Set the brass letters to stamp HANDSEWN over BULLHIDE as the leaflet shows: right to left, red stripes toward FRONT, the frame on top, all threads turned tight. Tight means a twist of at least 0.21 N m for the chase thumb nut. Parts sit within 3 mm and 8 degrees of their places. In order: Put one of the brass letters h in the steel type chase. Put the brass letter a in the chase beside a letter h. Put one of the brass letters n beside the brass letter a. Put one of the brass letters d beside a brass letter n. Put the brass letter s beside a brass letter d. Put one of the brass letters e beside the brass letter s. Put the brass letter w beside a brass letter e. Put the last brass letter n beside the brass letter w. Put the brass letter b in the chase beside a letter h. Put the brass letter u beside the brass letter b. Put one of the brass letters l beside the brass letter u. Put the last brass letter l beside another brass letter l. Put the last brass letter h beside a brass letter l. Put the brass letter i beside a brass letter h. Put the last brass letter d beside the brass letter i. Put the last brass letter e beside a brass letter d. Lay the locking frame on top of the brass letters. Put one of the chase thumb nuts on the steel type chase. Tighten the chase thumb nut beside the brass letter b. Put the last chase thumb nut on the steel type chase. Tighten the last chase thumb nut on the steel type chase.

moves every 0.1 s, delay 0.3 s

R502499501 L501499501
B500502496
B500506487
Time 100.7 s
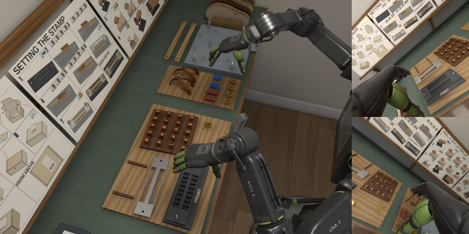C549 R546713496500600499406500535096t515488623i521606624m504606625r487607622l472604602e620695537 L517721391500600500594500466096t515512623i521394624m504394625r487393622l472396602e570714326

B501512474
L501499499 B501517462
R499499498 B502522451
R500499498 L501499498 B503527442
B503530434
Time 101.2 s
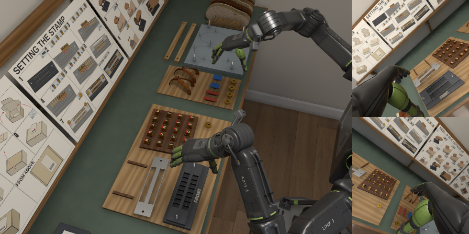C549 R551713501500600499410500544096t515488623i521606624m504606625r487607622l472604602e627695536 L512721399500600500591500458096t515512623i521394624m504394625r487393622l472396602e561714329

B503532429
B503533426
B504534425
B504533426
B503531431
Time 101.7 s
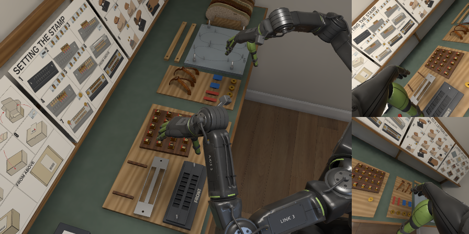C549 R566713512500600500424500566096t515488623i521606624m504606625r487607622l472604602e648695526 L502721424501600500576500435096t515512623i521394624m504394625r487393622l472396602e533714342

B503529438
B502525445
B502520455
B501515467
B500510479
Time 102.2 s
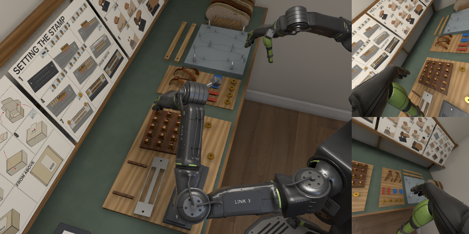C549 R582713518500600500442500582096t515488623i521606624m504606625r487607622l472604602e666695512 L499721448501600500559499419096t515512623i521394624m504394625r487393622l472396602e508713363

hold
hold
hold
hold
hold
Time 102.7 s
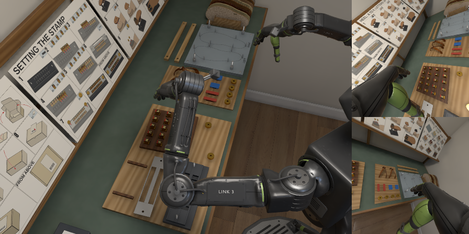C549 R586713519499600500447500585096t515488623i521606624m504606625r487607622l472604602e670695507 L499721453500600500554500416096t515512623i521394624m504394625r487393622l472396602e502713369

hold
hold
hold
hold
Lm500501500
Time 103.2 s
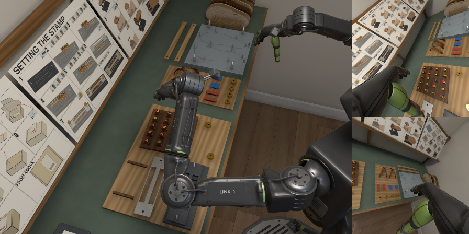C549 R586713519500600500447500585096t515488623i521606624m504606625r487607622l472604602e670695507 L499721453501600500554500416096t515512623i521394624m504394625r487393622l472396602e502714369

Li498500500m500515500r500508501l500501501
Li496500500m500547485r500538496l502520507
Li495500500m501555465r502563471l505552498
Lm502541453r502553450l507562471
Li498500500m502517465r502526452l505540452
Lr501504474l502513464
Lm501501495l500500483
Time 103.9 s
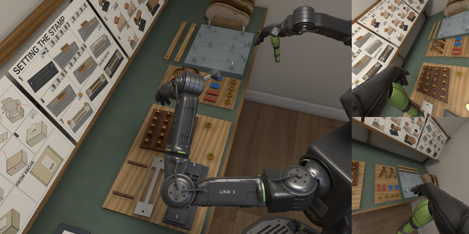C549 R586713519500600500447500585096t515488623i521606624m504606625r487607622l472604602e670695507 L499721453501600500554500416073t515512623i516396624m505452592r489456594l477449599e502714369

Lr500499497
Lm500500499r500500498l500499497
L501498501501501501500
L501497502502502501500
L501496504503503502500
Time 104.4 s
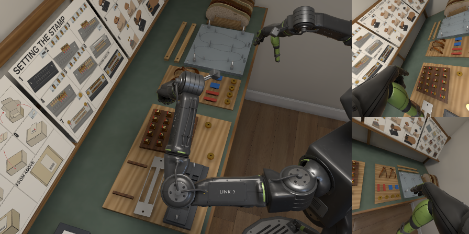C549 R586713519500600500447500585096t515488623i521606624m504606625r487607622l472604602e670695507 L499721453501600500554500416072t515512623i515395624m507456575r490460567l478462561e502714369

L501495506504505503500l501500500
L502494508505506504500
L501492509506507505500e500498497
L501491511508509506500e500498494
L500490512509509507500e500499494
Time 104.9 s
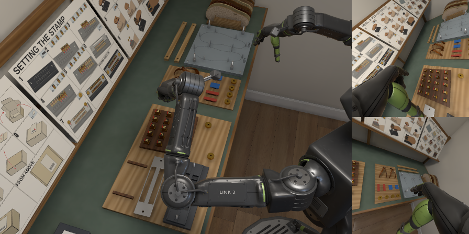C549 R586713519500600500447500585096t515488623i521606624m504606625r487607622l472604602e670695507 L499720456496600506548507412072t515512623i515394624m506456574r490460566l479461560e502714369

L500489513510510509500e500500494
L498487515511510511500e501501496
L496487516511510513500e500502496
L494487517511510515500e500500494
L492488517512510518500e501502495
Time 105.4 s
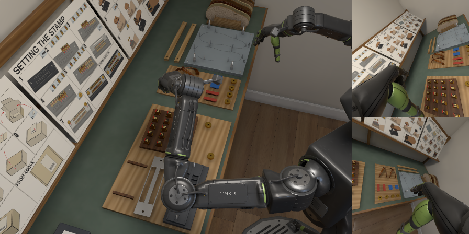C549 R586713519500600500447500585096t515488623i521606624m504606625r487607622l472604602e670694507 L498715463485596522531526408072t515512623i515394624m506456574r490460566l479461560e503714366

L490488517512509521500e500502493
L488490517511509523500e500502494
L487491516511508526500e501505496
L488492515510508530500e500503496
L491494515509509533500e501504497
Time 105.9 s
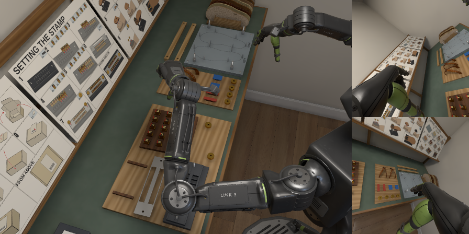C549 R586714519500600500447500585096t515488623i521606624m504606625r487607622l472604602e670695507 L490708475458578548497551414072t515512623i515394624m506456574r490460566l479461560e503714363

L495494514508510536500e500503497
L501493513508512541500e501503497
L509494512507513545500e500503499
L519493512507514548500
L527495511506515550500
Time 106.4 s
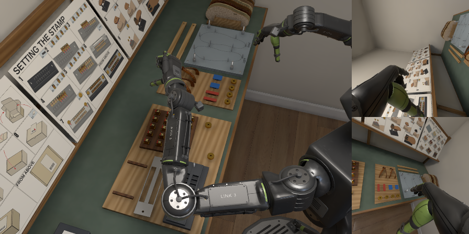C549 R586714519500600500447500585096t515488623i521606624m504606625r487607622l472604602e670695507 L485703483434537565454548425072t515512623i515394624m506456574r490460566l479461560e503716361

L533496510505515551500
L538499508505515551500
L541503507504516551500e500499510
L541508506503516549500e499498512
L540514505503516549500
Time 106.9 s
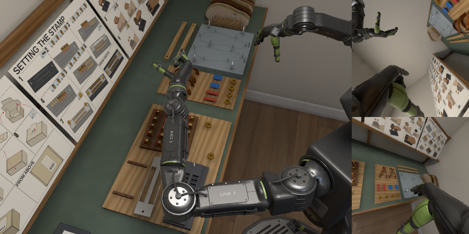C549 R586713519500600500447500585096t515488623i521606624m504606625r487607622l472604602e670695507 L500699490458466584416480450072t515512623i515394624m506456574r490460566l479461560e503716363

L540520502503517549500
L537525500502517548500
L533531498500518547500
Re500500500 L528537495498519546500e500495514
L520540493496520545500e500496513
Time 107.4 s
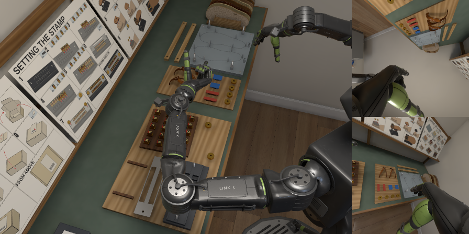C549 R586713519500600500447500585096t515488623i521606624m504606625r487607622l472604602e670695507 L522706493521452585448421468072t515512623i515394624m506456574r490460566l479461560e502714369

L512542491495520544500
L504541490494519543500
L496539488492517541500
L489535487491517539500
L483530487490516537500e502493514
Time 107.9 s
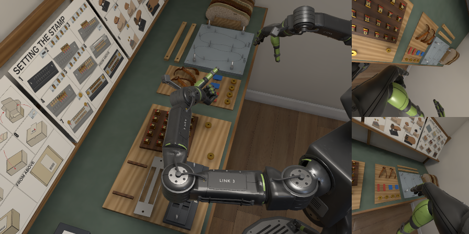C549 R586713519500600500447500585096t515488623i521606624m504606625r487607622l472604602e670694507 L535730489574500567519404480072t515512623i515394624m506456574r490460566l479461560e503710376

L478524487490514535500e502495513
L474518487490511533500e502493511
L472512488489510531500e502493510
L471508489489509529500
L471503490490507527500
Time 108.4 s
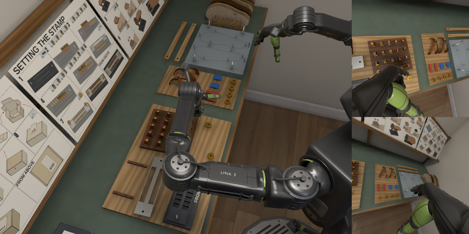C549 R586713519500600500447500585096t515488623i521606624m504606625r487607622l472604602e670694507 L525750480568563538573434481072t515512623i515394624m506456574r490460566l479461560e503705381

L473498490491505524500
L476495491492504521500
L479493493492504519500e502497508
L481492494493503517500e502498508
L484492494494502514500e501498504
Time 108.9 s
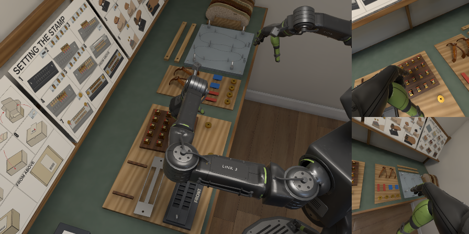C549 R586713519500600500447500585096t515488623i521606624m504606625r487607622l472604602e670694507 L508754474531594515594473478072t515512623i515394624m506456574r490460566l479461560e504701385

L488492495495501511500
L491493496496500509500
L494495497498500507500
L497496498499500504500
hold
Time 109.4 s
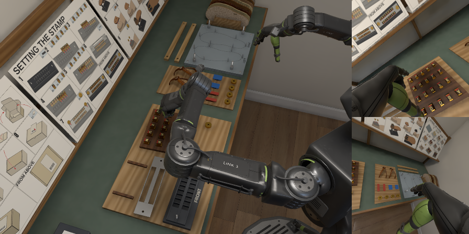C549 R586713519500600500447500585096t515488623i521606624m504606625r487607622l472604602e670694507 L496750470503600501597497476072t515512623i515394624m506456574r490460566l479461560e505699387

hold
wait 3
L502498499
hold
hold
L501498499
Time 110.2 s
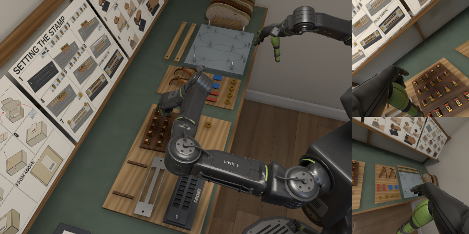C549 R586713519500600500447500585096t515488623i521606624m504606625r487607622l472604602e670694507 L495749469500600500597500476072t515512623i515394624m506456574r490460566l479461560e505699387

hold
Lt500497501i500503501
R508499503 L501500500t500488501i500511501
R518499507 L501502500i500511501
R523499509 L502504499t500488500i500513500
R523499510 L502504499t500489500i500513500
R523499510 L501505499t500487500i500513500
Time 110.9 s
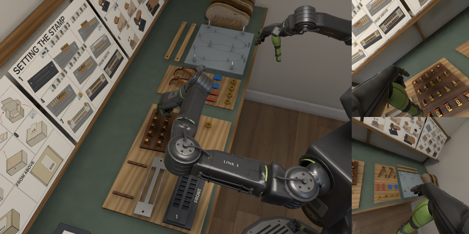C549 R589713521500600500447500585096t515488623i521606624m504606625r487607622l472604602e674695507 L495750469500600500597500476056t515502625i515405625m506456574r490460566l479461560e505699388

R522499509 L501507500t500487500i500513500
R522499509 L501508500t500489500i500512500
R523499509 L501509499t500490500i500512500
R523499509 L501510499t500491500i500506500
R522499509 L500512499t500491500i500504500
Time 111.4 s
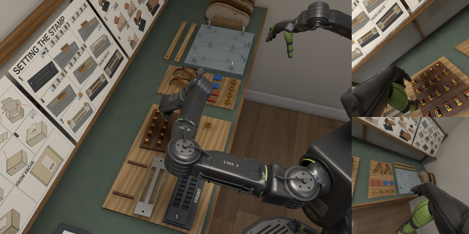C549 R602713527499600500447500585096t515488623i521606624m504606625r487607622l472604602e685697507 L496754469500600500597500476027t515483624i515426625m506456574r490460566l479461560e505701388

R514499506 L500513499t500500499i500503500
R505499502 L501514499t501491498i501514497m500500498r500500498l500500498
L500514499t500497499i500503499m499500500r500499500l500500499
R500499499 L500514499t501485497i501511497m500500498r500500498l500500498
L501514499t499503501i499496501m500500501r500500501l500500501
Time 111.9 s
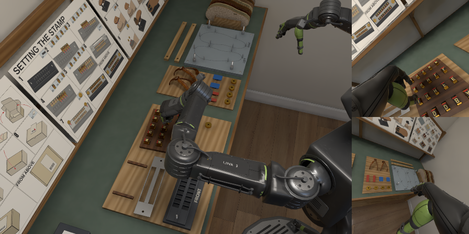C549 R610713531499600500447500585096t515488623i521606624m504606625r487607622l472604602e692699506 L496762469500600500597500476010t516473623i516439624m506456573r490460565l479461559e505704388

L501513500t500494499i500506499m500500499r500500499l500500499
L501512500t499507502i499492502m500500502r500500502l500500501
L501511499t500504501r500500501
L500510499
L500510499
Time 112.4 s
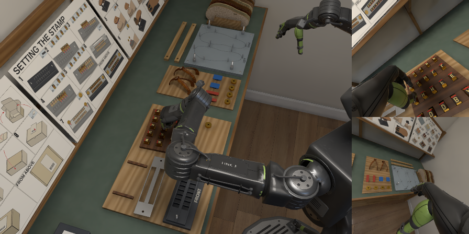C549 R609713531500600500447500585096t515488623i521606624m504606625r487607622l472604602e692699506 L496769469500600500597500476004t515468623i516441624m506457573r490460565l478461558e505707389

L501508499
L501506499
L501505499
L501505499
L501503500
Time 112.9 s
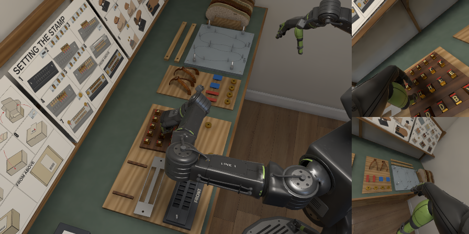C549 R609713531500600500447500585096t515488623i521606624m504606625r487607622l472604602e692699506 L496775469500600500597500476012t515473624i515434625m506456575r490460566l478461559e505710389

L500502500
hold
hold
hold
hold
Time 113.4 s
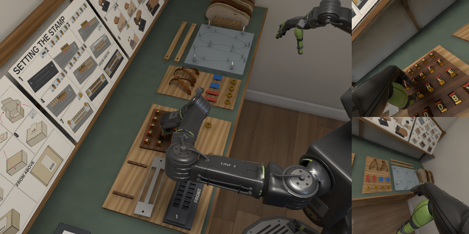C549 R609713531500600500447500585096t515488623i521606624m504606625r487607622l472604602e692699506 L496777469500600500597500476012t515473624i515434625m506456575r490460566l478461559e505711390

hold
R501498498
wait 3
L503506499500498500500
L505513498
L504513499500499500500
R501499499 L502510499
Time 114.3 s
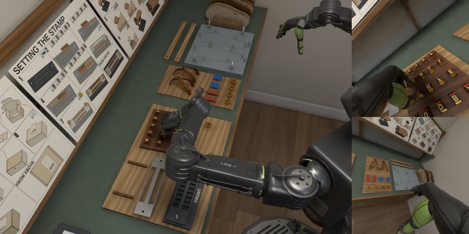C549 R610713530500600500447500585096t515488623i521606624m504606625r487607622l472604602e692699506 L496778469500600500597500477012t515473624i515434625m506456575r490460566l478461559e505711390

L500508499
L500507499
L501504499t500495499i500504499m500500499
L501501499t500498500i500502500m500500499
Lt500496499i500503499
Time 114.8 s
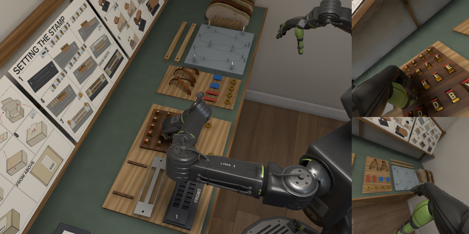C549 R610713530500600500447500585096t515488623i521606624m504606625r487607622l472604602e692699506 L497784469500600500598500478012t515473624i515434625m506456575r490460566l478461559e505714391

Lt500498501i500502501m500500501
L500499499m500500501
Lt500498501i500502501
Lt500502500i501505500
Li501506500
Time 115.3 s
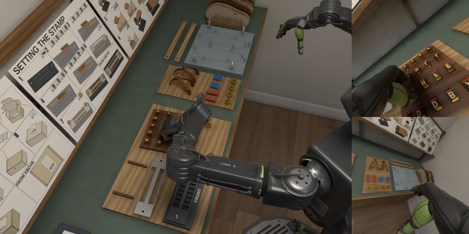C549 R610713530500600500447500585096t515488623i521606624m504606625r487607622l472604602e692699506 L497785469500600500598500478006t515469625i516438626m506457574r490460566l478461559e505714391

Li501506500
Lt500493499i500505498m500500499
Lt501486497i501509496m500500497r500500497l501500498
Lt501482495i502512494
L501495499i502513495m500500497r500500497l501499497
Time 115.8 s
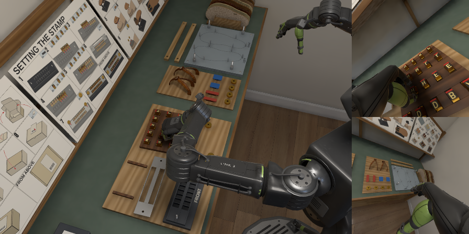C549 R610713530500600500447500585096t515488623i521606624m504606625r487607622l472604602e692699506 L497785469500600500598500478006t515471625i516443626m506457574r490460566l478461559e505714391

L501488499i502514495m500500497r500500497
L500474499m500500497r500500497l501500498
L501464498500499500500m500500497r500500497l500500498
L502469495500494499500
L503482491500488498500m500500497r500499497l500500498
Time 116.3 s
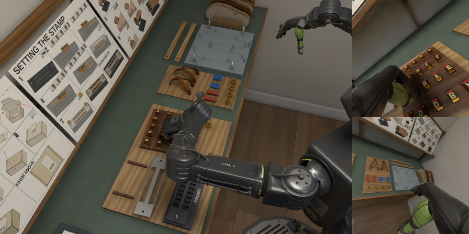C549 R610713530500600500447500585096t515488623i521606624m504606625r487607622l472604602e692699506 L497779469500600500598500478003t515467624i516442625m506456570r490460561l479460556e505712390

L502492491500484498500
L502497493500482498500m500500497r500499498l500499498
L503499492500481498500
L503499490501481497500m500500497r499499498l500499498
L503499489501481497500
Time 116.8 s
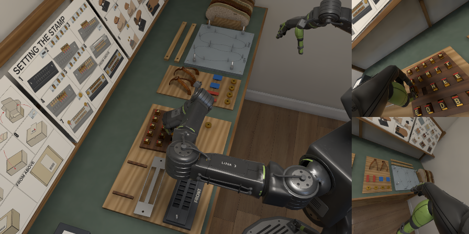C549 R610713530500600500447500585096t515488623i521606624m504606625r487607622l472604602e692699506 L498770466503600501600497501003t515467624i516442625m507456566r490459558l479460553e505709391

L503499489501481498500
L503499489500482498500m500499499r500498499l500499500
L503499489500482497500
L503498489501481497500e501495502
L503499489501481498500e502489504
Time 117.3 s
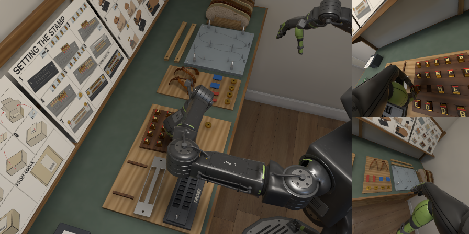C549 R610713530500600500447500585096t515488623i521606624m504606625r487607622l472604602e692699506 L499771460506600504593492536003t515467624i516442625m507456563r490458556l478459551e506710393

L503498489500481498500e502490504
L503498489500482497500e501492502
L503498490501482497500e502487503
L503500489501481498500e501491500
L503499489500481498500e500496498
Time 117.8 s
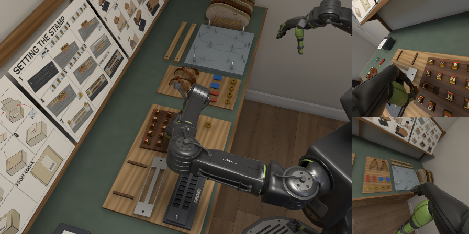C549 R610713530499600500447500585096t515488623i521606624m504606625r487607622l472604602e692699506 L501770455509599509574488566004t515467624i516442625m507455562r490457555l478458551e506706394

L503498489500482497500e501492500
L503499489501482497500e500494497
L503499489501481498500
L503498489501481498500
L503499489500482497500
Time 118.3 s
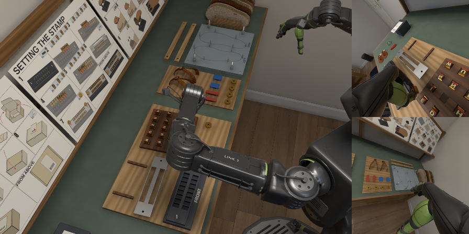C549 R610713530500600500447500585096t515488623i521606624m504606625r487607622l472604602e692699506 L503771450510599513545484588004t515467624i516442625m507455562r490457555l478458551e506702393

L503499489500482497500
L503499489501481497500
L504499489501481497500
L504499489501482498500
L504499490501482498500
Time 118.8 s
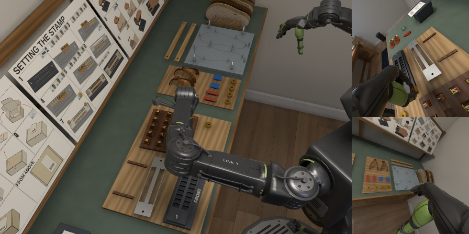C549 R610713530500600500447500585096t515488623i521606624m504606625r487607622l472604602e692699506 L504770444509598518510481598004t515467624i516442625m507455562r490457555l478458551e505703388

L503499490501482497500
L503499489501481497500
L504499489500481498500
L504498489500482497500
L504498489501482497500
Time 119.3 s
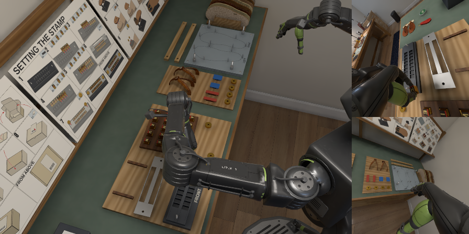C549 R610713530500600500447500585096t515488623i521606624m504606625r487607622l472604602e692699506 L505771439506597522475480595004t515467624i516442625m507455562r490457555l478458551e503705381

L504499490501482498500e499499484
L504499490501482498500
L504499490501481497500
L504499489501481497500
L503499489501482497500
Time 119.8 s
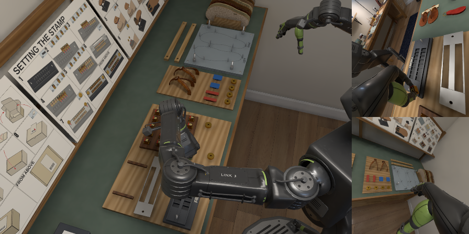C549 R610713530500600500447500585096t515488623i521606624m504606625r487607622l472604602e692699506 L507770433501597525440481577004t515467624i516442625m507455562r490457555l478458551e503706372

L503498490501482497500
L504498490501481498500
L504499491501481498500
L503499494501482497500
L502499495501483497500
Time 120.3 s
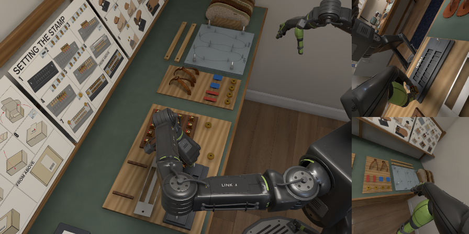C549 R609713530500600500447500585096t515488623i521606624m504606625r487607622l472604602e692699506 L509771428496596526415483551004t515467624i516442625m507455562r490457555l478458551e503708361

L503502493500487498500
L504504491500492499500
L503502493
hold
hold
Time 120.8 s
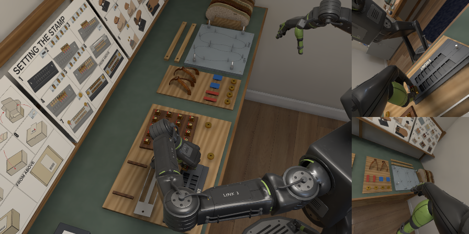C549 R609713530500600500447500585096t515488623i521606624m504606625r487607622l472604602e692699506 L510772424494596526405486529004t515467624i516442625m507455562r490457555l478458551e505710352

L501499500
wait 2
L503501501499497500500
L505504502499494499500
L504509501499496499500
L502513500
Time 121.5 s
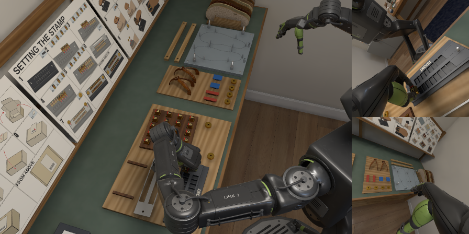C549 R609713530500600500447500585096t515488623i521606624m504606625r487607622l472604602e692699506 L510772424494596526405486528004t515467624i516442625m507455562r490457555l478458551e505710351

L501510500
hold
hold
hold
L501499500
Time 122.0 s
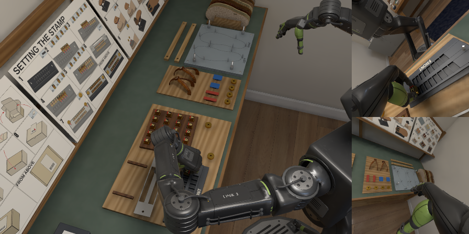C549 R609713530500600500447500585096t515488623i521606624m504606625r487607622l472604602e692699506 L511777424494597524404488524004t515467624i516442625m507455562r490457555l478458551e505711352

L500502501
L500504502
L501504501
L502503499
L502502498
L502501497
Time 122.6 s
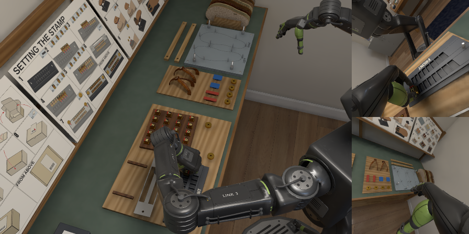C549 R609713530500600500447500585096t515488623i521606624m504606625r487607622l472604602e692699506 L511779425494597524404488524004t515467624i516442625m507455562r490457555l478458551e504712353

L502500498498500500500
L501500500495500499500
L500502503490500498500
L500503505486500497500
L500503505487500497500
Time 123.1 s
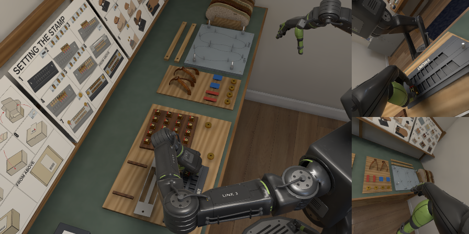C549 R609713530500600500447500585096t515488623i521606624m504606625r487607622l472604602e692699506 L511780425494598521404489524004t514467624i516442625m507455562r490457555l478458551e504712355

L500503504489500497500
L500502503492500498500
hold
hold
hold
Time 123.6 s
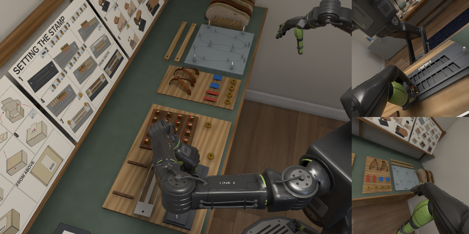C549 R609713530500600500447500585096t515488623i521606624m504606625r487607622l472604602e692699506 L511783426500600499403500526004t514467624i516442625m507455562r490457555l478458551e502712368

hold
hold
Lt501491497i501508497
Lt500498500i500501500
Lt500502500i500498500
Lt500504500i500497500
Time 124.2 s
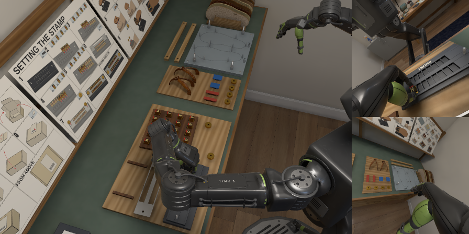C549 R610713530500600500447500585096t515488623i521606624m504606625r487607622l472604602e692699506 L511783426500600499403500526004t514467624i516441625m507455562r490457555l478458551e502712369

Lt500504500i499496500
hold
Lt501501500i500497500m500500502r500501502l500500502
Lm500501507r500502506l501502505
Lm500500505r500501504l500502503
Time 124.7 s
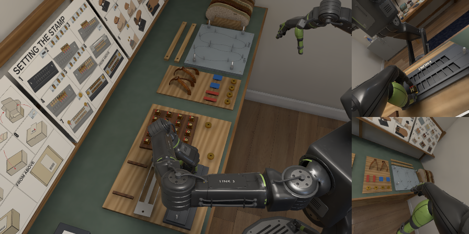C549 R610713530500600500447500585096t515488623i521606624m504606625r487607622l472604602e692699506 L511783426500600499403500526011t514472624i515437626m507455562r490457555l478458551e502712369

Lm500503505r500503504l501502505
L501496500m500502504r500502504
L501490499m500501504l501501504
L501485502500501500500t500501500i499499500
L502482510500504500500m499500502r500500502
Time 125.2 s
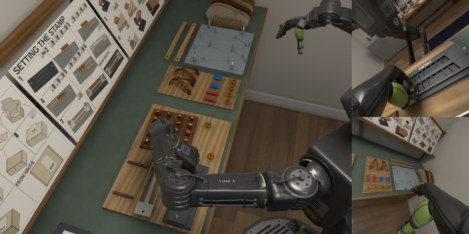C549 R609713530500600500447500585096t515488623i521606624m504606625r487607622l472604602e692699506 L511782426500600499403500526010t515472624i516435626m507458571r490461563l479461558e502712369

L502484516500511500500m499499502
L503491518500525500500r500499501
L503496520500536500500r500499501e505495545
L503498525500540500500e509494551
L503499529500540500500e513495553
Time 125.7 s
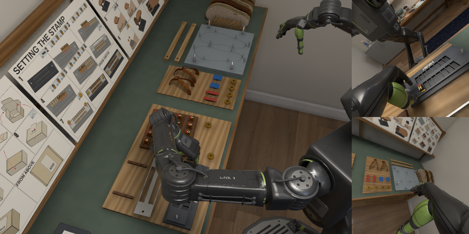C549 R609713530500600500447500585096t515488623i521606624m504606625r487607622l472604602e692699506 L511775432500600499410500545012t515473624i515434626m506457573r490460565l479461559e503710377

L504499530500540500500m500500501e516493550
L504498530500540501500e519489547
L504499530500540501500e521487541
L504500529500540500500e521490536
L503498530500540500500e520492530
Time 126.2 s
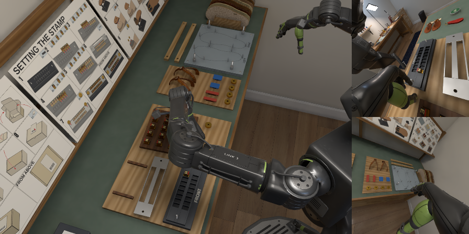C549 R610713530500600500447500585096t515488623i521606624m504606625r487607622l472604602e692698506 L512775450500600499474501597012t515473624i515434626m506457574r490460566l479461559e510705404

L503499530501541500500
L503499530501541500500
L503499530500540500500
L503499530500540500500
L503499530501541500500
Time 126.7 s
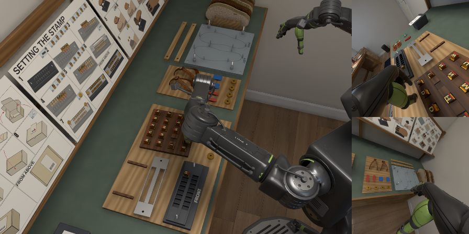C549 R610713530499600500447500585096t515488623i521606624m504606625r487607622l472604602e692699506 L514775467500600499549501587012t515473624i515434626m506457574r490460566l479461559e520701419

L503499530501541499500
L503500529501540499500
L502499529501540500500
L502499527501540500500
L502500520501537499500
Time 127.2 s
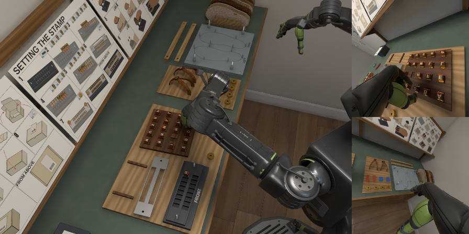C549 R610713530499600500447500585096t515488623i521606624m504606625r487607622l472604602e692699506 L515775484500600499596500529012t515473624i515434626m506457574r490460566l479461559e523699423

L501504514501530499500
L501510512501516500500
L501513509
L501508504
L500501500
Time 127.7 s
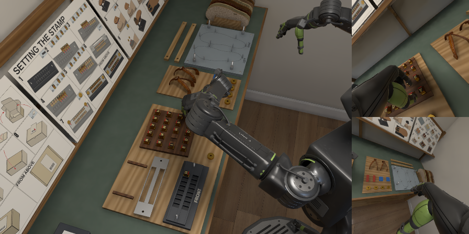C549 R610713530499600500447500585096t515488623i521606624m504606625r487607622l472604602e692699506 L516778495500600499598500478012t515473624i515434626m506457574r490460566l479461559e522699421

hold
hold
hold
hold
L499500499
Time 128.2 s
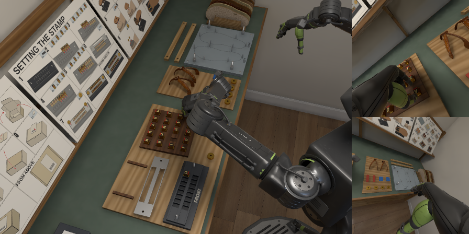C549 R610713530499600500447500585096t515488623i521606624m504606625r487607622l472604602e692699506 L516779495500600500598500479012t515473624i515434626m506457574r490460566l479461559e522700422

hold
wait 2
L501505499
L501510499
L501511498
L500508499i500502500
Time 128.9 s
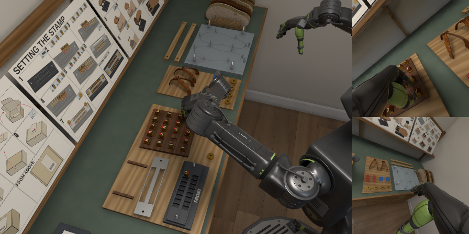C549 R610713530499600500447500585096t515488623i521606624m504606625r487607622l472604602e692699506 L516781495500600500598500479012t515473624i515434626m506457574r490460566l479461559e522701422

L500505499t501495499i501506499m500500499r500500499
Lt500498500i500502500m500499500r500501500
Lt501495499i501505498m500500499r500500499
Lt500492498i501508497m500500497r500500497l500500497
L500499499t501488497i502512496l501500497
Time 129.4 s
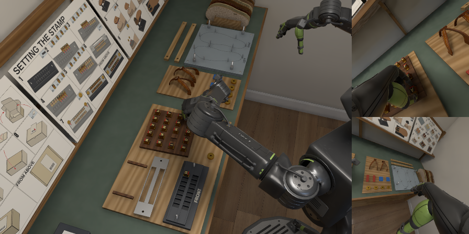C549 R610713530499600500447500585096t515488623i521606624m504606625r487607622l472604602e692699506 L516785495500600500598500479008t515470624i515437625m506457574r490460566l479461559e522703423

Lt501489497i502511497m500500497r500500497
Lm500500497r500500497l501499497
L500498499t501489497i501510497m500500497
L500495499t501488497m500500497r500500497l500500498
L500488498m500500497r500499497l500500498
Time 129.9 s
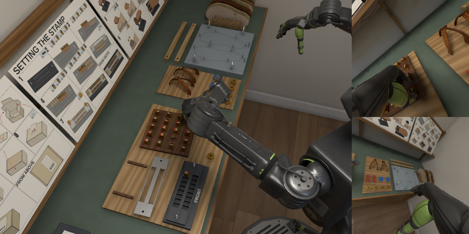C549 R610713530499600500447500585096t515488623i521606624m504606625r487607622l472604602e692699506 L516785495500600500598500479003t515467624i516441624m506457570r490460562l479461556e522703423

L500476496
L500467494500499499500i502511496m500500497r500499498l500499498
L499475491500494499500
L499488489501487498500m500499498r499499498
L498497488501483498500
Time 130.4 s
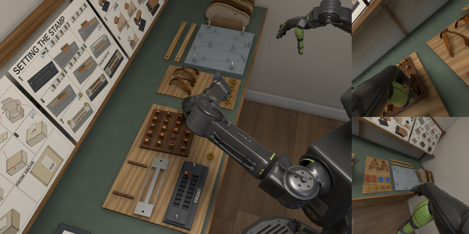C549 R610713530499600500447500585096t515488623i521606624m504606625r487607622l472604602e692699506 L516776494500600500598500480003t515467624i516441624m506456566r490459558l479460553e521698420

L497498486500482498500m500499498r499499499l500499499
L499499484500482497500
L499499483501482497500
L498499482501482498500
L498499483500482498500
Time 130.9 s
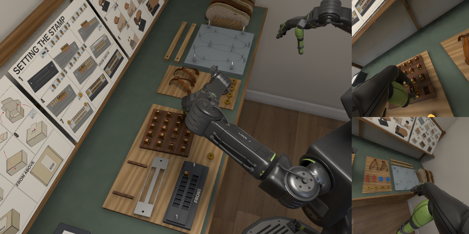C549 R610713530499600500447500585096t515488623i521606624m504606625r487607622l472604602e692699506 L515773489504600501600496506004t515467624i516441624m506455563r490458556l478459551e521697419

L498499483500482498500
L498499483500482497500
L499499483501482497500
L499499484501482498500
L499499483500482498500
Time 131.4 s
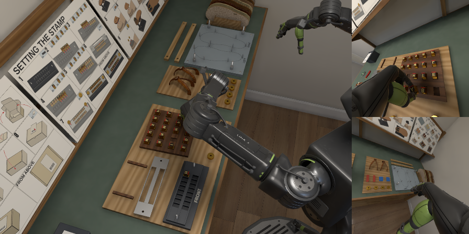C549 R610713530499600500447500585096t515488623i521606624m504606625r487607622l472604602e692699506 L514773479507600505590491542004t515467624i516441624m506455562r490458556l478458551e519698417

L498499483500482497500
L498499483500482497500
L498499483501482498500
L499499484501482498500
L499499484500482497500
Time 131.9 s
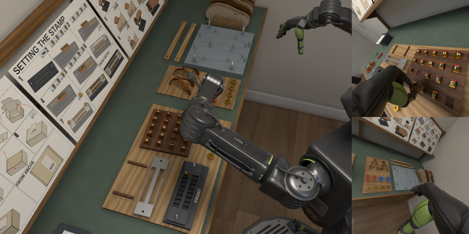C549 R610713530499600500447500585096t515488623i521606624m504606625r487607622l472604602e692699506 L514773470509599509570487570004t515467624i516441624m506455562r490458556l478458551e516699413

L498499483500482497500
L498499483501482498500
L499499483501482498500e494499488
L499499483501483497500
L499498483500483497500
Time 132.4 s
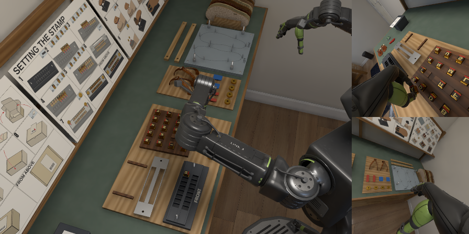C549 R610713530499600500447500585096t515488623i521606624m504606625r487607622l472604602e692699506 L513773462509599514541483590004t515467624i516441624m506455562r490458556l478458551e512701407

L499499483500482498500
L499499484501482498500
L499499484501482497500
L499499483501482497500
L499499483500482498500
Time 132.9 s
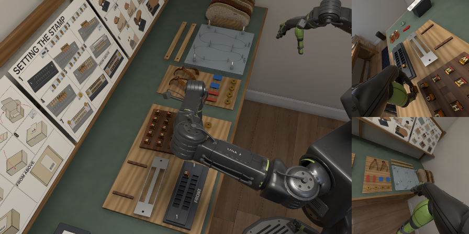C549 R610713530499600500447500585096t515488623i521606624m504606625r487607622l472604602e692699506 L512773454508598518511481598004t515467624i516441624m506455562r490458556l478458551e508701399

L499499484500482498500t502488496r500499500
L500499484501482497500
L500499483501482497500
L499499483501482498500
L499498484501482498500
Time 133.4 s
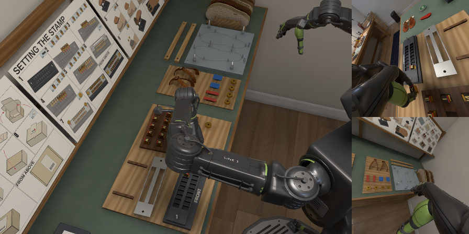C549 R610713530500600500447500585096t515488623i521606624m504606625r487607622l472604602e692699506 L512773445506597522473480594004t516467624i516441624m506455562r490457556l478458551e505703388

L499498484500482497500
L500499484500483497500e498501479
L500499484501483498500e499499476
L500499484501482498500
L500499484501482497500
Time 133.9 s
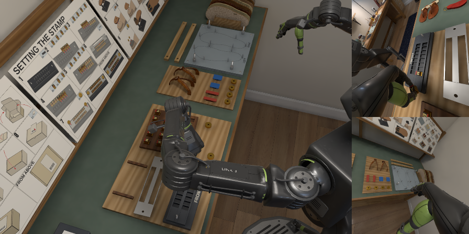C549 R610713530500600500447500585096t515488623i521606624m504606625r487607622l472604602e692699506 L511773436502597524442481579004t516467624i516441624m506455562r490457556l478458551e503704375

L499498484501482497500
L499499484500482497500
L500499484500482498500
L500499485501482498500
L500499488501482498500
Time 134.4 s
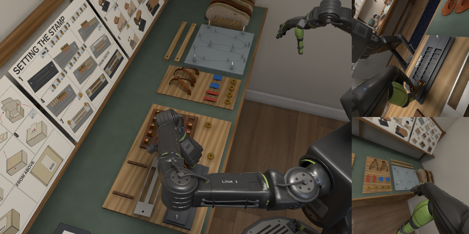C549 R609713530500600500447500585096t515488623i521606624m504606625r487607622l472604602e692699506 L510773428498597526420483557004t516467624i516441624m506455562r490457556l478458551e503706361

L501500492501483498500
L501506492500489498500
L500512490500496499500
L500510493
hold
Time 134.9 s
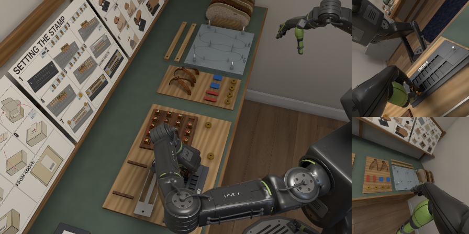C549 R609713530500600500447500585096t515488623i521606624m504606625r487607622l472604602e692699506 L510775422494597525405487527004t516467624i516441624m506455562r490457556l478458551e505709350

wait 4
L502498500
hold
hold
hold
L501500501
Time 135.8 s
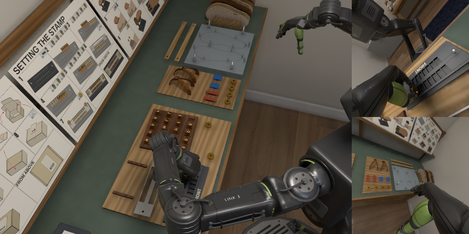C549 R609713530500600500447500585096t515488623i521606624m504606625r487607622l472604602e692699506 L510777420494596526405487527004t516467624i516441624m506455562r490457556l478458551e506710348

L500502502498500500500
L500503502498501499500
L501504501
L501504500499500500500
L501502498
L502500497
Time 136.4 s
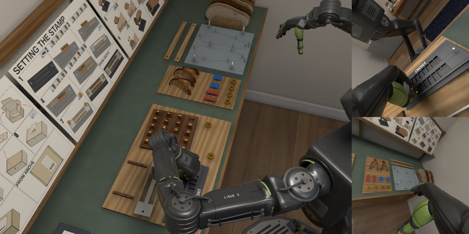C549 R609713530500600500447500585096t515488623i521606624m504606625r487607622l472604602e692699506 L509780421495597524405488528004t516467624i516441624m506455562r490457556l478458551e505710351

L502500498498500499500
L502500500495500499500
L501502503490500498500
L500503505487500496500e495493531
L500503505487500496500e496495531
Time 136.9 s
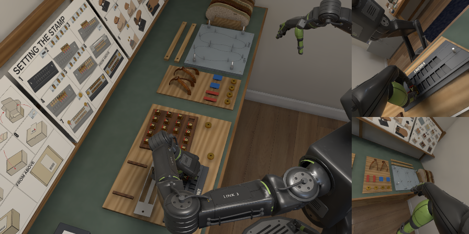C549 R609713530500600500447500585096t515488623i521606624m504606625r487607622l472604602e692699506 L510780420496598520404490528004t516467624i516441624m506455562r490457556l478458551e504710353

L500503505489500497500
L500502503492500499500
L501500501
L501499500499500500500
hold
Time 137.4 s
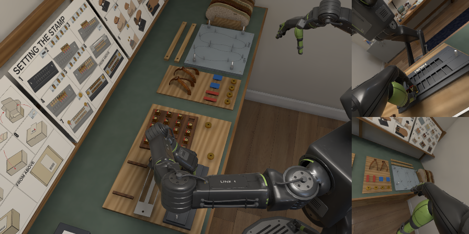C549 R609713530500600500447500585096t515488623i521606624m504606625r487607622l472604602e692699506 L509783422502600498404502529004t516467624i516441624m506455562r490457556l478458551e503709367

hold
Lt501494498i501505498
Lt499500500i500501500
Lt500502500i500498500
Lt500502500
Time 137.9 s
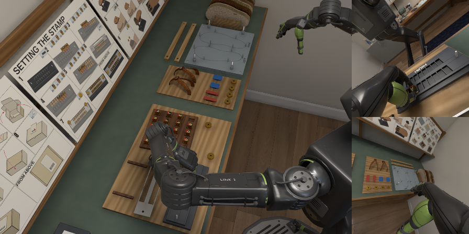C549 R609713530500600500447500585096t515488623i521606624m504606625r487607622l472604602e692699506 L509783422502600498404502529004t516467624i516441624m506455562r490457556l478458551e502709368

hold
hold
L501495499
L500489499
L499484502500502500500t500501500i500499500
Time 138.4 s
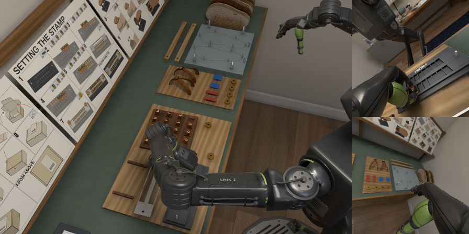C549 R610713530500600500447500585096t515488623i521606624m504606625r487607622l472604602e692699506 L509783422502600498404502529007t516470624i516439624m506455562r490457556l478458551e502709368

L496482508500505500500t500502500m500500502r500501501l500501501
L493485511500514500500i499497501m500503504r500502504
L494492510500528500500t499502501i499497501m500502506r500501504l501502505
L495497511500537500500i499497501m500500508r500501507l501501504
L492498514500539500500m500499506l501502504e505496537
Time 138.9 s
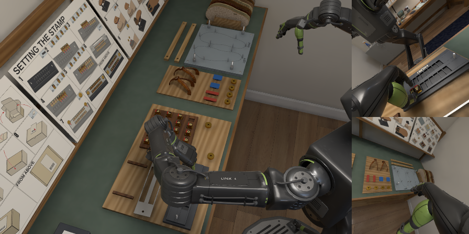C549 R609713530500600500447500585096t515488623i521606624m504606625r487607622l472604602e692699506 L507775426502600498410502544009t516471624i516437625m506457565r490459559l478459552e503706372

L490499516501539500500i500499500m500499504r500501505l501501503e507493535
L490499517501540500500m500500502r500500502e507496532
L490498517500540500500m500500502l500500502e507498526
L489499517500540500500r500500501e507496522
L489500517500540500500e507494518
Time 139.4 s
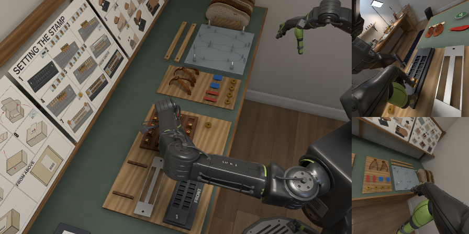C549 R610713530500600500447500585096t515488623i521606624m504606625r487607622l472604602e692699506 L502775433501600498457502590012t515473625i515434625m507457572r490460565l479462558e505704390

L490499518501540500500l500499501
L490499517501540500500
L489498517501540500500
L489499517501540500500
L489499517501540500500
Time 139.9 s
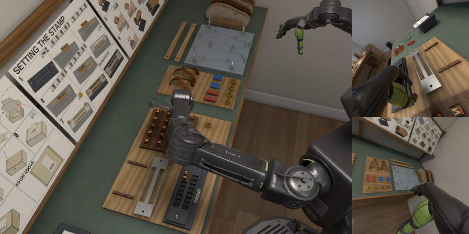C549 R610713530500600500447500585096t515488623i521606624m504606625r487607622l472604602e692699506 L495775444501600498539501592012t515473625i515434625m507457574r490460566l478461560e508702398

L489499517501540500500
L489499516501539500500e498492490
L489499515501540500500e497493486
L490499515501540500500e494502480
L492500513501538499500e492509475
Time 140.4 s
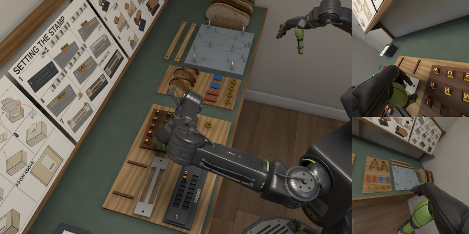C549 R610713530500600500447500585096t515488623i521606624m504606625r487607622l472604602e692699506 L488775454500600499592500540012t515473625i515434625m507457574r490460566l478461560e507698394

L494501509501536499500e493508474
L494505508501527500500e495508481
L495512508501513500500e498509497
L496512507e500507506
Le501502506
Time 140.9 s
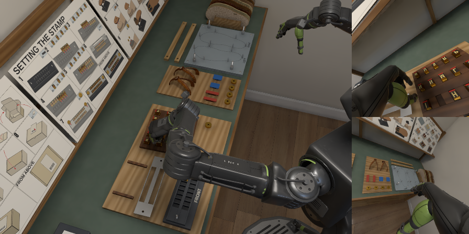C549 R610713530499600500447500585096t515488623i521606624m504606625r487607622l472604602e692699506 L484777460500600499598500479012t515473625i515434625m507457574r490460566l478461560e504701383

L500500500
hold
hold
hold
hold
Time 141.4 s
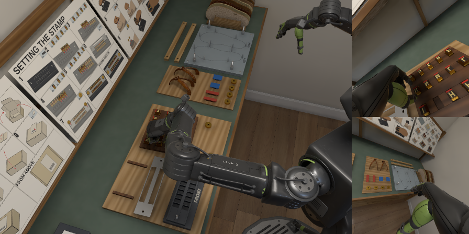C549 R610713530499600500447500585096t515488623i521606624m504606625r487607622l472604602e692699506 L483780462500600500598500479012t515473625i515434625m507457574r490460566l478461560e504702385

hold
L500499499
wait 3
L501501501
L501503502
L501505502
L501506501
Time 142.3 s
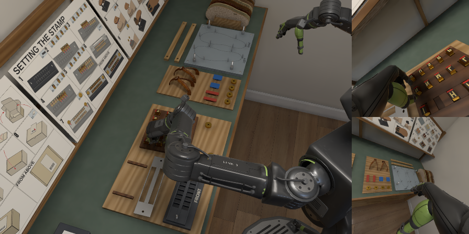C549 R610713530500600500447500585096t515488623i521606624m504606625r487607622l472604602e692699506 L483780462500600500598499479012t515473625i515434625m507457574r490460566l478461560e504702385

L501507499
L501507499t500498500i500501500
L500504499t500493499i500505499r500500499l501500499
L500501500t500498500i500501500r500500499l501500500
Li500501500r501500500
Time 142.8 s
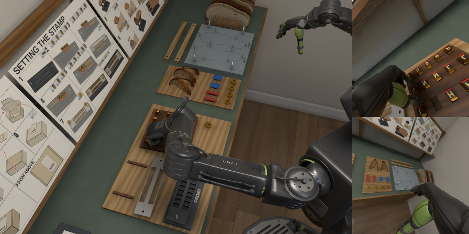C549 R610713530500600500447500585096t515488623i521606624m504606625r487607622l472604602e692699506 L483784462500600500598499479012t515472625i515434625m507457574r490460566l478461560e504704387

Lr500500501
L501499499t500495500i500504500
hold
Lt500494500i500505500
Lt500497499i500502499r500500499
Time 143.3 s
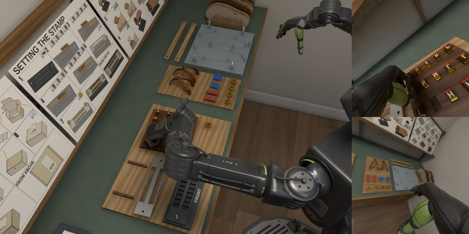C549 R610713530500600500447500585096t515488623i521606624m504606625r487607622l472604602e692699506 L483785462500600500598500479007t515469625i516437625m507457574r490460566l479461560e504704387

Lt501492497i501507497m500500499r500500498l500500499
Lt501487495i502512496m500500497r500500497l500500497
L501498499t501485495i502514496r500500497
L501494499m500500497r500500497l501500497
L501488499m500500497r500500497
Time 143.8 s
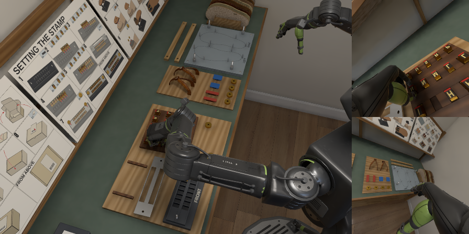C549 R610713530500600500447500585096t515488623i521606624m504606625r487607622l472604602e692699506 L483785462500600500598499479003t515466624i516439625m507457573r490460565l479461558e504704387

L501476498i502513495m500500497r500500497l501499498
L502468496m500500497r500500497l500500498
L504475494500494499500
L504488493501487498500m500500497r500499497l500500498
L504496493501484498500
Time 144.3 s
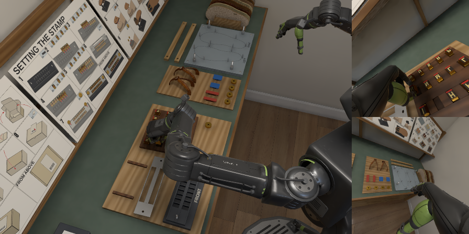C549 R610713530500600500447500585096t515488623i521606624m504606625r487607622l472604602e692699506 L483775461500600500598500480002t515465624i516440625m507456567r490460560l479460554e504701384

L504499493500483498500m500500497l500499498
L505499492500483498500
L505499490500483498500m500499498r499499499l500499499
L505498490501483498500
L505498490501483498500
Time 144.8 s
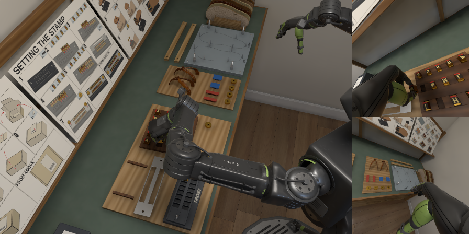C549 R610713530500600500447500585096t515488623i521606624m504606625r487607622l472604602e692699506 L486773457504600502599496511002t515465624i516440625m507456564r490459557l479459552e505700386

L506499490500482497500r500499499l500499499
L506499490500482497500
L505499490500483498500e501498504
L505499489500483498500
L505498490501483498500
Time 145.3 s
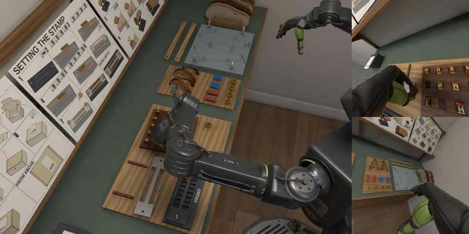C549 R610713530500600500447500585096t515488623i521606624m504606625r487607622l472604602e692699506 L488773452508600505590491543003t515465624i516440625m507455563r490458556l478458551e505700387

L505499490501483498500
L505499489500483498500
L506499489500483497500
L506499490501483497500
L505499490501483498500
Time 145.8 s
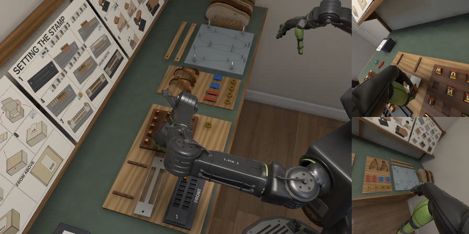C549 R610713530500600500447500585096t515488623i521606624m504606625r487607622l472604602e692699506 L491773448509599509573488567003t515465624i516440625m507455563r490458556l478458551e505701388

L505498490500483498500
L506498490500483498500
L506499490501483498500
L505499489501483497500
L505499489501482497500
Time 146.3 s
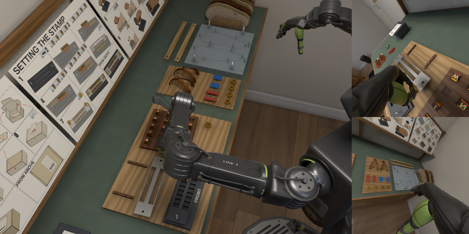C549 R610713530500600500447500585096t515488623i521606624m504606625r487607622l472604602e692699506 L494773443509599513547484587003t515465624i516440625m507455563r490458556l478458551e505702386

L506499490500482498500
L506499490500483498500
L506499490501483497500e499499493
L506499490501483497500
L506498490501483498500
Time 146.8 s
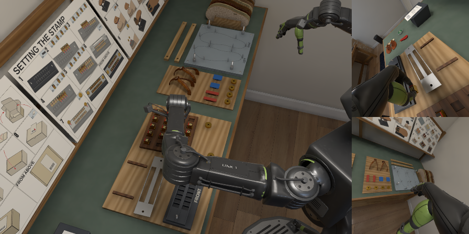C549 R610713530500600500447500585096t515488623i521606624m504606625r487607622l472604602e692699506 L496773437508598517515482597003t515465624i516440625m507455563r490458556l478458551e504704382

L506499489500483498500
L506499489500483498500
L505499490501483498500t502486496r500499500
L506498490501483497500
L506498490501483497500
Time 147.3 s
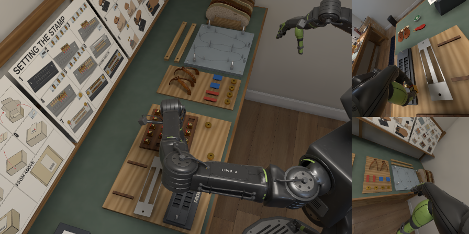C549 R610713530500600500447500585096t515488623i521606624m504606625r487607622l472604602e692699506 L499773432506598521482481596003t515465624i516440625m507455563r490458556l478458551e503704376

L506499490501483498500
L506499490501483498500
L506499490501483498500
L506499490500483497500
L506499490500483497500
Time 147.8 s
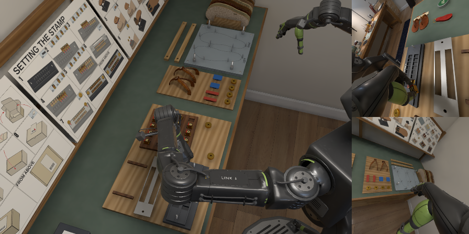C549 R610713530500600500447500585096t515488623i521606624m504606625r487607622l472604602e692699506 L502773427502597525448480583003t515465624i516439625m507455563r490457556l478458551e503706368

L506498490501483498500
L506498490501483498500
L506499491501483498500
L507499490501483497500
L506499491501483497500
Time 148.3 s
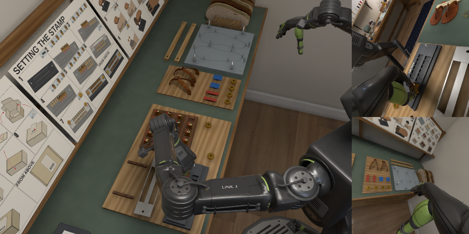C549 R609713530500600500447500585096t515488623i521606624m504606625r487607622l472604602e692699506 L504773422499597526425482564003t515465624i516439625m507455563r490457556l478458551e503708358

L505499493501482498500
L504499495501482498500
L503499496500483497500
L502499497500490498500
hold
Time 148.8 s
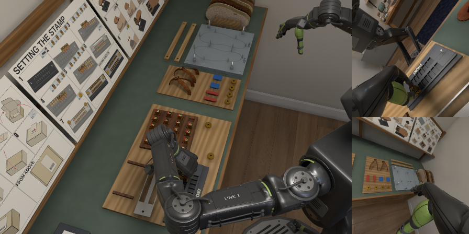C549 R609713530500600500447500585096t515488623i521606624m504606625r487607622l472604602e692699506 L507773418494596526408485535003t515465624i516439625m507455563r490457556l478458551e506710348

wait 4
L502498500
hold
hold
hold
L503506496
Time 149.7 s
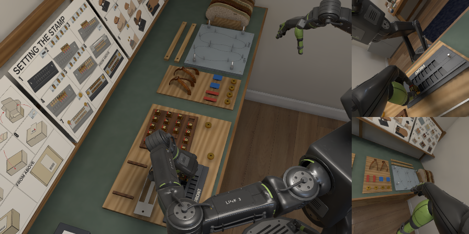C549 R609713530500600500447500585096t515488623i521606624m504606625r487607622l472604602e692699506 L507773417494597525405487527003t515465624i516439625m507455563r490457556l478458551e506710346

L505513493
L504509494
L502502497
hold
hold
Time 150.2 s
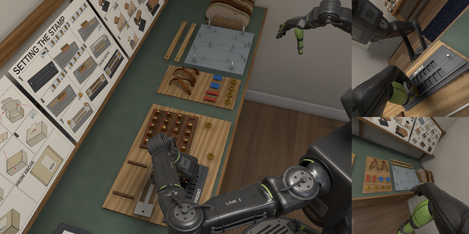C549 R609713530500600500447500585096t515488623i521606624m504606625r487607622l472604602e692699506 L508777416494597525405487527003t515465624i516439625m507455563r490457556l478458551e507711344

L501500500500499500500
L500502501
L499503501500499500500
L499503501
L500504500
L501503499
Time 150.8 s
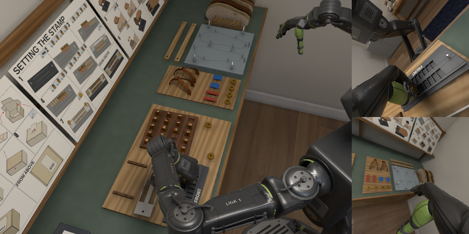C549 R609713530500600500447500585096t515488623i521606624m504606625r487607622l472604602e692699506 L508779416494597525404487526003t515465624i516439625m507455563r490457556l478458551e507712345

L502501498
L503500498499500499500
L502500499497500499500
Re499500500 L501501501493500498500e495495516
L501502503488500497500
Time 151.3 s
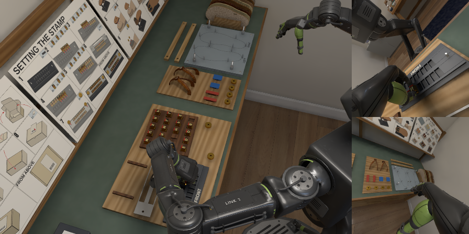C549 R609713530500600500447500585096t515488623i521606624m504606625r487607622l472604602e692699506 L508780416494597524404488526003t515465624i516440625m507455563r490457556l478458551e507712345

L500503505486500497500
L500504505487500497500
L500503504489500498500
L501501502494500499500
hold
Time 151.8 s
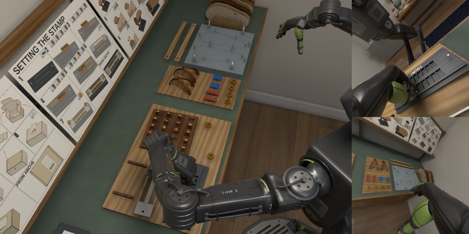C549 R609713530500600500447500585096t515488623i521606624m504606625r487607622l472604602e692699506 L507783417500600503404499527003t515465625i516440625m507455563r490457556l478458551e503710358

L501499499500500500500
hold
hold
hold
hold
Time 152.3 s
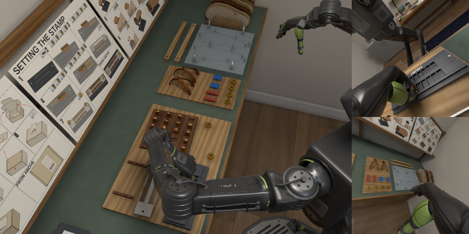C549 R609713530500600500447500585096t515488623i521606624m504606625r487607622l472604602e692699506 L507783417501600500404501527003t515465625i516440625m507455563r490457556l478458551e503710362

Lt501493498i501506498
Lt499500500i500501500
Lt500502500i500498500
Lt500504500i500496500
Lt500503500
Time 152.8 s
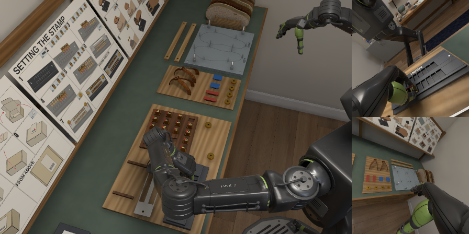C549 R609713530500600500447500585096t515488623i521606624m504606625r487607622l472604602e692699506 L507783417501600500404501527004t515466625i515439625m507455563r490457556l478458551e503710362

L501499500i500498500
Lt501503500i500501500m500501503r500501502l500501501
Li500501500m500501505r500500503
L500496499t500502500l500501501
L500489499r500500502l500500501
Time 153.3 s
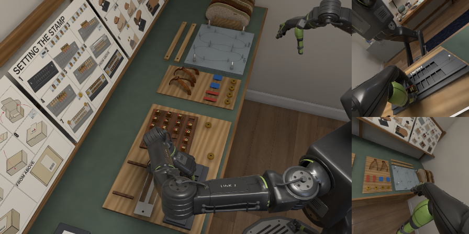C549 R609713530500600500447500585096t515488623i521606624m504606625r487607622l472604602e692699506 L507783417501600500404501527010t515470625i516435625m507456563r490457556l478458551e503710362

L501483504500502500500t500501500i500499500m500500502r500502503l501502503
L502481510500505500500i500498500r500501503l501501505
L502485514500514500500m499500502r500500503l501501503
L502492512500528500500m499500502r500500503l500500502
L502497513500537500500m500500502l500500502
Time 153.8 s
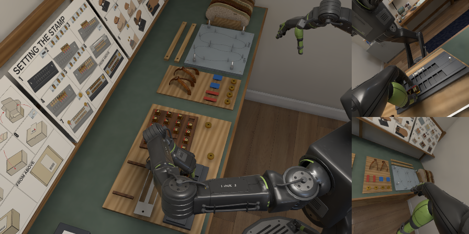C549 R609713530500600500447500585096t515488623i521606624m504606625r487607622l472604602e692699506 L507776420501600500406501533012t515473625i516434625m507457569r490459562l478461555e503708363

L502498517500540500500m500500502r500500502e503492541
L502498520500540500500m500500502r500500502e505492542
L502498521500540501500m500500502r500501501l501500502
L502499521500540501500m500500502r500501501
L502499521500539500500m500500502r500501501
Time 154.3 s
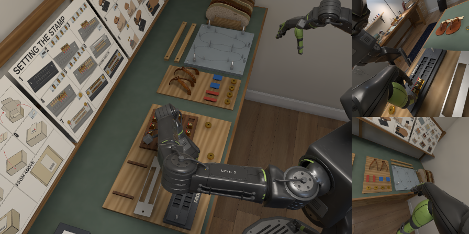C549 R609713530500600500447500585096t515488623i521606624m504606625r487607622l472604602e692699506 L508775429501600500443501582012t515473625i516434625m506457572r490459565l478461558e504705382

L502499522500539500500e510487528
L502499522501540500500e510484524
L502498521501540500500e508490518
L502499520500540500500e506494512
L502499521500540500500e506493511
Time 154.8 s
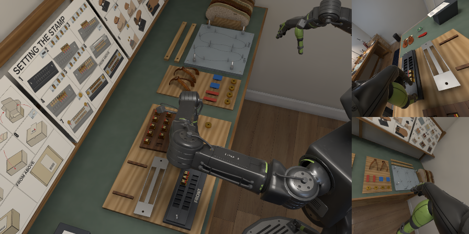C549 R610713530500600500447500585096t515488623i521606624m504606625r487607622l472604602e692699506 L508775441501600500516500599012t515473625i516434625m506457574r490460566l479461559e508701398

L502499521501539500500
L502499521501540500500
L501499521501540500500
L501499520501540500500
L501500519501540500500
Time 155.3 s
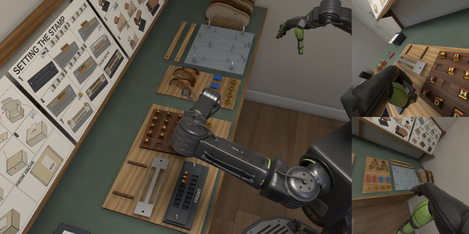C549 R610713530500600500447500585096t515488623i521606624m504606625r487607622l472604602e692699506 L509775453501600499580500560012t515473625i516434625m506457574r490460566l479461559e510697402

L501500516501539500500
L501500512501537500500
L501504509501527500500
L501511510501513500500
L501512509
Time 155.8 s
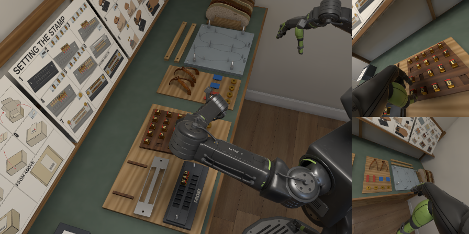C549 R610713530499600500447500585096t515488623i521606624m504606625r487607622l472604602e692699506 L509776464500600500599500484012t515473625i516434625m506457574r490460566l479461559e508696396

hold
hold
hold
hold
hold
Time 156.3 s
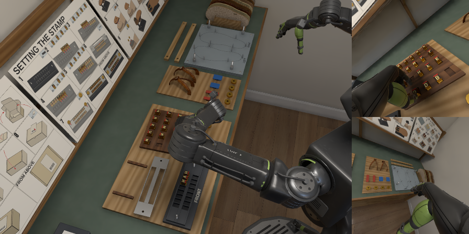C549 R610713530500600500447500585096t515488623i521606624m504606625r487607622l472604602e692699506 L509779467500600500598500478012t515473625i516434625m506457574r490460566l479461559e508698397

hold
L499500499
hold
hold
hold
L501501497
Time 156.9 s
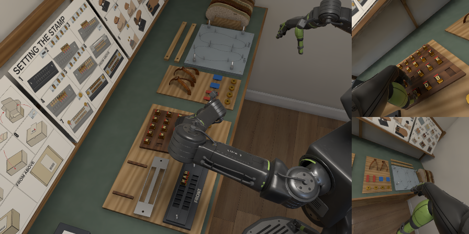C549 R610713530500600500447500585096t515488623i521606624m504606625r487607622l472604602e692699506 L509780467500600500598500479012t515473625i516434625m506457574r490460566l479461559e508698396

L502504496
L501507497
L501507499
L501507499
L501507499t500498499i500503500
L500505499t500494499r500500499
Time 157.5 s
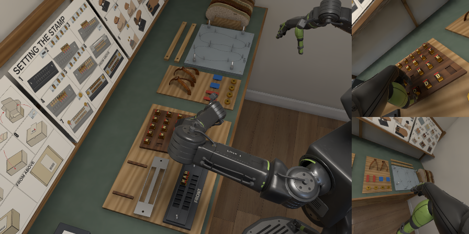C549 R610713530500600500447500585096t515488623i521606624m504606625r487607622l472604602e692699506 L509782466500600500598500479012t515473625i516434625m506457574r490460566l479461559e508699397

Lt500498500r499500500
L500500499t500496499i500503499r500500499
Lt501492498i501508498m500500497r500500497l500500497
Lt501487497i501511497
Lt501488497i502510497m500500497r500500497
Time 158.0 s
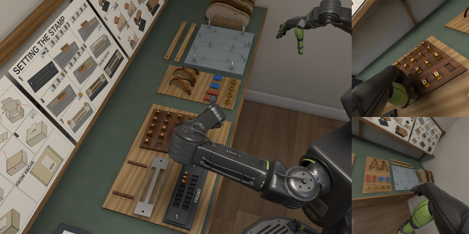C549 R610713530500600500447500585096t515488623i521606624m504606625r487607622l472604602e692699506 L509785466500600500598500479007t515469624i516437625m506457574r490460566l479461559e508701397

Li501510497m500500497r500500497l501499498
L500498500t501489496i502511496m500500497l501499498
L500494500m500500497r500500497l501499498
L501488499t501489496m500500497r500500497l500500498
L501477497m500500497l500500498
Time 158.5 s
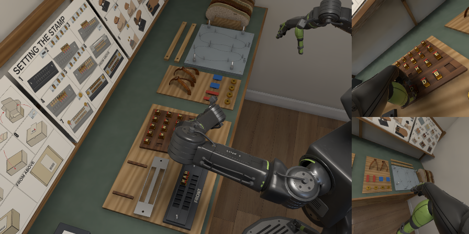C549 R610713530499600500447500585096t515488623i521606624m504606625r487607622l472604602e692699506 L509785466500600500598500479002t516466624i516439624m507457570r490460561l479460556e508701397

L500469495
L500475493500494499500m500500497r500499498l500499498
L500487491500488498500
L500496491500484498500
L499498492500483498500m500499499r499499499
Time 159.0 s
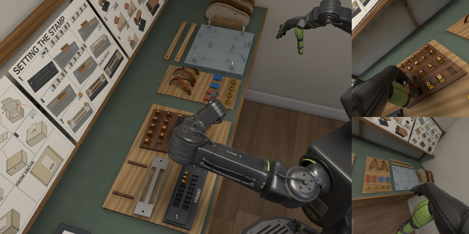C549 R610713530500600500447500585096t515488623i521606624m504606625r487607622l472604602e692699506 L509775465501600501598500480002t516466623i517440624m507457565r490460558l479459553e508696393

L500499491500483498500
L500499489501483498500
L500499488501482498500m500499500r500498499
L499499488500482498500
L499499488500483498500
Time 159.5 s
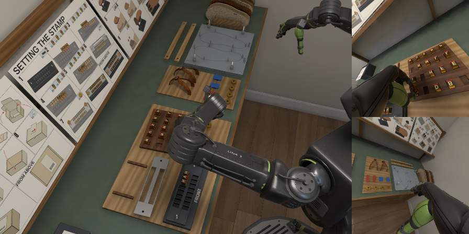C549 R610713530500600500447500585096t515488623i521606624m504606625r487607622l472604602e692699506 L509773459505600502599495514003t516466623i517440624m507456563r490459556l478459551e508696395

L499499488501483498500e500499499
L500499488501483497500
L500498488500483497500
L499498488500483498500
L499499488501483498500
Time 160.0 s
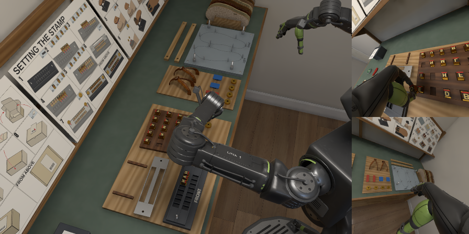C549 R610713530500600500447500585096t515488623i521606624m504606625r487607622l472604602e692699506 L509773453508600506589490545003t516465623i517440624m507455563r490457556l478459551e507697394

L500499488501483498500
L500499489500483498500
L500499488500483497500
L500499488501483497500
L500499488501483498500
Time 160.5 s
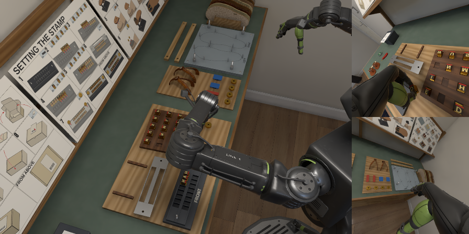C549 R610713530500600500447500585096t515488623i521606624m504606625r487607622l472604602e692699506 L508773448509599509571487569003t516465623i517440624m507455563r490457556l478459551e506698391

L500499488500482498500
L500499488500482498500
L500499489501483498500
L499499488501483497500
L500499488500483497500e498500490
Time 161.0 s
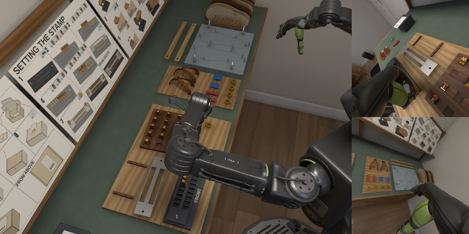C549 R610713530500600500447500585096t515488623i521606624m504606625r487607622l472604602e692699506 L508773442510599513544484589003t516465623i517440624m507455563r490457556l478459551e505700387

L500499488500483498500e499498491
L500498489501483498500e498502489
L500498488501483497500e498503488
L500499488500483497500e498503488
L500499488500483498500e498504487
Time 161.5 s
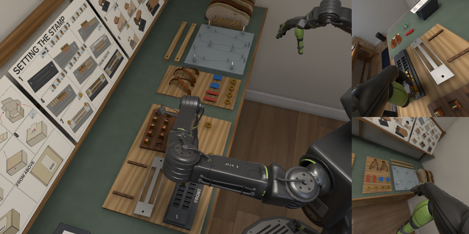C549 R610713530500600500447500585096t515488623i521606624m504606625r487607622l472604602e692699506 L508773435509598518509481598003t516465623i517440624m507455563r490457556l478459551e504701381

L501499489501483498500e498504486
L501499489501483498500e499503485
L500499488501483498500e499504484
L500499488501483498500e500502484
L501499489501483497500e500502485
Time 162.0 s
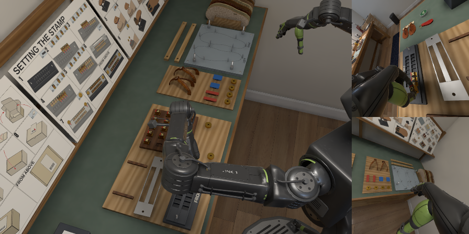C549 R610713530500600500447500585096t515488623i521606624m504606625r487607622l472604602e692699506 L508773429506597522476480595003t516465623i517440624m507455563r490457556l478459551e503702373

L501499488500483497500
L500498488500483498500
L500499489501483498500
L501499489501483498500
L501499488500483498500
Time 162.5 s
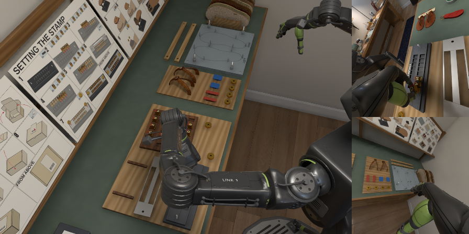C549 R609713530500600500447500585096t515488623i521606624m504606625r487607622l472604602e692699506 L507773423503597524445481582003t516465623i517440624m507455563r490457556l478459551e503704363

L500498489501483498500
L501498489501482498500t502489497i501511497
L501499489501483498500
L501499490501483497500
L501499491500483497500
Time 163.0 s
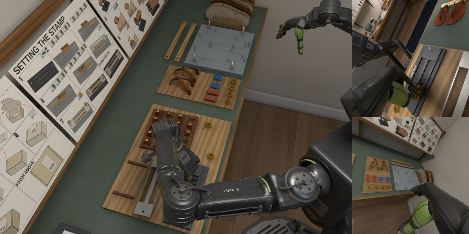C549 R609713530500600500447500585096t515488623i521606624m504606625r487607622l472604602e692699506 L507773418499597526423482561003t516465623i517440624m507455563r490457556l478459551e505707352

L501499493500482498500
L501499496501483498500
L501499498501490499500
L501499499
L501499500500499500500
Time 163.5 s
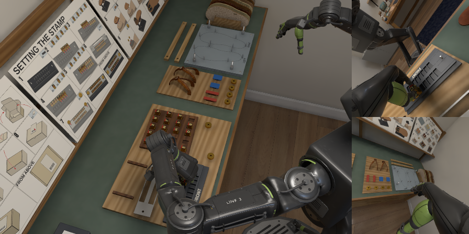C549 R609713530500600500447500585096t515488623i521606624m504606625r487607622l472604602e692699506 L507773413494596526405486529003t516465624i516439625m507455563r490457556l478459551e508710343

hold
hold
hold
hold
hold
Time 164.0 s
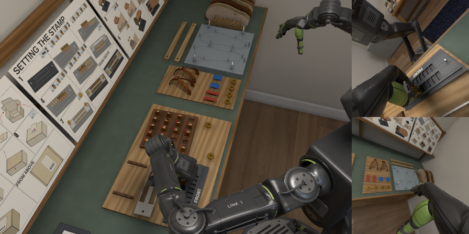C549 R609713530500600500447500585096t515488623i521606624m504606625r487607622l472604602e692699506 L507774413493596526404487526003t516465624i516439625m507455563r490457556l478459551e508710342

L502498500
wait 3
L501506495
L501513491
L501510492
hold
Lt500489497i502512496
hold
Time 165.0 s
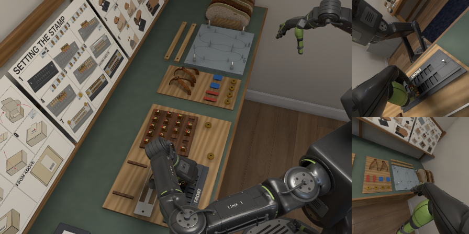C549 R609713530500600500447500585096t515488623i521606624m504606625r487607622l472604602e692699506 L507777411493596526404487526003t516465624i516439625m507455563r490457556l478459551e508711340

L501498500500501500500
L500500502499502499500
L499502504499502499500
L499503504499502499500
L500503501499502499500
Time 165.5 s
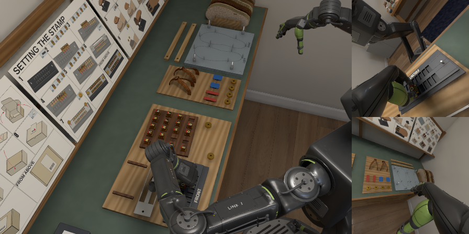C549 R609713530500600500447500585096t515488623i521606624m504606625r487607622l472604602e692699506 L507778411494597525405487528003t516465624i516439625m507455563r490457556l478459551e508711341

L501503499
L502502498
L502501498
L502500498498500500500
L502500500495500499500
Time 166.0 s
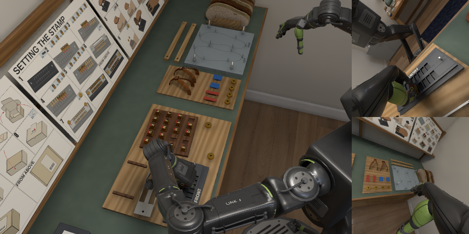C549 R609713530500600500447500585096t515488623i521606624m504606625r487607622l472604602e692699506 L506780412497597524405489530003t516465624i516439625m507455563r490457556l478459551e507711344

L501501503490500498500e494494522
L500503505487500497500
L500503505487500496500
L500504504488500497500
L500502503492500498500
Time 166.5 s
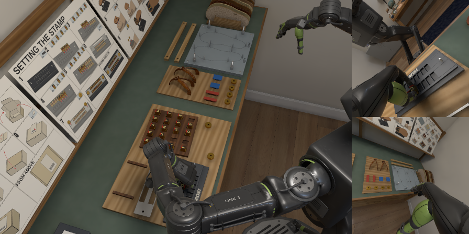C549 R609713530500600500447500585096t515488623i521606624m504606625r487607622l472604602e692699506 L506781412499599511405496531003t515466624i516440625m507455563r490457556l478459551e505709352

L501500502496500499500
L501499500
hold
hold
hold
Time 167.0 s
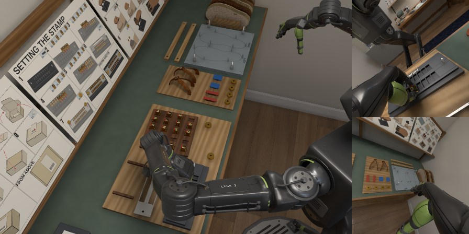C549 R609713530500600500447500585096t515488623i521606624m504606625r487607622l472604602e692699506 L506783413504600498405504531003t516466624i516440625m507455563r490457556l478459551e503709361

Lt501494498i501506498
Lt499500500i500501500
Lt500502500i500498500
Lt500503500i500497500
hold
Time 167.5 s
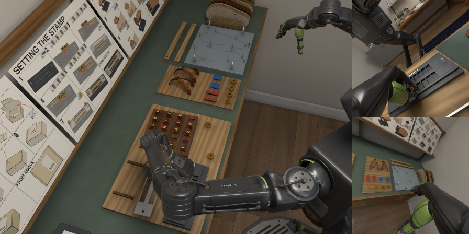C549 R609713530500600500447500585096t515488623i521606624m504606625r487607622l472604602e692699506 L506783413503600498405504531004t516466624i516439625m507455563r490457556l478459551e503709361

hold
L501495499t500502500i499500500m500501505r500501502l500501503
L501489499t500502500i499499500m500502507r500502506
L499484503500502500500t500503500i499498500m500502508r500501504l501503504
L497481511500504500500m500499504l501501504
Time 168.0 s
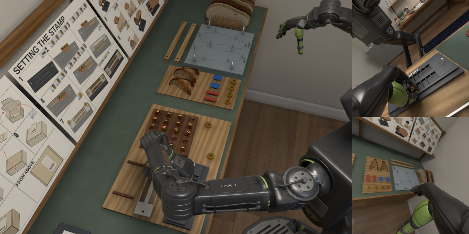C549 R609713530500600500447500585096t515488623i521606624m504606625r487607622l472604602e692699506 L506782413503600498405504531009t516469624i516436625m507455564r490457556l478459552e503709361

L494484517500513500500m499499503r500502504l500501504
L493492519501527500500m499500502e499492538
L492498522501537500500m500500502l500500502e501493547
L489498528500540500500m500500502r500500502
L488498531500540500500l501500501
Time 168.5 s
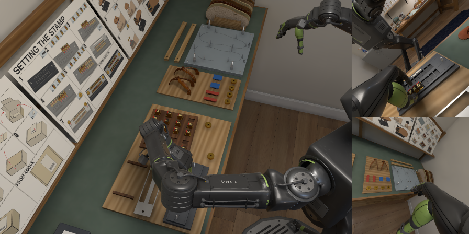C549 R609713530500600500447500585096t515488623i521606624m504606625r487607622l472604602e692699506 L503775421503600499418504558012t515472624i515434625m506457572r490461564l478461558e503706370

L488499532501540501500
L488499531501539501500r500499501
L487499531501540500500
L487499531501540500500e513494532
L487499531501540501500e512493526
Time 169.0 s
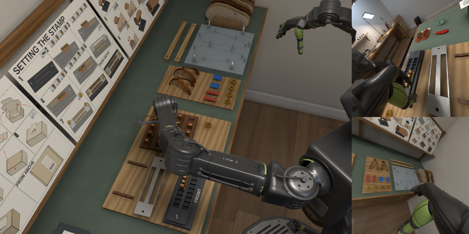C549 R610713530500600500447500585096t515488623i521606624m504606625r487607622l472604602e692699506 L495775438502600497480503598012t515472624i515434625m506457574r490460566l479461559e507704395

L486498532502540501500
L486499532502540500500
L486499531501540500500
L486499531501540501500
L487499531502541501500
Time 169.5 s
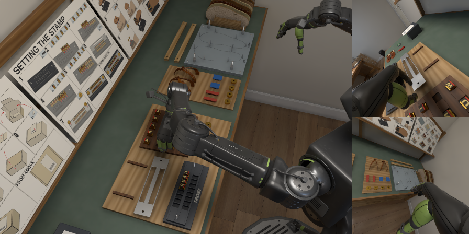C549 R610713530499600500447500585096t515488623i521606624m504606625r487607622l472604602e692699506 L487775456502600498553501585012t515472624i515434625m506457574r490460566l479461559e512702407

L487499531502541500500
L486499531502540500500
L485499531502540500500
L487500527502539500500
L490501521502536500500
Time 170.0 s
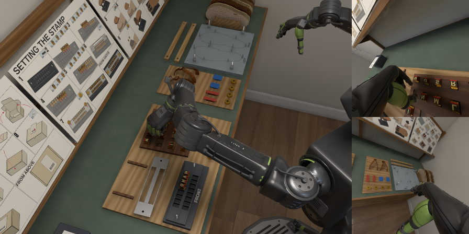C549 R610713530499600500447500585096t515488623i521606624m504606625r487607622l472604602e692699506 L481775472500600498595500531012t515472624i515434625m506457574r490460566l479461559e513701408

L494505515502526500500
L495512511502512500500
L497512508
L499506504
hold
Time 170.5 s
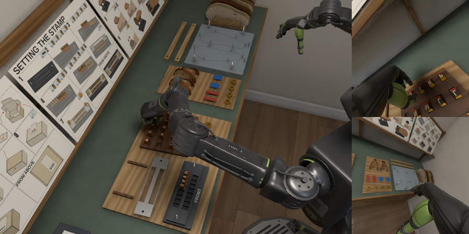C549 R610713530499600500447500585096t515488623i521606624m504606625r487607622l472604602e692699506 L475778483500600499598500478012t515472624i515434625m506457574r490460566l479461559e511703406

hold
hold
hold
hold
L500499499
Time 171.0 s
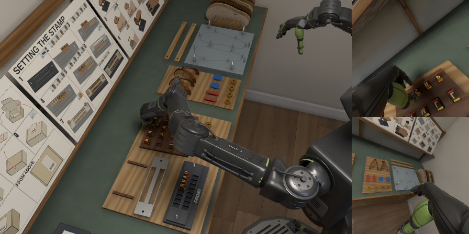C549 R610713530500600500447500585096t515488623i521606624m504606625r487607622l472604602e692699506 L475780484500600500598500478012t515472624i515434625m506457574r490460566l479461559e512705407

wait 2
L501501499
L502503500
L502505501
L501506500
L501507499
L501507499t500498500i500502500
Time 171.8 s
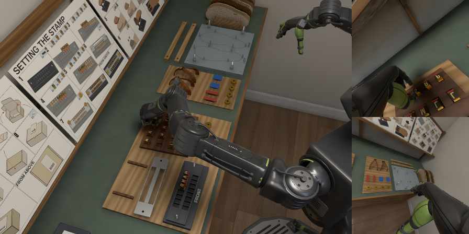C549 R610713530500600500447500585096t515488623i521606624m504606625r487607622l472604602e692699506 L475781485500600500598500479012t515472624i515434625m506457574r490460566l479461559e512706408

L501504499t500497499i500503499
L501501499t500498500i500502500
Lt500496499i500503499r500500499
Lt500492498i501508498m500500497r500500497l500500498
Lt500501500i500499500m500500501r499500500l500499500
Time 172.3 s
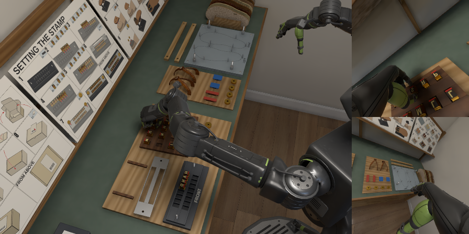C549 R610713530500600500447500585096t515488623i521606624m504606625r487607622l472604602e692699506 L475785485500600500598500479009t516470624i516436625m506457574r490460566l479461559e512707408

Lt500498500i500502500m500500499r500500499l500500499
Lt501493498i501507498m500500497r500499498l500499498
Lt501489497i501511497m500500497r500500497l501500497
L500498499m500500497r500500497
L500494499t500490497i501510497m500500497r500500497l501499498
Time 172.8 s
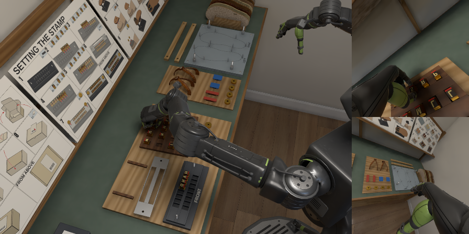C549 R610713530500600500447500585096t515488623i521606624m504606625r487607622l472604602e692699506 L475785484500600500598500478005t515468623i516438624m506457573r490460564l479461558e512707408

L501488499m500500497l500499498e501492500
L502476498t501489497m500500497r500500497l500500498
L502468496500499499500m500500497r500499497l500500498
L502475492500494499500
L504487489501488498500i502510497m500500497r500499498l500499498
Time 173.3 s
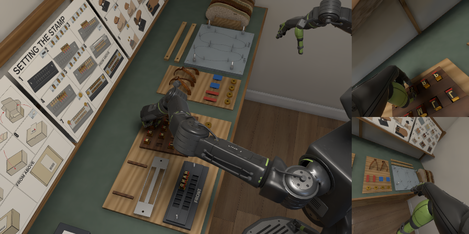C549 R610713530500600500447500585096t515488623i521606624m504606625r487607622l472604602e692699506 L475780484500600500598500478003t515466623i516440624m506456567r490459560l479460554e512704407

L505496487501484498500
L505498485500483498500
L506499484500483498500t501489497i501511496m500499499r499499499l500499499
L506499484500483497500
L506499483500483497500
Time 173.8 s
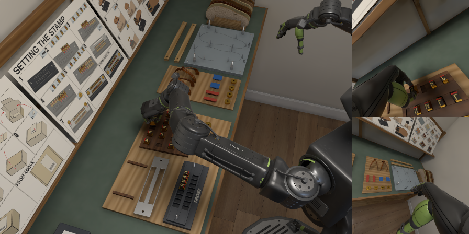C549 R610713530500600500447500585096t515488623i521606624m504606625r487607622l472604602e692699506 L477773480502600501600498497003t515466623i516440624m507456563r490458557l478459552e511700405

L506499483501482498500
L506499484501483498500
L506498484500483498500
L506498483500483498500
L506499483500483497500
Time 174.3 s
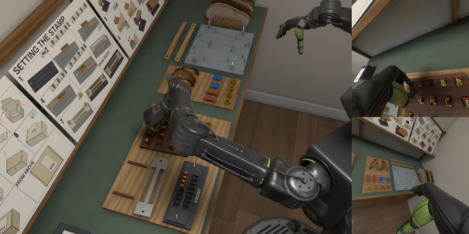C549 R610713530500600500447500585096t515488623i521606624m504606625r487607622l472604602e692699506 L481773470506600505594492533003t515466623i516440624m507455563r489458556l478458551e511699403

L506499484500483497500
L506499484501483498500
L507499484501483498500
L506499483500482497500e499499496
L506499483500482497500e499498496
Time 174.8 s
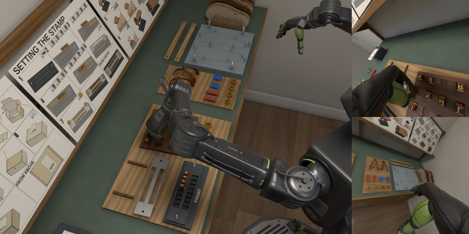C549 R610713530500600500447500585096t515488623i521606624m504606625r487607622l472604602e692699506 L484773463509599507580489559003t515466623i516440624m507455563r489458556l478458551e509699401

L506498484501483498500
L507498483500483498500
R501499499 L507499483500483497500
L506499483501483497500
L506499484501483498500
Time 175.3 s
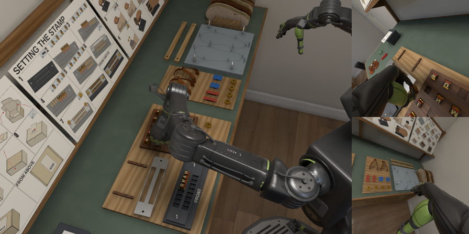C549 R610713530500600500447500585096t515488623i521606624m504606625r487607622l472604602e692699506 L487773454509599512556485582003t515466623i516440624m507455563r489458556l478458551e508699397

L506499484500483498500
L507499484500483497500
L507499483501483497500
L506499483501483498500
L506499483500483498500
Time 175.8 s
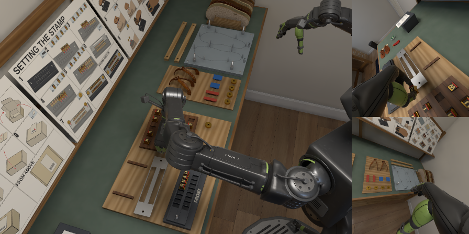C549 R610713530500600500447500585096t515488623i521606624m504606625r487607622l472604602e692699506 L490773446509598516525482595003t515466623i516440624m507455563r489458556l478458551e506700391

L507499484500483497500
L507499484501483497500
L507499484501482498500
L506498484501483498500
L507498484500483497500
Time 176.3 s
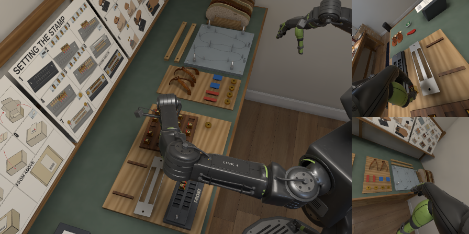C549 R610713530500600500447500585096t515488623i521606624m504606625r487607622l472604602e692699506 L494773437508598520492481598003t515466623i516440624m507455563r489458556l478458551e504702382

L507499484500483497500
L507499484501483498500e499501482
L507499484501483498500e500500479
L507498484501483497500
L507499483501483497500
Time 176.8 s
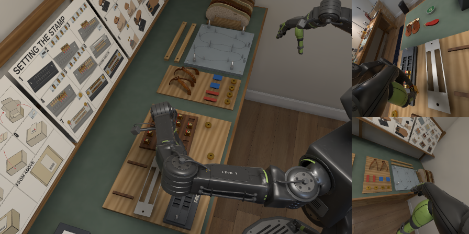C549 R610713530500600500447500585096t515488623i521606624m504606625r487607622l472604602e692699506 L497773429504597523460480589003t515466623i516440624m507455563r489458556l478458551e503703371

L507499483500482498500
L507498484500482498500
L507498485501483498500
L507499485501483497500
L507499484501483497500
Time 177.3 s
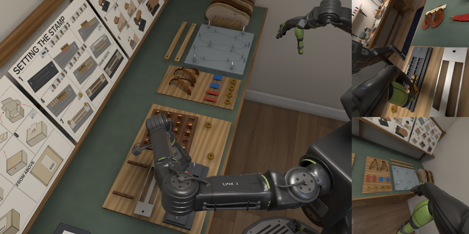C549 R610713530500600500447500585096t515488623i521606624m504606625r487607622l472604602e692699506 L500773420500597525432482571003t515466623i516440624m507455563r489458556l478458551e504705358

L507498484501483498500
L507498485501483498500
L506499489500483497500
L504500493500484497500
L502500497500490499500
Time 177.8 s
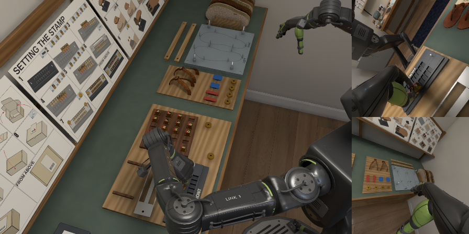C549 R610713530500600500447500585096t515488623i521606624m504606625r487607622l472604602e692699506 L504773411495596526410484541003t515466623i516440624m507455563r489458556l478458551e507709343

hold
hold
L501498499501500500500
hold
L502502497
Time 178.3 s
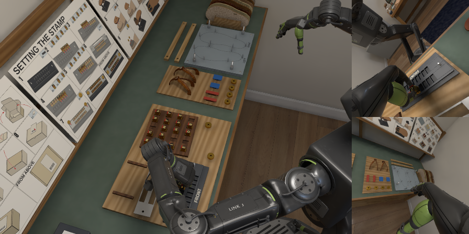C549 R609713530500600500447500585096t515488623i521606624m504606625r487607622l472604602e692699506 L504773409493597525405486527003t515466623i516440624m507455563r489458556l478458551e509711339

L504510493
L505512492
hold
hold
hold
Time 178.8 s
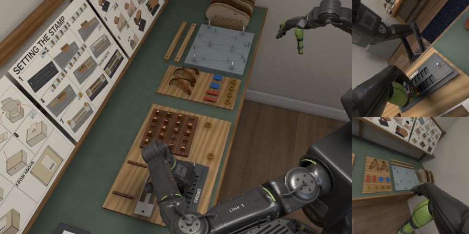C549 R609713530500600500447500585096t515488623i521606624m504606625r487607622l472604602e692699506 L505777407494596526405486527003t515466623i516440624m507455563r489458556l478458551e510712337

hold
hold
hold
L502499500
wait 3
L500500500499499500500
L500502501498499499500
L500503502498499498500
L500503501
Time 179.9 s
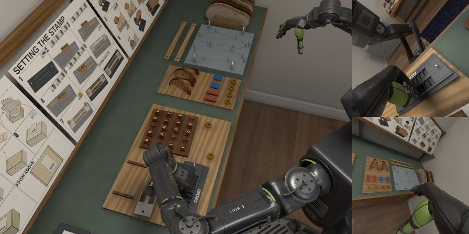C549 R609713530500600500447500585096t515488623i521606624m504606625r487607622l472604602e692699506 L506777407493596526405486526003t515466623i516440624m507455563r489458556l478458551e510712337

L500503500
L501502498
L502501498
L503501498499500499500
L502500500496500499500
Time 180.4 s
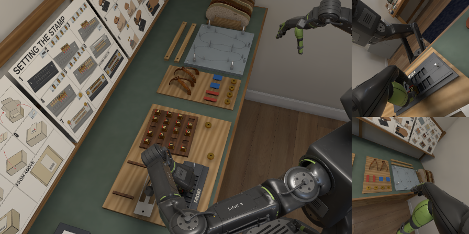C549 R609713530500600500447500585096t515488623i521606624m504606625r487607622l472604602e692699506 L505780407495597524404489526003t515466623i516440624m507455563r489458556l478458551e509712339

L501501502491500498500
L500502504487500497500e491491529
L500503505487500497500
L500503505488500497500
L501503504491500497500
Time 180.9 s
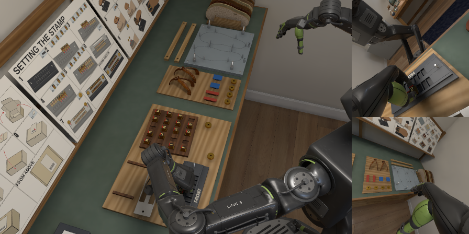C549 R609713530500600500447500585096t515488623i521606624m504606625r487607622l472604602e692699506 L505781407498599515404494526003t515466624i516440624m507455563r489458556l478458551e506710346

L501500502495500499500
L501499500
hold
hold
Li502510497r500499500
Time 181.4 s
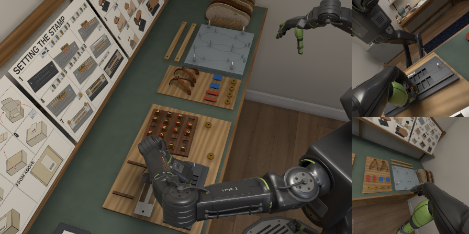C549 R609713530500600500447500585096t515488623i521606624m504606625r487607622l472604602e692699506 L505783409502600498404503527003t515466624i516440624m507455563r489458556l478458551e504708356

Lt501494499i501505499
Lt500501500i500499500r500501500
Lt500502500i500498500r500501500
hold
hold
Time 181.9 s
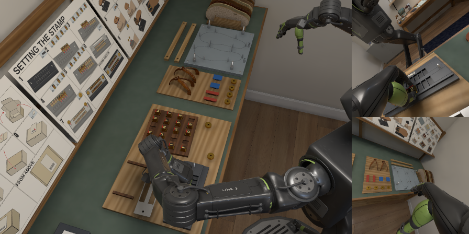C549 R610713530500600500447500585096t515488623i521606624m504606625r487607622l472604602e692699506 L505783409502600498404503527004t515467624i516440625m507455563r490457556l478458551e504708356

hold
L501495499i500501500
L501488499t500501500
L501483504500502500500
L502482511500506500500t500503500i499499500m500500502r500500502l500501501
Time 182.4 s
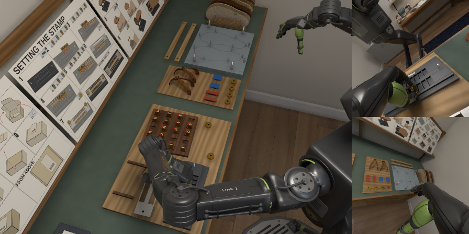C549 R609713530500600500447500585096t515488623i521606624m504606625r487607622l472604602e692699506 L505781409502600498404503527007t515468624i516438625m507455563r490458556l478458551e504708356

L502485514500516500500i499497500m500501505r500500504l500502504
L502492512500529500500t500503501i499496501m500501504r500501503l501503504
L502498513500537500500m500501507r500501506l501501505
L502499518500540500500m500500505
L503499521501540500500r500501504l500500503e502491539
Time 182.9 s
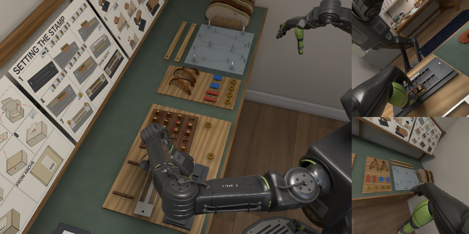C549 R609713530500600500447500585096t515488623i521606624m504606625r487607622l472604602e692699506 L505775414502600498417503556011t515472624i515435625m507457567r490459560l478461555e503705363

L503499521501540500500m500500502r500500502
L502498521500540500500m500500502r500500502l500500502
L503499521500539500500m499500502
L503499521501540500500m499500502l501500501
L502499521501540500500
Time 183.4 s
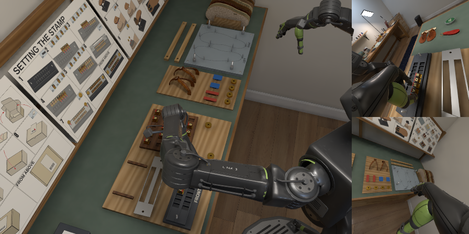C549 R610713530500600500447500585096t515488623i521606624m504606625r487607622l472604602e692699506 L506775426501600498479502598012t515473625i515434626m507457572r490460565l478461559e504702383

L502499521500540500500e506491518
L502499521500540500500
L502498521501540500500
L502499520501540500500
L502499520501539500500
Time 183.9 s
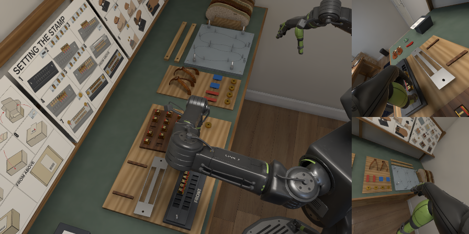C549 R610713530500600500447500585096t515488623i521606624m504606625r487607622l472604602e692699506 L506775437500600498547502588012t515473625i515434626m506457574r490460566l479461560e507698393

L502499521501540499500
L502499520501540499500e500493494
L502499518501540500500e498496489
L502499515501539500500e494507482
L501500511501536500500e493510478
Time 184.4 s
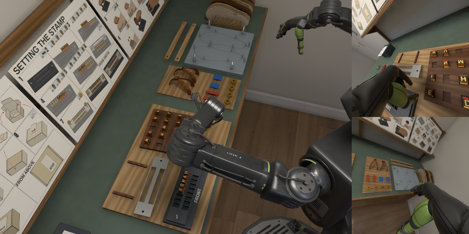C549 R610713530500600500447500585096t515488623i521606624m504606625r487607622l472604602e692699506 L507775449500600499595500531012t515473625i515434626m506457574r490460566l479461560e507695392

L501506510501526500500
L501513510501511499500
L501512508
hold
hold
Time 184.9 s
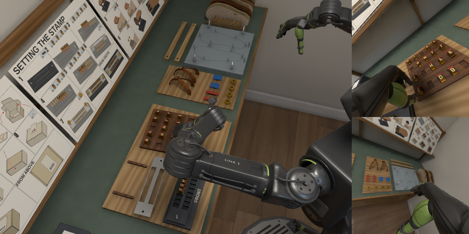C549 R610713530500600500447500585096t515488623i521606624m504606625r487607622l472604602e692699506 L508779457501600500598499478012t515473625i515434626m506457574r490460566l479461560e505699386

hold
hold
hold
L499499499
hold
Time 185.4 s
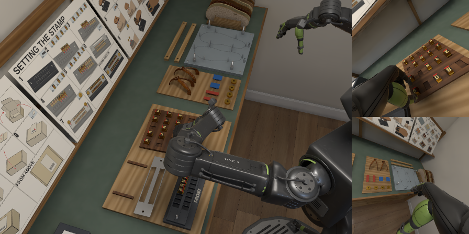C549 R610713530500600500447500585096t515488623i521606624m504606625r487607622l472604602e692699506 L508779457501600500598499479012t515473625i515434626m506457574r490460566l479461560e505699387

hold
L500500499
L499502498
L499505496
L499506497
L500506499
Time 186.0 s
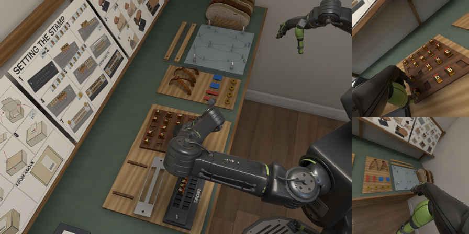C549 R610713530500600500447500585096t515488623i521606624m504606625r487607622l472604602e692699506 L507780457501600500598499479012t515473625i515434626m506457574r490460566l479461560e505700387

L501507500
L501507499t500497499i500502499
L501504499t501493498i501507498m500499499r500500499l500500499
L500501499500500501500t500499500i500501500m500499500r500500501l500501500
L500500500t500496499i500504499r500500499l500500499
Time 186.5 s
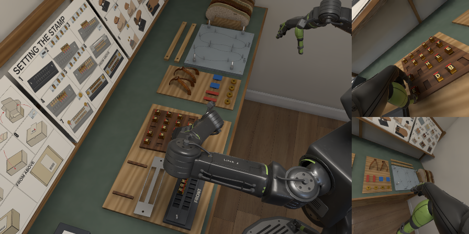C549 R610713530500600500447500585096t515488623i521606624m504606625r487607622l472604602e692699506 L507784456501600500598499479011t515472625i515434625m506457574r490460566l479461560e505702387

Lt501492498i501507498m500500498r500500497l500499498
Lt501487496i502511496m500500497r500500497l501500497
L501499499i502510497m500500497r500500497l501499497
Lm500500497r500500497
L500498499m500500497l500500498
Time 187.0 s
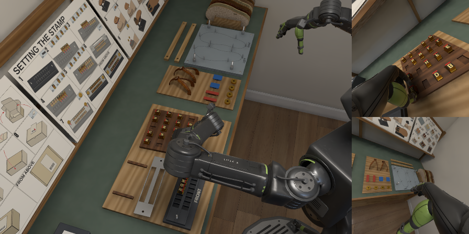C549 R610713530500600500447500585096t515488623i521606624m504606625r487607622l472604602e692699506 L507785456500600500598500479003t515467623i516440624m506456572r490460563l479460557e505702388

L500494499m500500497r500500497l500500498
L501488499t501490497i501510497m500500497l500500498
L501477498
L500468496500499500500m500500497r500499498l500499498
L500475493500494499500
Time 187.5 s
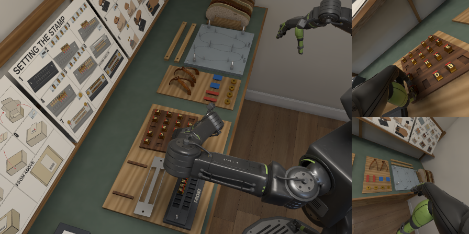C549 R610713530500600500447500585096t515488623i521606624m504606625r487607622l472604602e692699506 L507783456500600500598500479003t515466623i516440624m506456567r490460559l479460554e505701387

L500488491500488498500
L500496491501484498500t501489497m500499498r500499498l500499499
L500498492501483498500
L500499491500483498500e501498505
L499499489500483498500i501511497r499498499e501497503
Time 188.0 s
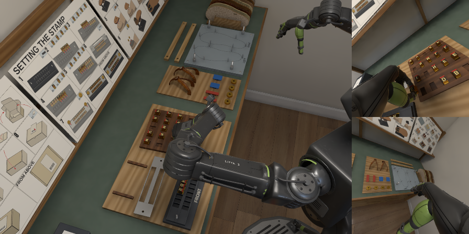C549 R610713530499600500447500585096t515488623i521606624m504606625r487607622l472604602e692699506 L507773453502600501600498491003t515466623i516440624m506456564r490459557l478459552e505698384

L499498488501483498500
L500499488501483498500
L500499489500482497500t501488497i502512496
L499499489500482497500
L499499488500483498500
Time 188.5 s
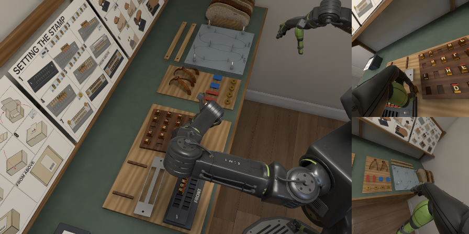C549 R610713530500600500447500585096t515488623i521606624m504606625r487607622l472604602e692699506 L506773448505600503597494523003t515466623i516440625m506455563r490457556l478458551e505698385

L500499488501483498500
L500499488501483498500
L500499489500483498500
L500498489500483498500
L500499488501483498500
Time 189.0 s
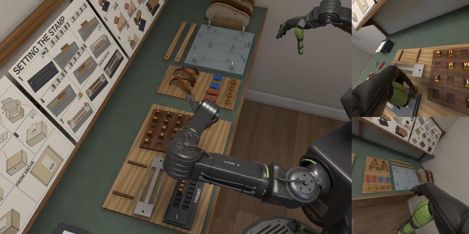C549 R610713530500600500447500585096t515488623i521606624m504606625r487607622l472604602e692699506 L506773442508599507583489554003t515466624i516440625m506455563r489457556l478458551e504699383

L499499488501483498500
L500499488500483497500
L500499488500483497500
L500499488501483498500
L500499489501483498500e499500492
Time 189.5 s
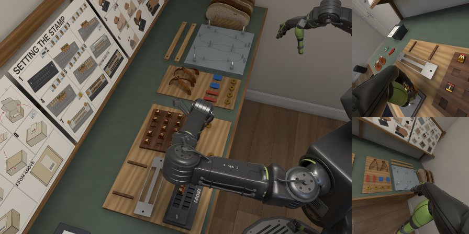C549 R610713530500600500447500585096t515488623i521606624m504606625r487607622l472604602e692699506 L506773436509599511561486578003t515466624i516440625m506455563r489457556l478458551e504701380

L500499489500483498500e499499492
L500498489500483498500e499501491
L500499488501483497500e499503489
L500499488501482497500e499503488
L500499489501483498500e500501490
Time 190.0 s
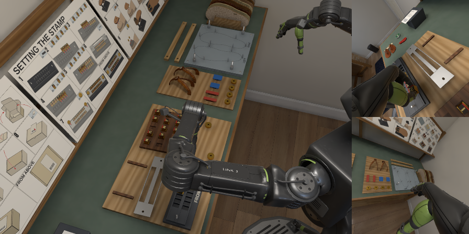C549 R610713530500600500447500585096t515488623i521606624m504606625r487607622l472604602e692699506 L505773430509598515529483594003t515466624i516440625m506455563r489457556l478458551e503701375

L500499489500483498500e500501490
L501498488500483498500e499505488
L501498489501483498500e500503487
L500500488501483498500
L500499488501483497500
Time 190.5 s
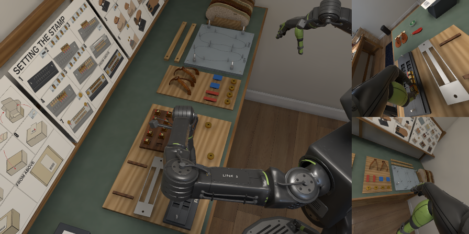C549 R610713530500600500447500585096t515488623i521606624m504606625r487607622l472604602e692699506 L505773424508598520495481598003t515466624i516440625m506455563r489457556l478458551e503703368

L500498489501483497500
L501499489500483498500
L501499489500483498500
L501499489501483498500
L501499488501482498500
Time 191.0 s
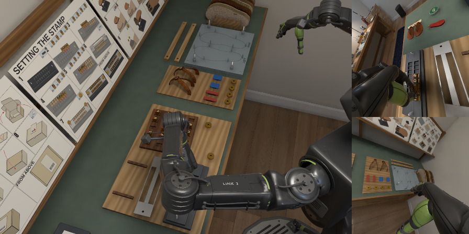C549 R610713530500600500447500585096t515488623i521606624m504606625r487607622l472604602e692699506 L505773418505597523463480591003t515466624i516440625m506455563r489457556l478458551e503705360

L500498488501483498500
L500498489501483497500
L501499489500483497500
L501499489500483498500
L501499489501483498500
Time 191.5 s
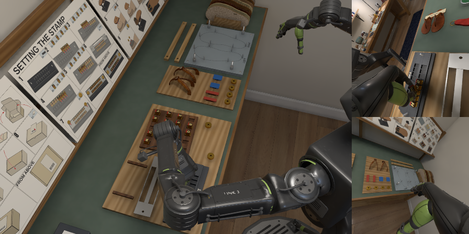C549 R610713530500600500447500585096t515488623i521606624m504606625r487607622l472604602e692699506 L504773412501597526434481573003t515466624i516440625m506455563r489457556l478458551e505708350

L501498489501483498500
L501499490501483498500
L501499492501483498500
L501499494500482498500
L501499496500483498500
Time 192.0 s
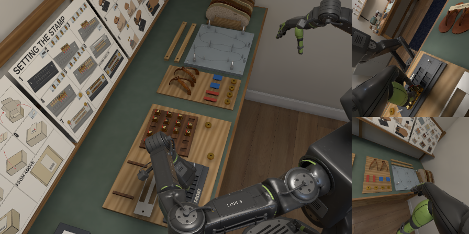C549 R610713530500600500447500585096t515488623i521606624m504606625r487607622l472604602e692699506 L504773406497596526414484548003t515466624i516440625m506455563r489457556l478458551e508711340

L501499498501490498500
hold
hold
hold
hold
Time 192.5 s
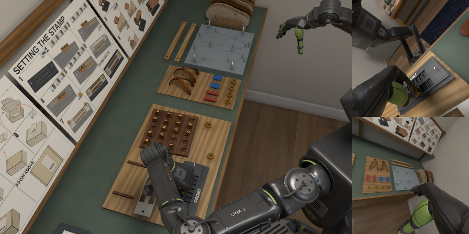C549 R609713530500600500447500585096t515488623i521606624m504606625r487607622l472604602e692699506 L504773404494596526404487527003t515466624i516440625m506455563r489457556l478458551e511713335

hold
L503499499
hold
hold
L501498500
hold
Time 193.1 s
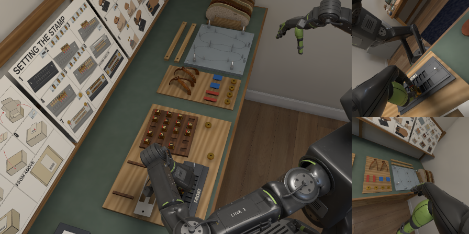C549 R609713530500600500447500585096t515488623i521606624m504606625r487607622l472604602e692699506 L504773404494596526405487527003t515466624i516440625m506455563r489457556l478458551e511713335

L501500499
L501506495500499501500
L501512492
L501509494500500500500
hold
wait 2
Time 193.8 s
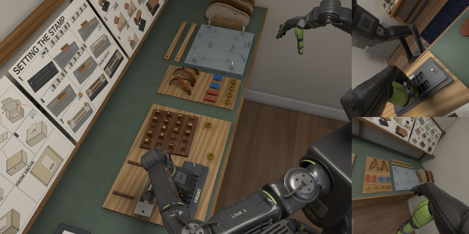C549 R609713530500600500447500585096t515488623i521606624m504606625r487607622l472604602e692699506 L504777402493596526404486526003t515466624i516440625m506455563r489457556l478458551e512714333

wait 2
L500500501498500498500
L499502502497500496500
L498503503497501496500
L500503501
L502503499
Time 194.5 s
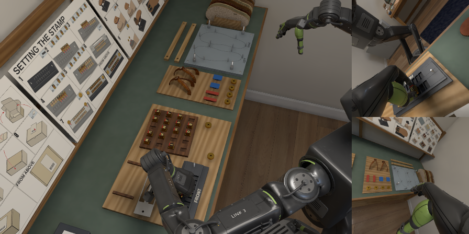C549 R610713530500600500447500585096t515488623i521606624m504606625r487607622l472604602e692699506 L504778402496597524404489526003t515466624i516440625m506455563r489457556l478458551e510713336

L502502497
L502501498499500500500
L502500499497500499500
L501500501494500499500e496495512
L500502503489500498500
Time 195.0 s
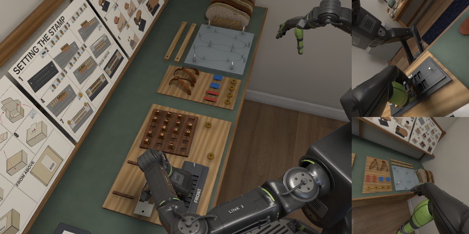C549 R610713530500600500447500585096t515488623i521606624m504606625r487607622l472604602e692699506 L504780403498598522404492527003t515466624i516440625m506455563r489457556l478458551e510713337

L500503505486500497500
L500503505487500497500
L500503505490500497500e493495528
L500502503493500498500
hold
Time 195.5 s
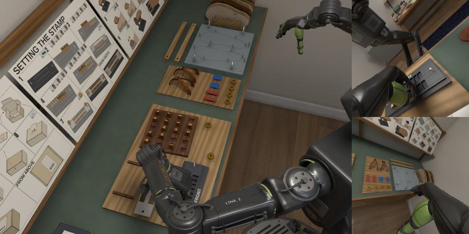C549 R609713530500600500447500585096t515488623i521606624m504606625r487607622l472604602e692699506 L504782404503600505404501528003t515466624i516440625m506455563r489457556l478458551e505711349

hold
Lt501492498i502509497
Lt500498500i500502500
Lt500502500i500498500
Lt500503500i499497500
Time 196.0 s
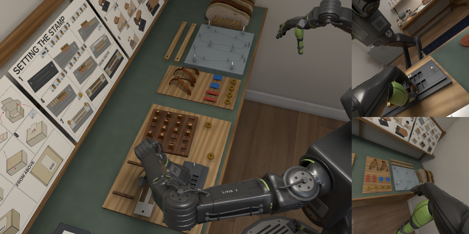C549 R610713530500600500447500585096t515488623i521606624m504606625r487607622l472604602e692699506 L503783404505600496404506528003t515466624i516440625m506455563r489457556l478458551e504710354

Lt500503500
hold
Lt500502500m500500502r500501502l500501501
Lt500502500i500499500m500503504r501504504l501502505
L502497500m500500505r500501505l500501503
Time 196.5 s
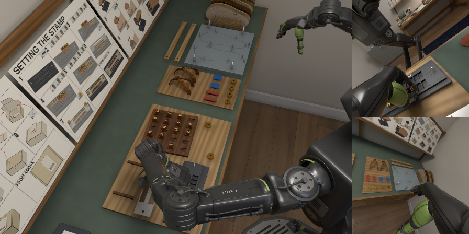C549 R609713530500600500447500585096t515488623i521606624m504606625r487607622l472604602e692699506 L503783404505600496404506528008t515469624i515437625m506455563r489457556l478458551e504710354

L501491499i500499500m500500504r500501503l501501505
L500484501t500502500i500498500m500498505r500499504l501501504
L497481508500503500500m500500506
L494483513500510500500r500499503l500500502
L493490516501523500500m500501503r500500502
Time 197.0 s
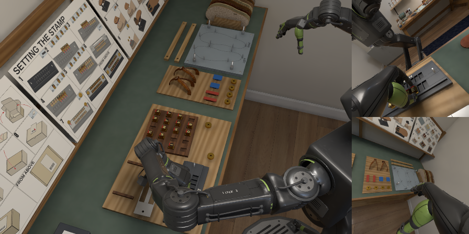C549 R609713530500600500447500585096t515488623i521606624m504606625r487607622l472604602e692699506 L503779405505600496404506528011t515471624i515435625m506456569r490459561l478460557e504709353

L492496518501535500500m500500502l500500501
L490499522501540500500r500501501
L488499525501540499500r500501501e501494545
L487499527501540500500e504492542
L486498527501540500500
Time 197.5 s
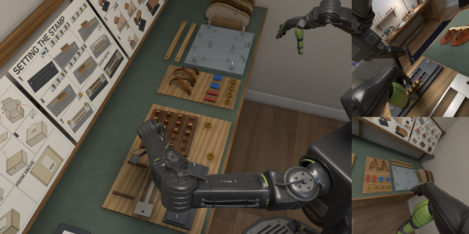C549 R609713530500600500447500585096t515488623i521606624m504606625r487607622l472604602e692699506 L497775415504600496434506575013t515473624i515433625m506456574r490459565l478461559e503706370

L486498527501541500500
L487499527501540500500
L487499526501540500500
L486499526502541500500
L486499526502540500500
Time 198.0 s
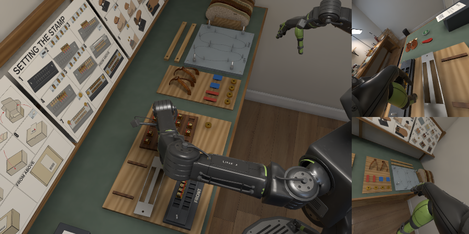C549 R610713530500600500447500585096t515488623i521606624m504606625r487607622l472604602e692699506 L490775429502600495496505600013t515473624i515433625m506456574r490460566l478461559e505704389

L486499527502540500500e503493507
L486499527502541500500e502491503
L486499526502540500500
L486499526502540500500
L486499526502540499500
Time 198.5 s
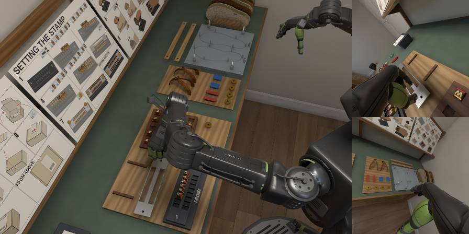C549 R610713530500600500447500585096t515488623i521606624m504606625r487607622l472604602e692699506 L482775444500600496567503574013t515473624i515433625m506456574r490460566l478461559e507700394

L486499526502541499500
L487499524503540499500e494509482
L490500518503537499500
L492503512502531500500
L494509511502517500500
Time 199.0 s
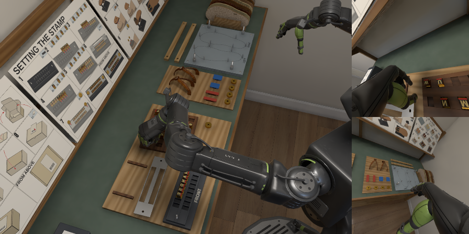C549 R610713530500600500447500585096t515488623i521606624m504606625r487607622l472604602e692699506 L474775459500600498600500507013t515473624i515433625m506456574r490460566l478461559e505701389

L496513509
L499508505
L500501501501500500500
hold
hold
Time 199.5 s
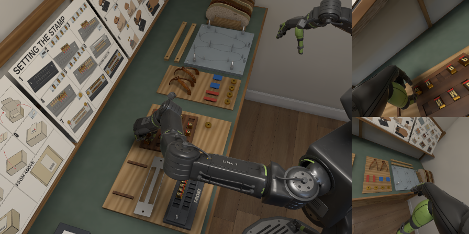C549 R610713530500600500447500585096t515488623i521606624m504606625r487607622l472604602e692699506 L470780465500600499598499479013t515473624i515433625m506456574r490460566l478461559e505704387

hold
L501504501
L501510501
L501511500
L500507500i500501500
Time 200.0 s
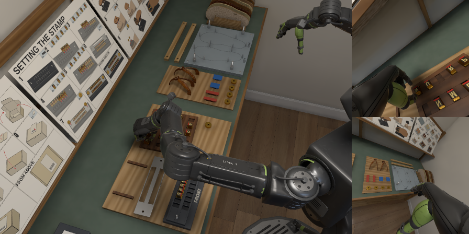C549 R610713530500600500447500585096t515488623i521606624m504606625r487607622l472604602e692699506 L470781465501600500598499478013t515473624i515433625m506456574r490460566l478461559e505705387

L500504500t501496499i500504499m500500499
Lt501498500i500503500m499500500
Lt500496499i500504499m500500499
L501499499t500498501i500502501m500500501
Lt500498501i500503501
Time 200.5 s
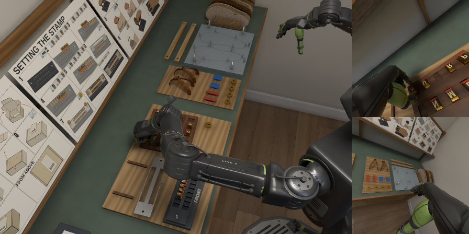C549 R610713530500600500447500585096t515488623i521606624m504606625r487607622l472604602e692699506 L470785465501600500598499478009t515470624i515436625m506456574r490460566l478461559e505707389

Lt500498501i500503501
Lt500495500i501506500
Lt500494500
Lt500496498i501506498m500500499
Lt501491497i502511496m500500497r500500498l501500498
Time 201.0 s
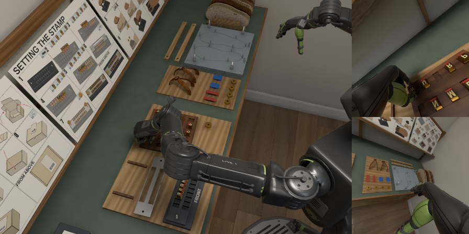C549 R610713530500600500447500585096t515488623i521606624m504606625r487607622l472604602e692699506 L470785465500600500598500478004t515468625i516440626m506456575r490460566l478461559e505707389

Lt501485495i502516494r500500497
L501498499i502514495m500500497l501500497
L501494499t502484495i502514495m500500497r500500497
L501487499m500500497r500500497l501500498
L502475497m500500497l500500498
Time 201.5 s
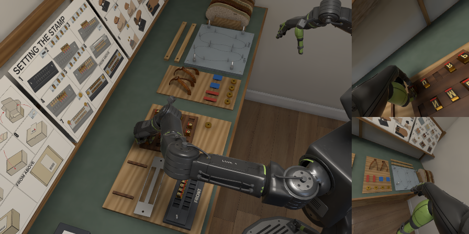C549 R610713530500600500447500585096t515488623i521606624m504606625r487607622l472604602e692699506 L470785465501600500598499478003t515467625i516441626m506456571r490460563l479461557e505707389

L503467493500499500500m500500497r500500497l500500498
L504474492500492499500
L505489491500485498500m500500497r500499497l500499498
L505497490501482498500
L506499487501481498500m500500497l500499498
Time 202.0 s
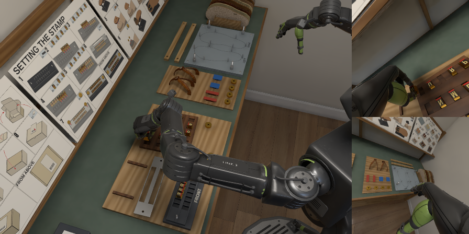C549 R610713530500600500447500585096t515488623i521606624m504606625r487607622l472604602e692699506 L472773462501600500599499487003t515467624i516441626m506456567r490460559l479461554e504702385

L507499485500481498500
L508499484500481497500m500499498r499499499l500499499e501497503
L508499485501481497500
L507498485501481498500
L507499485500481497500r500498499l500499499
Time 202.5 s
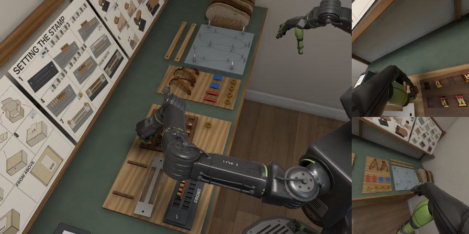C549 R610713530500600500447500585096t515488623i521606624m504606625r487607622l472604602e692699506 L475773456505600503598495519003t515467624i516441626m507456564r490459557l478459552e505701386

L507499485500482497500
L507499484500482497500
L508499484500481498500
L508499485500481498500
L507499485501482497500
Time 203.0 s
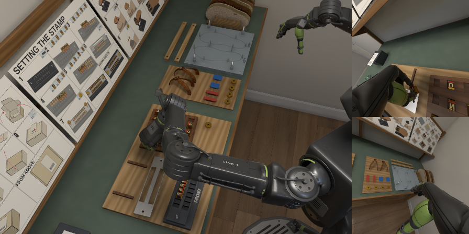C549 R610713530500600500447500585096t515488623i521606624m504606625r487607622l472604602e692699506 L478773448508599506585490552004t515467624i516441626m507455563r490457556l478458551e504701385

L507498485501482497500
L508498485500481497500
L508499484500481498500
L507499484501481498500
L507499485501482497500
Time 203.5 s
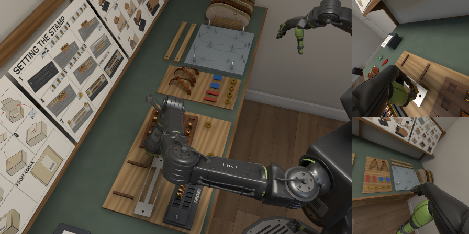C549 R610713530500600500447500585096t515488623i521606624m504606625r487607622l472604602e692699506 L483773439510599511557485581004t515467624i516441626m507455563r490457556l478458551e504702382

L508499485500482497500e500498494
L508499485500481497500
L508498485501481497500
L508498485501481497500
L508499485500482498500
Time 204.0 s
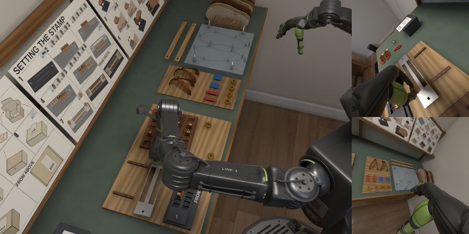C549 R610713530500600500447500585096t515488623i521606624m504606625r487607622l472604602e692699506 L486773432509598515528482594004t515467624i516441626m507455563r490457556l478458551e503703377

L507499484500482498500
L507499484501481497500
L508499485501481497500
L508499485501481497500
L508499485501482498500
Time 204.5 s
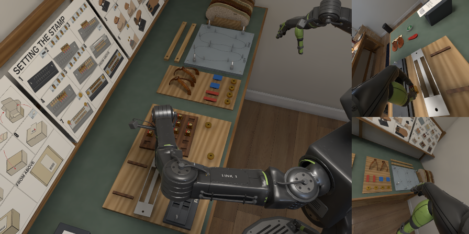C549 R610713530500600500447500585096t515488623i521606624m504606625r487607622l472604602e692699506 L490773424507598520492481598004t515467624i516441626m507455563r490457556l478458551e503704370

L508498485500482498500
L508498485500481497500t503485495
L508499485501481497500
L508499485501481497500
L508498485501481497500
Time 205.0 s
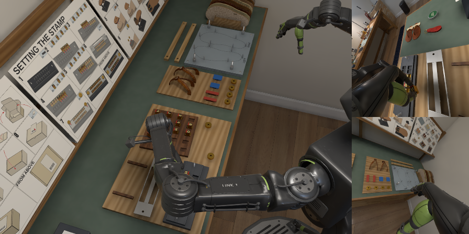C549 R610713530500600500447500585096t515488623i521606624m504606625r487607622l472604602e692699506 L494773415504597523454481587003t516467624i516441626m507455563r490457556l478458551e503707360

L508499485501482498500
L508499485501482498500
L508498485501481497500
L509498485501481497500
L509499485500482498500
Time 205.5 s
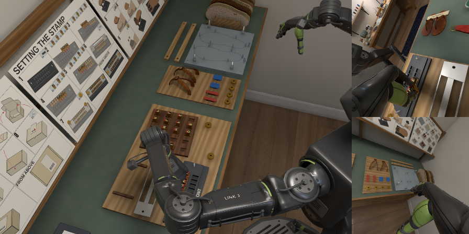C549 R610713530500600500447500585096t515488623i521606624m504606625r487607622l472604602e692699506 L498773408499597526428482567003t516467624i516441626m507455563r490457556l478458551e506710347

L508499486500482497500
L506499490501481497500
L505500493501482498500
L505507492501489499500
L505513491500495499500
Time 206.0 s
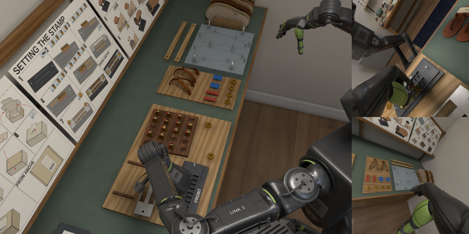C549 R609713530500600500447500585096t515488623i521606624m504606625r487607622l472604602e692699506 L501773401495597526408486537003t516467624i516441626m507455563r490457556l478458551e511713335

L504509493
hold
hold
hold
hold
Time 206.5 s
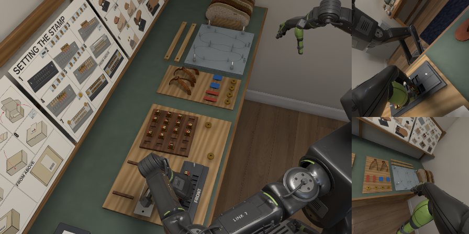C549 R609713530500600500447500585096t515488623i521606624m504606625r487607622l472604602e692699506 L503777398494597525404487526003t516467624i516441626m507455563r490457556l478458551e513714330

L501499500
L501501501500501500500
L501502502500502500500
L501503502
L501504501
L501503499
L502501497
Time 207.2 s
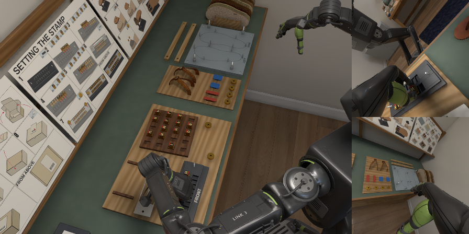C549 R609713530500600500447500585096t515488623i521606624m504606625r487607622l472604602e692699506 L503779399494597525405487528003t516467624i516441626m507455563r490457556l478458551e513714332

L503500498499501500500
L502500499497501500500
L501501501493500499500
L501502504488500497500e488493525
L500504505486500496500e488492530
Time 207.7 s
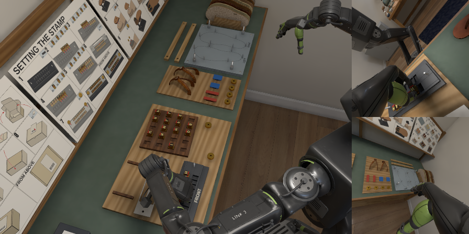C549 R610713530500600500447500585096t515488623i521606624m504606625r487607622l472604602e692699506 L503780398495597524405488529004t516467624i516441626m507455563r490457556l478458551e512714333

L500505505488500497500e490495528
L500504504490500497500e493497525
L500500502494500499500
L501498501498500500500
hold
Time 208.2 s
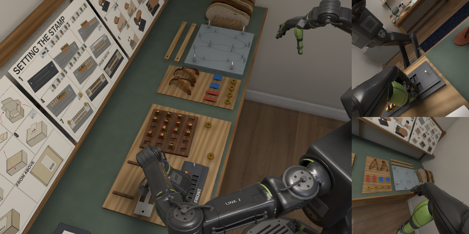C549 R609713530500600500447500585096t515488623i521606624m504606625r487607622l472604602e692699506 L502783400501600502405500530004t516467624i516441626m507455563r490457556l478458551e506711346

hold
L501499500t501488496i502511496
Lt500495499i500504499
Lt500501500i500499500
Lt500503500i499497500
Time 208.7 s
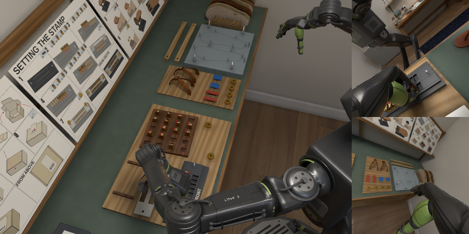C549 R609713530500600500447500585096t515488623i521606624m504606625r487607622l472604602e692699506 L502783400501600500405501530004t516467624i516441626m507455563r490457556l478458551e506711347

Lt500505500i499496500
Lt499505500i499494500m500499503r500501502l500501501
Lt499502500i499496500m500502507r500502506l501502505
Lm500501504r500502504l501503505
L501498499m500501506r500502506l501502505
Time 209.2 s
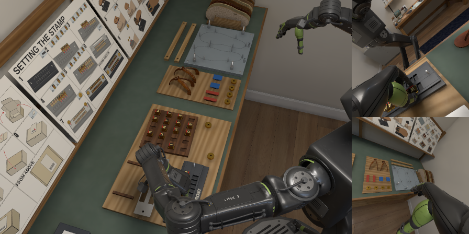C549 R609713530500600500447500585096t515488623i521606624m504606625r487607622l472604602e692699506 L502783400501600500405501530011t516472625i515436626m507455564r490457556l478458551e506711347

L501493499m500500505r500501505l500500503
L501486500m500500505l500499503
L499482507500502500500l500500502
L498482514500506500500r500500501
L497488518500519500500t500501500m499500501r500500501
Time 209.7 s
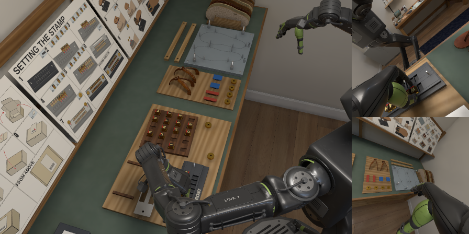C549 R609713530500600500447500585096t515488623i521606624m504606625r487607622l472604602e692699506 L502779400501600500405501531012t515472625i515434626m507457573r490460565l478460558e506711347

L496494520500532501500l501500501
L495498525500539501500e494491545
L495499530500540500500e497490548
L494498532500540500500
L494498532500540501500
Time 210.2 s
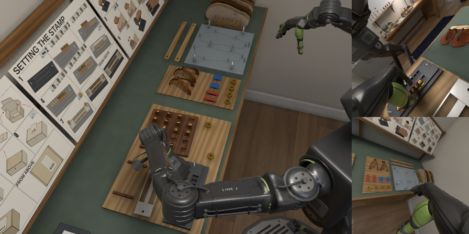C549 R609713530500600500447500585096t515488623i521606624m504606625r487607622l472604602e692699506 L500775410501600500426501568013t515473625i515434626m506457574r490460566l479461560e503707363

L494499532501539501500
L494499532501539500500
L493499532500540500500
L493499532500540501500
L494499532501540501500e506493520
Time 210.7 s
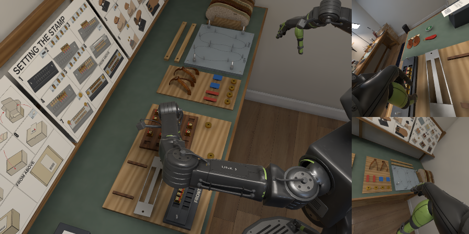C549 R610713530500600500447500585096t515488623i521606624m504606625r487607622l472604602e692699506 L495775430501600500501500600013t515473625i515434626m506457574r490460566l479461560e504704385

L494499531501540500500e506490517
L493499532501540500500e505492512
L493499532501540501500
L493499531501540501500
L493499532501540500500
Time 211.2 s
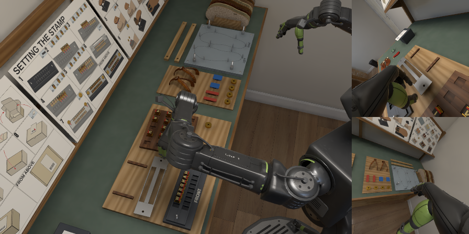C549 R610713530500600500447500585096t515488623i521606624m504606625r487607622l472604602e692699506 L491775446501600499564500577013t515473625i515434626m506457574r490460566l479461560e507701395

L493499532501540500500
L493499531501540500500
L494499524501538500500
L496501517502533500500
L497507513502521500500
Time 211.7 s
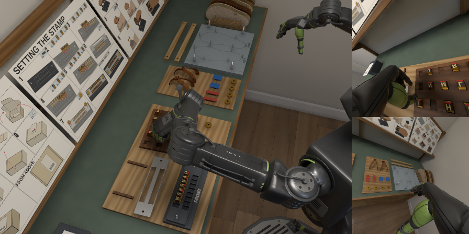C549 R610713530500600500447500585096t515488623i521606624m504606625r487607622l472604602e692699506 L487775466500600498600500504013t515473625i515434626m506457574r490460566l479461560e507700396

L497513511
L499510507501501499500
L500504502
hold
hold
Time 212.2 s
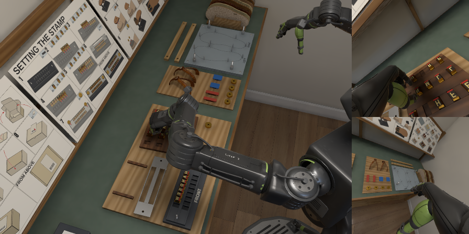C549 R610713530500600500447500585096t515488623i521606624m504606625r487607622l472604602e692699506 L485779472500600499598500478013t515473625i515434626m506457574r490460566l479461560e507702395

hold
hold
hold
L500498499
hold
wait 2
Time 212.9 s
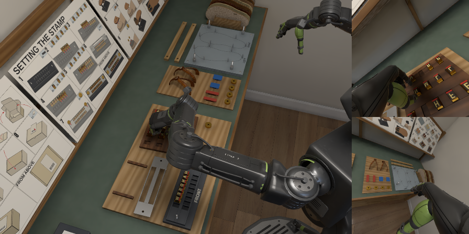C549 R610713530500600500447500585096t515488623i521606624m504606625r487607622l472604602e692699506 L485779472501600500598499478013t515473625i515434626m506457574r490460566l479461560e507702395

L501505500
L502510500
L502511499
L501508499t500498500i500503500
L501504499t500494499i501507498m500500499r500500499l500500499
L501501499t500499500i500502500m501500500r500501500l500501500
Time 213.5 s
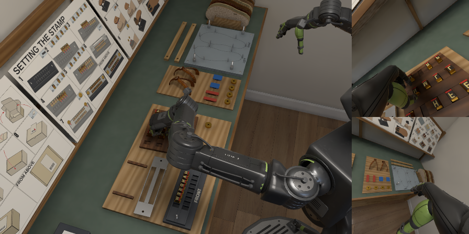C549 R610713530500600500447500585096t515488623i521606624m504606625r487607622l472604602e692699506 L485782472501600500598499478013t515473625i515434626m506457574r490460566l479461560e507704395

Lt500499500r500501500
Lm500500501r500500501
Lt500496500i501506500r500499500
Lt500495500l500499500
Lt500495500i501507500
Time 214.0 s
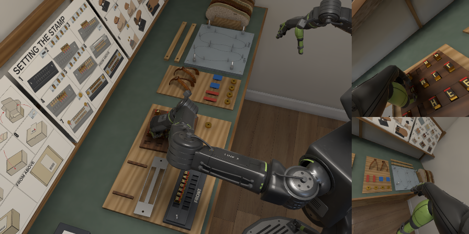C549 R610713530500600500447500585096t515488623i521606624m504606625r487607622l472604602e692699506 L485784472500600500598500478009t515470624i515436626m507457574r490460566l479462560e507705396

Lt500497499i500504499
Lt500492497i501509496m500500498r500500498l500500499
Lt501487495i502514494m500500497r500500497l501500497
L500497500t502485495i503515494m500500497
L501492500m500500497r500500497l501499497
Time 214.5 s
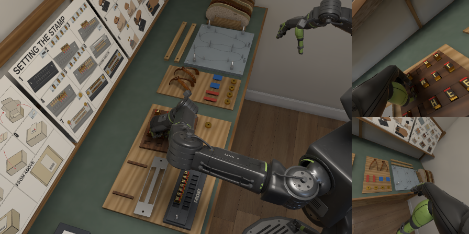C549 R610713530500600500447500585096t515488623i521606624m504606625r487607622l472604602e692699506 L485785472501600500598499478004t515468624i516441626m506456573r490459565l478461559e507705396

L501482498m500500497r500500497e500490497
L501470495i502514495m500500497l500500498e500482492
L502470492500496500500m500500497r500500497l500500498e500485493
L502482490500489499500
L502493489501484498500m500500497r500499497l500499498
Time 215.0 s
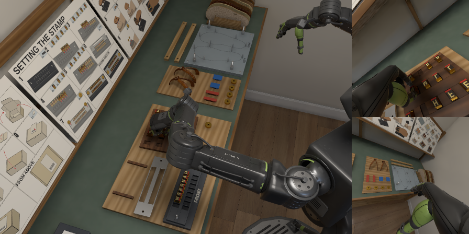C549 R610713530500600500447500585096t515488623i521606624m504606625r487607622l472604602e692699506 L485776471500600500598500479003t515467624i517442625m506456569r490460561l479460555e507700394

L502498487501483498500
L503499484500482498500m500500497r500499498l500499498
L504499483500482497500
L504499483500482497500
L503499482500482498500m500499498r499499499l500499499
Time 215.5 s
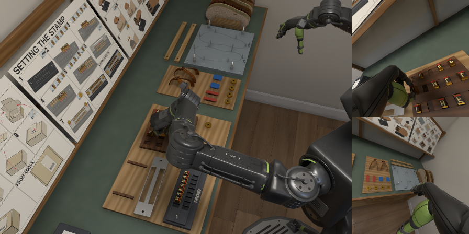C549 R610713530500600500447500585096t515488623i521606624m504606625r487607622l472604602e692699506 L486773465503600502600497506003t515467624i516442625m506456565r490459558l479459552e507699393

L503499482501482498500
L504499483501482498500
L504499483500482497500
L504498483500482497500
L503498483501482498500
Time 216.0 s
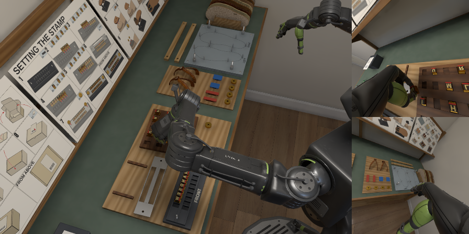C549 R610713530500600500447500585096t515488623i521606624m504606625r487607622l472604602e692699506 L489773455507600505590491543004t515467624i516442625m506455562r490458556l478458551e506699390

L503499483500482498500
L504499483500482497500
L504499483501483497500
L504499483501483498500e499498493
L503499483500482498500
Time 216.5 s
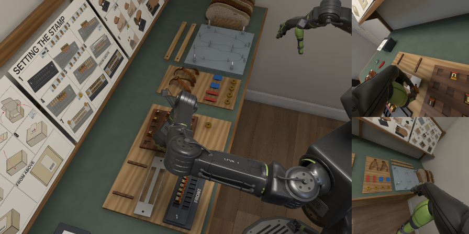C549 R610713530500600500447500585096t515488623i521606624m504606625r487607622l472604602e692699506 L490773447509599509572487568004t515467624i516442625m506455562r490458556l478458551e505700387

L503498483500482497500
L504499483501482497500
L504499483501482498500
L504499483500482498500
L504499483500482497500
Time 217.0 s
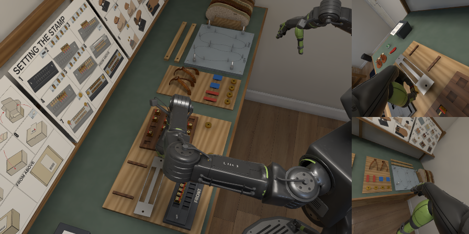C549 R610713530500600500447500585096t515488623i521606624m504606625r487607622l472604602e692699506 L492773437510599514541483590004t515467624i516442625m506455562r490458556l478458551e504701382

L504499483501482497500
L504499483501482498500
L504499483500482498500
L504498483500483497500
L504498483501483497500
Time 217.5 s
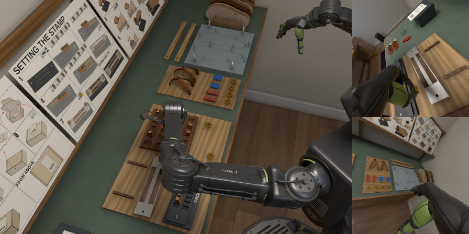C549 R610713530500600500447500585096t515488623i521606624m504606625r487607622l472604602e692699506 L494773429508598518511481598004t515467624i516442625m506455562r490458556l478458551e503703374

L504499483501482498500
L504499483501482498500
L504499483500482497500t503486496r500499499
L504499483500482497500
L505499483501482498500
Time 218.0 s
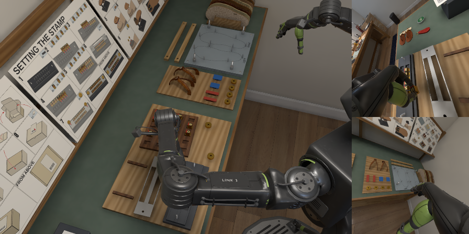C549 R610713530500600500447500585096t515488623i521606624m504606625r487607622l472604602e692699506 L496773419506597522473480594004t515467624i516442625m506455562r490458556l478458551e503705364

L505499483501482498500
L504498483501482497500
L504498484501483497500
L505499484500483498500
L505499483500482498500
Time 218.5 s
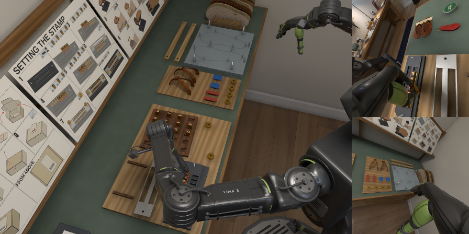C549 R610713530500600500447500585096t515488623i521606624m504606625r487607622l472604602e692699506 L498773410502597525442481579004t516467624i516442625m506455562r490457556l478458551e505708353

L505499483501482497500
L504498483501482498500
L504498484501482498500
L505499484501482498500
L504499486500482497500
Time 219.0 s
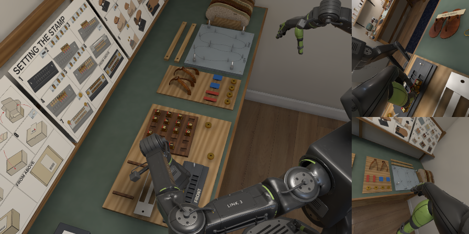C549 R609713530500600500447500585096t515488623i521606624m504606625r487607622l472604602e692699506 L500773401497597526418483554004t516467624i516442625m506455562r490457556l478458551e509711340

L503499490500481497500
L503503492501485498500
L504511490
L503512491500499500500
hold
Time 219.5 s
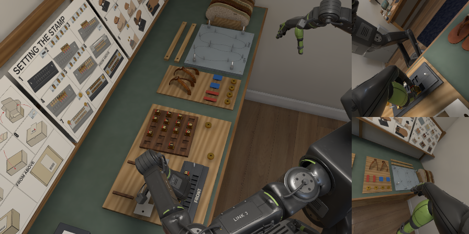C549 R609713530500600500447500585096t515488623i521606624m504606625r487607622l472604602e692699506 L501774396494596526405487528004t516467624i516442625m506455562r490457556l478458551e514714329

L501500499
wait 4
L502498500
hold
hold
L502499500
hold
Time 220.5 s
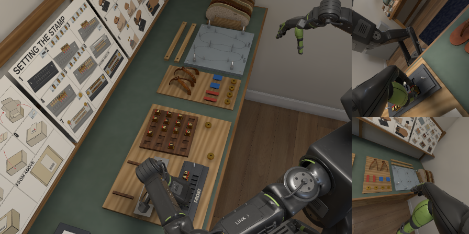C549 R609713530500600500447500585096t515488623i521606624m504606625r487607622l472604602e692699506 L501777393494596526405487527004t516467624i516442625m506455562r490457556l478458551e515715328

hold
L501500501
L501502502501501501500
L501503502501502501500
L502504501
L502503500
L502501498t501486495
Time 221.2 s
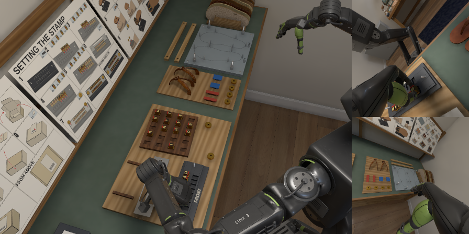C549 R609713530500600500447500585096t515488623i521606624m504606625r487607622l472604602e692699506 L501779394493596526405486528004t516467624i516442625m506455562r490457556l478458551e515714328

L502500498499500500500
L502500499497500499500
L501501501494500499500
L501502503489500498500
L501502505486500496500
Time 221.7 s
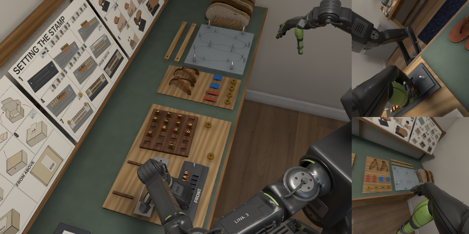C549 R609713530500600500447500585096t515488623i521606624m504606625r487607622l472604602e692699506 L502780394494597523405488529004t516467624i516442625m506455562r490457556l478458551e514714329

L500503505487500496500
Re500501500 L500503504490500497500e490493525
L501501503493500499500
L501499501
hold
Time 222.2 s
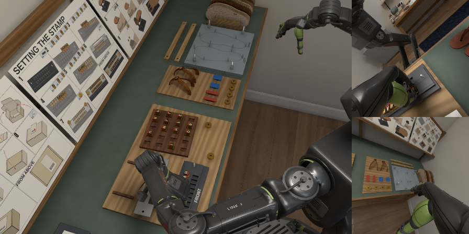C549 R609713530500600500447500585096t515488623i521606624m504606625r487607622l472604602e692699506 L501783395500600503405499530004t516468624i516442625m506455562r490457556l478458551e508712342

hold
Lt501487496i502512496
Lt500494499i500505499
Lt500501500i500499500
L501499500t500503500i500498500
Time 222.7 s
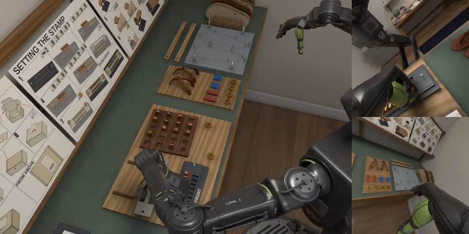C549 R610713530500600500447500585096t515488623i521606624m504606625r487607622l472604602e692699506 L501783396500600501405500530004t516468624i516442625m506455562r490457556l478458551e507711344

Lt500504500i500496500
hold
Lt500501500
Lt500499500
hold
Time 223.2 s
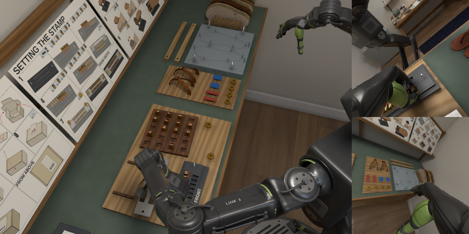C549 R609713530500600500447500585096t515488623i521606624m504606625r487607622l472604602e692699506 L501783396500600501405500530010t516472624i516438626m506455562r490457556l478458551e507711344

L501494499
L501487500i499498499
L502482506500502500500t500501500i499497499m500501504r500501504l500502503
L504481513500506500500t499502500i499497500l500501503
L504486521500516500500m500501508r500502507l500501503
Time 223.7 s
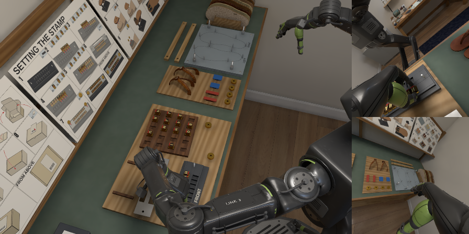C549 R609713530500600500447500585096t515488623i521606624m504606625r487607622l472604602e692699506 L501779396500600501405500530010t516471624i516437625m506455563r490457556l478458551e507711343

L505493526500529500500l501502504
L506498531500538500500r500499503
L507499537500540500500m500500502r500500502l501501503
L507499540500540501500m500500502r500500502e498489556
L507499540500540501500m500500502l500500502
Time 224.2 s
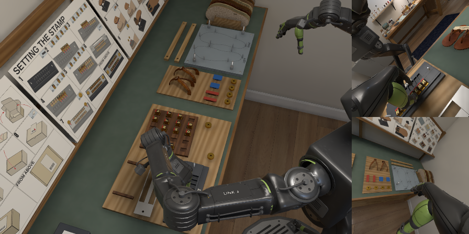C549 R609713530500600500447500585096t515488623i521606624m504606625r487607622l472604602e692699506 L503775408501600501424500565012t515472624i515433626m507457571r490459563l478461556e503707359

L507498540500540501500m500500502r500500501
L508498540500539500500r500501501l500500502
L507499540501539500500
L507499540501539500500
L507499539501539501500e512493533
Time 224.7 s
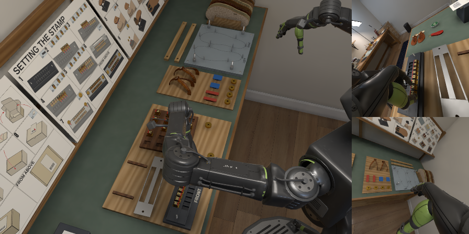C549 R610713530500600500447500585096t515488623i521606624m504606625r487607622l472604602e692699506 L506775433501600500498500600012t515473624i515434626m507457573r490460566l478461559e505703387

L507499540501540501500e513492531
L507499540500540501500
L506499540500540500500
L506499539501540500500
L506499539501540500500
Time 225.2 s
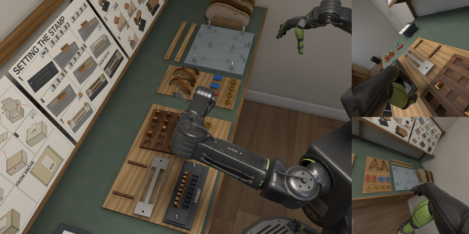C549 R610713530500600500447500585096t515488623i521606624m504606625r487607622l472604602e692699506 L509775453501600500562500578012t515473624i515434626m507457574r490460566l478461560e511700405

L506499539501540500500
L506499540501540500500
L505500534501537500500
L504501525501534500500
L502506518502524500500
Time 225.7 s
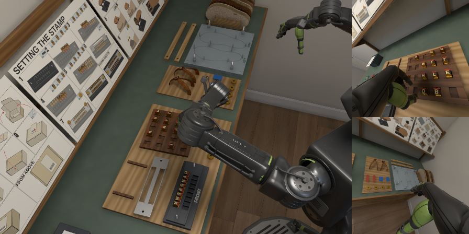C549 R610713530500600500447500585096t515488623i521606624m504606625r487607622l472604602e692699506 L513775476501600499599500513012t515473624i515434626m507457574r490460566l478461560e515698412

L501512513502510500500
L501511507
L500504502
hold
hold
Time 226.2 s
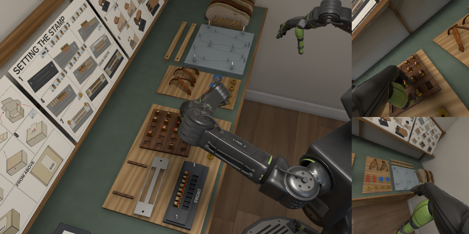C549 R610713530499600500447500585096t515488623i521606624m504606625r487607622l472604602e692699506 L514779486500600500598500478012t515473624i515434626m507457574r490460566l478461560e516701413

hold
L500499499
hold
L499499499
Le502497502
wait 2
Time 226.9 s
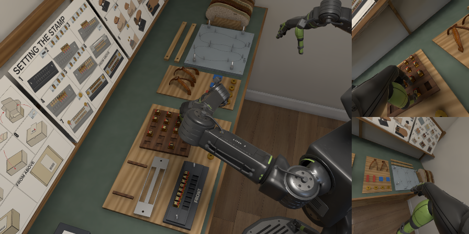C549 R610713530499600500447500585096t515488623i521606624m504606625r487607622l472604602e692699506 L514779486500600500598500478012t515473624i515434626m507457574r490460566l478461560e516701413

hold
L502502498
L503505498
L502506498
L501506499
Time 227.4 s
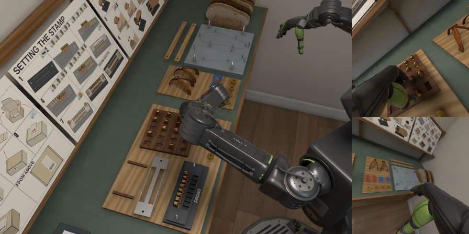C549 R610713530499600500447500585096t515488623i521606624m504606625r487607622l472604602e692699506 L514780486500600500598500478012t515473624i515434626m507457574r490460566l478461560e516700414

L500507499
L500508499i500501500
L500505499t500496500i500505499l501500499
Lt500498500i500502500l501500500
L500500498t500496499i501505499l500500499
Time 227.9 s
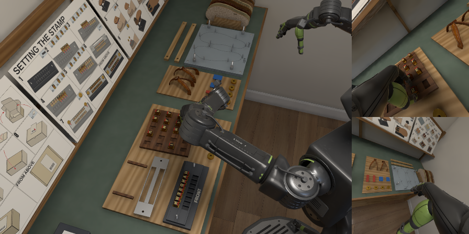C549 R610713530499600500447500585096t515488623i521606624m504606625r487607622l472604602e692699506 L514785486500600500598500478012t515473624i515434626m507457574r490460566l478461560e516702415

Lt500497500i501503500l500500501
Li500504500l500500501
Lt500498501
Lt500501500i499500500
Lt500495498i501505498r500500499l500500499
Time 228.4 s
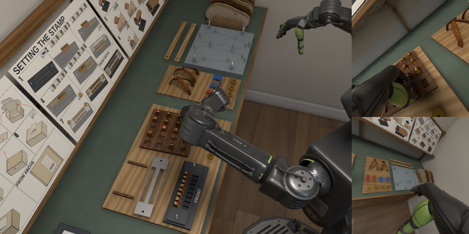C549 R610713530499600500447500585096t515488623i521606624m504606625r487607622l472604602e692699506 L514785486500600500598500478005t515468624i516439625m507457574r490460566l479461560e516703415

Lt501490497i502510497m500500497r500500497l501500497
L500498499t501486496i502513496
L500494499i502512496m500500497r500500497l501500497
L500488499t501487496i502513496m500500497r500500497l501500497
L500475496m500500497
L501466493500499500500m500500497r500500497l500500498
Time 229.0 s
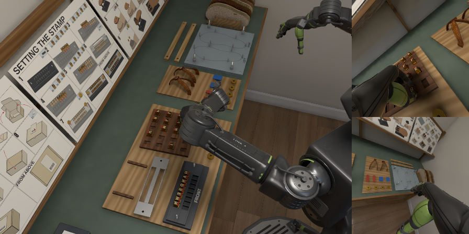C549 R610713530499600500447500585096t515488623i521606624m504606625r487607622l472604602e692699506 L514785486500600500598500478003t515467624i516441625m507457571r490460563l479461558e516702414

L501475492500492499500m500500497l500500498
L500489491500485498500m500500497r500499497l500500498
L501497490500482497500
L501499488501481497500m500500497l500499498
L500499486501481498500
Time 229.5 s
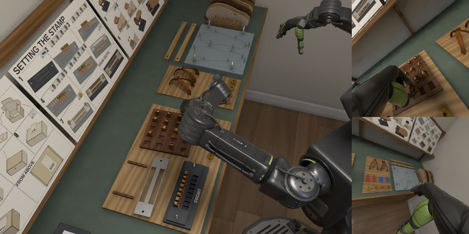C549 R610713530499600500447500585096t515488623i521606624m504606625r487607622l472604602e692699506 L514773483501600501599499490003t515467624i516441625m507457566r490460559l479461554e516697412

L500499485500481498500m500499498r499499499
L501499485500481497500
L501499485501482497500m500499499r500499499l500499499
L500499485501481498500
L501499485500481498500
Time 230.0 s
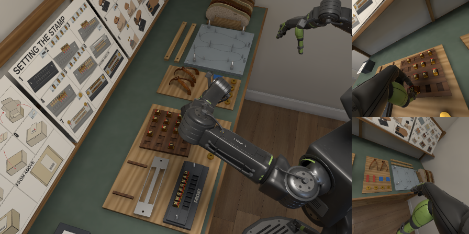C549 R610713530499600500447500585096t515488623i521606624m504606625r487607622l472604602e692699506 L515773476506600503596494526003t515467624i516441625m507456563r490459557l479460552e515698412

L501499485500481497500r500498499l500499500
L501499485501482497500
L501499485501482498500
L501499485500481498500
L500499486500481497500e497500494
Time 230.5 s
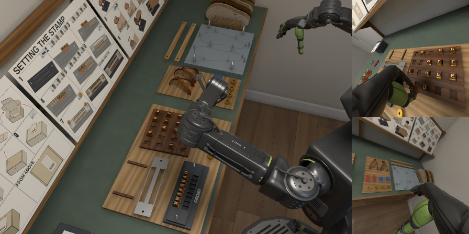C549 R610713530499600500447500585096t515488623i521606624m504606625r487607622l472604602e692699506 L515773468508599507581489558004t515467624i516441625m507455562r490457556l478458551e514699410

L500499486501482497500
L501499485501482497500
L502499485500481497500
L501499485500481498500
L501499485501482498500
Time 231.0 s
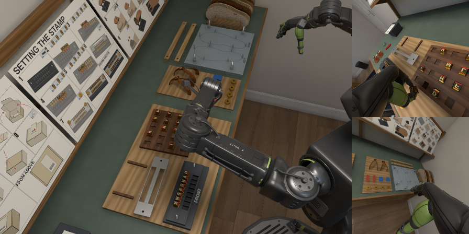C549 R610713530499600500447500585096t515488623i521606624m504606625r487607622l472604602e692699506 L516773462510599512558485580004t515467624i516441625m507455562r490457556l478458551e511700406

L501499485501482497500
L501499485501481497500
L501499485501481497500
L502499485500481497500
L502499485500481498500
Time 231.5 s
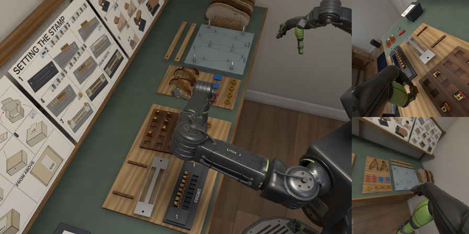C549 R610713530499600500447500585096t515488623i521606624m504606625r487607622l472604602e692699506 L516773453509598517521482596004t515467624i516441625m507455562r490457556l478458551e508702399

L501499485501482498500
L501499485501482497500
L502499486501481497500e496499484
L502499486501481497500
L501498485500482498500
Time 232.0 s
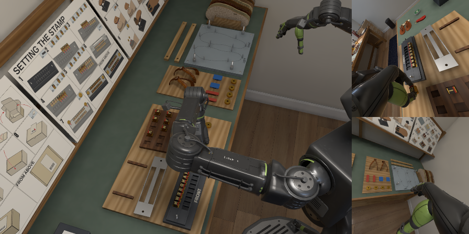C549 R610713530499600500447500585096t515488623i521606624m504606625r487607622l472604602e692699506 L517773445507598521485480597004t515467624i516441625m507455562r490457556l478458551e505704390

L501499485500482498500
L502499486501481497500
L502499485501481497500
L502499485501482497500
L502498486501481497500
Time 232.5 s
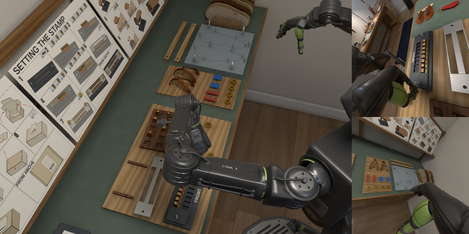C549 R610713530500600500447500585096t515488623i521606624m504606625r487607622l472604602e692699506 L517773438503597524451481585004t515467624i516441625m507455562r490457556l478458551e503704379

L502498486501481498500
L502499486501481498500
L502499486500482497500
L502499486500482497500
L502499487501481497500
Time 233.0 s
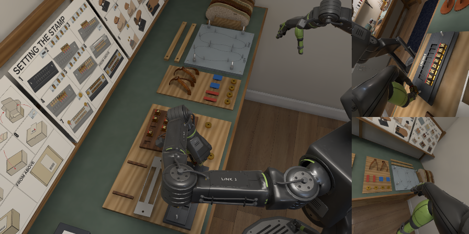C549 R610713530500600500447500585096t515488623i521606624m504606625r487607622l472604602e692699506 L518773431498597526423482562004t515467624i516441625m507455562r490457556l478458551e503707365

L501499490501481498500
L501500493501483498500
L502507492501489498500
L502513490500494499500
L501509493
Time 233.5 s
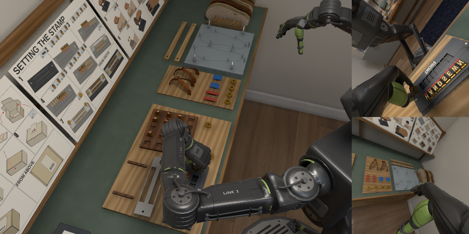C549 R610713530500600500447500585096t515488623i521606624m504606625r487607622l472604602e692699506 L518773425494596526406486531004t515467624i516441625m507455562r490457556l478458551e505709352

hold
hold
hold
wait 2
L502498500
hold
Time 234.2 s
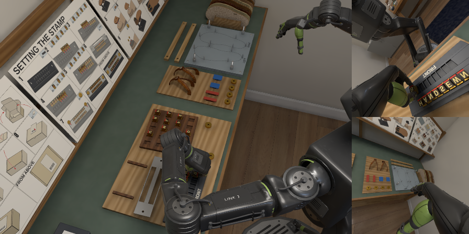C549 R610713530500600500447500585096t515488623i521606624m504606625r487607622l472604602e692699506 L519777422494597525404487526004t515467624i516441625m507455562r490457556l478458551e506711349

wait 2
L501500500
L501502501499499498500
L501504501498499497500
L501505500499499498500
L501504500
L501502499
L502501497
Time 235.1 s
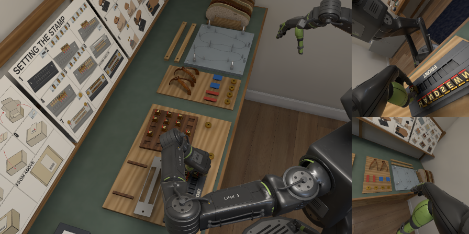C549 R610713530500600500447500585096t515488623i521606624m504606625r487607622l472604602e692699506 L519779423496597524404490525004t515467624i516441625m507455562r490457556l478458551e505711350

L502501497498500500500
L502500499496500499500
L501501502491500498500e496495520
L500502505487500497500
L500503506487500497500
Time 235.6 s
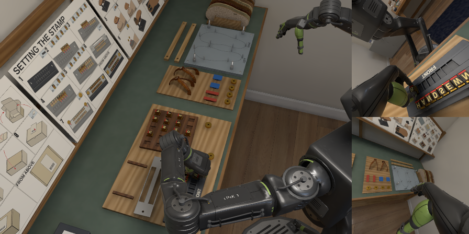C549 R610713530500600500447500585096t515488623i521606624m504606625r487607622l472604602e692699506 L519780422497597522404491525004t515467624i516441625m507455562r490457556l478458551e505711351

L500503505488500497500
L500502503491500497500
L500501501495500499500
hold
Lt503487496i502513495
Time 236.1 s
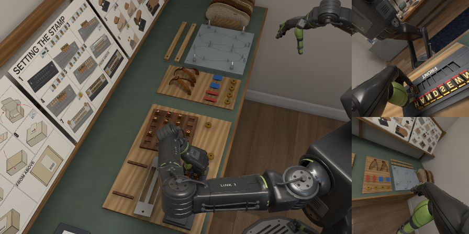C549 R610713530500600500447500585096t515488623i521606624m504606625r487607622l472604602e692699506 L519782424503600501403502526004t515467624i516441625m507455562r490457556l478458551e503710366

hold
Lt502492498i501508497
L501499500t499498500i500502500
Lt499501500i500498500
Lt499502500i500497500
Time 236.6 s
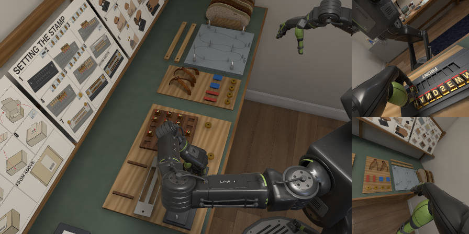C549 R610713530500600500447500585096t515488623i521606624m504606625r487607622l472604602e692699506 L519783424503600498403504526004t516467624i516441625m507455562r490457556l478458551e502710367

hold
hold
L501497499t500501500
L501491499
L499485501500501500500t500504500i500498500
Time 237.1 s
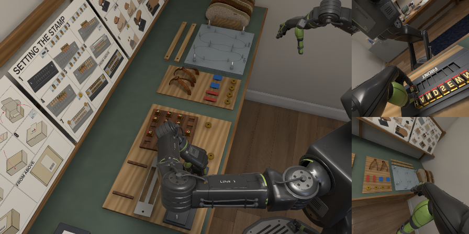C549 R610713530500600500447500585096t515488623i521606624m504606625r487607622l472604602e692699506 L519783424503600498403503526007t516469624i516438625m507455562r490457556l478458551e502710367

L495482507500504500500
L491483511500510500500t499502500i499497500m500501505r500502504l501502502
L489489513501523500500m500501506l500501503
L487496515501535500500m499500506r500502507l501502506e503494543
L485499519500540500500i500499500m499500503r500500504
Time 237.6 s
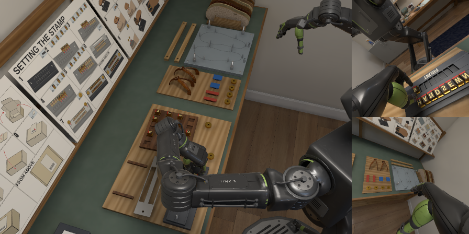C549 R610713530500600500447500585096t515488623i521606624m504606625r487607622l472604602e692699506 L516776427503600498406504533012t515473624i516436625m507456563r490457557l478459551e502708370

L482499522500541500500m500500502r500500502l500500502
L481499523501541500500m500500502r500500502l500500502
L481499523501541500500m500500502e512495537
L481499522501541501500m500500502l501501502e514487536
L480499522501541501500m500500502r500500502
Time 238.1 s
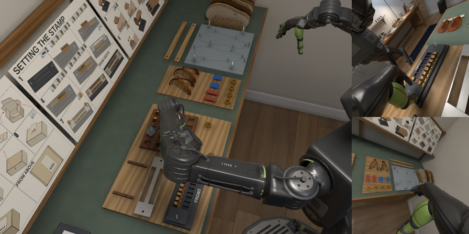C549 R610713530500600500447500585096t515488623i521606624m504606625r487607622l472604602e692699506 L507775437503600498451503587012t515473624i515433625m506456570r490459563l478460557e506706393

L480499522501541501500m500500502l500500501
L480499522501541501500m500500502r500501501
L479499522501541501500m500500502
L480500523501541500500
L480500523501541500500
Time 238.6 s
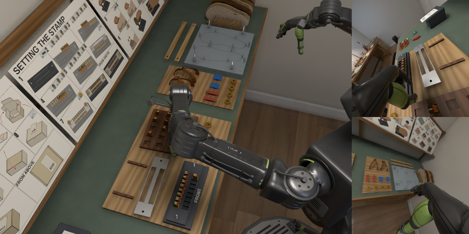C549 R610713530499600500447500585096t515488623i521606624m504606625r487607622l472604602e692699506 L496775450501600497526502596012t515473624i515433625m506457573r490459566l479461559e511702406

L480499522501541500500
L480499522502540500500
L480499522502541500500
L480499522502541500500
L481500520502541500500
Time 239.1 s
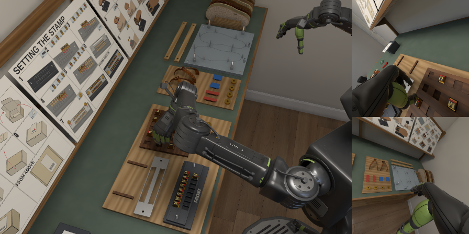C549 R610713530499600500447500585096t515488623i521606624m504606625r487607622l472604602e692699506 L485775461501600498582501558012t515473624i515433625m507457574r490460566l479461559e511700405

L485500515502538500500
L489503511502531500500
L492509510502518500500
L493513508
L497508504
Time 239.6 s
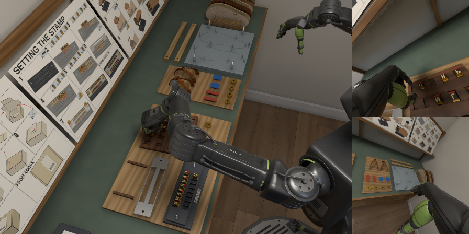C549 R610713530500600500447500585096t515488623i521606624m504606625r487607622l472604602e692699506 L475776473500600499599499483012t515473624i515433625m507457574r490460566l479461559e508700397

L500502500
L501499499
hold
L501501499
L501506500
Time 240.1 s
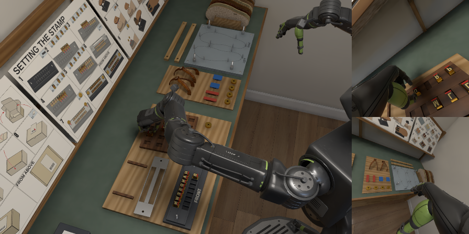C549 R610713530500600500447500585096t515488623i521606624m504606625r487607622l472604602e692699506 L473780475501600500598499478012t515473624i515433625m507457574r490460566l479461559e508703398

L501510500500499501500
L501510500
L501507499t501499500i500501500
L501504499t501495499i501506499m500500499r500500499l500500499
Lt501500500i500501500m500500501r499500500l501500500
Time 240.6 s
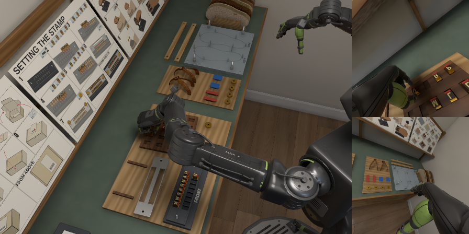C549 R610713530500600500447500585096t515488623i521606624m504606625r487607622l472604602e692699506 L473783475500600500598500479012t515473624i515433625m507457574r490460566l479461559e508705399

Lt500495499i500505499m500500499
L500499499t500501500i499500500m500500501r500500501l500500501
Lt500497499i500504499m500500499r500500499l500500499
Lt500498501i500503501m500500501r500499500l500500501
Lt500498501l501500500
Lt500503501i500501501r500500501
Lt500497499i501504498l500500499
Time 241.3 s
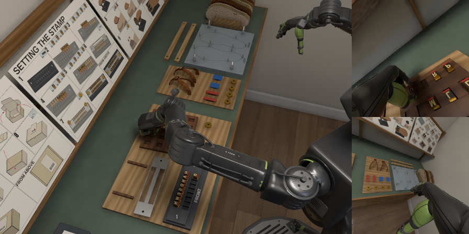C549 R610713530500600500447500585096t515488623i521606624m504606625r487607622l472604602e692699506 L473785475500600500598500479005t515469624i516439625m507457573r490460565l479461559e508706400

Lt501491497i502509496m500500497r500500497l500500498
Lt501486496i502512495l500500497
L501498499m500500497r500500497
L501495499t501487496m500500497r500500497l501499497
L501490499i502511496m500500497
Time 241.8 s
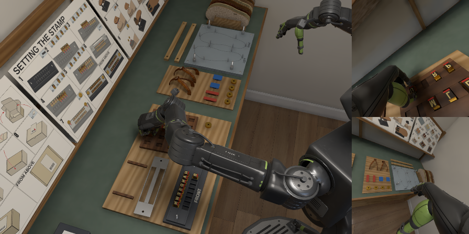C549 R610713530500600500447500585096t515488623i521606624m504606625r487607622l472604602e692699506 L473785475500600500598500479004t515468624i516442625m507457572r490460564l479461558e508706400

L502479497m500500497r500500497l501499498
L504467495m500500497r500499497l500500498
L505471494500494499500
L506485493500487498500m500500497r500499497l500500498
L507495492501483497500e503496507
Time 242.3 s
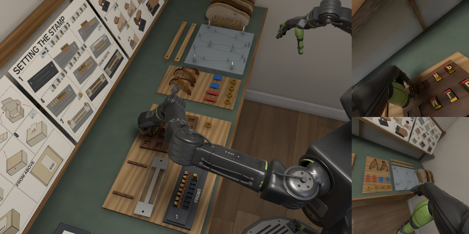C549 R610713530500600500447500585096t515488623i521606624m504606625r487607622l472604602e692699506 L474779474500600500598500479003t515467624i516441625m507456568r490460560l479460554e507702397

L508498489501481497500m500500497r500499498l500499498e503495506
L509499487500481498500
L510499486500481498500
L510499486501481497500m500499499r499499499l500499500
L510499487501481497500
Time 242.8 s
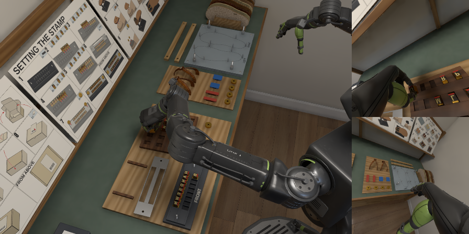C549 R610713530500600500447500585096t515488623i521606624m504606625r487607622l472604602e692699506 L477773470503600502600496507003t515467624i516441625m507456564r490458557l478459551e508698398

L510499487500482497500
L510499487500482498500
L510499486500481498500
L510499486500481497500
L510499486501481497500
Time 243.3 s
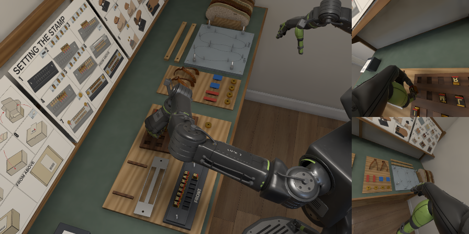C549 R610713530500600500447500585096t515488623i521606624m504606625r487607622l472604602e692699506 L483773463507600505591491541004t515467624i516441625m507455563r490457556l478458551e509698398

L510499487501481497500
L510499487500482497500
L509499487500482498500
L509499486501482498500
L510498486501482497500
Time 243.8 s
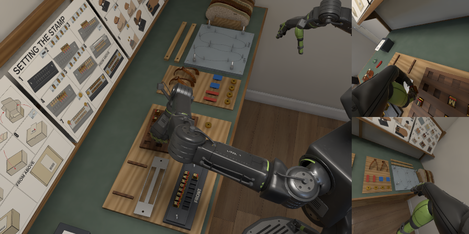C549 R610713530500600500447500585096t515488623i521606624m504606625r487607622l472604602e692699506 L488773456509599509570487570004t515467624i516441625m507455563r489457556l478458551e508699397

L510498486501481497500
L510499487500481497500
L510499487500481497500
L510499487501481498500
L510499486501482498500e498498492
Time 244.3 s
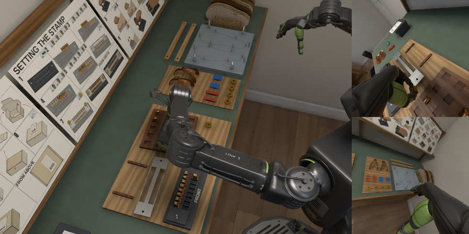C549 R610713530500600500447500585096t515488623i521606624m504606625r487607622l472604602e692699506 L493773449509599514540483590004t515467624i516441625m507455563r489457556l478458551e507701393

L510499486501482497500e498498491
L510498487501481497500t502488496e497502489
L510499486501481497500
L510499486500482497500
L510499487500482497500
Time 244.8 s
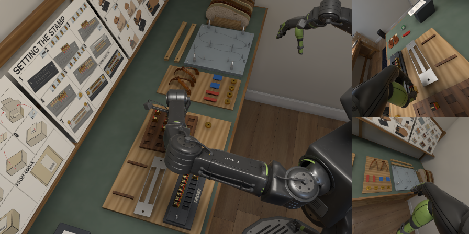C549 R610713530500600500447500585096t515488623i521606624m504606625r487607622l472604602e692699506 L498773443508598519505481598004t515467624i516441625m507455563r489457556l478458551e505701387

L510499487501481497500
L511499487501481498500
L511499487501482498500
L511498487501482497500
L510498486501481497500
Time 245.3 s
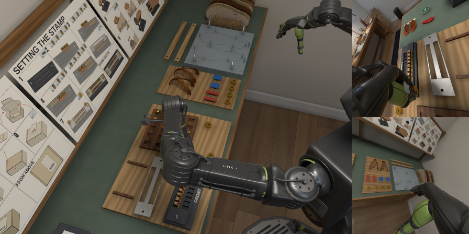C549 R610713530500600500447500585096t515488623i521606624m504606625r487607622l472604602e692699506 L504773435505597523466480592004t516467624i516441625m507455563r489457556l478458551e503703378

L510499486501481497500
L510499487501482497500
L511499487501482497500
L511499487500481497500
L511499487500481497500e503500476
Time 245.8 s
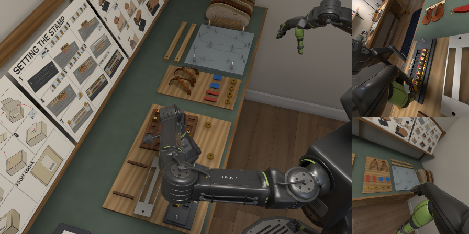C549 R610713530500600500447500585096t515488623i521606624m504606625r487607622l472604602e692699506 L509773428501597526435481574004t516467624i516441625m507455563r489457556l478458551e503705366

L510498487501482498500e504501475
L510498488501482498500
L509499490501481497500
L507500493501481497500
L506505493501486498500
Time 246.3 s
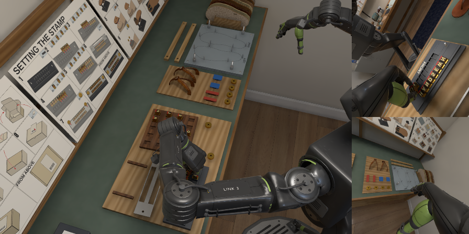C549 R610713530500600500447500585096t515488623i521606624m504606625r487607622l472604602e692699506 L514773422496596526414484549004t516467624i516441625m507455563r489457556l478458551e505707353

L507511492500494499500
L506510493500498500500
L503504497
hold
hold
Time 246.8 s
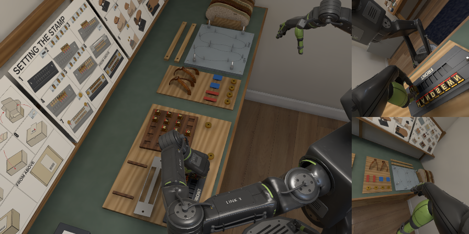C549 R610713530500600500447500585096t515488623i521606624m504606625r487607622l472604602e692699506 L518777418493596526405486526004t516467624i516441625m507455563r489457556l478458551e507710345

hold
L501500500
L500503500500499500500
L499504501
L500504500500499501500
L501504499
L502503498
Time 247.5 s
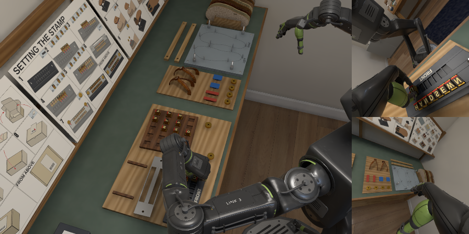C549 R610713530500600500447500585096t515488623i521606624m504606625r487607622l472604602e692699506 L518778418493596526404486525004t516467624i516441625m507455563r489457556l478458551e507710345

L502501498
L502500499498500499500
L501500500496500499500
L500501502491500498500
L500502504487500497500
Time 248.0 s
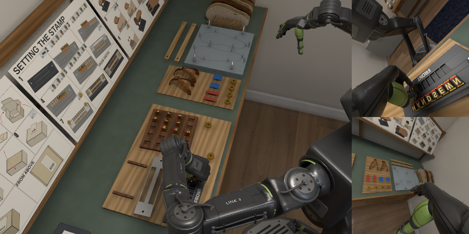C549 R610713530500600500447500585096t515488623i521606624m504606625r487607622l472604602e692699506 L518780417492596525404486525004t516467624i516441625m507455563r489457556l478458551e507710345

L500503505486500496500
L500503505488500497500t502487496i501510497
L500502503492500498500
L500500501
L501499500499500500500
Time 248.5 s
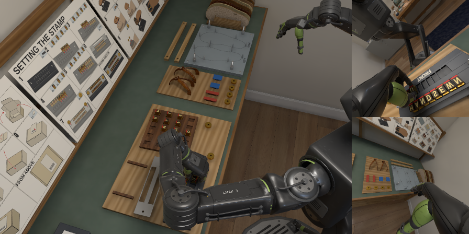C549 R609713530500600500447500585096t515488623i521606624m504606625r487607622l472604602e692699506 L517782419498600504404498527004t516467624i516441625m507455563r489457556l478458551e503709359

hold
hold
Lt502489497
Lt501495499i501506499
Lt500501500i500499500
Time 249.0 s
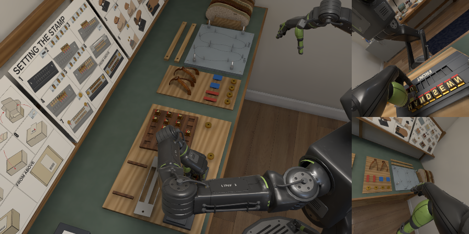C549 R610713530500600500447500585096t515488623i521606624m504606625r487607622l472604602e692699506 L517783419499600500404499527003t516466623i516440625m507455563r489457556l478458551e503709361

Lt500502500i500498500
hold
hold
hold
L501495499
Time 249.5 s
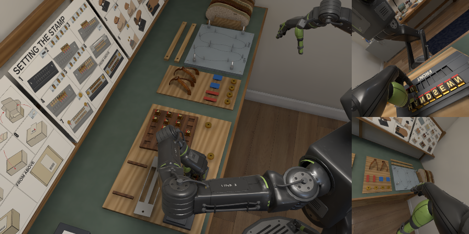C549 R610713530500600500447500585096t515488623i521606624m504606625r487607622l472604602e692699506 L517783419499600500404499527007t516469624i516439625m507455563r489457556l478458551e503709361

L501489499i500499500
L499483504500502500500t500502500i500497500
L496481512500505500500e499491515
L494485517500515500500t499502500i499497500m500502503r500502503l500500502e499488528
L493493519500529501500t499502500i499498500m500502507r500502506l501502505
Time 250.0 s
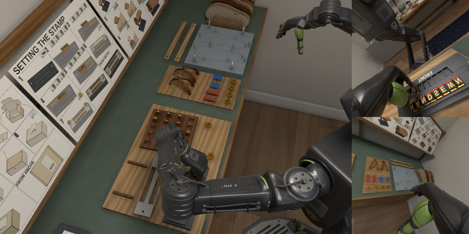C549 R610713530500600500447500585096t515488623i521606624m504606625r487607622l472604602e692699506 L517778421499600500404499529009t516470624i516437625m507455563r489457556l478458551e503708361

L492498524500538501500m499501509r501502506l501503504
L491499529500540500500i500499500r500500503l501502504
L490499531499540500500r500500502l500500503
L489499532500540501500m500500502r500500502
L489499532500540501500m500499502r500500502l500500502
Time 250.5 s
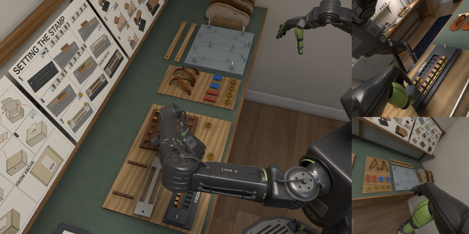C549 R610713530500600500447500585096t515488623i521606624m504606625r487607622l472604602e692699506 L512775432500600501432499573011t515472624i515434625m506457571r490460562l479461556e504704384

L488499532500540501500t500501501r500500502e516496539
L488499532500541501500r500500502e516496534
L488499532501541501500r500500502l501500501e515495529
L488499532501541501500
L488498532501540501500
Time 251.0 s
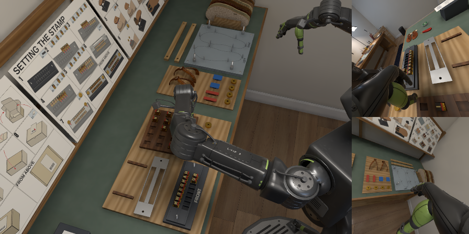C549 R610713530500600500447500585096t515488623i521606624m504606625r487607622l472604602e692699506 L505775452501600500510500600013t515473625i515433625m506457574r490460565l478461559e511703406

L488499532500540501500
L487499532501540501500
L487499532501541501500
L487499532501541501500
L487499532501541500500
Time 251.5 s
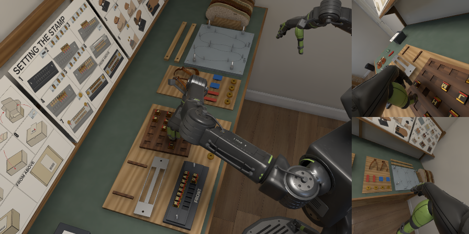C549 R610713530499600500447500585096t515488623i521606624m504606625r487607622l472604602e692699506 L498775470500600500576500565013t515473625i515433625m506456574r490460566l479461560e517701415

L487499532501541500500
L489499527501539500500
L491500520501537500500
L493505515502526500500
L495512512502512500500
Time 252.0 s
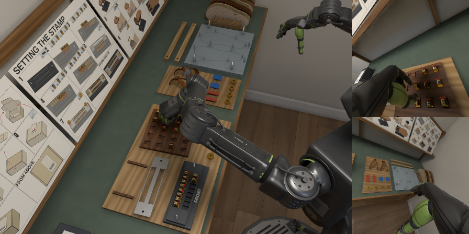C549 R610713530499600500447500585096t515488623i521606624m504606625r487607622l472604602e692699506 L492775487500600498600500495013t515473625i515433625m506456574r490460566l479461560e516700414

L497512508
hold
hold
hold
hold
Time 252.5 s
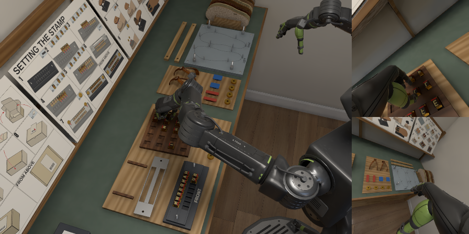C549 R610713531500600500447500585096t515488623i521606624m504606625r487607622l472604602e692699506 L490780492500600499598500478013t515473625i515433625m506456574r490460566l479461560e516703414

hold
hold
L499500498
hold
hold
hold
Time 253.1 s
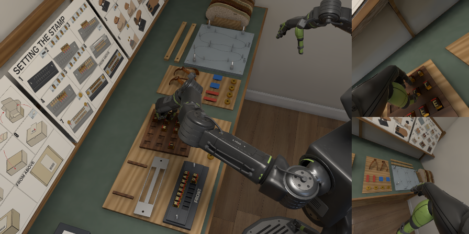C549 R610713530499600500447500585096t515488623i521606624m504606625r487607622l472604602e692699506 L489780492500600500598500478013t515473625i515433625m506456574r490460566l479461560e516703414

L501501498
L501503497
L501506497
L500507498
L500507499
L500506499t500498500i500501500
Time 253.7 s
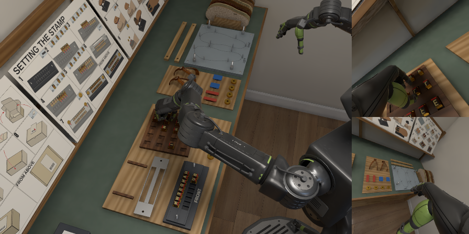C549 R610713530499600500447500585096t515488623i521606624m504606625r487607622l472604602e692699506 L490782491500600500598500478013t515473625i515433625m506456574r490460566l479461560e515704414

L501504499t500494499i500504499r500500499l500500499
Lt500497500i500503500r500501500l500501500
L501500499t500495499i500504499r500500499l500500499
Lt500492497i501507498m500500497r500500497l500500497
L500499499t501488496i502510497l501500497
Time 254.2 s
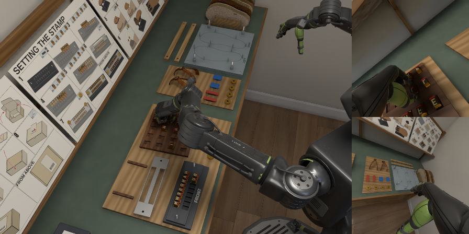C549 R610713530499600500447500585096t515488623i521606624m504606625r487607622l472604602e692699506 L490785491500600500598500478008t515470624i515436625m506456574r490460566l479461559e515706414

Lt501488497i502511497m500500497r500500497l501499497
Lt501490497m500500497r500500497l501499498
L501498499m500500497l500500498
L501494499t501489497i501511497m500500497r500500497l500500498
L500488499m500500497l500500498
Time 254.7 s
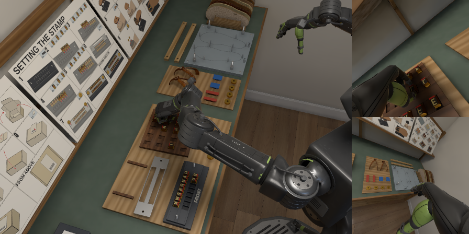C549 R610713530500600500447500585096t515488623i521606624m504606625r487607622l472604602e692699506 L490785491500600500598500478002t516465623i516439624m506456569r490460561l479460555e515706414

L501477497m500500497r500499497l500499498e500485497
L502468495500499500500
L502475492500493499500t501488496i502512496m500500497l500499498
L503488489500488498500m500499498r500499499
L504496487501485498500
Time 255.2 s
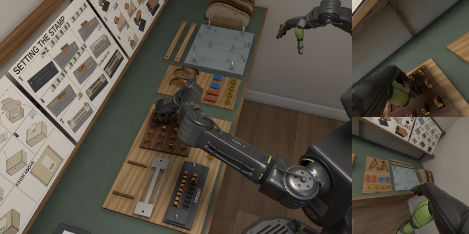C549 R610713530500600500447500585096t515488623i521606624m504606625r487607622l472604602e692699506 L490776490500600500598500479002t515465624i516439625m506456565r490459558l479459553e515700412

L504498485501483498500
L505499484500482498500m500499499r499499499l500499500
L506499484500483498500
L506499484501483498500
L504498483501483498500
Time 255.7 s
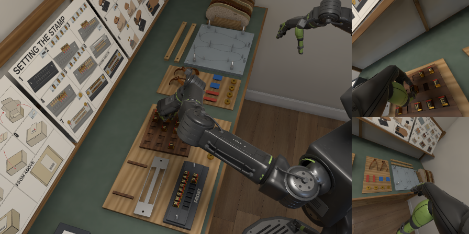C549 R610713530500600500447500585096t515488623i521606624m504606625r487607622l472604602e692699506 L492773482504600502599496511003t515465624i516439625m506455563r490458556l478458551e515698411

L505498483500483497500
L505499483500482497500
L505499484500482498500
L505499484500483498500
L506499483501483497500
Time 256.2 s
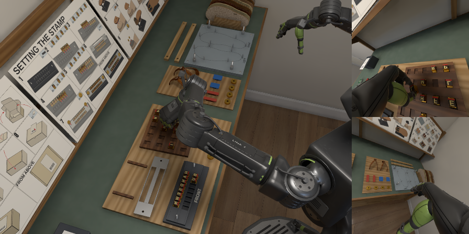C549 R610713530500600500447500585096t515488623i521606624m504606625r487607622l472604602e692699506 L495773474507600505590491543003t515465624i516439625m506454563r490458556l478458551e514698410

L505499483501483497500
L505499483500483498500
L505499484500483498500
L505499484500483497500
L505499483501483497500
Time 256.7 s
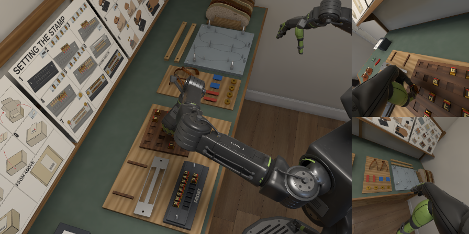C549 R610713530500600500447500585096t515488623i521606624m504606625r487607622l472604602e692699506 L498773466509599509573488567003t515465624i516439625m506454563r490458556l478458551e512699407

L506499483501483498500
L506499483500483498500
L506499484500483497500t502489497r500499499
L505499484501483497500e496500490
L505499483501483498500e496499490
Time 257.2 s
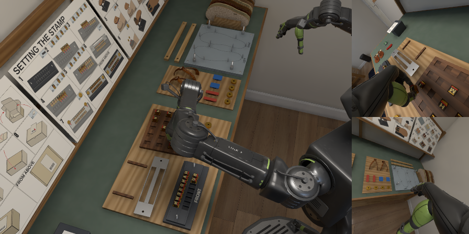C549 R610713530499600500447500585096t515488623i521606624m504606625r487607622l472604602e692699506 L501773457509599513544484588003t515465624i516439625m506454563r490458556l478458551e510699402

L506498483500483498500
L506498484500483498500
L506499484501483497500
L506499483501483497500
L505499483501483497500
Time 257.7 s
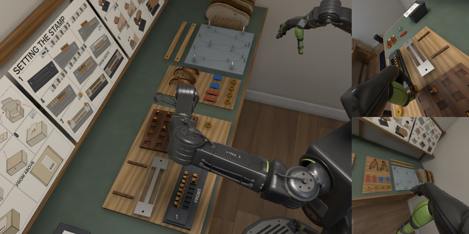C549 R610713530500600500447500585096t515488623i521606624m504606625r487607622l472604602e692699506 L504773449508598517516482597003t516465624i516439625m506454563r490457556l478458551e507700395

L505499484501482498500
L506499484500483498500
L506499484500483497500
L506499484501483497500
L506499484501483498500
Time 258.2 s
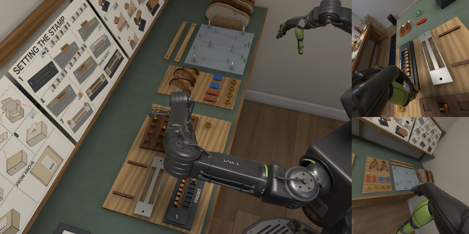C549 R610713530500600500447500585096t515488623i521606624m504606625r487607622l472604602e692699506 L507773441506598521482480596003t516465624i516439625m506454563r490457556l478458551e504701385

L506498484500483498500
L506498484500483497500
L506499484501483497500e499502479
L507499484501483498500e500501477
L506499484501483498500e501501475
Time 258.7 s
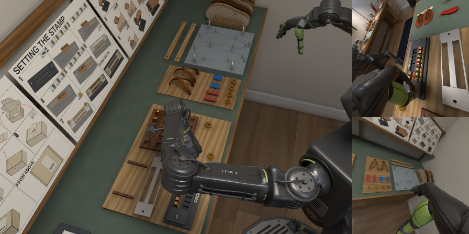C549 R610713530500600500447500585096t515488623i521606624m504606625r487607622l472604602e692699506 L510773432503597524448481583003t516465624i516439625m506454563r490457556l478458551e503703373

L506499483501483498500e501505476
L506499484501483497500e502506474
L506499484501483497500
L506499484500483498500
L507498485500483498500
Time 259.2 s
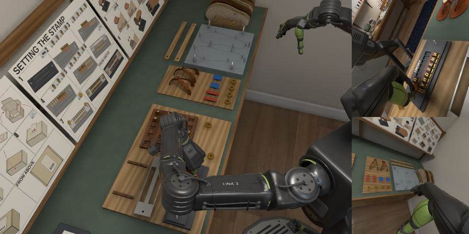C549 R610713530499600500447500585096t515488623i521606624m504606625r487607622l472604602e692699506 L512773424499597526425482564003t516465624i516439625m506454563r490457556l478458551e504705359

L506499485501483497500
L505499489501483497500
L504499493501484498500
L502499497500489499500
L501499499
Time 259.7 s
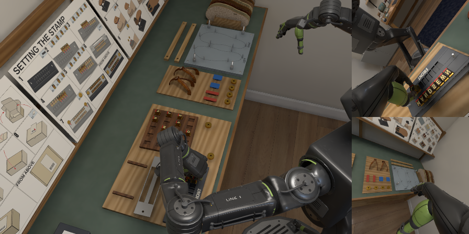C549 R610713530500600500447500585096t515488623i521606624m504606625r487607622l472604602e692699506 L515773416495596526408486535003t516465624i516439625m506454563r490457556l478458551e507709345

hold
hold
hold
hold
hold
L502499499
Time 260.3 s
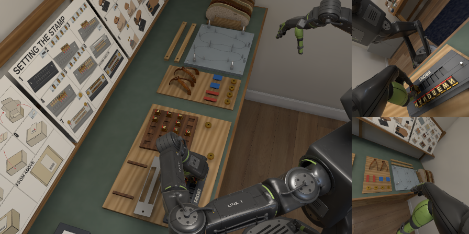C549 R609713530500600500447500585096t515488623i521606624m504606625r487607622l472604602e692699506 L515773415493596525404487526003t516465624i516439625m506454563r490457556l478458551e508710342

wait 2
L501498500
hold
L502503497
L504510493
L504511492
L502505495
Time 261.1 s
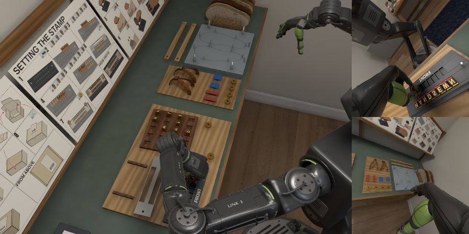C549 R610713530500600500447500585096t515488623i521606624m504606625r487607622l472604602e692699506 L516774415493596525405486526003t516465624i516439625m506454563r490457556l478458551e508710342

hold
hold
hold
hold
L501499500
L501500501
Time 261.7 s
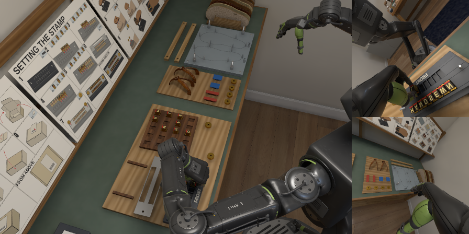C549 R610713530500600500447500585096t515488623i521606624m504606625r487607622l472604602e692699506 L516777413493596525405486526003t516465624i516439625m506454563r490457556l478458551e509711340

L500502503499500499500
L499503504498500498500
L499503502
L501503500
L502502498
L503501497
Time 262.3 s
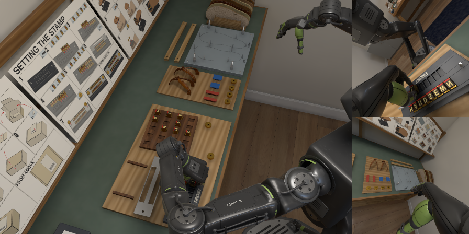C549 R609713530500600500447500585096t515488623i521606624m504606625r487607622l472604602e692699506 L516779414495597524404489527003t516465624i516439625m506454563r490457556l478458551e507711343

L502501498498500500500
L501501500495500499500
L501501503491500497500
L500502504487500496500
L500504505486500497500e492494534
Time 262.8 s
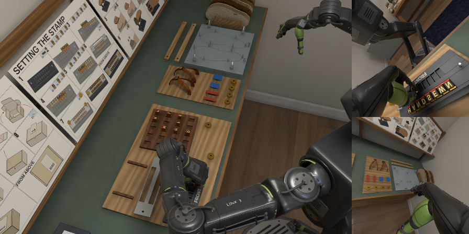C549 R610713530500600500447500585096t515488623i521606624m504606625r487607622l472604602e692699506 L516781414496598519404491527004t516466624i516440625m506454563r490457556l478458551e507710345

L500504505488500497500e494495531
L500502503492500498500e497495521
hold
hold
hold
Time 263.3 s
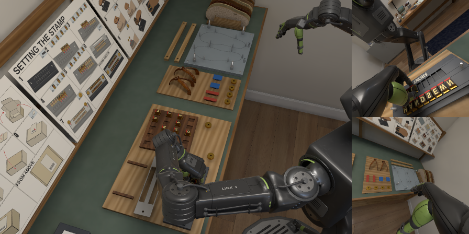C549 R609713530500600500447500585096t515488623i521606624m504606625r487607622l472604602e692699506 L516783415502600499404503528003t516466624i516440625m506454563r490457556l478458551e503708359

L501499500
Lt500494498i500507498
Lt500499500i500501500
L501499500t500502500i500498500
hold
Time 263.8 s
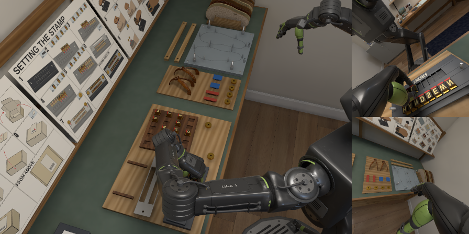C549 R610713530500600500447500585096t515488623i521606624m504606625r487607622l472604602e692699506 L516783415502600499404502528004t516466624i516440625m506454562r490457556l478458551e503707360

hold
hold
L501496499
L500490499
L500484503500502500500t500503500i500498500
L498481511500504500500
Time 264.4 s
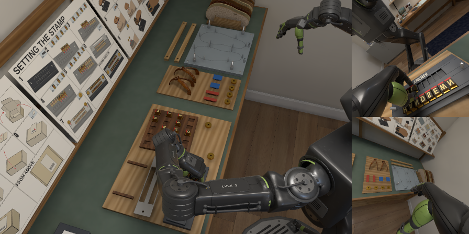C549 R610713530500600500447500585096t515488623i521606624m504606625r487607622l472604602e692699506 L516783415502600499404502528007t516468624i516438625m506454562r490457556l478458551e503707360

L496484518500512500500t500504500m500500503r500501502l500500502
L494491523500526500500t499503500i499498500m500502507r500502506l501502505
L494497528500536500500m500500506r500501504l501503505
L492499534500540500500m500501506r500503504l501502505
L491499537500541500500m500499503r500502504l500500503
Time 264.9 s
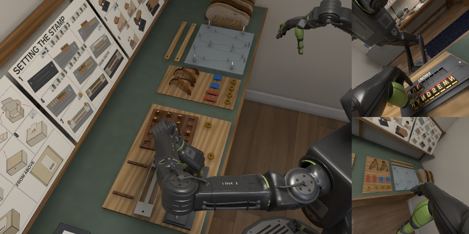C549 R610713530500600500447500585096t515488623i521606624m504606625r487607622l472604602e692699506 L514775421502600499409502542011t516471624i516436625m506455564r490458557l478458552e503704370

L491499537501540500500m500500502l500500502
L491499538501540501500m500500502l500500502
L491499538501540501500r500499502e519496546
L490499538501540501500m500500502
L489499538501541501500
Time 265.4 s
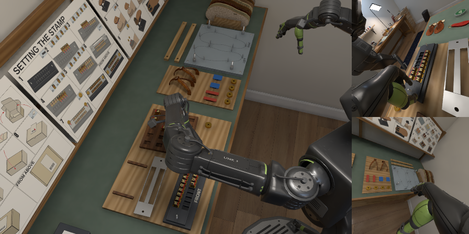C549 R610713530500600500447500585096t515488623i521606624m504606625r487607622l472604602e692699506 L508775443502600498470503595013t515473624i515434625m507456571r490461564l478461559e508704400

L490499537501540500500m500500502
L489499537501540500500
L489499538501541501500
L489499538502541501500
L488499538502540500500
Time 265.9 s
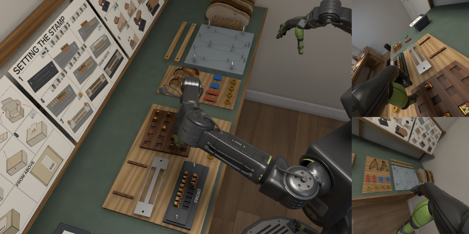C549 R610713530500600500447500585096t515488623i521606624m504606625r487607622l472604602e692699506 L502775464501600498544502590013t515473624i515434625m507456574r490460566l478461560e518703417

L488499537502540500500
L489498537502541500500
L489498538502541500500
L489499534502539501500
L491500527502537500500e495500494
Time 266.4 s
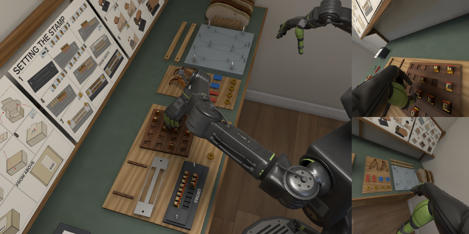C549 R610713530499600500447500585096t515488623i521606624m504606625r487607622l472604602e692699506 L497775483501600498591500541013t515473624i515434625m507456574r490460566l478461560e522702422

L493504519502529500500e495502494
L495510514502514500500e501510503
L496512509e505512507
L498507504
L499500500501500500500
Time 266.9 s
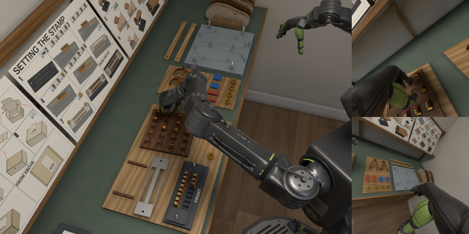C549 R610713530499600500447500585096t515488623i521606624m504606625r487607622l472604602e692699506 L492778499500600499598500479013t515473624i515434625m507456574r490460566l478461560e521704421

hold
hold
hold
hold
L499499499
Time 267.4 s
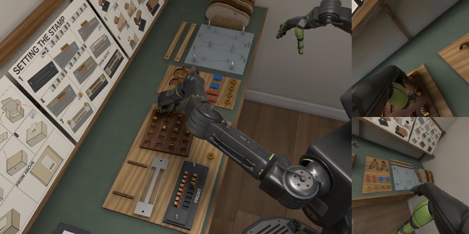C549 R610713530499600500447500585096t515488623i521606624m504606625r487607622l472604602e692699506 L492780501500600500598500479013t515473624i515434625m507456574r490460566l478461560e522705422

hold
hold
hold
L502501500
L503504501
L502506501
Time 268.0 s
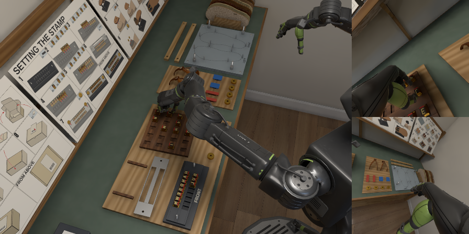C549 R610713530499600500447500585096t515488623i521606624m504606625r487607622l472604602e692699506 L491780501500600500598500479013t515473624i515434625m507456574r490460566l478461560e522705422

L500506500
L500506499
L500506498t500497500i500502500
L500505498m500500499
Lt500498500m499500500
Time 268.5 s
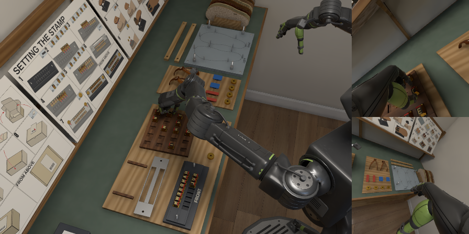C549 R610713530499600500447500585096t515488623i521606624m504606625r487607622l472604602e692699506 L492783502500600500598500479013t515473624i515434625m507456574r490460566l478461560e523707424

Lt500496499i500503499
Lt500497500i500503500
hold
L500499499t500502501i500502501
Li500503500
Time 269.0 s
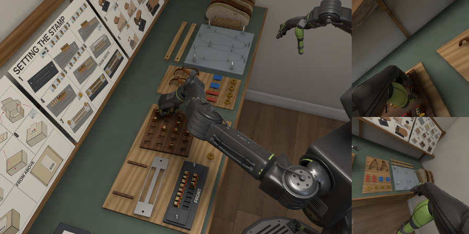C549 R610713530499600500447500585096t515488623i521606624m504606625r487607622l472604602e692699506 L492785501500600500598500479007t515469624i515437625m506456574r490460566l478461560e523708424

Li501504500
Lt500501500i501505500
hold
L501499499t500493499i500503499
Lt501487497i501508497m501500497r500499498l501500498
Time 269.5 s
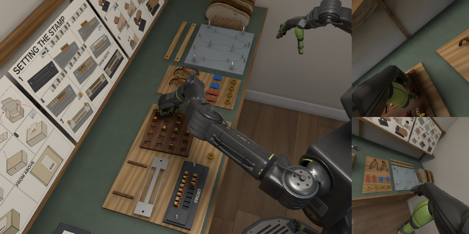C549 R610713530499600500447500585096t515488623i521606624m504606625r487607622l472604602e692699506 L492785501500600500598500479007t515471625i516441626m506456574r490460566l478461560e523708424

Lt501484495i502512494r500500497
L500498499i502513495m500500497r500500497l501500497
L500494499t501486496i502515495m500500497r500500497
L500488498m500500497r500500497l501500498
L501477496m500500497r500500497l501500498
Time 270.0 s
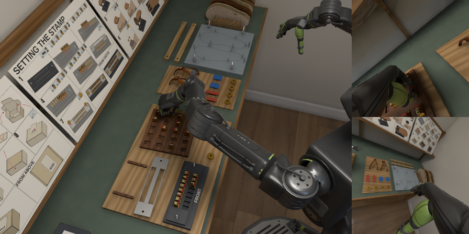C549 R610713530499600500447500585096t515488623i521606624m504606625r487607622l472604602e692699506 L492785502500600500598500479003t515468624i516442625m507456571r490460563l479461557e523709424

L501468494500499500500
L502475491501494500500t502485496i502514495m500500497r500499497l500500498
L503488488501488499500
L503496484500484498500m500500497r500499498l500500498
L503498482500483497500
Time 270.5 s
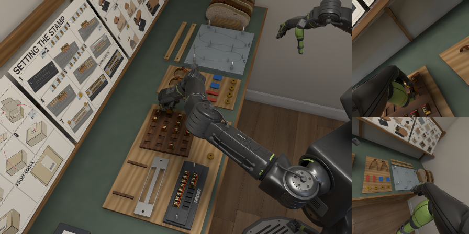C549 R610713530499600500447500585096t515488623i521606624m504606625r487607622l472604602e692699506 L493774499500600501599500485004t515468624i516442625m506456567r490459559l479460554e521702421

L503499481500483497500m500500497r500499498l500499498
L504499480501483498500
L505499480501483498500
L505499480500482497500m500499499r499498499l500499499
L504498480500482497500
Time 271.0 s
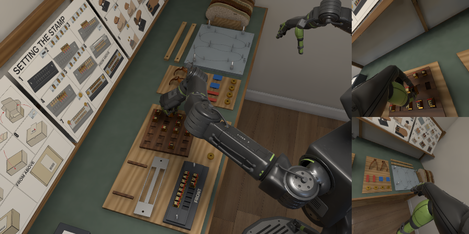C549 R610713530499600500447500585096t515488623i521606624m504606625r487607622l472604602e692699506 L495773490504600503598495517004t515468625i516442626m507456563r490458556l478459551e520700419

L504499481500483498500
L504499481500483498500
L504499480500483497500
L504499480501483497500
L505499480501483498500
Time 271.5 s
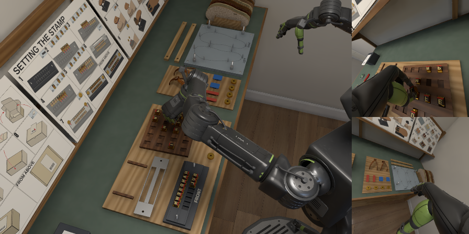C549 R610713530499600500447500585096t515488623i521606624m504606625r487607622l472604602e692699506 L497773480507600505589491546004t515468625i516442626m507455562r490457556l478459551e518699416

L505499480500483498500
L505499481500483497500
L504499481500483497500
L504499480500483498500e495499491
L504499480501483498500e495497491
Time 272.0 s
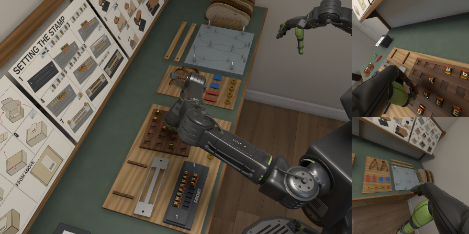C549 R610713530499600500447500585096t515488623i521606624m504606625r487607622l472604602e692699506 L500773470509599510569487572004t515468625i516442626m507455562r490457556l478459551e515699411

L505499480501483498500
L505499480500482497500
L505498481500483497500
L505499481501483497500
L504499480501483498500
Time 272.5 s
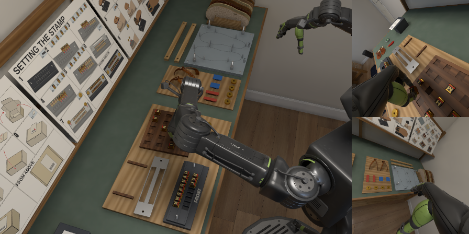C549 R610713530500600500447500585096t515488623i521606624m504606625r487607622l472604602e692699506 L502773460509599514541484590004t515468625i516442626m507455562r490457556l478459551e511699405

L504499480500483498500
L505498481500483497500
L505498481501483497500
L505499481501483498500
L505499481501483498500
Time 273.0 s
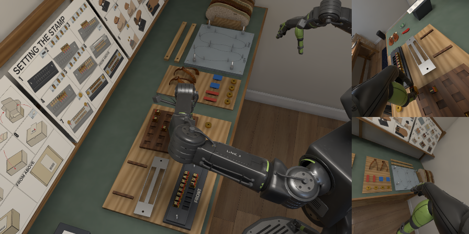C549 R610713530499600500447500585096t515488623i521606624m504606625r487607622l472604602e692699506 L505773450508598518509481598004t515468625i516442626m507455562r490457556l478459551e507700396

L505499481501483497500
L505499480500482497500
L505499480500483498500
L505499481501483498500
L505499481501483497500
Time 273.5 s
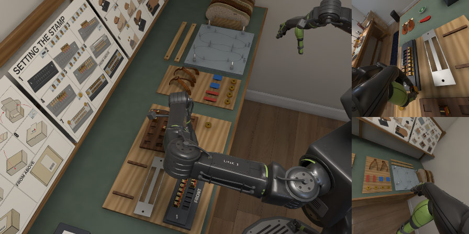C549 R610713530500600500447500585096t515488623i521606624m504606625r487607622l472604602e692699506 L507773439505597522472480594004t515468625i516442626m507455562r490457556l478459551e504701384

L506499481501483497500
L506499481500483498500
L505499481500483498500e500502475
L505499481501483497500e501502474
L506498481501483497500
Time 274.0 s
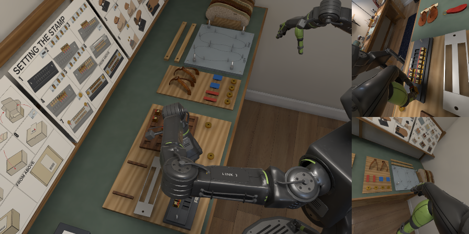C549 R610713530500600500447500585096t515488623i521606624m504606625r487607622l472604602e692699506 L510773429502597524442481580004t515468625i516442626m507455562r490457556l478459551e503703370

L505498481501483498500
L505499481500483498500
L506499481500483497500
L506499481501483497500
L505499482501482498500
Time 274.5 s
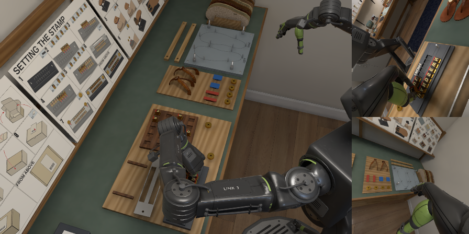C549 R610713530500600500447500585096t515488623i521606624m504606625r487607622l472604602e692699506 L512773418498597526419483556004t515468625i516442626m507455562r490457556l478459551e504706354

L504499486501482498500
L503499491501483498500
L502499496500490498500
hold
L501499500
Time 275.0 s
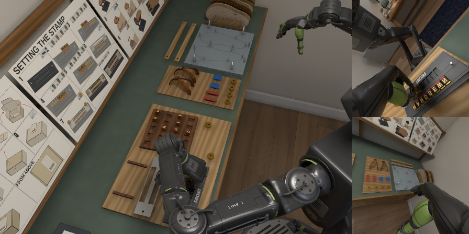C549 R610713530500600500447500585096t515488623i521606624m504606625r487607622l472604602e692699506 L514773411494596526405486529004t515468625i516442626m507455562r490457556l478459551e509711339

hold
hold
L502498499500500501500
L502502497
L503510492
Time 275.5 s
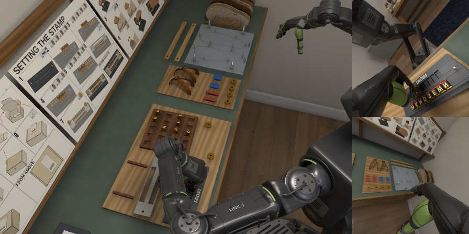C549 R609713530500600500447500585096t515488623i521606624m504606625r487607622l472604602e692699506 L514773411494597525405487527004t515468625i516442626m507455562r490457556l478459551e509711338

L503512491
L502506495
hold
hold
hold
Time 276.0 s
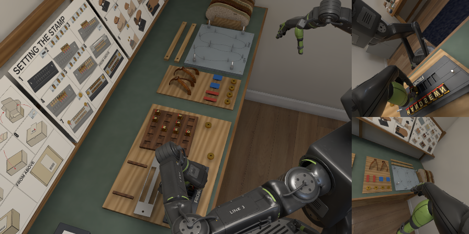C549 R610713530500600500447500585096t515488623i521606624m504606625r487607622l472604602e692699506 L515777408493596525405486527004t515468625i516442626m507455562r490457556l478459551e510712336

hold
L502498500
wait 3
L502500501500499500500
L502502501499498500500
L501504501499498499500
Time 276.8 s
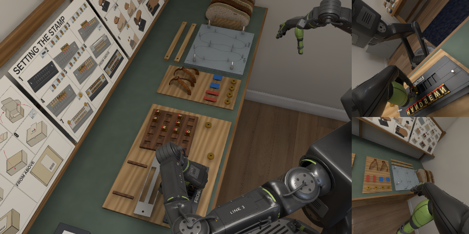C549 R610713530500600500447500585096t515488623i521606624m504606625r487607622l472604602e692699506 L515777409493596525405486527004t515468625i516442626m507455562r490457556l478459551e510712336

L501504500
L502503499
L502502497
L502501497499500500500
L502500499497500500500
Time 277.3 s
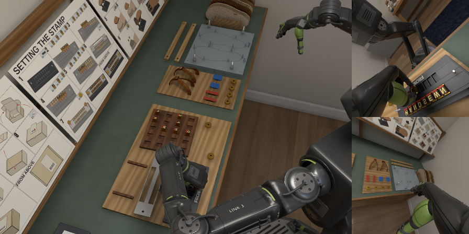C549 R609713530500600500447500585096t515488623i521606624m504606625r487607622l472604602e692699506 L515780409494597524404487524004t515468625i516442626m507455562r490457556l478459551e510712337

L501500502493500499500
L501501504488500497500
L500503505486500496500
L500503505487500497500e491493531
L500503504490500498500e493494528
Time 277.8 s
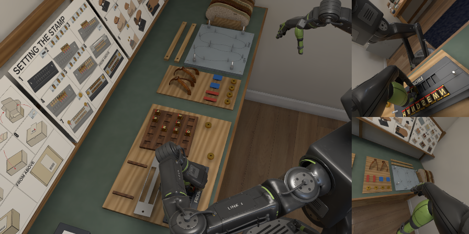C549 R610713530500600500447500585096t515488623i521606624m504606625r487607622l472604602e692699506 L515781409496599514404492526004t514468625i516443625m507455562r490457556l478459551e507711343

L501501502494500499500e496497517
hold
hold
L501499500
hold
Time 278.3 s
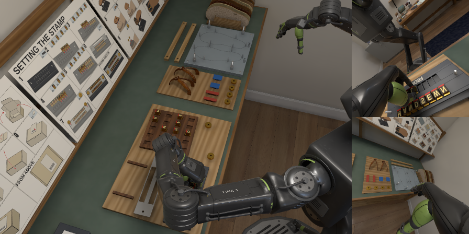C549 R610713530500600500447500585096t515488623i521606624m504606625r487607622l472604602e692699506 L515782410500600498403500526004t515468625i516443625m507455562r490457556l478459551e504708354

Lt501490497i502509497
Lt500498499i500502499
Lt500502500i500499500
Lt500504500i499497500
Lt500504500i499496500
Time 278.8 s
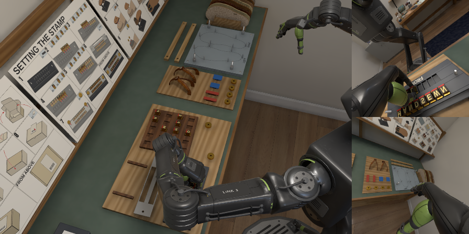C549 R610713530500600500447500585096t515488623i521606624m504606625r487607622l472604602e692699506 L515782410500600499403500526005t515469625i516442626m507455562r490457556l478459551e504708354

hold
Li500498500
hold
L501497499
L501491499
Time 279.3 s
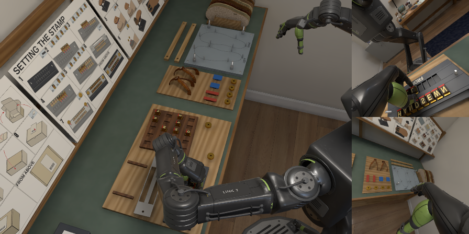C549 R610713530500600500447500585096t515488623i521606624m504606625r487607622l472604602e692699506 L515782411500600499403500526011t514473624i515438626m507455562r490457556l478459551e504708354

L500485502500501500500t500502500i499496500m500501503r500502502l500501502
L499482509500504500500t501500500m500500504r500501504l500501503
L498484515500510500500m500501508r500502507l501502506
L497490518500523500500i500499500m500501504l501500504e496489536
L496496520500535500500t500499500m500500502r500500504l501500502
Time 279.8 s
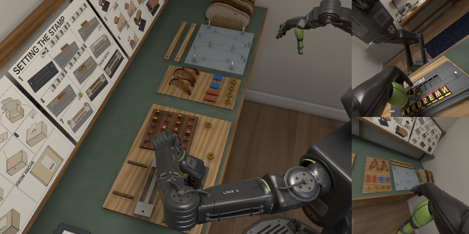C549 R610713530500600500447500585096t515488623i521606624m504606625r487607622l472604602e692699506 L514776413500600499405500530014t515474625i515434626m507455566r490458558l478460553e504707355

L496498525499540500500m500501504r500500502l500500502
L496499529499540500500m499500505r500500502
L495499531500540500500m500501504
L495499531500541500500m500500502r500500502l500500502e509495544
L495499530500540500500l501500501e511494540
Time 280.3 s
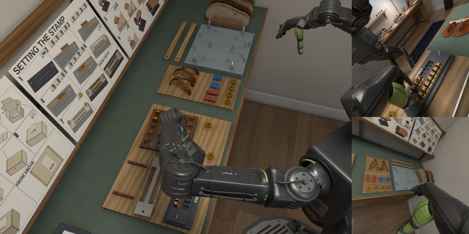C549 R609713530500600500447500585096t515488623i521606624m504606625r487607622l472604602e692699506 L511775427500600499445501583013t515473625i515433626m506457573r490459564l478460558e503703379

L494499530500540500500r500501501l501500501e512493535
L494499530501541500500
L494498531501541500500
L494499531500540500500
L494499530500540500500
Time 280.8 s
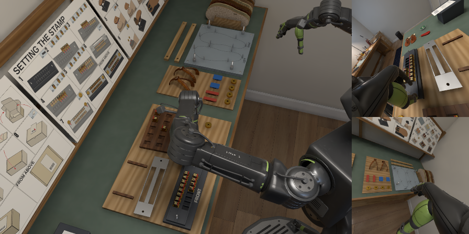C549 R610713530499600500447500585096t515488623i521606624m504606625r487607622l472604602e692699506 L508775444500600499519501598012t515473625i515433626m507457574r490460566l479461559e509700399

L494499530501540500500
L494499530501540500500
L494499530501541500500
L494499530501541500500e502493501
L494499529501540500500
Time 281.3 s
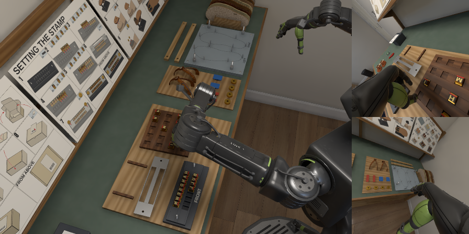C549 R610713530500600500447500585096t515488623i521606624m504606625r487607622l472604602e692699506 L504775461500600499582501557012t515473625i515433626m507457574r490460566l479461559e513698407

L494499527501539499500
L495500521501538499500
L497503515502531500500
L497510512502517500500
L498513510
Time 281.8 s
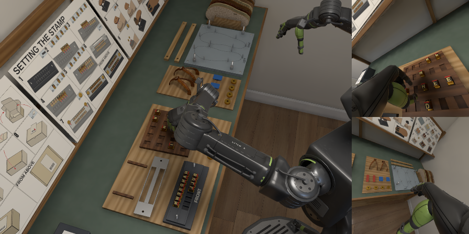C549 R610713530499600500447500585096t515488623i521606624m504606625r487607622l472604602e692699506 L501775475500600498600500493012t515473625i515433626m507457574r490460566l479461559e512696405

L499508505
hold
hold
hold
hold
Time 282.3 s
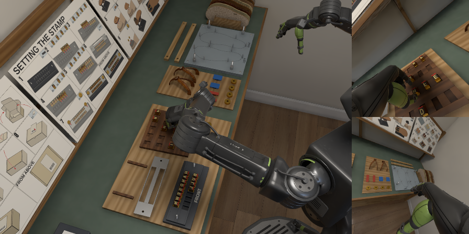C549 R610713531500600500447500585096t515488623i521606624m504606625r487607622l472604602e692699506 L500780480500600500598500478012t515473625i515433626m507457574r490460566l479461559e512699405

hold
hold
L500499499
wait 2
L499501498
L498504496
L499506497
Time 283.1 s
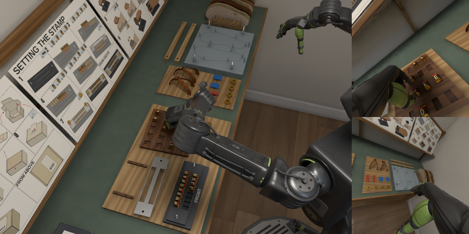C549 R610713530499600500447500585096t515488623i521606624m504606625r487607622l472604602e692699506 L500779480500600500598500479012t515473625i515433626m507457574r490460566l479461559e512699405

L500507498
L501507499
L501507499t500499500i500502500
L500505499t500494499i501506499m500499499r500500499
L500502499t500499500i500502500m500499500r501500500
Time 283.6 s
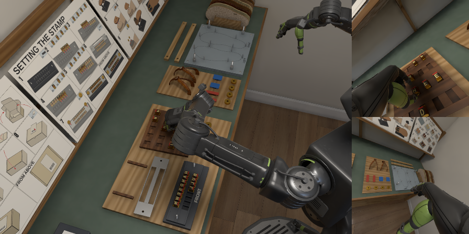C549 R610713530500600500447500585096t515488623i521606624m504606625r487607622l472604602e692699506 L499783479500600500598500479012t515473625i515433626m507457574r490460566l479461559e511701405

Lt500494499i500506499r500500499
Lt500501500i500499500r500500501
Lt500496500i501504500
Lt500502500
Li500504500
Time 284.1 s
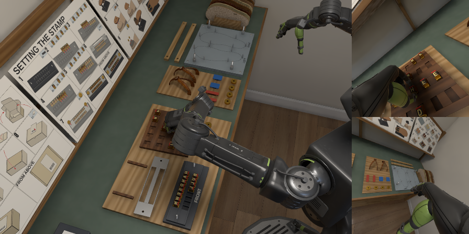C549 R610713530500600500447500585096t515488623i521606624m504606625r487607622l472604602e692699506 L499785479500600500598500479006t515469624i515439625m507456574r490460566l479460559e511702406

Lt500498499i500502499
Lt501491498i501507497m500500499r500500498l500500499
Lt501486497i502511496m500500497r500500497l500500497
L500498499t501486496i502512496r500500497
L500494499i502512496m500500497r500500497l501500497
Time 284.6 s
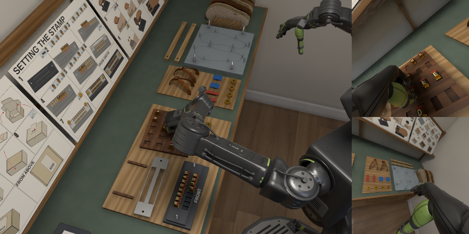C549 R610713530500600500447500585096t515488623i521606624m504606625r487607622l472604602e692699506 L499785479500600500598500479005t515469624i516441625m507456574r490460566l479460559e511702406

L501488499i502513495m500500497r500500497
L501476497m500500497r500500497l501499498
L501467494500499500500m500500497r500500497l500500498
L502475492500493499500
L502489490500487498500i501512496m500500497r500499497l500500498
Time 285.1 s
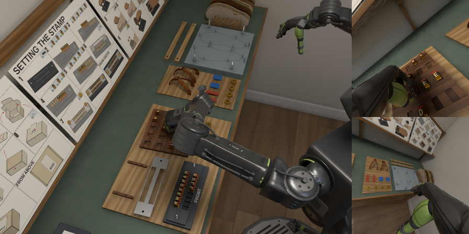C549 R610713530500600500447500585096t515488623i521606624m504606625r487607622l472604602e692699506 L499780478500600500598500479003t515467624i517441625m507456569r490460561l479460555e511699404

L502497488500484497500
L502498486501482497500m500500497l500499498
L503499484501482498500
L503499483500482498500m500499498r499499499l500499499
L503499483500482498500
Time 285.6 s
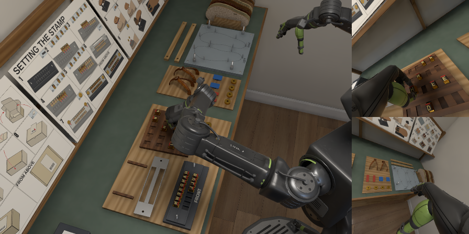C549 R610713530499600500447500585096t515488623i521606624m504606625r487607622l472604602e692699506 L500773474503600501600497499003t515467624i516441625m507456565r490459558l479460552e511696402

L503499484501482498500
L503499484501482497500r500498499
L503499484500482497500
L503499484500482498500
L503499483501482498500
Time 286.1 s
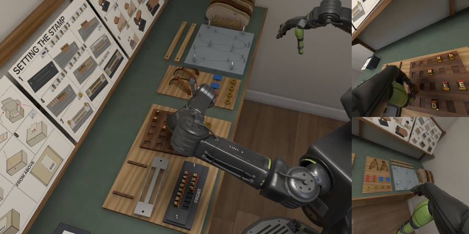C549 R610713530500600500447500585096t515488623i521606624m504606625r487607622l472604602e692699506 L502773465506600504594493533004t515467624i516441625m507455563r490458557l478459551e510697400

L503499483501482497500
L503499483500482497500
L503499484500482498500
L503498484501482498500
L503498484501482497500
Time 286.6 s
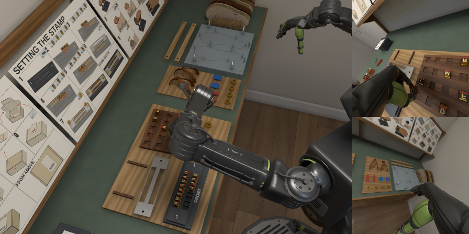C549 R610713530500600500447500585096t515488623i521606624m504606625r487607622l472604602e692699506 L504773456509599509575488565004t515467624i516441625m507455563r490457556l478459551e508698397

L503499484500482497500
L503499483500482497500
L503499483501482498500
L503499484501483498500
L504499484501483497500
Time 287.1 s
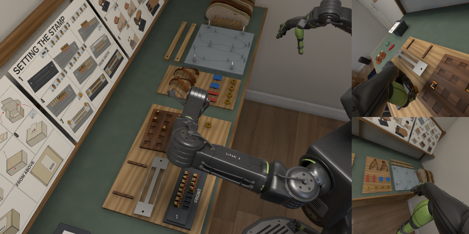C549 R610713530500600500447500585096t515488623i521606624m504606625r487607622l472604602e692699506 L505773447510599513547484587004t515467624i516441625m507455563r490457556l478459551e506699392

L504499483500482497500
L503499483500482498500
L503499484501482498500
L504499484501482497500e498499486
L504499484501482497500e498500484
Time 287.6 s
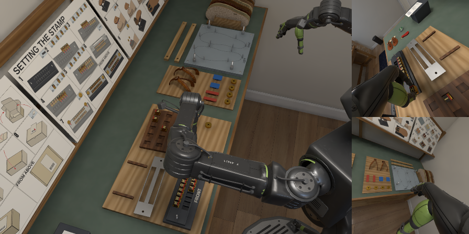C549 R610713530500600500447500585096t515488623i521606624m504606625r487607622l472604602e692699506 L507773440509598517518482597004t515467624i516441625m507455563r490457556l478459551e504701384

L504499484501482498500
L503499484500482498500
L503499484500482497500
L504499484501483497500
L504499483501482498500
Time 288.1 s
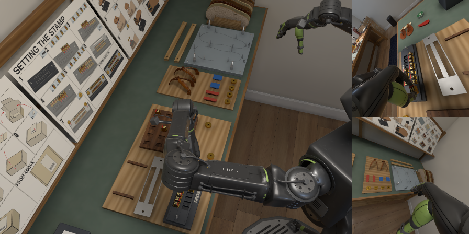C549 R610713530500600500447500585096t515488623i521606624m504606625r487607622l472604602e692699506 L509773430506597522480480596004t515467624i516441625m507455563r490457556l478459551e503702374

L504498484501482498500
L504498484501482497500
L504499484501482497500
L504499484501482497500
L504499484500483498500
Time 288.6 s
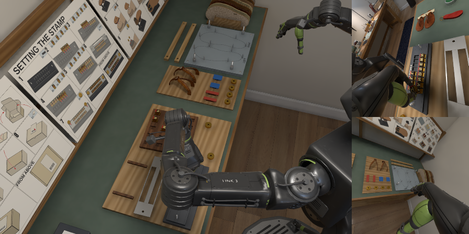C549 R610713530500600500447500585096t515488623i521606624m504606625r487607622l472604602e692699506 L510773423503597524451480585004t515467624i516441625m507455563r490457556l478459551e503705362

L504499484500483498500
L504499484501482497500
L504499484501482497500
L504498485501482498500
L504498486501482498500
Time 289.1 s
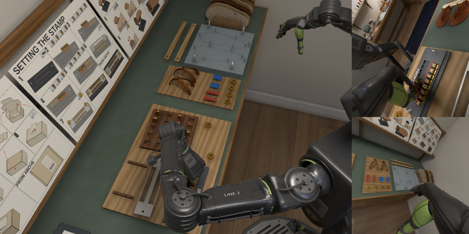C549 R610713530500600500447500585096t515488623i521606624m504606625r487607622l472604602e692699506 L512773413498597526422482560004t515467624i516441625m507455563r490457556l478459551e506709348

L503499489501482497500
L503501492500483498500
L503507492500489499500
L503513490
L502509493
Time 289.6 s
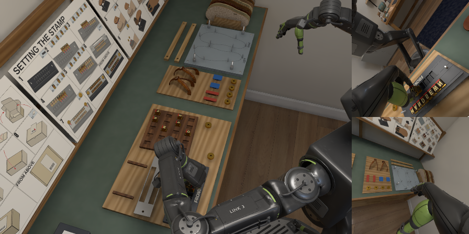C549 R610713530500600500447500585096t515488623i521606624m504606625r487607622l472604602e692699506 L513773407493596526406486530004t515467624i516441625m507455563r490457556l478459551e511712335

hold
L501499499500500500500
hold
hold
hold
L502498500
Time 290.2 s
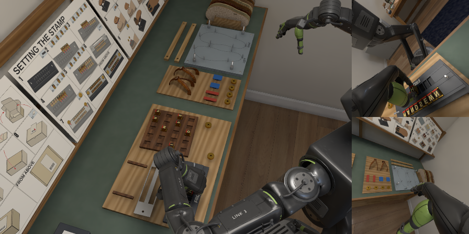C549 R609713530500600500447500585096t515488623i521606624m504606625r487607622l472604602e692699506 L514777404493596526405486527004t515467624i516441625m507455563r490457556l478459551e512714332

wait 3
L501500501
L501502502499499500500
L500503502498498499500
L500503501498499499500
L501503499
L502502498
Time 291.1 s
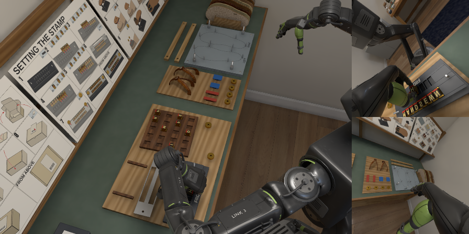C549 R609713530500600500447500585096t515488623i521606624m504606625r487607622l472604602e692699506 L514778405494597524404487525004t515467624i516441625m507455563r490457556l478459551e511713334

L503501497
L502501498498500500500
L501501500495500499500
L501502503490500498500
L500503505486500497500e488491531
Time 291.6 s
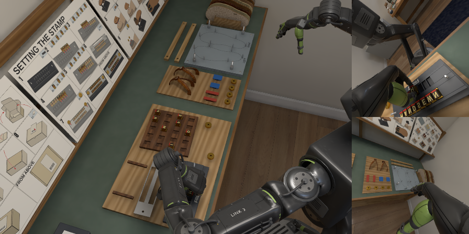C549 R610713530500600500447500585096t515488623i521606624m504606625r487607622l472604602e692699506 L514780404494597522404488526004t515467624i516441625m507455563r490457556l478459551e511713334

L500504505487500496500e489492531
L499505504489500497500e491495529
L500502502492500498500e494498521
L501499501
hold
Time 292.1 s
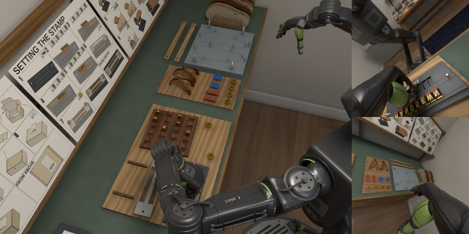C549 R609713530500600500447500585096t515488623i521606624m504606625r487607622l472604602e692699506 L513783406500600500404500527004t515468624i516442625m507455563r490457556l478459551e506710348

L501499500500500501500
hold
hold
hold
Lt502489497i502509497
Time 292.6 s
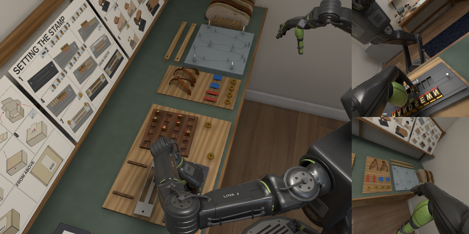C549 R610713530500600500447500585096t515488623i521606624m504606625r487607622l472604602e692699506 L513783406500600498404501527004t515468624i516442625m507455563r490457556l478459551e505710350

Lt501496499i501503499
Lt500501500i500499500
Lt500502500i499498500
hold
hold
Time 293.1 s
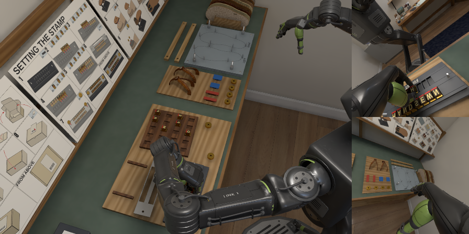C549 R610713530500600500447500585096t515488623i521606624m504606625r487607622l472604602e692699506 L513783406500600498404501527006t515468624i516440625m507455563r490457556l478459551e505710351

L501498499
L501493499
L500486500t500503500i500498500
L499482506500503500500
L497482512500507500500t500502500i500496500m500500502r500501502l500501502
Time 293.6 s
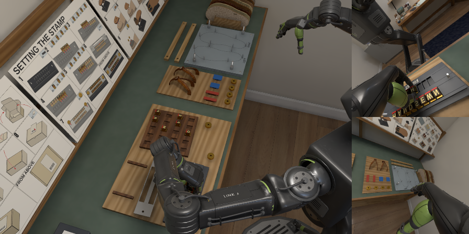C549 R609713530500600500447500585096t515488623i521606624m504606625r487607622l472604602e692699506 L513782406500600498404500527008t515470624i516439625m507455563r490457556l478459551e505710350

L496488515500519500500m500502506r500500504l500502505
L497495514499532500500i499497500m500501504r500501504l500501504e495489536
L496498516499539500500m499501506r500502506
L494498521500540500500m499499504l501500502
L494499523500540499500r500501504
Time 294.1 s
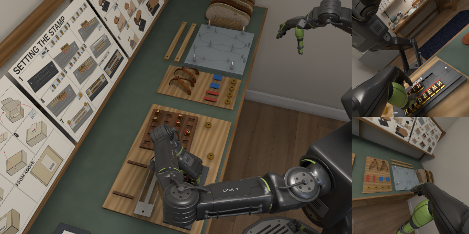C549 R609713530500600500447500585096t515488623i521606624m504606625r487607622l472604602e692699506 L511775412500600498415501553012t515472624i515435625m507456567r490458560l478460555e503706361

L494499523500540500500m500500502l500500502
L493499524500541500500m500500502r500500502l500500502
L493499524500540500500m500500502e505494530
L493499524500540500500m500500502e506492526
L493499523500540500500l500500501e506492521
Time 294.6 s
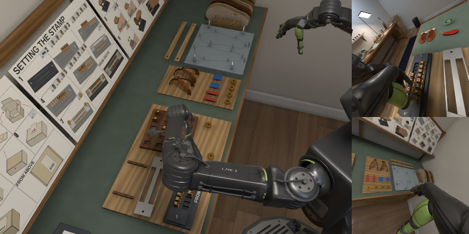C549 R610713530500600500447500585096t515488623i521606624m504606625r487607622l472604602e692699506 L507775425500600498477502597012t515472624i515434625m506456572r490460565l478460558e504703382

L493499523501540500500
L493498523501540500500m500500501
L493499523500541500500
L493499523500540500500
L493499523501540499500
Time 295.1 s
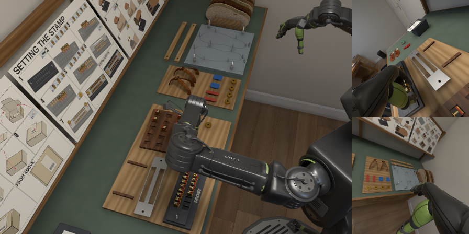C549 R610713530500600500447500585096t515488623i521606624m504606625r487607622l472604602e692699506 L503775438499600499551501586012t515472624i515434625m506456574r490460566l478460559e506700392

L493499523501540499500e499494493
L492499522501541500500e499493491
L493499521501540500500
L495500517501538500500e494506479
L496502512501534500500e493512477
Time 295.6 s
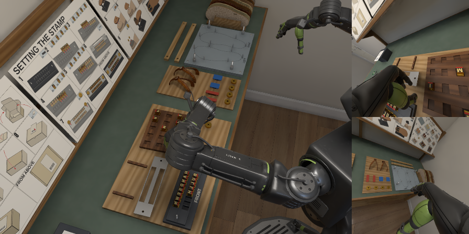C549 R610713530500600500447500585096t515488623i521606624m504606625r487607622l472604602e692699506 L498775451500600499596500526012t515472624i515434625m506457574r490460566l478460559e506697390

L496508510501521499500e496511489
L497513509
L498510507501501500500
L500503502
hold
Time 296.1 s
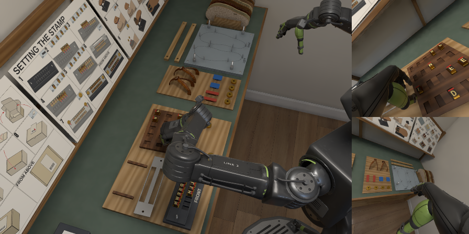C549 R610713530500600500447500585096t515488623i521606624m504606625r487607622l472604602e692699506 L496778459500600499598499478012t515472624i515434625m506457574r490460566l478460559e504701384

hold
hold
hold
hold
L500499499
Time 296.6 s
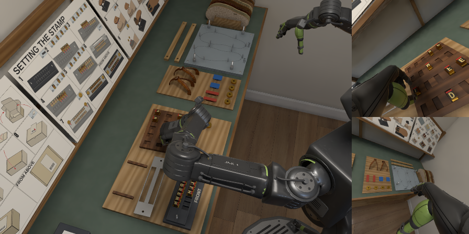C549 R610713530500600500447500585096t515488623i521606624m504606625r487607622l472604602e692699506 L495779460500600500598500478012t515472624i515434625m506457574r490460566l478460559e504701385

L500499499
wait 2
L500505499
L500511499
L500511499
L500507499
L501504499t501497499i501504499m500500499r500500499
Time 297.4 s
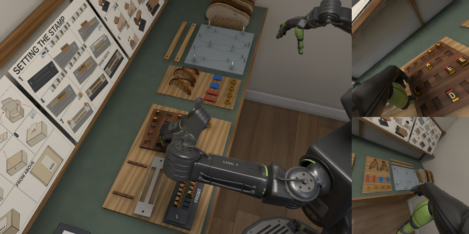C549 R610713530500600500447500585096t515488623i521606624m504606625r487607622l472604602e692699506 L495782459500600500598500478012t515472624i515434625m506457574r490460566l478460559e504703385

L501502499t500498500i500503500m499500500r500501500
Lt501497500i501504500m500500499r500500499
Lt501492498i501507498m500500497r500500497l501500498
Lt500500501i500501500m500500501r500499500l501501500
Lt500497499i500503499m500500501r500499500l501500500
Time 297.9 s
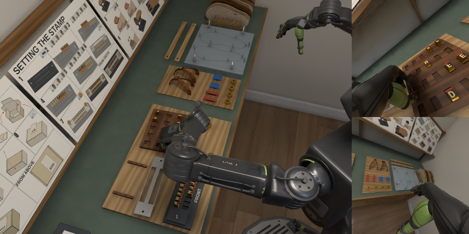C549 R610713530500600500447500585096t515488623i521606624m504606625r487607622l472604602e692699506 L495785459500600500598500478008t515470624i516437625m506457573r490460565l478460559e504704386

Lt500492498i501508498m500500498r500499498l500500498
Lt501489497i502511497r500500497
L501498500m500500497r500500497l501500497
L501494500t501489497i501510497m500500497r500500497l501499498
L501488499i501511497m500500497l501499498
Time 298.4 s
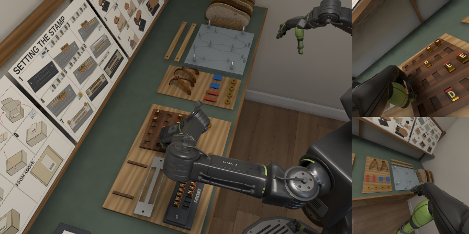C549 R610713530500600500447500585096t515488623i521606624m504606625r487607622l472604602e692699506 L495785459500600500598500478003t515467623i516440624m506457571r490459563l479460557e504704386

L501475496m500500497r500500497l500500498
L502466493500499500500t501488497i502512496m500500497l500500498
L503474492500493499500m500500497r500499497l500500498
L502489492500485498500
L502498491500482497500m500499498l500499498
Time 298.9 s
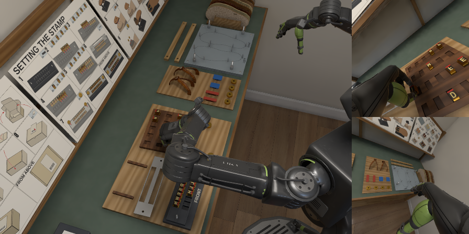C549 R610713530500600500447500585096t515488623i521606624m504606625r487607622l472604602e692699506 L495775458500600500598500479003t515467624i516441625m506456567r490459559l479460553e504700382

L503499489501481497500m500499498r499499499
L504499487501481498500
L505499487500481498500
L504499487500481498500
L504499486500482498500e501497503
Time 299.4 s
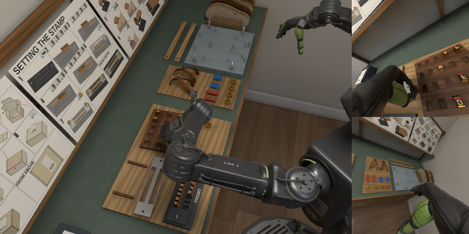C549 R610713530500600500447500585096t515488623i521606624m504606625r487607622l472604602e692699506 L497773453504600502599496511004t515467624i516441625m506455563r490458556l478459551e504700383

L504499486501482497500
L504498487501481497500
L504499486500481497500
L504499486500481498500
L503499486501481498500
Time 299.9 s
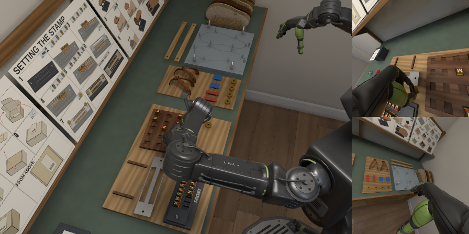C549 R610713530500600500447500585096t515488623i521606624m504606625r487607622l472604602e692699506 L499773445508599506587490549003t515467624i516441625m506455563r490458556l478459551e504699383

L504499486501482497500
L504499486501482497500
L504499486500481498500
L504499487500481498500
L504498487501481497500
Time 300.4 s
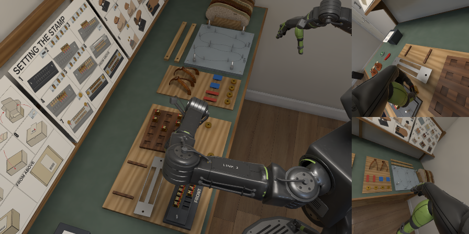C549 R610713530500600500447500585096t515488623i521606624m504606625r487607622l472604602e692699506 L501773439510599510566486573003t515467624i516441625m506455563r490458556l478459551e504701381

L504498486501482497500
L504499485500482497500
L505499486500481498500
L505499487501481498500
L504499487501481497500e500499489
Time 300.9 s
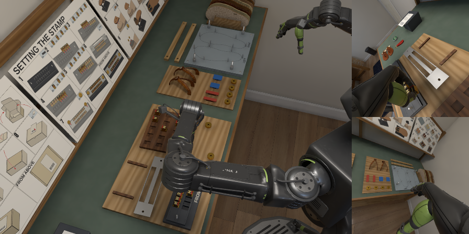C549 R610713530500600500447500585096t515488623i521606624m504606625r487607622l472604602e692699506 L503773431509598515532483593003t515467624i516441625m506455563r490458556l478459551e503703376

L504499486501482497500
L504498486501482498500
L505498486501481498500
L505499486500481497500t502488496r500499499l500499500
L505500487500482497500
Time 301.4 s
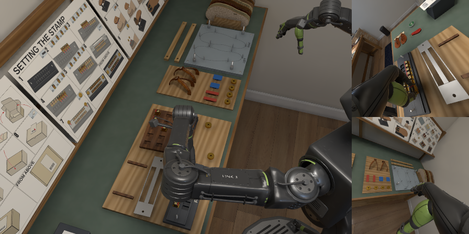C549 R610713530500600500447500585096t515488623i521606624m504606625r487607622l472604602e692699506 L505773424507598520496480598003t515467624i516441625m506455563r490458556l478459551e503704369

L504499487501482497500
L505499486501481497500
L505499486501481498500
L505499487501482498500
L505498487501482497500
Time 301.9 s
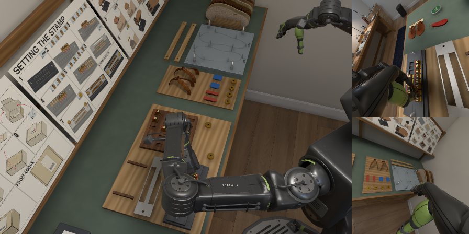C549 R610713530500600500447500585096t515488623i521606624m504606625r487607622l472604602e692699506 L507773417504597523461480590003t516467624i516441625m506455563r490457556l478458551e504706359

L505498487501481497500
L504499486500481498500
L505499486500481498500
L505499487501482497500
L505499487501482497500
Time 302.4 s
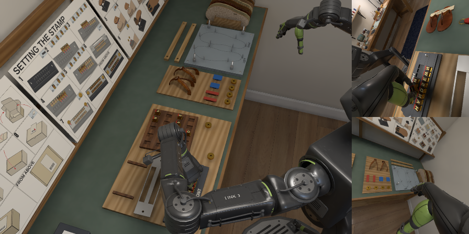C549 R610713530500600500447500585096t515488623i521606624m504606625r487607622l472604602e692699506 L509773410500597525434481572003t516467624i516441625m506455563r490457556l478458551e506709348

L505499487501481498500
L505499488501481498500
L504499491501482497500
L503500494501483497500
L503507493500488499500
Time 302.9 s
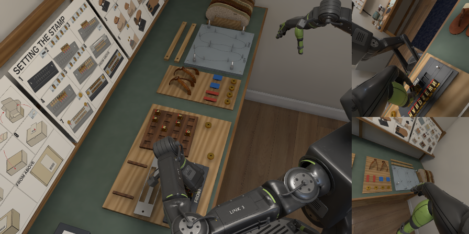C549 R610713530500600500447500585096t515488623i521606624m504606625r487607622l472604602e692699506 L511773403495596526410484541003t516467624i516441625m506455563r490457556l478458551e511713335

L504512491500495500500
L503509493
hold
L501499499500499500500
hold
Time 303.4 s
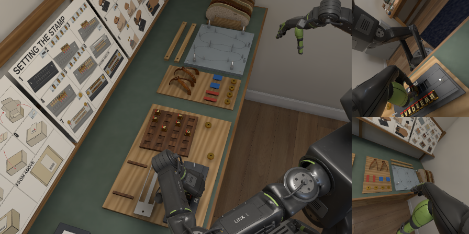C549 R609713530500600500447500585096t515488623i521606624m504606625r487607622l472604602e692699506 L512777400493596526405486527003t516467624i516441625m506455563r490457556l478458551e514715329

L501498500500500500500
L501499500
L501501501499500499500
L500503502498500499500
L500503502498500499500
L501503501
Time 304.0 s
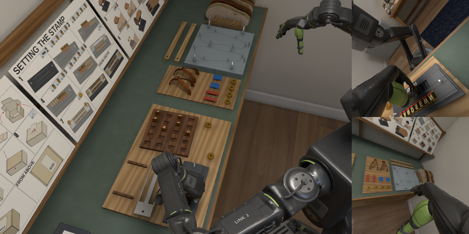C549 R609713530500600500447500585096t515488623i521606624m504606625r487607622l472604602e692699506 L512777400493596525405486526003t516467624i516441625m506455563r490457556l478458551e514715329

L501503500
L502502498
L502501497499500500500
L502500498497500499500
L501500501494500498500
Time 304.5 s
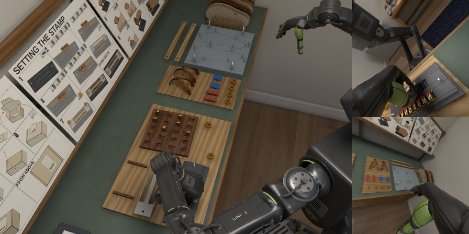C549 R609713530500600500447500585096t515488623i521606624m504606625r487607622l472604602e692699506 L512780400495597523404488527003t516467624i516441625m506455563r490457556l478458551e513715331

L500502504489500497500
L500503505486500497500e486492529
L500503505488500497500e489492528
L500503504490500498500e491494525
L500502502493500499500
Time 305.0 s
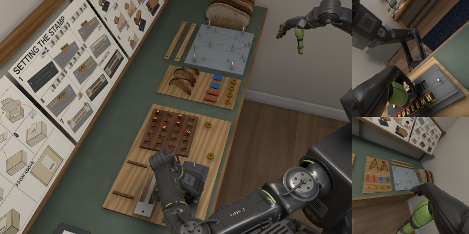C549 R609713530500600500447500585096t515488623i521606624m504606625r487607622l472604602e692699506 L512781401499600508404497528004t515467624i516441625m506455563r490457556l478458551e509713340

hold
hold
hold
L501499500t501491497i501508497
Lt500498499i500502499
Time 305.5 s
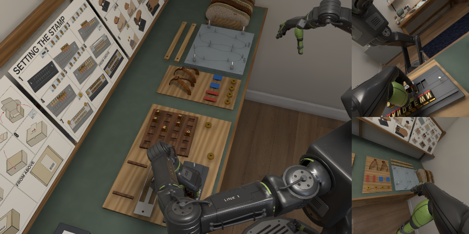C549 R610713530500600500447500585096t515488623i521606624m504606625r487607622l472604602e692698506 L512783402501600498404502528004t516467624i516441625m506455563r490457556l478458551e506711347

Lt500501500i500499500
Lt500502500i500499500
L501497500t500501500
L501492500
L501485501t500503500i500497500
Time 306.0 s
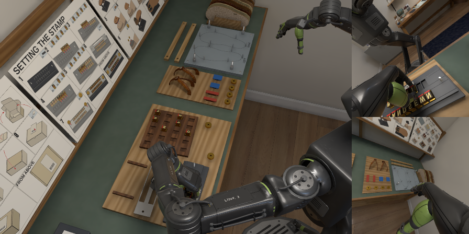C549 R610713530500600500447500585096t515488623i521606624m504606625r487607622l472604602e692698506 L512783402501600498404502528006t515468624i516439625m506455563r490457556l478458551e506711347

L501482508500503500500
L501483515500509500500i500497500m500501503r500501502l500501501
L501489519500522500500i499498500m500503504r500502506l501502505
L501495522500534500500i499498500m500501507r500501504l500501503e492491546
L501498527500539500500t500501501m500500504r500503504l501502505e494490553
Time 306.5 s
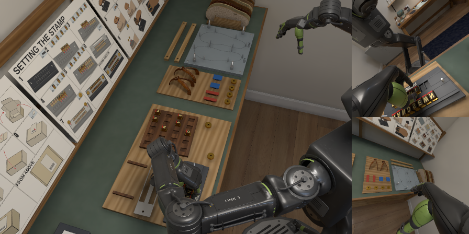C549 R610713530500600500447500585096t515488623i521606624m504606625r487607622l472604602e692698506 L512776405501600498406502534010t515472624i516436625m507456564r490457556l478458551e505710350

L502498531500540500500m500500503r500502504l500500503e498490553
L502499532500540500500m500500502
L501499533500540500500m500500502l500500502
L501499533500540499500m500500502r500500502
L502499533501540499500m500500502r500499502e509493540
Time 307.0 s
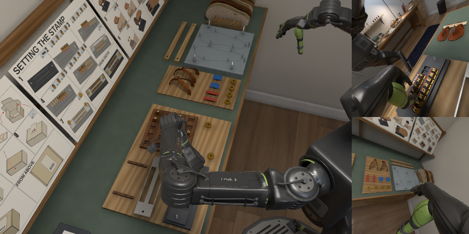C549 R609713530500600500447500585096t515488623i521606624m504606625r487607622l472604602e692699506 L512775419501600498444502583012t515473625i515434625m507458570r490461563l478460557e503705376

L502499532501540500500m500500502l501500501e512484537
L501499532501540500500e512487532
L501499533501540500500m500499501l501501501e511492526
L501499533501541500500m499499501
L500498532501541500500
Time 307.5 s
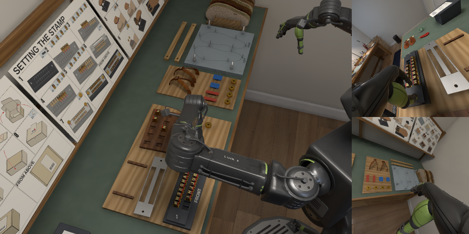C549 R610713530500600500447500585096t515488623i521606624m504606625r487607622l472604602e692699506 L512775439500600498525502597012t515473625i515434625m507458573r490460566l479460559e508700397

L500499532501540500500m500499501
L501499532501540500500
L501499532501540499500
L500499532501540499500
L500499530501539500500
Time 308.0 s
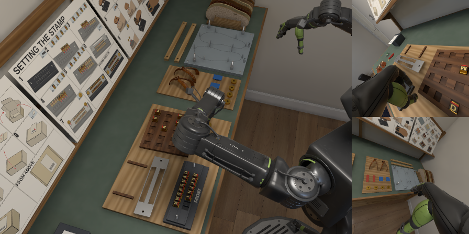C549 R610713530500600500447500585096t515488623i521606624m504606625r487607622l472604602e692699506 L511775456500600499581501558012t515473625i515434625m506457574r490460566l479461560e512697406

L500500524501537500500
L500503517501532499500
L500509513502519499500
L500513510
L500509506
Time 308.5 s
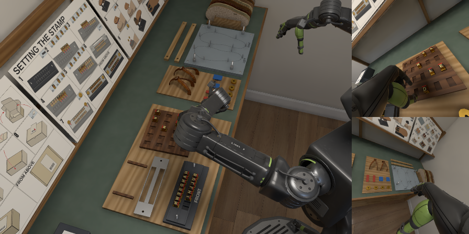C549 R610713530499600500447500585096t515488623i521606624m504606625r487607622l472604602e692699506 L512776473500600499599500483013t515473625i515434625m507456574r490460566l479461560e511696404

hold
hold
hold
hold
L500500499
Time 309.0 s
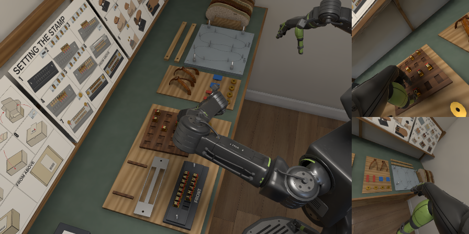C549 R610713531500600500447500585096t515488623i521606624m504606625r487607622l472604602e692699506 L512780476500600500598500478013t515473625i515434625m507456574r490460566l479461560e512699405

L501505499
L502510499
L502510499
L501508499t500497500i500502501
L500505499t500494499i500503500r500500499l500500499
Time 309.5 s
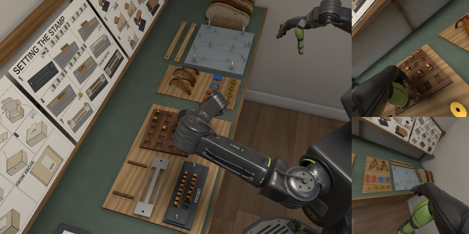C549 R610713530499600500447500585096t515488623i521606624m504606625r487607622l472604602e692699506 L512781476500600500598500478013t515473625i515434625m507456574r490460566l479461560e512700406

Lt500498500i500502500r500500499l500499500
Lr500500501
Lt500496500i501504500r500500501
Lt500495500
Lt500495500i500504500l500501500
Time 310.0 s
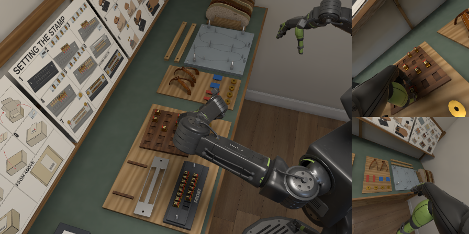C549 R610713530499600500447500585096t515488623i521606624m504606625r487607622l472604602e692699506 L512785476500600500598500478008t515470625i515436625m507456574r490460566l479461560e512702406

Lt500498500i500501500
Lt501493498i501506498m500500499r500500498l500500499
Lt501488496i502511496m500500497r500500497l501500497
Lt501486495i502514495r500500497
L501495499m500500497r500500497l501500497
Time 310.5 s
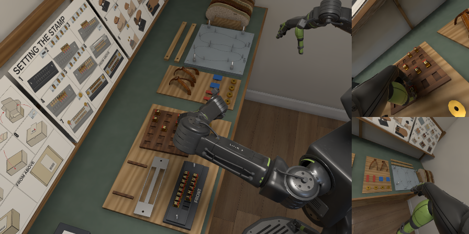C549 R610713530499600500447500585096t515488623i521606624m504606625r487607622l472604602e692699506 L512785476500600500598500478004t515467625i516439626m507456574r490460566l479461560e512701406

L501489498t501486495i502514495m500500497r500500497
L500476497m500500497r500500497l501500498
L500468496500499500500m500500497r500500497l500500498
L500475492500493499500
L500488489500487498500m500500497r500499497l500500498
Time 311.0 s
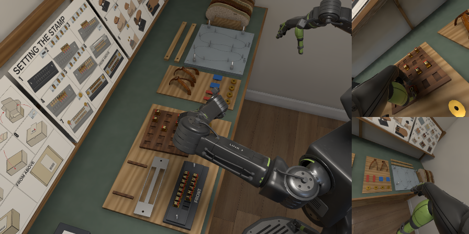C549 R610713530500600500447500585096t515488623i521606624m504606625r487607622l472604602e692699506 L512782476500600500598500478002t515465624i516440625m507456570r490460562l479461556e511699405

L499496487500484498500
L499499485500483498500m500500497r500499498l500499498
L500499483501483498500
L500499483501483498500m500499498r499499499
L500499483500483498500
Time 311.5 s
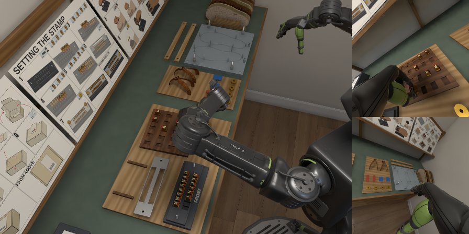C549 R610713530499600500447500585096t515488623i521606624m504606625r487607622l472604602e692699506 L512773470503600501600497501002t515465624i516440625m507456565r490459558l479460553e511696403

L500499483500483498500m500499499r500499499l500499499
L500499483501483497500
L499499483501483497500
L499499483500483498500t502486496r499498499l500499500
L500499483500483498500e499498496
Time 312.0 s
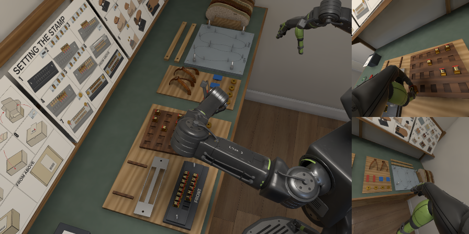C549 R610713530499600500447500585096t515488623i521606624m504606625r487607622l472604602e692699506 L512773462506600504595493530003t515465624i516440625m507455563r490458557l478459551e509697400

L500499483501482498500e498499494
L500498483501482498500
L500499483500483497500
L500499483500483497500
L500499483501483498500
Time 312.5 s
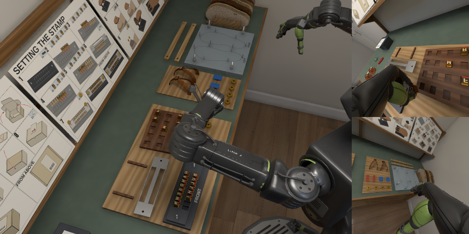C549 R610713530499600500447500585096t515488623i521606624m504606625r487607622l472604602e692699506 L512773453508599508579489560003t515465624i516440625m507455563r489457556l478458551e508698396

L500499483501483498500
L500499483500483498500
L500499483500483497500
L500499483501482497500
L500499483501483498500
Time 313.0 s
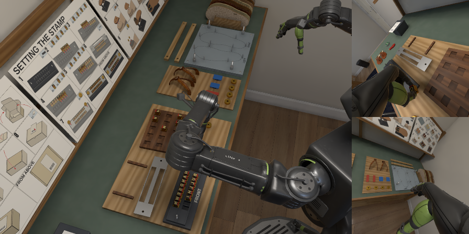C549 R610713530500600500447500585096t515488623i521606624m504606625r487607622l472604602e692699506 L512773444509599512555485582003t515465624i516440625m507455563r489457556l478458551e506699389

L500499483500483498500
L500499483500483498500
L500499483501483498500
L501499483501483497500
L501498483501483497500
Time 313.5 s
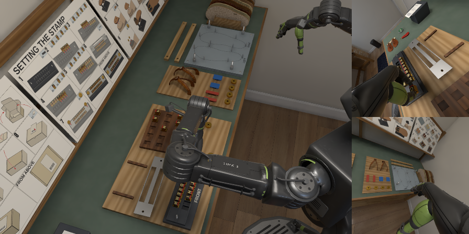C549 R610713530500600500447500585096t515488623i521606624m504606625r487607622l472604602e692699506 L511773435509598517522482596003t515465624i516440625m507455563r489457556l478458551e504701381

L501499483500483498500e499500483
L500499484500482498500
L500499484501482498500
L501499483501483497500
L501498483501483497500
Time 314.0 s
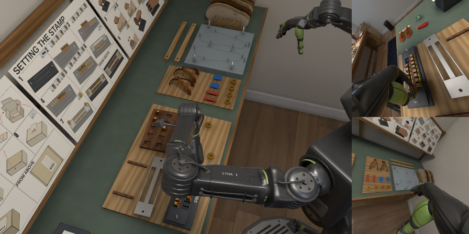C549 R610713530500600500447500585096t515488623i521606624m504606625r487607622l472604602e692699506 L511773427507598520492480598003t515465624i516440625m507455563r489457556l478458551e503703370

L500498484501483498500
L501499484500483498500
L501499483500483498500
L501499483501483498500
L501499484501483498500
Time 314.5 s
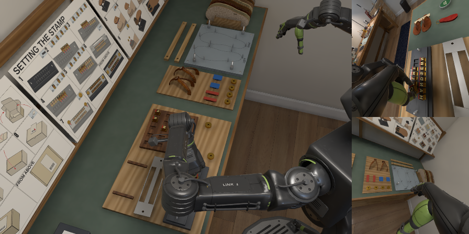C549 R610713530500600500447500585096t515488623i521606624m504606625r487607622l472604602e692699506 L511773418504597524459480589003t515465624i516440625m507455563r489457556l478458551e504705358

L501499484501483497500
L501499483501483497500
L501499483501483498500
L501499484500483498500
L501498484500483498500
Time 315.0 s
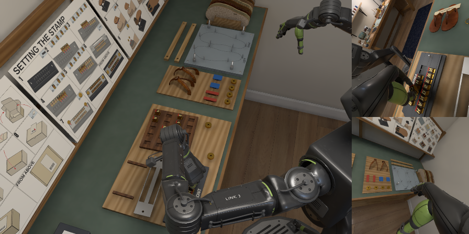C549 R610713530500600500447500585096t515488623i521606624m504606625r487607622l472604602e692699506 L511773409500597526432481571003t515465624i516440625m507455563r489457556l478458551e507709344

L501498484501483498500
L501499485501482498500
L501499489501482498500
L501501492501484498500
L501507492500490498500
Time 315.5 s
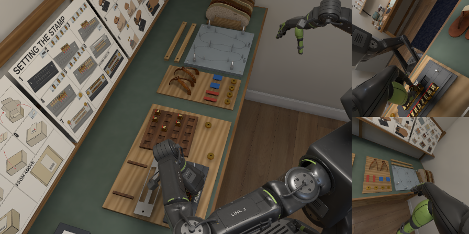C549 R609713530500600500447500585096t515488623i521606624m504606625r487607622l472604602e692699506 L511773400495596526412484544003t515465624i516440625m507455563r489457556l478458551e513714331

L501512490
L501509493
hold
L501499499500500501500
hold
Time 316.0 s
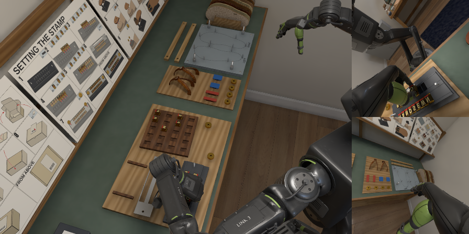C549 R609713530500600500447500585096t515488623i521606624m504606625r487607622l472604602e692699506 L511777395493596526404486526003t515465624i516440625m507455563r489457556l478458551e517715325

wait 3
L502499500
hold
L502498500
hold
hold
L501499500
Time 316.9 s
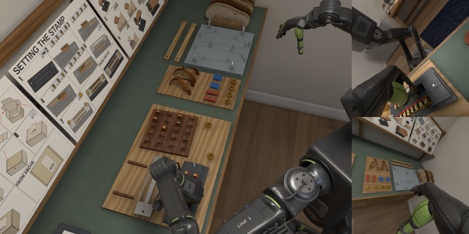C549 R609713530500600500447500585096t515488623i521606624m504606625r487607622l472604602e692699506 L511777395492596525404486526003t515465624i516440625m507455563r489457556l478458551e517716325

L500500501
L500502502499500499500
L499503502499500498500
L500503501
L501503500
L502502498
L502501497
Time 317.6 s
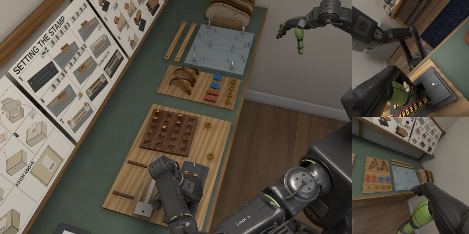C549 R609713530500600500447500585096t515488623i521606624m504606625r487607622l472604602e692699506 L510779396494597525404488526003t515465624i516440625m507455563r489457556l478458551e516715327

L502500498498500500500
L502500500495500499500
L501502503490500498500
L500503505486500497500
L500504505487500496500
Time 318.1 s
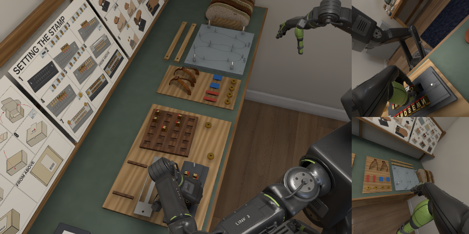C549 R610713530500600500447500585096t515488623i521606624m504606625r487607622l472604602e692699506 L511780396495598522404489526003t515466624i516440625m507455563r489457556l478458551e515715328

L500504505489500497500
Re500501500 L500502503491500498500e491493521
hold
hold
hold
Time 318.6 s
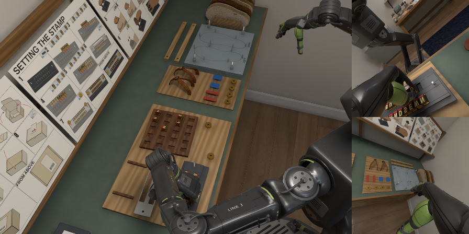C549 R609713530500600500447500585096t515488623i521606624m504606625r487607622l472604602e692699506 L510783397501600500404501528003t515466625i516440625m507455563r489457556l478458551e508712342

L501499500
Lt501492497i501507498
Lt500499500i500501500
Lt500502500i500498500
Lt500503500i500497500
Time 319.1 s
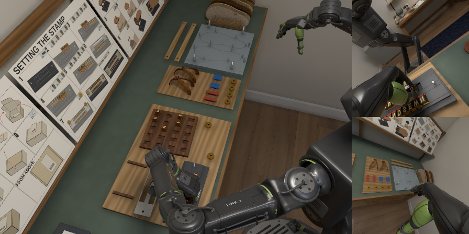C549 R610713530500600500447500585096t515488623i521606624m504606625r487607622l472604602e692699506 L510783397501600499404501527003t515466625i516440625m507455563r489457556l478458551e508711342

hold
hold
L501496500i500501500
L501490499
L501484503500501500500t500505500i499498500m500500502r500501502l500501501
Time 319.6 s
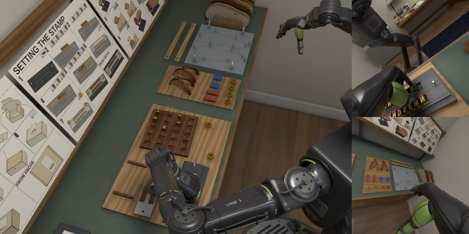C549 R610713530500600500447500585096t515488623i521606624m504606625r487607622l472604602e692699506 L510782397501600499404501528008t515469624i516437625m507455563r489457556l478458551e508711342

L501481511500504500500t500504500m500501506r500502506l501502505
L500484520500512500500m500501504r500501504l500501503
L499491528500526500500i500499500m499501506r501503504l501501505
L499497534500536500500i500499500m499499504r501502504l500500503
L499499540500540500500l501500502
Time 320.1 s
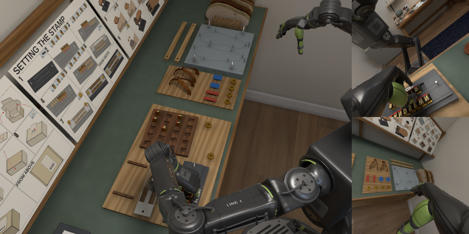C549 R610713530500600500447500585096t515488623i521606624m504606625r487607622l472604602e692699506 L510775402501600499407501536012t515473624i515435625m507456567r490458560l478460555e506709347

L500499544500541500500m500500502r500500502l500500502e499488566
L500498546500540500500m500500502r500499502l501501502
L499498546500540501500
L499499545501541500500m500500502
L498499545501540500500
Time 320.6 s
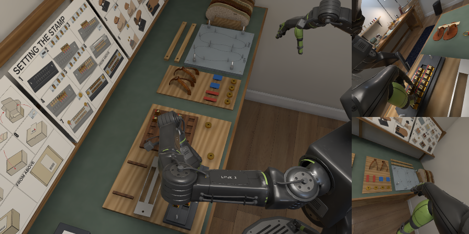C549 R609713530500600500447500585096t515488623i521606624m504606625r487607622l472604602e692700506 L509775422501600499448502586013t515473624i515433625m506456572r490460564l478460558e504703380

L498499545501540500500m500501501
L498499545501541500500
L498499545501541501500e517494533
L498499545501540501500
L497499545501540500500
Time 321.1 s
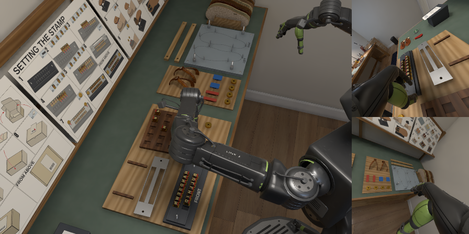C549 R610713530500600500447500585096t515488623i521606624m504606625r487607622l472604602e692699506 L507775450501600498530501595013t515473624i515433625m506456574r491460565l479461559e511702405

L497500544501541500500
L497499544502541500500
L497499545502540500500
L497499545501540500500
L497499541501540500500
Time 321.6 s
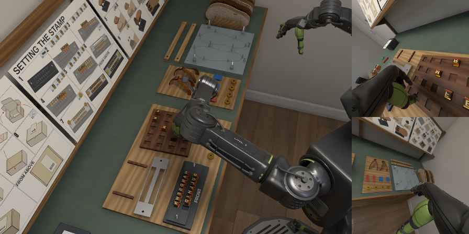C549 R610713530500600500447500585096t515488623i521606624m504606625r487607622l472604602e692699506 L506775473500600498584501554013t515473624i515433625m506457574r491460565l479461559e518700417

L497500532502537500500
L498504523502528499500
L498511515502513499500
L498513509502503500500
L499507504
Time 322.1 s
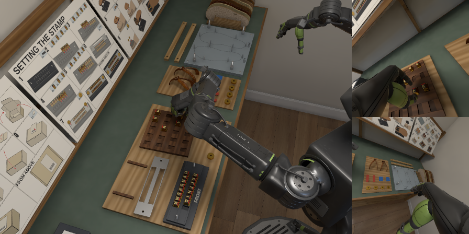C549 R610713530499600500447500585096t515488623i521606624m504606625r487607622l472604602e692699506 L505776496500600498598500481013t515473624i515433625m506457574r491460565l479461559e520701419

hold
hold
hold
hold
hold
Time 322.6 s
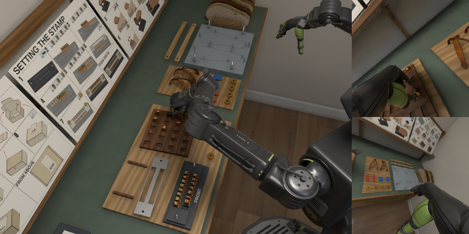C549 R610713530499600500447500585096t515488623i521606624m504606625r487607622l472604602e692699506 L504780499500600500598500478013t515473624i515433625m506457574r491460565l479461559e521704421

L499499498
hold
hold
hold
L499505498
L499511497
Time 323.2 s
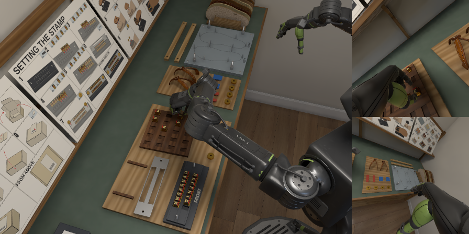C549 R610713530499600500447500585096t515488623i521606624m504606625r487607622l472604602e692699506 L504780498500600500598500479013t515473624i515433625m506457574r491460565l479461559e521704421

L500511497
L500508498t500499500i500501500
L500505499t501495499i501505499
L500502499t500497500i500503500
Lt500495499i500504499
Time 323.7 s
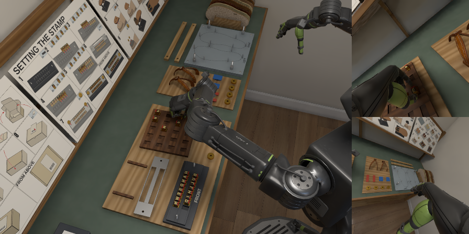C549 R610713530499600500447500585096t515488623i521606624m504606625r487607622l472604602e692699506 L503784498500600500598500479013t515473624i515434625m506457574r491460565l479461559e520706421

Lt501492498i501507498m500500497r499500497l500500497
Lt501488497i502511497
Lt501489497i501510497m500500497r500500497l501500497
Lt501489497m500500497r500500497l501499498
L500498499t501488497i501510497m500500497l501499498
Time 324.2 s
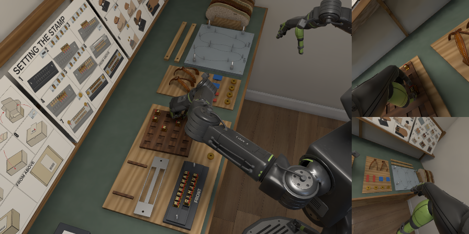C549 R610713530499600500447500585096t515488623i521606624m504606625r487607622l472604602e692699506 L503785498500600500598500479003t515467623i516440624m506457571r490460563l479461557e521707421

L500495499m500500497r500500497l500500498
L500488498t501488496m500500497l500500498
L500475496m500500497r500499497l500500498
L501466493e497478492
L501474489500493499500i502511496m500500497l500499498
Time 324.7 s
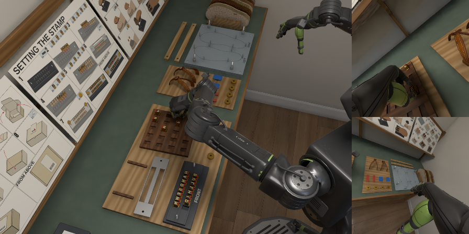C549 R610713530499600500447500585096t515488623i521606624m504606625r487607622l472604602e692699506 L503781498500600500598500479003t515466624i516440625m507456567r490460559l479460554e520706421

L500488484500485498500
L501497481500482497500m500499498r500499499
L500499478501482497500
L501499476501482498500
L501499475500481498500r499499499l500499499
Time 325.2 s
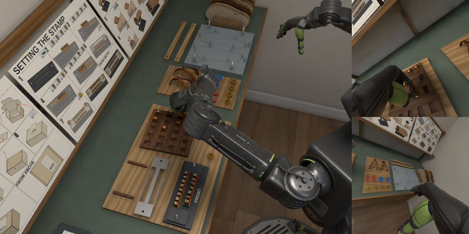C549 R610713530499600500447500585096t515488623i521606624m504606625r487607622l472604602e692699506 L504773490503600501600497500003t515466623i516440624m507456563r490458557l478459551e519699417

L501499476500481497500
L501499476501481497500
L501499476501481497500
L501499475500481497500
L501499476500481498500
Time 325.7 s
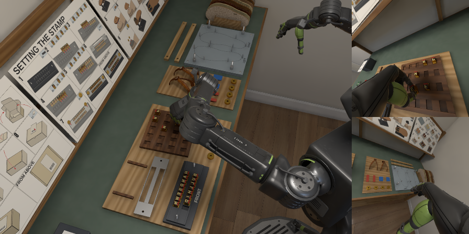C549 R610713530499600500447500585096t515488623i521606624m504606625r487607622l472604602e692699506 L504773479506600504595493532003t515466623i516440624m507455563r490457556l478458551e516698413

L501499476500481498500
L501499476500482497500
L501499476501482497500
L501499476501481497500
L501499476500481497500
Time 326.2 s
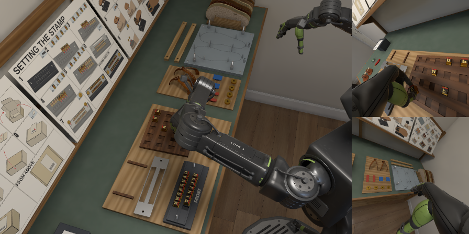C549 R610713530499600500447500585096t515488623i521606624m504606625r487607622l472604602e692699506 L505773466509599508577488563003t515466623i516440624m507455563r490457556l478458551e512699406

L502499475500481497500
L502499476500482498500
L501498476501482498500e494500484
L501499476501481497500e494499481
L502499476501481497500
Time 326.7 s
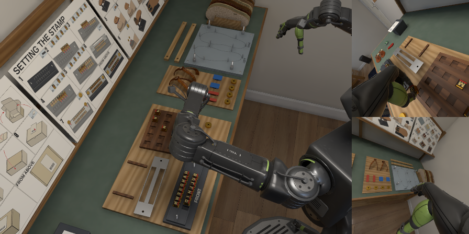C549 R610713530499600500447500585096t515488623i521606624m504606625r487607622l472604602e692699506 L506773452509599513546484587003t515466623i516440624m507455563r490457556l478458551e508700397

L502499476500481497500
L501499476500481497500
L501499476500481497500
L502499476501482498500
L502499476501482498500
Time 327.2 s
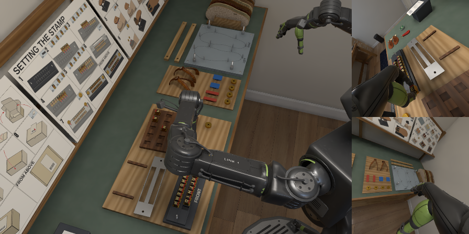C549 R610713530500600500447500585096t515488623i521606624m504606625r487607622l472604602e692699506 L506773440509598518514481597003t515466623i516440624m507455563r490457556l478458551e505701386

L502499476501481497500
L502498476501481497500
L502499476500481497500
L502499476500481497500
L503499476501481497500
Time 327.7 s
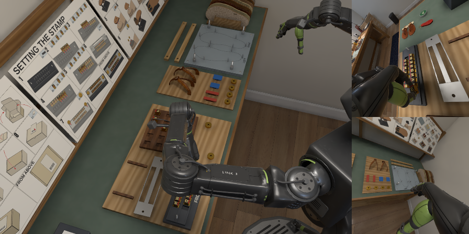C549 R610713530500600500447500585096t515488623i521606624m504606625r487607622l472604602e692699506 L507773428506597522478479595003t515466623i516440624m507455563r490457556l478458551e503703371

L502498477501481498500
L502499477500482498500
L503499476500482497500
L503499476501481497500
L502499477501481498500
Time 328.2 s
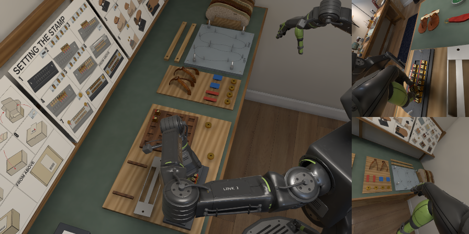C549 R610713530500600500447500585096t515488623i521606624m504606625r487607622l472604602e692699506 L508773414502597525442481579003t515466623i516440624m507455563r490457556l478458551e504707354

L502499477500482498500
L503499477500482497500
L502499477501481497500
L502498477501481498500
L503498481501481498500
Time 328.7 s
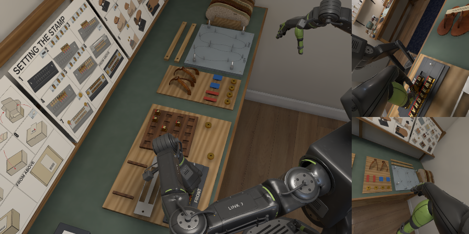C549 R610713530500600500447500585096t515488623i521606624m504606625r487607622l472604602e692699506 L509773402498597526419483556003t515466623i516440624m507455563r490457556l478458551e510712337

L502500485501483498500
L502507487500489498500e511508486
L502513488500495499500e509507488
L501509493500498500500e505505494
L502503497
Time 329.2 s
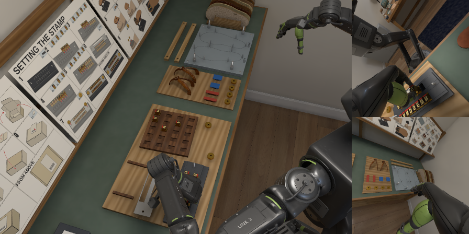C549 R610713530500600500447500585096t515488623i521606624m504606625r487607622l472604602e692699506 L509775392493596526405486528003t515466623i516440624m507455563r490457556l478458551e518717324

hold
hold
hold
hold
hold
L502498501
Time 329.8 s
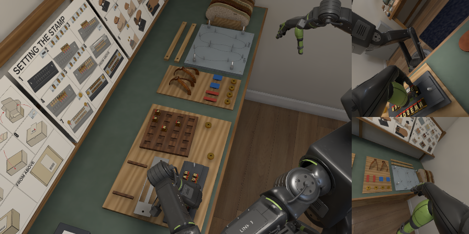C549 R609713530500600500447500585096t515488623i521606624m504606625r487607622l472604602e692699506 L510777391493596526405486526003t515466623i516440624m507455563r490457556l478458551e519718322

hold
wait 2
L500500501500500499500
L499502502499500497500
L499503503497500496500
L500503503498500497500
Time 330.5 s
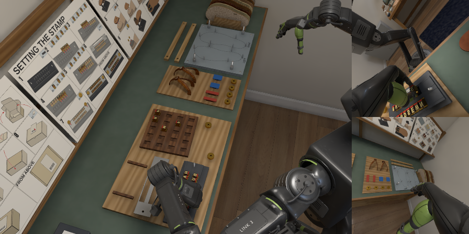C549 R610713530500600500447500585096t515488623i521606624m504606625r487607622l472604602e692699506 L510777391493596526405486526003t515466623i516440624m507455563r490457556l478458551e519718323

L501504501
L502503499
L502501497500500500500
L502500497499500500500
L502500499497500499500
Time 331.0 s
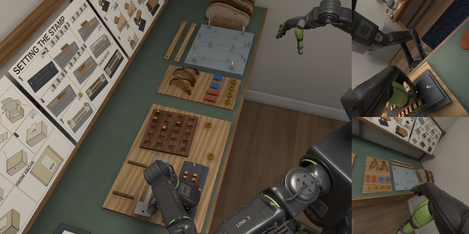C549 R609713530500600500447500585096t515488623i521606624m504606625r487607622l472604602e692699506 L509780392498597523404492527003t515466623i516440624m507455563r490457556l478458551e517716326

L501501502493500498500
L500502504488500497500t502489497
L500503505486500497500
L500503505488501497500
L500502504490500497500
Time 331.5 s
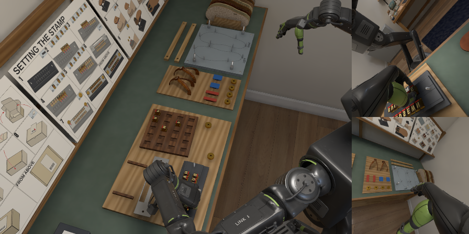C549 R610713530500600500447500585096t515488623i521606624m504606625r487607622l472604602e692699506 L509781392500599516404496527003t515466624i516441624m507455563r490457556l478458551e513714331

L500501503494500499500
hold
hold
L501499499500500500500
hold
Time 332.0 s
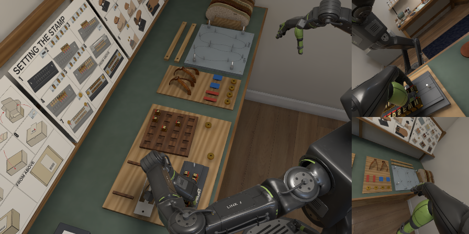C549 R609713530500600500447500585096t515488623i521606624m504606625r487607622l472604602e692699506 L509783393505600498404506528003t516466624i516440624m507455563r490457556l478458551e508712341

hold
Lt501492498i501507498
Lt500498500i500502500
L501496500t500501500i500499500
L501487500
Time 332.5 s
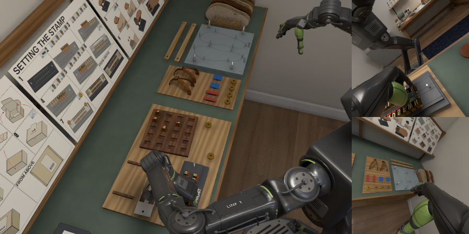C549 R610713530500600500447500585096t515488623i521606624m504606625r487607622l472604602e692699506 L509783393505600497404506528004t516467624i516440624m507455563r490457556l478458551e508712341

L501480500
L502479499
L502483499t500501500m500500502r500501502l500501501
L501491500t500502500i500499500m500503504r501503503l501503503
Li499498501m500501507r500502506l500501504
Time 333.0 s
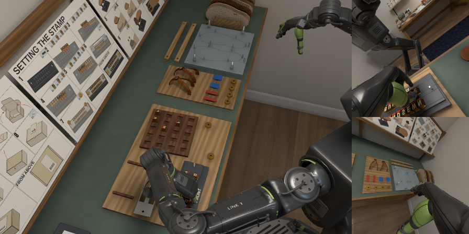C549 R609713530500600500447500585096t515488623i521606624m504606625r487607622l472604602e692699506 L509776393505600498404506528005t515468624i516439624m507455563r490457556l478458551e509712339

Li499498501m500500504r500501504l500501503
Lm500500503r500500503l501501506
Lt500501500i500499500m500500502r500500502l501500502
Lt499507502i499491502r500500502l501500501
Lt499521503i499477502m500500502r500500502
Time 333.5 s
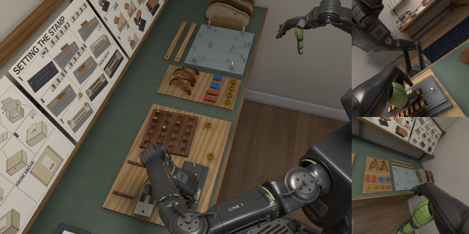C549 R609713530500600500447500585096t515488623i521606624m504606625r487607622l472604602e692699506 L509774393505600497404506528008t515470624i515437625m507457569r490460562l478461556e509711339

Lt500530502i499467500m500500502r500500502l500500501
Lt501532498i501469496m499500502r500500502l500500502
Lt501523496i501481496m499499503r500500502
hold
Ll500500501
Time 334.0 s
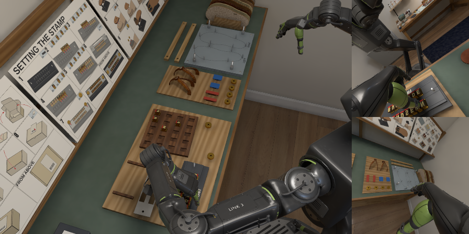C549 R609713530500600500447500585096t515488623i521606624m504606625r487607622l472604602e692699506 L509774393505600498404506528059t515503625i515401626m506457573r490460565l479460558e509711339

hold
hold
L499498501t500485501i500510501
L497498503t500484500i500512502
L495499505t500486497i500513499
L493499506t500491492i500512491
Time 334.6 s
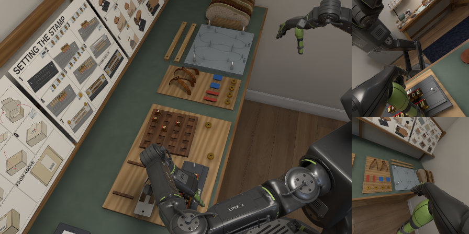C549 R610713530500600500447500585096t515488623i521606624m504606625r487607622l472604602e692699506 L509774393505600498404506528070t515511623i515395624m506456574r490460566l478461559e509711339

L492499507500500501500t500489484i500512485
L490499509t500491486i501511485
L488499510501499501500t501489490i502510491
L487499511t501489497i502510497
L485499513501500501500t501490499i501510499
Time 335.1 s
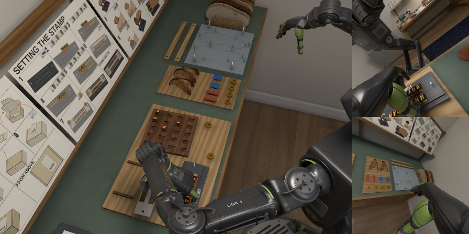C549 R609713530500600500447500585096t515488623i521606624m504606625r487607622l472604602e692699506 L505774397505600497404505528034t516487613i515419614m506456574r490460566l478461559e507710344

L484499513500500502500t501491500i500505500e495492521
L484498513i501505500
L485498514501500502500t499503500i500502499
L485499513t499504499i501506498m500500498r500499498l501500499
L484499513t500500499i500502500m501500500r500499500l501500500
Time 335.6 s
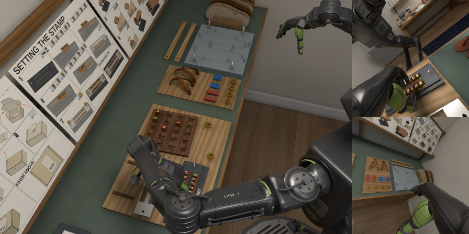C549 R609713530500600500447500585096t515488623i521606624m504606625r487607622l472604602e692699506 L496774403503600498404504527013t517473607i517432608m506456574r490460566l478461559e504707354

L485499513501500501500t501497500
L486499512t501496500m500500501r500500501
L487498511500499502500t500499500i500502500
L489498510t500496498i501505498m500500498r500500498l500500498
L491499508t500499500i500501500m500499500r500501500l500501500
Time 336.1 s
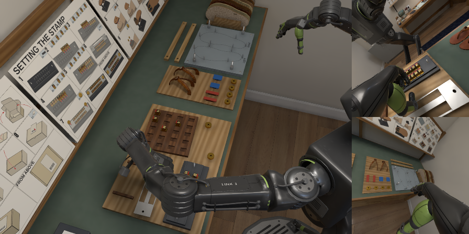C549 R609713530500600500447500585096t515488623i521606624m504606625r487607622l472604602e692699506 L487774411502600500404502527011t517472606i518436608m507457574r490459566l479460559e503707365

L492499507501500501500i499498501m500500501
L494499505i499497501r500500501l500500501
L496501504
L498511502
L500523500
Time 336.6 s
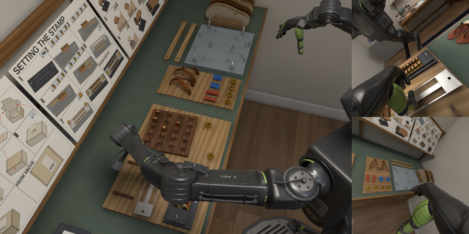C549 R609713530500600500447500585096t515488623i521606624m504606625r487607622l472604602e692699506 L480774416500600500403500526008t517470606i518437608m506456574r490460566l479461559e503707372

L501527499
L502524500
L501514500
hold
hold
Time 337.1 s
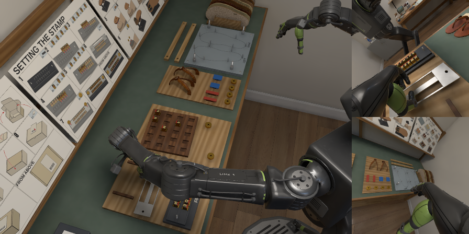C549 R609713530500600500447500585096t515488623i521606624m504606625r487607622l472604602e692699506 L479784417500600500403500526009t517470606i518436608m506457575r490460566l479461559e503712376

hold
hold
L501501499500499500500
L501504498500498500500
L502506498
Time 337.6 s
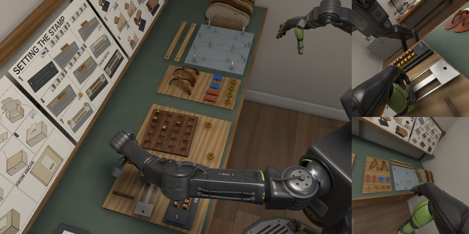C549 R610713530500600500447500585096t515488623i521606624m504606625r487607622l472604602e692699506 L479787417500600500403500526009t517470606i518436608m506457575r490460566l479461559e503713376

L504506498
L502505500
L499503501
L499502501
hold
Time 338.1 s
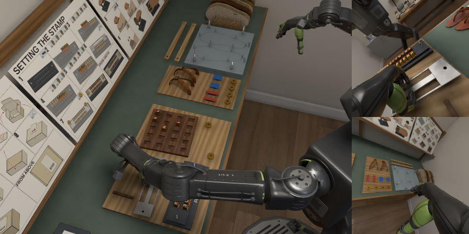C549 R610713530500600500447500585096t515488623i521606624m504606625r487607622l472604602e692699506 L480790416500600500403500524009t517470606i518436608m506457575r490460566l479461559e503714376

L501501499
Lt500496500i500505500
hold
hold
Lt500502500i500505500
hold
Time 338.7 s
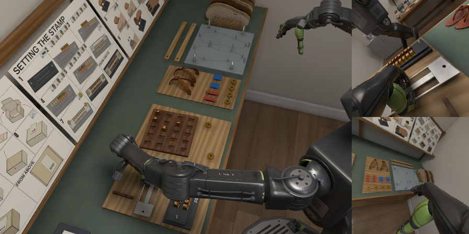C549 R610713530500600500447500585096t515488623i521606624m504606625r487607622l472604602e692699506 L479791416500600500403500524004t517468606i518440608m506457574r490460566l479461559e503715377

Li500503500
Lt500498500i500501499m500500499
Lt501496499i501503498m500500497r500500497l500500498
Lt501494498i501505497
Lm500500497r500500497l501500497
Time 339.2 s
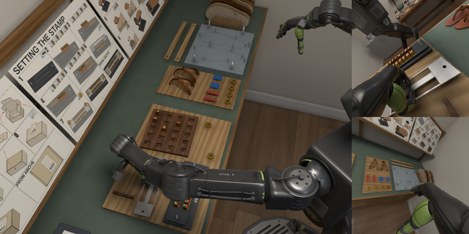C549 R610713530500600500447500585096t515488623i521606624m504606625r487607622l472604602e692699506 L479791416500600500403500524004t517468606i518442608m506457574r490460566l479461559e503715377

Lm500500497r500500497
L503498499m500500497r500500497l501499498
L504495498m500500497r500500497l500500498
L502492499
L499488500t500494497i502508496m500500497r500500497l500500498
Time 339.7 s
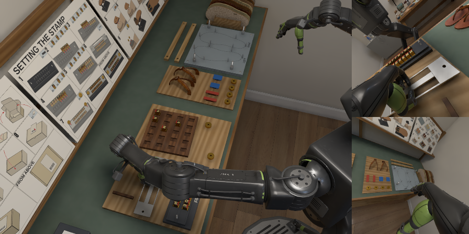C549 R609713530500600500447500585096t515488623i521606624m504606625r487607622l472604602e692699506 L480791416500600500403500524003t518467607i518441608m506457569r490460561l479460555e503715377

L499484501
L500480500m500500497r500499498l500499498
L501473499
L504467499e500483494
L516473496m500499498r499499499l500499499e500484484
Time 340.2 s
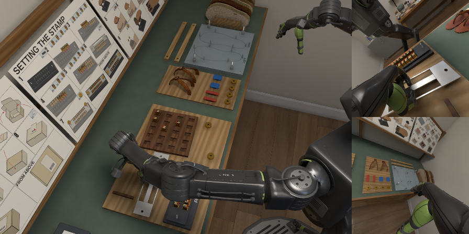C549 R609713530500600500447500585096t515488623i521606624m504606625r487607622l472604602e692699506 L479785416500600500403500524003t518467607i519442608m506456565r491460558l479460553e502712375

L530483492500501500500
L537492490500502500500
L540496490t500493496i500507497m500499500r500499499
L541498491500501499500
L540499491500502499500
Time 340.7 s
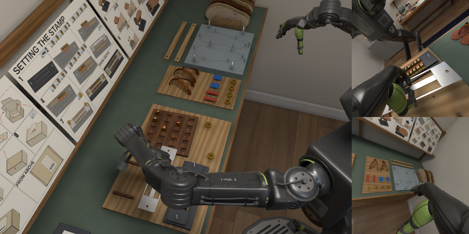C549 R610713530500600500447500585096t515488623i521606624m504606625r487607622l472604602e692699506 L489774414500600500403500526003t518467607i519442608m506455563r490459557l478459552e503706363

L534503492
L528506493500501500500
L516510496
L506511498
L502507499500500499500
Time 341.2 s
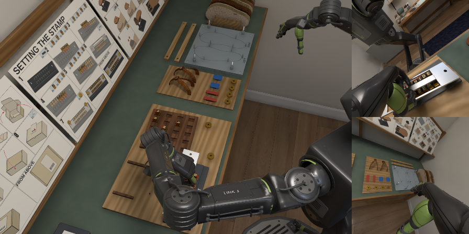C549 R610713530500600500447500585096t515488623i521606624m504606625r487607622l472604602e692699506 L509775410499600500404499528004t517467607i518442609m506455563r490458556l478459551e505708352

hold
hold
L501498500
hold
L501501500497500498500
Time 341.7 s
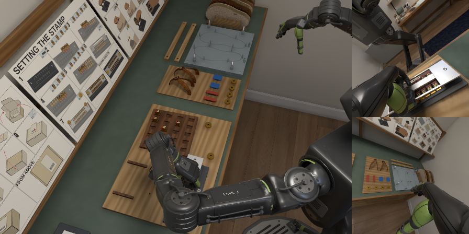C549 R609713530500600500447500585096t515488623i521606624m504606625r487607622l472604602e692699506 L510779409500600500404500528004t517467607i518442609m506455563r490458556l478459551e505708352

L501503501495500496500
L500503501495500497500
L501502501496500500500
L502502500497500501500
L502501500498500501500
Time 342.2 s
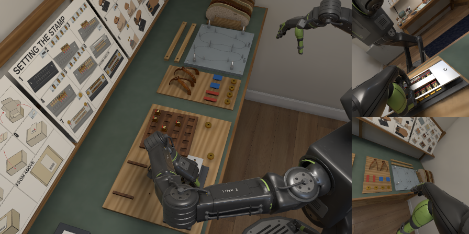C549 R609713530500600500447500585096t515488623i521606624m504606625r487607622l472604602e692699506 L510781409504600494404506528004t517467607i518442609m506455563r490458556l478459551e504709357

L501500500498500501500
hold
L501499499
L501499499499500500500
L501500500
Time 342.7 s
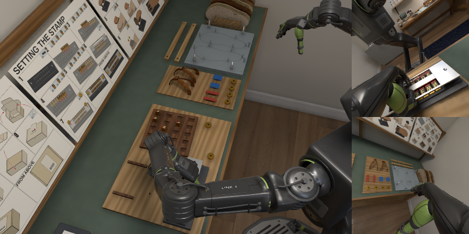C549 R610713530500600500447500585096t515488623i521606624m504606625r487607622l472604602e692699506 L510782409503599490404506528004t517467607i518442609m506455563r490458556l478459551e503709359

L501500500499500501500
L501500500499500501500
L502499500499500501500
L502499500499500500500
hold
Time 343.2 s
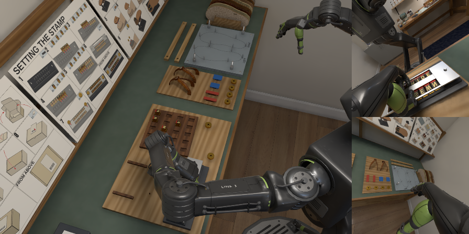C549 R610713530500600500447500585096t515488623i521606624m504606625r487607622l472604602e692699506 L510782409502599488404506528004t517467607i518442609m506455563r490458556l478459551e503709360

hold
hold
L501499500498500501500
L501499500496500501500
hold
hold
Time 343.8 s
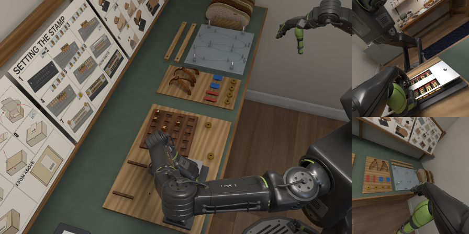C549 R609713530500600500447500585096t515488623i521606624m504606625r487607622l472604602e692699506 L510783409502599486404506528004t517467607i518442609m506455563r490458556l478459551e503709361

L501499499
hold
L501499499
L502499500
L502500500
L501501500
L500501500
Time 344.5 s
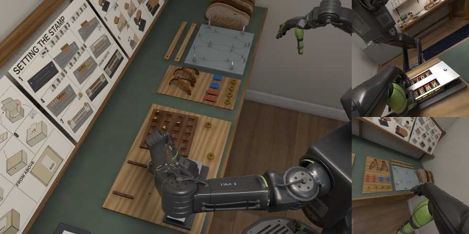C549 R610713530500600500447500585096t515488623i521606624m504606625r487607622l472604602e692699506 L510783409502599484404506528004t517467607i518442609m506455563r490458556l478459551e503709362

hold
L501500499
hold
hold
L501499500
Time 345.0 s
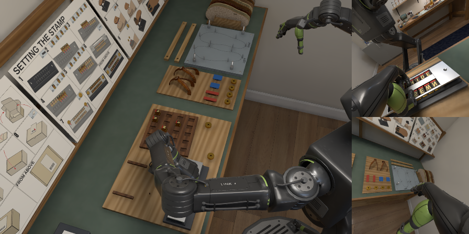C549 R610713530500600500447500585096t515488623i521606624m504606625r487607622l472604602e692699506 L510784409502599484404506528004t517467607i518441609m506455563r490458556l478459551e503709363

hold
hold
hold
hold
hold
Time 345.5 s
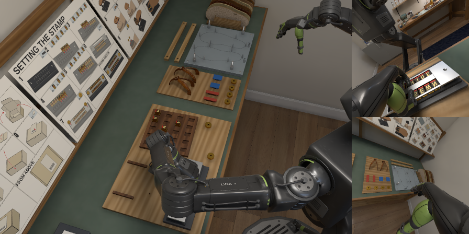C549 R610713530500600500447500585096t515488623i521606624m504606625r487607622l472604602e692699506 L510784409502599484404506528004t517467607i518441609m506455563r490458556l478459551e503709363

hold
hold
Lt500496498i501505497r500499500
Lt500499499i500502499r500499500
Lt500501500i500499500r500501500
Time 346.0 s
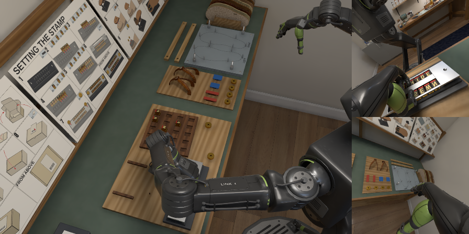C549 R610713530500600500447500585096t515488623i521606624m504606625r487607622l472604602e692699506 L510784409502599484404506528004t517467607i518441609m506455563r490458556l478459551e503709363

Lt500504502i500496500r500501500
Lt500506501i500495500
Li499496500
hold
Lt500502500
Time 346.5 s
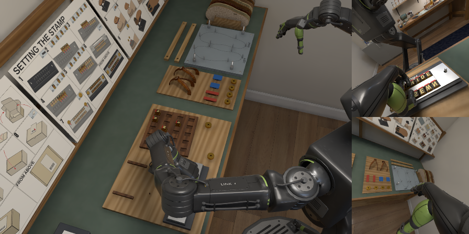C549 R610713530500600500447500585096t515488623i521606624m504606625r487607622l472604602e692699506 L510784409502599484404506528008t518469607i518438609m506455563r490458556l478459551e503709363

L500497499t500502500
L501488499
L501479499t500499500i500498499m500501503r500501502l500501501
L501478499t500497500i500499499m500501506r500502503l500501504
L501481500i500500499r500501506l500501503
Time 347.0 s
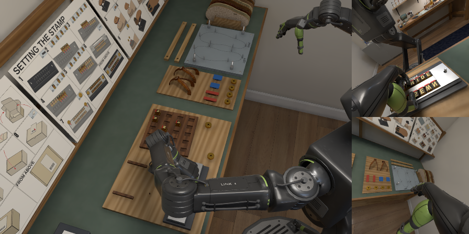C549 R609713530500600500447500585096t515488623i521606624m504606625r487607622l472604602e692699506 L510782409502599484404506528012t518473607i517436609m506455563r490458556l478459551e503708362

L501489500m500500506r500500504l501502503
Lm500500505r500500503l501501504
L501499499m500501505r500500502l501501504
Lm500500502r500500502l500500503
Lm500500501r500500502
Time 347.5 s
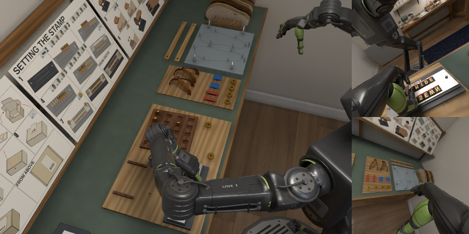C549 R610713530500600500447500585096t515488623i521606624m504606625r487607622l472604602e692699506 L510774409502599484404506528009t518470607i517436608m506456572r490460562l479461557e503707360

Lm500500501r500500502l500500501
Lt500501501i500499502m500500502
Lt500507509i499490511m499499514
Lt500522517i501475517m498488534
Lt499534515i504465512m499459546
Lt500530508m501447535r500500501
Lt499520500i505488500m502456515
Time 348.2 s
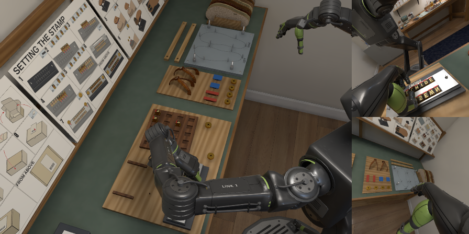C549 R610713530500600500447500585096t515488623i521606624m504606625r487607622l472604602e692699506 L510774409502599484404506528024t518479617i517423621m506455591r490460565l479461560e503707360

Lt498510498i503496500m501475502
Li502496500m500487500
Lm500493500
Lt499499500i501501500m500501500
L503499503t500488502i501513501m500511500
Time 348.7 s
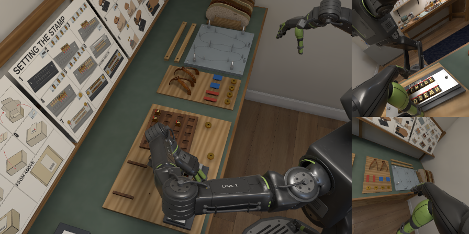C549 R610713530500600500447500585096t515488623i521606624m504606625r487607622l472604602e692699506 L510774409502599484404506528096t516512623i523395625m506397625r490460566l479461560e503707360

L506499507t500485502m500511500
L508499510500495501500t500486501m500511500
L509499511501488502500t500490500i500508499m500512500
L512499517503482502500t500491500i500510500m500512500
L516499524504478502500t500490500i500511500m500512500
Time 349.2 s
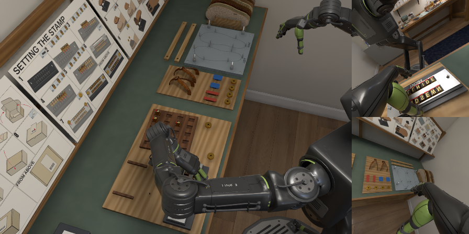C549 R610713530500600500447500585096t515488623i521606624m504606625r487607622l472604602e692699506 L511774411502599484404506527078t515500625i524408626m506405626r490460566l479461560e503707362

L520500529503475502500t500491500i500512500m500512500
L522500531503475502500t500492500i500505500m500505500
L522499532504475502500t500493500i500505500m500505500e500497501
L522499531504475503500t500497500i500503500e500496501
L522499531504475503500t500500499i500502499m500501499e500497501
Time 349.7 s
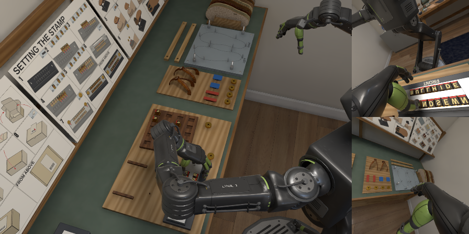C549 R610713530500600500447500585096t515488623i521606624m504606625r487607622l472604602e692699506 L520775426503599489401501484045t515484625i524424626m506424626r490460566l479461560e503707361

L522500530504475502500t500494499i499504499m500504499r500500499l500500499e500498504
L520500528504475502500t500499500i500501500m500501500r499500500l501500500e500496503
L517501525504476503500e500494504
L514505520503482502500l500500501e500495509
L511511514502490501500i500499500m500499500
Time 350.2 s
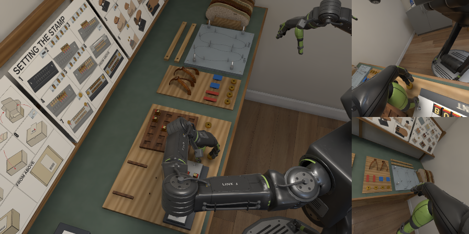C549 R610713530500600500447500585096t515488623i521606624m504606625r487607622l472604602e692699506 L530775442502600495417499445036t515479624i524428625m506428625r490460566l479461559e503705363

L507513508
L503512503r501500500
L501508500
hold
hold
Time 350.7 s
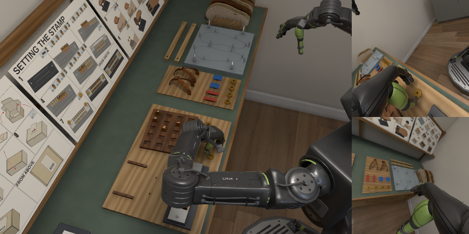C549 R610713530500600500447500585096t515488623i521606624m504606625r487607622l472604602e692699506 L536780450500600499431499428038t515480625i524427625m506427625r489460566l478461560e503704368

hold
L500499499
L498504499501500500500
L496509499
L496512498
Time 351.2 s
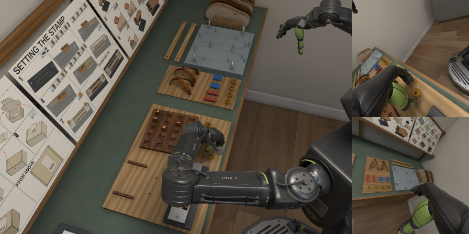C549 R610713530500600500447500585096t515488623i521606624m504606625r487607622l472604602e692699506 L536782450500600499431499428038t515480625i524427625m506427625r490460566l479461560e503705368

L498512499t500498500
L500508499t500493499i500502500m500502500r500500499l500500499
L501503499t500498500i500503500r499500500
Lt500494499m500503500r500500499
Lt500502500m500501500r500500501
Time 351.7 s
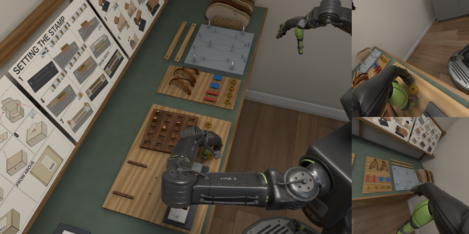C549 R610713530500600500447500585096t515488623i521606624m504606625r487607622l472604602e692699506 L534788450500600500431500428035t515478625i524427625m506427625r490460566l478461560e503707368

L501499500t500496500i500505500m500505500l501500500
Lm500505500
Lt500496500i500505500m500505500
Lt500501500i500505500m500505500
Li500501500m500505500
Lm500505500
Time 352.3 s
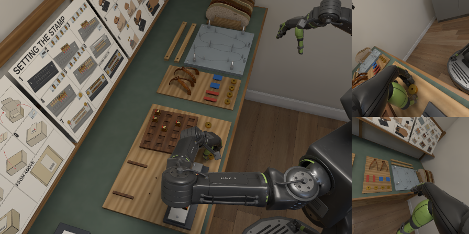C549 R610713530500600500447500585096t515488623i521606624m504606625r487607622l472604602e692699506 L534788450500600500431500428024t515473625i524434625m506434625r490460567l479461559e503708368

Lt500494499i499502499m500500499r500500499
Lt501488497i499505498m500502498r500500497l500500498
Li499505499l500500497
L500495499t500492498r500500497
L501489499t500492498i499506499m500504499r500500497l501499497
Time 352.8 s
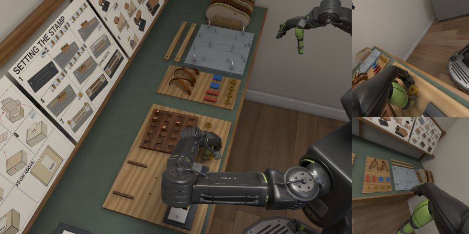C549 R610713530500600500447500585096t515488623i521606624m504606625r487607622l472604602e692699506 L534788450500600500431500428022t515473624i524435625m506436625r490460566l479461559e503708369

L501479499t500490498i499507498m500505498r500500497
L499471498500499500500r500500497l501499498
L491468492500498500500r500500497l500500498
L482471484500498500500l500500498
L473482477500497500500m500504499r500499497l500500498
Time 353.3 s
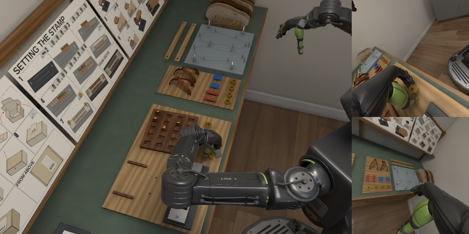C549 R610713530500600500447500585096t515488623i521606624m504606625r487607622l472604602e692699506 L534780450500600500432500427021t515472624i523436625m506437625r490460561l479460554e503705365

L468494473500496500500t501488497m500505499l500499498
L472499476500497500500t501489498m500504499
L481499484499498500500t501489497r499499499
L491499492l500499499
Lr499499499
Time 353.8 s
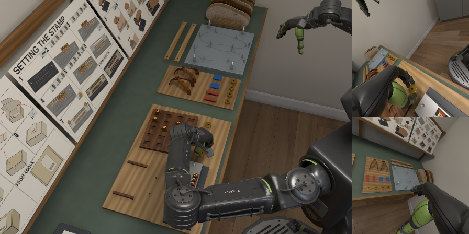C549 R610713530500600500447500585096t515488623i521606624m504606625r487607622l472604602e692699506 L520772438500600501436501423021t515472624i523436625m506437625r491459557l479459551e506707349

Lr500498499
hold
hold
L501501499
L501504500
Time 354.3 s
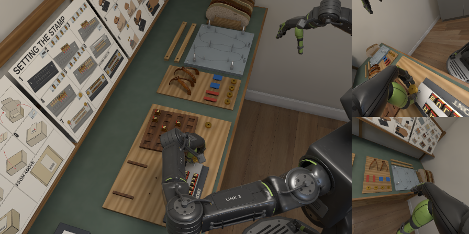C549 R610713530500600500447500585096t515488623i521606624m504606625r487607622l472604602e692699506 L517773436500600499436500423021t515472624i523436625m506437625r490457556l478458550e506708347

L501505500
L501504500
L501504499
L501504499
L501504499
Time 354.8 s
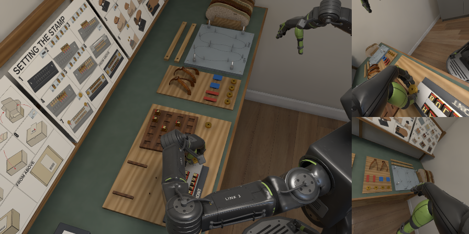C549 R610713530500600500447500585096t515488623i521606624m504606625r487607622l472604602e692699506 L517775436500600499436500423021t515472624i523436625m506437625r490457556l478458550e506708348

L502504500
L502505500
L501505500
L501504500
L501504500
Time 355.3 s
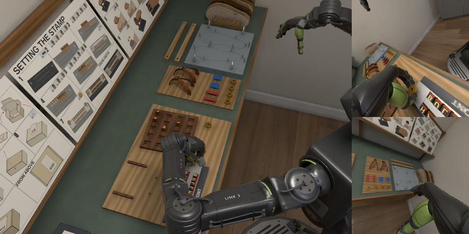C549 R610713530500600500447500585096t515488623i521606624m504606625r487607622l472604602e692699506 L518778436500600499436500423021t515472624i523436625m506437625r490457556l478458550e506709348

L501503500
L501501500t502488497
Lt502486496m500504498
Lt502484496i499507498m500505498
hold
L501500500500510500500t502477493i499511497m499508497l500500501
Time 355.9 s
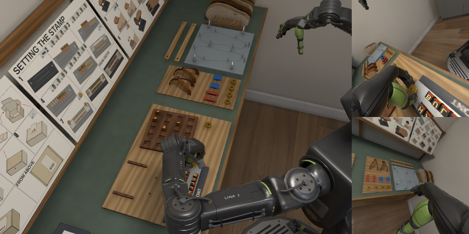C549 R610713530500600500447500585096t515488623i521606624m504606625r487607622l472604602e692699506 L517780436500600500436500423021t515473624i523436625m506438625r490457556l478458550e505709349

L500500499500532501500t503470489i498514496m499512495e494503523
L500500500501548501500t503470488i498515495
L501500500500554500500t502470488i497517494m500513494
L501500500500555500500t501471489
L501500500500555500500
L501499500499555500500
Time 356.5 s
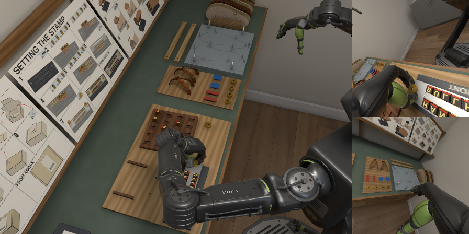C549 R610713530500600500447500585096t515488623i521606624m504606625r487607622l472604602e692699506 L517780436499600500403499474018t517470624i524436625m506438625r490457556l478458551e503710363

L500500500499555500500e506492546
L500500499500555501500
L500499499500555501500
L499500500499555501500
L499500500499555501500e507491522
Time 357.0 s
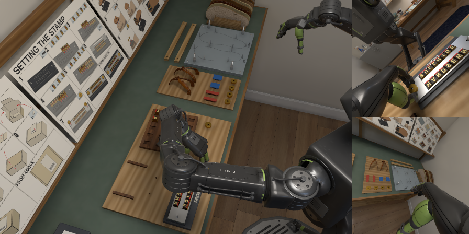C549 R610713530500600500447500585096t515488623i521606624m504606625r487607622l472604602e692700506 L518780436501600501421500561018t517470624i524436625m506438625r490457556l478458551e504708387

L499499500500555500500t500472489
L499500500500555500500
L499500500500555501500
L499499500500554501500e500490496
L499500500500554500500
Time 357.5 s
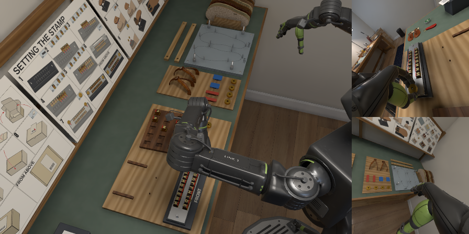C549 R610713530499600500447500585096t515488623i521606624m504606625r487607622l472604602e692699506 L518780436501600500512500599018t516470624i524436625m506437625r490457556l478458551e507704395

L499500501500555500500
L499499501501555500500
L499500500501555500500e493502461
L500500501501555500500e492514448
L500500501501554500500e495521439
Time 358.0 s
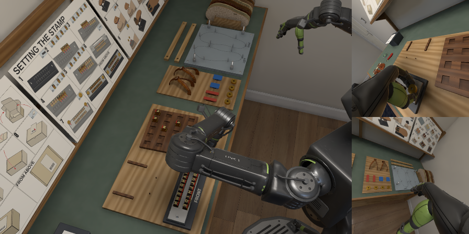C549 R610713530499600500447500585096t515488623i521606624m504606625r487607622l472604602e692699506 L518780436501600499591500541018t514470624i524437625m506437625r490457556l478458551e505700386

L500500500501554500500t502483495i499509497m500508497
L500500500501553501500t501498500i500501500m500501500
L500499500501536501500t501501500i500497500m500498500
L500499500501495500500t500503499i500495500m500495500e500506503
L501500500501460500500t500505499i500493500m500493500r500501502l500501501
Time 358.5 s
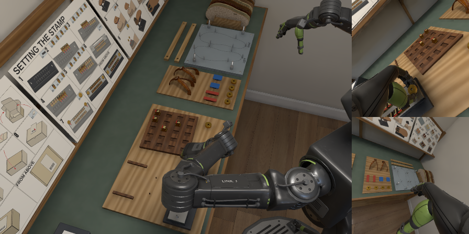C549 R610713530500600500447500585096t515488623i521606624m504606625r487607622l472604602e692699506 L517780436501600499582499443019t513472624i524437625m506437625r490457556l478458551e504707355

L501500501500447500500r500503503l501502503
L500499501500445500500t501503500r500503504l501503504e498495562
L501499499500445501500t501500500r500501506l501501505e503495558
L501498499500445501500t501499501
L501498499499445500500r500501503l500500503e508494542
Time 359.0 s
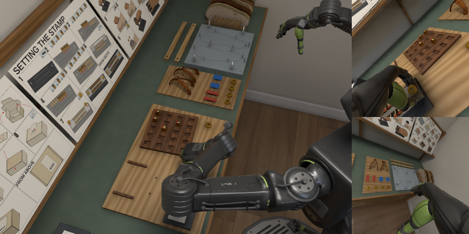C549 R610713531500600500447500585096t515488623i521606624m504606625r487607622l472604602e692699506 L517781436501600500599499489033t514478624i524429625m506430625r490460559l479460554e503708373

L501498499499445500500r500500502e509488536
L500498499499445500500r500500502l500500502e508488526
L500499499500445500500
L500498499500446500500
L500499499500446500500r500500501e499508500
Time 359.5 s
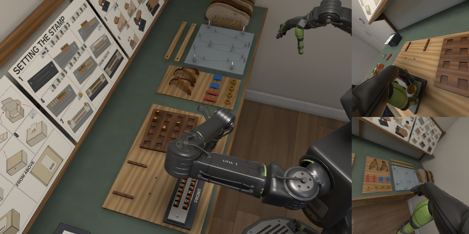C549 R610713530499600500447500585096t515488623i521606624m504606625r487607622l472604602e692699506 L517781436501600500560500580032t515477625i524429625m506430625r490460565l478461559e506704393

L500499499500446500500
L500499499500446500500
L501499499500447499500
L500499499501447500500e494504476
L500499498501446500500
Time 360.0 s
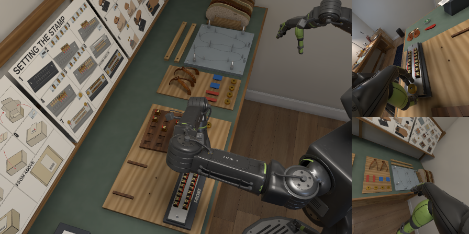C549 R610713530500600500447500585096t515488623i521606624m504606625r487607622l472604602e692699506 L517780436500600500462500593032t515477625i524429625m506430625r490460566l478461559e505708392

L500499498500446500500
L501499499500447500500
L501499499501446500500
L501499499501446500500
L501499499501446500500t500494500i500505500m500504500
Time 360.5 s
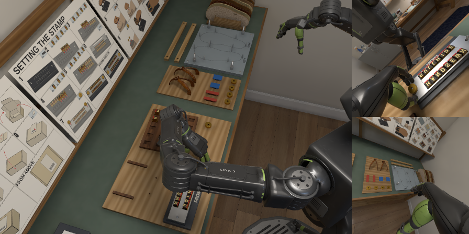C549 R610713530499600500447500585096t515488623i521606624m504606625r487607622l472604602e692699506 L517780436500600500403500526032t515477625i524429625m506430625r490460566l478461559e502710375

L501499499501446501500
L501498499501455500500t500494500i500505500m500504500
L502498500501476500500t500499500i500505500m500504500
Li499500500m500504501
Lm500504501
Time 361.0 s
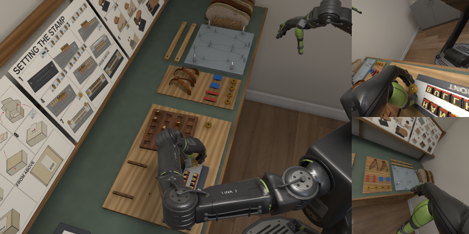C549 R610713530500600500447500585096t515488623i521606624m504606625r487607622l472604602e692699506 L517780436500600499427499431025t515473625i524433625m506433625r490460566l478461559e505712350

Lm500505500
Lm500506499
Lt501494499i500502500m500503499
L502499498t502481495i499508498m500507496r500500498l500500498
Lt503474492i499511497m500510495r500500497l501500497
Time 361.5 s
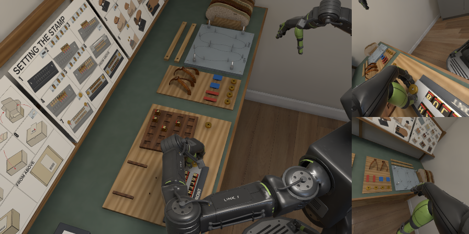C549 R609713530500600500447500585096t515488623i521606624m504606625r487607622l472604602e692699506 L517780436500600500436500423023t514474625i523434625m506439626r490460566l478461559e506712348

L502499498t503475491m500512494r500500497
Lt504473490i499512496m499513494r500500497l501499497
Lt504471489i498514495m499515493r500500497
L503499499500502500500t504470488r500500497l500500498
L503499499500518500500r500500497l500500498
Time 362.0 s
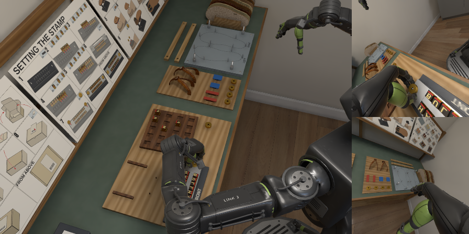C549 R609713530500600500447500585096t515488623i521606624m504606625r487607622l472604602e692699506 L517780436500600500437500423018t514470624i524435625m506439625r490460562l479460556e506712348

L502499498499540500500t505470488i498514495l500500498
L502499499499552500500r500499497l500499498e492495547
L502499499500555500500
L502499498500555500500
L502499498499554500500t504476491i498513496m500512494r499499499l500499499
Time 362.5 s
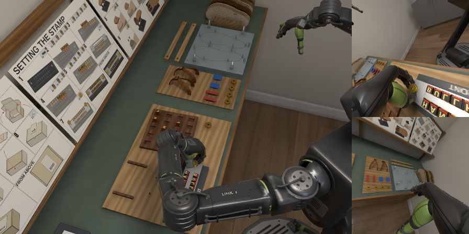C549 R610713530500600500447500585096t515488623i521606624m504606625r487607622l472604602e692699506 L517780436499600500404500472018t514470624i524435625m506439625r490459558l479459552e503711360

L501499498499554500500t504478492i498512496m500511495
L500499497500555501500t504475491i498513496m500512494r500499499l500499499
L500499497500554501500t504473490i498514496m499513494r500499499e506494534
L499499498499553501500t504470488i498515495m499515493
L498500498499554501500r500499499
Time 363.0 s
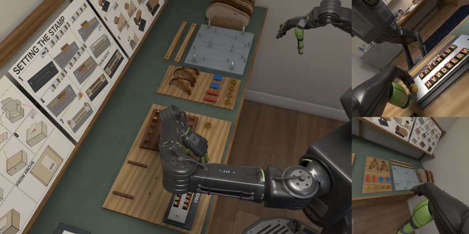C549 R610713530500600500447500585096t515488623i521606624m504606625r487607622l472604602e692699506 L518780436501600501421500561018t514470624i524435625m506439625r490458557l478458551e503711384

L498499498500554501500e506492518
L498499499500554501500t505471488m500514493e506483514
L498499499500554501500
L498499500501554500500e501484498
L498499500501554500500
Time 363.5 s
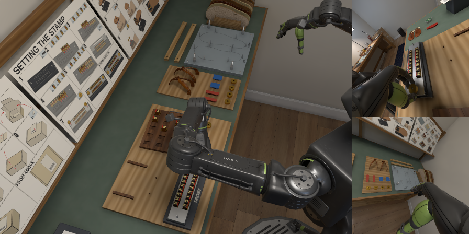C549 R610714530500600500447500585096t515488623i521606624m504606625r487607622l472604602e692700506 L518780436501600500510500599018t513470624i524435625m505440625r490457556l478458551e507706395

L498499500501554500500
L498499501501554500500
L498499501501555500500
L499499502502555500500e492509455
L500499502502554499500e492519441
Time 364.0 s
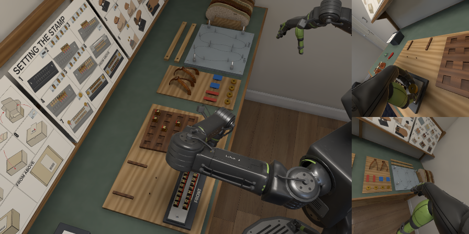C549 R610713530499600500447500585096t515488623i521606624m504606625r487607622l472604602e692699506 L518781435501600498590500543018t513470624i524436625m505440625r490457556l478458551e506700389

L501499502502554499500t506474491i498512496m500512495e497522434
L501499502502554500500t502489497i499505498m500505498
L502499502502552500500t500501500i500499500m500499500
L502498502502521500500t499502500i500497500m500497500
L502499501501477500500t500504500i500495501m500495500e495503523
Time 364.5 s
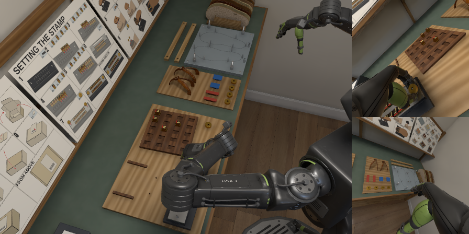C549 R609713530500600500447500585096t515488623i521606624m504606625r487607622l472604602e692699506 L517781435500600498584499445018t514471624i523436625m505440625r490457556l478458551e503707358

L502499501501452499500t501506500i500493501m500490500r500501504l501502502
L502499501501446500500t502505500i500497500m501492500l500501503
L501499500500445500500t502502500r500502507l501502506e500495561
L502498499500445500500m501499500r500501504l500501504
L501497499500444501500t500499500e506495547
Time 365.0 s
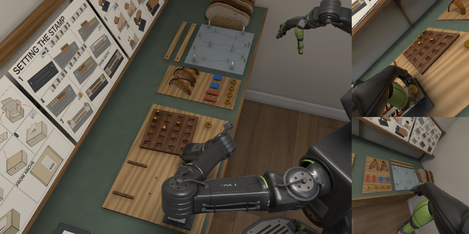C549 R610713531500600500447500585096t515488623i521606624m504606625r487607622l472604602e692699506 L517781436501600500599499486034t514478624i523429625m506429625r490458559l478459553e502709369

L501499499499445500500t500499500r500500502l500500502e509488542
L501499500499445500500e509486533
L501498499500445501500r500500502l500500502
L501498499500445501500r500500502e504497512
L500499499500445500500e503497508
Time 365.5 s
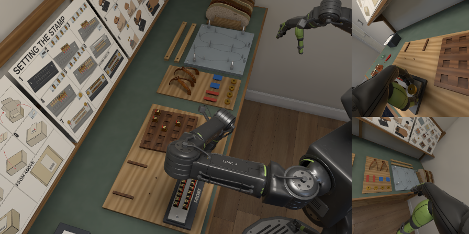C549 R610713530500600500447500585096t515488623i521606624m504606625r487607622l472604602e692699506 L518781436500600500562500578033t515478624i523430625m506429625r490459564l478460558e506705392

L500498500500446500500
L500499499500446499500l501501501
L500500499501447499500e495506486
L500499499501447500500
L500498499500446500500
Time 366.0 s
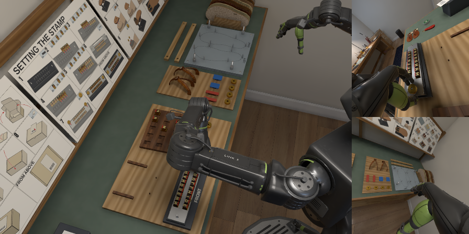C549 R610713530499600500447500585096t515488623i521606624m504606625r487607622l472604602e692699506 L518781436500600500464500593033t515478624i523430625m506429625r490459566l479461560e506706394

L501499498500446500500
L501500499501447500500
L500500499501447500500
L500499498500446500500
L501498499501446500500t500498500i500501500m500502500
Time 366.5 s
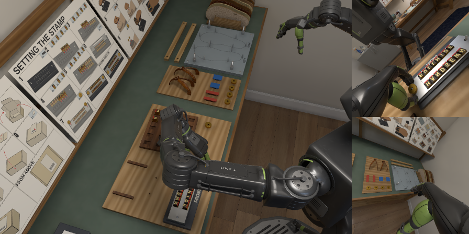C549 R610713530500600500447500585096t515488623i521606624m504606625r487607622l472604602e692699506 L518781436500600500404500528033t515478624i523430625m506429625r490459566l479461560e503709378

L502499499501446501500t500495500i500504500m500505500
L501499499501447501500
L502498500501463500500t500495500i500504500m500505500
L502498500501485500500t500496500i500504500m500505500
Lt500501500i500504500m500505500
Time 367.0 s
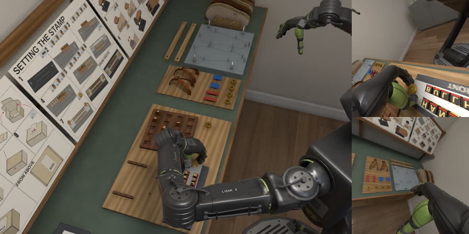C549 R610713530500600500447500585096t515488623i521606624m504606625r487607622l472604602e692699506 L517781436500600499427499432026t515474624i523433625m506433625r490459566l479461560e505711351

Lt501497499i500501500m500501500
L502499499501501500500t501485496i499505499m500505498r500500498l500499498
L501499498500517500500t503472490i499510496m499509495r500500497l500500497
L501499499500539501500t503468488i498514495m499513494
L502499500500551500500r500500497l501500497e492495545
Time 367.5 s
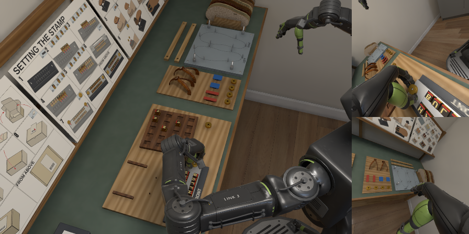C549 R609713530500600500447500585096t515488623i521606624m504606625r487607622l472604602e692699506 L517781436500600500436500423022t515473624i524435625m506436625r490459565l479461559e506711348

L502499500500554500500t503474491r500500497
L502499499500554501500t504471489i498516495m500513494l501499498
L502499499500554501500r500500497l500500498
L501499499499555500500l500500498e504495548
L501499499499554500500r499500497l500500498
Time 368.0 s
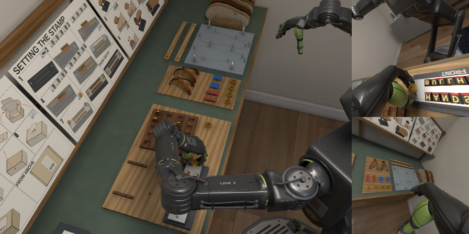C549 R609713530500600500447500585096t515488623i521606624m504606625r487607622l472604602e692699506 L517781436500600501400500500019t514470624i524435625m505438625r491460561l479461555e502710370

L501499498500554501500
L500499498500554501500
L500499498500554501500t504471488r500499499l500499499
L499499499500554500500t504471489m500512495
L499499499499553500500t504473489i497515495m500511495l500499499e504491511
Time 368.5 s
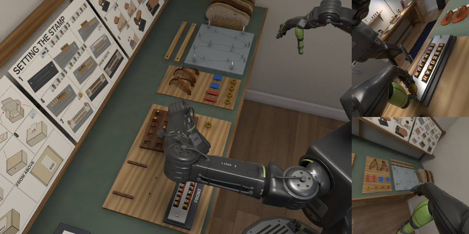C549 R610713530499600500447500585096t515488623i521606624m504606625r487607622l472604602e692699506 L518781436500600501459500591018t514470624i524435625m505438624r490460558l479460552e505708390

L499499499500553501500t504471488i497516494m500512494r500499499l500499499
L499499499500553501500
L499499499500553500500r500499499e499491493
L499499500500554500500m500512495r500498499
L499499500501554500500
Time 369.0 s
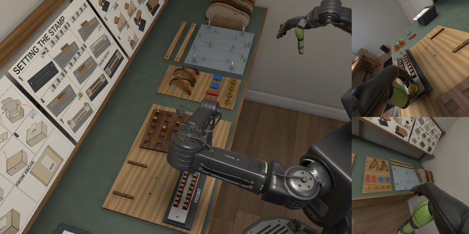C549 R610713530499600500447500585096t515488623i521606624m504606625r487607622l472604602e692699506 L518781436500600499557500583018t514470624i523436625m505438624r490458556l478459551e506704394

L499499500501553500500e495491471
L499499500501554499500e494499459
L500499501501554499500e492515443
L500499501501554500500t505473490i498514495m500511495e496525434
L500499501501553500500t502487497i499506498m500505498
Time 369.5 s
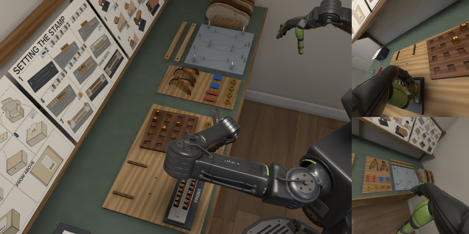C549 R610713530499600500447500585096t515488623i521606624m504606625r487607622l472604602e692699506 L518781435501600499600499494018t513470624i523436625m505438625r490457556l478458551e504701380

L501499501501552500500t500501500i500499500m500499500
L501499501501525501500t500502500i500497500m500497500e505511469
L501499500501481500500t500503499i500495500m500495500
L501500500500454499500t501505499i500494500m500493500r500501502l500501501
L501499501500446500500t502505500i500497501m501494501r500502506l501502505
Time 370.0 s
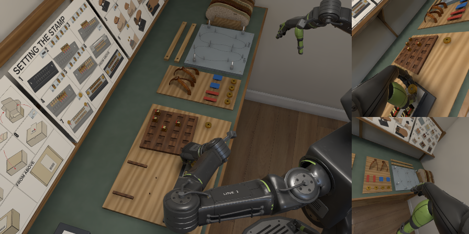C549 R609713530500600500447500585096t515488623i521606624m504606625r487607622l472604602e692699506 L517781436500600500570500428023t513473624i523434625m505436625r490457556l478458551e505710351

L501499500499444501500t502503501r500502504l500501504e499494565
L501499498499444501500r500503504l500501503
L501498498499445501500t500499500r500502504l500500502e506498547
L501499498499445500500t500499500e509487542
L500498499499445500500i501499500l501500502e509486534
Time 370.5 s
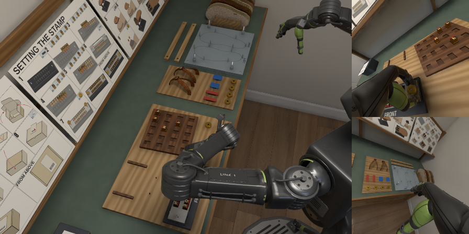C549 R610713530500600500447500585096t515488623i521606624m504606625r487607622l472604602e692699506 L517781436501600500599499515034t515478624i523430626m506429625r490459561l478460555e503709380

L500498499499445500500r500500502e508488525
L501499498499445500500l500500502
L500498499500445500500r500499501e502503507
L500498499500446500500r500499501l500500502
L500498498500447500500
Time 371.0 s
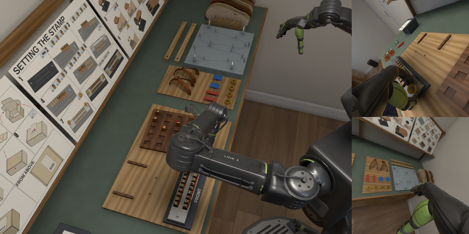C549 R610713530500600500447500585096t515488623i521606624m504606625r487607622l472604602e692699506 L518781436500600500527500596033t515477624i524429626m506429625r490461565l479460558e507704395

L500499498500446500500
L500499499500446500500
L501500499500446500500
L501499499501446500500
L500499499501447500500
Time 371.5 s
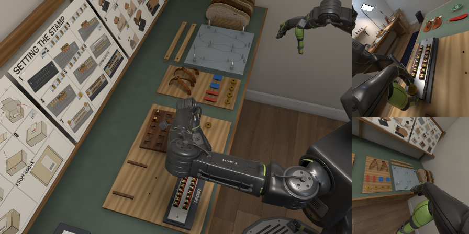C549 R610713530499600500447500585096t515488623i521606624m504606625r487607622l472604602e692699506 L518781436500600500431500573033t515477624i524429626m506429625r490460566l479461560e505708389

L500499499501447500500
L501499498501447500500
L501499499501447500500t500499500i500503500m500502500
L501499499501446500500t500495500i500507500m500505500
L501499499501446500500t500495500m500505500e509499455
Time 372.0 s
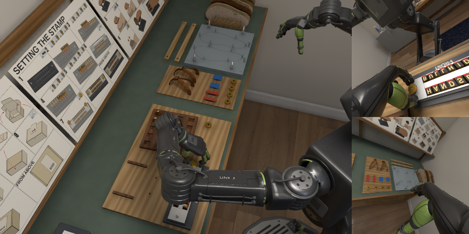C549 R610713530499600500447500585096t515488623i521606624m504606625r487607622l472604602e692699506 L517781436499600500401499489033t515477624i524429626m506429625r490460566l479460560e502711367

L502498499501460500500t500495500i500507500m500505500
L502498500501483500500t500495500i499502499m500505500
Lt500500499m500506500
Lt501493498i499506498m500503498
Lt502481494i499512497m500507496r500500497l500500498
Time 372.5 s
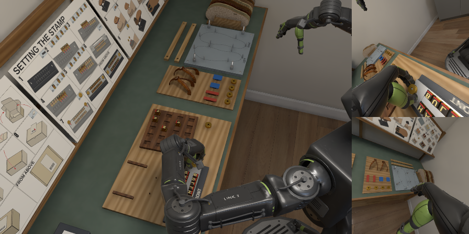C549 R610713530500600500447500585096t515488623i521606624m504606625r487607622l472604602e692699506 L517781436500600500437500423023t515473625i524436626m506435626r490460566l479461560e506711348

Lt503469489i498517495m499511494
L501498499501505501500t503468488i497517495m499512495r500500497l501500497
L501499499500525501500i497517494r500500497
L501499500500545500500t503470488m500512494l501499498
L501499500500553500500t503471488m500513494r500500497l500500498
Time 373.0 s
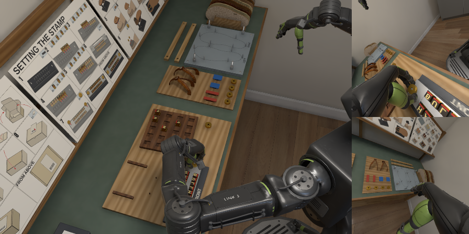C549 R610713530500600500447500585096t515488623i521606624m504606625r487607622l472604602e692699506 L517781436499600500431500428018t515470624i525437626m505437625r491460563l479460557e506711348

L501499500500554500500l500500498e496496550
L501499500500555501500r499500497l500500498
L501499500500554501500
L501499500499554501500r500499498l500499498
L501499499499555501500
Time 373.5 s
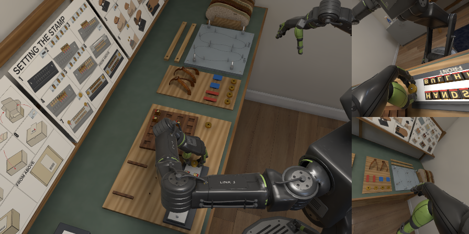C549 R609713530500600500447500585096t515488623i521606624m504606625r487607622l472604602e692700506 L517781436500600501400500509018t515470624i526437626m505437625r490460559l479460554e502710372

L501499499500555501500e507493535
L501499499500554501500r499499499l500499498
L501499499500554501500
L500499499500554501500
L500499499500555501500i495518493r500499499
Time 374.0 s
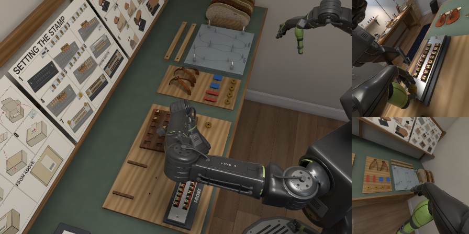C549 R610713530500600500447500585096t515488623i521606624m504606625r487607622l472604602e692699506 L518781436501600501456500590018t515470624i526437626m505437625r490459557l478459552e505708391

L500499499500554501500
L500499499500554501500e500489497
L500499500500554500500
L500499500500554500500
L500499499500554500500
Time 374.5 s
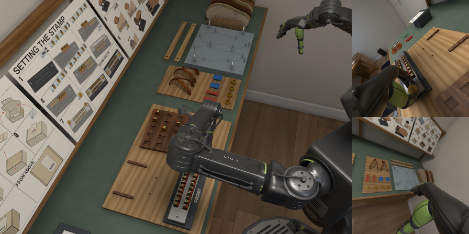C549 R610713530500600500447500585096t515488623i521606624m504606625r487607622l472604602e692699506 L518781436500600500555500583018t514471624i523437626m505437625r490458556l478458551e506704394

L500499499500554500500
L500499499500554500500e493503454
L501499500501554500500e494514441
L500499500501554500500t503479493i499513496m501509497e499519433
L500499499500553500500t501494499i500504499m500503499
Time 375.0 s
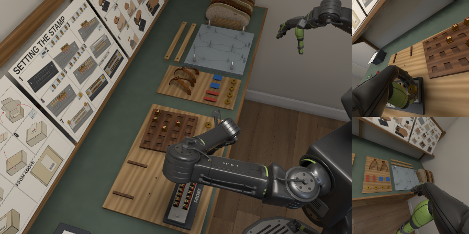C549 R610713530499600500447500585096t515488623i521606624m504606625r487607622l472604602e692699506 L518781436500600499599500486018t514471624i523437626m505437625r490458556l478458551e503702377

L500499500500544501500t500501500i500498500m500499500
L501499500500507500500t500503500i499496500m499497500e501508488
L501499500500467500500t500504500i499494500m500494500
L501500500500449500500t500505500i500493500m500492500r500502503l500501501
L500499500500445500500t501503500m501495500r500502506l501502505e496495561
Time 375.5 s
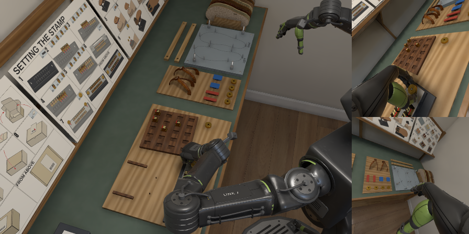C549 R610713530500600500447500585096t515488623i521606624m504606625r487607622l472604602e692699506 L517781436500600499573500431023t514474624i524435626m505436625r490458556l478458551e505709352

L500499499500445500500i500498500l500502504
L501498499499445501500l501501506e504499552
L502499499499445500500r500500502e508493548
L501499499499445500500r500500502l501500504e509485539
L500498499499445501500r500500502l500500502e509489531
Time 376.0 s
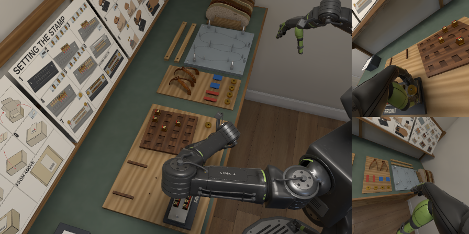C549 R610713530500600500447500585096t515488623i521606624m504606625r487607622l472604602e692699506 L518781436501600500594499533034t515478624i523428626m506429625r490460562l479461557e503709381

L500498499499445501500i501500499r500500502e507493522
L500499499499446500500r500500502e504497512
L500498499500446499500
L500499499500446499500r500500501
L500499499500446500500e497505492
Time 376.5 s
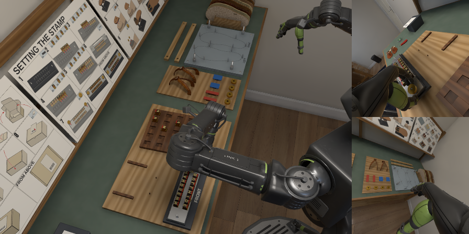C549 R610713530499600500447500585096t515488623i521606624m504606625r487607622l472604602e692699506 L518781436500600500529500596033t515478624i524429625m506429625r490460565l478461559e507704395

L500499499500446500500
L500498499501446500500
L501499499501447500500
L501499499500447500500
L500500498500446500500
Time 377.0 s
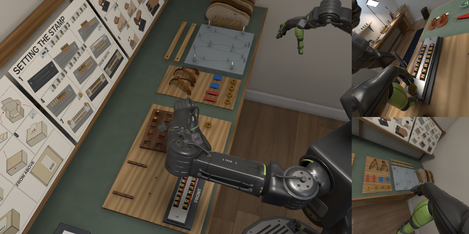C549 R610713530499600500447500585096t515488623i521606624m504606625r487607622l472604602e692699506 L517781436500600500426500567034t515478624i524429625m506429625r490460566l478461559e504708388

L500499499501446500500
L501499499501446500500
L501499499501446500500t500495500i500503500m500504500
L501499498501446500500
L502499499501450500500i500503501m500504500
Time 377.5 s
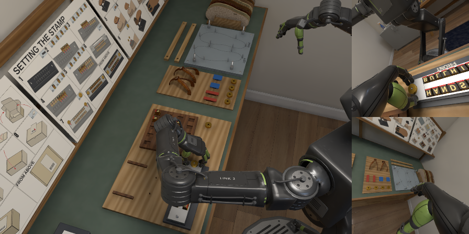C549 R610713530499600500447500585096t515488623i521606624m504606625r487607622l472604602e692699506 L517781436500600500402500481034t515478624i524429625m506429625r490460566l478461559e503710366

L502498500501469500500t500496500i500503501m500504500
Lt500496500i500504500m500504500
Lt500501500i500506500m500504500
Li500506500m500504500
L502499499500504501500t501492498i499503499m500502499
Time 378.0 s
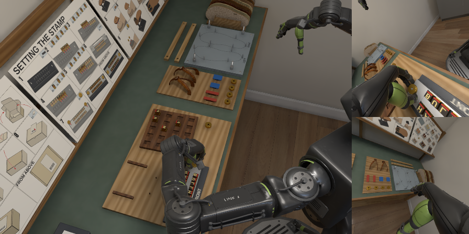C549 R610713530500600500447500585096t515488623i521606624m504606625r487607622l472604602e692699506 L517781436500600500437500423023t515473625i524434626m506435625r490460566l478461559e506711348

L501500498500523501500t502479494i498506497m500505497r500500498l500500498
L500500499500543500500t502474492i498508496m500508496r500500497l501500497e492496537
L501499500500552500500t502477493i498510497m500509496
L502499500500554500500t502476491i498513496m500511495r500500497l501499497
L502499500500555500500t502474490i498515496m500513495r500500497
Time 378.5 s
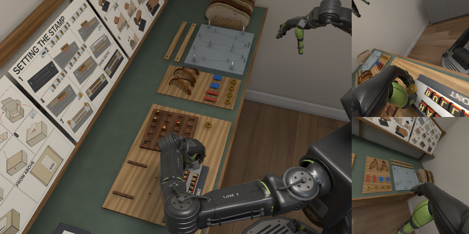C549 R609713530500600500447500585096t515488623i521606624m504606625r487607622l472604602e692699506 L517781436500600500410500457019t516470624i524435625m506436625r490460563l479461557e504711356

L502499499500555501500t502471488i498516495m500514494l500500498e501498549
L502499499500555501500r500500497l500500498
L501499499499555501500i497515495m499513494l500500498
L501499499499554501500r500499497l500499498e507496534
L501499499500554501500
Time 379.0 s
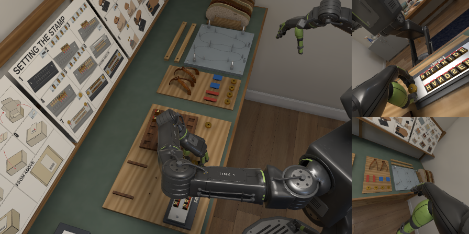C549 R610713530500600500447500585096t515488623i521606624m504606625r487607622l472604602e692698506 L517781436500600501412500547018t516470624i524436625m506437625r490460560l479460554e503710381

L501499499500554501500
L500499499500554501500r500499499l500499499e506490517
L500499499500554501500
L500499499500554501500
L500499499500554500500t501472488r499499499
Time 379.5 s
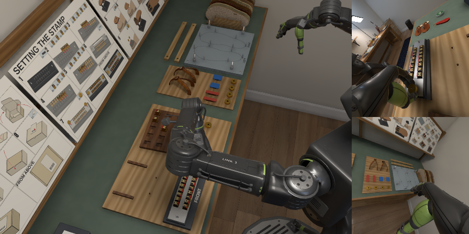C549 R610713530500600500447500585096t515488623i521606624m504606625r487607622l472604602e692699506 L518781436501600500504499600018t516470624i523435625m505437624r490459557l478458552e506707394

L499499499500554500500
L499499499500554501500e497489485
L499499499500553501500
L500499499500554500500
L500499500500554499500e492507454
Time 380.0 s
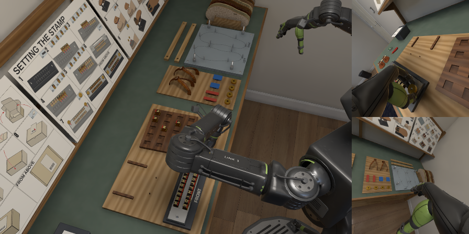C549 R610713530499600500447500585096t515488623i521606624m504606625r487607622l472604602e692699506 L518781436500600500583500556018t514470624i523436625m505437624r490458556l478458551e506702391

L500499500500554499500e492517440
L500499500501553500500t502478492i499511496m500510496r500499500
L500499500501553501500t501492498i500504499m500503499r500499500
L500499500501547501500t500501500i500498500m500499500r500501500
L500499500501512500500t500502500i499496500m500496500r500501500e503512481
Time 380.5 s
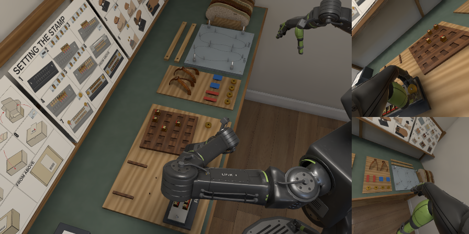C549 R610713530500600500447500585096t515488623i521606624m504606625r487607622l472604602e692699506 L518781436501600499591499459019t514471624i523437625m505437624r490458556l478458551e503706364

L500499500500471500500t500504500i499495500m500495500
L501500500500450500500t500505500i500494500m501494500r500500503l501502502
L501499501500445500500t501504500i500496500r500501504l500501502e496495563
L501499500500445500500r500501507l500502505
L500498499499445501500t501500500l500500504e504499552
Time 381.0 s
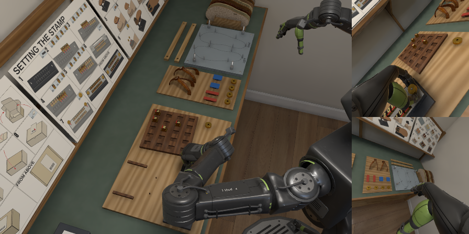C549 R610713530500600500447500585096t515488623i521606624m504606625r487607622l472604602e692699506 L517781436500600500592500461029t514475624i523431625m505432625r490458557l478459552e503709364

L501499498499445500500r500500504l500500502e507498545
L501499498499445500500i501501500r500500502l500500502e509490539
L501498499499445500500m500500501r500500502e509487532
L500498499499446500500
L500499499499446500500l501500501e503504511
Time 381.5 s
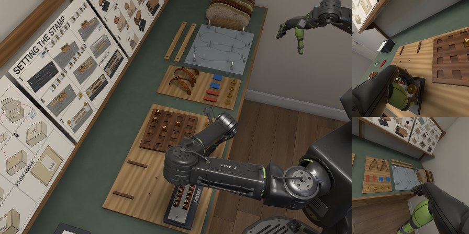C549 R610713530500600500447500585096t515488623i521606624m504606625r487607622l472604602e692699506 L518781436501600500574499567033t515477624i524429625m506429625r490459565l478460557e505707389

L500500499500446500500l501500501
L500498499500446500500
L500498498500446500500
L500499499500447500500l500501501
L500500499500447500500e495503480
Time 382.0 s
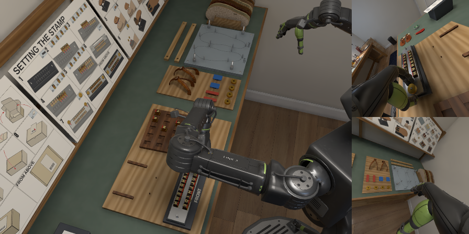C549 R610713530499600500447500585096t515488623i521606624m504606625r487607622l472604602e692699506 L518781436500600500490500599032t515477624i524430625m506429626r490459566l479460559e506708394

L500499499501446500500
L501499499501446500500
L501499499501446500500
L500499499500446500500
L501499498500446500500
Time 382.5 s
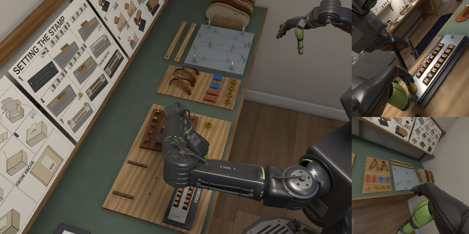C549 R610713530499600500447500585096t515488623i521606624m504606625r487607622l472604602e692699506 L518781436500600500410500543032t515477624i524430625m506429626r490459566l478461560e503711381

L501499498501446500500t500496500i500504500m500505500
L501499499501447501500
L501499499501450501500t500496500i500505500m500506499
L502498500502467500500t500497500i500505500m500506499
L502498500502488500500t500497500i499500500m500505500
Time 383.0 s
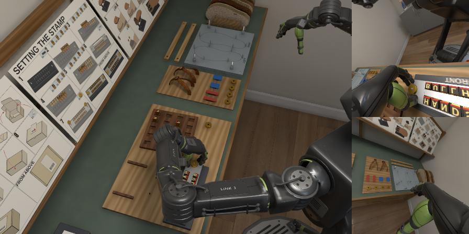C549 R610713530500600500447500585096t515488623i521606624m504606625r487607622l472604602e692699506 L517781436500600499423499437025t515474624i524433625m506434626r490459566l478461560e504712355

Li499502500m500501500
Lt502485496i499507498m500505497r500500498l501499498
L502499499500503500500t502478493i499511497m500509496r500500497
L501499499500521500500l501499497
L501499499499542501500t502478493i498512497m500510496r500500497
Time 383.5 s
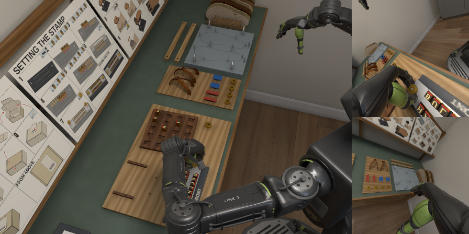C549 R609713530500600500447500585096t515488623i521606624m504606625r487607622l472604602e692699506 L517781436500600500436500423021t515472624i524435625m506437625r490459565l479461558e506712348

L502499500500552501500m500511496r500500497l500500498
L502499500500554500500t502478493i498513496l500500498e494498549
L501499499500554500500t503476491m499511495r500500497l500500498
L501499499500554500500t503473490i497514495m499513495l500499498
L501499499499554501500t503471489i497515495m499514494r500499497l500499498e504498545
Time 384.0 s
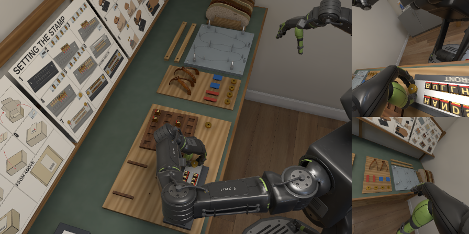C549 R609713530500600500447500585096t515488623i521606624m504606625r487607622l472604602e692699506 L517781436500600501401500485019t515471624i524436626m506437625r490460561l479460555e503712365

L501499499499554501500t503471488l500499498
L500499499500554501500t502470488r500499498l500499498
L500499499500554500500i498516494r500499498e507493529
L500499499500554501500
L500499499500554501500e506484517
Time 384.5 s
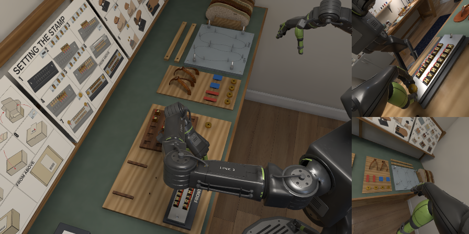C549 R610713530500600500447500585096t515488623i521606624m504606625r487607622l472604602e692699506 L518781436500600501436500577018t516470624i524436626m505438625r490459557l478459552e504712387

L499499499500553500500
L499499500500552500500t499471488m501512494r499499499
R500499499 L500499499500500500500
hold
Lt496471488
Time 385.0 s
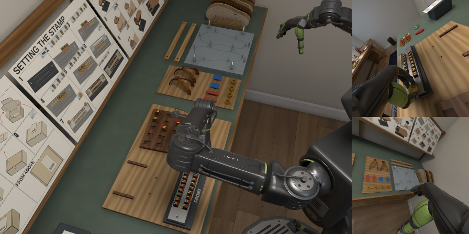C549 R610713530499600500447500585096t515488623i521606624m504606625r487607622l472604602e692699506 L518781436501600500531500595018t520470624i525436626m505439625r490458556l478458551e506705395

hold
hold
Lt499473490i497514495
Lt499487496i498507498m500506498
Lt500501500i500499500m500499500
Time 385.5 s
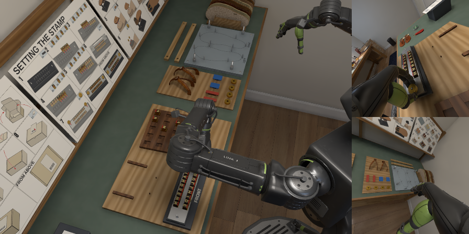C549 R610713530499600500447500585096t515488623i521606624m504606625r487607622l472604602e692699506 L518781436501600500513500599018t517470624i525436625m506438625r489457556l478458551e506707395

L500499499501499501500t500502500i500498500m500498500
Lt500504500i500496500m500496500
Lt499505500i500493500m500493500r500501502l500501502
Lt499505500i499495500m500493500r500501503l501502503
Lt499502500m500496500r500502507l501502506
L501500499t499495500i499505500m500505500r500502509l501502507
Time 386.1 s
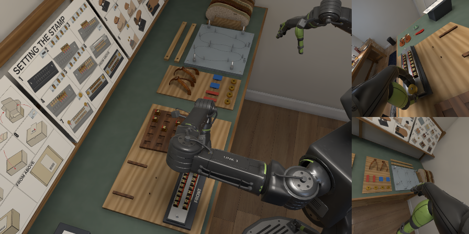C549 R610713530500600500447500585096t515488623i521606624m504606625r487607622l472604602e692699506 L518781436500600501513499599030t516476624i525430625m506431625r490458557l478459552e506706394

L501500499500501499500m500505500
L501500499499501499500i500505500m500505500
Lt500496500i500505500m500505500
Lt500501500i500505500m500505500
Li500501500m500505500
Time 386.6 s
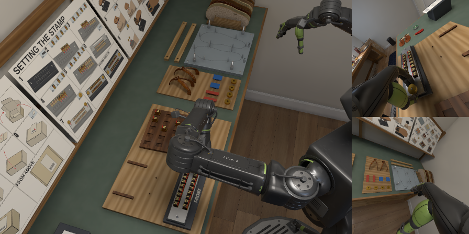C549 R610713530500600500447500585096t515488623i521606624m504606625r487607622l472604602e692699506 L518781436500600500513500599024t515473624i524434626m506434625r490460566l479461560e506707395

L501500499t501489497i499505498m500504498r500499499l500499499
R500499499 Lt502476492i498510496m499509495r500500497l501500498
Lt503465486i497516494m499514493l501500497
Lr500500497l501499497
Lt503468487i498516494r500500497l501500497
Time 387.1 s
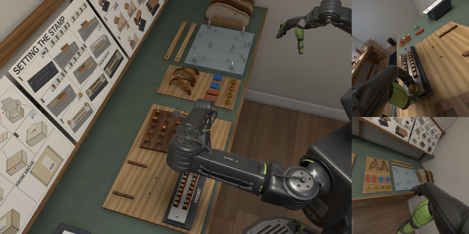C549 R610713530500600500447500585096t515488623i521606624m504606625r487607622l472604602e692699506 L518781436500600500513500599019t516471624i524436625m506438625r490460564l479461558e506707395

L501499499500504500500i498517494r500500497l501500498
L501499499500509500500r500500497l500500498
L501499499501511500500
L501499499501511500500r500499497l500500498e501494501
L500499499500511500500
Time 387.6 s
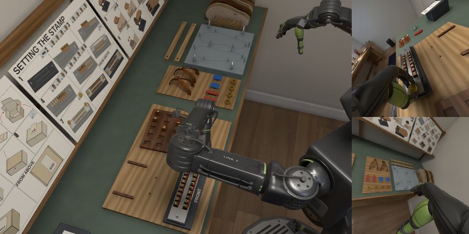C549 R610713530500600500447500585096t515488623i521606624m504606625r487607622l472604602e692699506 L518781436500600500522500598018t517471624i524436625m506438625r490460560l479461554e506707395

L500499499500512500500t499468487r500499498l500499498
L500499499500512500500
L500499499500512500500
L500499500500509500500t495468487m500511495r500499499l500499499
L499499500500506500500
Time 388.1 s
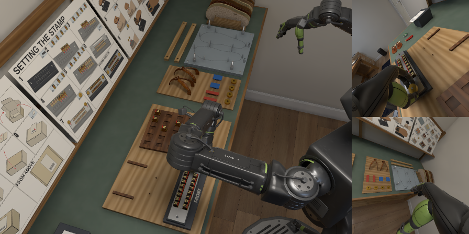C549 R610713530499600500447500585096t515488623i521606624m504606625r487607622l472604602e692699506 L518781435501600500542500591018t520471624i524435625m505440624r490459557l478460552e507705395

L499499500501505500500
L499499500501504500500t500470487i497519493m500510495r500499499
L498499500500504500500
L498499500500505500500
L499499500501505501500
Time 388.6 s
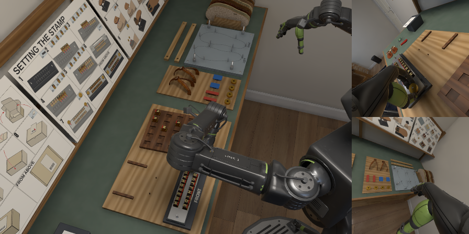C549 R610713530499600500447500585096t515488623i521606624m504606625r487607622l472604602e692699506 L519781435501600500550500587017t516470624i524434625m505441624r490458556l478459551e507704394

L499499500501504501500
L498499500500504500500t498470487i498520493m501509496r500499500
L500499499500499500500
hold
hold
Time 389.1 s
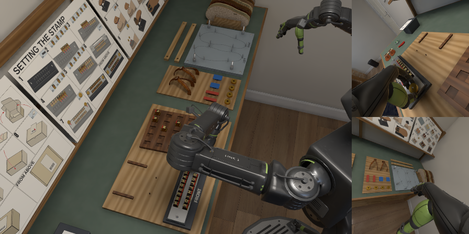C549 R610713530499600500447500585096t515488623i521606624m504606625r487607622l472604602e692699506 L519781435501600499556500583017t517470624i523434625m505441624r490457556l478459551e507704394

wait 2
L499499500501501500500t498481494i498512497m500505498
L499498500t499497499i500502499m500501499
L501489504t500502500i500498500m500498500
L502480509501498500500t500503500i500496500m500496500
L504482514501484500500t500508500i500494500m500491500r500501501l500501501e508486516
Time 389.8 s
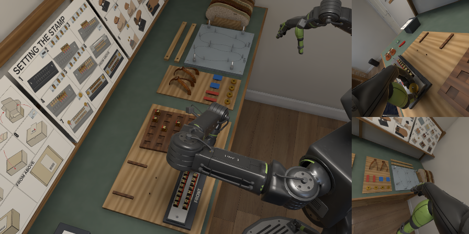C549 R610713530499600500447500585096t515488623i521606624m504606625r487607622l472604602e692699506 L519781435500600500554500584020t517471624i524433626m506439625r490457556l478459551e506704394

L505490518501468501500t499509500i499494499m500491498r500500503l501502503e510489522
L507497522500460500500i499497500m500492500r500501504l501502505
L508499525500459500500r500503505l501501503
L509499526500458500500i500501500r500502506l500500502
L510499526501458500500t499500501l500500502
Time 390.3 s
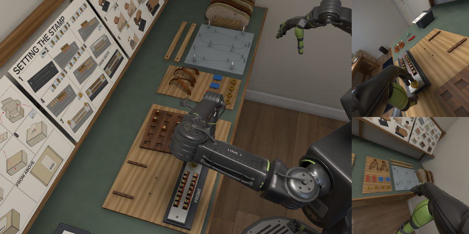C549 R610713531500600500447500585096t515488623i521606624m504606625r487607622l472604602e692699506 L521776445500600500509500600038t516480624i524426625m506427625r490458560l479461555e510700402

L510499527501458500500r500499503
L509499527501459500500r500500502l500500502
L509499527501459500500l500500502
L509499526501459500500
L508499527501458500500l501500502
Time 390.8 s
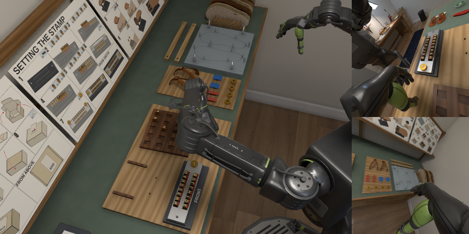C549 R610713530499600500447500585096t515488623i521606624m504606625r487607622l472604602e692699506 L526775461499600500435500576038t515480625i524427625m506426625r490460566l478461558e514707411

L508499527501458500500
L509499526501459500500
L509499526501459500500
L509499527501458500500
L509499526501458500500
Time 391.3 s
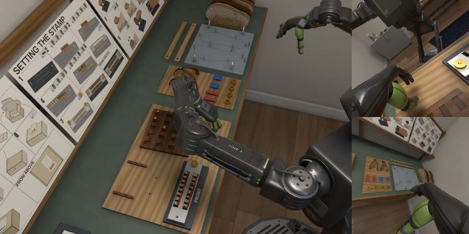C549 R610713530499600500447500585096t515488623i521606624m504606625r487607622l472604602e692699506 L530775475499600499401500514038t515480625i524427625m506426625r490460566l479461560e513709411

L507501522501461501500
L506505517501467501500
L504513511502480500500
L503518505
L502513501
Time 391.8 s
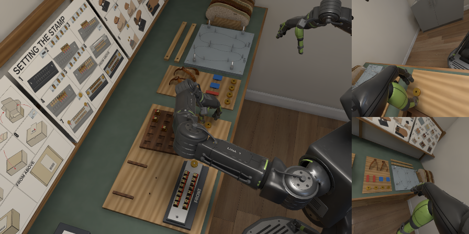C549 R610713530499600500447500585096t515488623i521606624m504606625r487607622l472604602e692699506 L535777489500600498420499440038t515480625i524427625m506426625r490460566l479461560e511707407

L501504500
L500499499
hold
hold
hold
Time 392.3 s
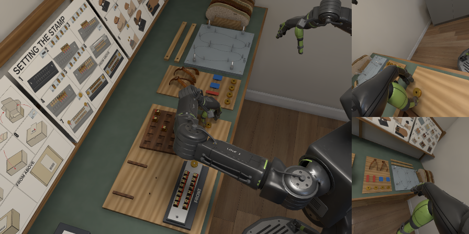C549 R610713530500600500447500585096t515488623i521606624m504606625r487607622l472604602e692699506 L535782490500600500421500439038t515480625i524427625m506426625r490460566l479461560e511710407

L499499499
hold
hold
hold
L498504499
L497510499500499501500
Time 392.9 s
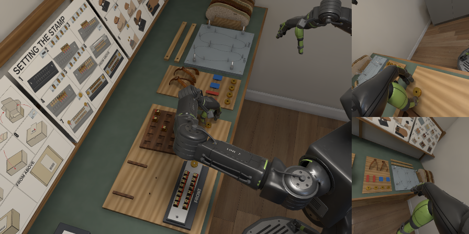C549 R610713530499600500447500585096t515488623i521606624m504606625r487607622l472604602e692699506 L535782490500600500421500439038t515480625i524427625m506426625r490460566l479461560e511710407

L498513498
L500512498500500500500t500499499
L500507499t500494499i500502500m500502500r500500499l500500499
L501503500t500498500m500503500r499500500
Lt500495500m500502500r500500499
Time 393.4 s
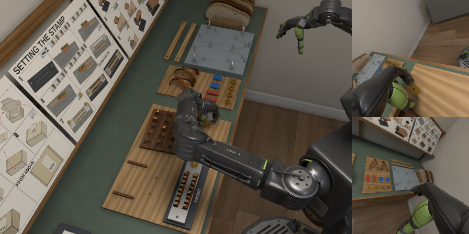C549 R610713530499600500447500585096t515488623i521606624m504606625r487607622l472604602e692699506 L534787490499600500421499438038t515480625i524427625m506426625r490460566l479461560e511712408

L500499499t500501500i500499500m500499500r500500501
Lt500495499i500503500m500502500r500500499
Lt500497500i500504500m500504500r500500501l500500501
hold
Lt500498500i500504500m500504500
Lt500497500i500504500m500504500
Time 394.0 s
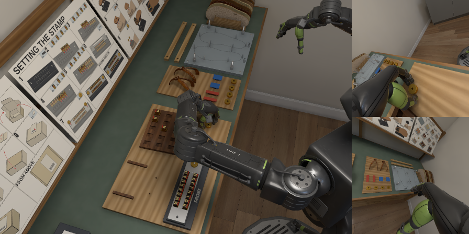C549 R610713530499600500447500585096t515488623i521606624m504606625r487607622l472604602e692699506 L534788490500600500421499439028t515473624i524431625m506430625r490460565l479461559e512713408

Lt500501500i500505500m500504500
Li500499500m500504500
Lm500505500
Lm500505500
Lt500495499i499504499m500501499r500500499l500500499
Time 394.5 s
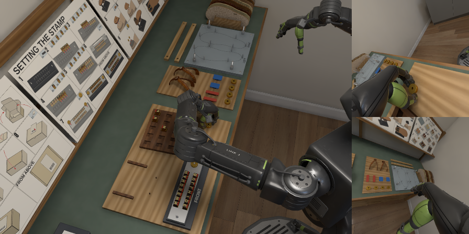C549 R610713530499600500447500585096t515488623i521606624m504606625r487607622l472604602e692699506 L534788490500600500421499439024t515474624i524434626m506436625r490460566l479461560e512713408

Lt500491498i499506499m500501498r500500497l500500497
Lm500500499l501500497
L501498499m500502499r500500497
L501495499t501492498i500505499m500503499r500500497l501499497
L500490499t502491498i499507499m500504499r500500497
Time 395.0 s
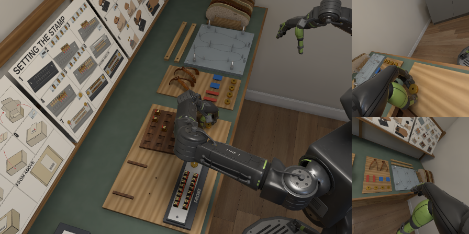C549 R610713530499600500447500585096t515488623i521606624m504606625r487607622l472604602e692699506 L533788490499600500421499439021t515472624i523435625m506438625r490460564l479461558e512713408

L500479499r500500497l500500498
L500469497500499500500t502490498i499507498r500500497l500500498e499480497
L497466489500497500500t501490498l500500498
L494470478500494500500r500499497l500499498
L489482464500490500500
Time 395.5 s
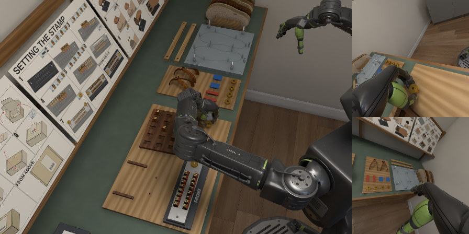C549 R610713530500600500447500585096t515488623i521606624m504606625r487607622l472604602e692699506 L533780490500600500421499438020t515472624i524435626m506439625r491460560l479460554e511708406

L485493454500488500500t501489497i499507498l500499499
L484499450500487500500t502487497i499508498m500504498r499499499l500499499
L485499450500486500500t502486496i499509497m500505498e491500443
L486499449500486499500t502485496r499499499e495505442
L486499450499486499500r500498499e499512440
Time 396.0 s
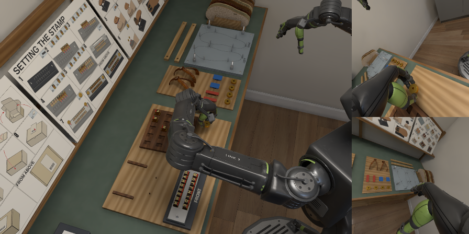C549 R610713530499600500447500585096t515488623i521606624m504606625r487607622l472604602e692699506 L527772470499600500434499425019t515471624i524435625m506439625r490459557l478459552e505699383

L486499450499486500500e504518439
L486499450499486500500e509524440
L486499451500487500500
L485499451500487500500
L485499451499486500500
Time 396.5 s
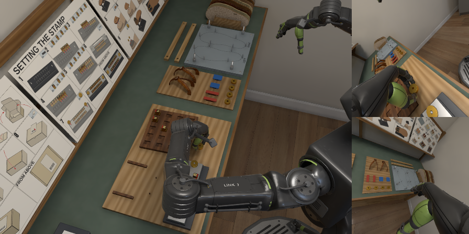C549 R610713530500600500447500585096t515488623i521606624m504606625r487607622l472604602e692699506 L520772442500600500457500410019t515471624i525435625m506439624r490457556l478458551e506707349

L485499450499486500500
L486499451499487500500e535526454
L486499451499487500500e538527460
L485498451499486500500e541524463
L485498451500486500500e542518468
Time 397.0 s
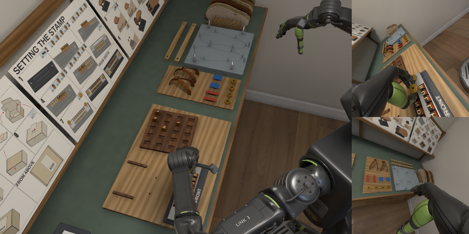C549 R609713530500600500447500585096t515488623i521606624m504606625r487607622l472604602e692699506 L511772415500600500482500402019t515471624i525435625m506439624r490457556l478458551e522721319

L486499453499487500500e539514474
L487499457499487500500e535511480
L490499467499491500500t503486496i498510497e526507486
L494499479499495500500t503488497i498509498m500503499
L497499491t503490497i498508498m500502499
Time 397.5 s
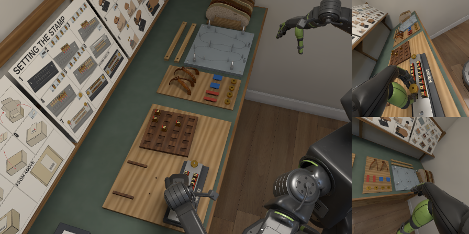C549 R610713530500600500447500585096t515488623i521606624m504606625r487607622l472604602e692699506 L504772389500600500509500400019t515471624i525435625m506439624r490457556l478458551e544731303

Lt502490498
Lm500502500
hold
hold
hold
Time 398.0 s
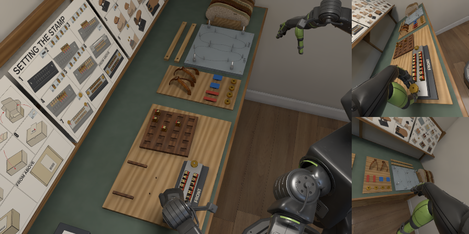C549 R610713530500600500447500585096t515488623i521606624m504606625r487607622l472604602e692699506 L502772383501600499513499401019t516472624i524435626m506439624r490457556l478458551e548732301

hold
L501499501
hold
L501499501
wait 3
L499501500
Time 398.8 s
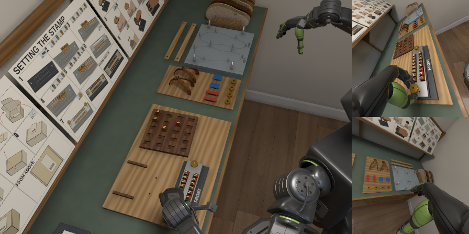C549 R610713530500600500447500585096t515488623i521606624m504606625r487607622l472604602e692699506 L502772383501600499513499401019t516472624i524435626m506439625r490457556l478458551e548731301

L498504500t500490497
L498504500
L498504500
L499504500
L500504500
L500504500
L500504500
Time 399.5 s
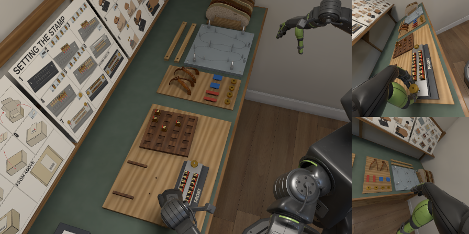C549 R609713530500600500447500585096t515488623i521606624m504606625r487607622l472604602e692699506 L500775383501600499513499401019t515471624i524435626m506439625r490457556l478458551e547731302

L501504501
L501505501
L501505500
L501504500e502505500
L501504501
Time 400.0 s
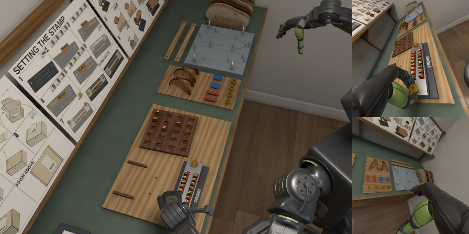C549 R610713530500600500447500585096t515488623i521606624m504606625r487607622l472604602e692699506 L500778383501600499513499401019t515472624i524435625m506439625r490457556l478458551e547731302

L500503501
Lt503488497
Lt503486497i499508498m500502499
Lt503484496m500503499
Lt503483495i498509497m500503498
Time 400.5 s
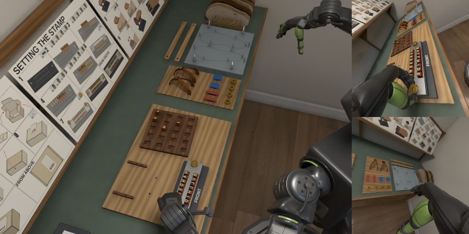C549 R610713530499600500447500585096t515488623i521606624m504606625r487607622l472604602e692699506 L500780383500600499513499401019t515472624i524436625m506440625r490457556l478458551e547733302

L501500501500515501500t504474491i498514495m499507496
L501500502500536501500t504470488i497516494m499509495e476497513
L501500502500549500500t504469488i497518494m499510496
L501499502500552499500e460488525
L502499502500552500500m500508497
L502500502500552500500i498519493e462480530
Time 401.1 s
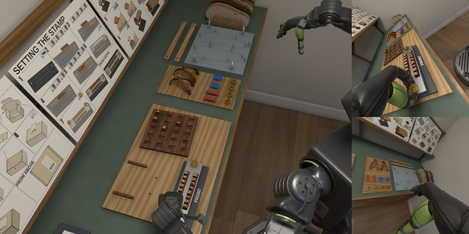C549 R610713530500600500447500585096t515488623i521606624m504606625r487607622l472604602e692699506 L500780384500600500460500408017t516471624i523436625m505441624r490457556l478458551e539731306

L502500501499552500500
L502499500499552500500
L503500500500552500500
L502500500500552500500
L502500499499551500500
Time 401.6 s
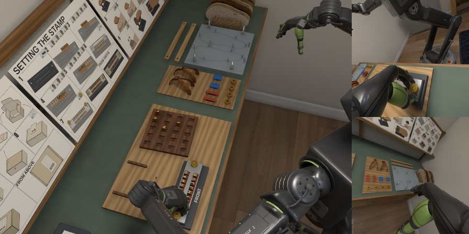C549 R610713530500600500447500585096t515488623i521606624m504606625r487607622l472604602e692699506 L501780384500600500404500472017t516470624i525435626m506441624r490457556l478458551e519720323

L502500499499552501500t503472489i496520493
L501500498500552501500
L500500498500551500500
L500500498500551500500
L500500498500552501500
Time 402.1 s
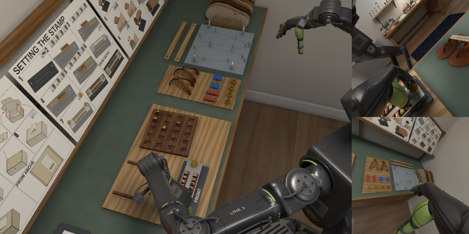C549 R610713530500600500447500585096t515488623i521606624m504606625r487607622l472604602e692699506 L502780384500600501424500565017t516470624i524435626m506441624r490457556l478458551e510712337

L499500498500551501500
L499500498500551501500
L498500499500551501500
L498500499501551501500t504474491i497518494
L498500500501551500500t502488497i499508498m500504499
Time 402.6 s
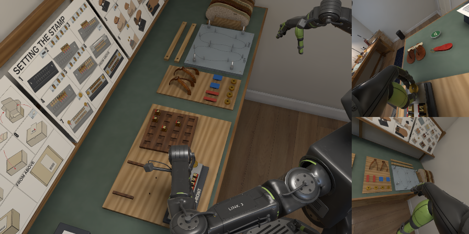C549 R610713530499600500447500585096t515488623i521606624m504606625r487607622l472604602e692699506 L502780383501600500511500599017t514470624i524435626m506440624r490457556l478458551e510713338

L498501500501550500500t501500500i500499500m500499500
L498500501501521501500t500502500i500497500m500497500
L499500502501479501500t500504500i500495500m500495500
L498500503500455501500t500506500i500493500m500490501r500501502l500501502
L499499503500449501500t501505500i500496500m501491501r500502506l500501503
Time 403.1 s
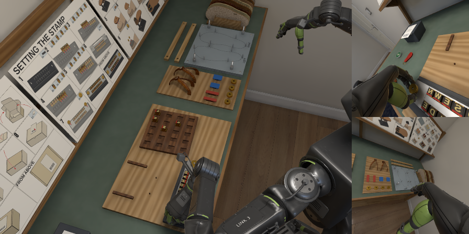C549 R610713529499600500447500585096t515488623i521606624m504606625r487607622l472604602e692699506 L502780382501600500575499567022t514473624i524433626m505438625r490457556l478458551e517717325

L500499502500448500500t501502500r500501504l501503504
L501498500500448500500i500501500m501499500r500503504l501501505
L501498499500448500500r500502504
L501498500501449500500l500500503
L501499500501449500500
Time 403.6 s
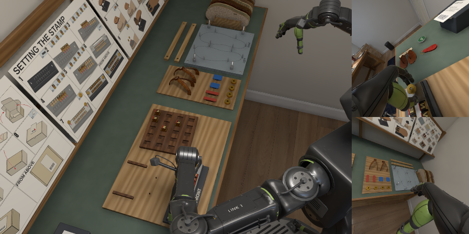C549 R609713530500600500447500585096t515488623i521606624m504606625r487607622l472604602e692699506 L501781383500600500498500600034t515478624i524429626m506429626r490459561l479461556e509713339

L501499499500449500500r500500502l500500502
L501499500500449500500r500499501
L501499499500449500500r500499501
L501499499500450500500r500499501
L501499499501449500500
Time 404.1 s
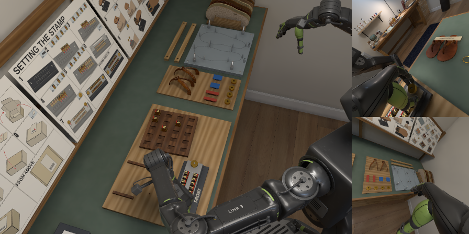C549 R609713530500600500447500585096t515488623i521606624m504606625r487607622l472604602e692699506 L501781384500600500415500553033t515478624i524429626m507429625r490461565l479461560e510714336

Re500499500 L501498500501449501500e521508468
L501498499500449501500
L502499500500450500500
L502499499500449500500e533510466
L502499500501449501500
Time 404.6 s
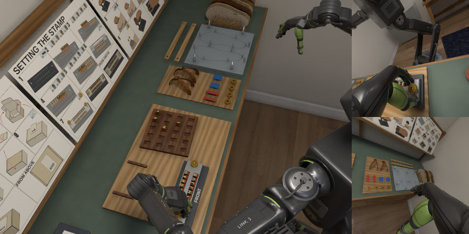C549 R609713530500600500447500585096t515488623i521606624m504606625r487607622l472604602e692699506 L501780384500600499413500451033t515478624i524429626m507429625r490460566l479461560e520717321

L502499500501449501500t500498500i500503500m500503500e539508469
L502499499500450500500t500495500i500506500m500505500
L501499500500451500500i500506500m500505500e533495478
L501498500501464501500t500496500i500506500m500506500
L502498501501485501500t500501500i500506500m500506500
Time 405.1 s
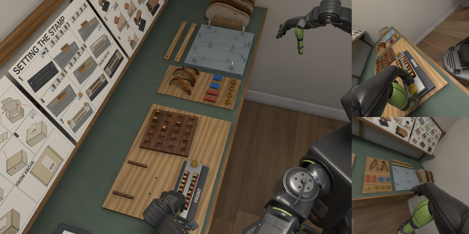C549 R609713530500600500447500585096t515488623i521606624m504606625r487607622l472604602e692699506 L501781383501600499481500402028t515476624i524432626m507432625r490460566l479461560e539720304

Li500502500m500506500
L501499501500500500500t502492498i499505498m499503498l500500499
Lt503478494i498509496m499507496r500500497l500500498
Lt504468489i498514495m499511494l501500497
Lt505468488i498515495m499512494r500500497
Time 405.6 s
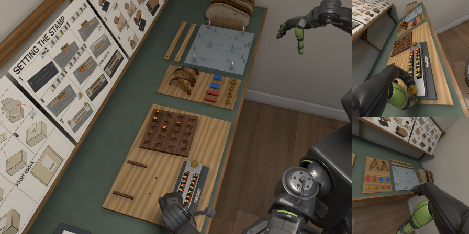C549 R609713530500600500447500585096t515488623i521606624m504606625r487607622l472604602e692699506 L501780384500600500513500401022t514475624i524438625m506438625r490460566l478461559e545718300

L501499501500505500500m500513494r500500497l501499497
L501499501499523500500i496516494r500500497
L502499501499541500500i496517494m500512495r500500497l500500498e475507515
L502499501500549500500r500500497l500500498
L502499500500551500500
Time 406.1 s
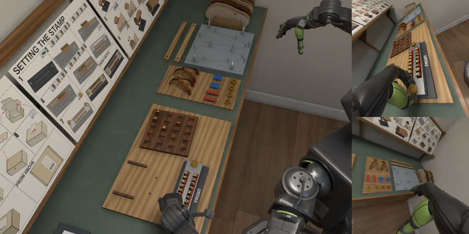C549 R610713530500600500447500585096t515488623i521606624m504606625r487607622l472604602e692699506 L501780383500600500499500400018t514472624i525437626m506439624r490460561l479460555e543719302

L501499500500551500500r500499497l500499498e464495530
L501499500500552500500
L501499500500552501500
L501499499499551501500t503471489i497519493r499499499l500499498
L500499499499550501500
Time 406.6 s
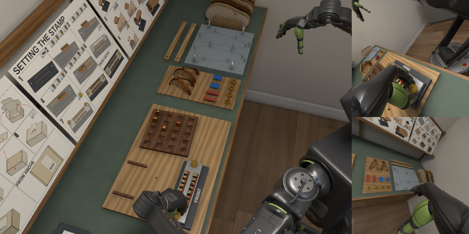C549 R609713530500600500447500585096t515488623i521606624m504606625r487607622l472604602e692699506 L501780384500600501418501443018t515471624i524437626m506439625r490459557l479459552e524718317

L500499499500551501500
L500499499500551501500r500498499
L499499499500551501500
L499499500500551501500
L499499500500551501500
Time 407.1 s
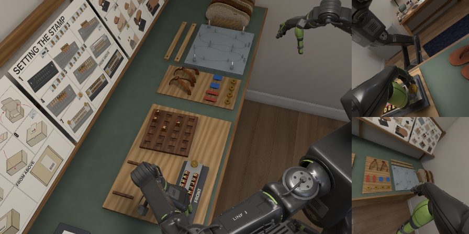C549 R610713530500600500447500585096t515488623i521606624m504606625r487607622l472604602e692699506 L502780384500600501407500536018t514471624i525437626m506439625r490458556l478458551e512714333

Re500501500 L499499500500551501500e496496509
L498499500501552501500
L498499500501552501500
L499499501501551502500
L499499501501551502500t508471489
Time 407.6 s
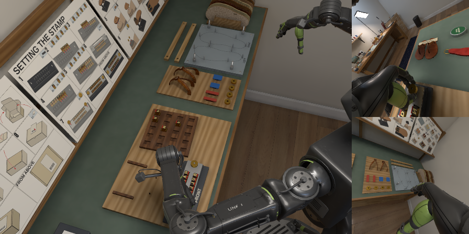C549 R610713530499600500447500585096t515488623i521606624m504606625r487607622l472604602e692699506 L502781383502600500478501598018t512471623i525437626m506438625r490457556l478458550e509713340

L499499501502551501500t506478493i497514495m500510495
L499499502502551500500t502492499i499505499m500503499
L499499502501545501500t499501500i500499500m500499500e522507467
L500499502501509501500t499502499i500496500m500497500
L500499502502470501500t500504499i500494500m500495500
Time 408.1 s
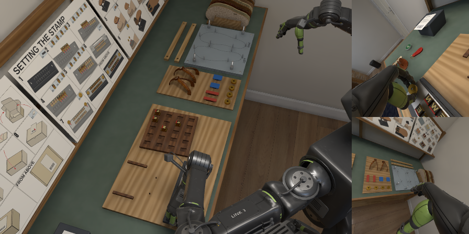C549 R610713530500600500447500585096t515488623i521606624m504606625r487607622l472604602e692699506 L501781383501600499568500573019t512472624i525438626m506438625r490457556l478458550e514715329

L500499503501452500500t502506500i499491500m500491500r500502504l500502504
L500499502500448500500t503505501i499494500m500491500r500501503l500501503
L501499500500447500500t503501501i499498500m500496500r500502507l501502506
L502499499500448500500r500501504l501501503
L502499498500448500500t501498500m500502500r500500504l500500502
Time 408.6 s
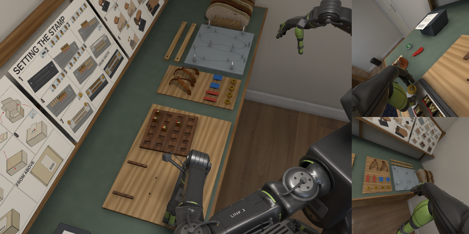C549 R609713530500600500447500585096t515488623i521606624m504606625r487607622l472604602e692699506 L501781384500600500531500595035t513479624i525428626m506429625r490458559l478460553e510714336

L501499499500449500500r500500502l500500502
L501499500501449500500r500500502l501501503
L501499500501449500500r500500502l501501503
L501499499500449500500r500501501
L501498499500450500500r500501501
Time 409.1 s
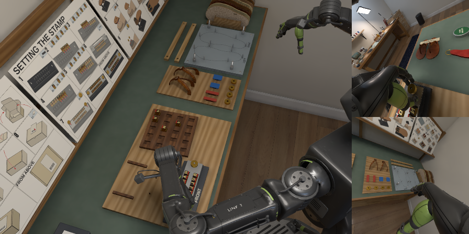C549 R609713530500600500447500585096t515488623i521606624m504606625r487607622l472604602e692699506 L501781384500600500438500578033t515477624i524429626m506429625r490459564l479461558e509714338

L501498499500450500500
Re500500501 L501499499500449500500e518506471
L501499500501449500500
L502499501501448501500
L502499498500449500500
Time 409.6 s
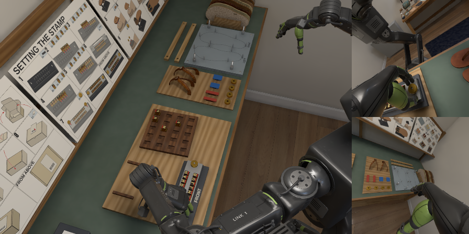C549 R609713530500600500447500585096t515488623i521606624m504606625r487607622l472604602e692699506 L501781383500600499400500493033t515477624i524429626m506429625r490460566l479461560e516715327

L502499499500449500500e535510465
L501499500500449501500
L501499500500449501500t500495500i500507499m500505500e538503470
L502498499500450501500
L502498500501453501500i500506500m500505500e532495480
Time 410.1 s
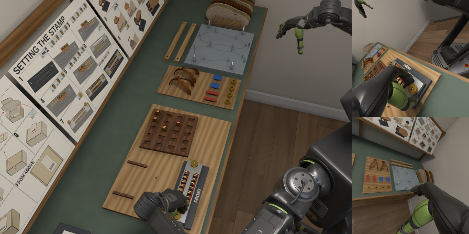C549 R609713530500600500447500585096t515488623i521606624m504606625r487607622l472604602e691700506 L501781384500600499459499409033t515477624i524429626m506429625r490460566l479461560e532720309

L502498501501470501500t500501500i500505500m500505500
L502498501501490500500i499499500m500505500
Lm500505500
Lt501494499i499503499m500501499
Lt502483496i499509498m500505497r500500498l500499498
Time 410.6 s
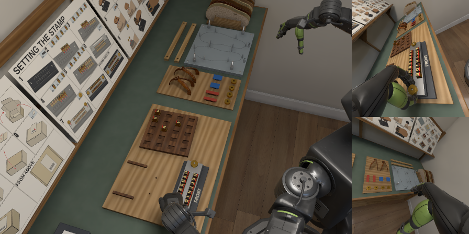C549 R610713530500600500447500585096t515488623i521606624m504606625r487607622l472604602e691700506 L501780383500600500513500401024t514476624i524436625m506437626r490460566l479461560e545718300

Lt502482496i499510498m500505497r500500497l501500497
L501499500m500506498l501500497
L501500500t502481495i499510497m500507497r500500497l501500497
Lt502478493i499511496m500509496r500500497
Ll500500498
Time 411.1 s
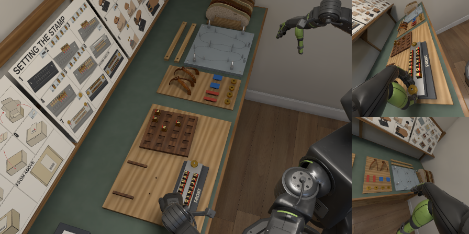C549 R609713530500600500447500585096t515488623i521606624m504606625r487607622l472604602e691700506 L501780383500600500513500401021t515473624i523438625m506438625r490460563l479461557e545718300

Lr500500497l500500498
Ll500500498
L501499500499509500500r500499497l500499498
L501499500499527500500
L501500500500542500500e474506516
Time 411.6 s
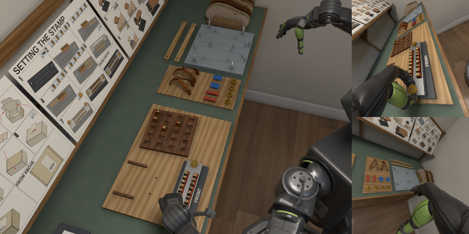C549 R610713530500600500447500585096t515488623i521606624m504606625r487607622l472604602e691700506 L501781383500600500511500401019t514473624i525438625m507438625r490460559l479461553e545718300

L501500500500549500500r499499499l500499499
L500499500500550500500t503477493i497512496m499510496e464501528
L500499500500551500500t503474491i497514495m499512495r500499499l500499499
L500500500500551501500t504471489i497516494m499513494r500499499l500499499
L500500500500552501500r500498499
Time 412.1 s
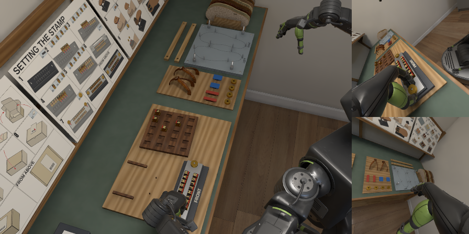C549 R609713530500600500447500585096t515488623i521606624m504606625r487607622l472604602e691699506 L501781383500600500442500418019t514472624i524438625m507438625r490459557l478459552e531720310

L500499500499552501500
L500499500499552501500m499514494
L500500500499551500500
L500500500500551500500
L500499500500552501500
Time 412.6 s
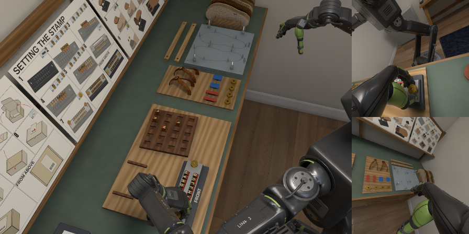C549 R609713530500600500447500585096t515488623i521606624m504606625r487607622l472604602e692699506 L501781383500600501400500502019t514471624i525438625m506438625r490457556l478458551e515715328

L500499500500551502500
L500500500500552501500
L500500500500552501500
L500499500500551501500
L500499500500551501500
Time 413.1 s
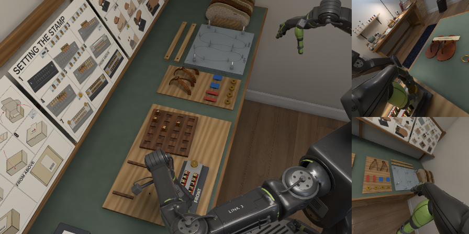C549 R609713530500600500447500585096t515488623i521606624m504606625r487607622l472604602e692699506 L501781383501600500454500589019t514471624i525438625m506438625r490457556l478458551e509713339

L500500500501551501500
L500500501501551500500
L500499501500551500500t503481494i498511496m500509496
Re500500501 L500500501500551500500t501496499i499503499m500502499e519507468
L501499501501539501500t500501500i500498500m500499500
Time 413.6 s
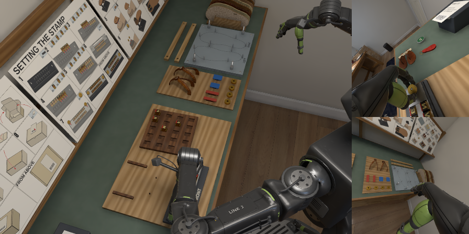C549 R610713530500600500447500585096t515488623i521606624m504606625r487607622l472604602e692699506 L501781383501600500548500588019t513471624i524438625m506438625r490457556l478458551e511714335

L501499501501502500500t500502500i500496500m500496500
L501500500500465500500t501505500i500493500m500493500r500501501l500500501
L500500501499451500500t501505500i500493500m500493500r500502504l500502504
L500499501499448500500t501503500i500495500r500501503l500501503
L501498500500448500500t501500500m501499500r500502506l501502505
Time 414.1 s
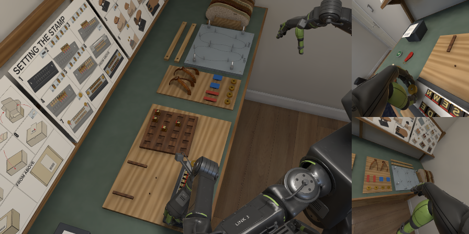C549 R610713530500600500447500585096t515488623i521606624m504606625r487607622l472604602e692699506 L501781383500600500554499584029t514476624i524432625m506432625r490457556l478458551e513715331

L502498499500448500500i499500500r500501504l500500503
L502499498500448499500r500500504l500500503
L501499499500449500500r500500502l500500502
L501499500500449500500r500500502
L501499500500449500500r500500502
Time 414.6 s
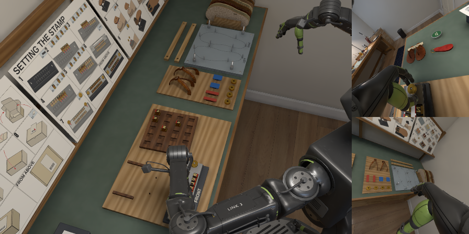C549 R609713530500600500447500585096t515488623i521606624m504606625r487607622l472604602e692699506 L501781383500600500459500591033t515477624i524429625m507429625r490459563l478460557e509713339

L501499499500449500500r500500502l501500501
L501499499501449500500
L501498499501450500500
L501498499500450500500l500501501e520507470
L501499499500449501500
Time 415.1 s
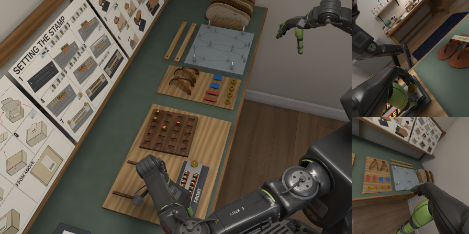C549 R609713530500600500447500585096t515488623i521606624m504606625r487607622l472604602e692699506 L501781383500600500402500517033t515477624i524429625m507429625r490459566l479460559e512714332

L502499500500449501500e528512466
L501498500501449500500
L502499500501449500500
L502499499500449500500e538508468
L502499499500450501500t500496500i500504500m500504500
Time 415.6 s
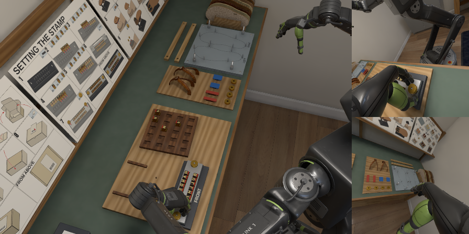C549 R609713530500600500447500585096t515488623i521606624m504606625r487607622l472604602e691699506 L501781383500600500424500435033t515477624i524429625m507429625r490459566l479461560e526719315

L502499500500451501500e536498475
L502499500500456501500t500496500i500504500m500504500
L501498501501474501500t500497500i500504500m500504500
Lt500501500i500504500m500504500
Li500504500m500504500
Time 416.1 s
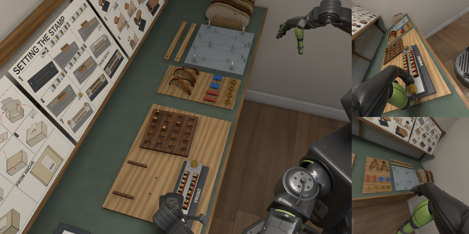C549 R610713530500600500447500585096t515488623i521606624m504606625r487607622l472604602e691700506 L501781383500600499510499401025t515474624i524433625m507434625r490459566l479461560e544719301

L501499501500500500500i500504500m499500500
L501499500t501492498i500502499m500502499
Lt502479495i499506498m499508497r500500497l501499498
Lt503472491i498511496m500512495
Lt502475492r500500497l501500497
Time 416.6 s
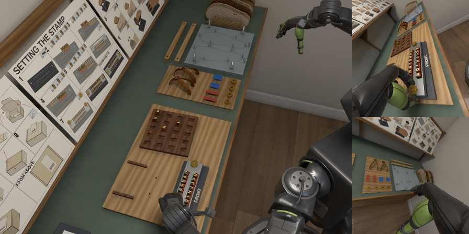C549 R609713530500600500447500585096t515488623i521606624m504606625r487607622l472604602e691700506 L501781383500600500514500401022t515474624i524437625m506437625r490459566l479461560e545718300

L501499501500513500500t502479494i498510497m500510496r500500497l500500497
L501500501499533500500r500500497e480508512
L501500500499546500500r500500497l500500498
L501499500500550500500t502478493i499511497r500500497l501499498e465503525
L501499500500551500500t502475491i499513496m499512495l501499498
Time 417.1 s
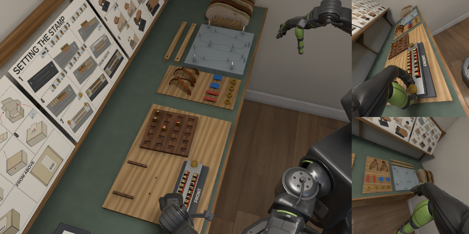C549 R610713530499600500447500585096t515488623i521606624m504606625r487607622l472604602e691700506 L501781383500600500481499402020t515472624i523437625m506438625r490460561l479460555e541719303

L501500500500551500500t502472489i498514495m499513494r500499497l500499498
L501500500500552500500t502471489i497515495m499514494l500500498
L501499500500552500500l500499498
L501499500500551501500r499499499l500499499
L500500500499551501500
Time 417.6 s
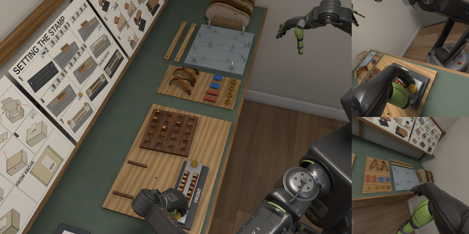C549 R609713530500600500447500585096t515488623i521606624m504606625r487607622l472604602e691699506 L501781383500600501412500452019t515471624i524437625m506438625r490459557l479459552e522717318

L500500500499552501500
L500499500500552501500r500499499
L500499500500551501500
L500500500500551501500
Re500500499 L500500500500551501500e495496512
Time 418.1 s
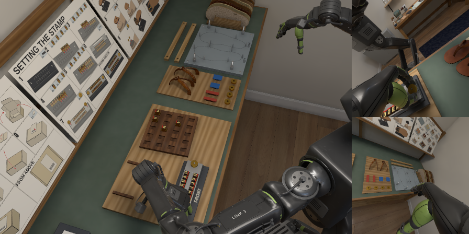C549 R609713530500600500447500585096t515488623i521606624m504606625r487607622l472604602e691699506 L501781383501600501416500554019t515471624i524437625m505438625r490458556l478458551e511714334

L500499500500551501500
L500499500500551501500
L500500500500552501500
L500500500501551500500
L501500500501551500500
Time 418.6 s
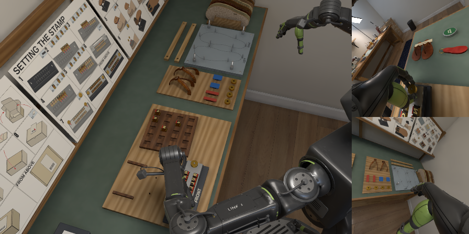C549 R610713530500600500447500585096t515488623i521606624m504606625r487607622l472604602e691699506 L501781383501600500497500600019t514471624i523437625m505437625r490457556l478458551e509713339

L501500500500551500500t501485496i499508498m500507497
L500500500500551500500t500499500i500500501m500500501
L501499500500528501500t500502500i500498500m500498500
L501500500501486501500t500503500i500496500m500496500
L500501501501458500500t500505499i500493499m500493499r500501502l500501502
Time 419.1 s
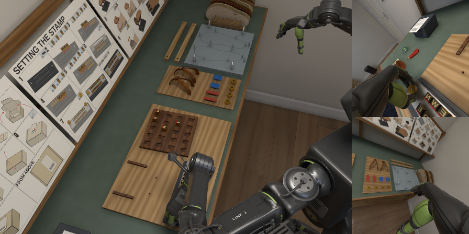C549 R609713530500600500447500585096t515488623i521606624m504606625r487607622l472604602e691699506 L501781383501600499575500566020t514472624i524437626m505437625r490457556l478458551e516716327

L500499501500450499500m501494500r500503503l500502504
L501498500499448499500t501502500r500502506l500501503
L501499499499448500500i500499500r500501504l501501505e492495517
L501499499500449500500r500500503
L501499499500449500500r500500502l501501504
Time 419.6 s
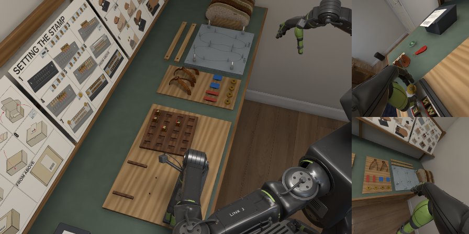C549 R609713530500600500447500585096t515488623i521606624m504606625r487607622l472604602e691699506 L501781383500600500521500598033t514478624i524429625m506430625r490460560l478460554e510714337

L501499500500448500500r500500502l500500502
L501498500500449500500r500500502
L501498499501450500500r500500502l500500501
L501499499501449500500r500500502
L501499499500448500500
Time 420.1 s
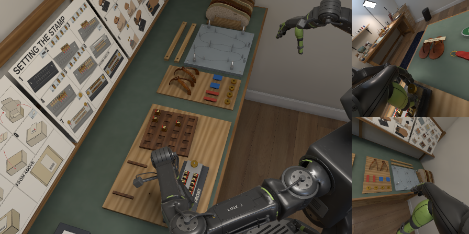C549 R609713530500600500447500585096t515488623i521606624m504606625r487607622l472604602e692699506 L501781383500600500431500572033t515477624i524429625m506429625r490460564l479461559e509714338

Re500500501 L501499499500449500500e516506473
L501498500500450501500
L502499500501449500500
L502499499501448500500
L501499499500449501500e533511465
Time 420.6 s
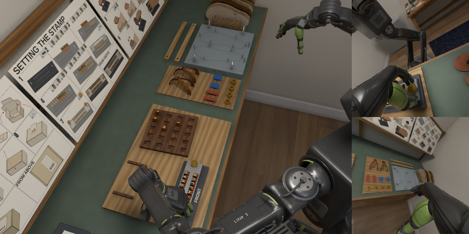C549 R609713530500600500447500585096t515488623i521606624m504606625r487607622l472604602e692699506 L501781384500600500404500473033t515477624i524429625m506429625r490460566l479461560e517716325

L502498499500450501500
L502499500500449500500e538508469
L502499500500450500500t500496500i500505500m500505500
L501499500500451501500
L501498500501460501500t500496500i500505500m500505500e526492484
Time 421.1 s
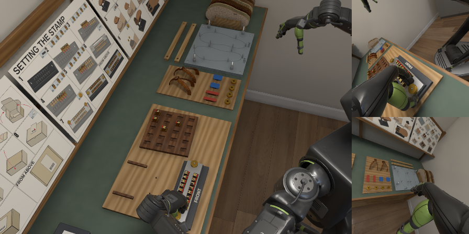C549 R609713530500600500447500585096t515488623i521606624m504606625r487607622l472604602e692699506 L501781383500600499459499409033t515477624i524429625m506429625r490460566l479461560e535721307

L502497500501480501500t500496500i500505500m500505500
Lt500501500i500505500m500505500
Li500505500m500502500
Lt501494499i500502499m500502499
L501500500500510500500t502481495i499507497m500507496r500499498l500500498
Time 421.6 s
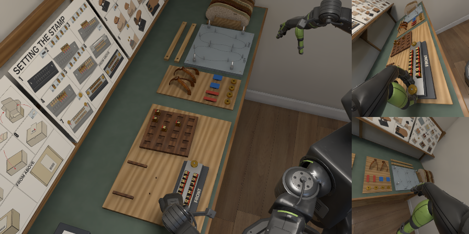C549 R610713530500600500447500585096t515488623i521606624m504606625r487607622l472604602e692699506 L501781383500600500514500401023t515474625i524436626m506436626r490460566l479461560e545718300

L501500499500529500500t503471490i498512495m500512494r500500497l501500497e483506510
L500500500499544500500t502478493i498510497m500510496r500500497
L500499501499550500500i498511497r500500497l501499497e465504524
L501499500500551500500t502477492i498512496m499512495r500500497
L501499500500551500500t502474490i498514495m499513494r500500497l500500498
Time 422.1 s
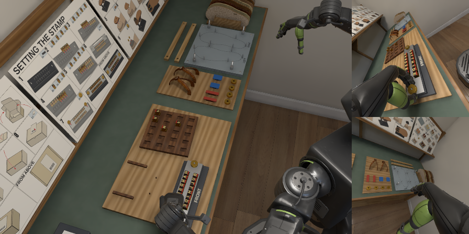C549 R610713530500600500447500585096t515488623i521606624m504606625r487607622l472604602e692699506 L501781383500600499466499406019t515472624i524437625m506437625r490460563l479461557e538720304

L501500500500551500500t502471489i497516494m499514493r500500497l500500498
L500499500500551500500l500500498
L500499500499552501500m500514494r500499497l500499498
L500499501499552501500l500499498
L500499501500551501500
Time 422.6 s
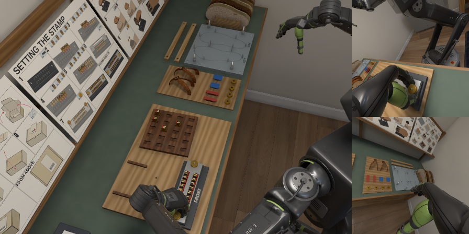C549 R609713530500600500447500585096t515488623i521606624m504606625r487607622l472604602e692699506 L501781383501600501406501465019t516471624i524437625m505438624r490460559l479460554e520716321

L500499500500551501500r499499499l500499499
L500499500500552501500
L500499500500552501500
Re500501500 L500499500500551501500t501472489r500498499e494495513
L500499501500551501500
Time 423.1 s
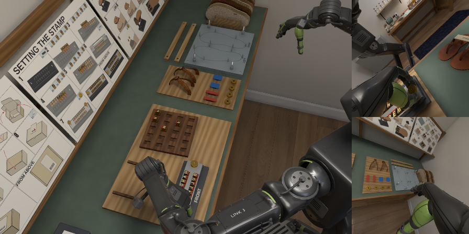C549 R609713530500600500447500585096t515488623i521606624m504606625r487607622l472604602e692699506 L501781383501600501425500566019t515471624i524437625m505438625r490458557l478458551e510714336

L501499501500552501500
L501500500500552501500
L501500500501552501500
L501499500501552501500
L501499500500551501500t502482494i499509497m500509496
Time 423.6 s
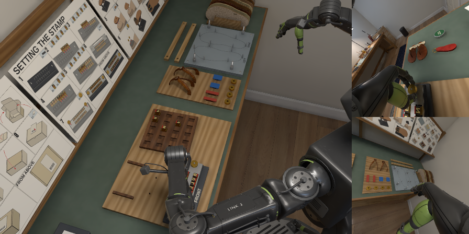C549 R609713530500600500447500585096t515488623i521606624m504606625r487607622l472604602e692699506 L501781383501600500503500600019t514471624i524437625m505437625r490457556l478458551e509713339

L501500500500551500500t500497500i500502500m500502500e520507467
L501499500500535500500t500502500i500498500m500498500
L501499500500495500500t500503500i500496500m500496500
L501500500500462500500t500505500i500494500m500493500r500501501l500501501
L500500501500450500500i499494500r500501502l500502504
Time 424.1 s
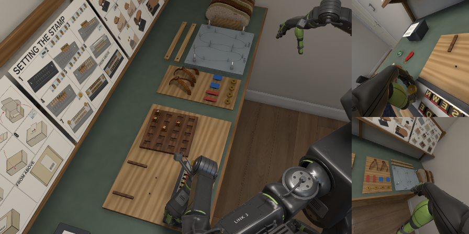C549 R610713530500600500447500585096t515488623i521606624m504606625r487607622l472604602e691700506 L501781383500600500579500561022t514473624i524436625m505436625r490457556l478458551e517716325

L500499501500448500500t501502500m501496500r500502506l500501503e487494525
L501498500500448500500i500498500m501499500r500501504l501502504
L501498499500448500500r500501506l501502503
L501499499500448500500r500501505l501501503
L501499499500449500500r500501503
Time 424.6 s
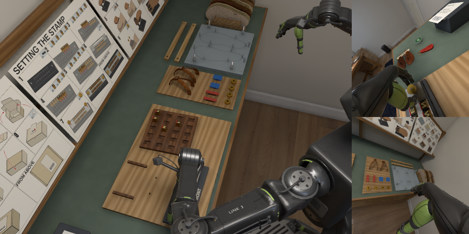C549 R609713530500600500447500585096t515488623i521606624m504606625r487607622l472604602e692699506 L501781383500600500496500600033t514477624i524429625m506429625r490459561l478461556e509713338

L501499500500449500500r500500502l500500501
L501499500500449500500l500500501
L501499499501449500500l500500501
L501498499501449500500
Re500500501 L501498499500450500500e515506474
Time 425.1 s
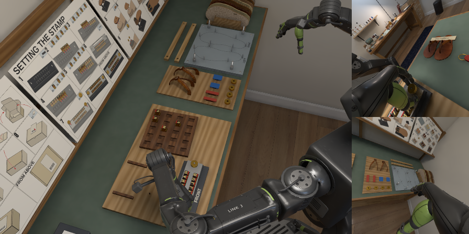C549 R609713530500600500447500585096t515488623i521606624m504606625r487607622l472604602e692699506 L501781383500600500415500552033t515477624i524429625m506429625r490460566l478462559e510714337

L501499499500449500500l501499501
L502499500501449500500
L502499499500449500500e528508465
L501499499500449501500
L501498499501449501500e537511465
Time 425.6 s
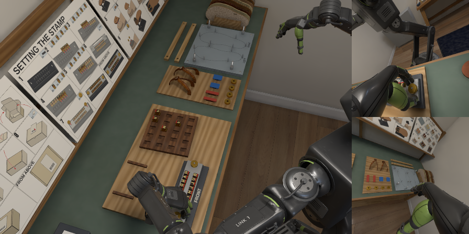C549 R609713530500600500447500585096t515488623i521606624m504606625r487607622l472604602e692699506 L501781383500600500405500467033t515477624i524429625m506429625r490460566l479461560e519717322

L502498499501450501500
L502499500500450500500t500496500i500504500m500505500e537502472
L502499500500450500500
L502498501500457501500t500496500i500505500m500505500e528492482
L501498500501476501500t500496500i500505500m500505500
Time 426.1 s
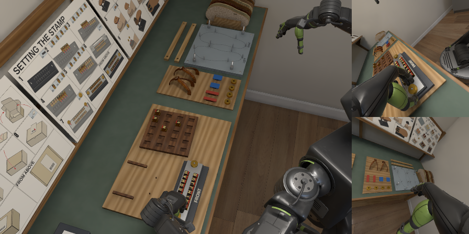C549 R609713530500600500447500585096t515488623i521606624m504606625r487607622l472604602e692699506 L501781383501600499483500402029t515475624i524431625m506432625r490460566l479461560e538720305

Lt501501500i500505500m500505500
L501499501500499500500i500505500m500503500
Lt501492498i499503499m500504498
Lt502478494i498507497m500508496r500500497l500500498
L501500499499507500500t503468489i498511496m499512494
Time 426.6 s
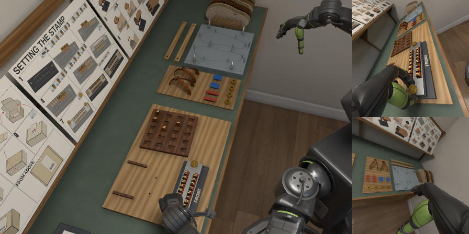C549 R609713530500600500447500585096t515488623i521606624m504606625r487607622l472604602e691700506 L501781383500600500514500401023t515476624i524437626m506437626r490460566l479461560e545718300

L501500499499525500500t503468488i498513495m499513494r500500497l500500497e486506508
L501499500500541500500i498514495m499514493r500500497
L500499501500549500500t502471489i498515495r500500497l501499498e467503522
L500499501500551500500r500500497l501499498
L501499501500552500500m500514494r500500497l500499498
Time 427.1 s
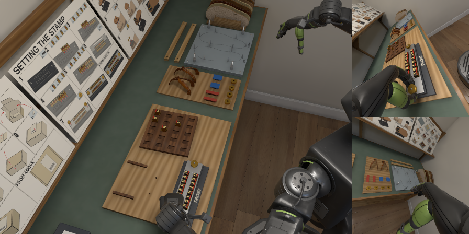C549 R610713530500600500447500585096t515488623i521606624m504606625r487607622l472604602e691700506 L501781383500600500471500404019t515471624i524437625m506437625r490460562l479460556e539720304

L501499500500552501500
L501499500500551501500r500499497l500500498
L500499500499551500500
L500499500499552500500l500499498
L501500500500552501500
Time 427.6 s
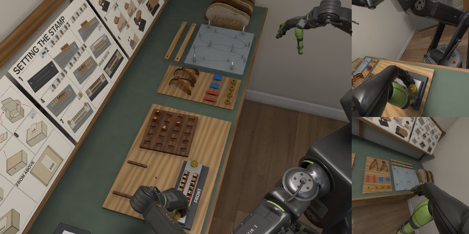C549 R609713530500600500447500585096t515488623i521606624m504606625r487607622l472604602e691699506 L501781383500600501404500471019t515471624i524437625m506437625r490459558l479459553e521717320

L501500500500551501500r499499499l500499498
L500499500499552501500e487496523
L500499500499552501500
L500500500500551501500
Re500500499 L500499500500551501500e497496508
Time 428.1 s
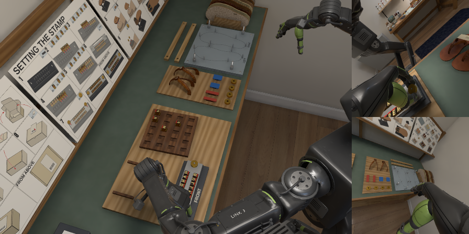C549 R609713530500600500447500585096t515488623i521606624m504606625r487607622l472604602e692699506 L501781383501600500423500563019t515471624i524437625m506437625r490458556l478458551e511714336

L500499500500552501500
L500499500501551501500
L500500500501551501500
L500500500500551501500
L501500500500551500500t502479493i498510497m500511496r500499500
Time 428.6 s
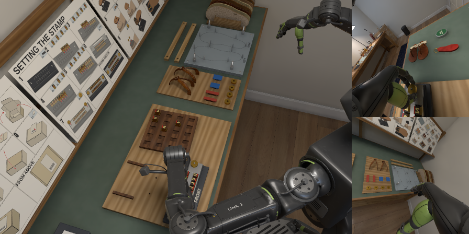C549 R610713530500600500447500585096t515488623i521606624m504606625r487607622l472604602e692699506 L501781383501600500500500600019t514471624i524437625m506437625r490458556l478458551e509713339

L501500500500551500500t501494499i499503499m500503499r500499500
L501499500500541500500t500501500i500499500m500499500r500501500
L501499500500504500500t500503500i500496500m500497500r500501500
L500500500501467500500t500504500i500495500m500494500l500500501
L500500501500451500500t501505500i500493500m500493500r500501502l500501501
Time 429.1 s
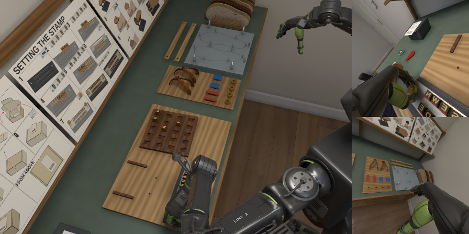C549 R609713530500600500447500585096t515488623i521606624m504606625r487607622l472604602e692699506 L501781383501600500579500561021t514473624i524436625m506436626r490458556l478458551e517716325

L501499501499448500500t501503500i500495500m500495500r500501506l501502505
L501499500500448500500i500498500m500498500l501503505
L501499499500448500500t501501500l501501505e494496512
L501499498500449500500t501500500r500500502l500500504
L501499500500449500500r500500502
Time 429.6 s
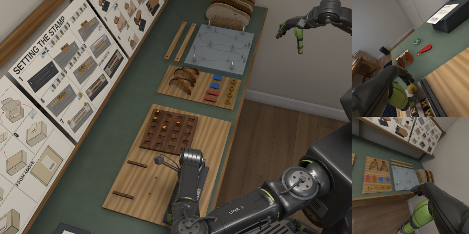C549 R609713530500600500447500585096t515488623i521606624m504606625r487607622l472604602e692699506 L501781383500600500499500600033t514477624i524429625m506429626r490459562l479461556e509714338

L501499500500449500500i499500500r500500502
L501499499500449500500r500500502l501500501
L501499499501449500500m500501500r500500502
L501499499501450500500
L501499499500450500500e514504476
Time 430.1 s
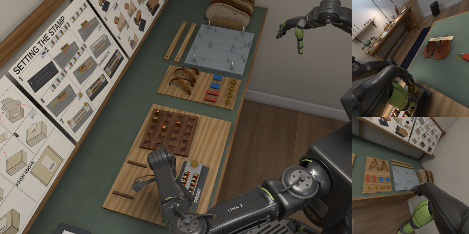C549 R609713530500600500447500585096t515488623i521606624m504606625r487607622l472604602e692699506 L501781383500600500416500555033t515477624i523429625m506429625r490459565l479461559e510714337

Re499502501 L501499500500449500500e518509470
L501499500501449500500
L501499500501449500500m500499500
L502499498500449500500
L502499499500449501500e535510466
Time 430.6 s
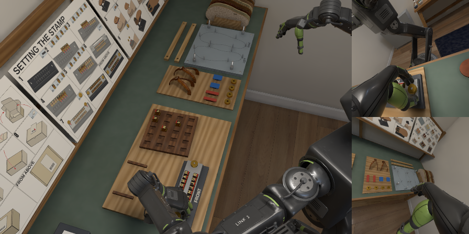C549 R609713530499600500447500585096t515488623i521606624m504606625r487607622l472604602e692699506 L501781384500600500404500471033t515477624i523429625m506430625r490459566l479461559e519717323

L502499500500449501500
L502499500500450500500t500496500i500504500m500505500e537505472
L501499499500450500500
L501499500501455501500t500496500i500504500m500505500e530492481
L502499501501473501500t500496500i500505500m500505500
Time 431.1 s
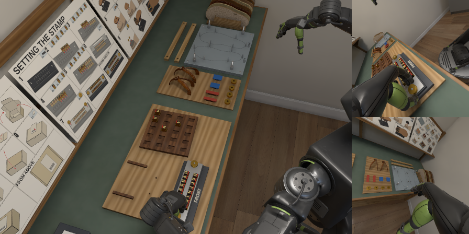C549 R610713530500600500447500585096t515488623i521606624m504606625r487607622l472604602e692699506 L501781383500600499479499402029t515476624i523431625m506431625r490459566l479461559e537721305

L501498501500490500500t500501500m500505500
Li500505500m500505500
Lt501494499i500502499m500502499
Lt502481495i499506498m500506497r500500498l500500498
L501499499500507500500t503470490i498511496m499511494r500500497
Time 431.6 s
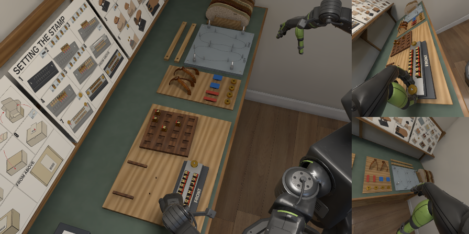C549 R610713530500600500447500585096t515488623i521606624m504606625r487607622l472604602e692699506 L501781383500600500514500401023t515475624i524436626m506437626r490459566l479461559e545718300

L501500500500525500500t503468488i498514495m499513494l501500497e487509508
L501500500500542500500i498515495m499514494r500500497
L500499501500549500500m500514494r500500497l501500498e466504523
L500499501500551500500t502471489l500500498
L501499501500551501500r500500497l500500498
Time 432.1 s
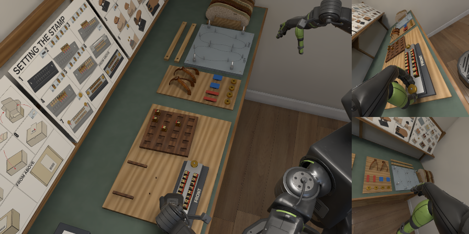C549 R610713530499600500447500585096t515488623i521606624m504606625r487607622l472604602e692699506 L501781383500600500479500402018t516471624i524437625m505438625r490460562l479461557e539720304

L501499500500552501500
L501499500499552500500t500471488i497516494r500499497l500499498
L501499500499548500500
L501499500500489500500t497471488i498517494l500499498
Lt494472489m500512495r500499499
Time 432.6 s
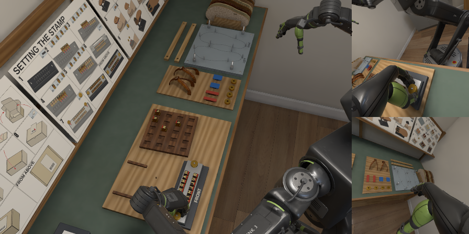C549 R609713530500600500447500585096t515488623i521606624m504606625r487607622l472604602e692699506 L501781383500600500404500471018t520471624i523436625m505439625r490459558l479460553e520717321

hold
L501499500
Lm500514494r499499499l500499499
Lt499479493i498511496m500510495
Lt500494498i499503499m500503499r501500500l501500500
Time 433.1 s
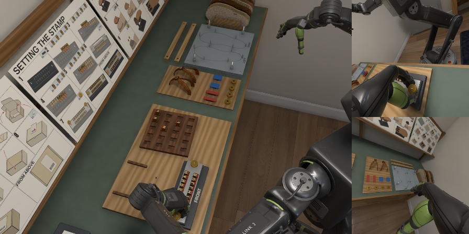C549 R610713530500600500447500585096t515488623i521606624m504606625r487607622l472604602e692699506 L501781383500600501411500454018t515471624i524437625m505438625r490458557l478459552e522716319

Lt500501500i500499500m500499500r501501501l500501501
Lt500503500i500497500m500497500
Lt500504500i500495500m500494500
Lt499506500i500493500m500492500r499500503l501501504
Lt499504500i500496500r499501503l501501503
Lt499495500i499505500m501505500r499501508l501501507
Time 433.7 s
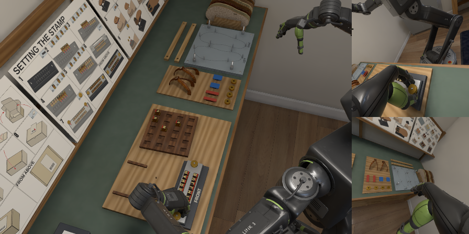C549 R609713530500600500447500585096t515488623i521606624m504606625r487607622l472604602e692699506 L501781383500600501412500453025t516474624i524433625m506434625r491459557l478459552e522716319

L501499501499500500500t500494500i499505500m501505500
Li500505500m500505500r500500505
Lt500501500i500505500m500505500l500500501
Lt500501500i500501500m500505500
Lm500505500
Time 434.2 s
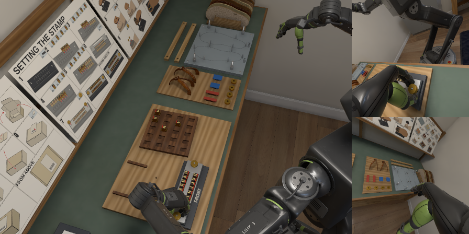C549 R609713530500600500447500585096t515488623i521606624m504606625r487607622l472604602e692699506 L501781384500600500411500454024t515474624i524434625m506434625r490460566l479461560e521716319

L501500500t500493499i499505499m500503499
Lt502481495i499511497m500508496r500500497l500500498
Lt502473491i498514496m499512494l501500497
L501499500500501501500t503473490i498514495m499512494r500500497
L501499500500505501500t503472490i497515495m499512494r500500497l501499497
L501499500500510500500t503471489i497516494m500513494r500500497
L501499500500511500500r500500497l500500498
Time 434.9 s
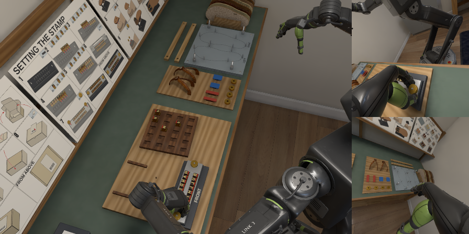C549 R609713530500600500447500585096t515488623i521606624m504606625r487607622l472604602e692699506 L501781384500600500411500454019t515472624i524436625m506439625r490460563l479461557e521716319

L501499499500511500500t503475491i498515495m500510495r500500497l500500498
L501499499500512500500t503479493i499513496m499508496l500500498
L501499498500512501500t503476491i498515495m499509496r500499497l500499498
L501499498500511501500t502472489i498517494m499510495l500499498
L501499498499511500500t502470488i497519493m500511495
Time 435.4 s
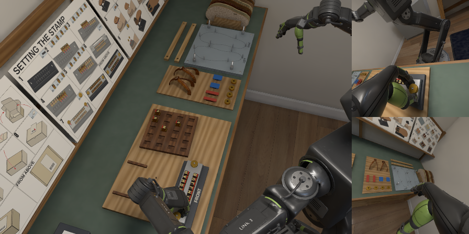C549 R609713530500600500447500585096t515488623i521606624m504606625r487607622l472604602e692699506 L501781384500600500404500473018t516471624i524436626m506441624r490460559l479460554e518715324

L501499498499509500500r500499499l500499499
L501499498500506500500t501470488l500499499
L501499497500504501500t500470488i498520493r500499499
L501499497500504501500
L501499497500504500500
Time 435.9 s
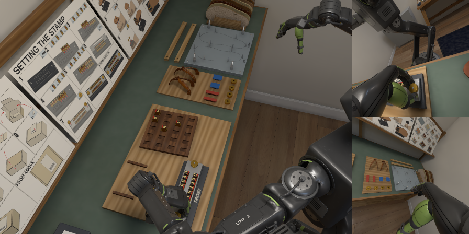C549 R609713530500600500447500585096t515488623i521606624m504606625r487607622l472604602e692699506 L501781384500600500401500488017t518471624i523435626m506442624r490459557l478459551e516715327

L501500497499504500500
L501500497499504500500t498470487m500508496r499499500
L501499499501499500500
hold
hold
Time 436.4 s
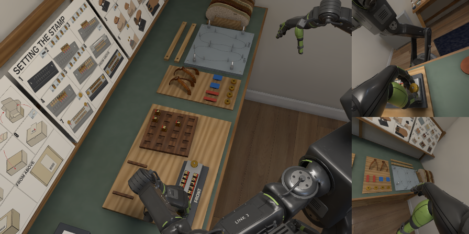C549 R610713530500600500447500585096t515488623i521606624m504606625r487607622l472604602e692699506 L501781384500600500400500495017t518471624i524435626m506443624r490458556l478458551e515715328

Lt497470487
hold
L501499498499502500500
L501499498500504500500
L501499498500506501500t496471488i497521492m500507497
L501499499500500500500
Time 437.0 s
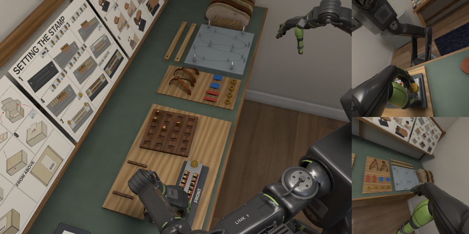C549 R609713530500600500447500585096t515488623i521606624m504606625r487607622l472604602e692699506 L501781385500600501400500493017t518470624i524435626m506442624r490457556l478458551e515715328

Lt501470488i496525491m499510496
Lt509479492i496526490
Lt512481493i497521493m499510495
Lm499513494
Li492516494
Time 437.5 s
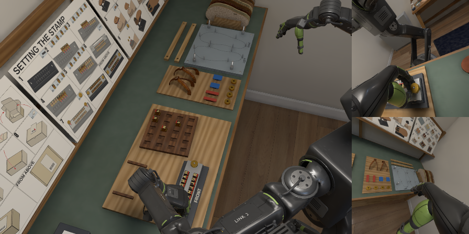C549 R610713530499600500447500585096t515488623i521606624m504606625r487607622l472604602e692699506 L502781385501600501400501495000t507450617i525440625m506446623r490457556l478458551e515715328

L496499498t510492497i495515495m501511495r500500501l500500501
L496496498t508502502i498508497m503505497r500501502
L495494497t503524506i499491499m503488500r500502506l501502504
L495492495499499502500t503528507i499489500m501488500l501503507
L496493493t504528506i500489499m500486500l501502506
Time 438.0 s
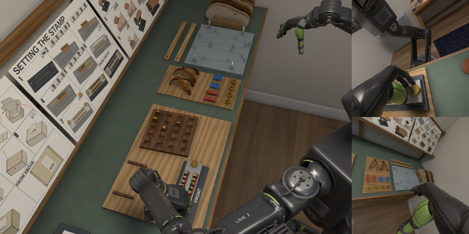C549 R610713530499600500447500585096t515488623i521606624m504606625r487607622l472604602e692699506 L502781385501600501400501495000t507450617i524440626m505444625r490457557l478458551e515715328

L498495494t507517502i500493499r500500502
Lt505505500i500498499m500496500r500500502l500500502
Lt503499500i500501500r500500502
Li500502501r500500502
Lr500500502
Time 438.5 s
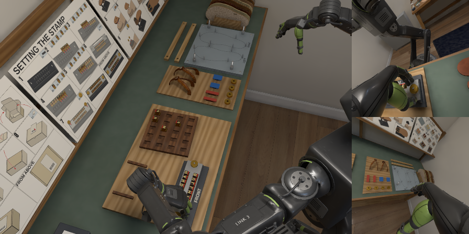C549 R609713530500600500447500585096t515488623i521606624m504606625r487607622l472604602e691699506 L500778383500600500400500494038t514481624i524426625m506429625r490459563l479461558e516715326

hold
hold
L504500500500501500500
L507501501t500499500i500501500
L505504501
L502506500
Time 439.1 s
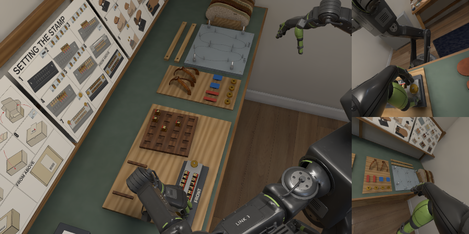C549 R609713530500600500447500585096t515488623i521606624m504606625r487607622l472604602e692699506 L501778383500600500400500495035t516478624i524428626m506428625r490459566l478461559e516715327

L501505500t500495499i500503499m500503499r500500499l501500499
L501502500t499500500i500501500m500499500r500501500l501500500
L501500500t500494499i499504499m500502499r500500499l501500499
Lt500489498i499506499m500505499r500500497l500500498
Lt500497500i500504500m500503500r500500501l500500501
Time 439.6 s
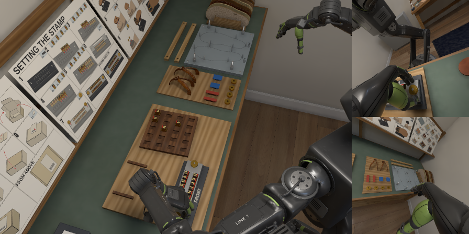C549 R609713530500600500447500585096t515488623i521606624m504606625r487607622l472604602e692699506 L501781383500600500400500495030t515475624i524431625m506430625r490460565l479461559e516715327

L502499500t500503501i501502501m500503501
Li500497501m500502502
Li500497500m500504501
Lm500505500
Lm500506500
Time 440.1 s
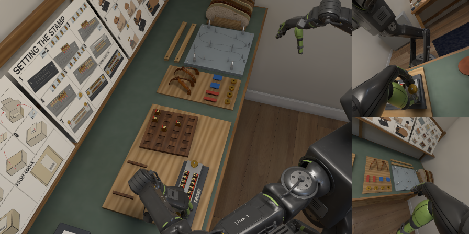C549 R609713530500600500447500585096t515488623i521606624m504606625r487607622l472604602e692699506 L501781383500600500400500495026t515475624i524435625m506433625r490460566l479461560e516715327

Lm500506500
Lt500493499i500503500m500503499r500500499l500500499
Lt501481495i499508498m499507496r500500497l500500498
Lt503470490i498513496m499512493l501500497
Lt503468488i498513496m499516492r500500497
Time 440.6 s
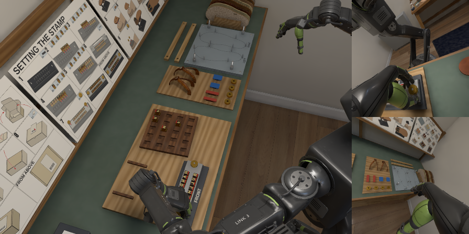C549 R609713530500600500447500585096t515488623i521606624m504606625r487607622l472604602e692699506 L502781383500600500400500495025t515475625i524432625m506439626r490460566l479461560e516715327

Lt503472490i499511497r500500497l501499497
Lt502476492i499509497m500513494r500500497
Lt502478493i499508498r500500497l500500498
Lt502474491i498509497m500513494r500499497l500500498
Lt502477492i499508498m499512495l500500498
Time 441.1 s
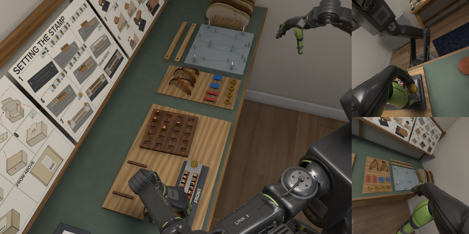C549 R609713530500600500447500585096t515488623i521606624m504606625r487607622l472604602e692699506 L501781383500600500400500495019t515472624i524437624m506439625r490460562l479460556e515715327

Lr500499497l500499498
Ll500499498
Lt502476492i498509497m500513494r500499498
L502498499500502500500t503471489i498511496m500515493l500499499
L502498499500506500500t503468487i498513495m500517492r500499499l500499499
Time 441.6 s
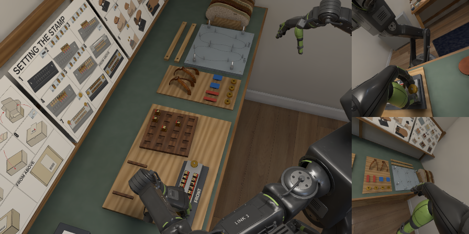C549 R609713530500600500447500585096t515488623i521606624m504606625r487607622l472604602e692699506 L501781383500600500400500495019t515472624i524436625m505439625r490459557l478460552e515715327

L502499500500509500500r500499499
L502499500500509500500
L501498499500509500500m499515493r499499500
L501498499500509500500
L502499499500509500500
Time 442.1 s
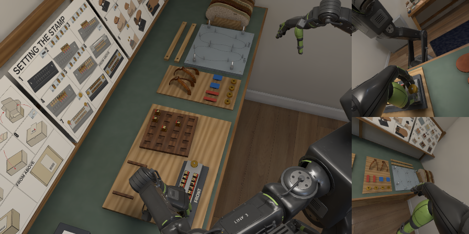C549 R609713530500600500447500585096t515488623i521606624m504606625r487607622l472604602e692699506 L501781384500600500400500505019t517472624i523437624m506440625r490458556l478458551e514715329

L502499499500510500500t498469487
L502498498500510500500
L501498498500510500500
L501498499499508500500
L502498499499506500500t495469487i498514495
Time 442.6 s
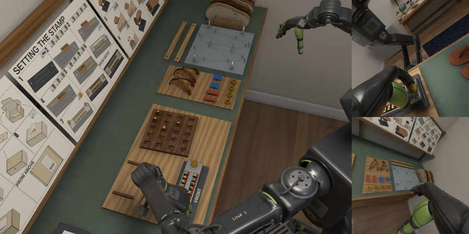C549 R609713530500600500447500585096t515488623i521606624m504606625r487607622l472604602e692699506 L501781384500600500402500522018t520471624i523436624m505441625r489457556l478458551e513715331

L502499498500504500500
L501498497500503500500
L501498497500503501500
L501498498500504501500
L501498497500504500500
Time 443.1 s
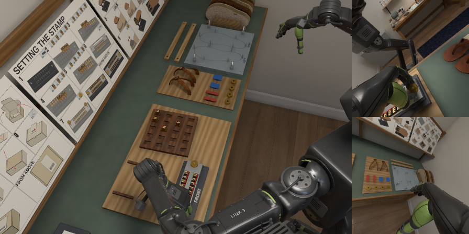C549 R609713530500600500447500585096t515488623i521606624m504606625r487607622l472604602e692699506 L502781384500600500405500533017t514470624i523435625m505442625r489457556l478458551e512714333

L501498497499503500500
L501498497499503500500i499516495m500511494
L501498497500504500500
L501498497500504500500
L501499497499504500500
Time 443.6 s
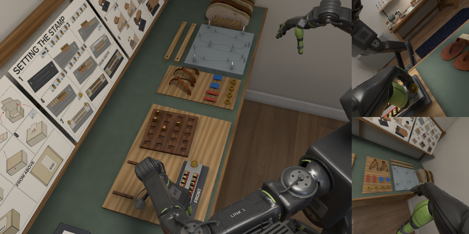C549 R609713530500600500447500585096t515488623i521606624m504606625r487607622l472604602e692699506 L502781384500600500407500537017t514470624i523435625m505442625r489457556l478458551e512714334

L501499497499503500500
L500498496500503501500t506470488i498519493m500512495
L499498496500504501500
L498499496499503501500t513476491i497516495m500511495
L497499496499503501500
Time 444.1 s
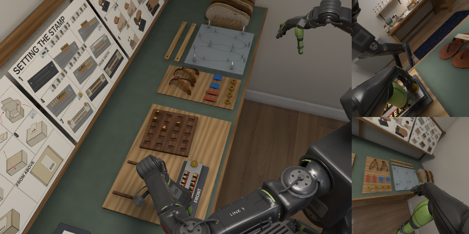C549 R610713530500600500447500585096t515488623i521606624m504606625r487607622l472604602e692699506 L502781384500600501410500544004t505461620i524437625m505447623r489457556l478458551e511714334

L496500497500503501500i497515495m499513493
L496501497500504500500t511485494i498517495m498514493
L496501497500507500500t511485493i498517494
L496501497500509501500t511484493i498518493m498516491
L495501495499509502500t509484493i497519493m495517491
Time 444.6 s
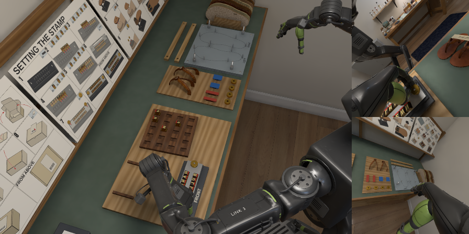C549 R610713530499600500447500585096t515488623i521606624m504606625r487607622l472604602e692699506 L503781384500600500413500549000t507451617i522439625m506446625r489457556l478458551e511714335

L495501496499507501500
Lm498519490
Lt511483492
Li498519492
hold
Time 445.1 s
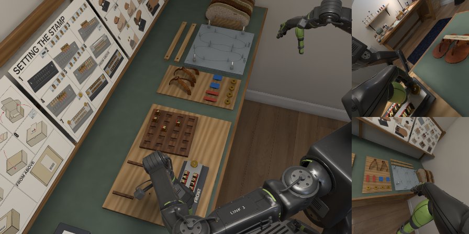C549 R610713530499600500447500585096t515488623i521606624m504606625r487607622l472604602e692699506 L503781384501600500420501561000t507450618i522440626m507445626r489457556l478458551e510714336

L495500498t511486493i499517493m499517490l500500501
L495499498t509499500i500509496m500506495r500501504l501502502
L495496498t506517505i501496499m500492498r501502508l500501504
L494493497t507528506i501489500m500484499r500502505l501501505
L495492498t507528506i502488500m500485500l500501503
L497495498t508523503i501491500m500490500r500500502l500500502
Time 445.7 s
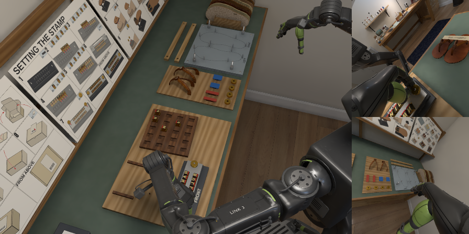C549 R610713530499600500447500585096t515488623i521606624m504606625r487607622l472604602e692699506 L503780384501600500421501561000t507450618i522439625m507444626r490458558l478460552e510714336

L500497499t504510501i500497500l500500502
Lt502502500i500501500
Lt500497500r500500502l501500502
Li500501500
L501498500
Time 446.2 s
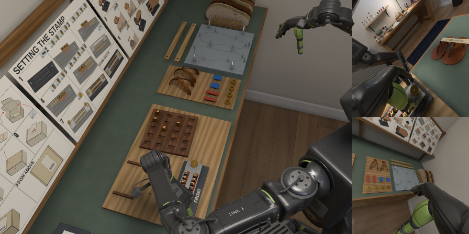C549 R609713530500600500447500585096t515488623i521606624m504606625r487607622l472604602e691699506 L501778383500600500420500561039t515482625i524427625m507428625r490459564l478460557e510714336

L501499500501496500500l500501501
L502502499501489501500
L502504498500484501500
L501504499500483500500
L501504500500487500500t500497500i500501500m500501500
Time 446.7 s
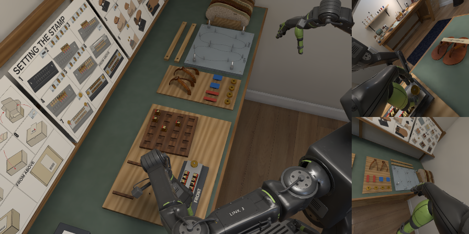C549 R609713530500600500447500585096t515488623i521606624m504606625r487607622l472604602e692699506 L502779383499600500416499554035t515478624i524428625m507428625r490459566l478461560e511714335

L501504500t501489498i499505499m500505499r500500498l501500498
L501502499t500496500i500502500m500502500r500501500l501500500
Lt501489498i500505499m500505499r500500498l500499498
L502499499t500503501i501499501m500499501r500500501l500500501
Li500503501m500504501
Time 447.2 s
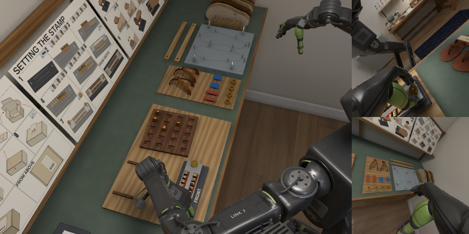C549 R609713530500600500447500585096t515488623i521606624m504606625r487607622l472604602e692699506 L501781383499600500408499538027t515474624i523431625m507431625r490460565l479461559e512715333

Li500503501
Lt500501500i500506500m500505500
Li500507500m500506500
Li500506500m500506500
Li500501500m500506500
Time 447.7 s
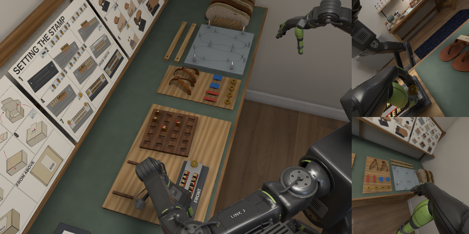C549 R609713530500600500447500585096t515488623i521606624m504606625r487607622l472604602e692699506 L502781383499600500408499538026t515476625i524436626m507435626r490460566l479461560e512715333

Lt500491498i499505498m500503498
Lt502478494i498511496m499508495r500500498l500499498
Lt503468488i497517493m499514492r500500497l501500497
Lt503471490i497516494l501500497
Li497516494r500500497l501499498
Lr500500497l501500498
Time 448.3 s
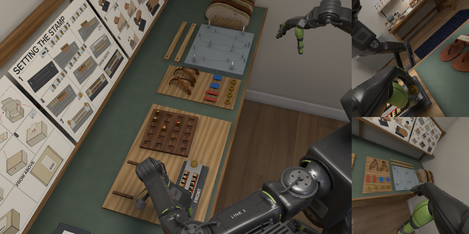C549 R609713530500600500447500585096t515488623i521606624m504606625r487607622l472604602e692699506 L502781383499600500408499538019t515473624i524439626m506439625r490460564l479461558e512715333

Ll500500498
Lr500500497l500500498
hold
Lr500499497l500499498
hold
hold
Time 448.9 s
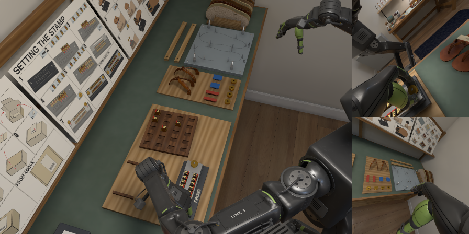C549 R609713530500600500447500585096t515488623i521606624m504606625r487607622l472604602e692699506 L502781383499600500408499538019t515473624i524439626m507439625r490460559l479460554e512715333

L501498500500503500500r499499498l500499498
L501498499500506500500
L501499499501508500500
L501498499500508500500m499513494r500498499
L501498499500508500500t502469488i497518493m499514493
L500499498500508500500t502467487i497519493m499515493r500499500
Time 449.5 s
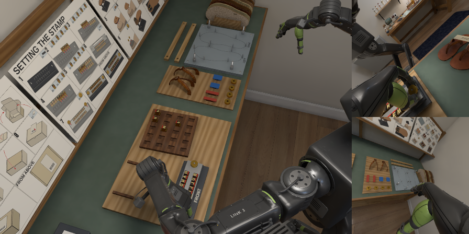C549 R609713530500600500447500585096t515488623i521606624m504606625r487607622l472604602e692699506 L502781383500600501411499547019t516474624i524439626m507440625r490458556l478459551e512715334

L500498498500508500500t501467487
L500498498500508500500
L500499498500506501500
L500499498500504501500
L499499498500503500500
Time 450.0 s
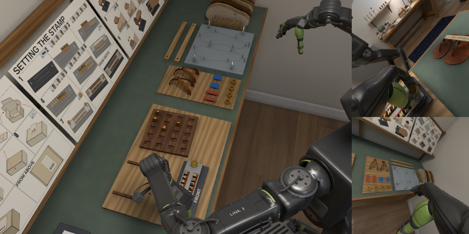C549 R610713530500600500447500585096t515488623i521606624m504606625r487607622l472604602e692699506 L502781383500600501419500559018t519473624i525439626m507441625r490457556l478458551e511715335

L499499498500503500500t498467487m498513494
L499499498500503500500
L499499498500503500500
L500499498500503501500t497467487
L500499499500504501500
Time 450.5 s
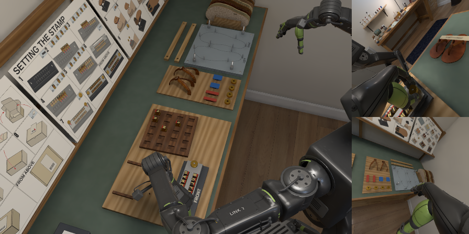C549 R610713530500600500447500585096t515488623i521606624m504606625r487607622l472604602e692699506 L502781383500600501422500563018t519473624i525439626m505441625r490457556l478458551e511715336

hold
L500499498500503500500t496467487
L500499498500504500500
hold
L500499499500503500500t494467487i496519492
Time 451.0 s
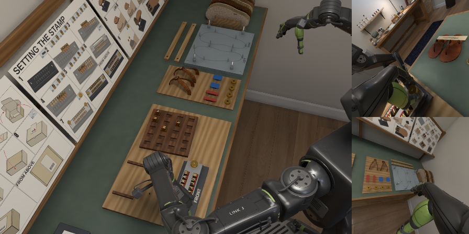C549 R610713530500600500447500585096t515488623i521606624m504606625r487607622l472604602e692699506 L502781383500600501426499567018t519473624i525439626m505442625r490457556l478458551e510715336

L500499499500504501500
L500499499500504501500
L500499499500503500500
L500499499500503500500
L500499499500504500500t493468487
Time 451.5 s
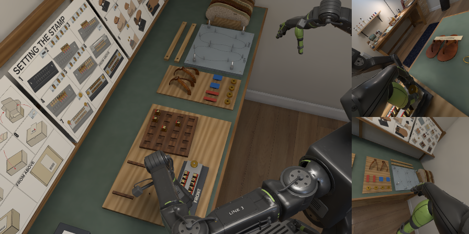C549 R610713530500600500447500585096t515488623i521606624m504606625r487607622l472604602e692699506 L501781383500600501429499570017t519473624i525440626m504441625r490457556l478458551e510715336

L500499499500506500500
L500499499500507500500
L501499499500505501500
hold
L501499499500500500500
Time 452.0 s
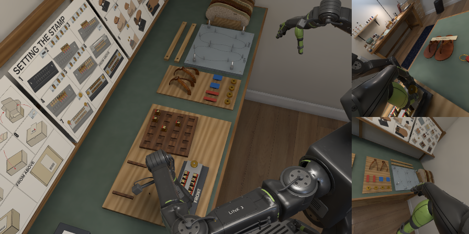C549 R609713530500600500447500585096t515488623i521606624m504606625r487607622l472604602e692699506 L501781383500600501434500575017t518473624i525440626m504441625r490457556l478458551e510715337

Lt492468487
hold
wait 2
Lt493473490i496515494m501512494
Lt496488497i498506498m501505498
Lt500501500i500499500m500499500
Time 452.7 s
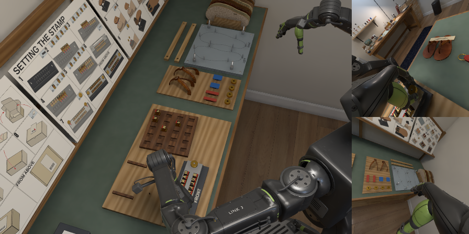C549 R609713530500600500447500585096t515488623i521606624m504606625r487607622l472604602e692699506 L501781382500600501435500576019t518474624i525440626m504440625r490457556l478458551e510715337

L501499500t500503500i500497500m500497500
Lt499504500i500496500m499495500
Lt498508500i501488500m500488500r500501504l500501503
Lt497507500i499489500m501489500
Lt498501500i499494500m502493500r500502507l501502506
L501498500l500501504
L501490500t499497500i499501500m501500500r500499503l500500502
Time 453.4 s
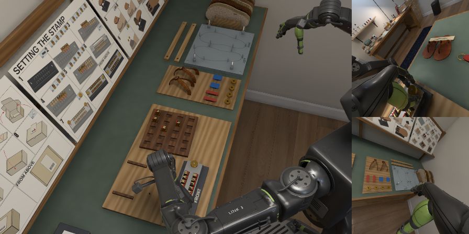C549 R609713530500600500447500585096t515488623i521606624m504606625r487607622l472604602e692699506 L501781383500600501435500576037t517481624i526428626m504429625r490458559l478459553e510715337

L501480499t499499500i499499500r500500502l500500502
L501478499500498500500r500500502l501501502
L501482500500497500500l501501503
L501487500500497500500r500501501
L501491500500497500500r500501501
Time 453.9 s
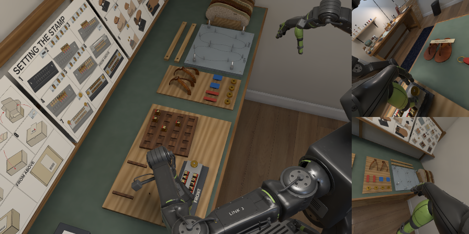C549 R609713530500600500447500585096t515488623i521606624m504606625r487607622l472604602e692699506 L501774382500600501434500575037t515479624i524427626m506427625r490459565l479461558e510714336

L501495499
hold
hold
L505498499
L510498498
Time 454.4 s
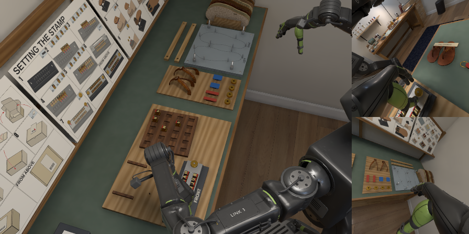C549 R609713530500600500447500585096t515488623i521606624m504606625r487607622l472604602e692699506 L501771383500600501432500573037t515479624i524426626m506427625r490460566l479461560e511714335

L512498498
L511498498
L511498498
L512498497
L517497496
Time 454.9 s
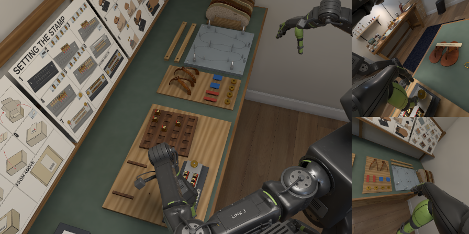C549 R609713530500600500447500585096t515488623i521606624m504606625r487607622l472604602e692699506 L505771382500600501432500573037t515479624i524426626m506427625r490460566l479461560e512714334

L526496495
L525495496
L513494498
L504494500
L501494500
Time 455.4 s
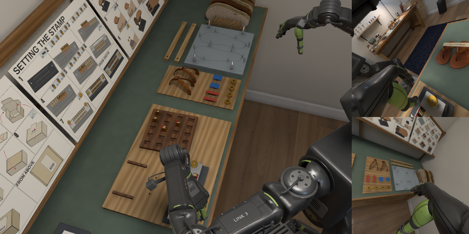C549 R610713530500600500447500585096t515488623i521606624m504606625r487607622l472604602e692699506 L516769380500600501432499573038t515479624i524426626m506427625r490460566l479461560e514714330

L501494500
L501493499
L501493499e500497499
L501493500e500497499
L501494500
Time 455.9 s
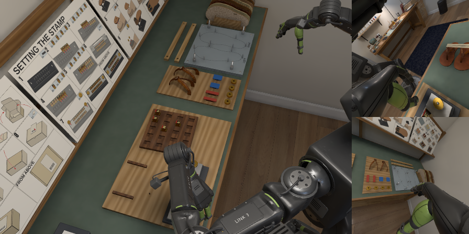C549 R609713530500600500447500585096t515488623i521606624m504606625r487607622l472604602e692699506 L516767380500600501432500573038t515479624i524426626m506427625r490460566l479461560e514714329

L501493500
L502490499
L502486499500500499500
Re500500499 L502483499e501478501
L502481500e502476500
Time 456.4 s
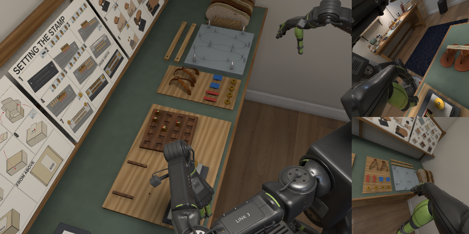C549 R609713530500600500447500585096t515488623i521606624m504606625r487607622l472604602e692699506 L516763380500600501431499573038t515479624i524426626m506427625r490460566l479461560e514711329

L503477501e502473501
L503475501e502473503
L503482501500497500500e504473502
L503490500500488500500e509467499
L504494499500483500500e512463499
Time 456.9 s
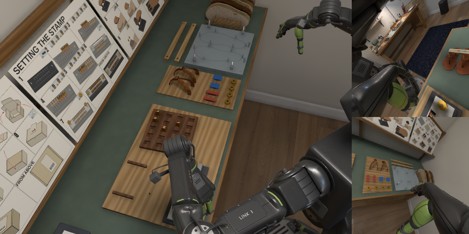C549 R609713530500600500447500585096t515488623i521606624m504606625r487607622l472604602e692699506 L517754380501600501431500573038t515479624i524426626m506427625r490460566l479461560e515701329

L504496499500482500500e513466498
L505497499500482500500e512474498
L505497499500482500500
L505497499500482500500
L505498499500482500500
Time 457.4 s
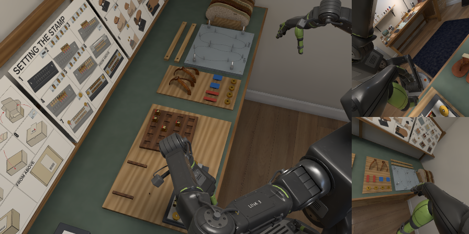C549 R609713530500600500447500585096t515488623i521606624m504606625r487607622l472604602e692699506 L518751380500600500414500551038t515479624i524426626m506427625r490460566l479461560e521684329

L505499499500482500500
L505499499500482500500
L506498499500482500500
L506498499500482500500e511496490
L505499499500482500500
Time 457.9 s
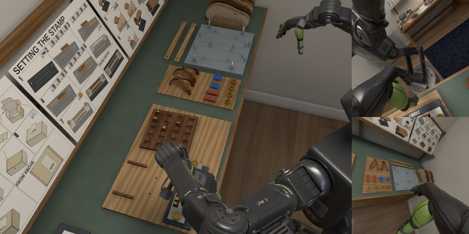C549 R609713530500600500447500585096t515488623i521606624m504606625r487607622l472604602e692699506 L521751380500600500401500515038t515479624i524426626m506427625r490460566l479461560e526679326

L503499499500482500500
L496499500500482500500
L484499503500483500500
L471499505500483500500
L460500506500483500500
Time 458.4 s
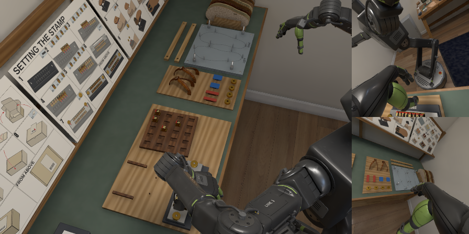C549 R610713530500600500447500585096t515488623i521606624m504606625r487607622l472604602e692699506 L521751379500600500401500483038t515479624i524426626m506427625r490460566l479461560e532675322

L460500506500486500500
L471499505500491500500
L485498503500495501500
L495499501
hold
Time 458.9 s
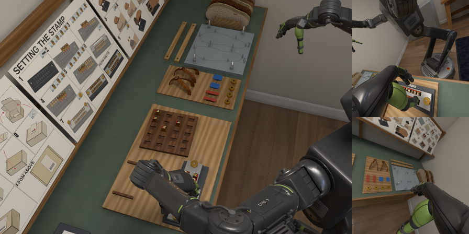C549 R609713530500600500447500585096t515488623i521606624m504606625r487607622l472604602e692699506 L502751382501600500410501457038t515479624i524426626m506427625r490460566l479461560e527679325

hold
hold
hold
hold
hold
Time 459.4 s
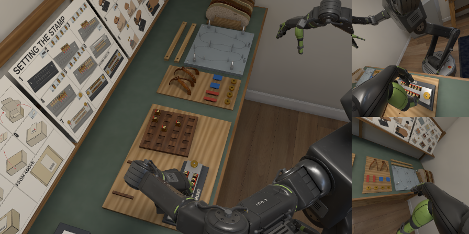C549 R609713530500600500447500585096t515488623i521606624m504606625r487607622l472604602e692699506 L501751382500600500410500456038t515479624i524426626m506427625r490460566l479461560e526680325

hold
hold
hold
hold
hold
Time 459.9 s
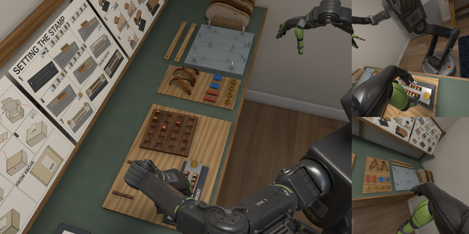C549 R609713530500600500447500585096t515488623i521606624m504606625r487607622l472604602e692699506 L501751382500600500410500456038t515479624i524426626m506427625r490460566l479461560e526680325

done
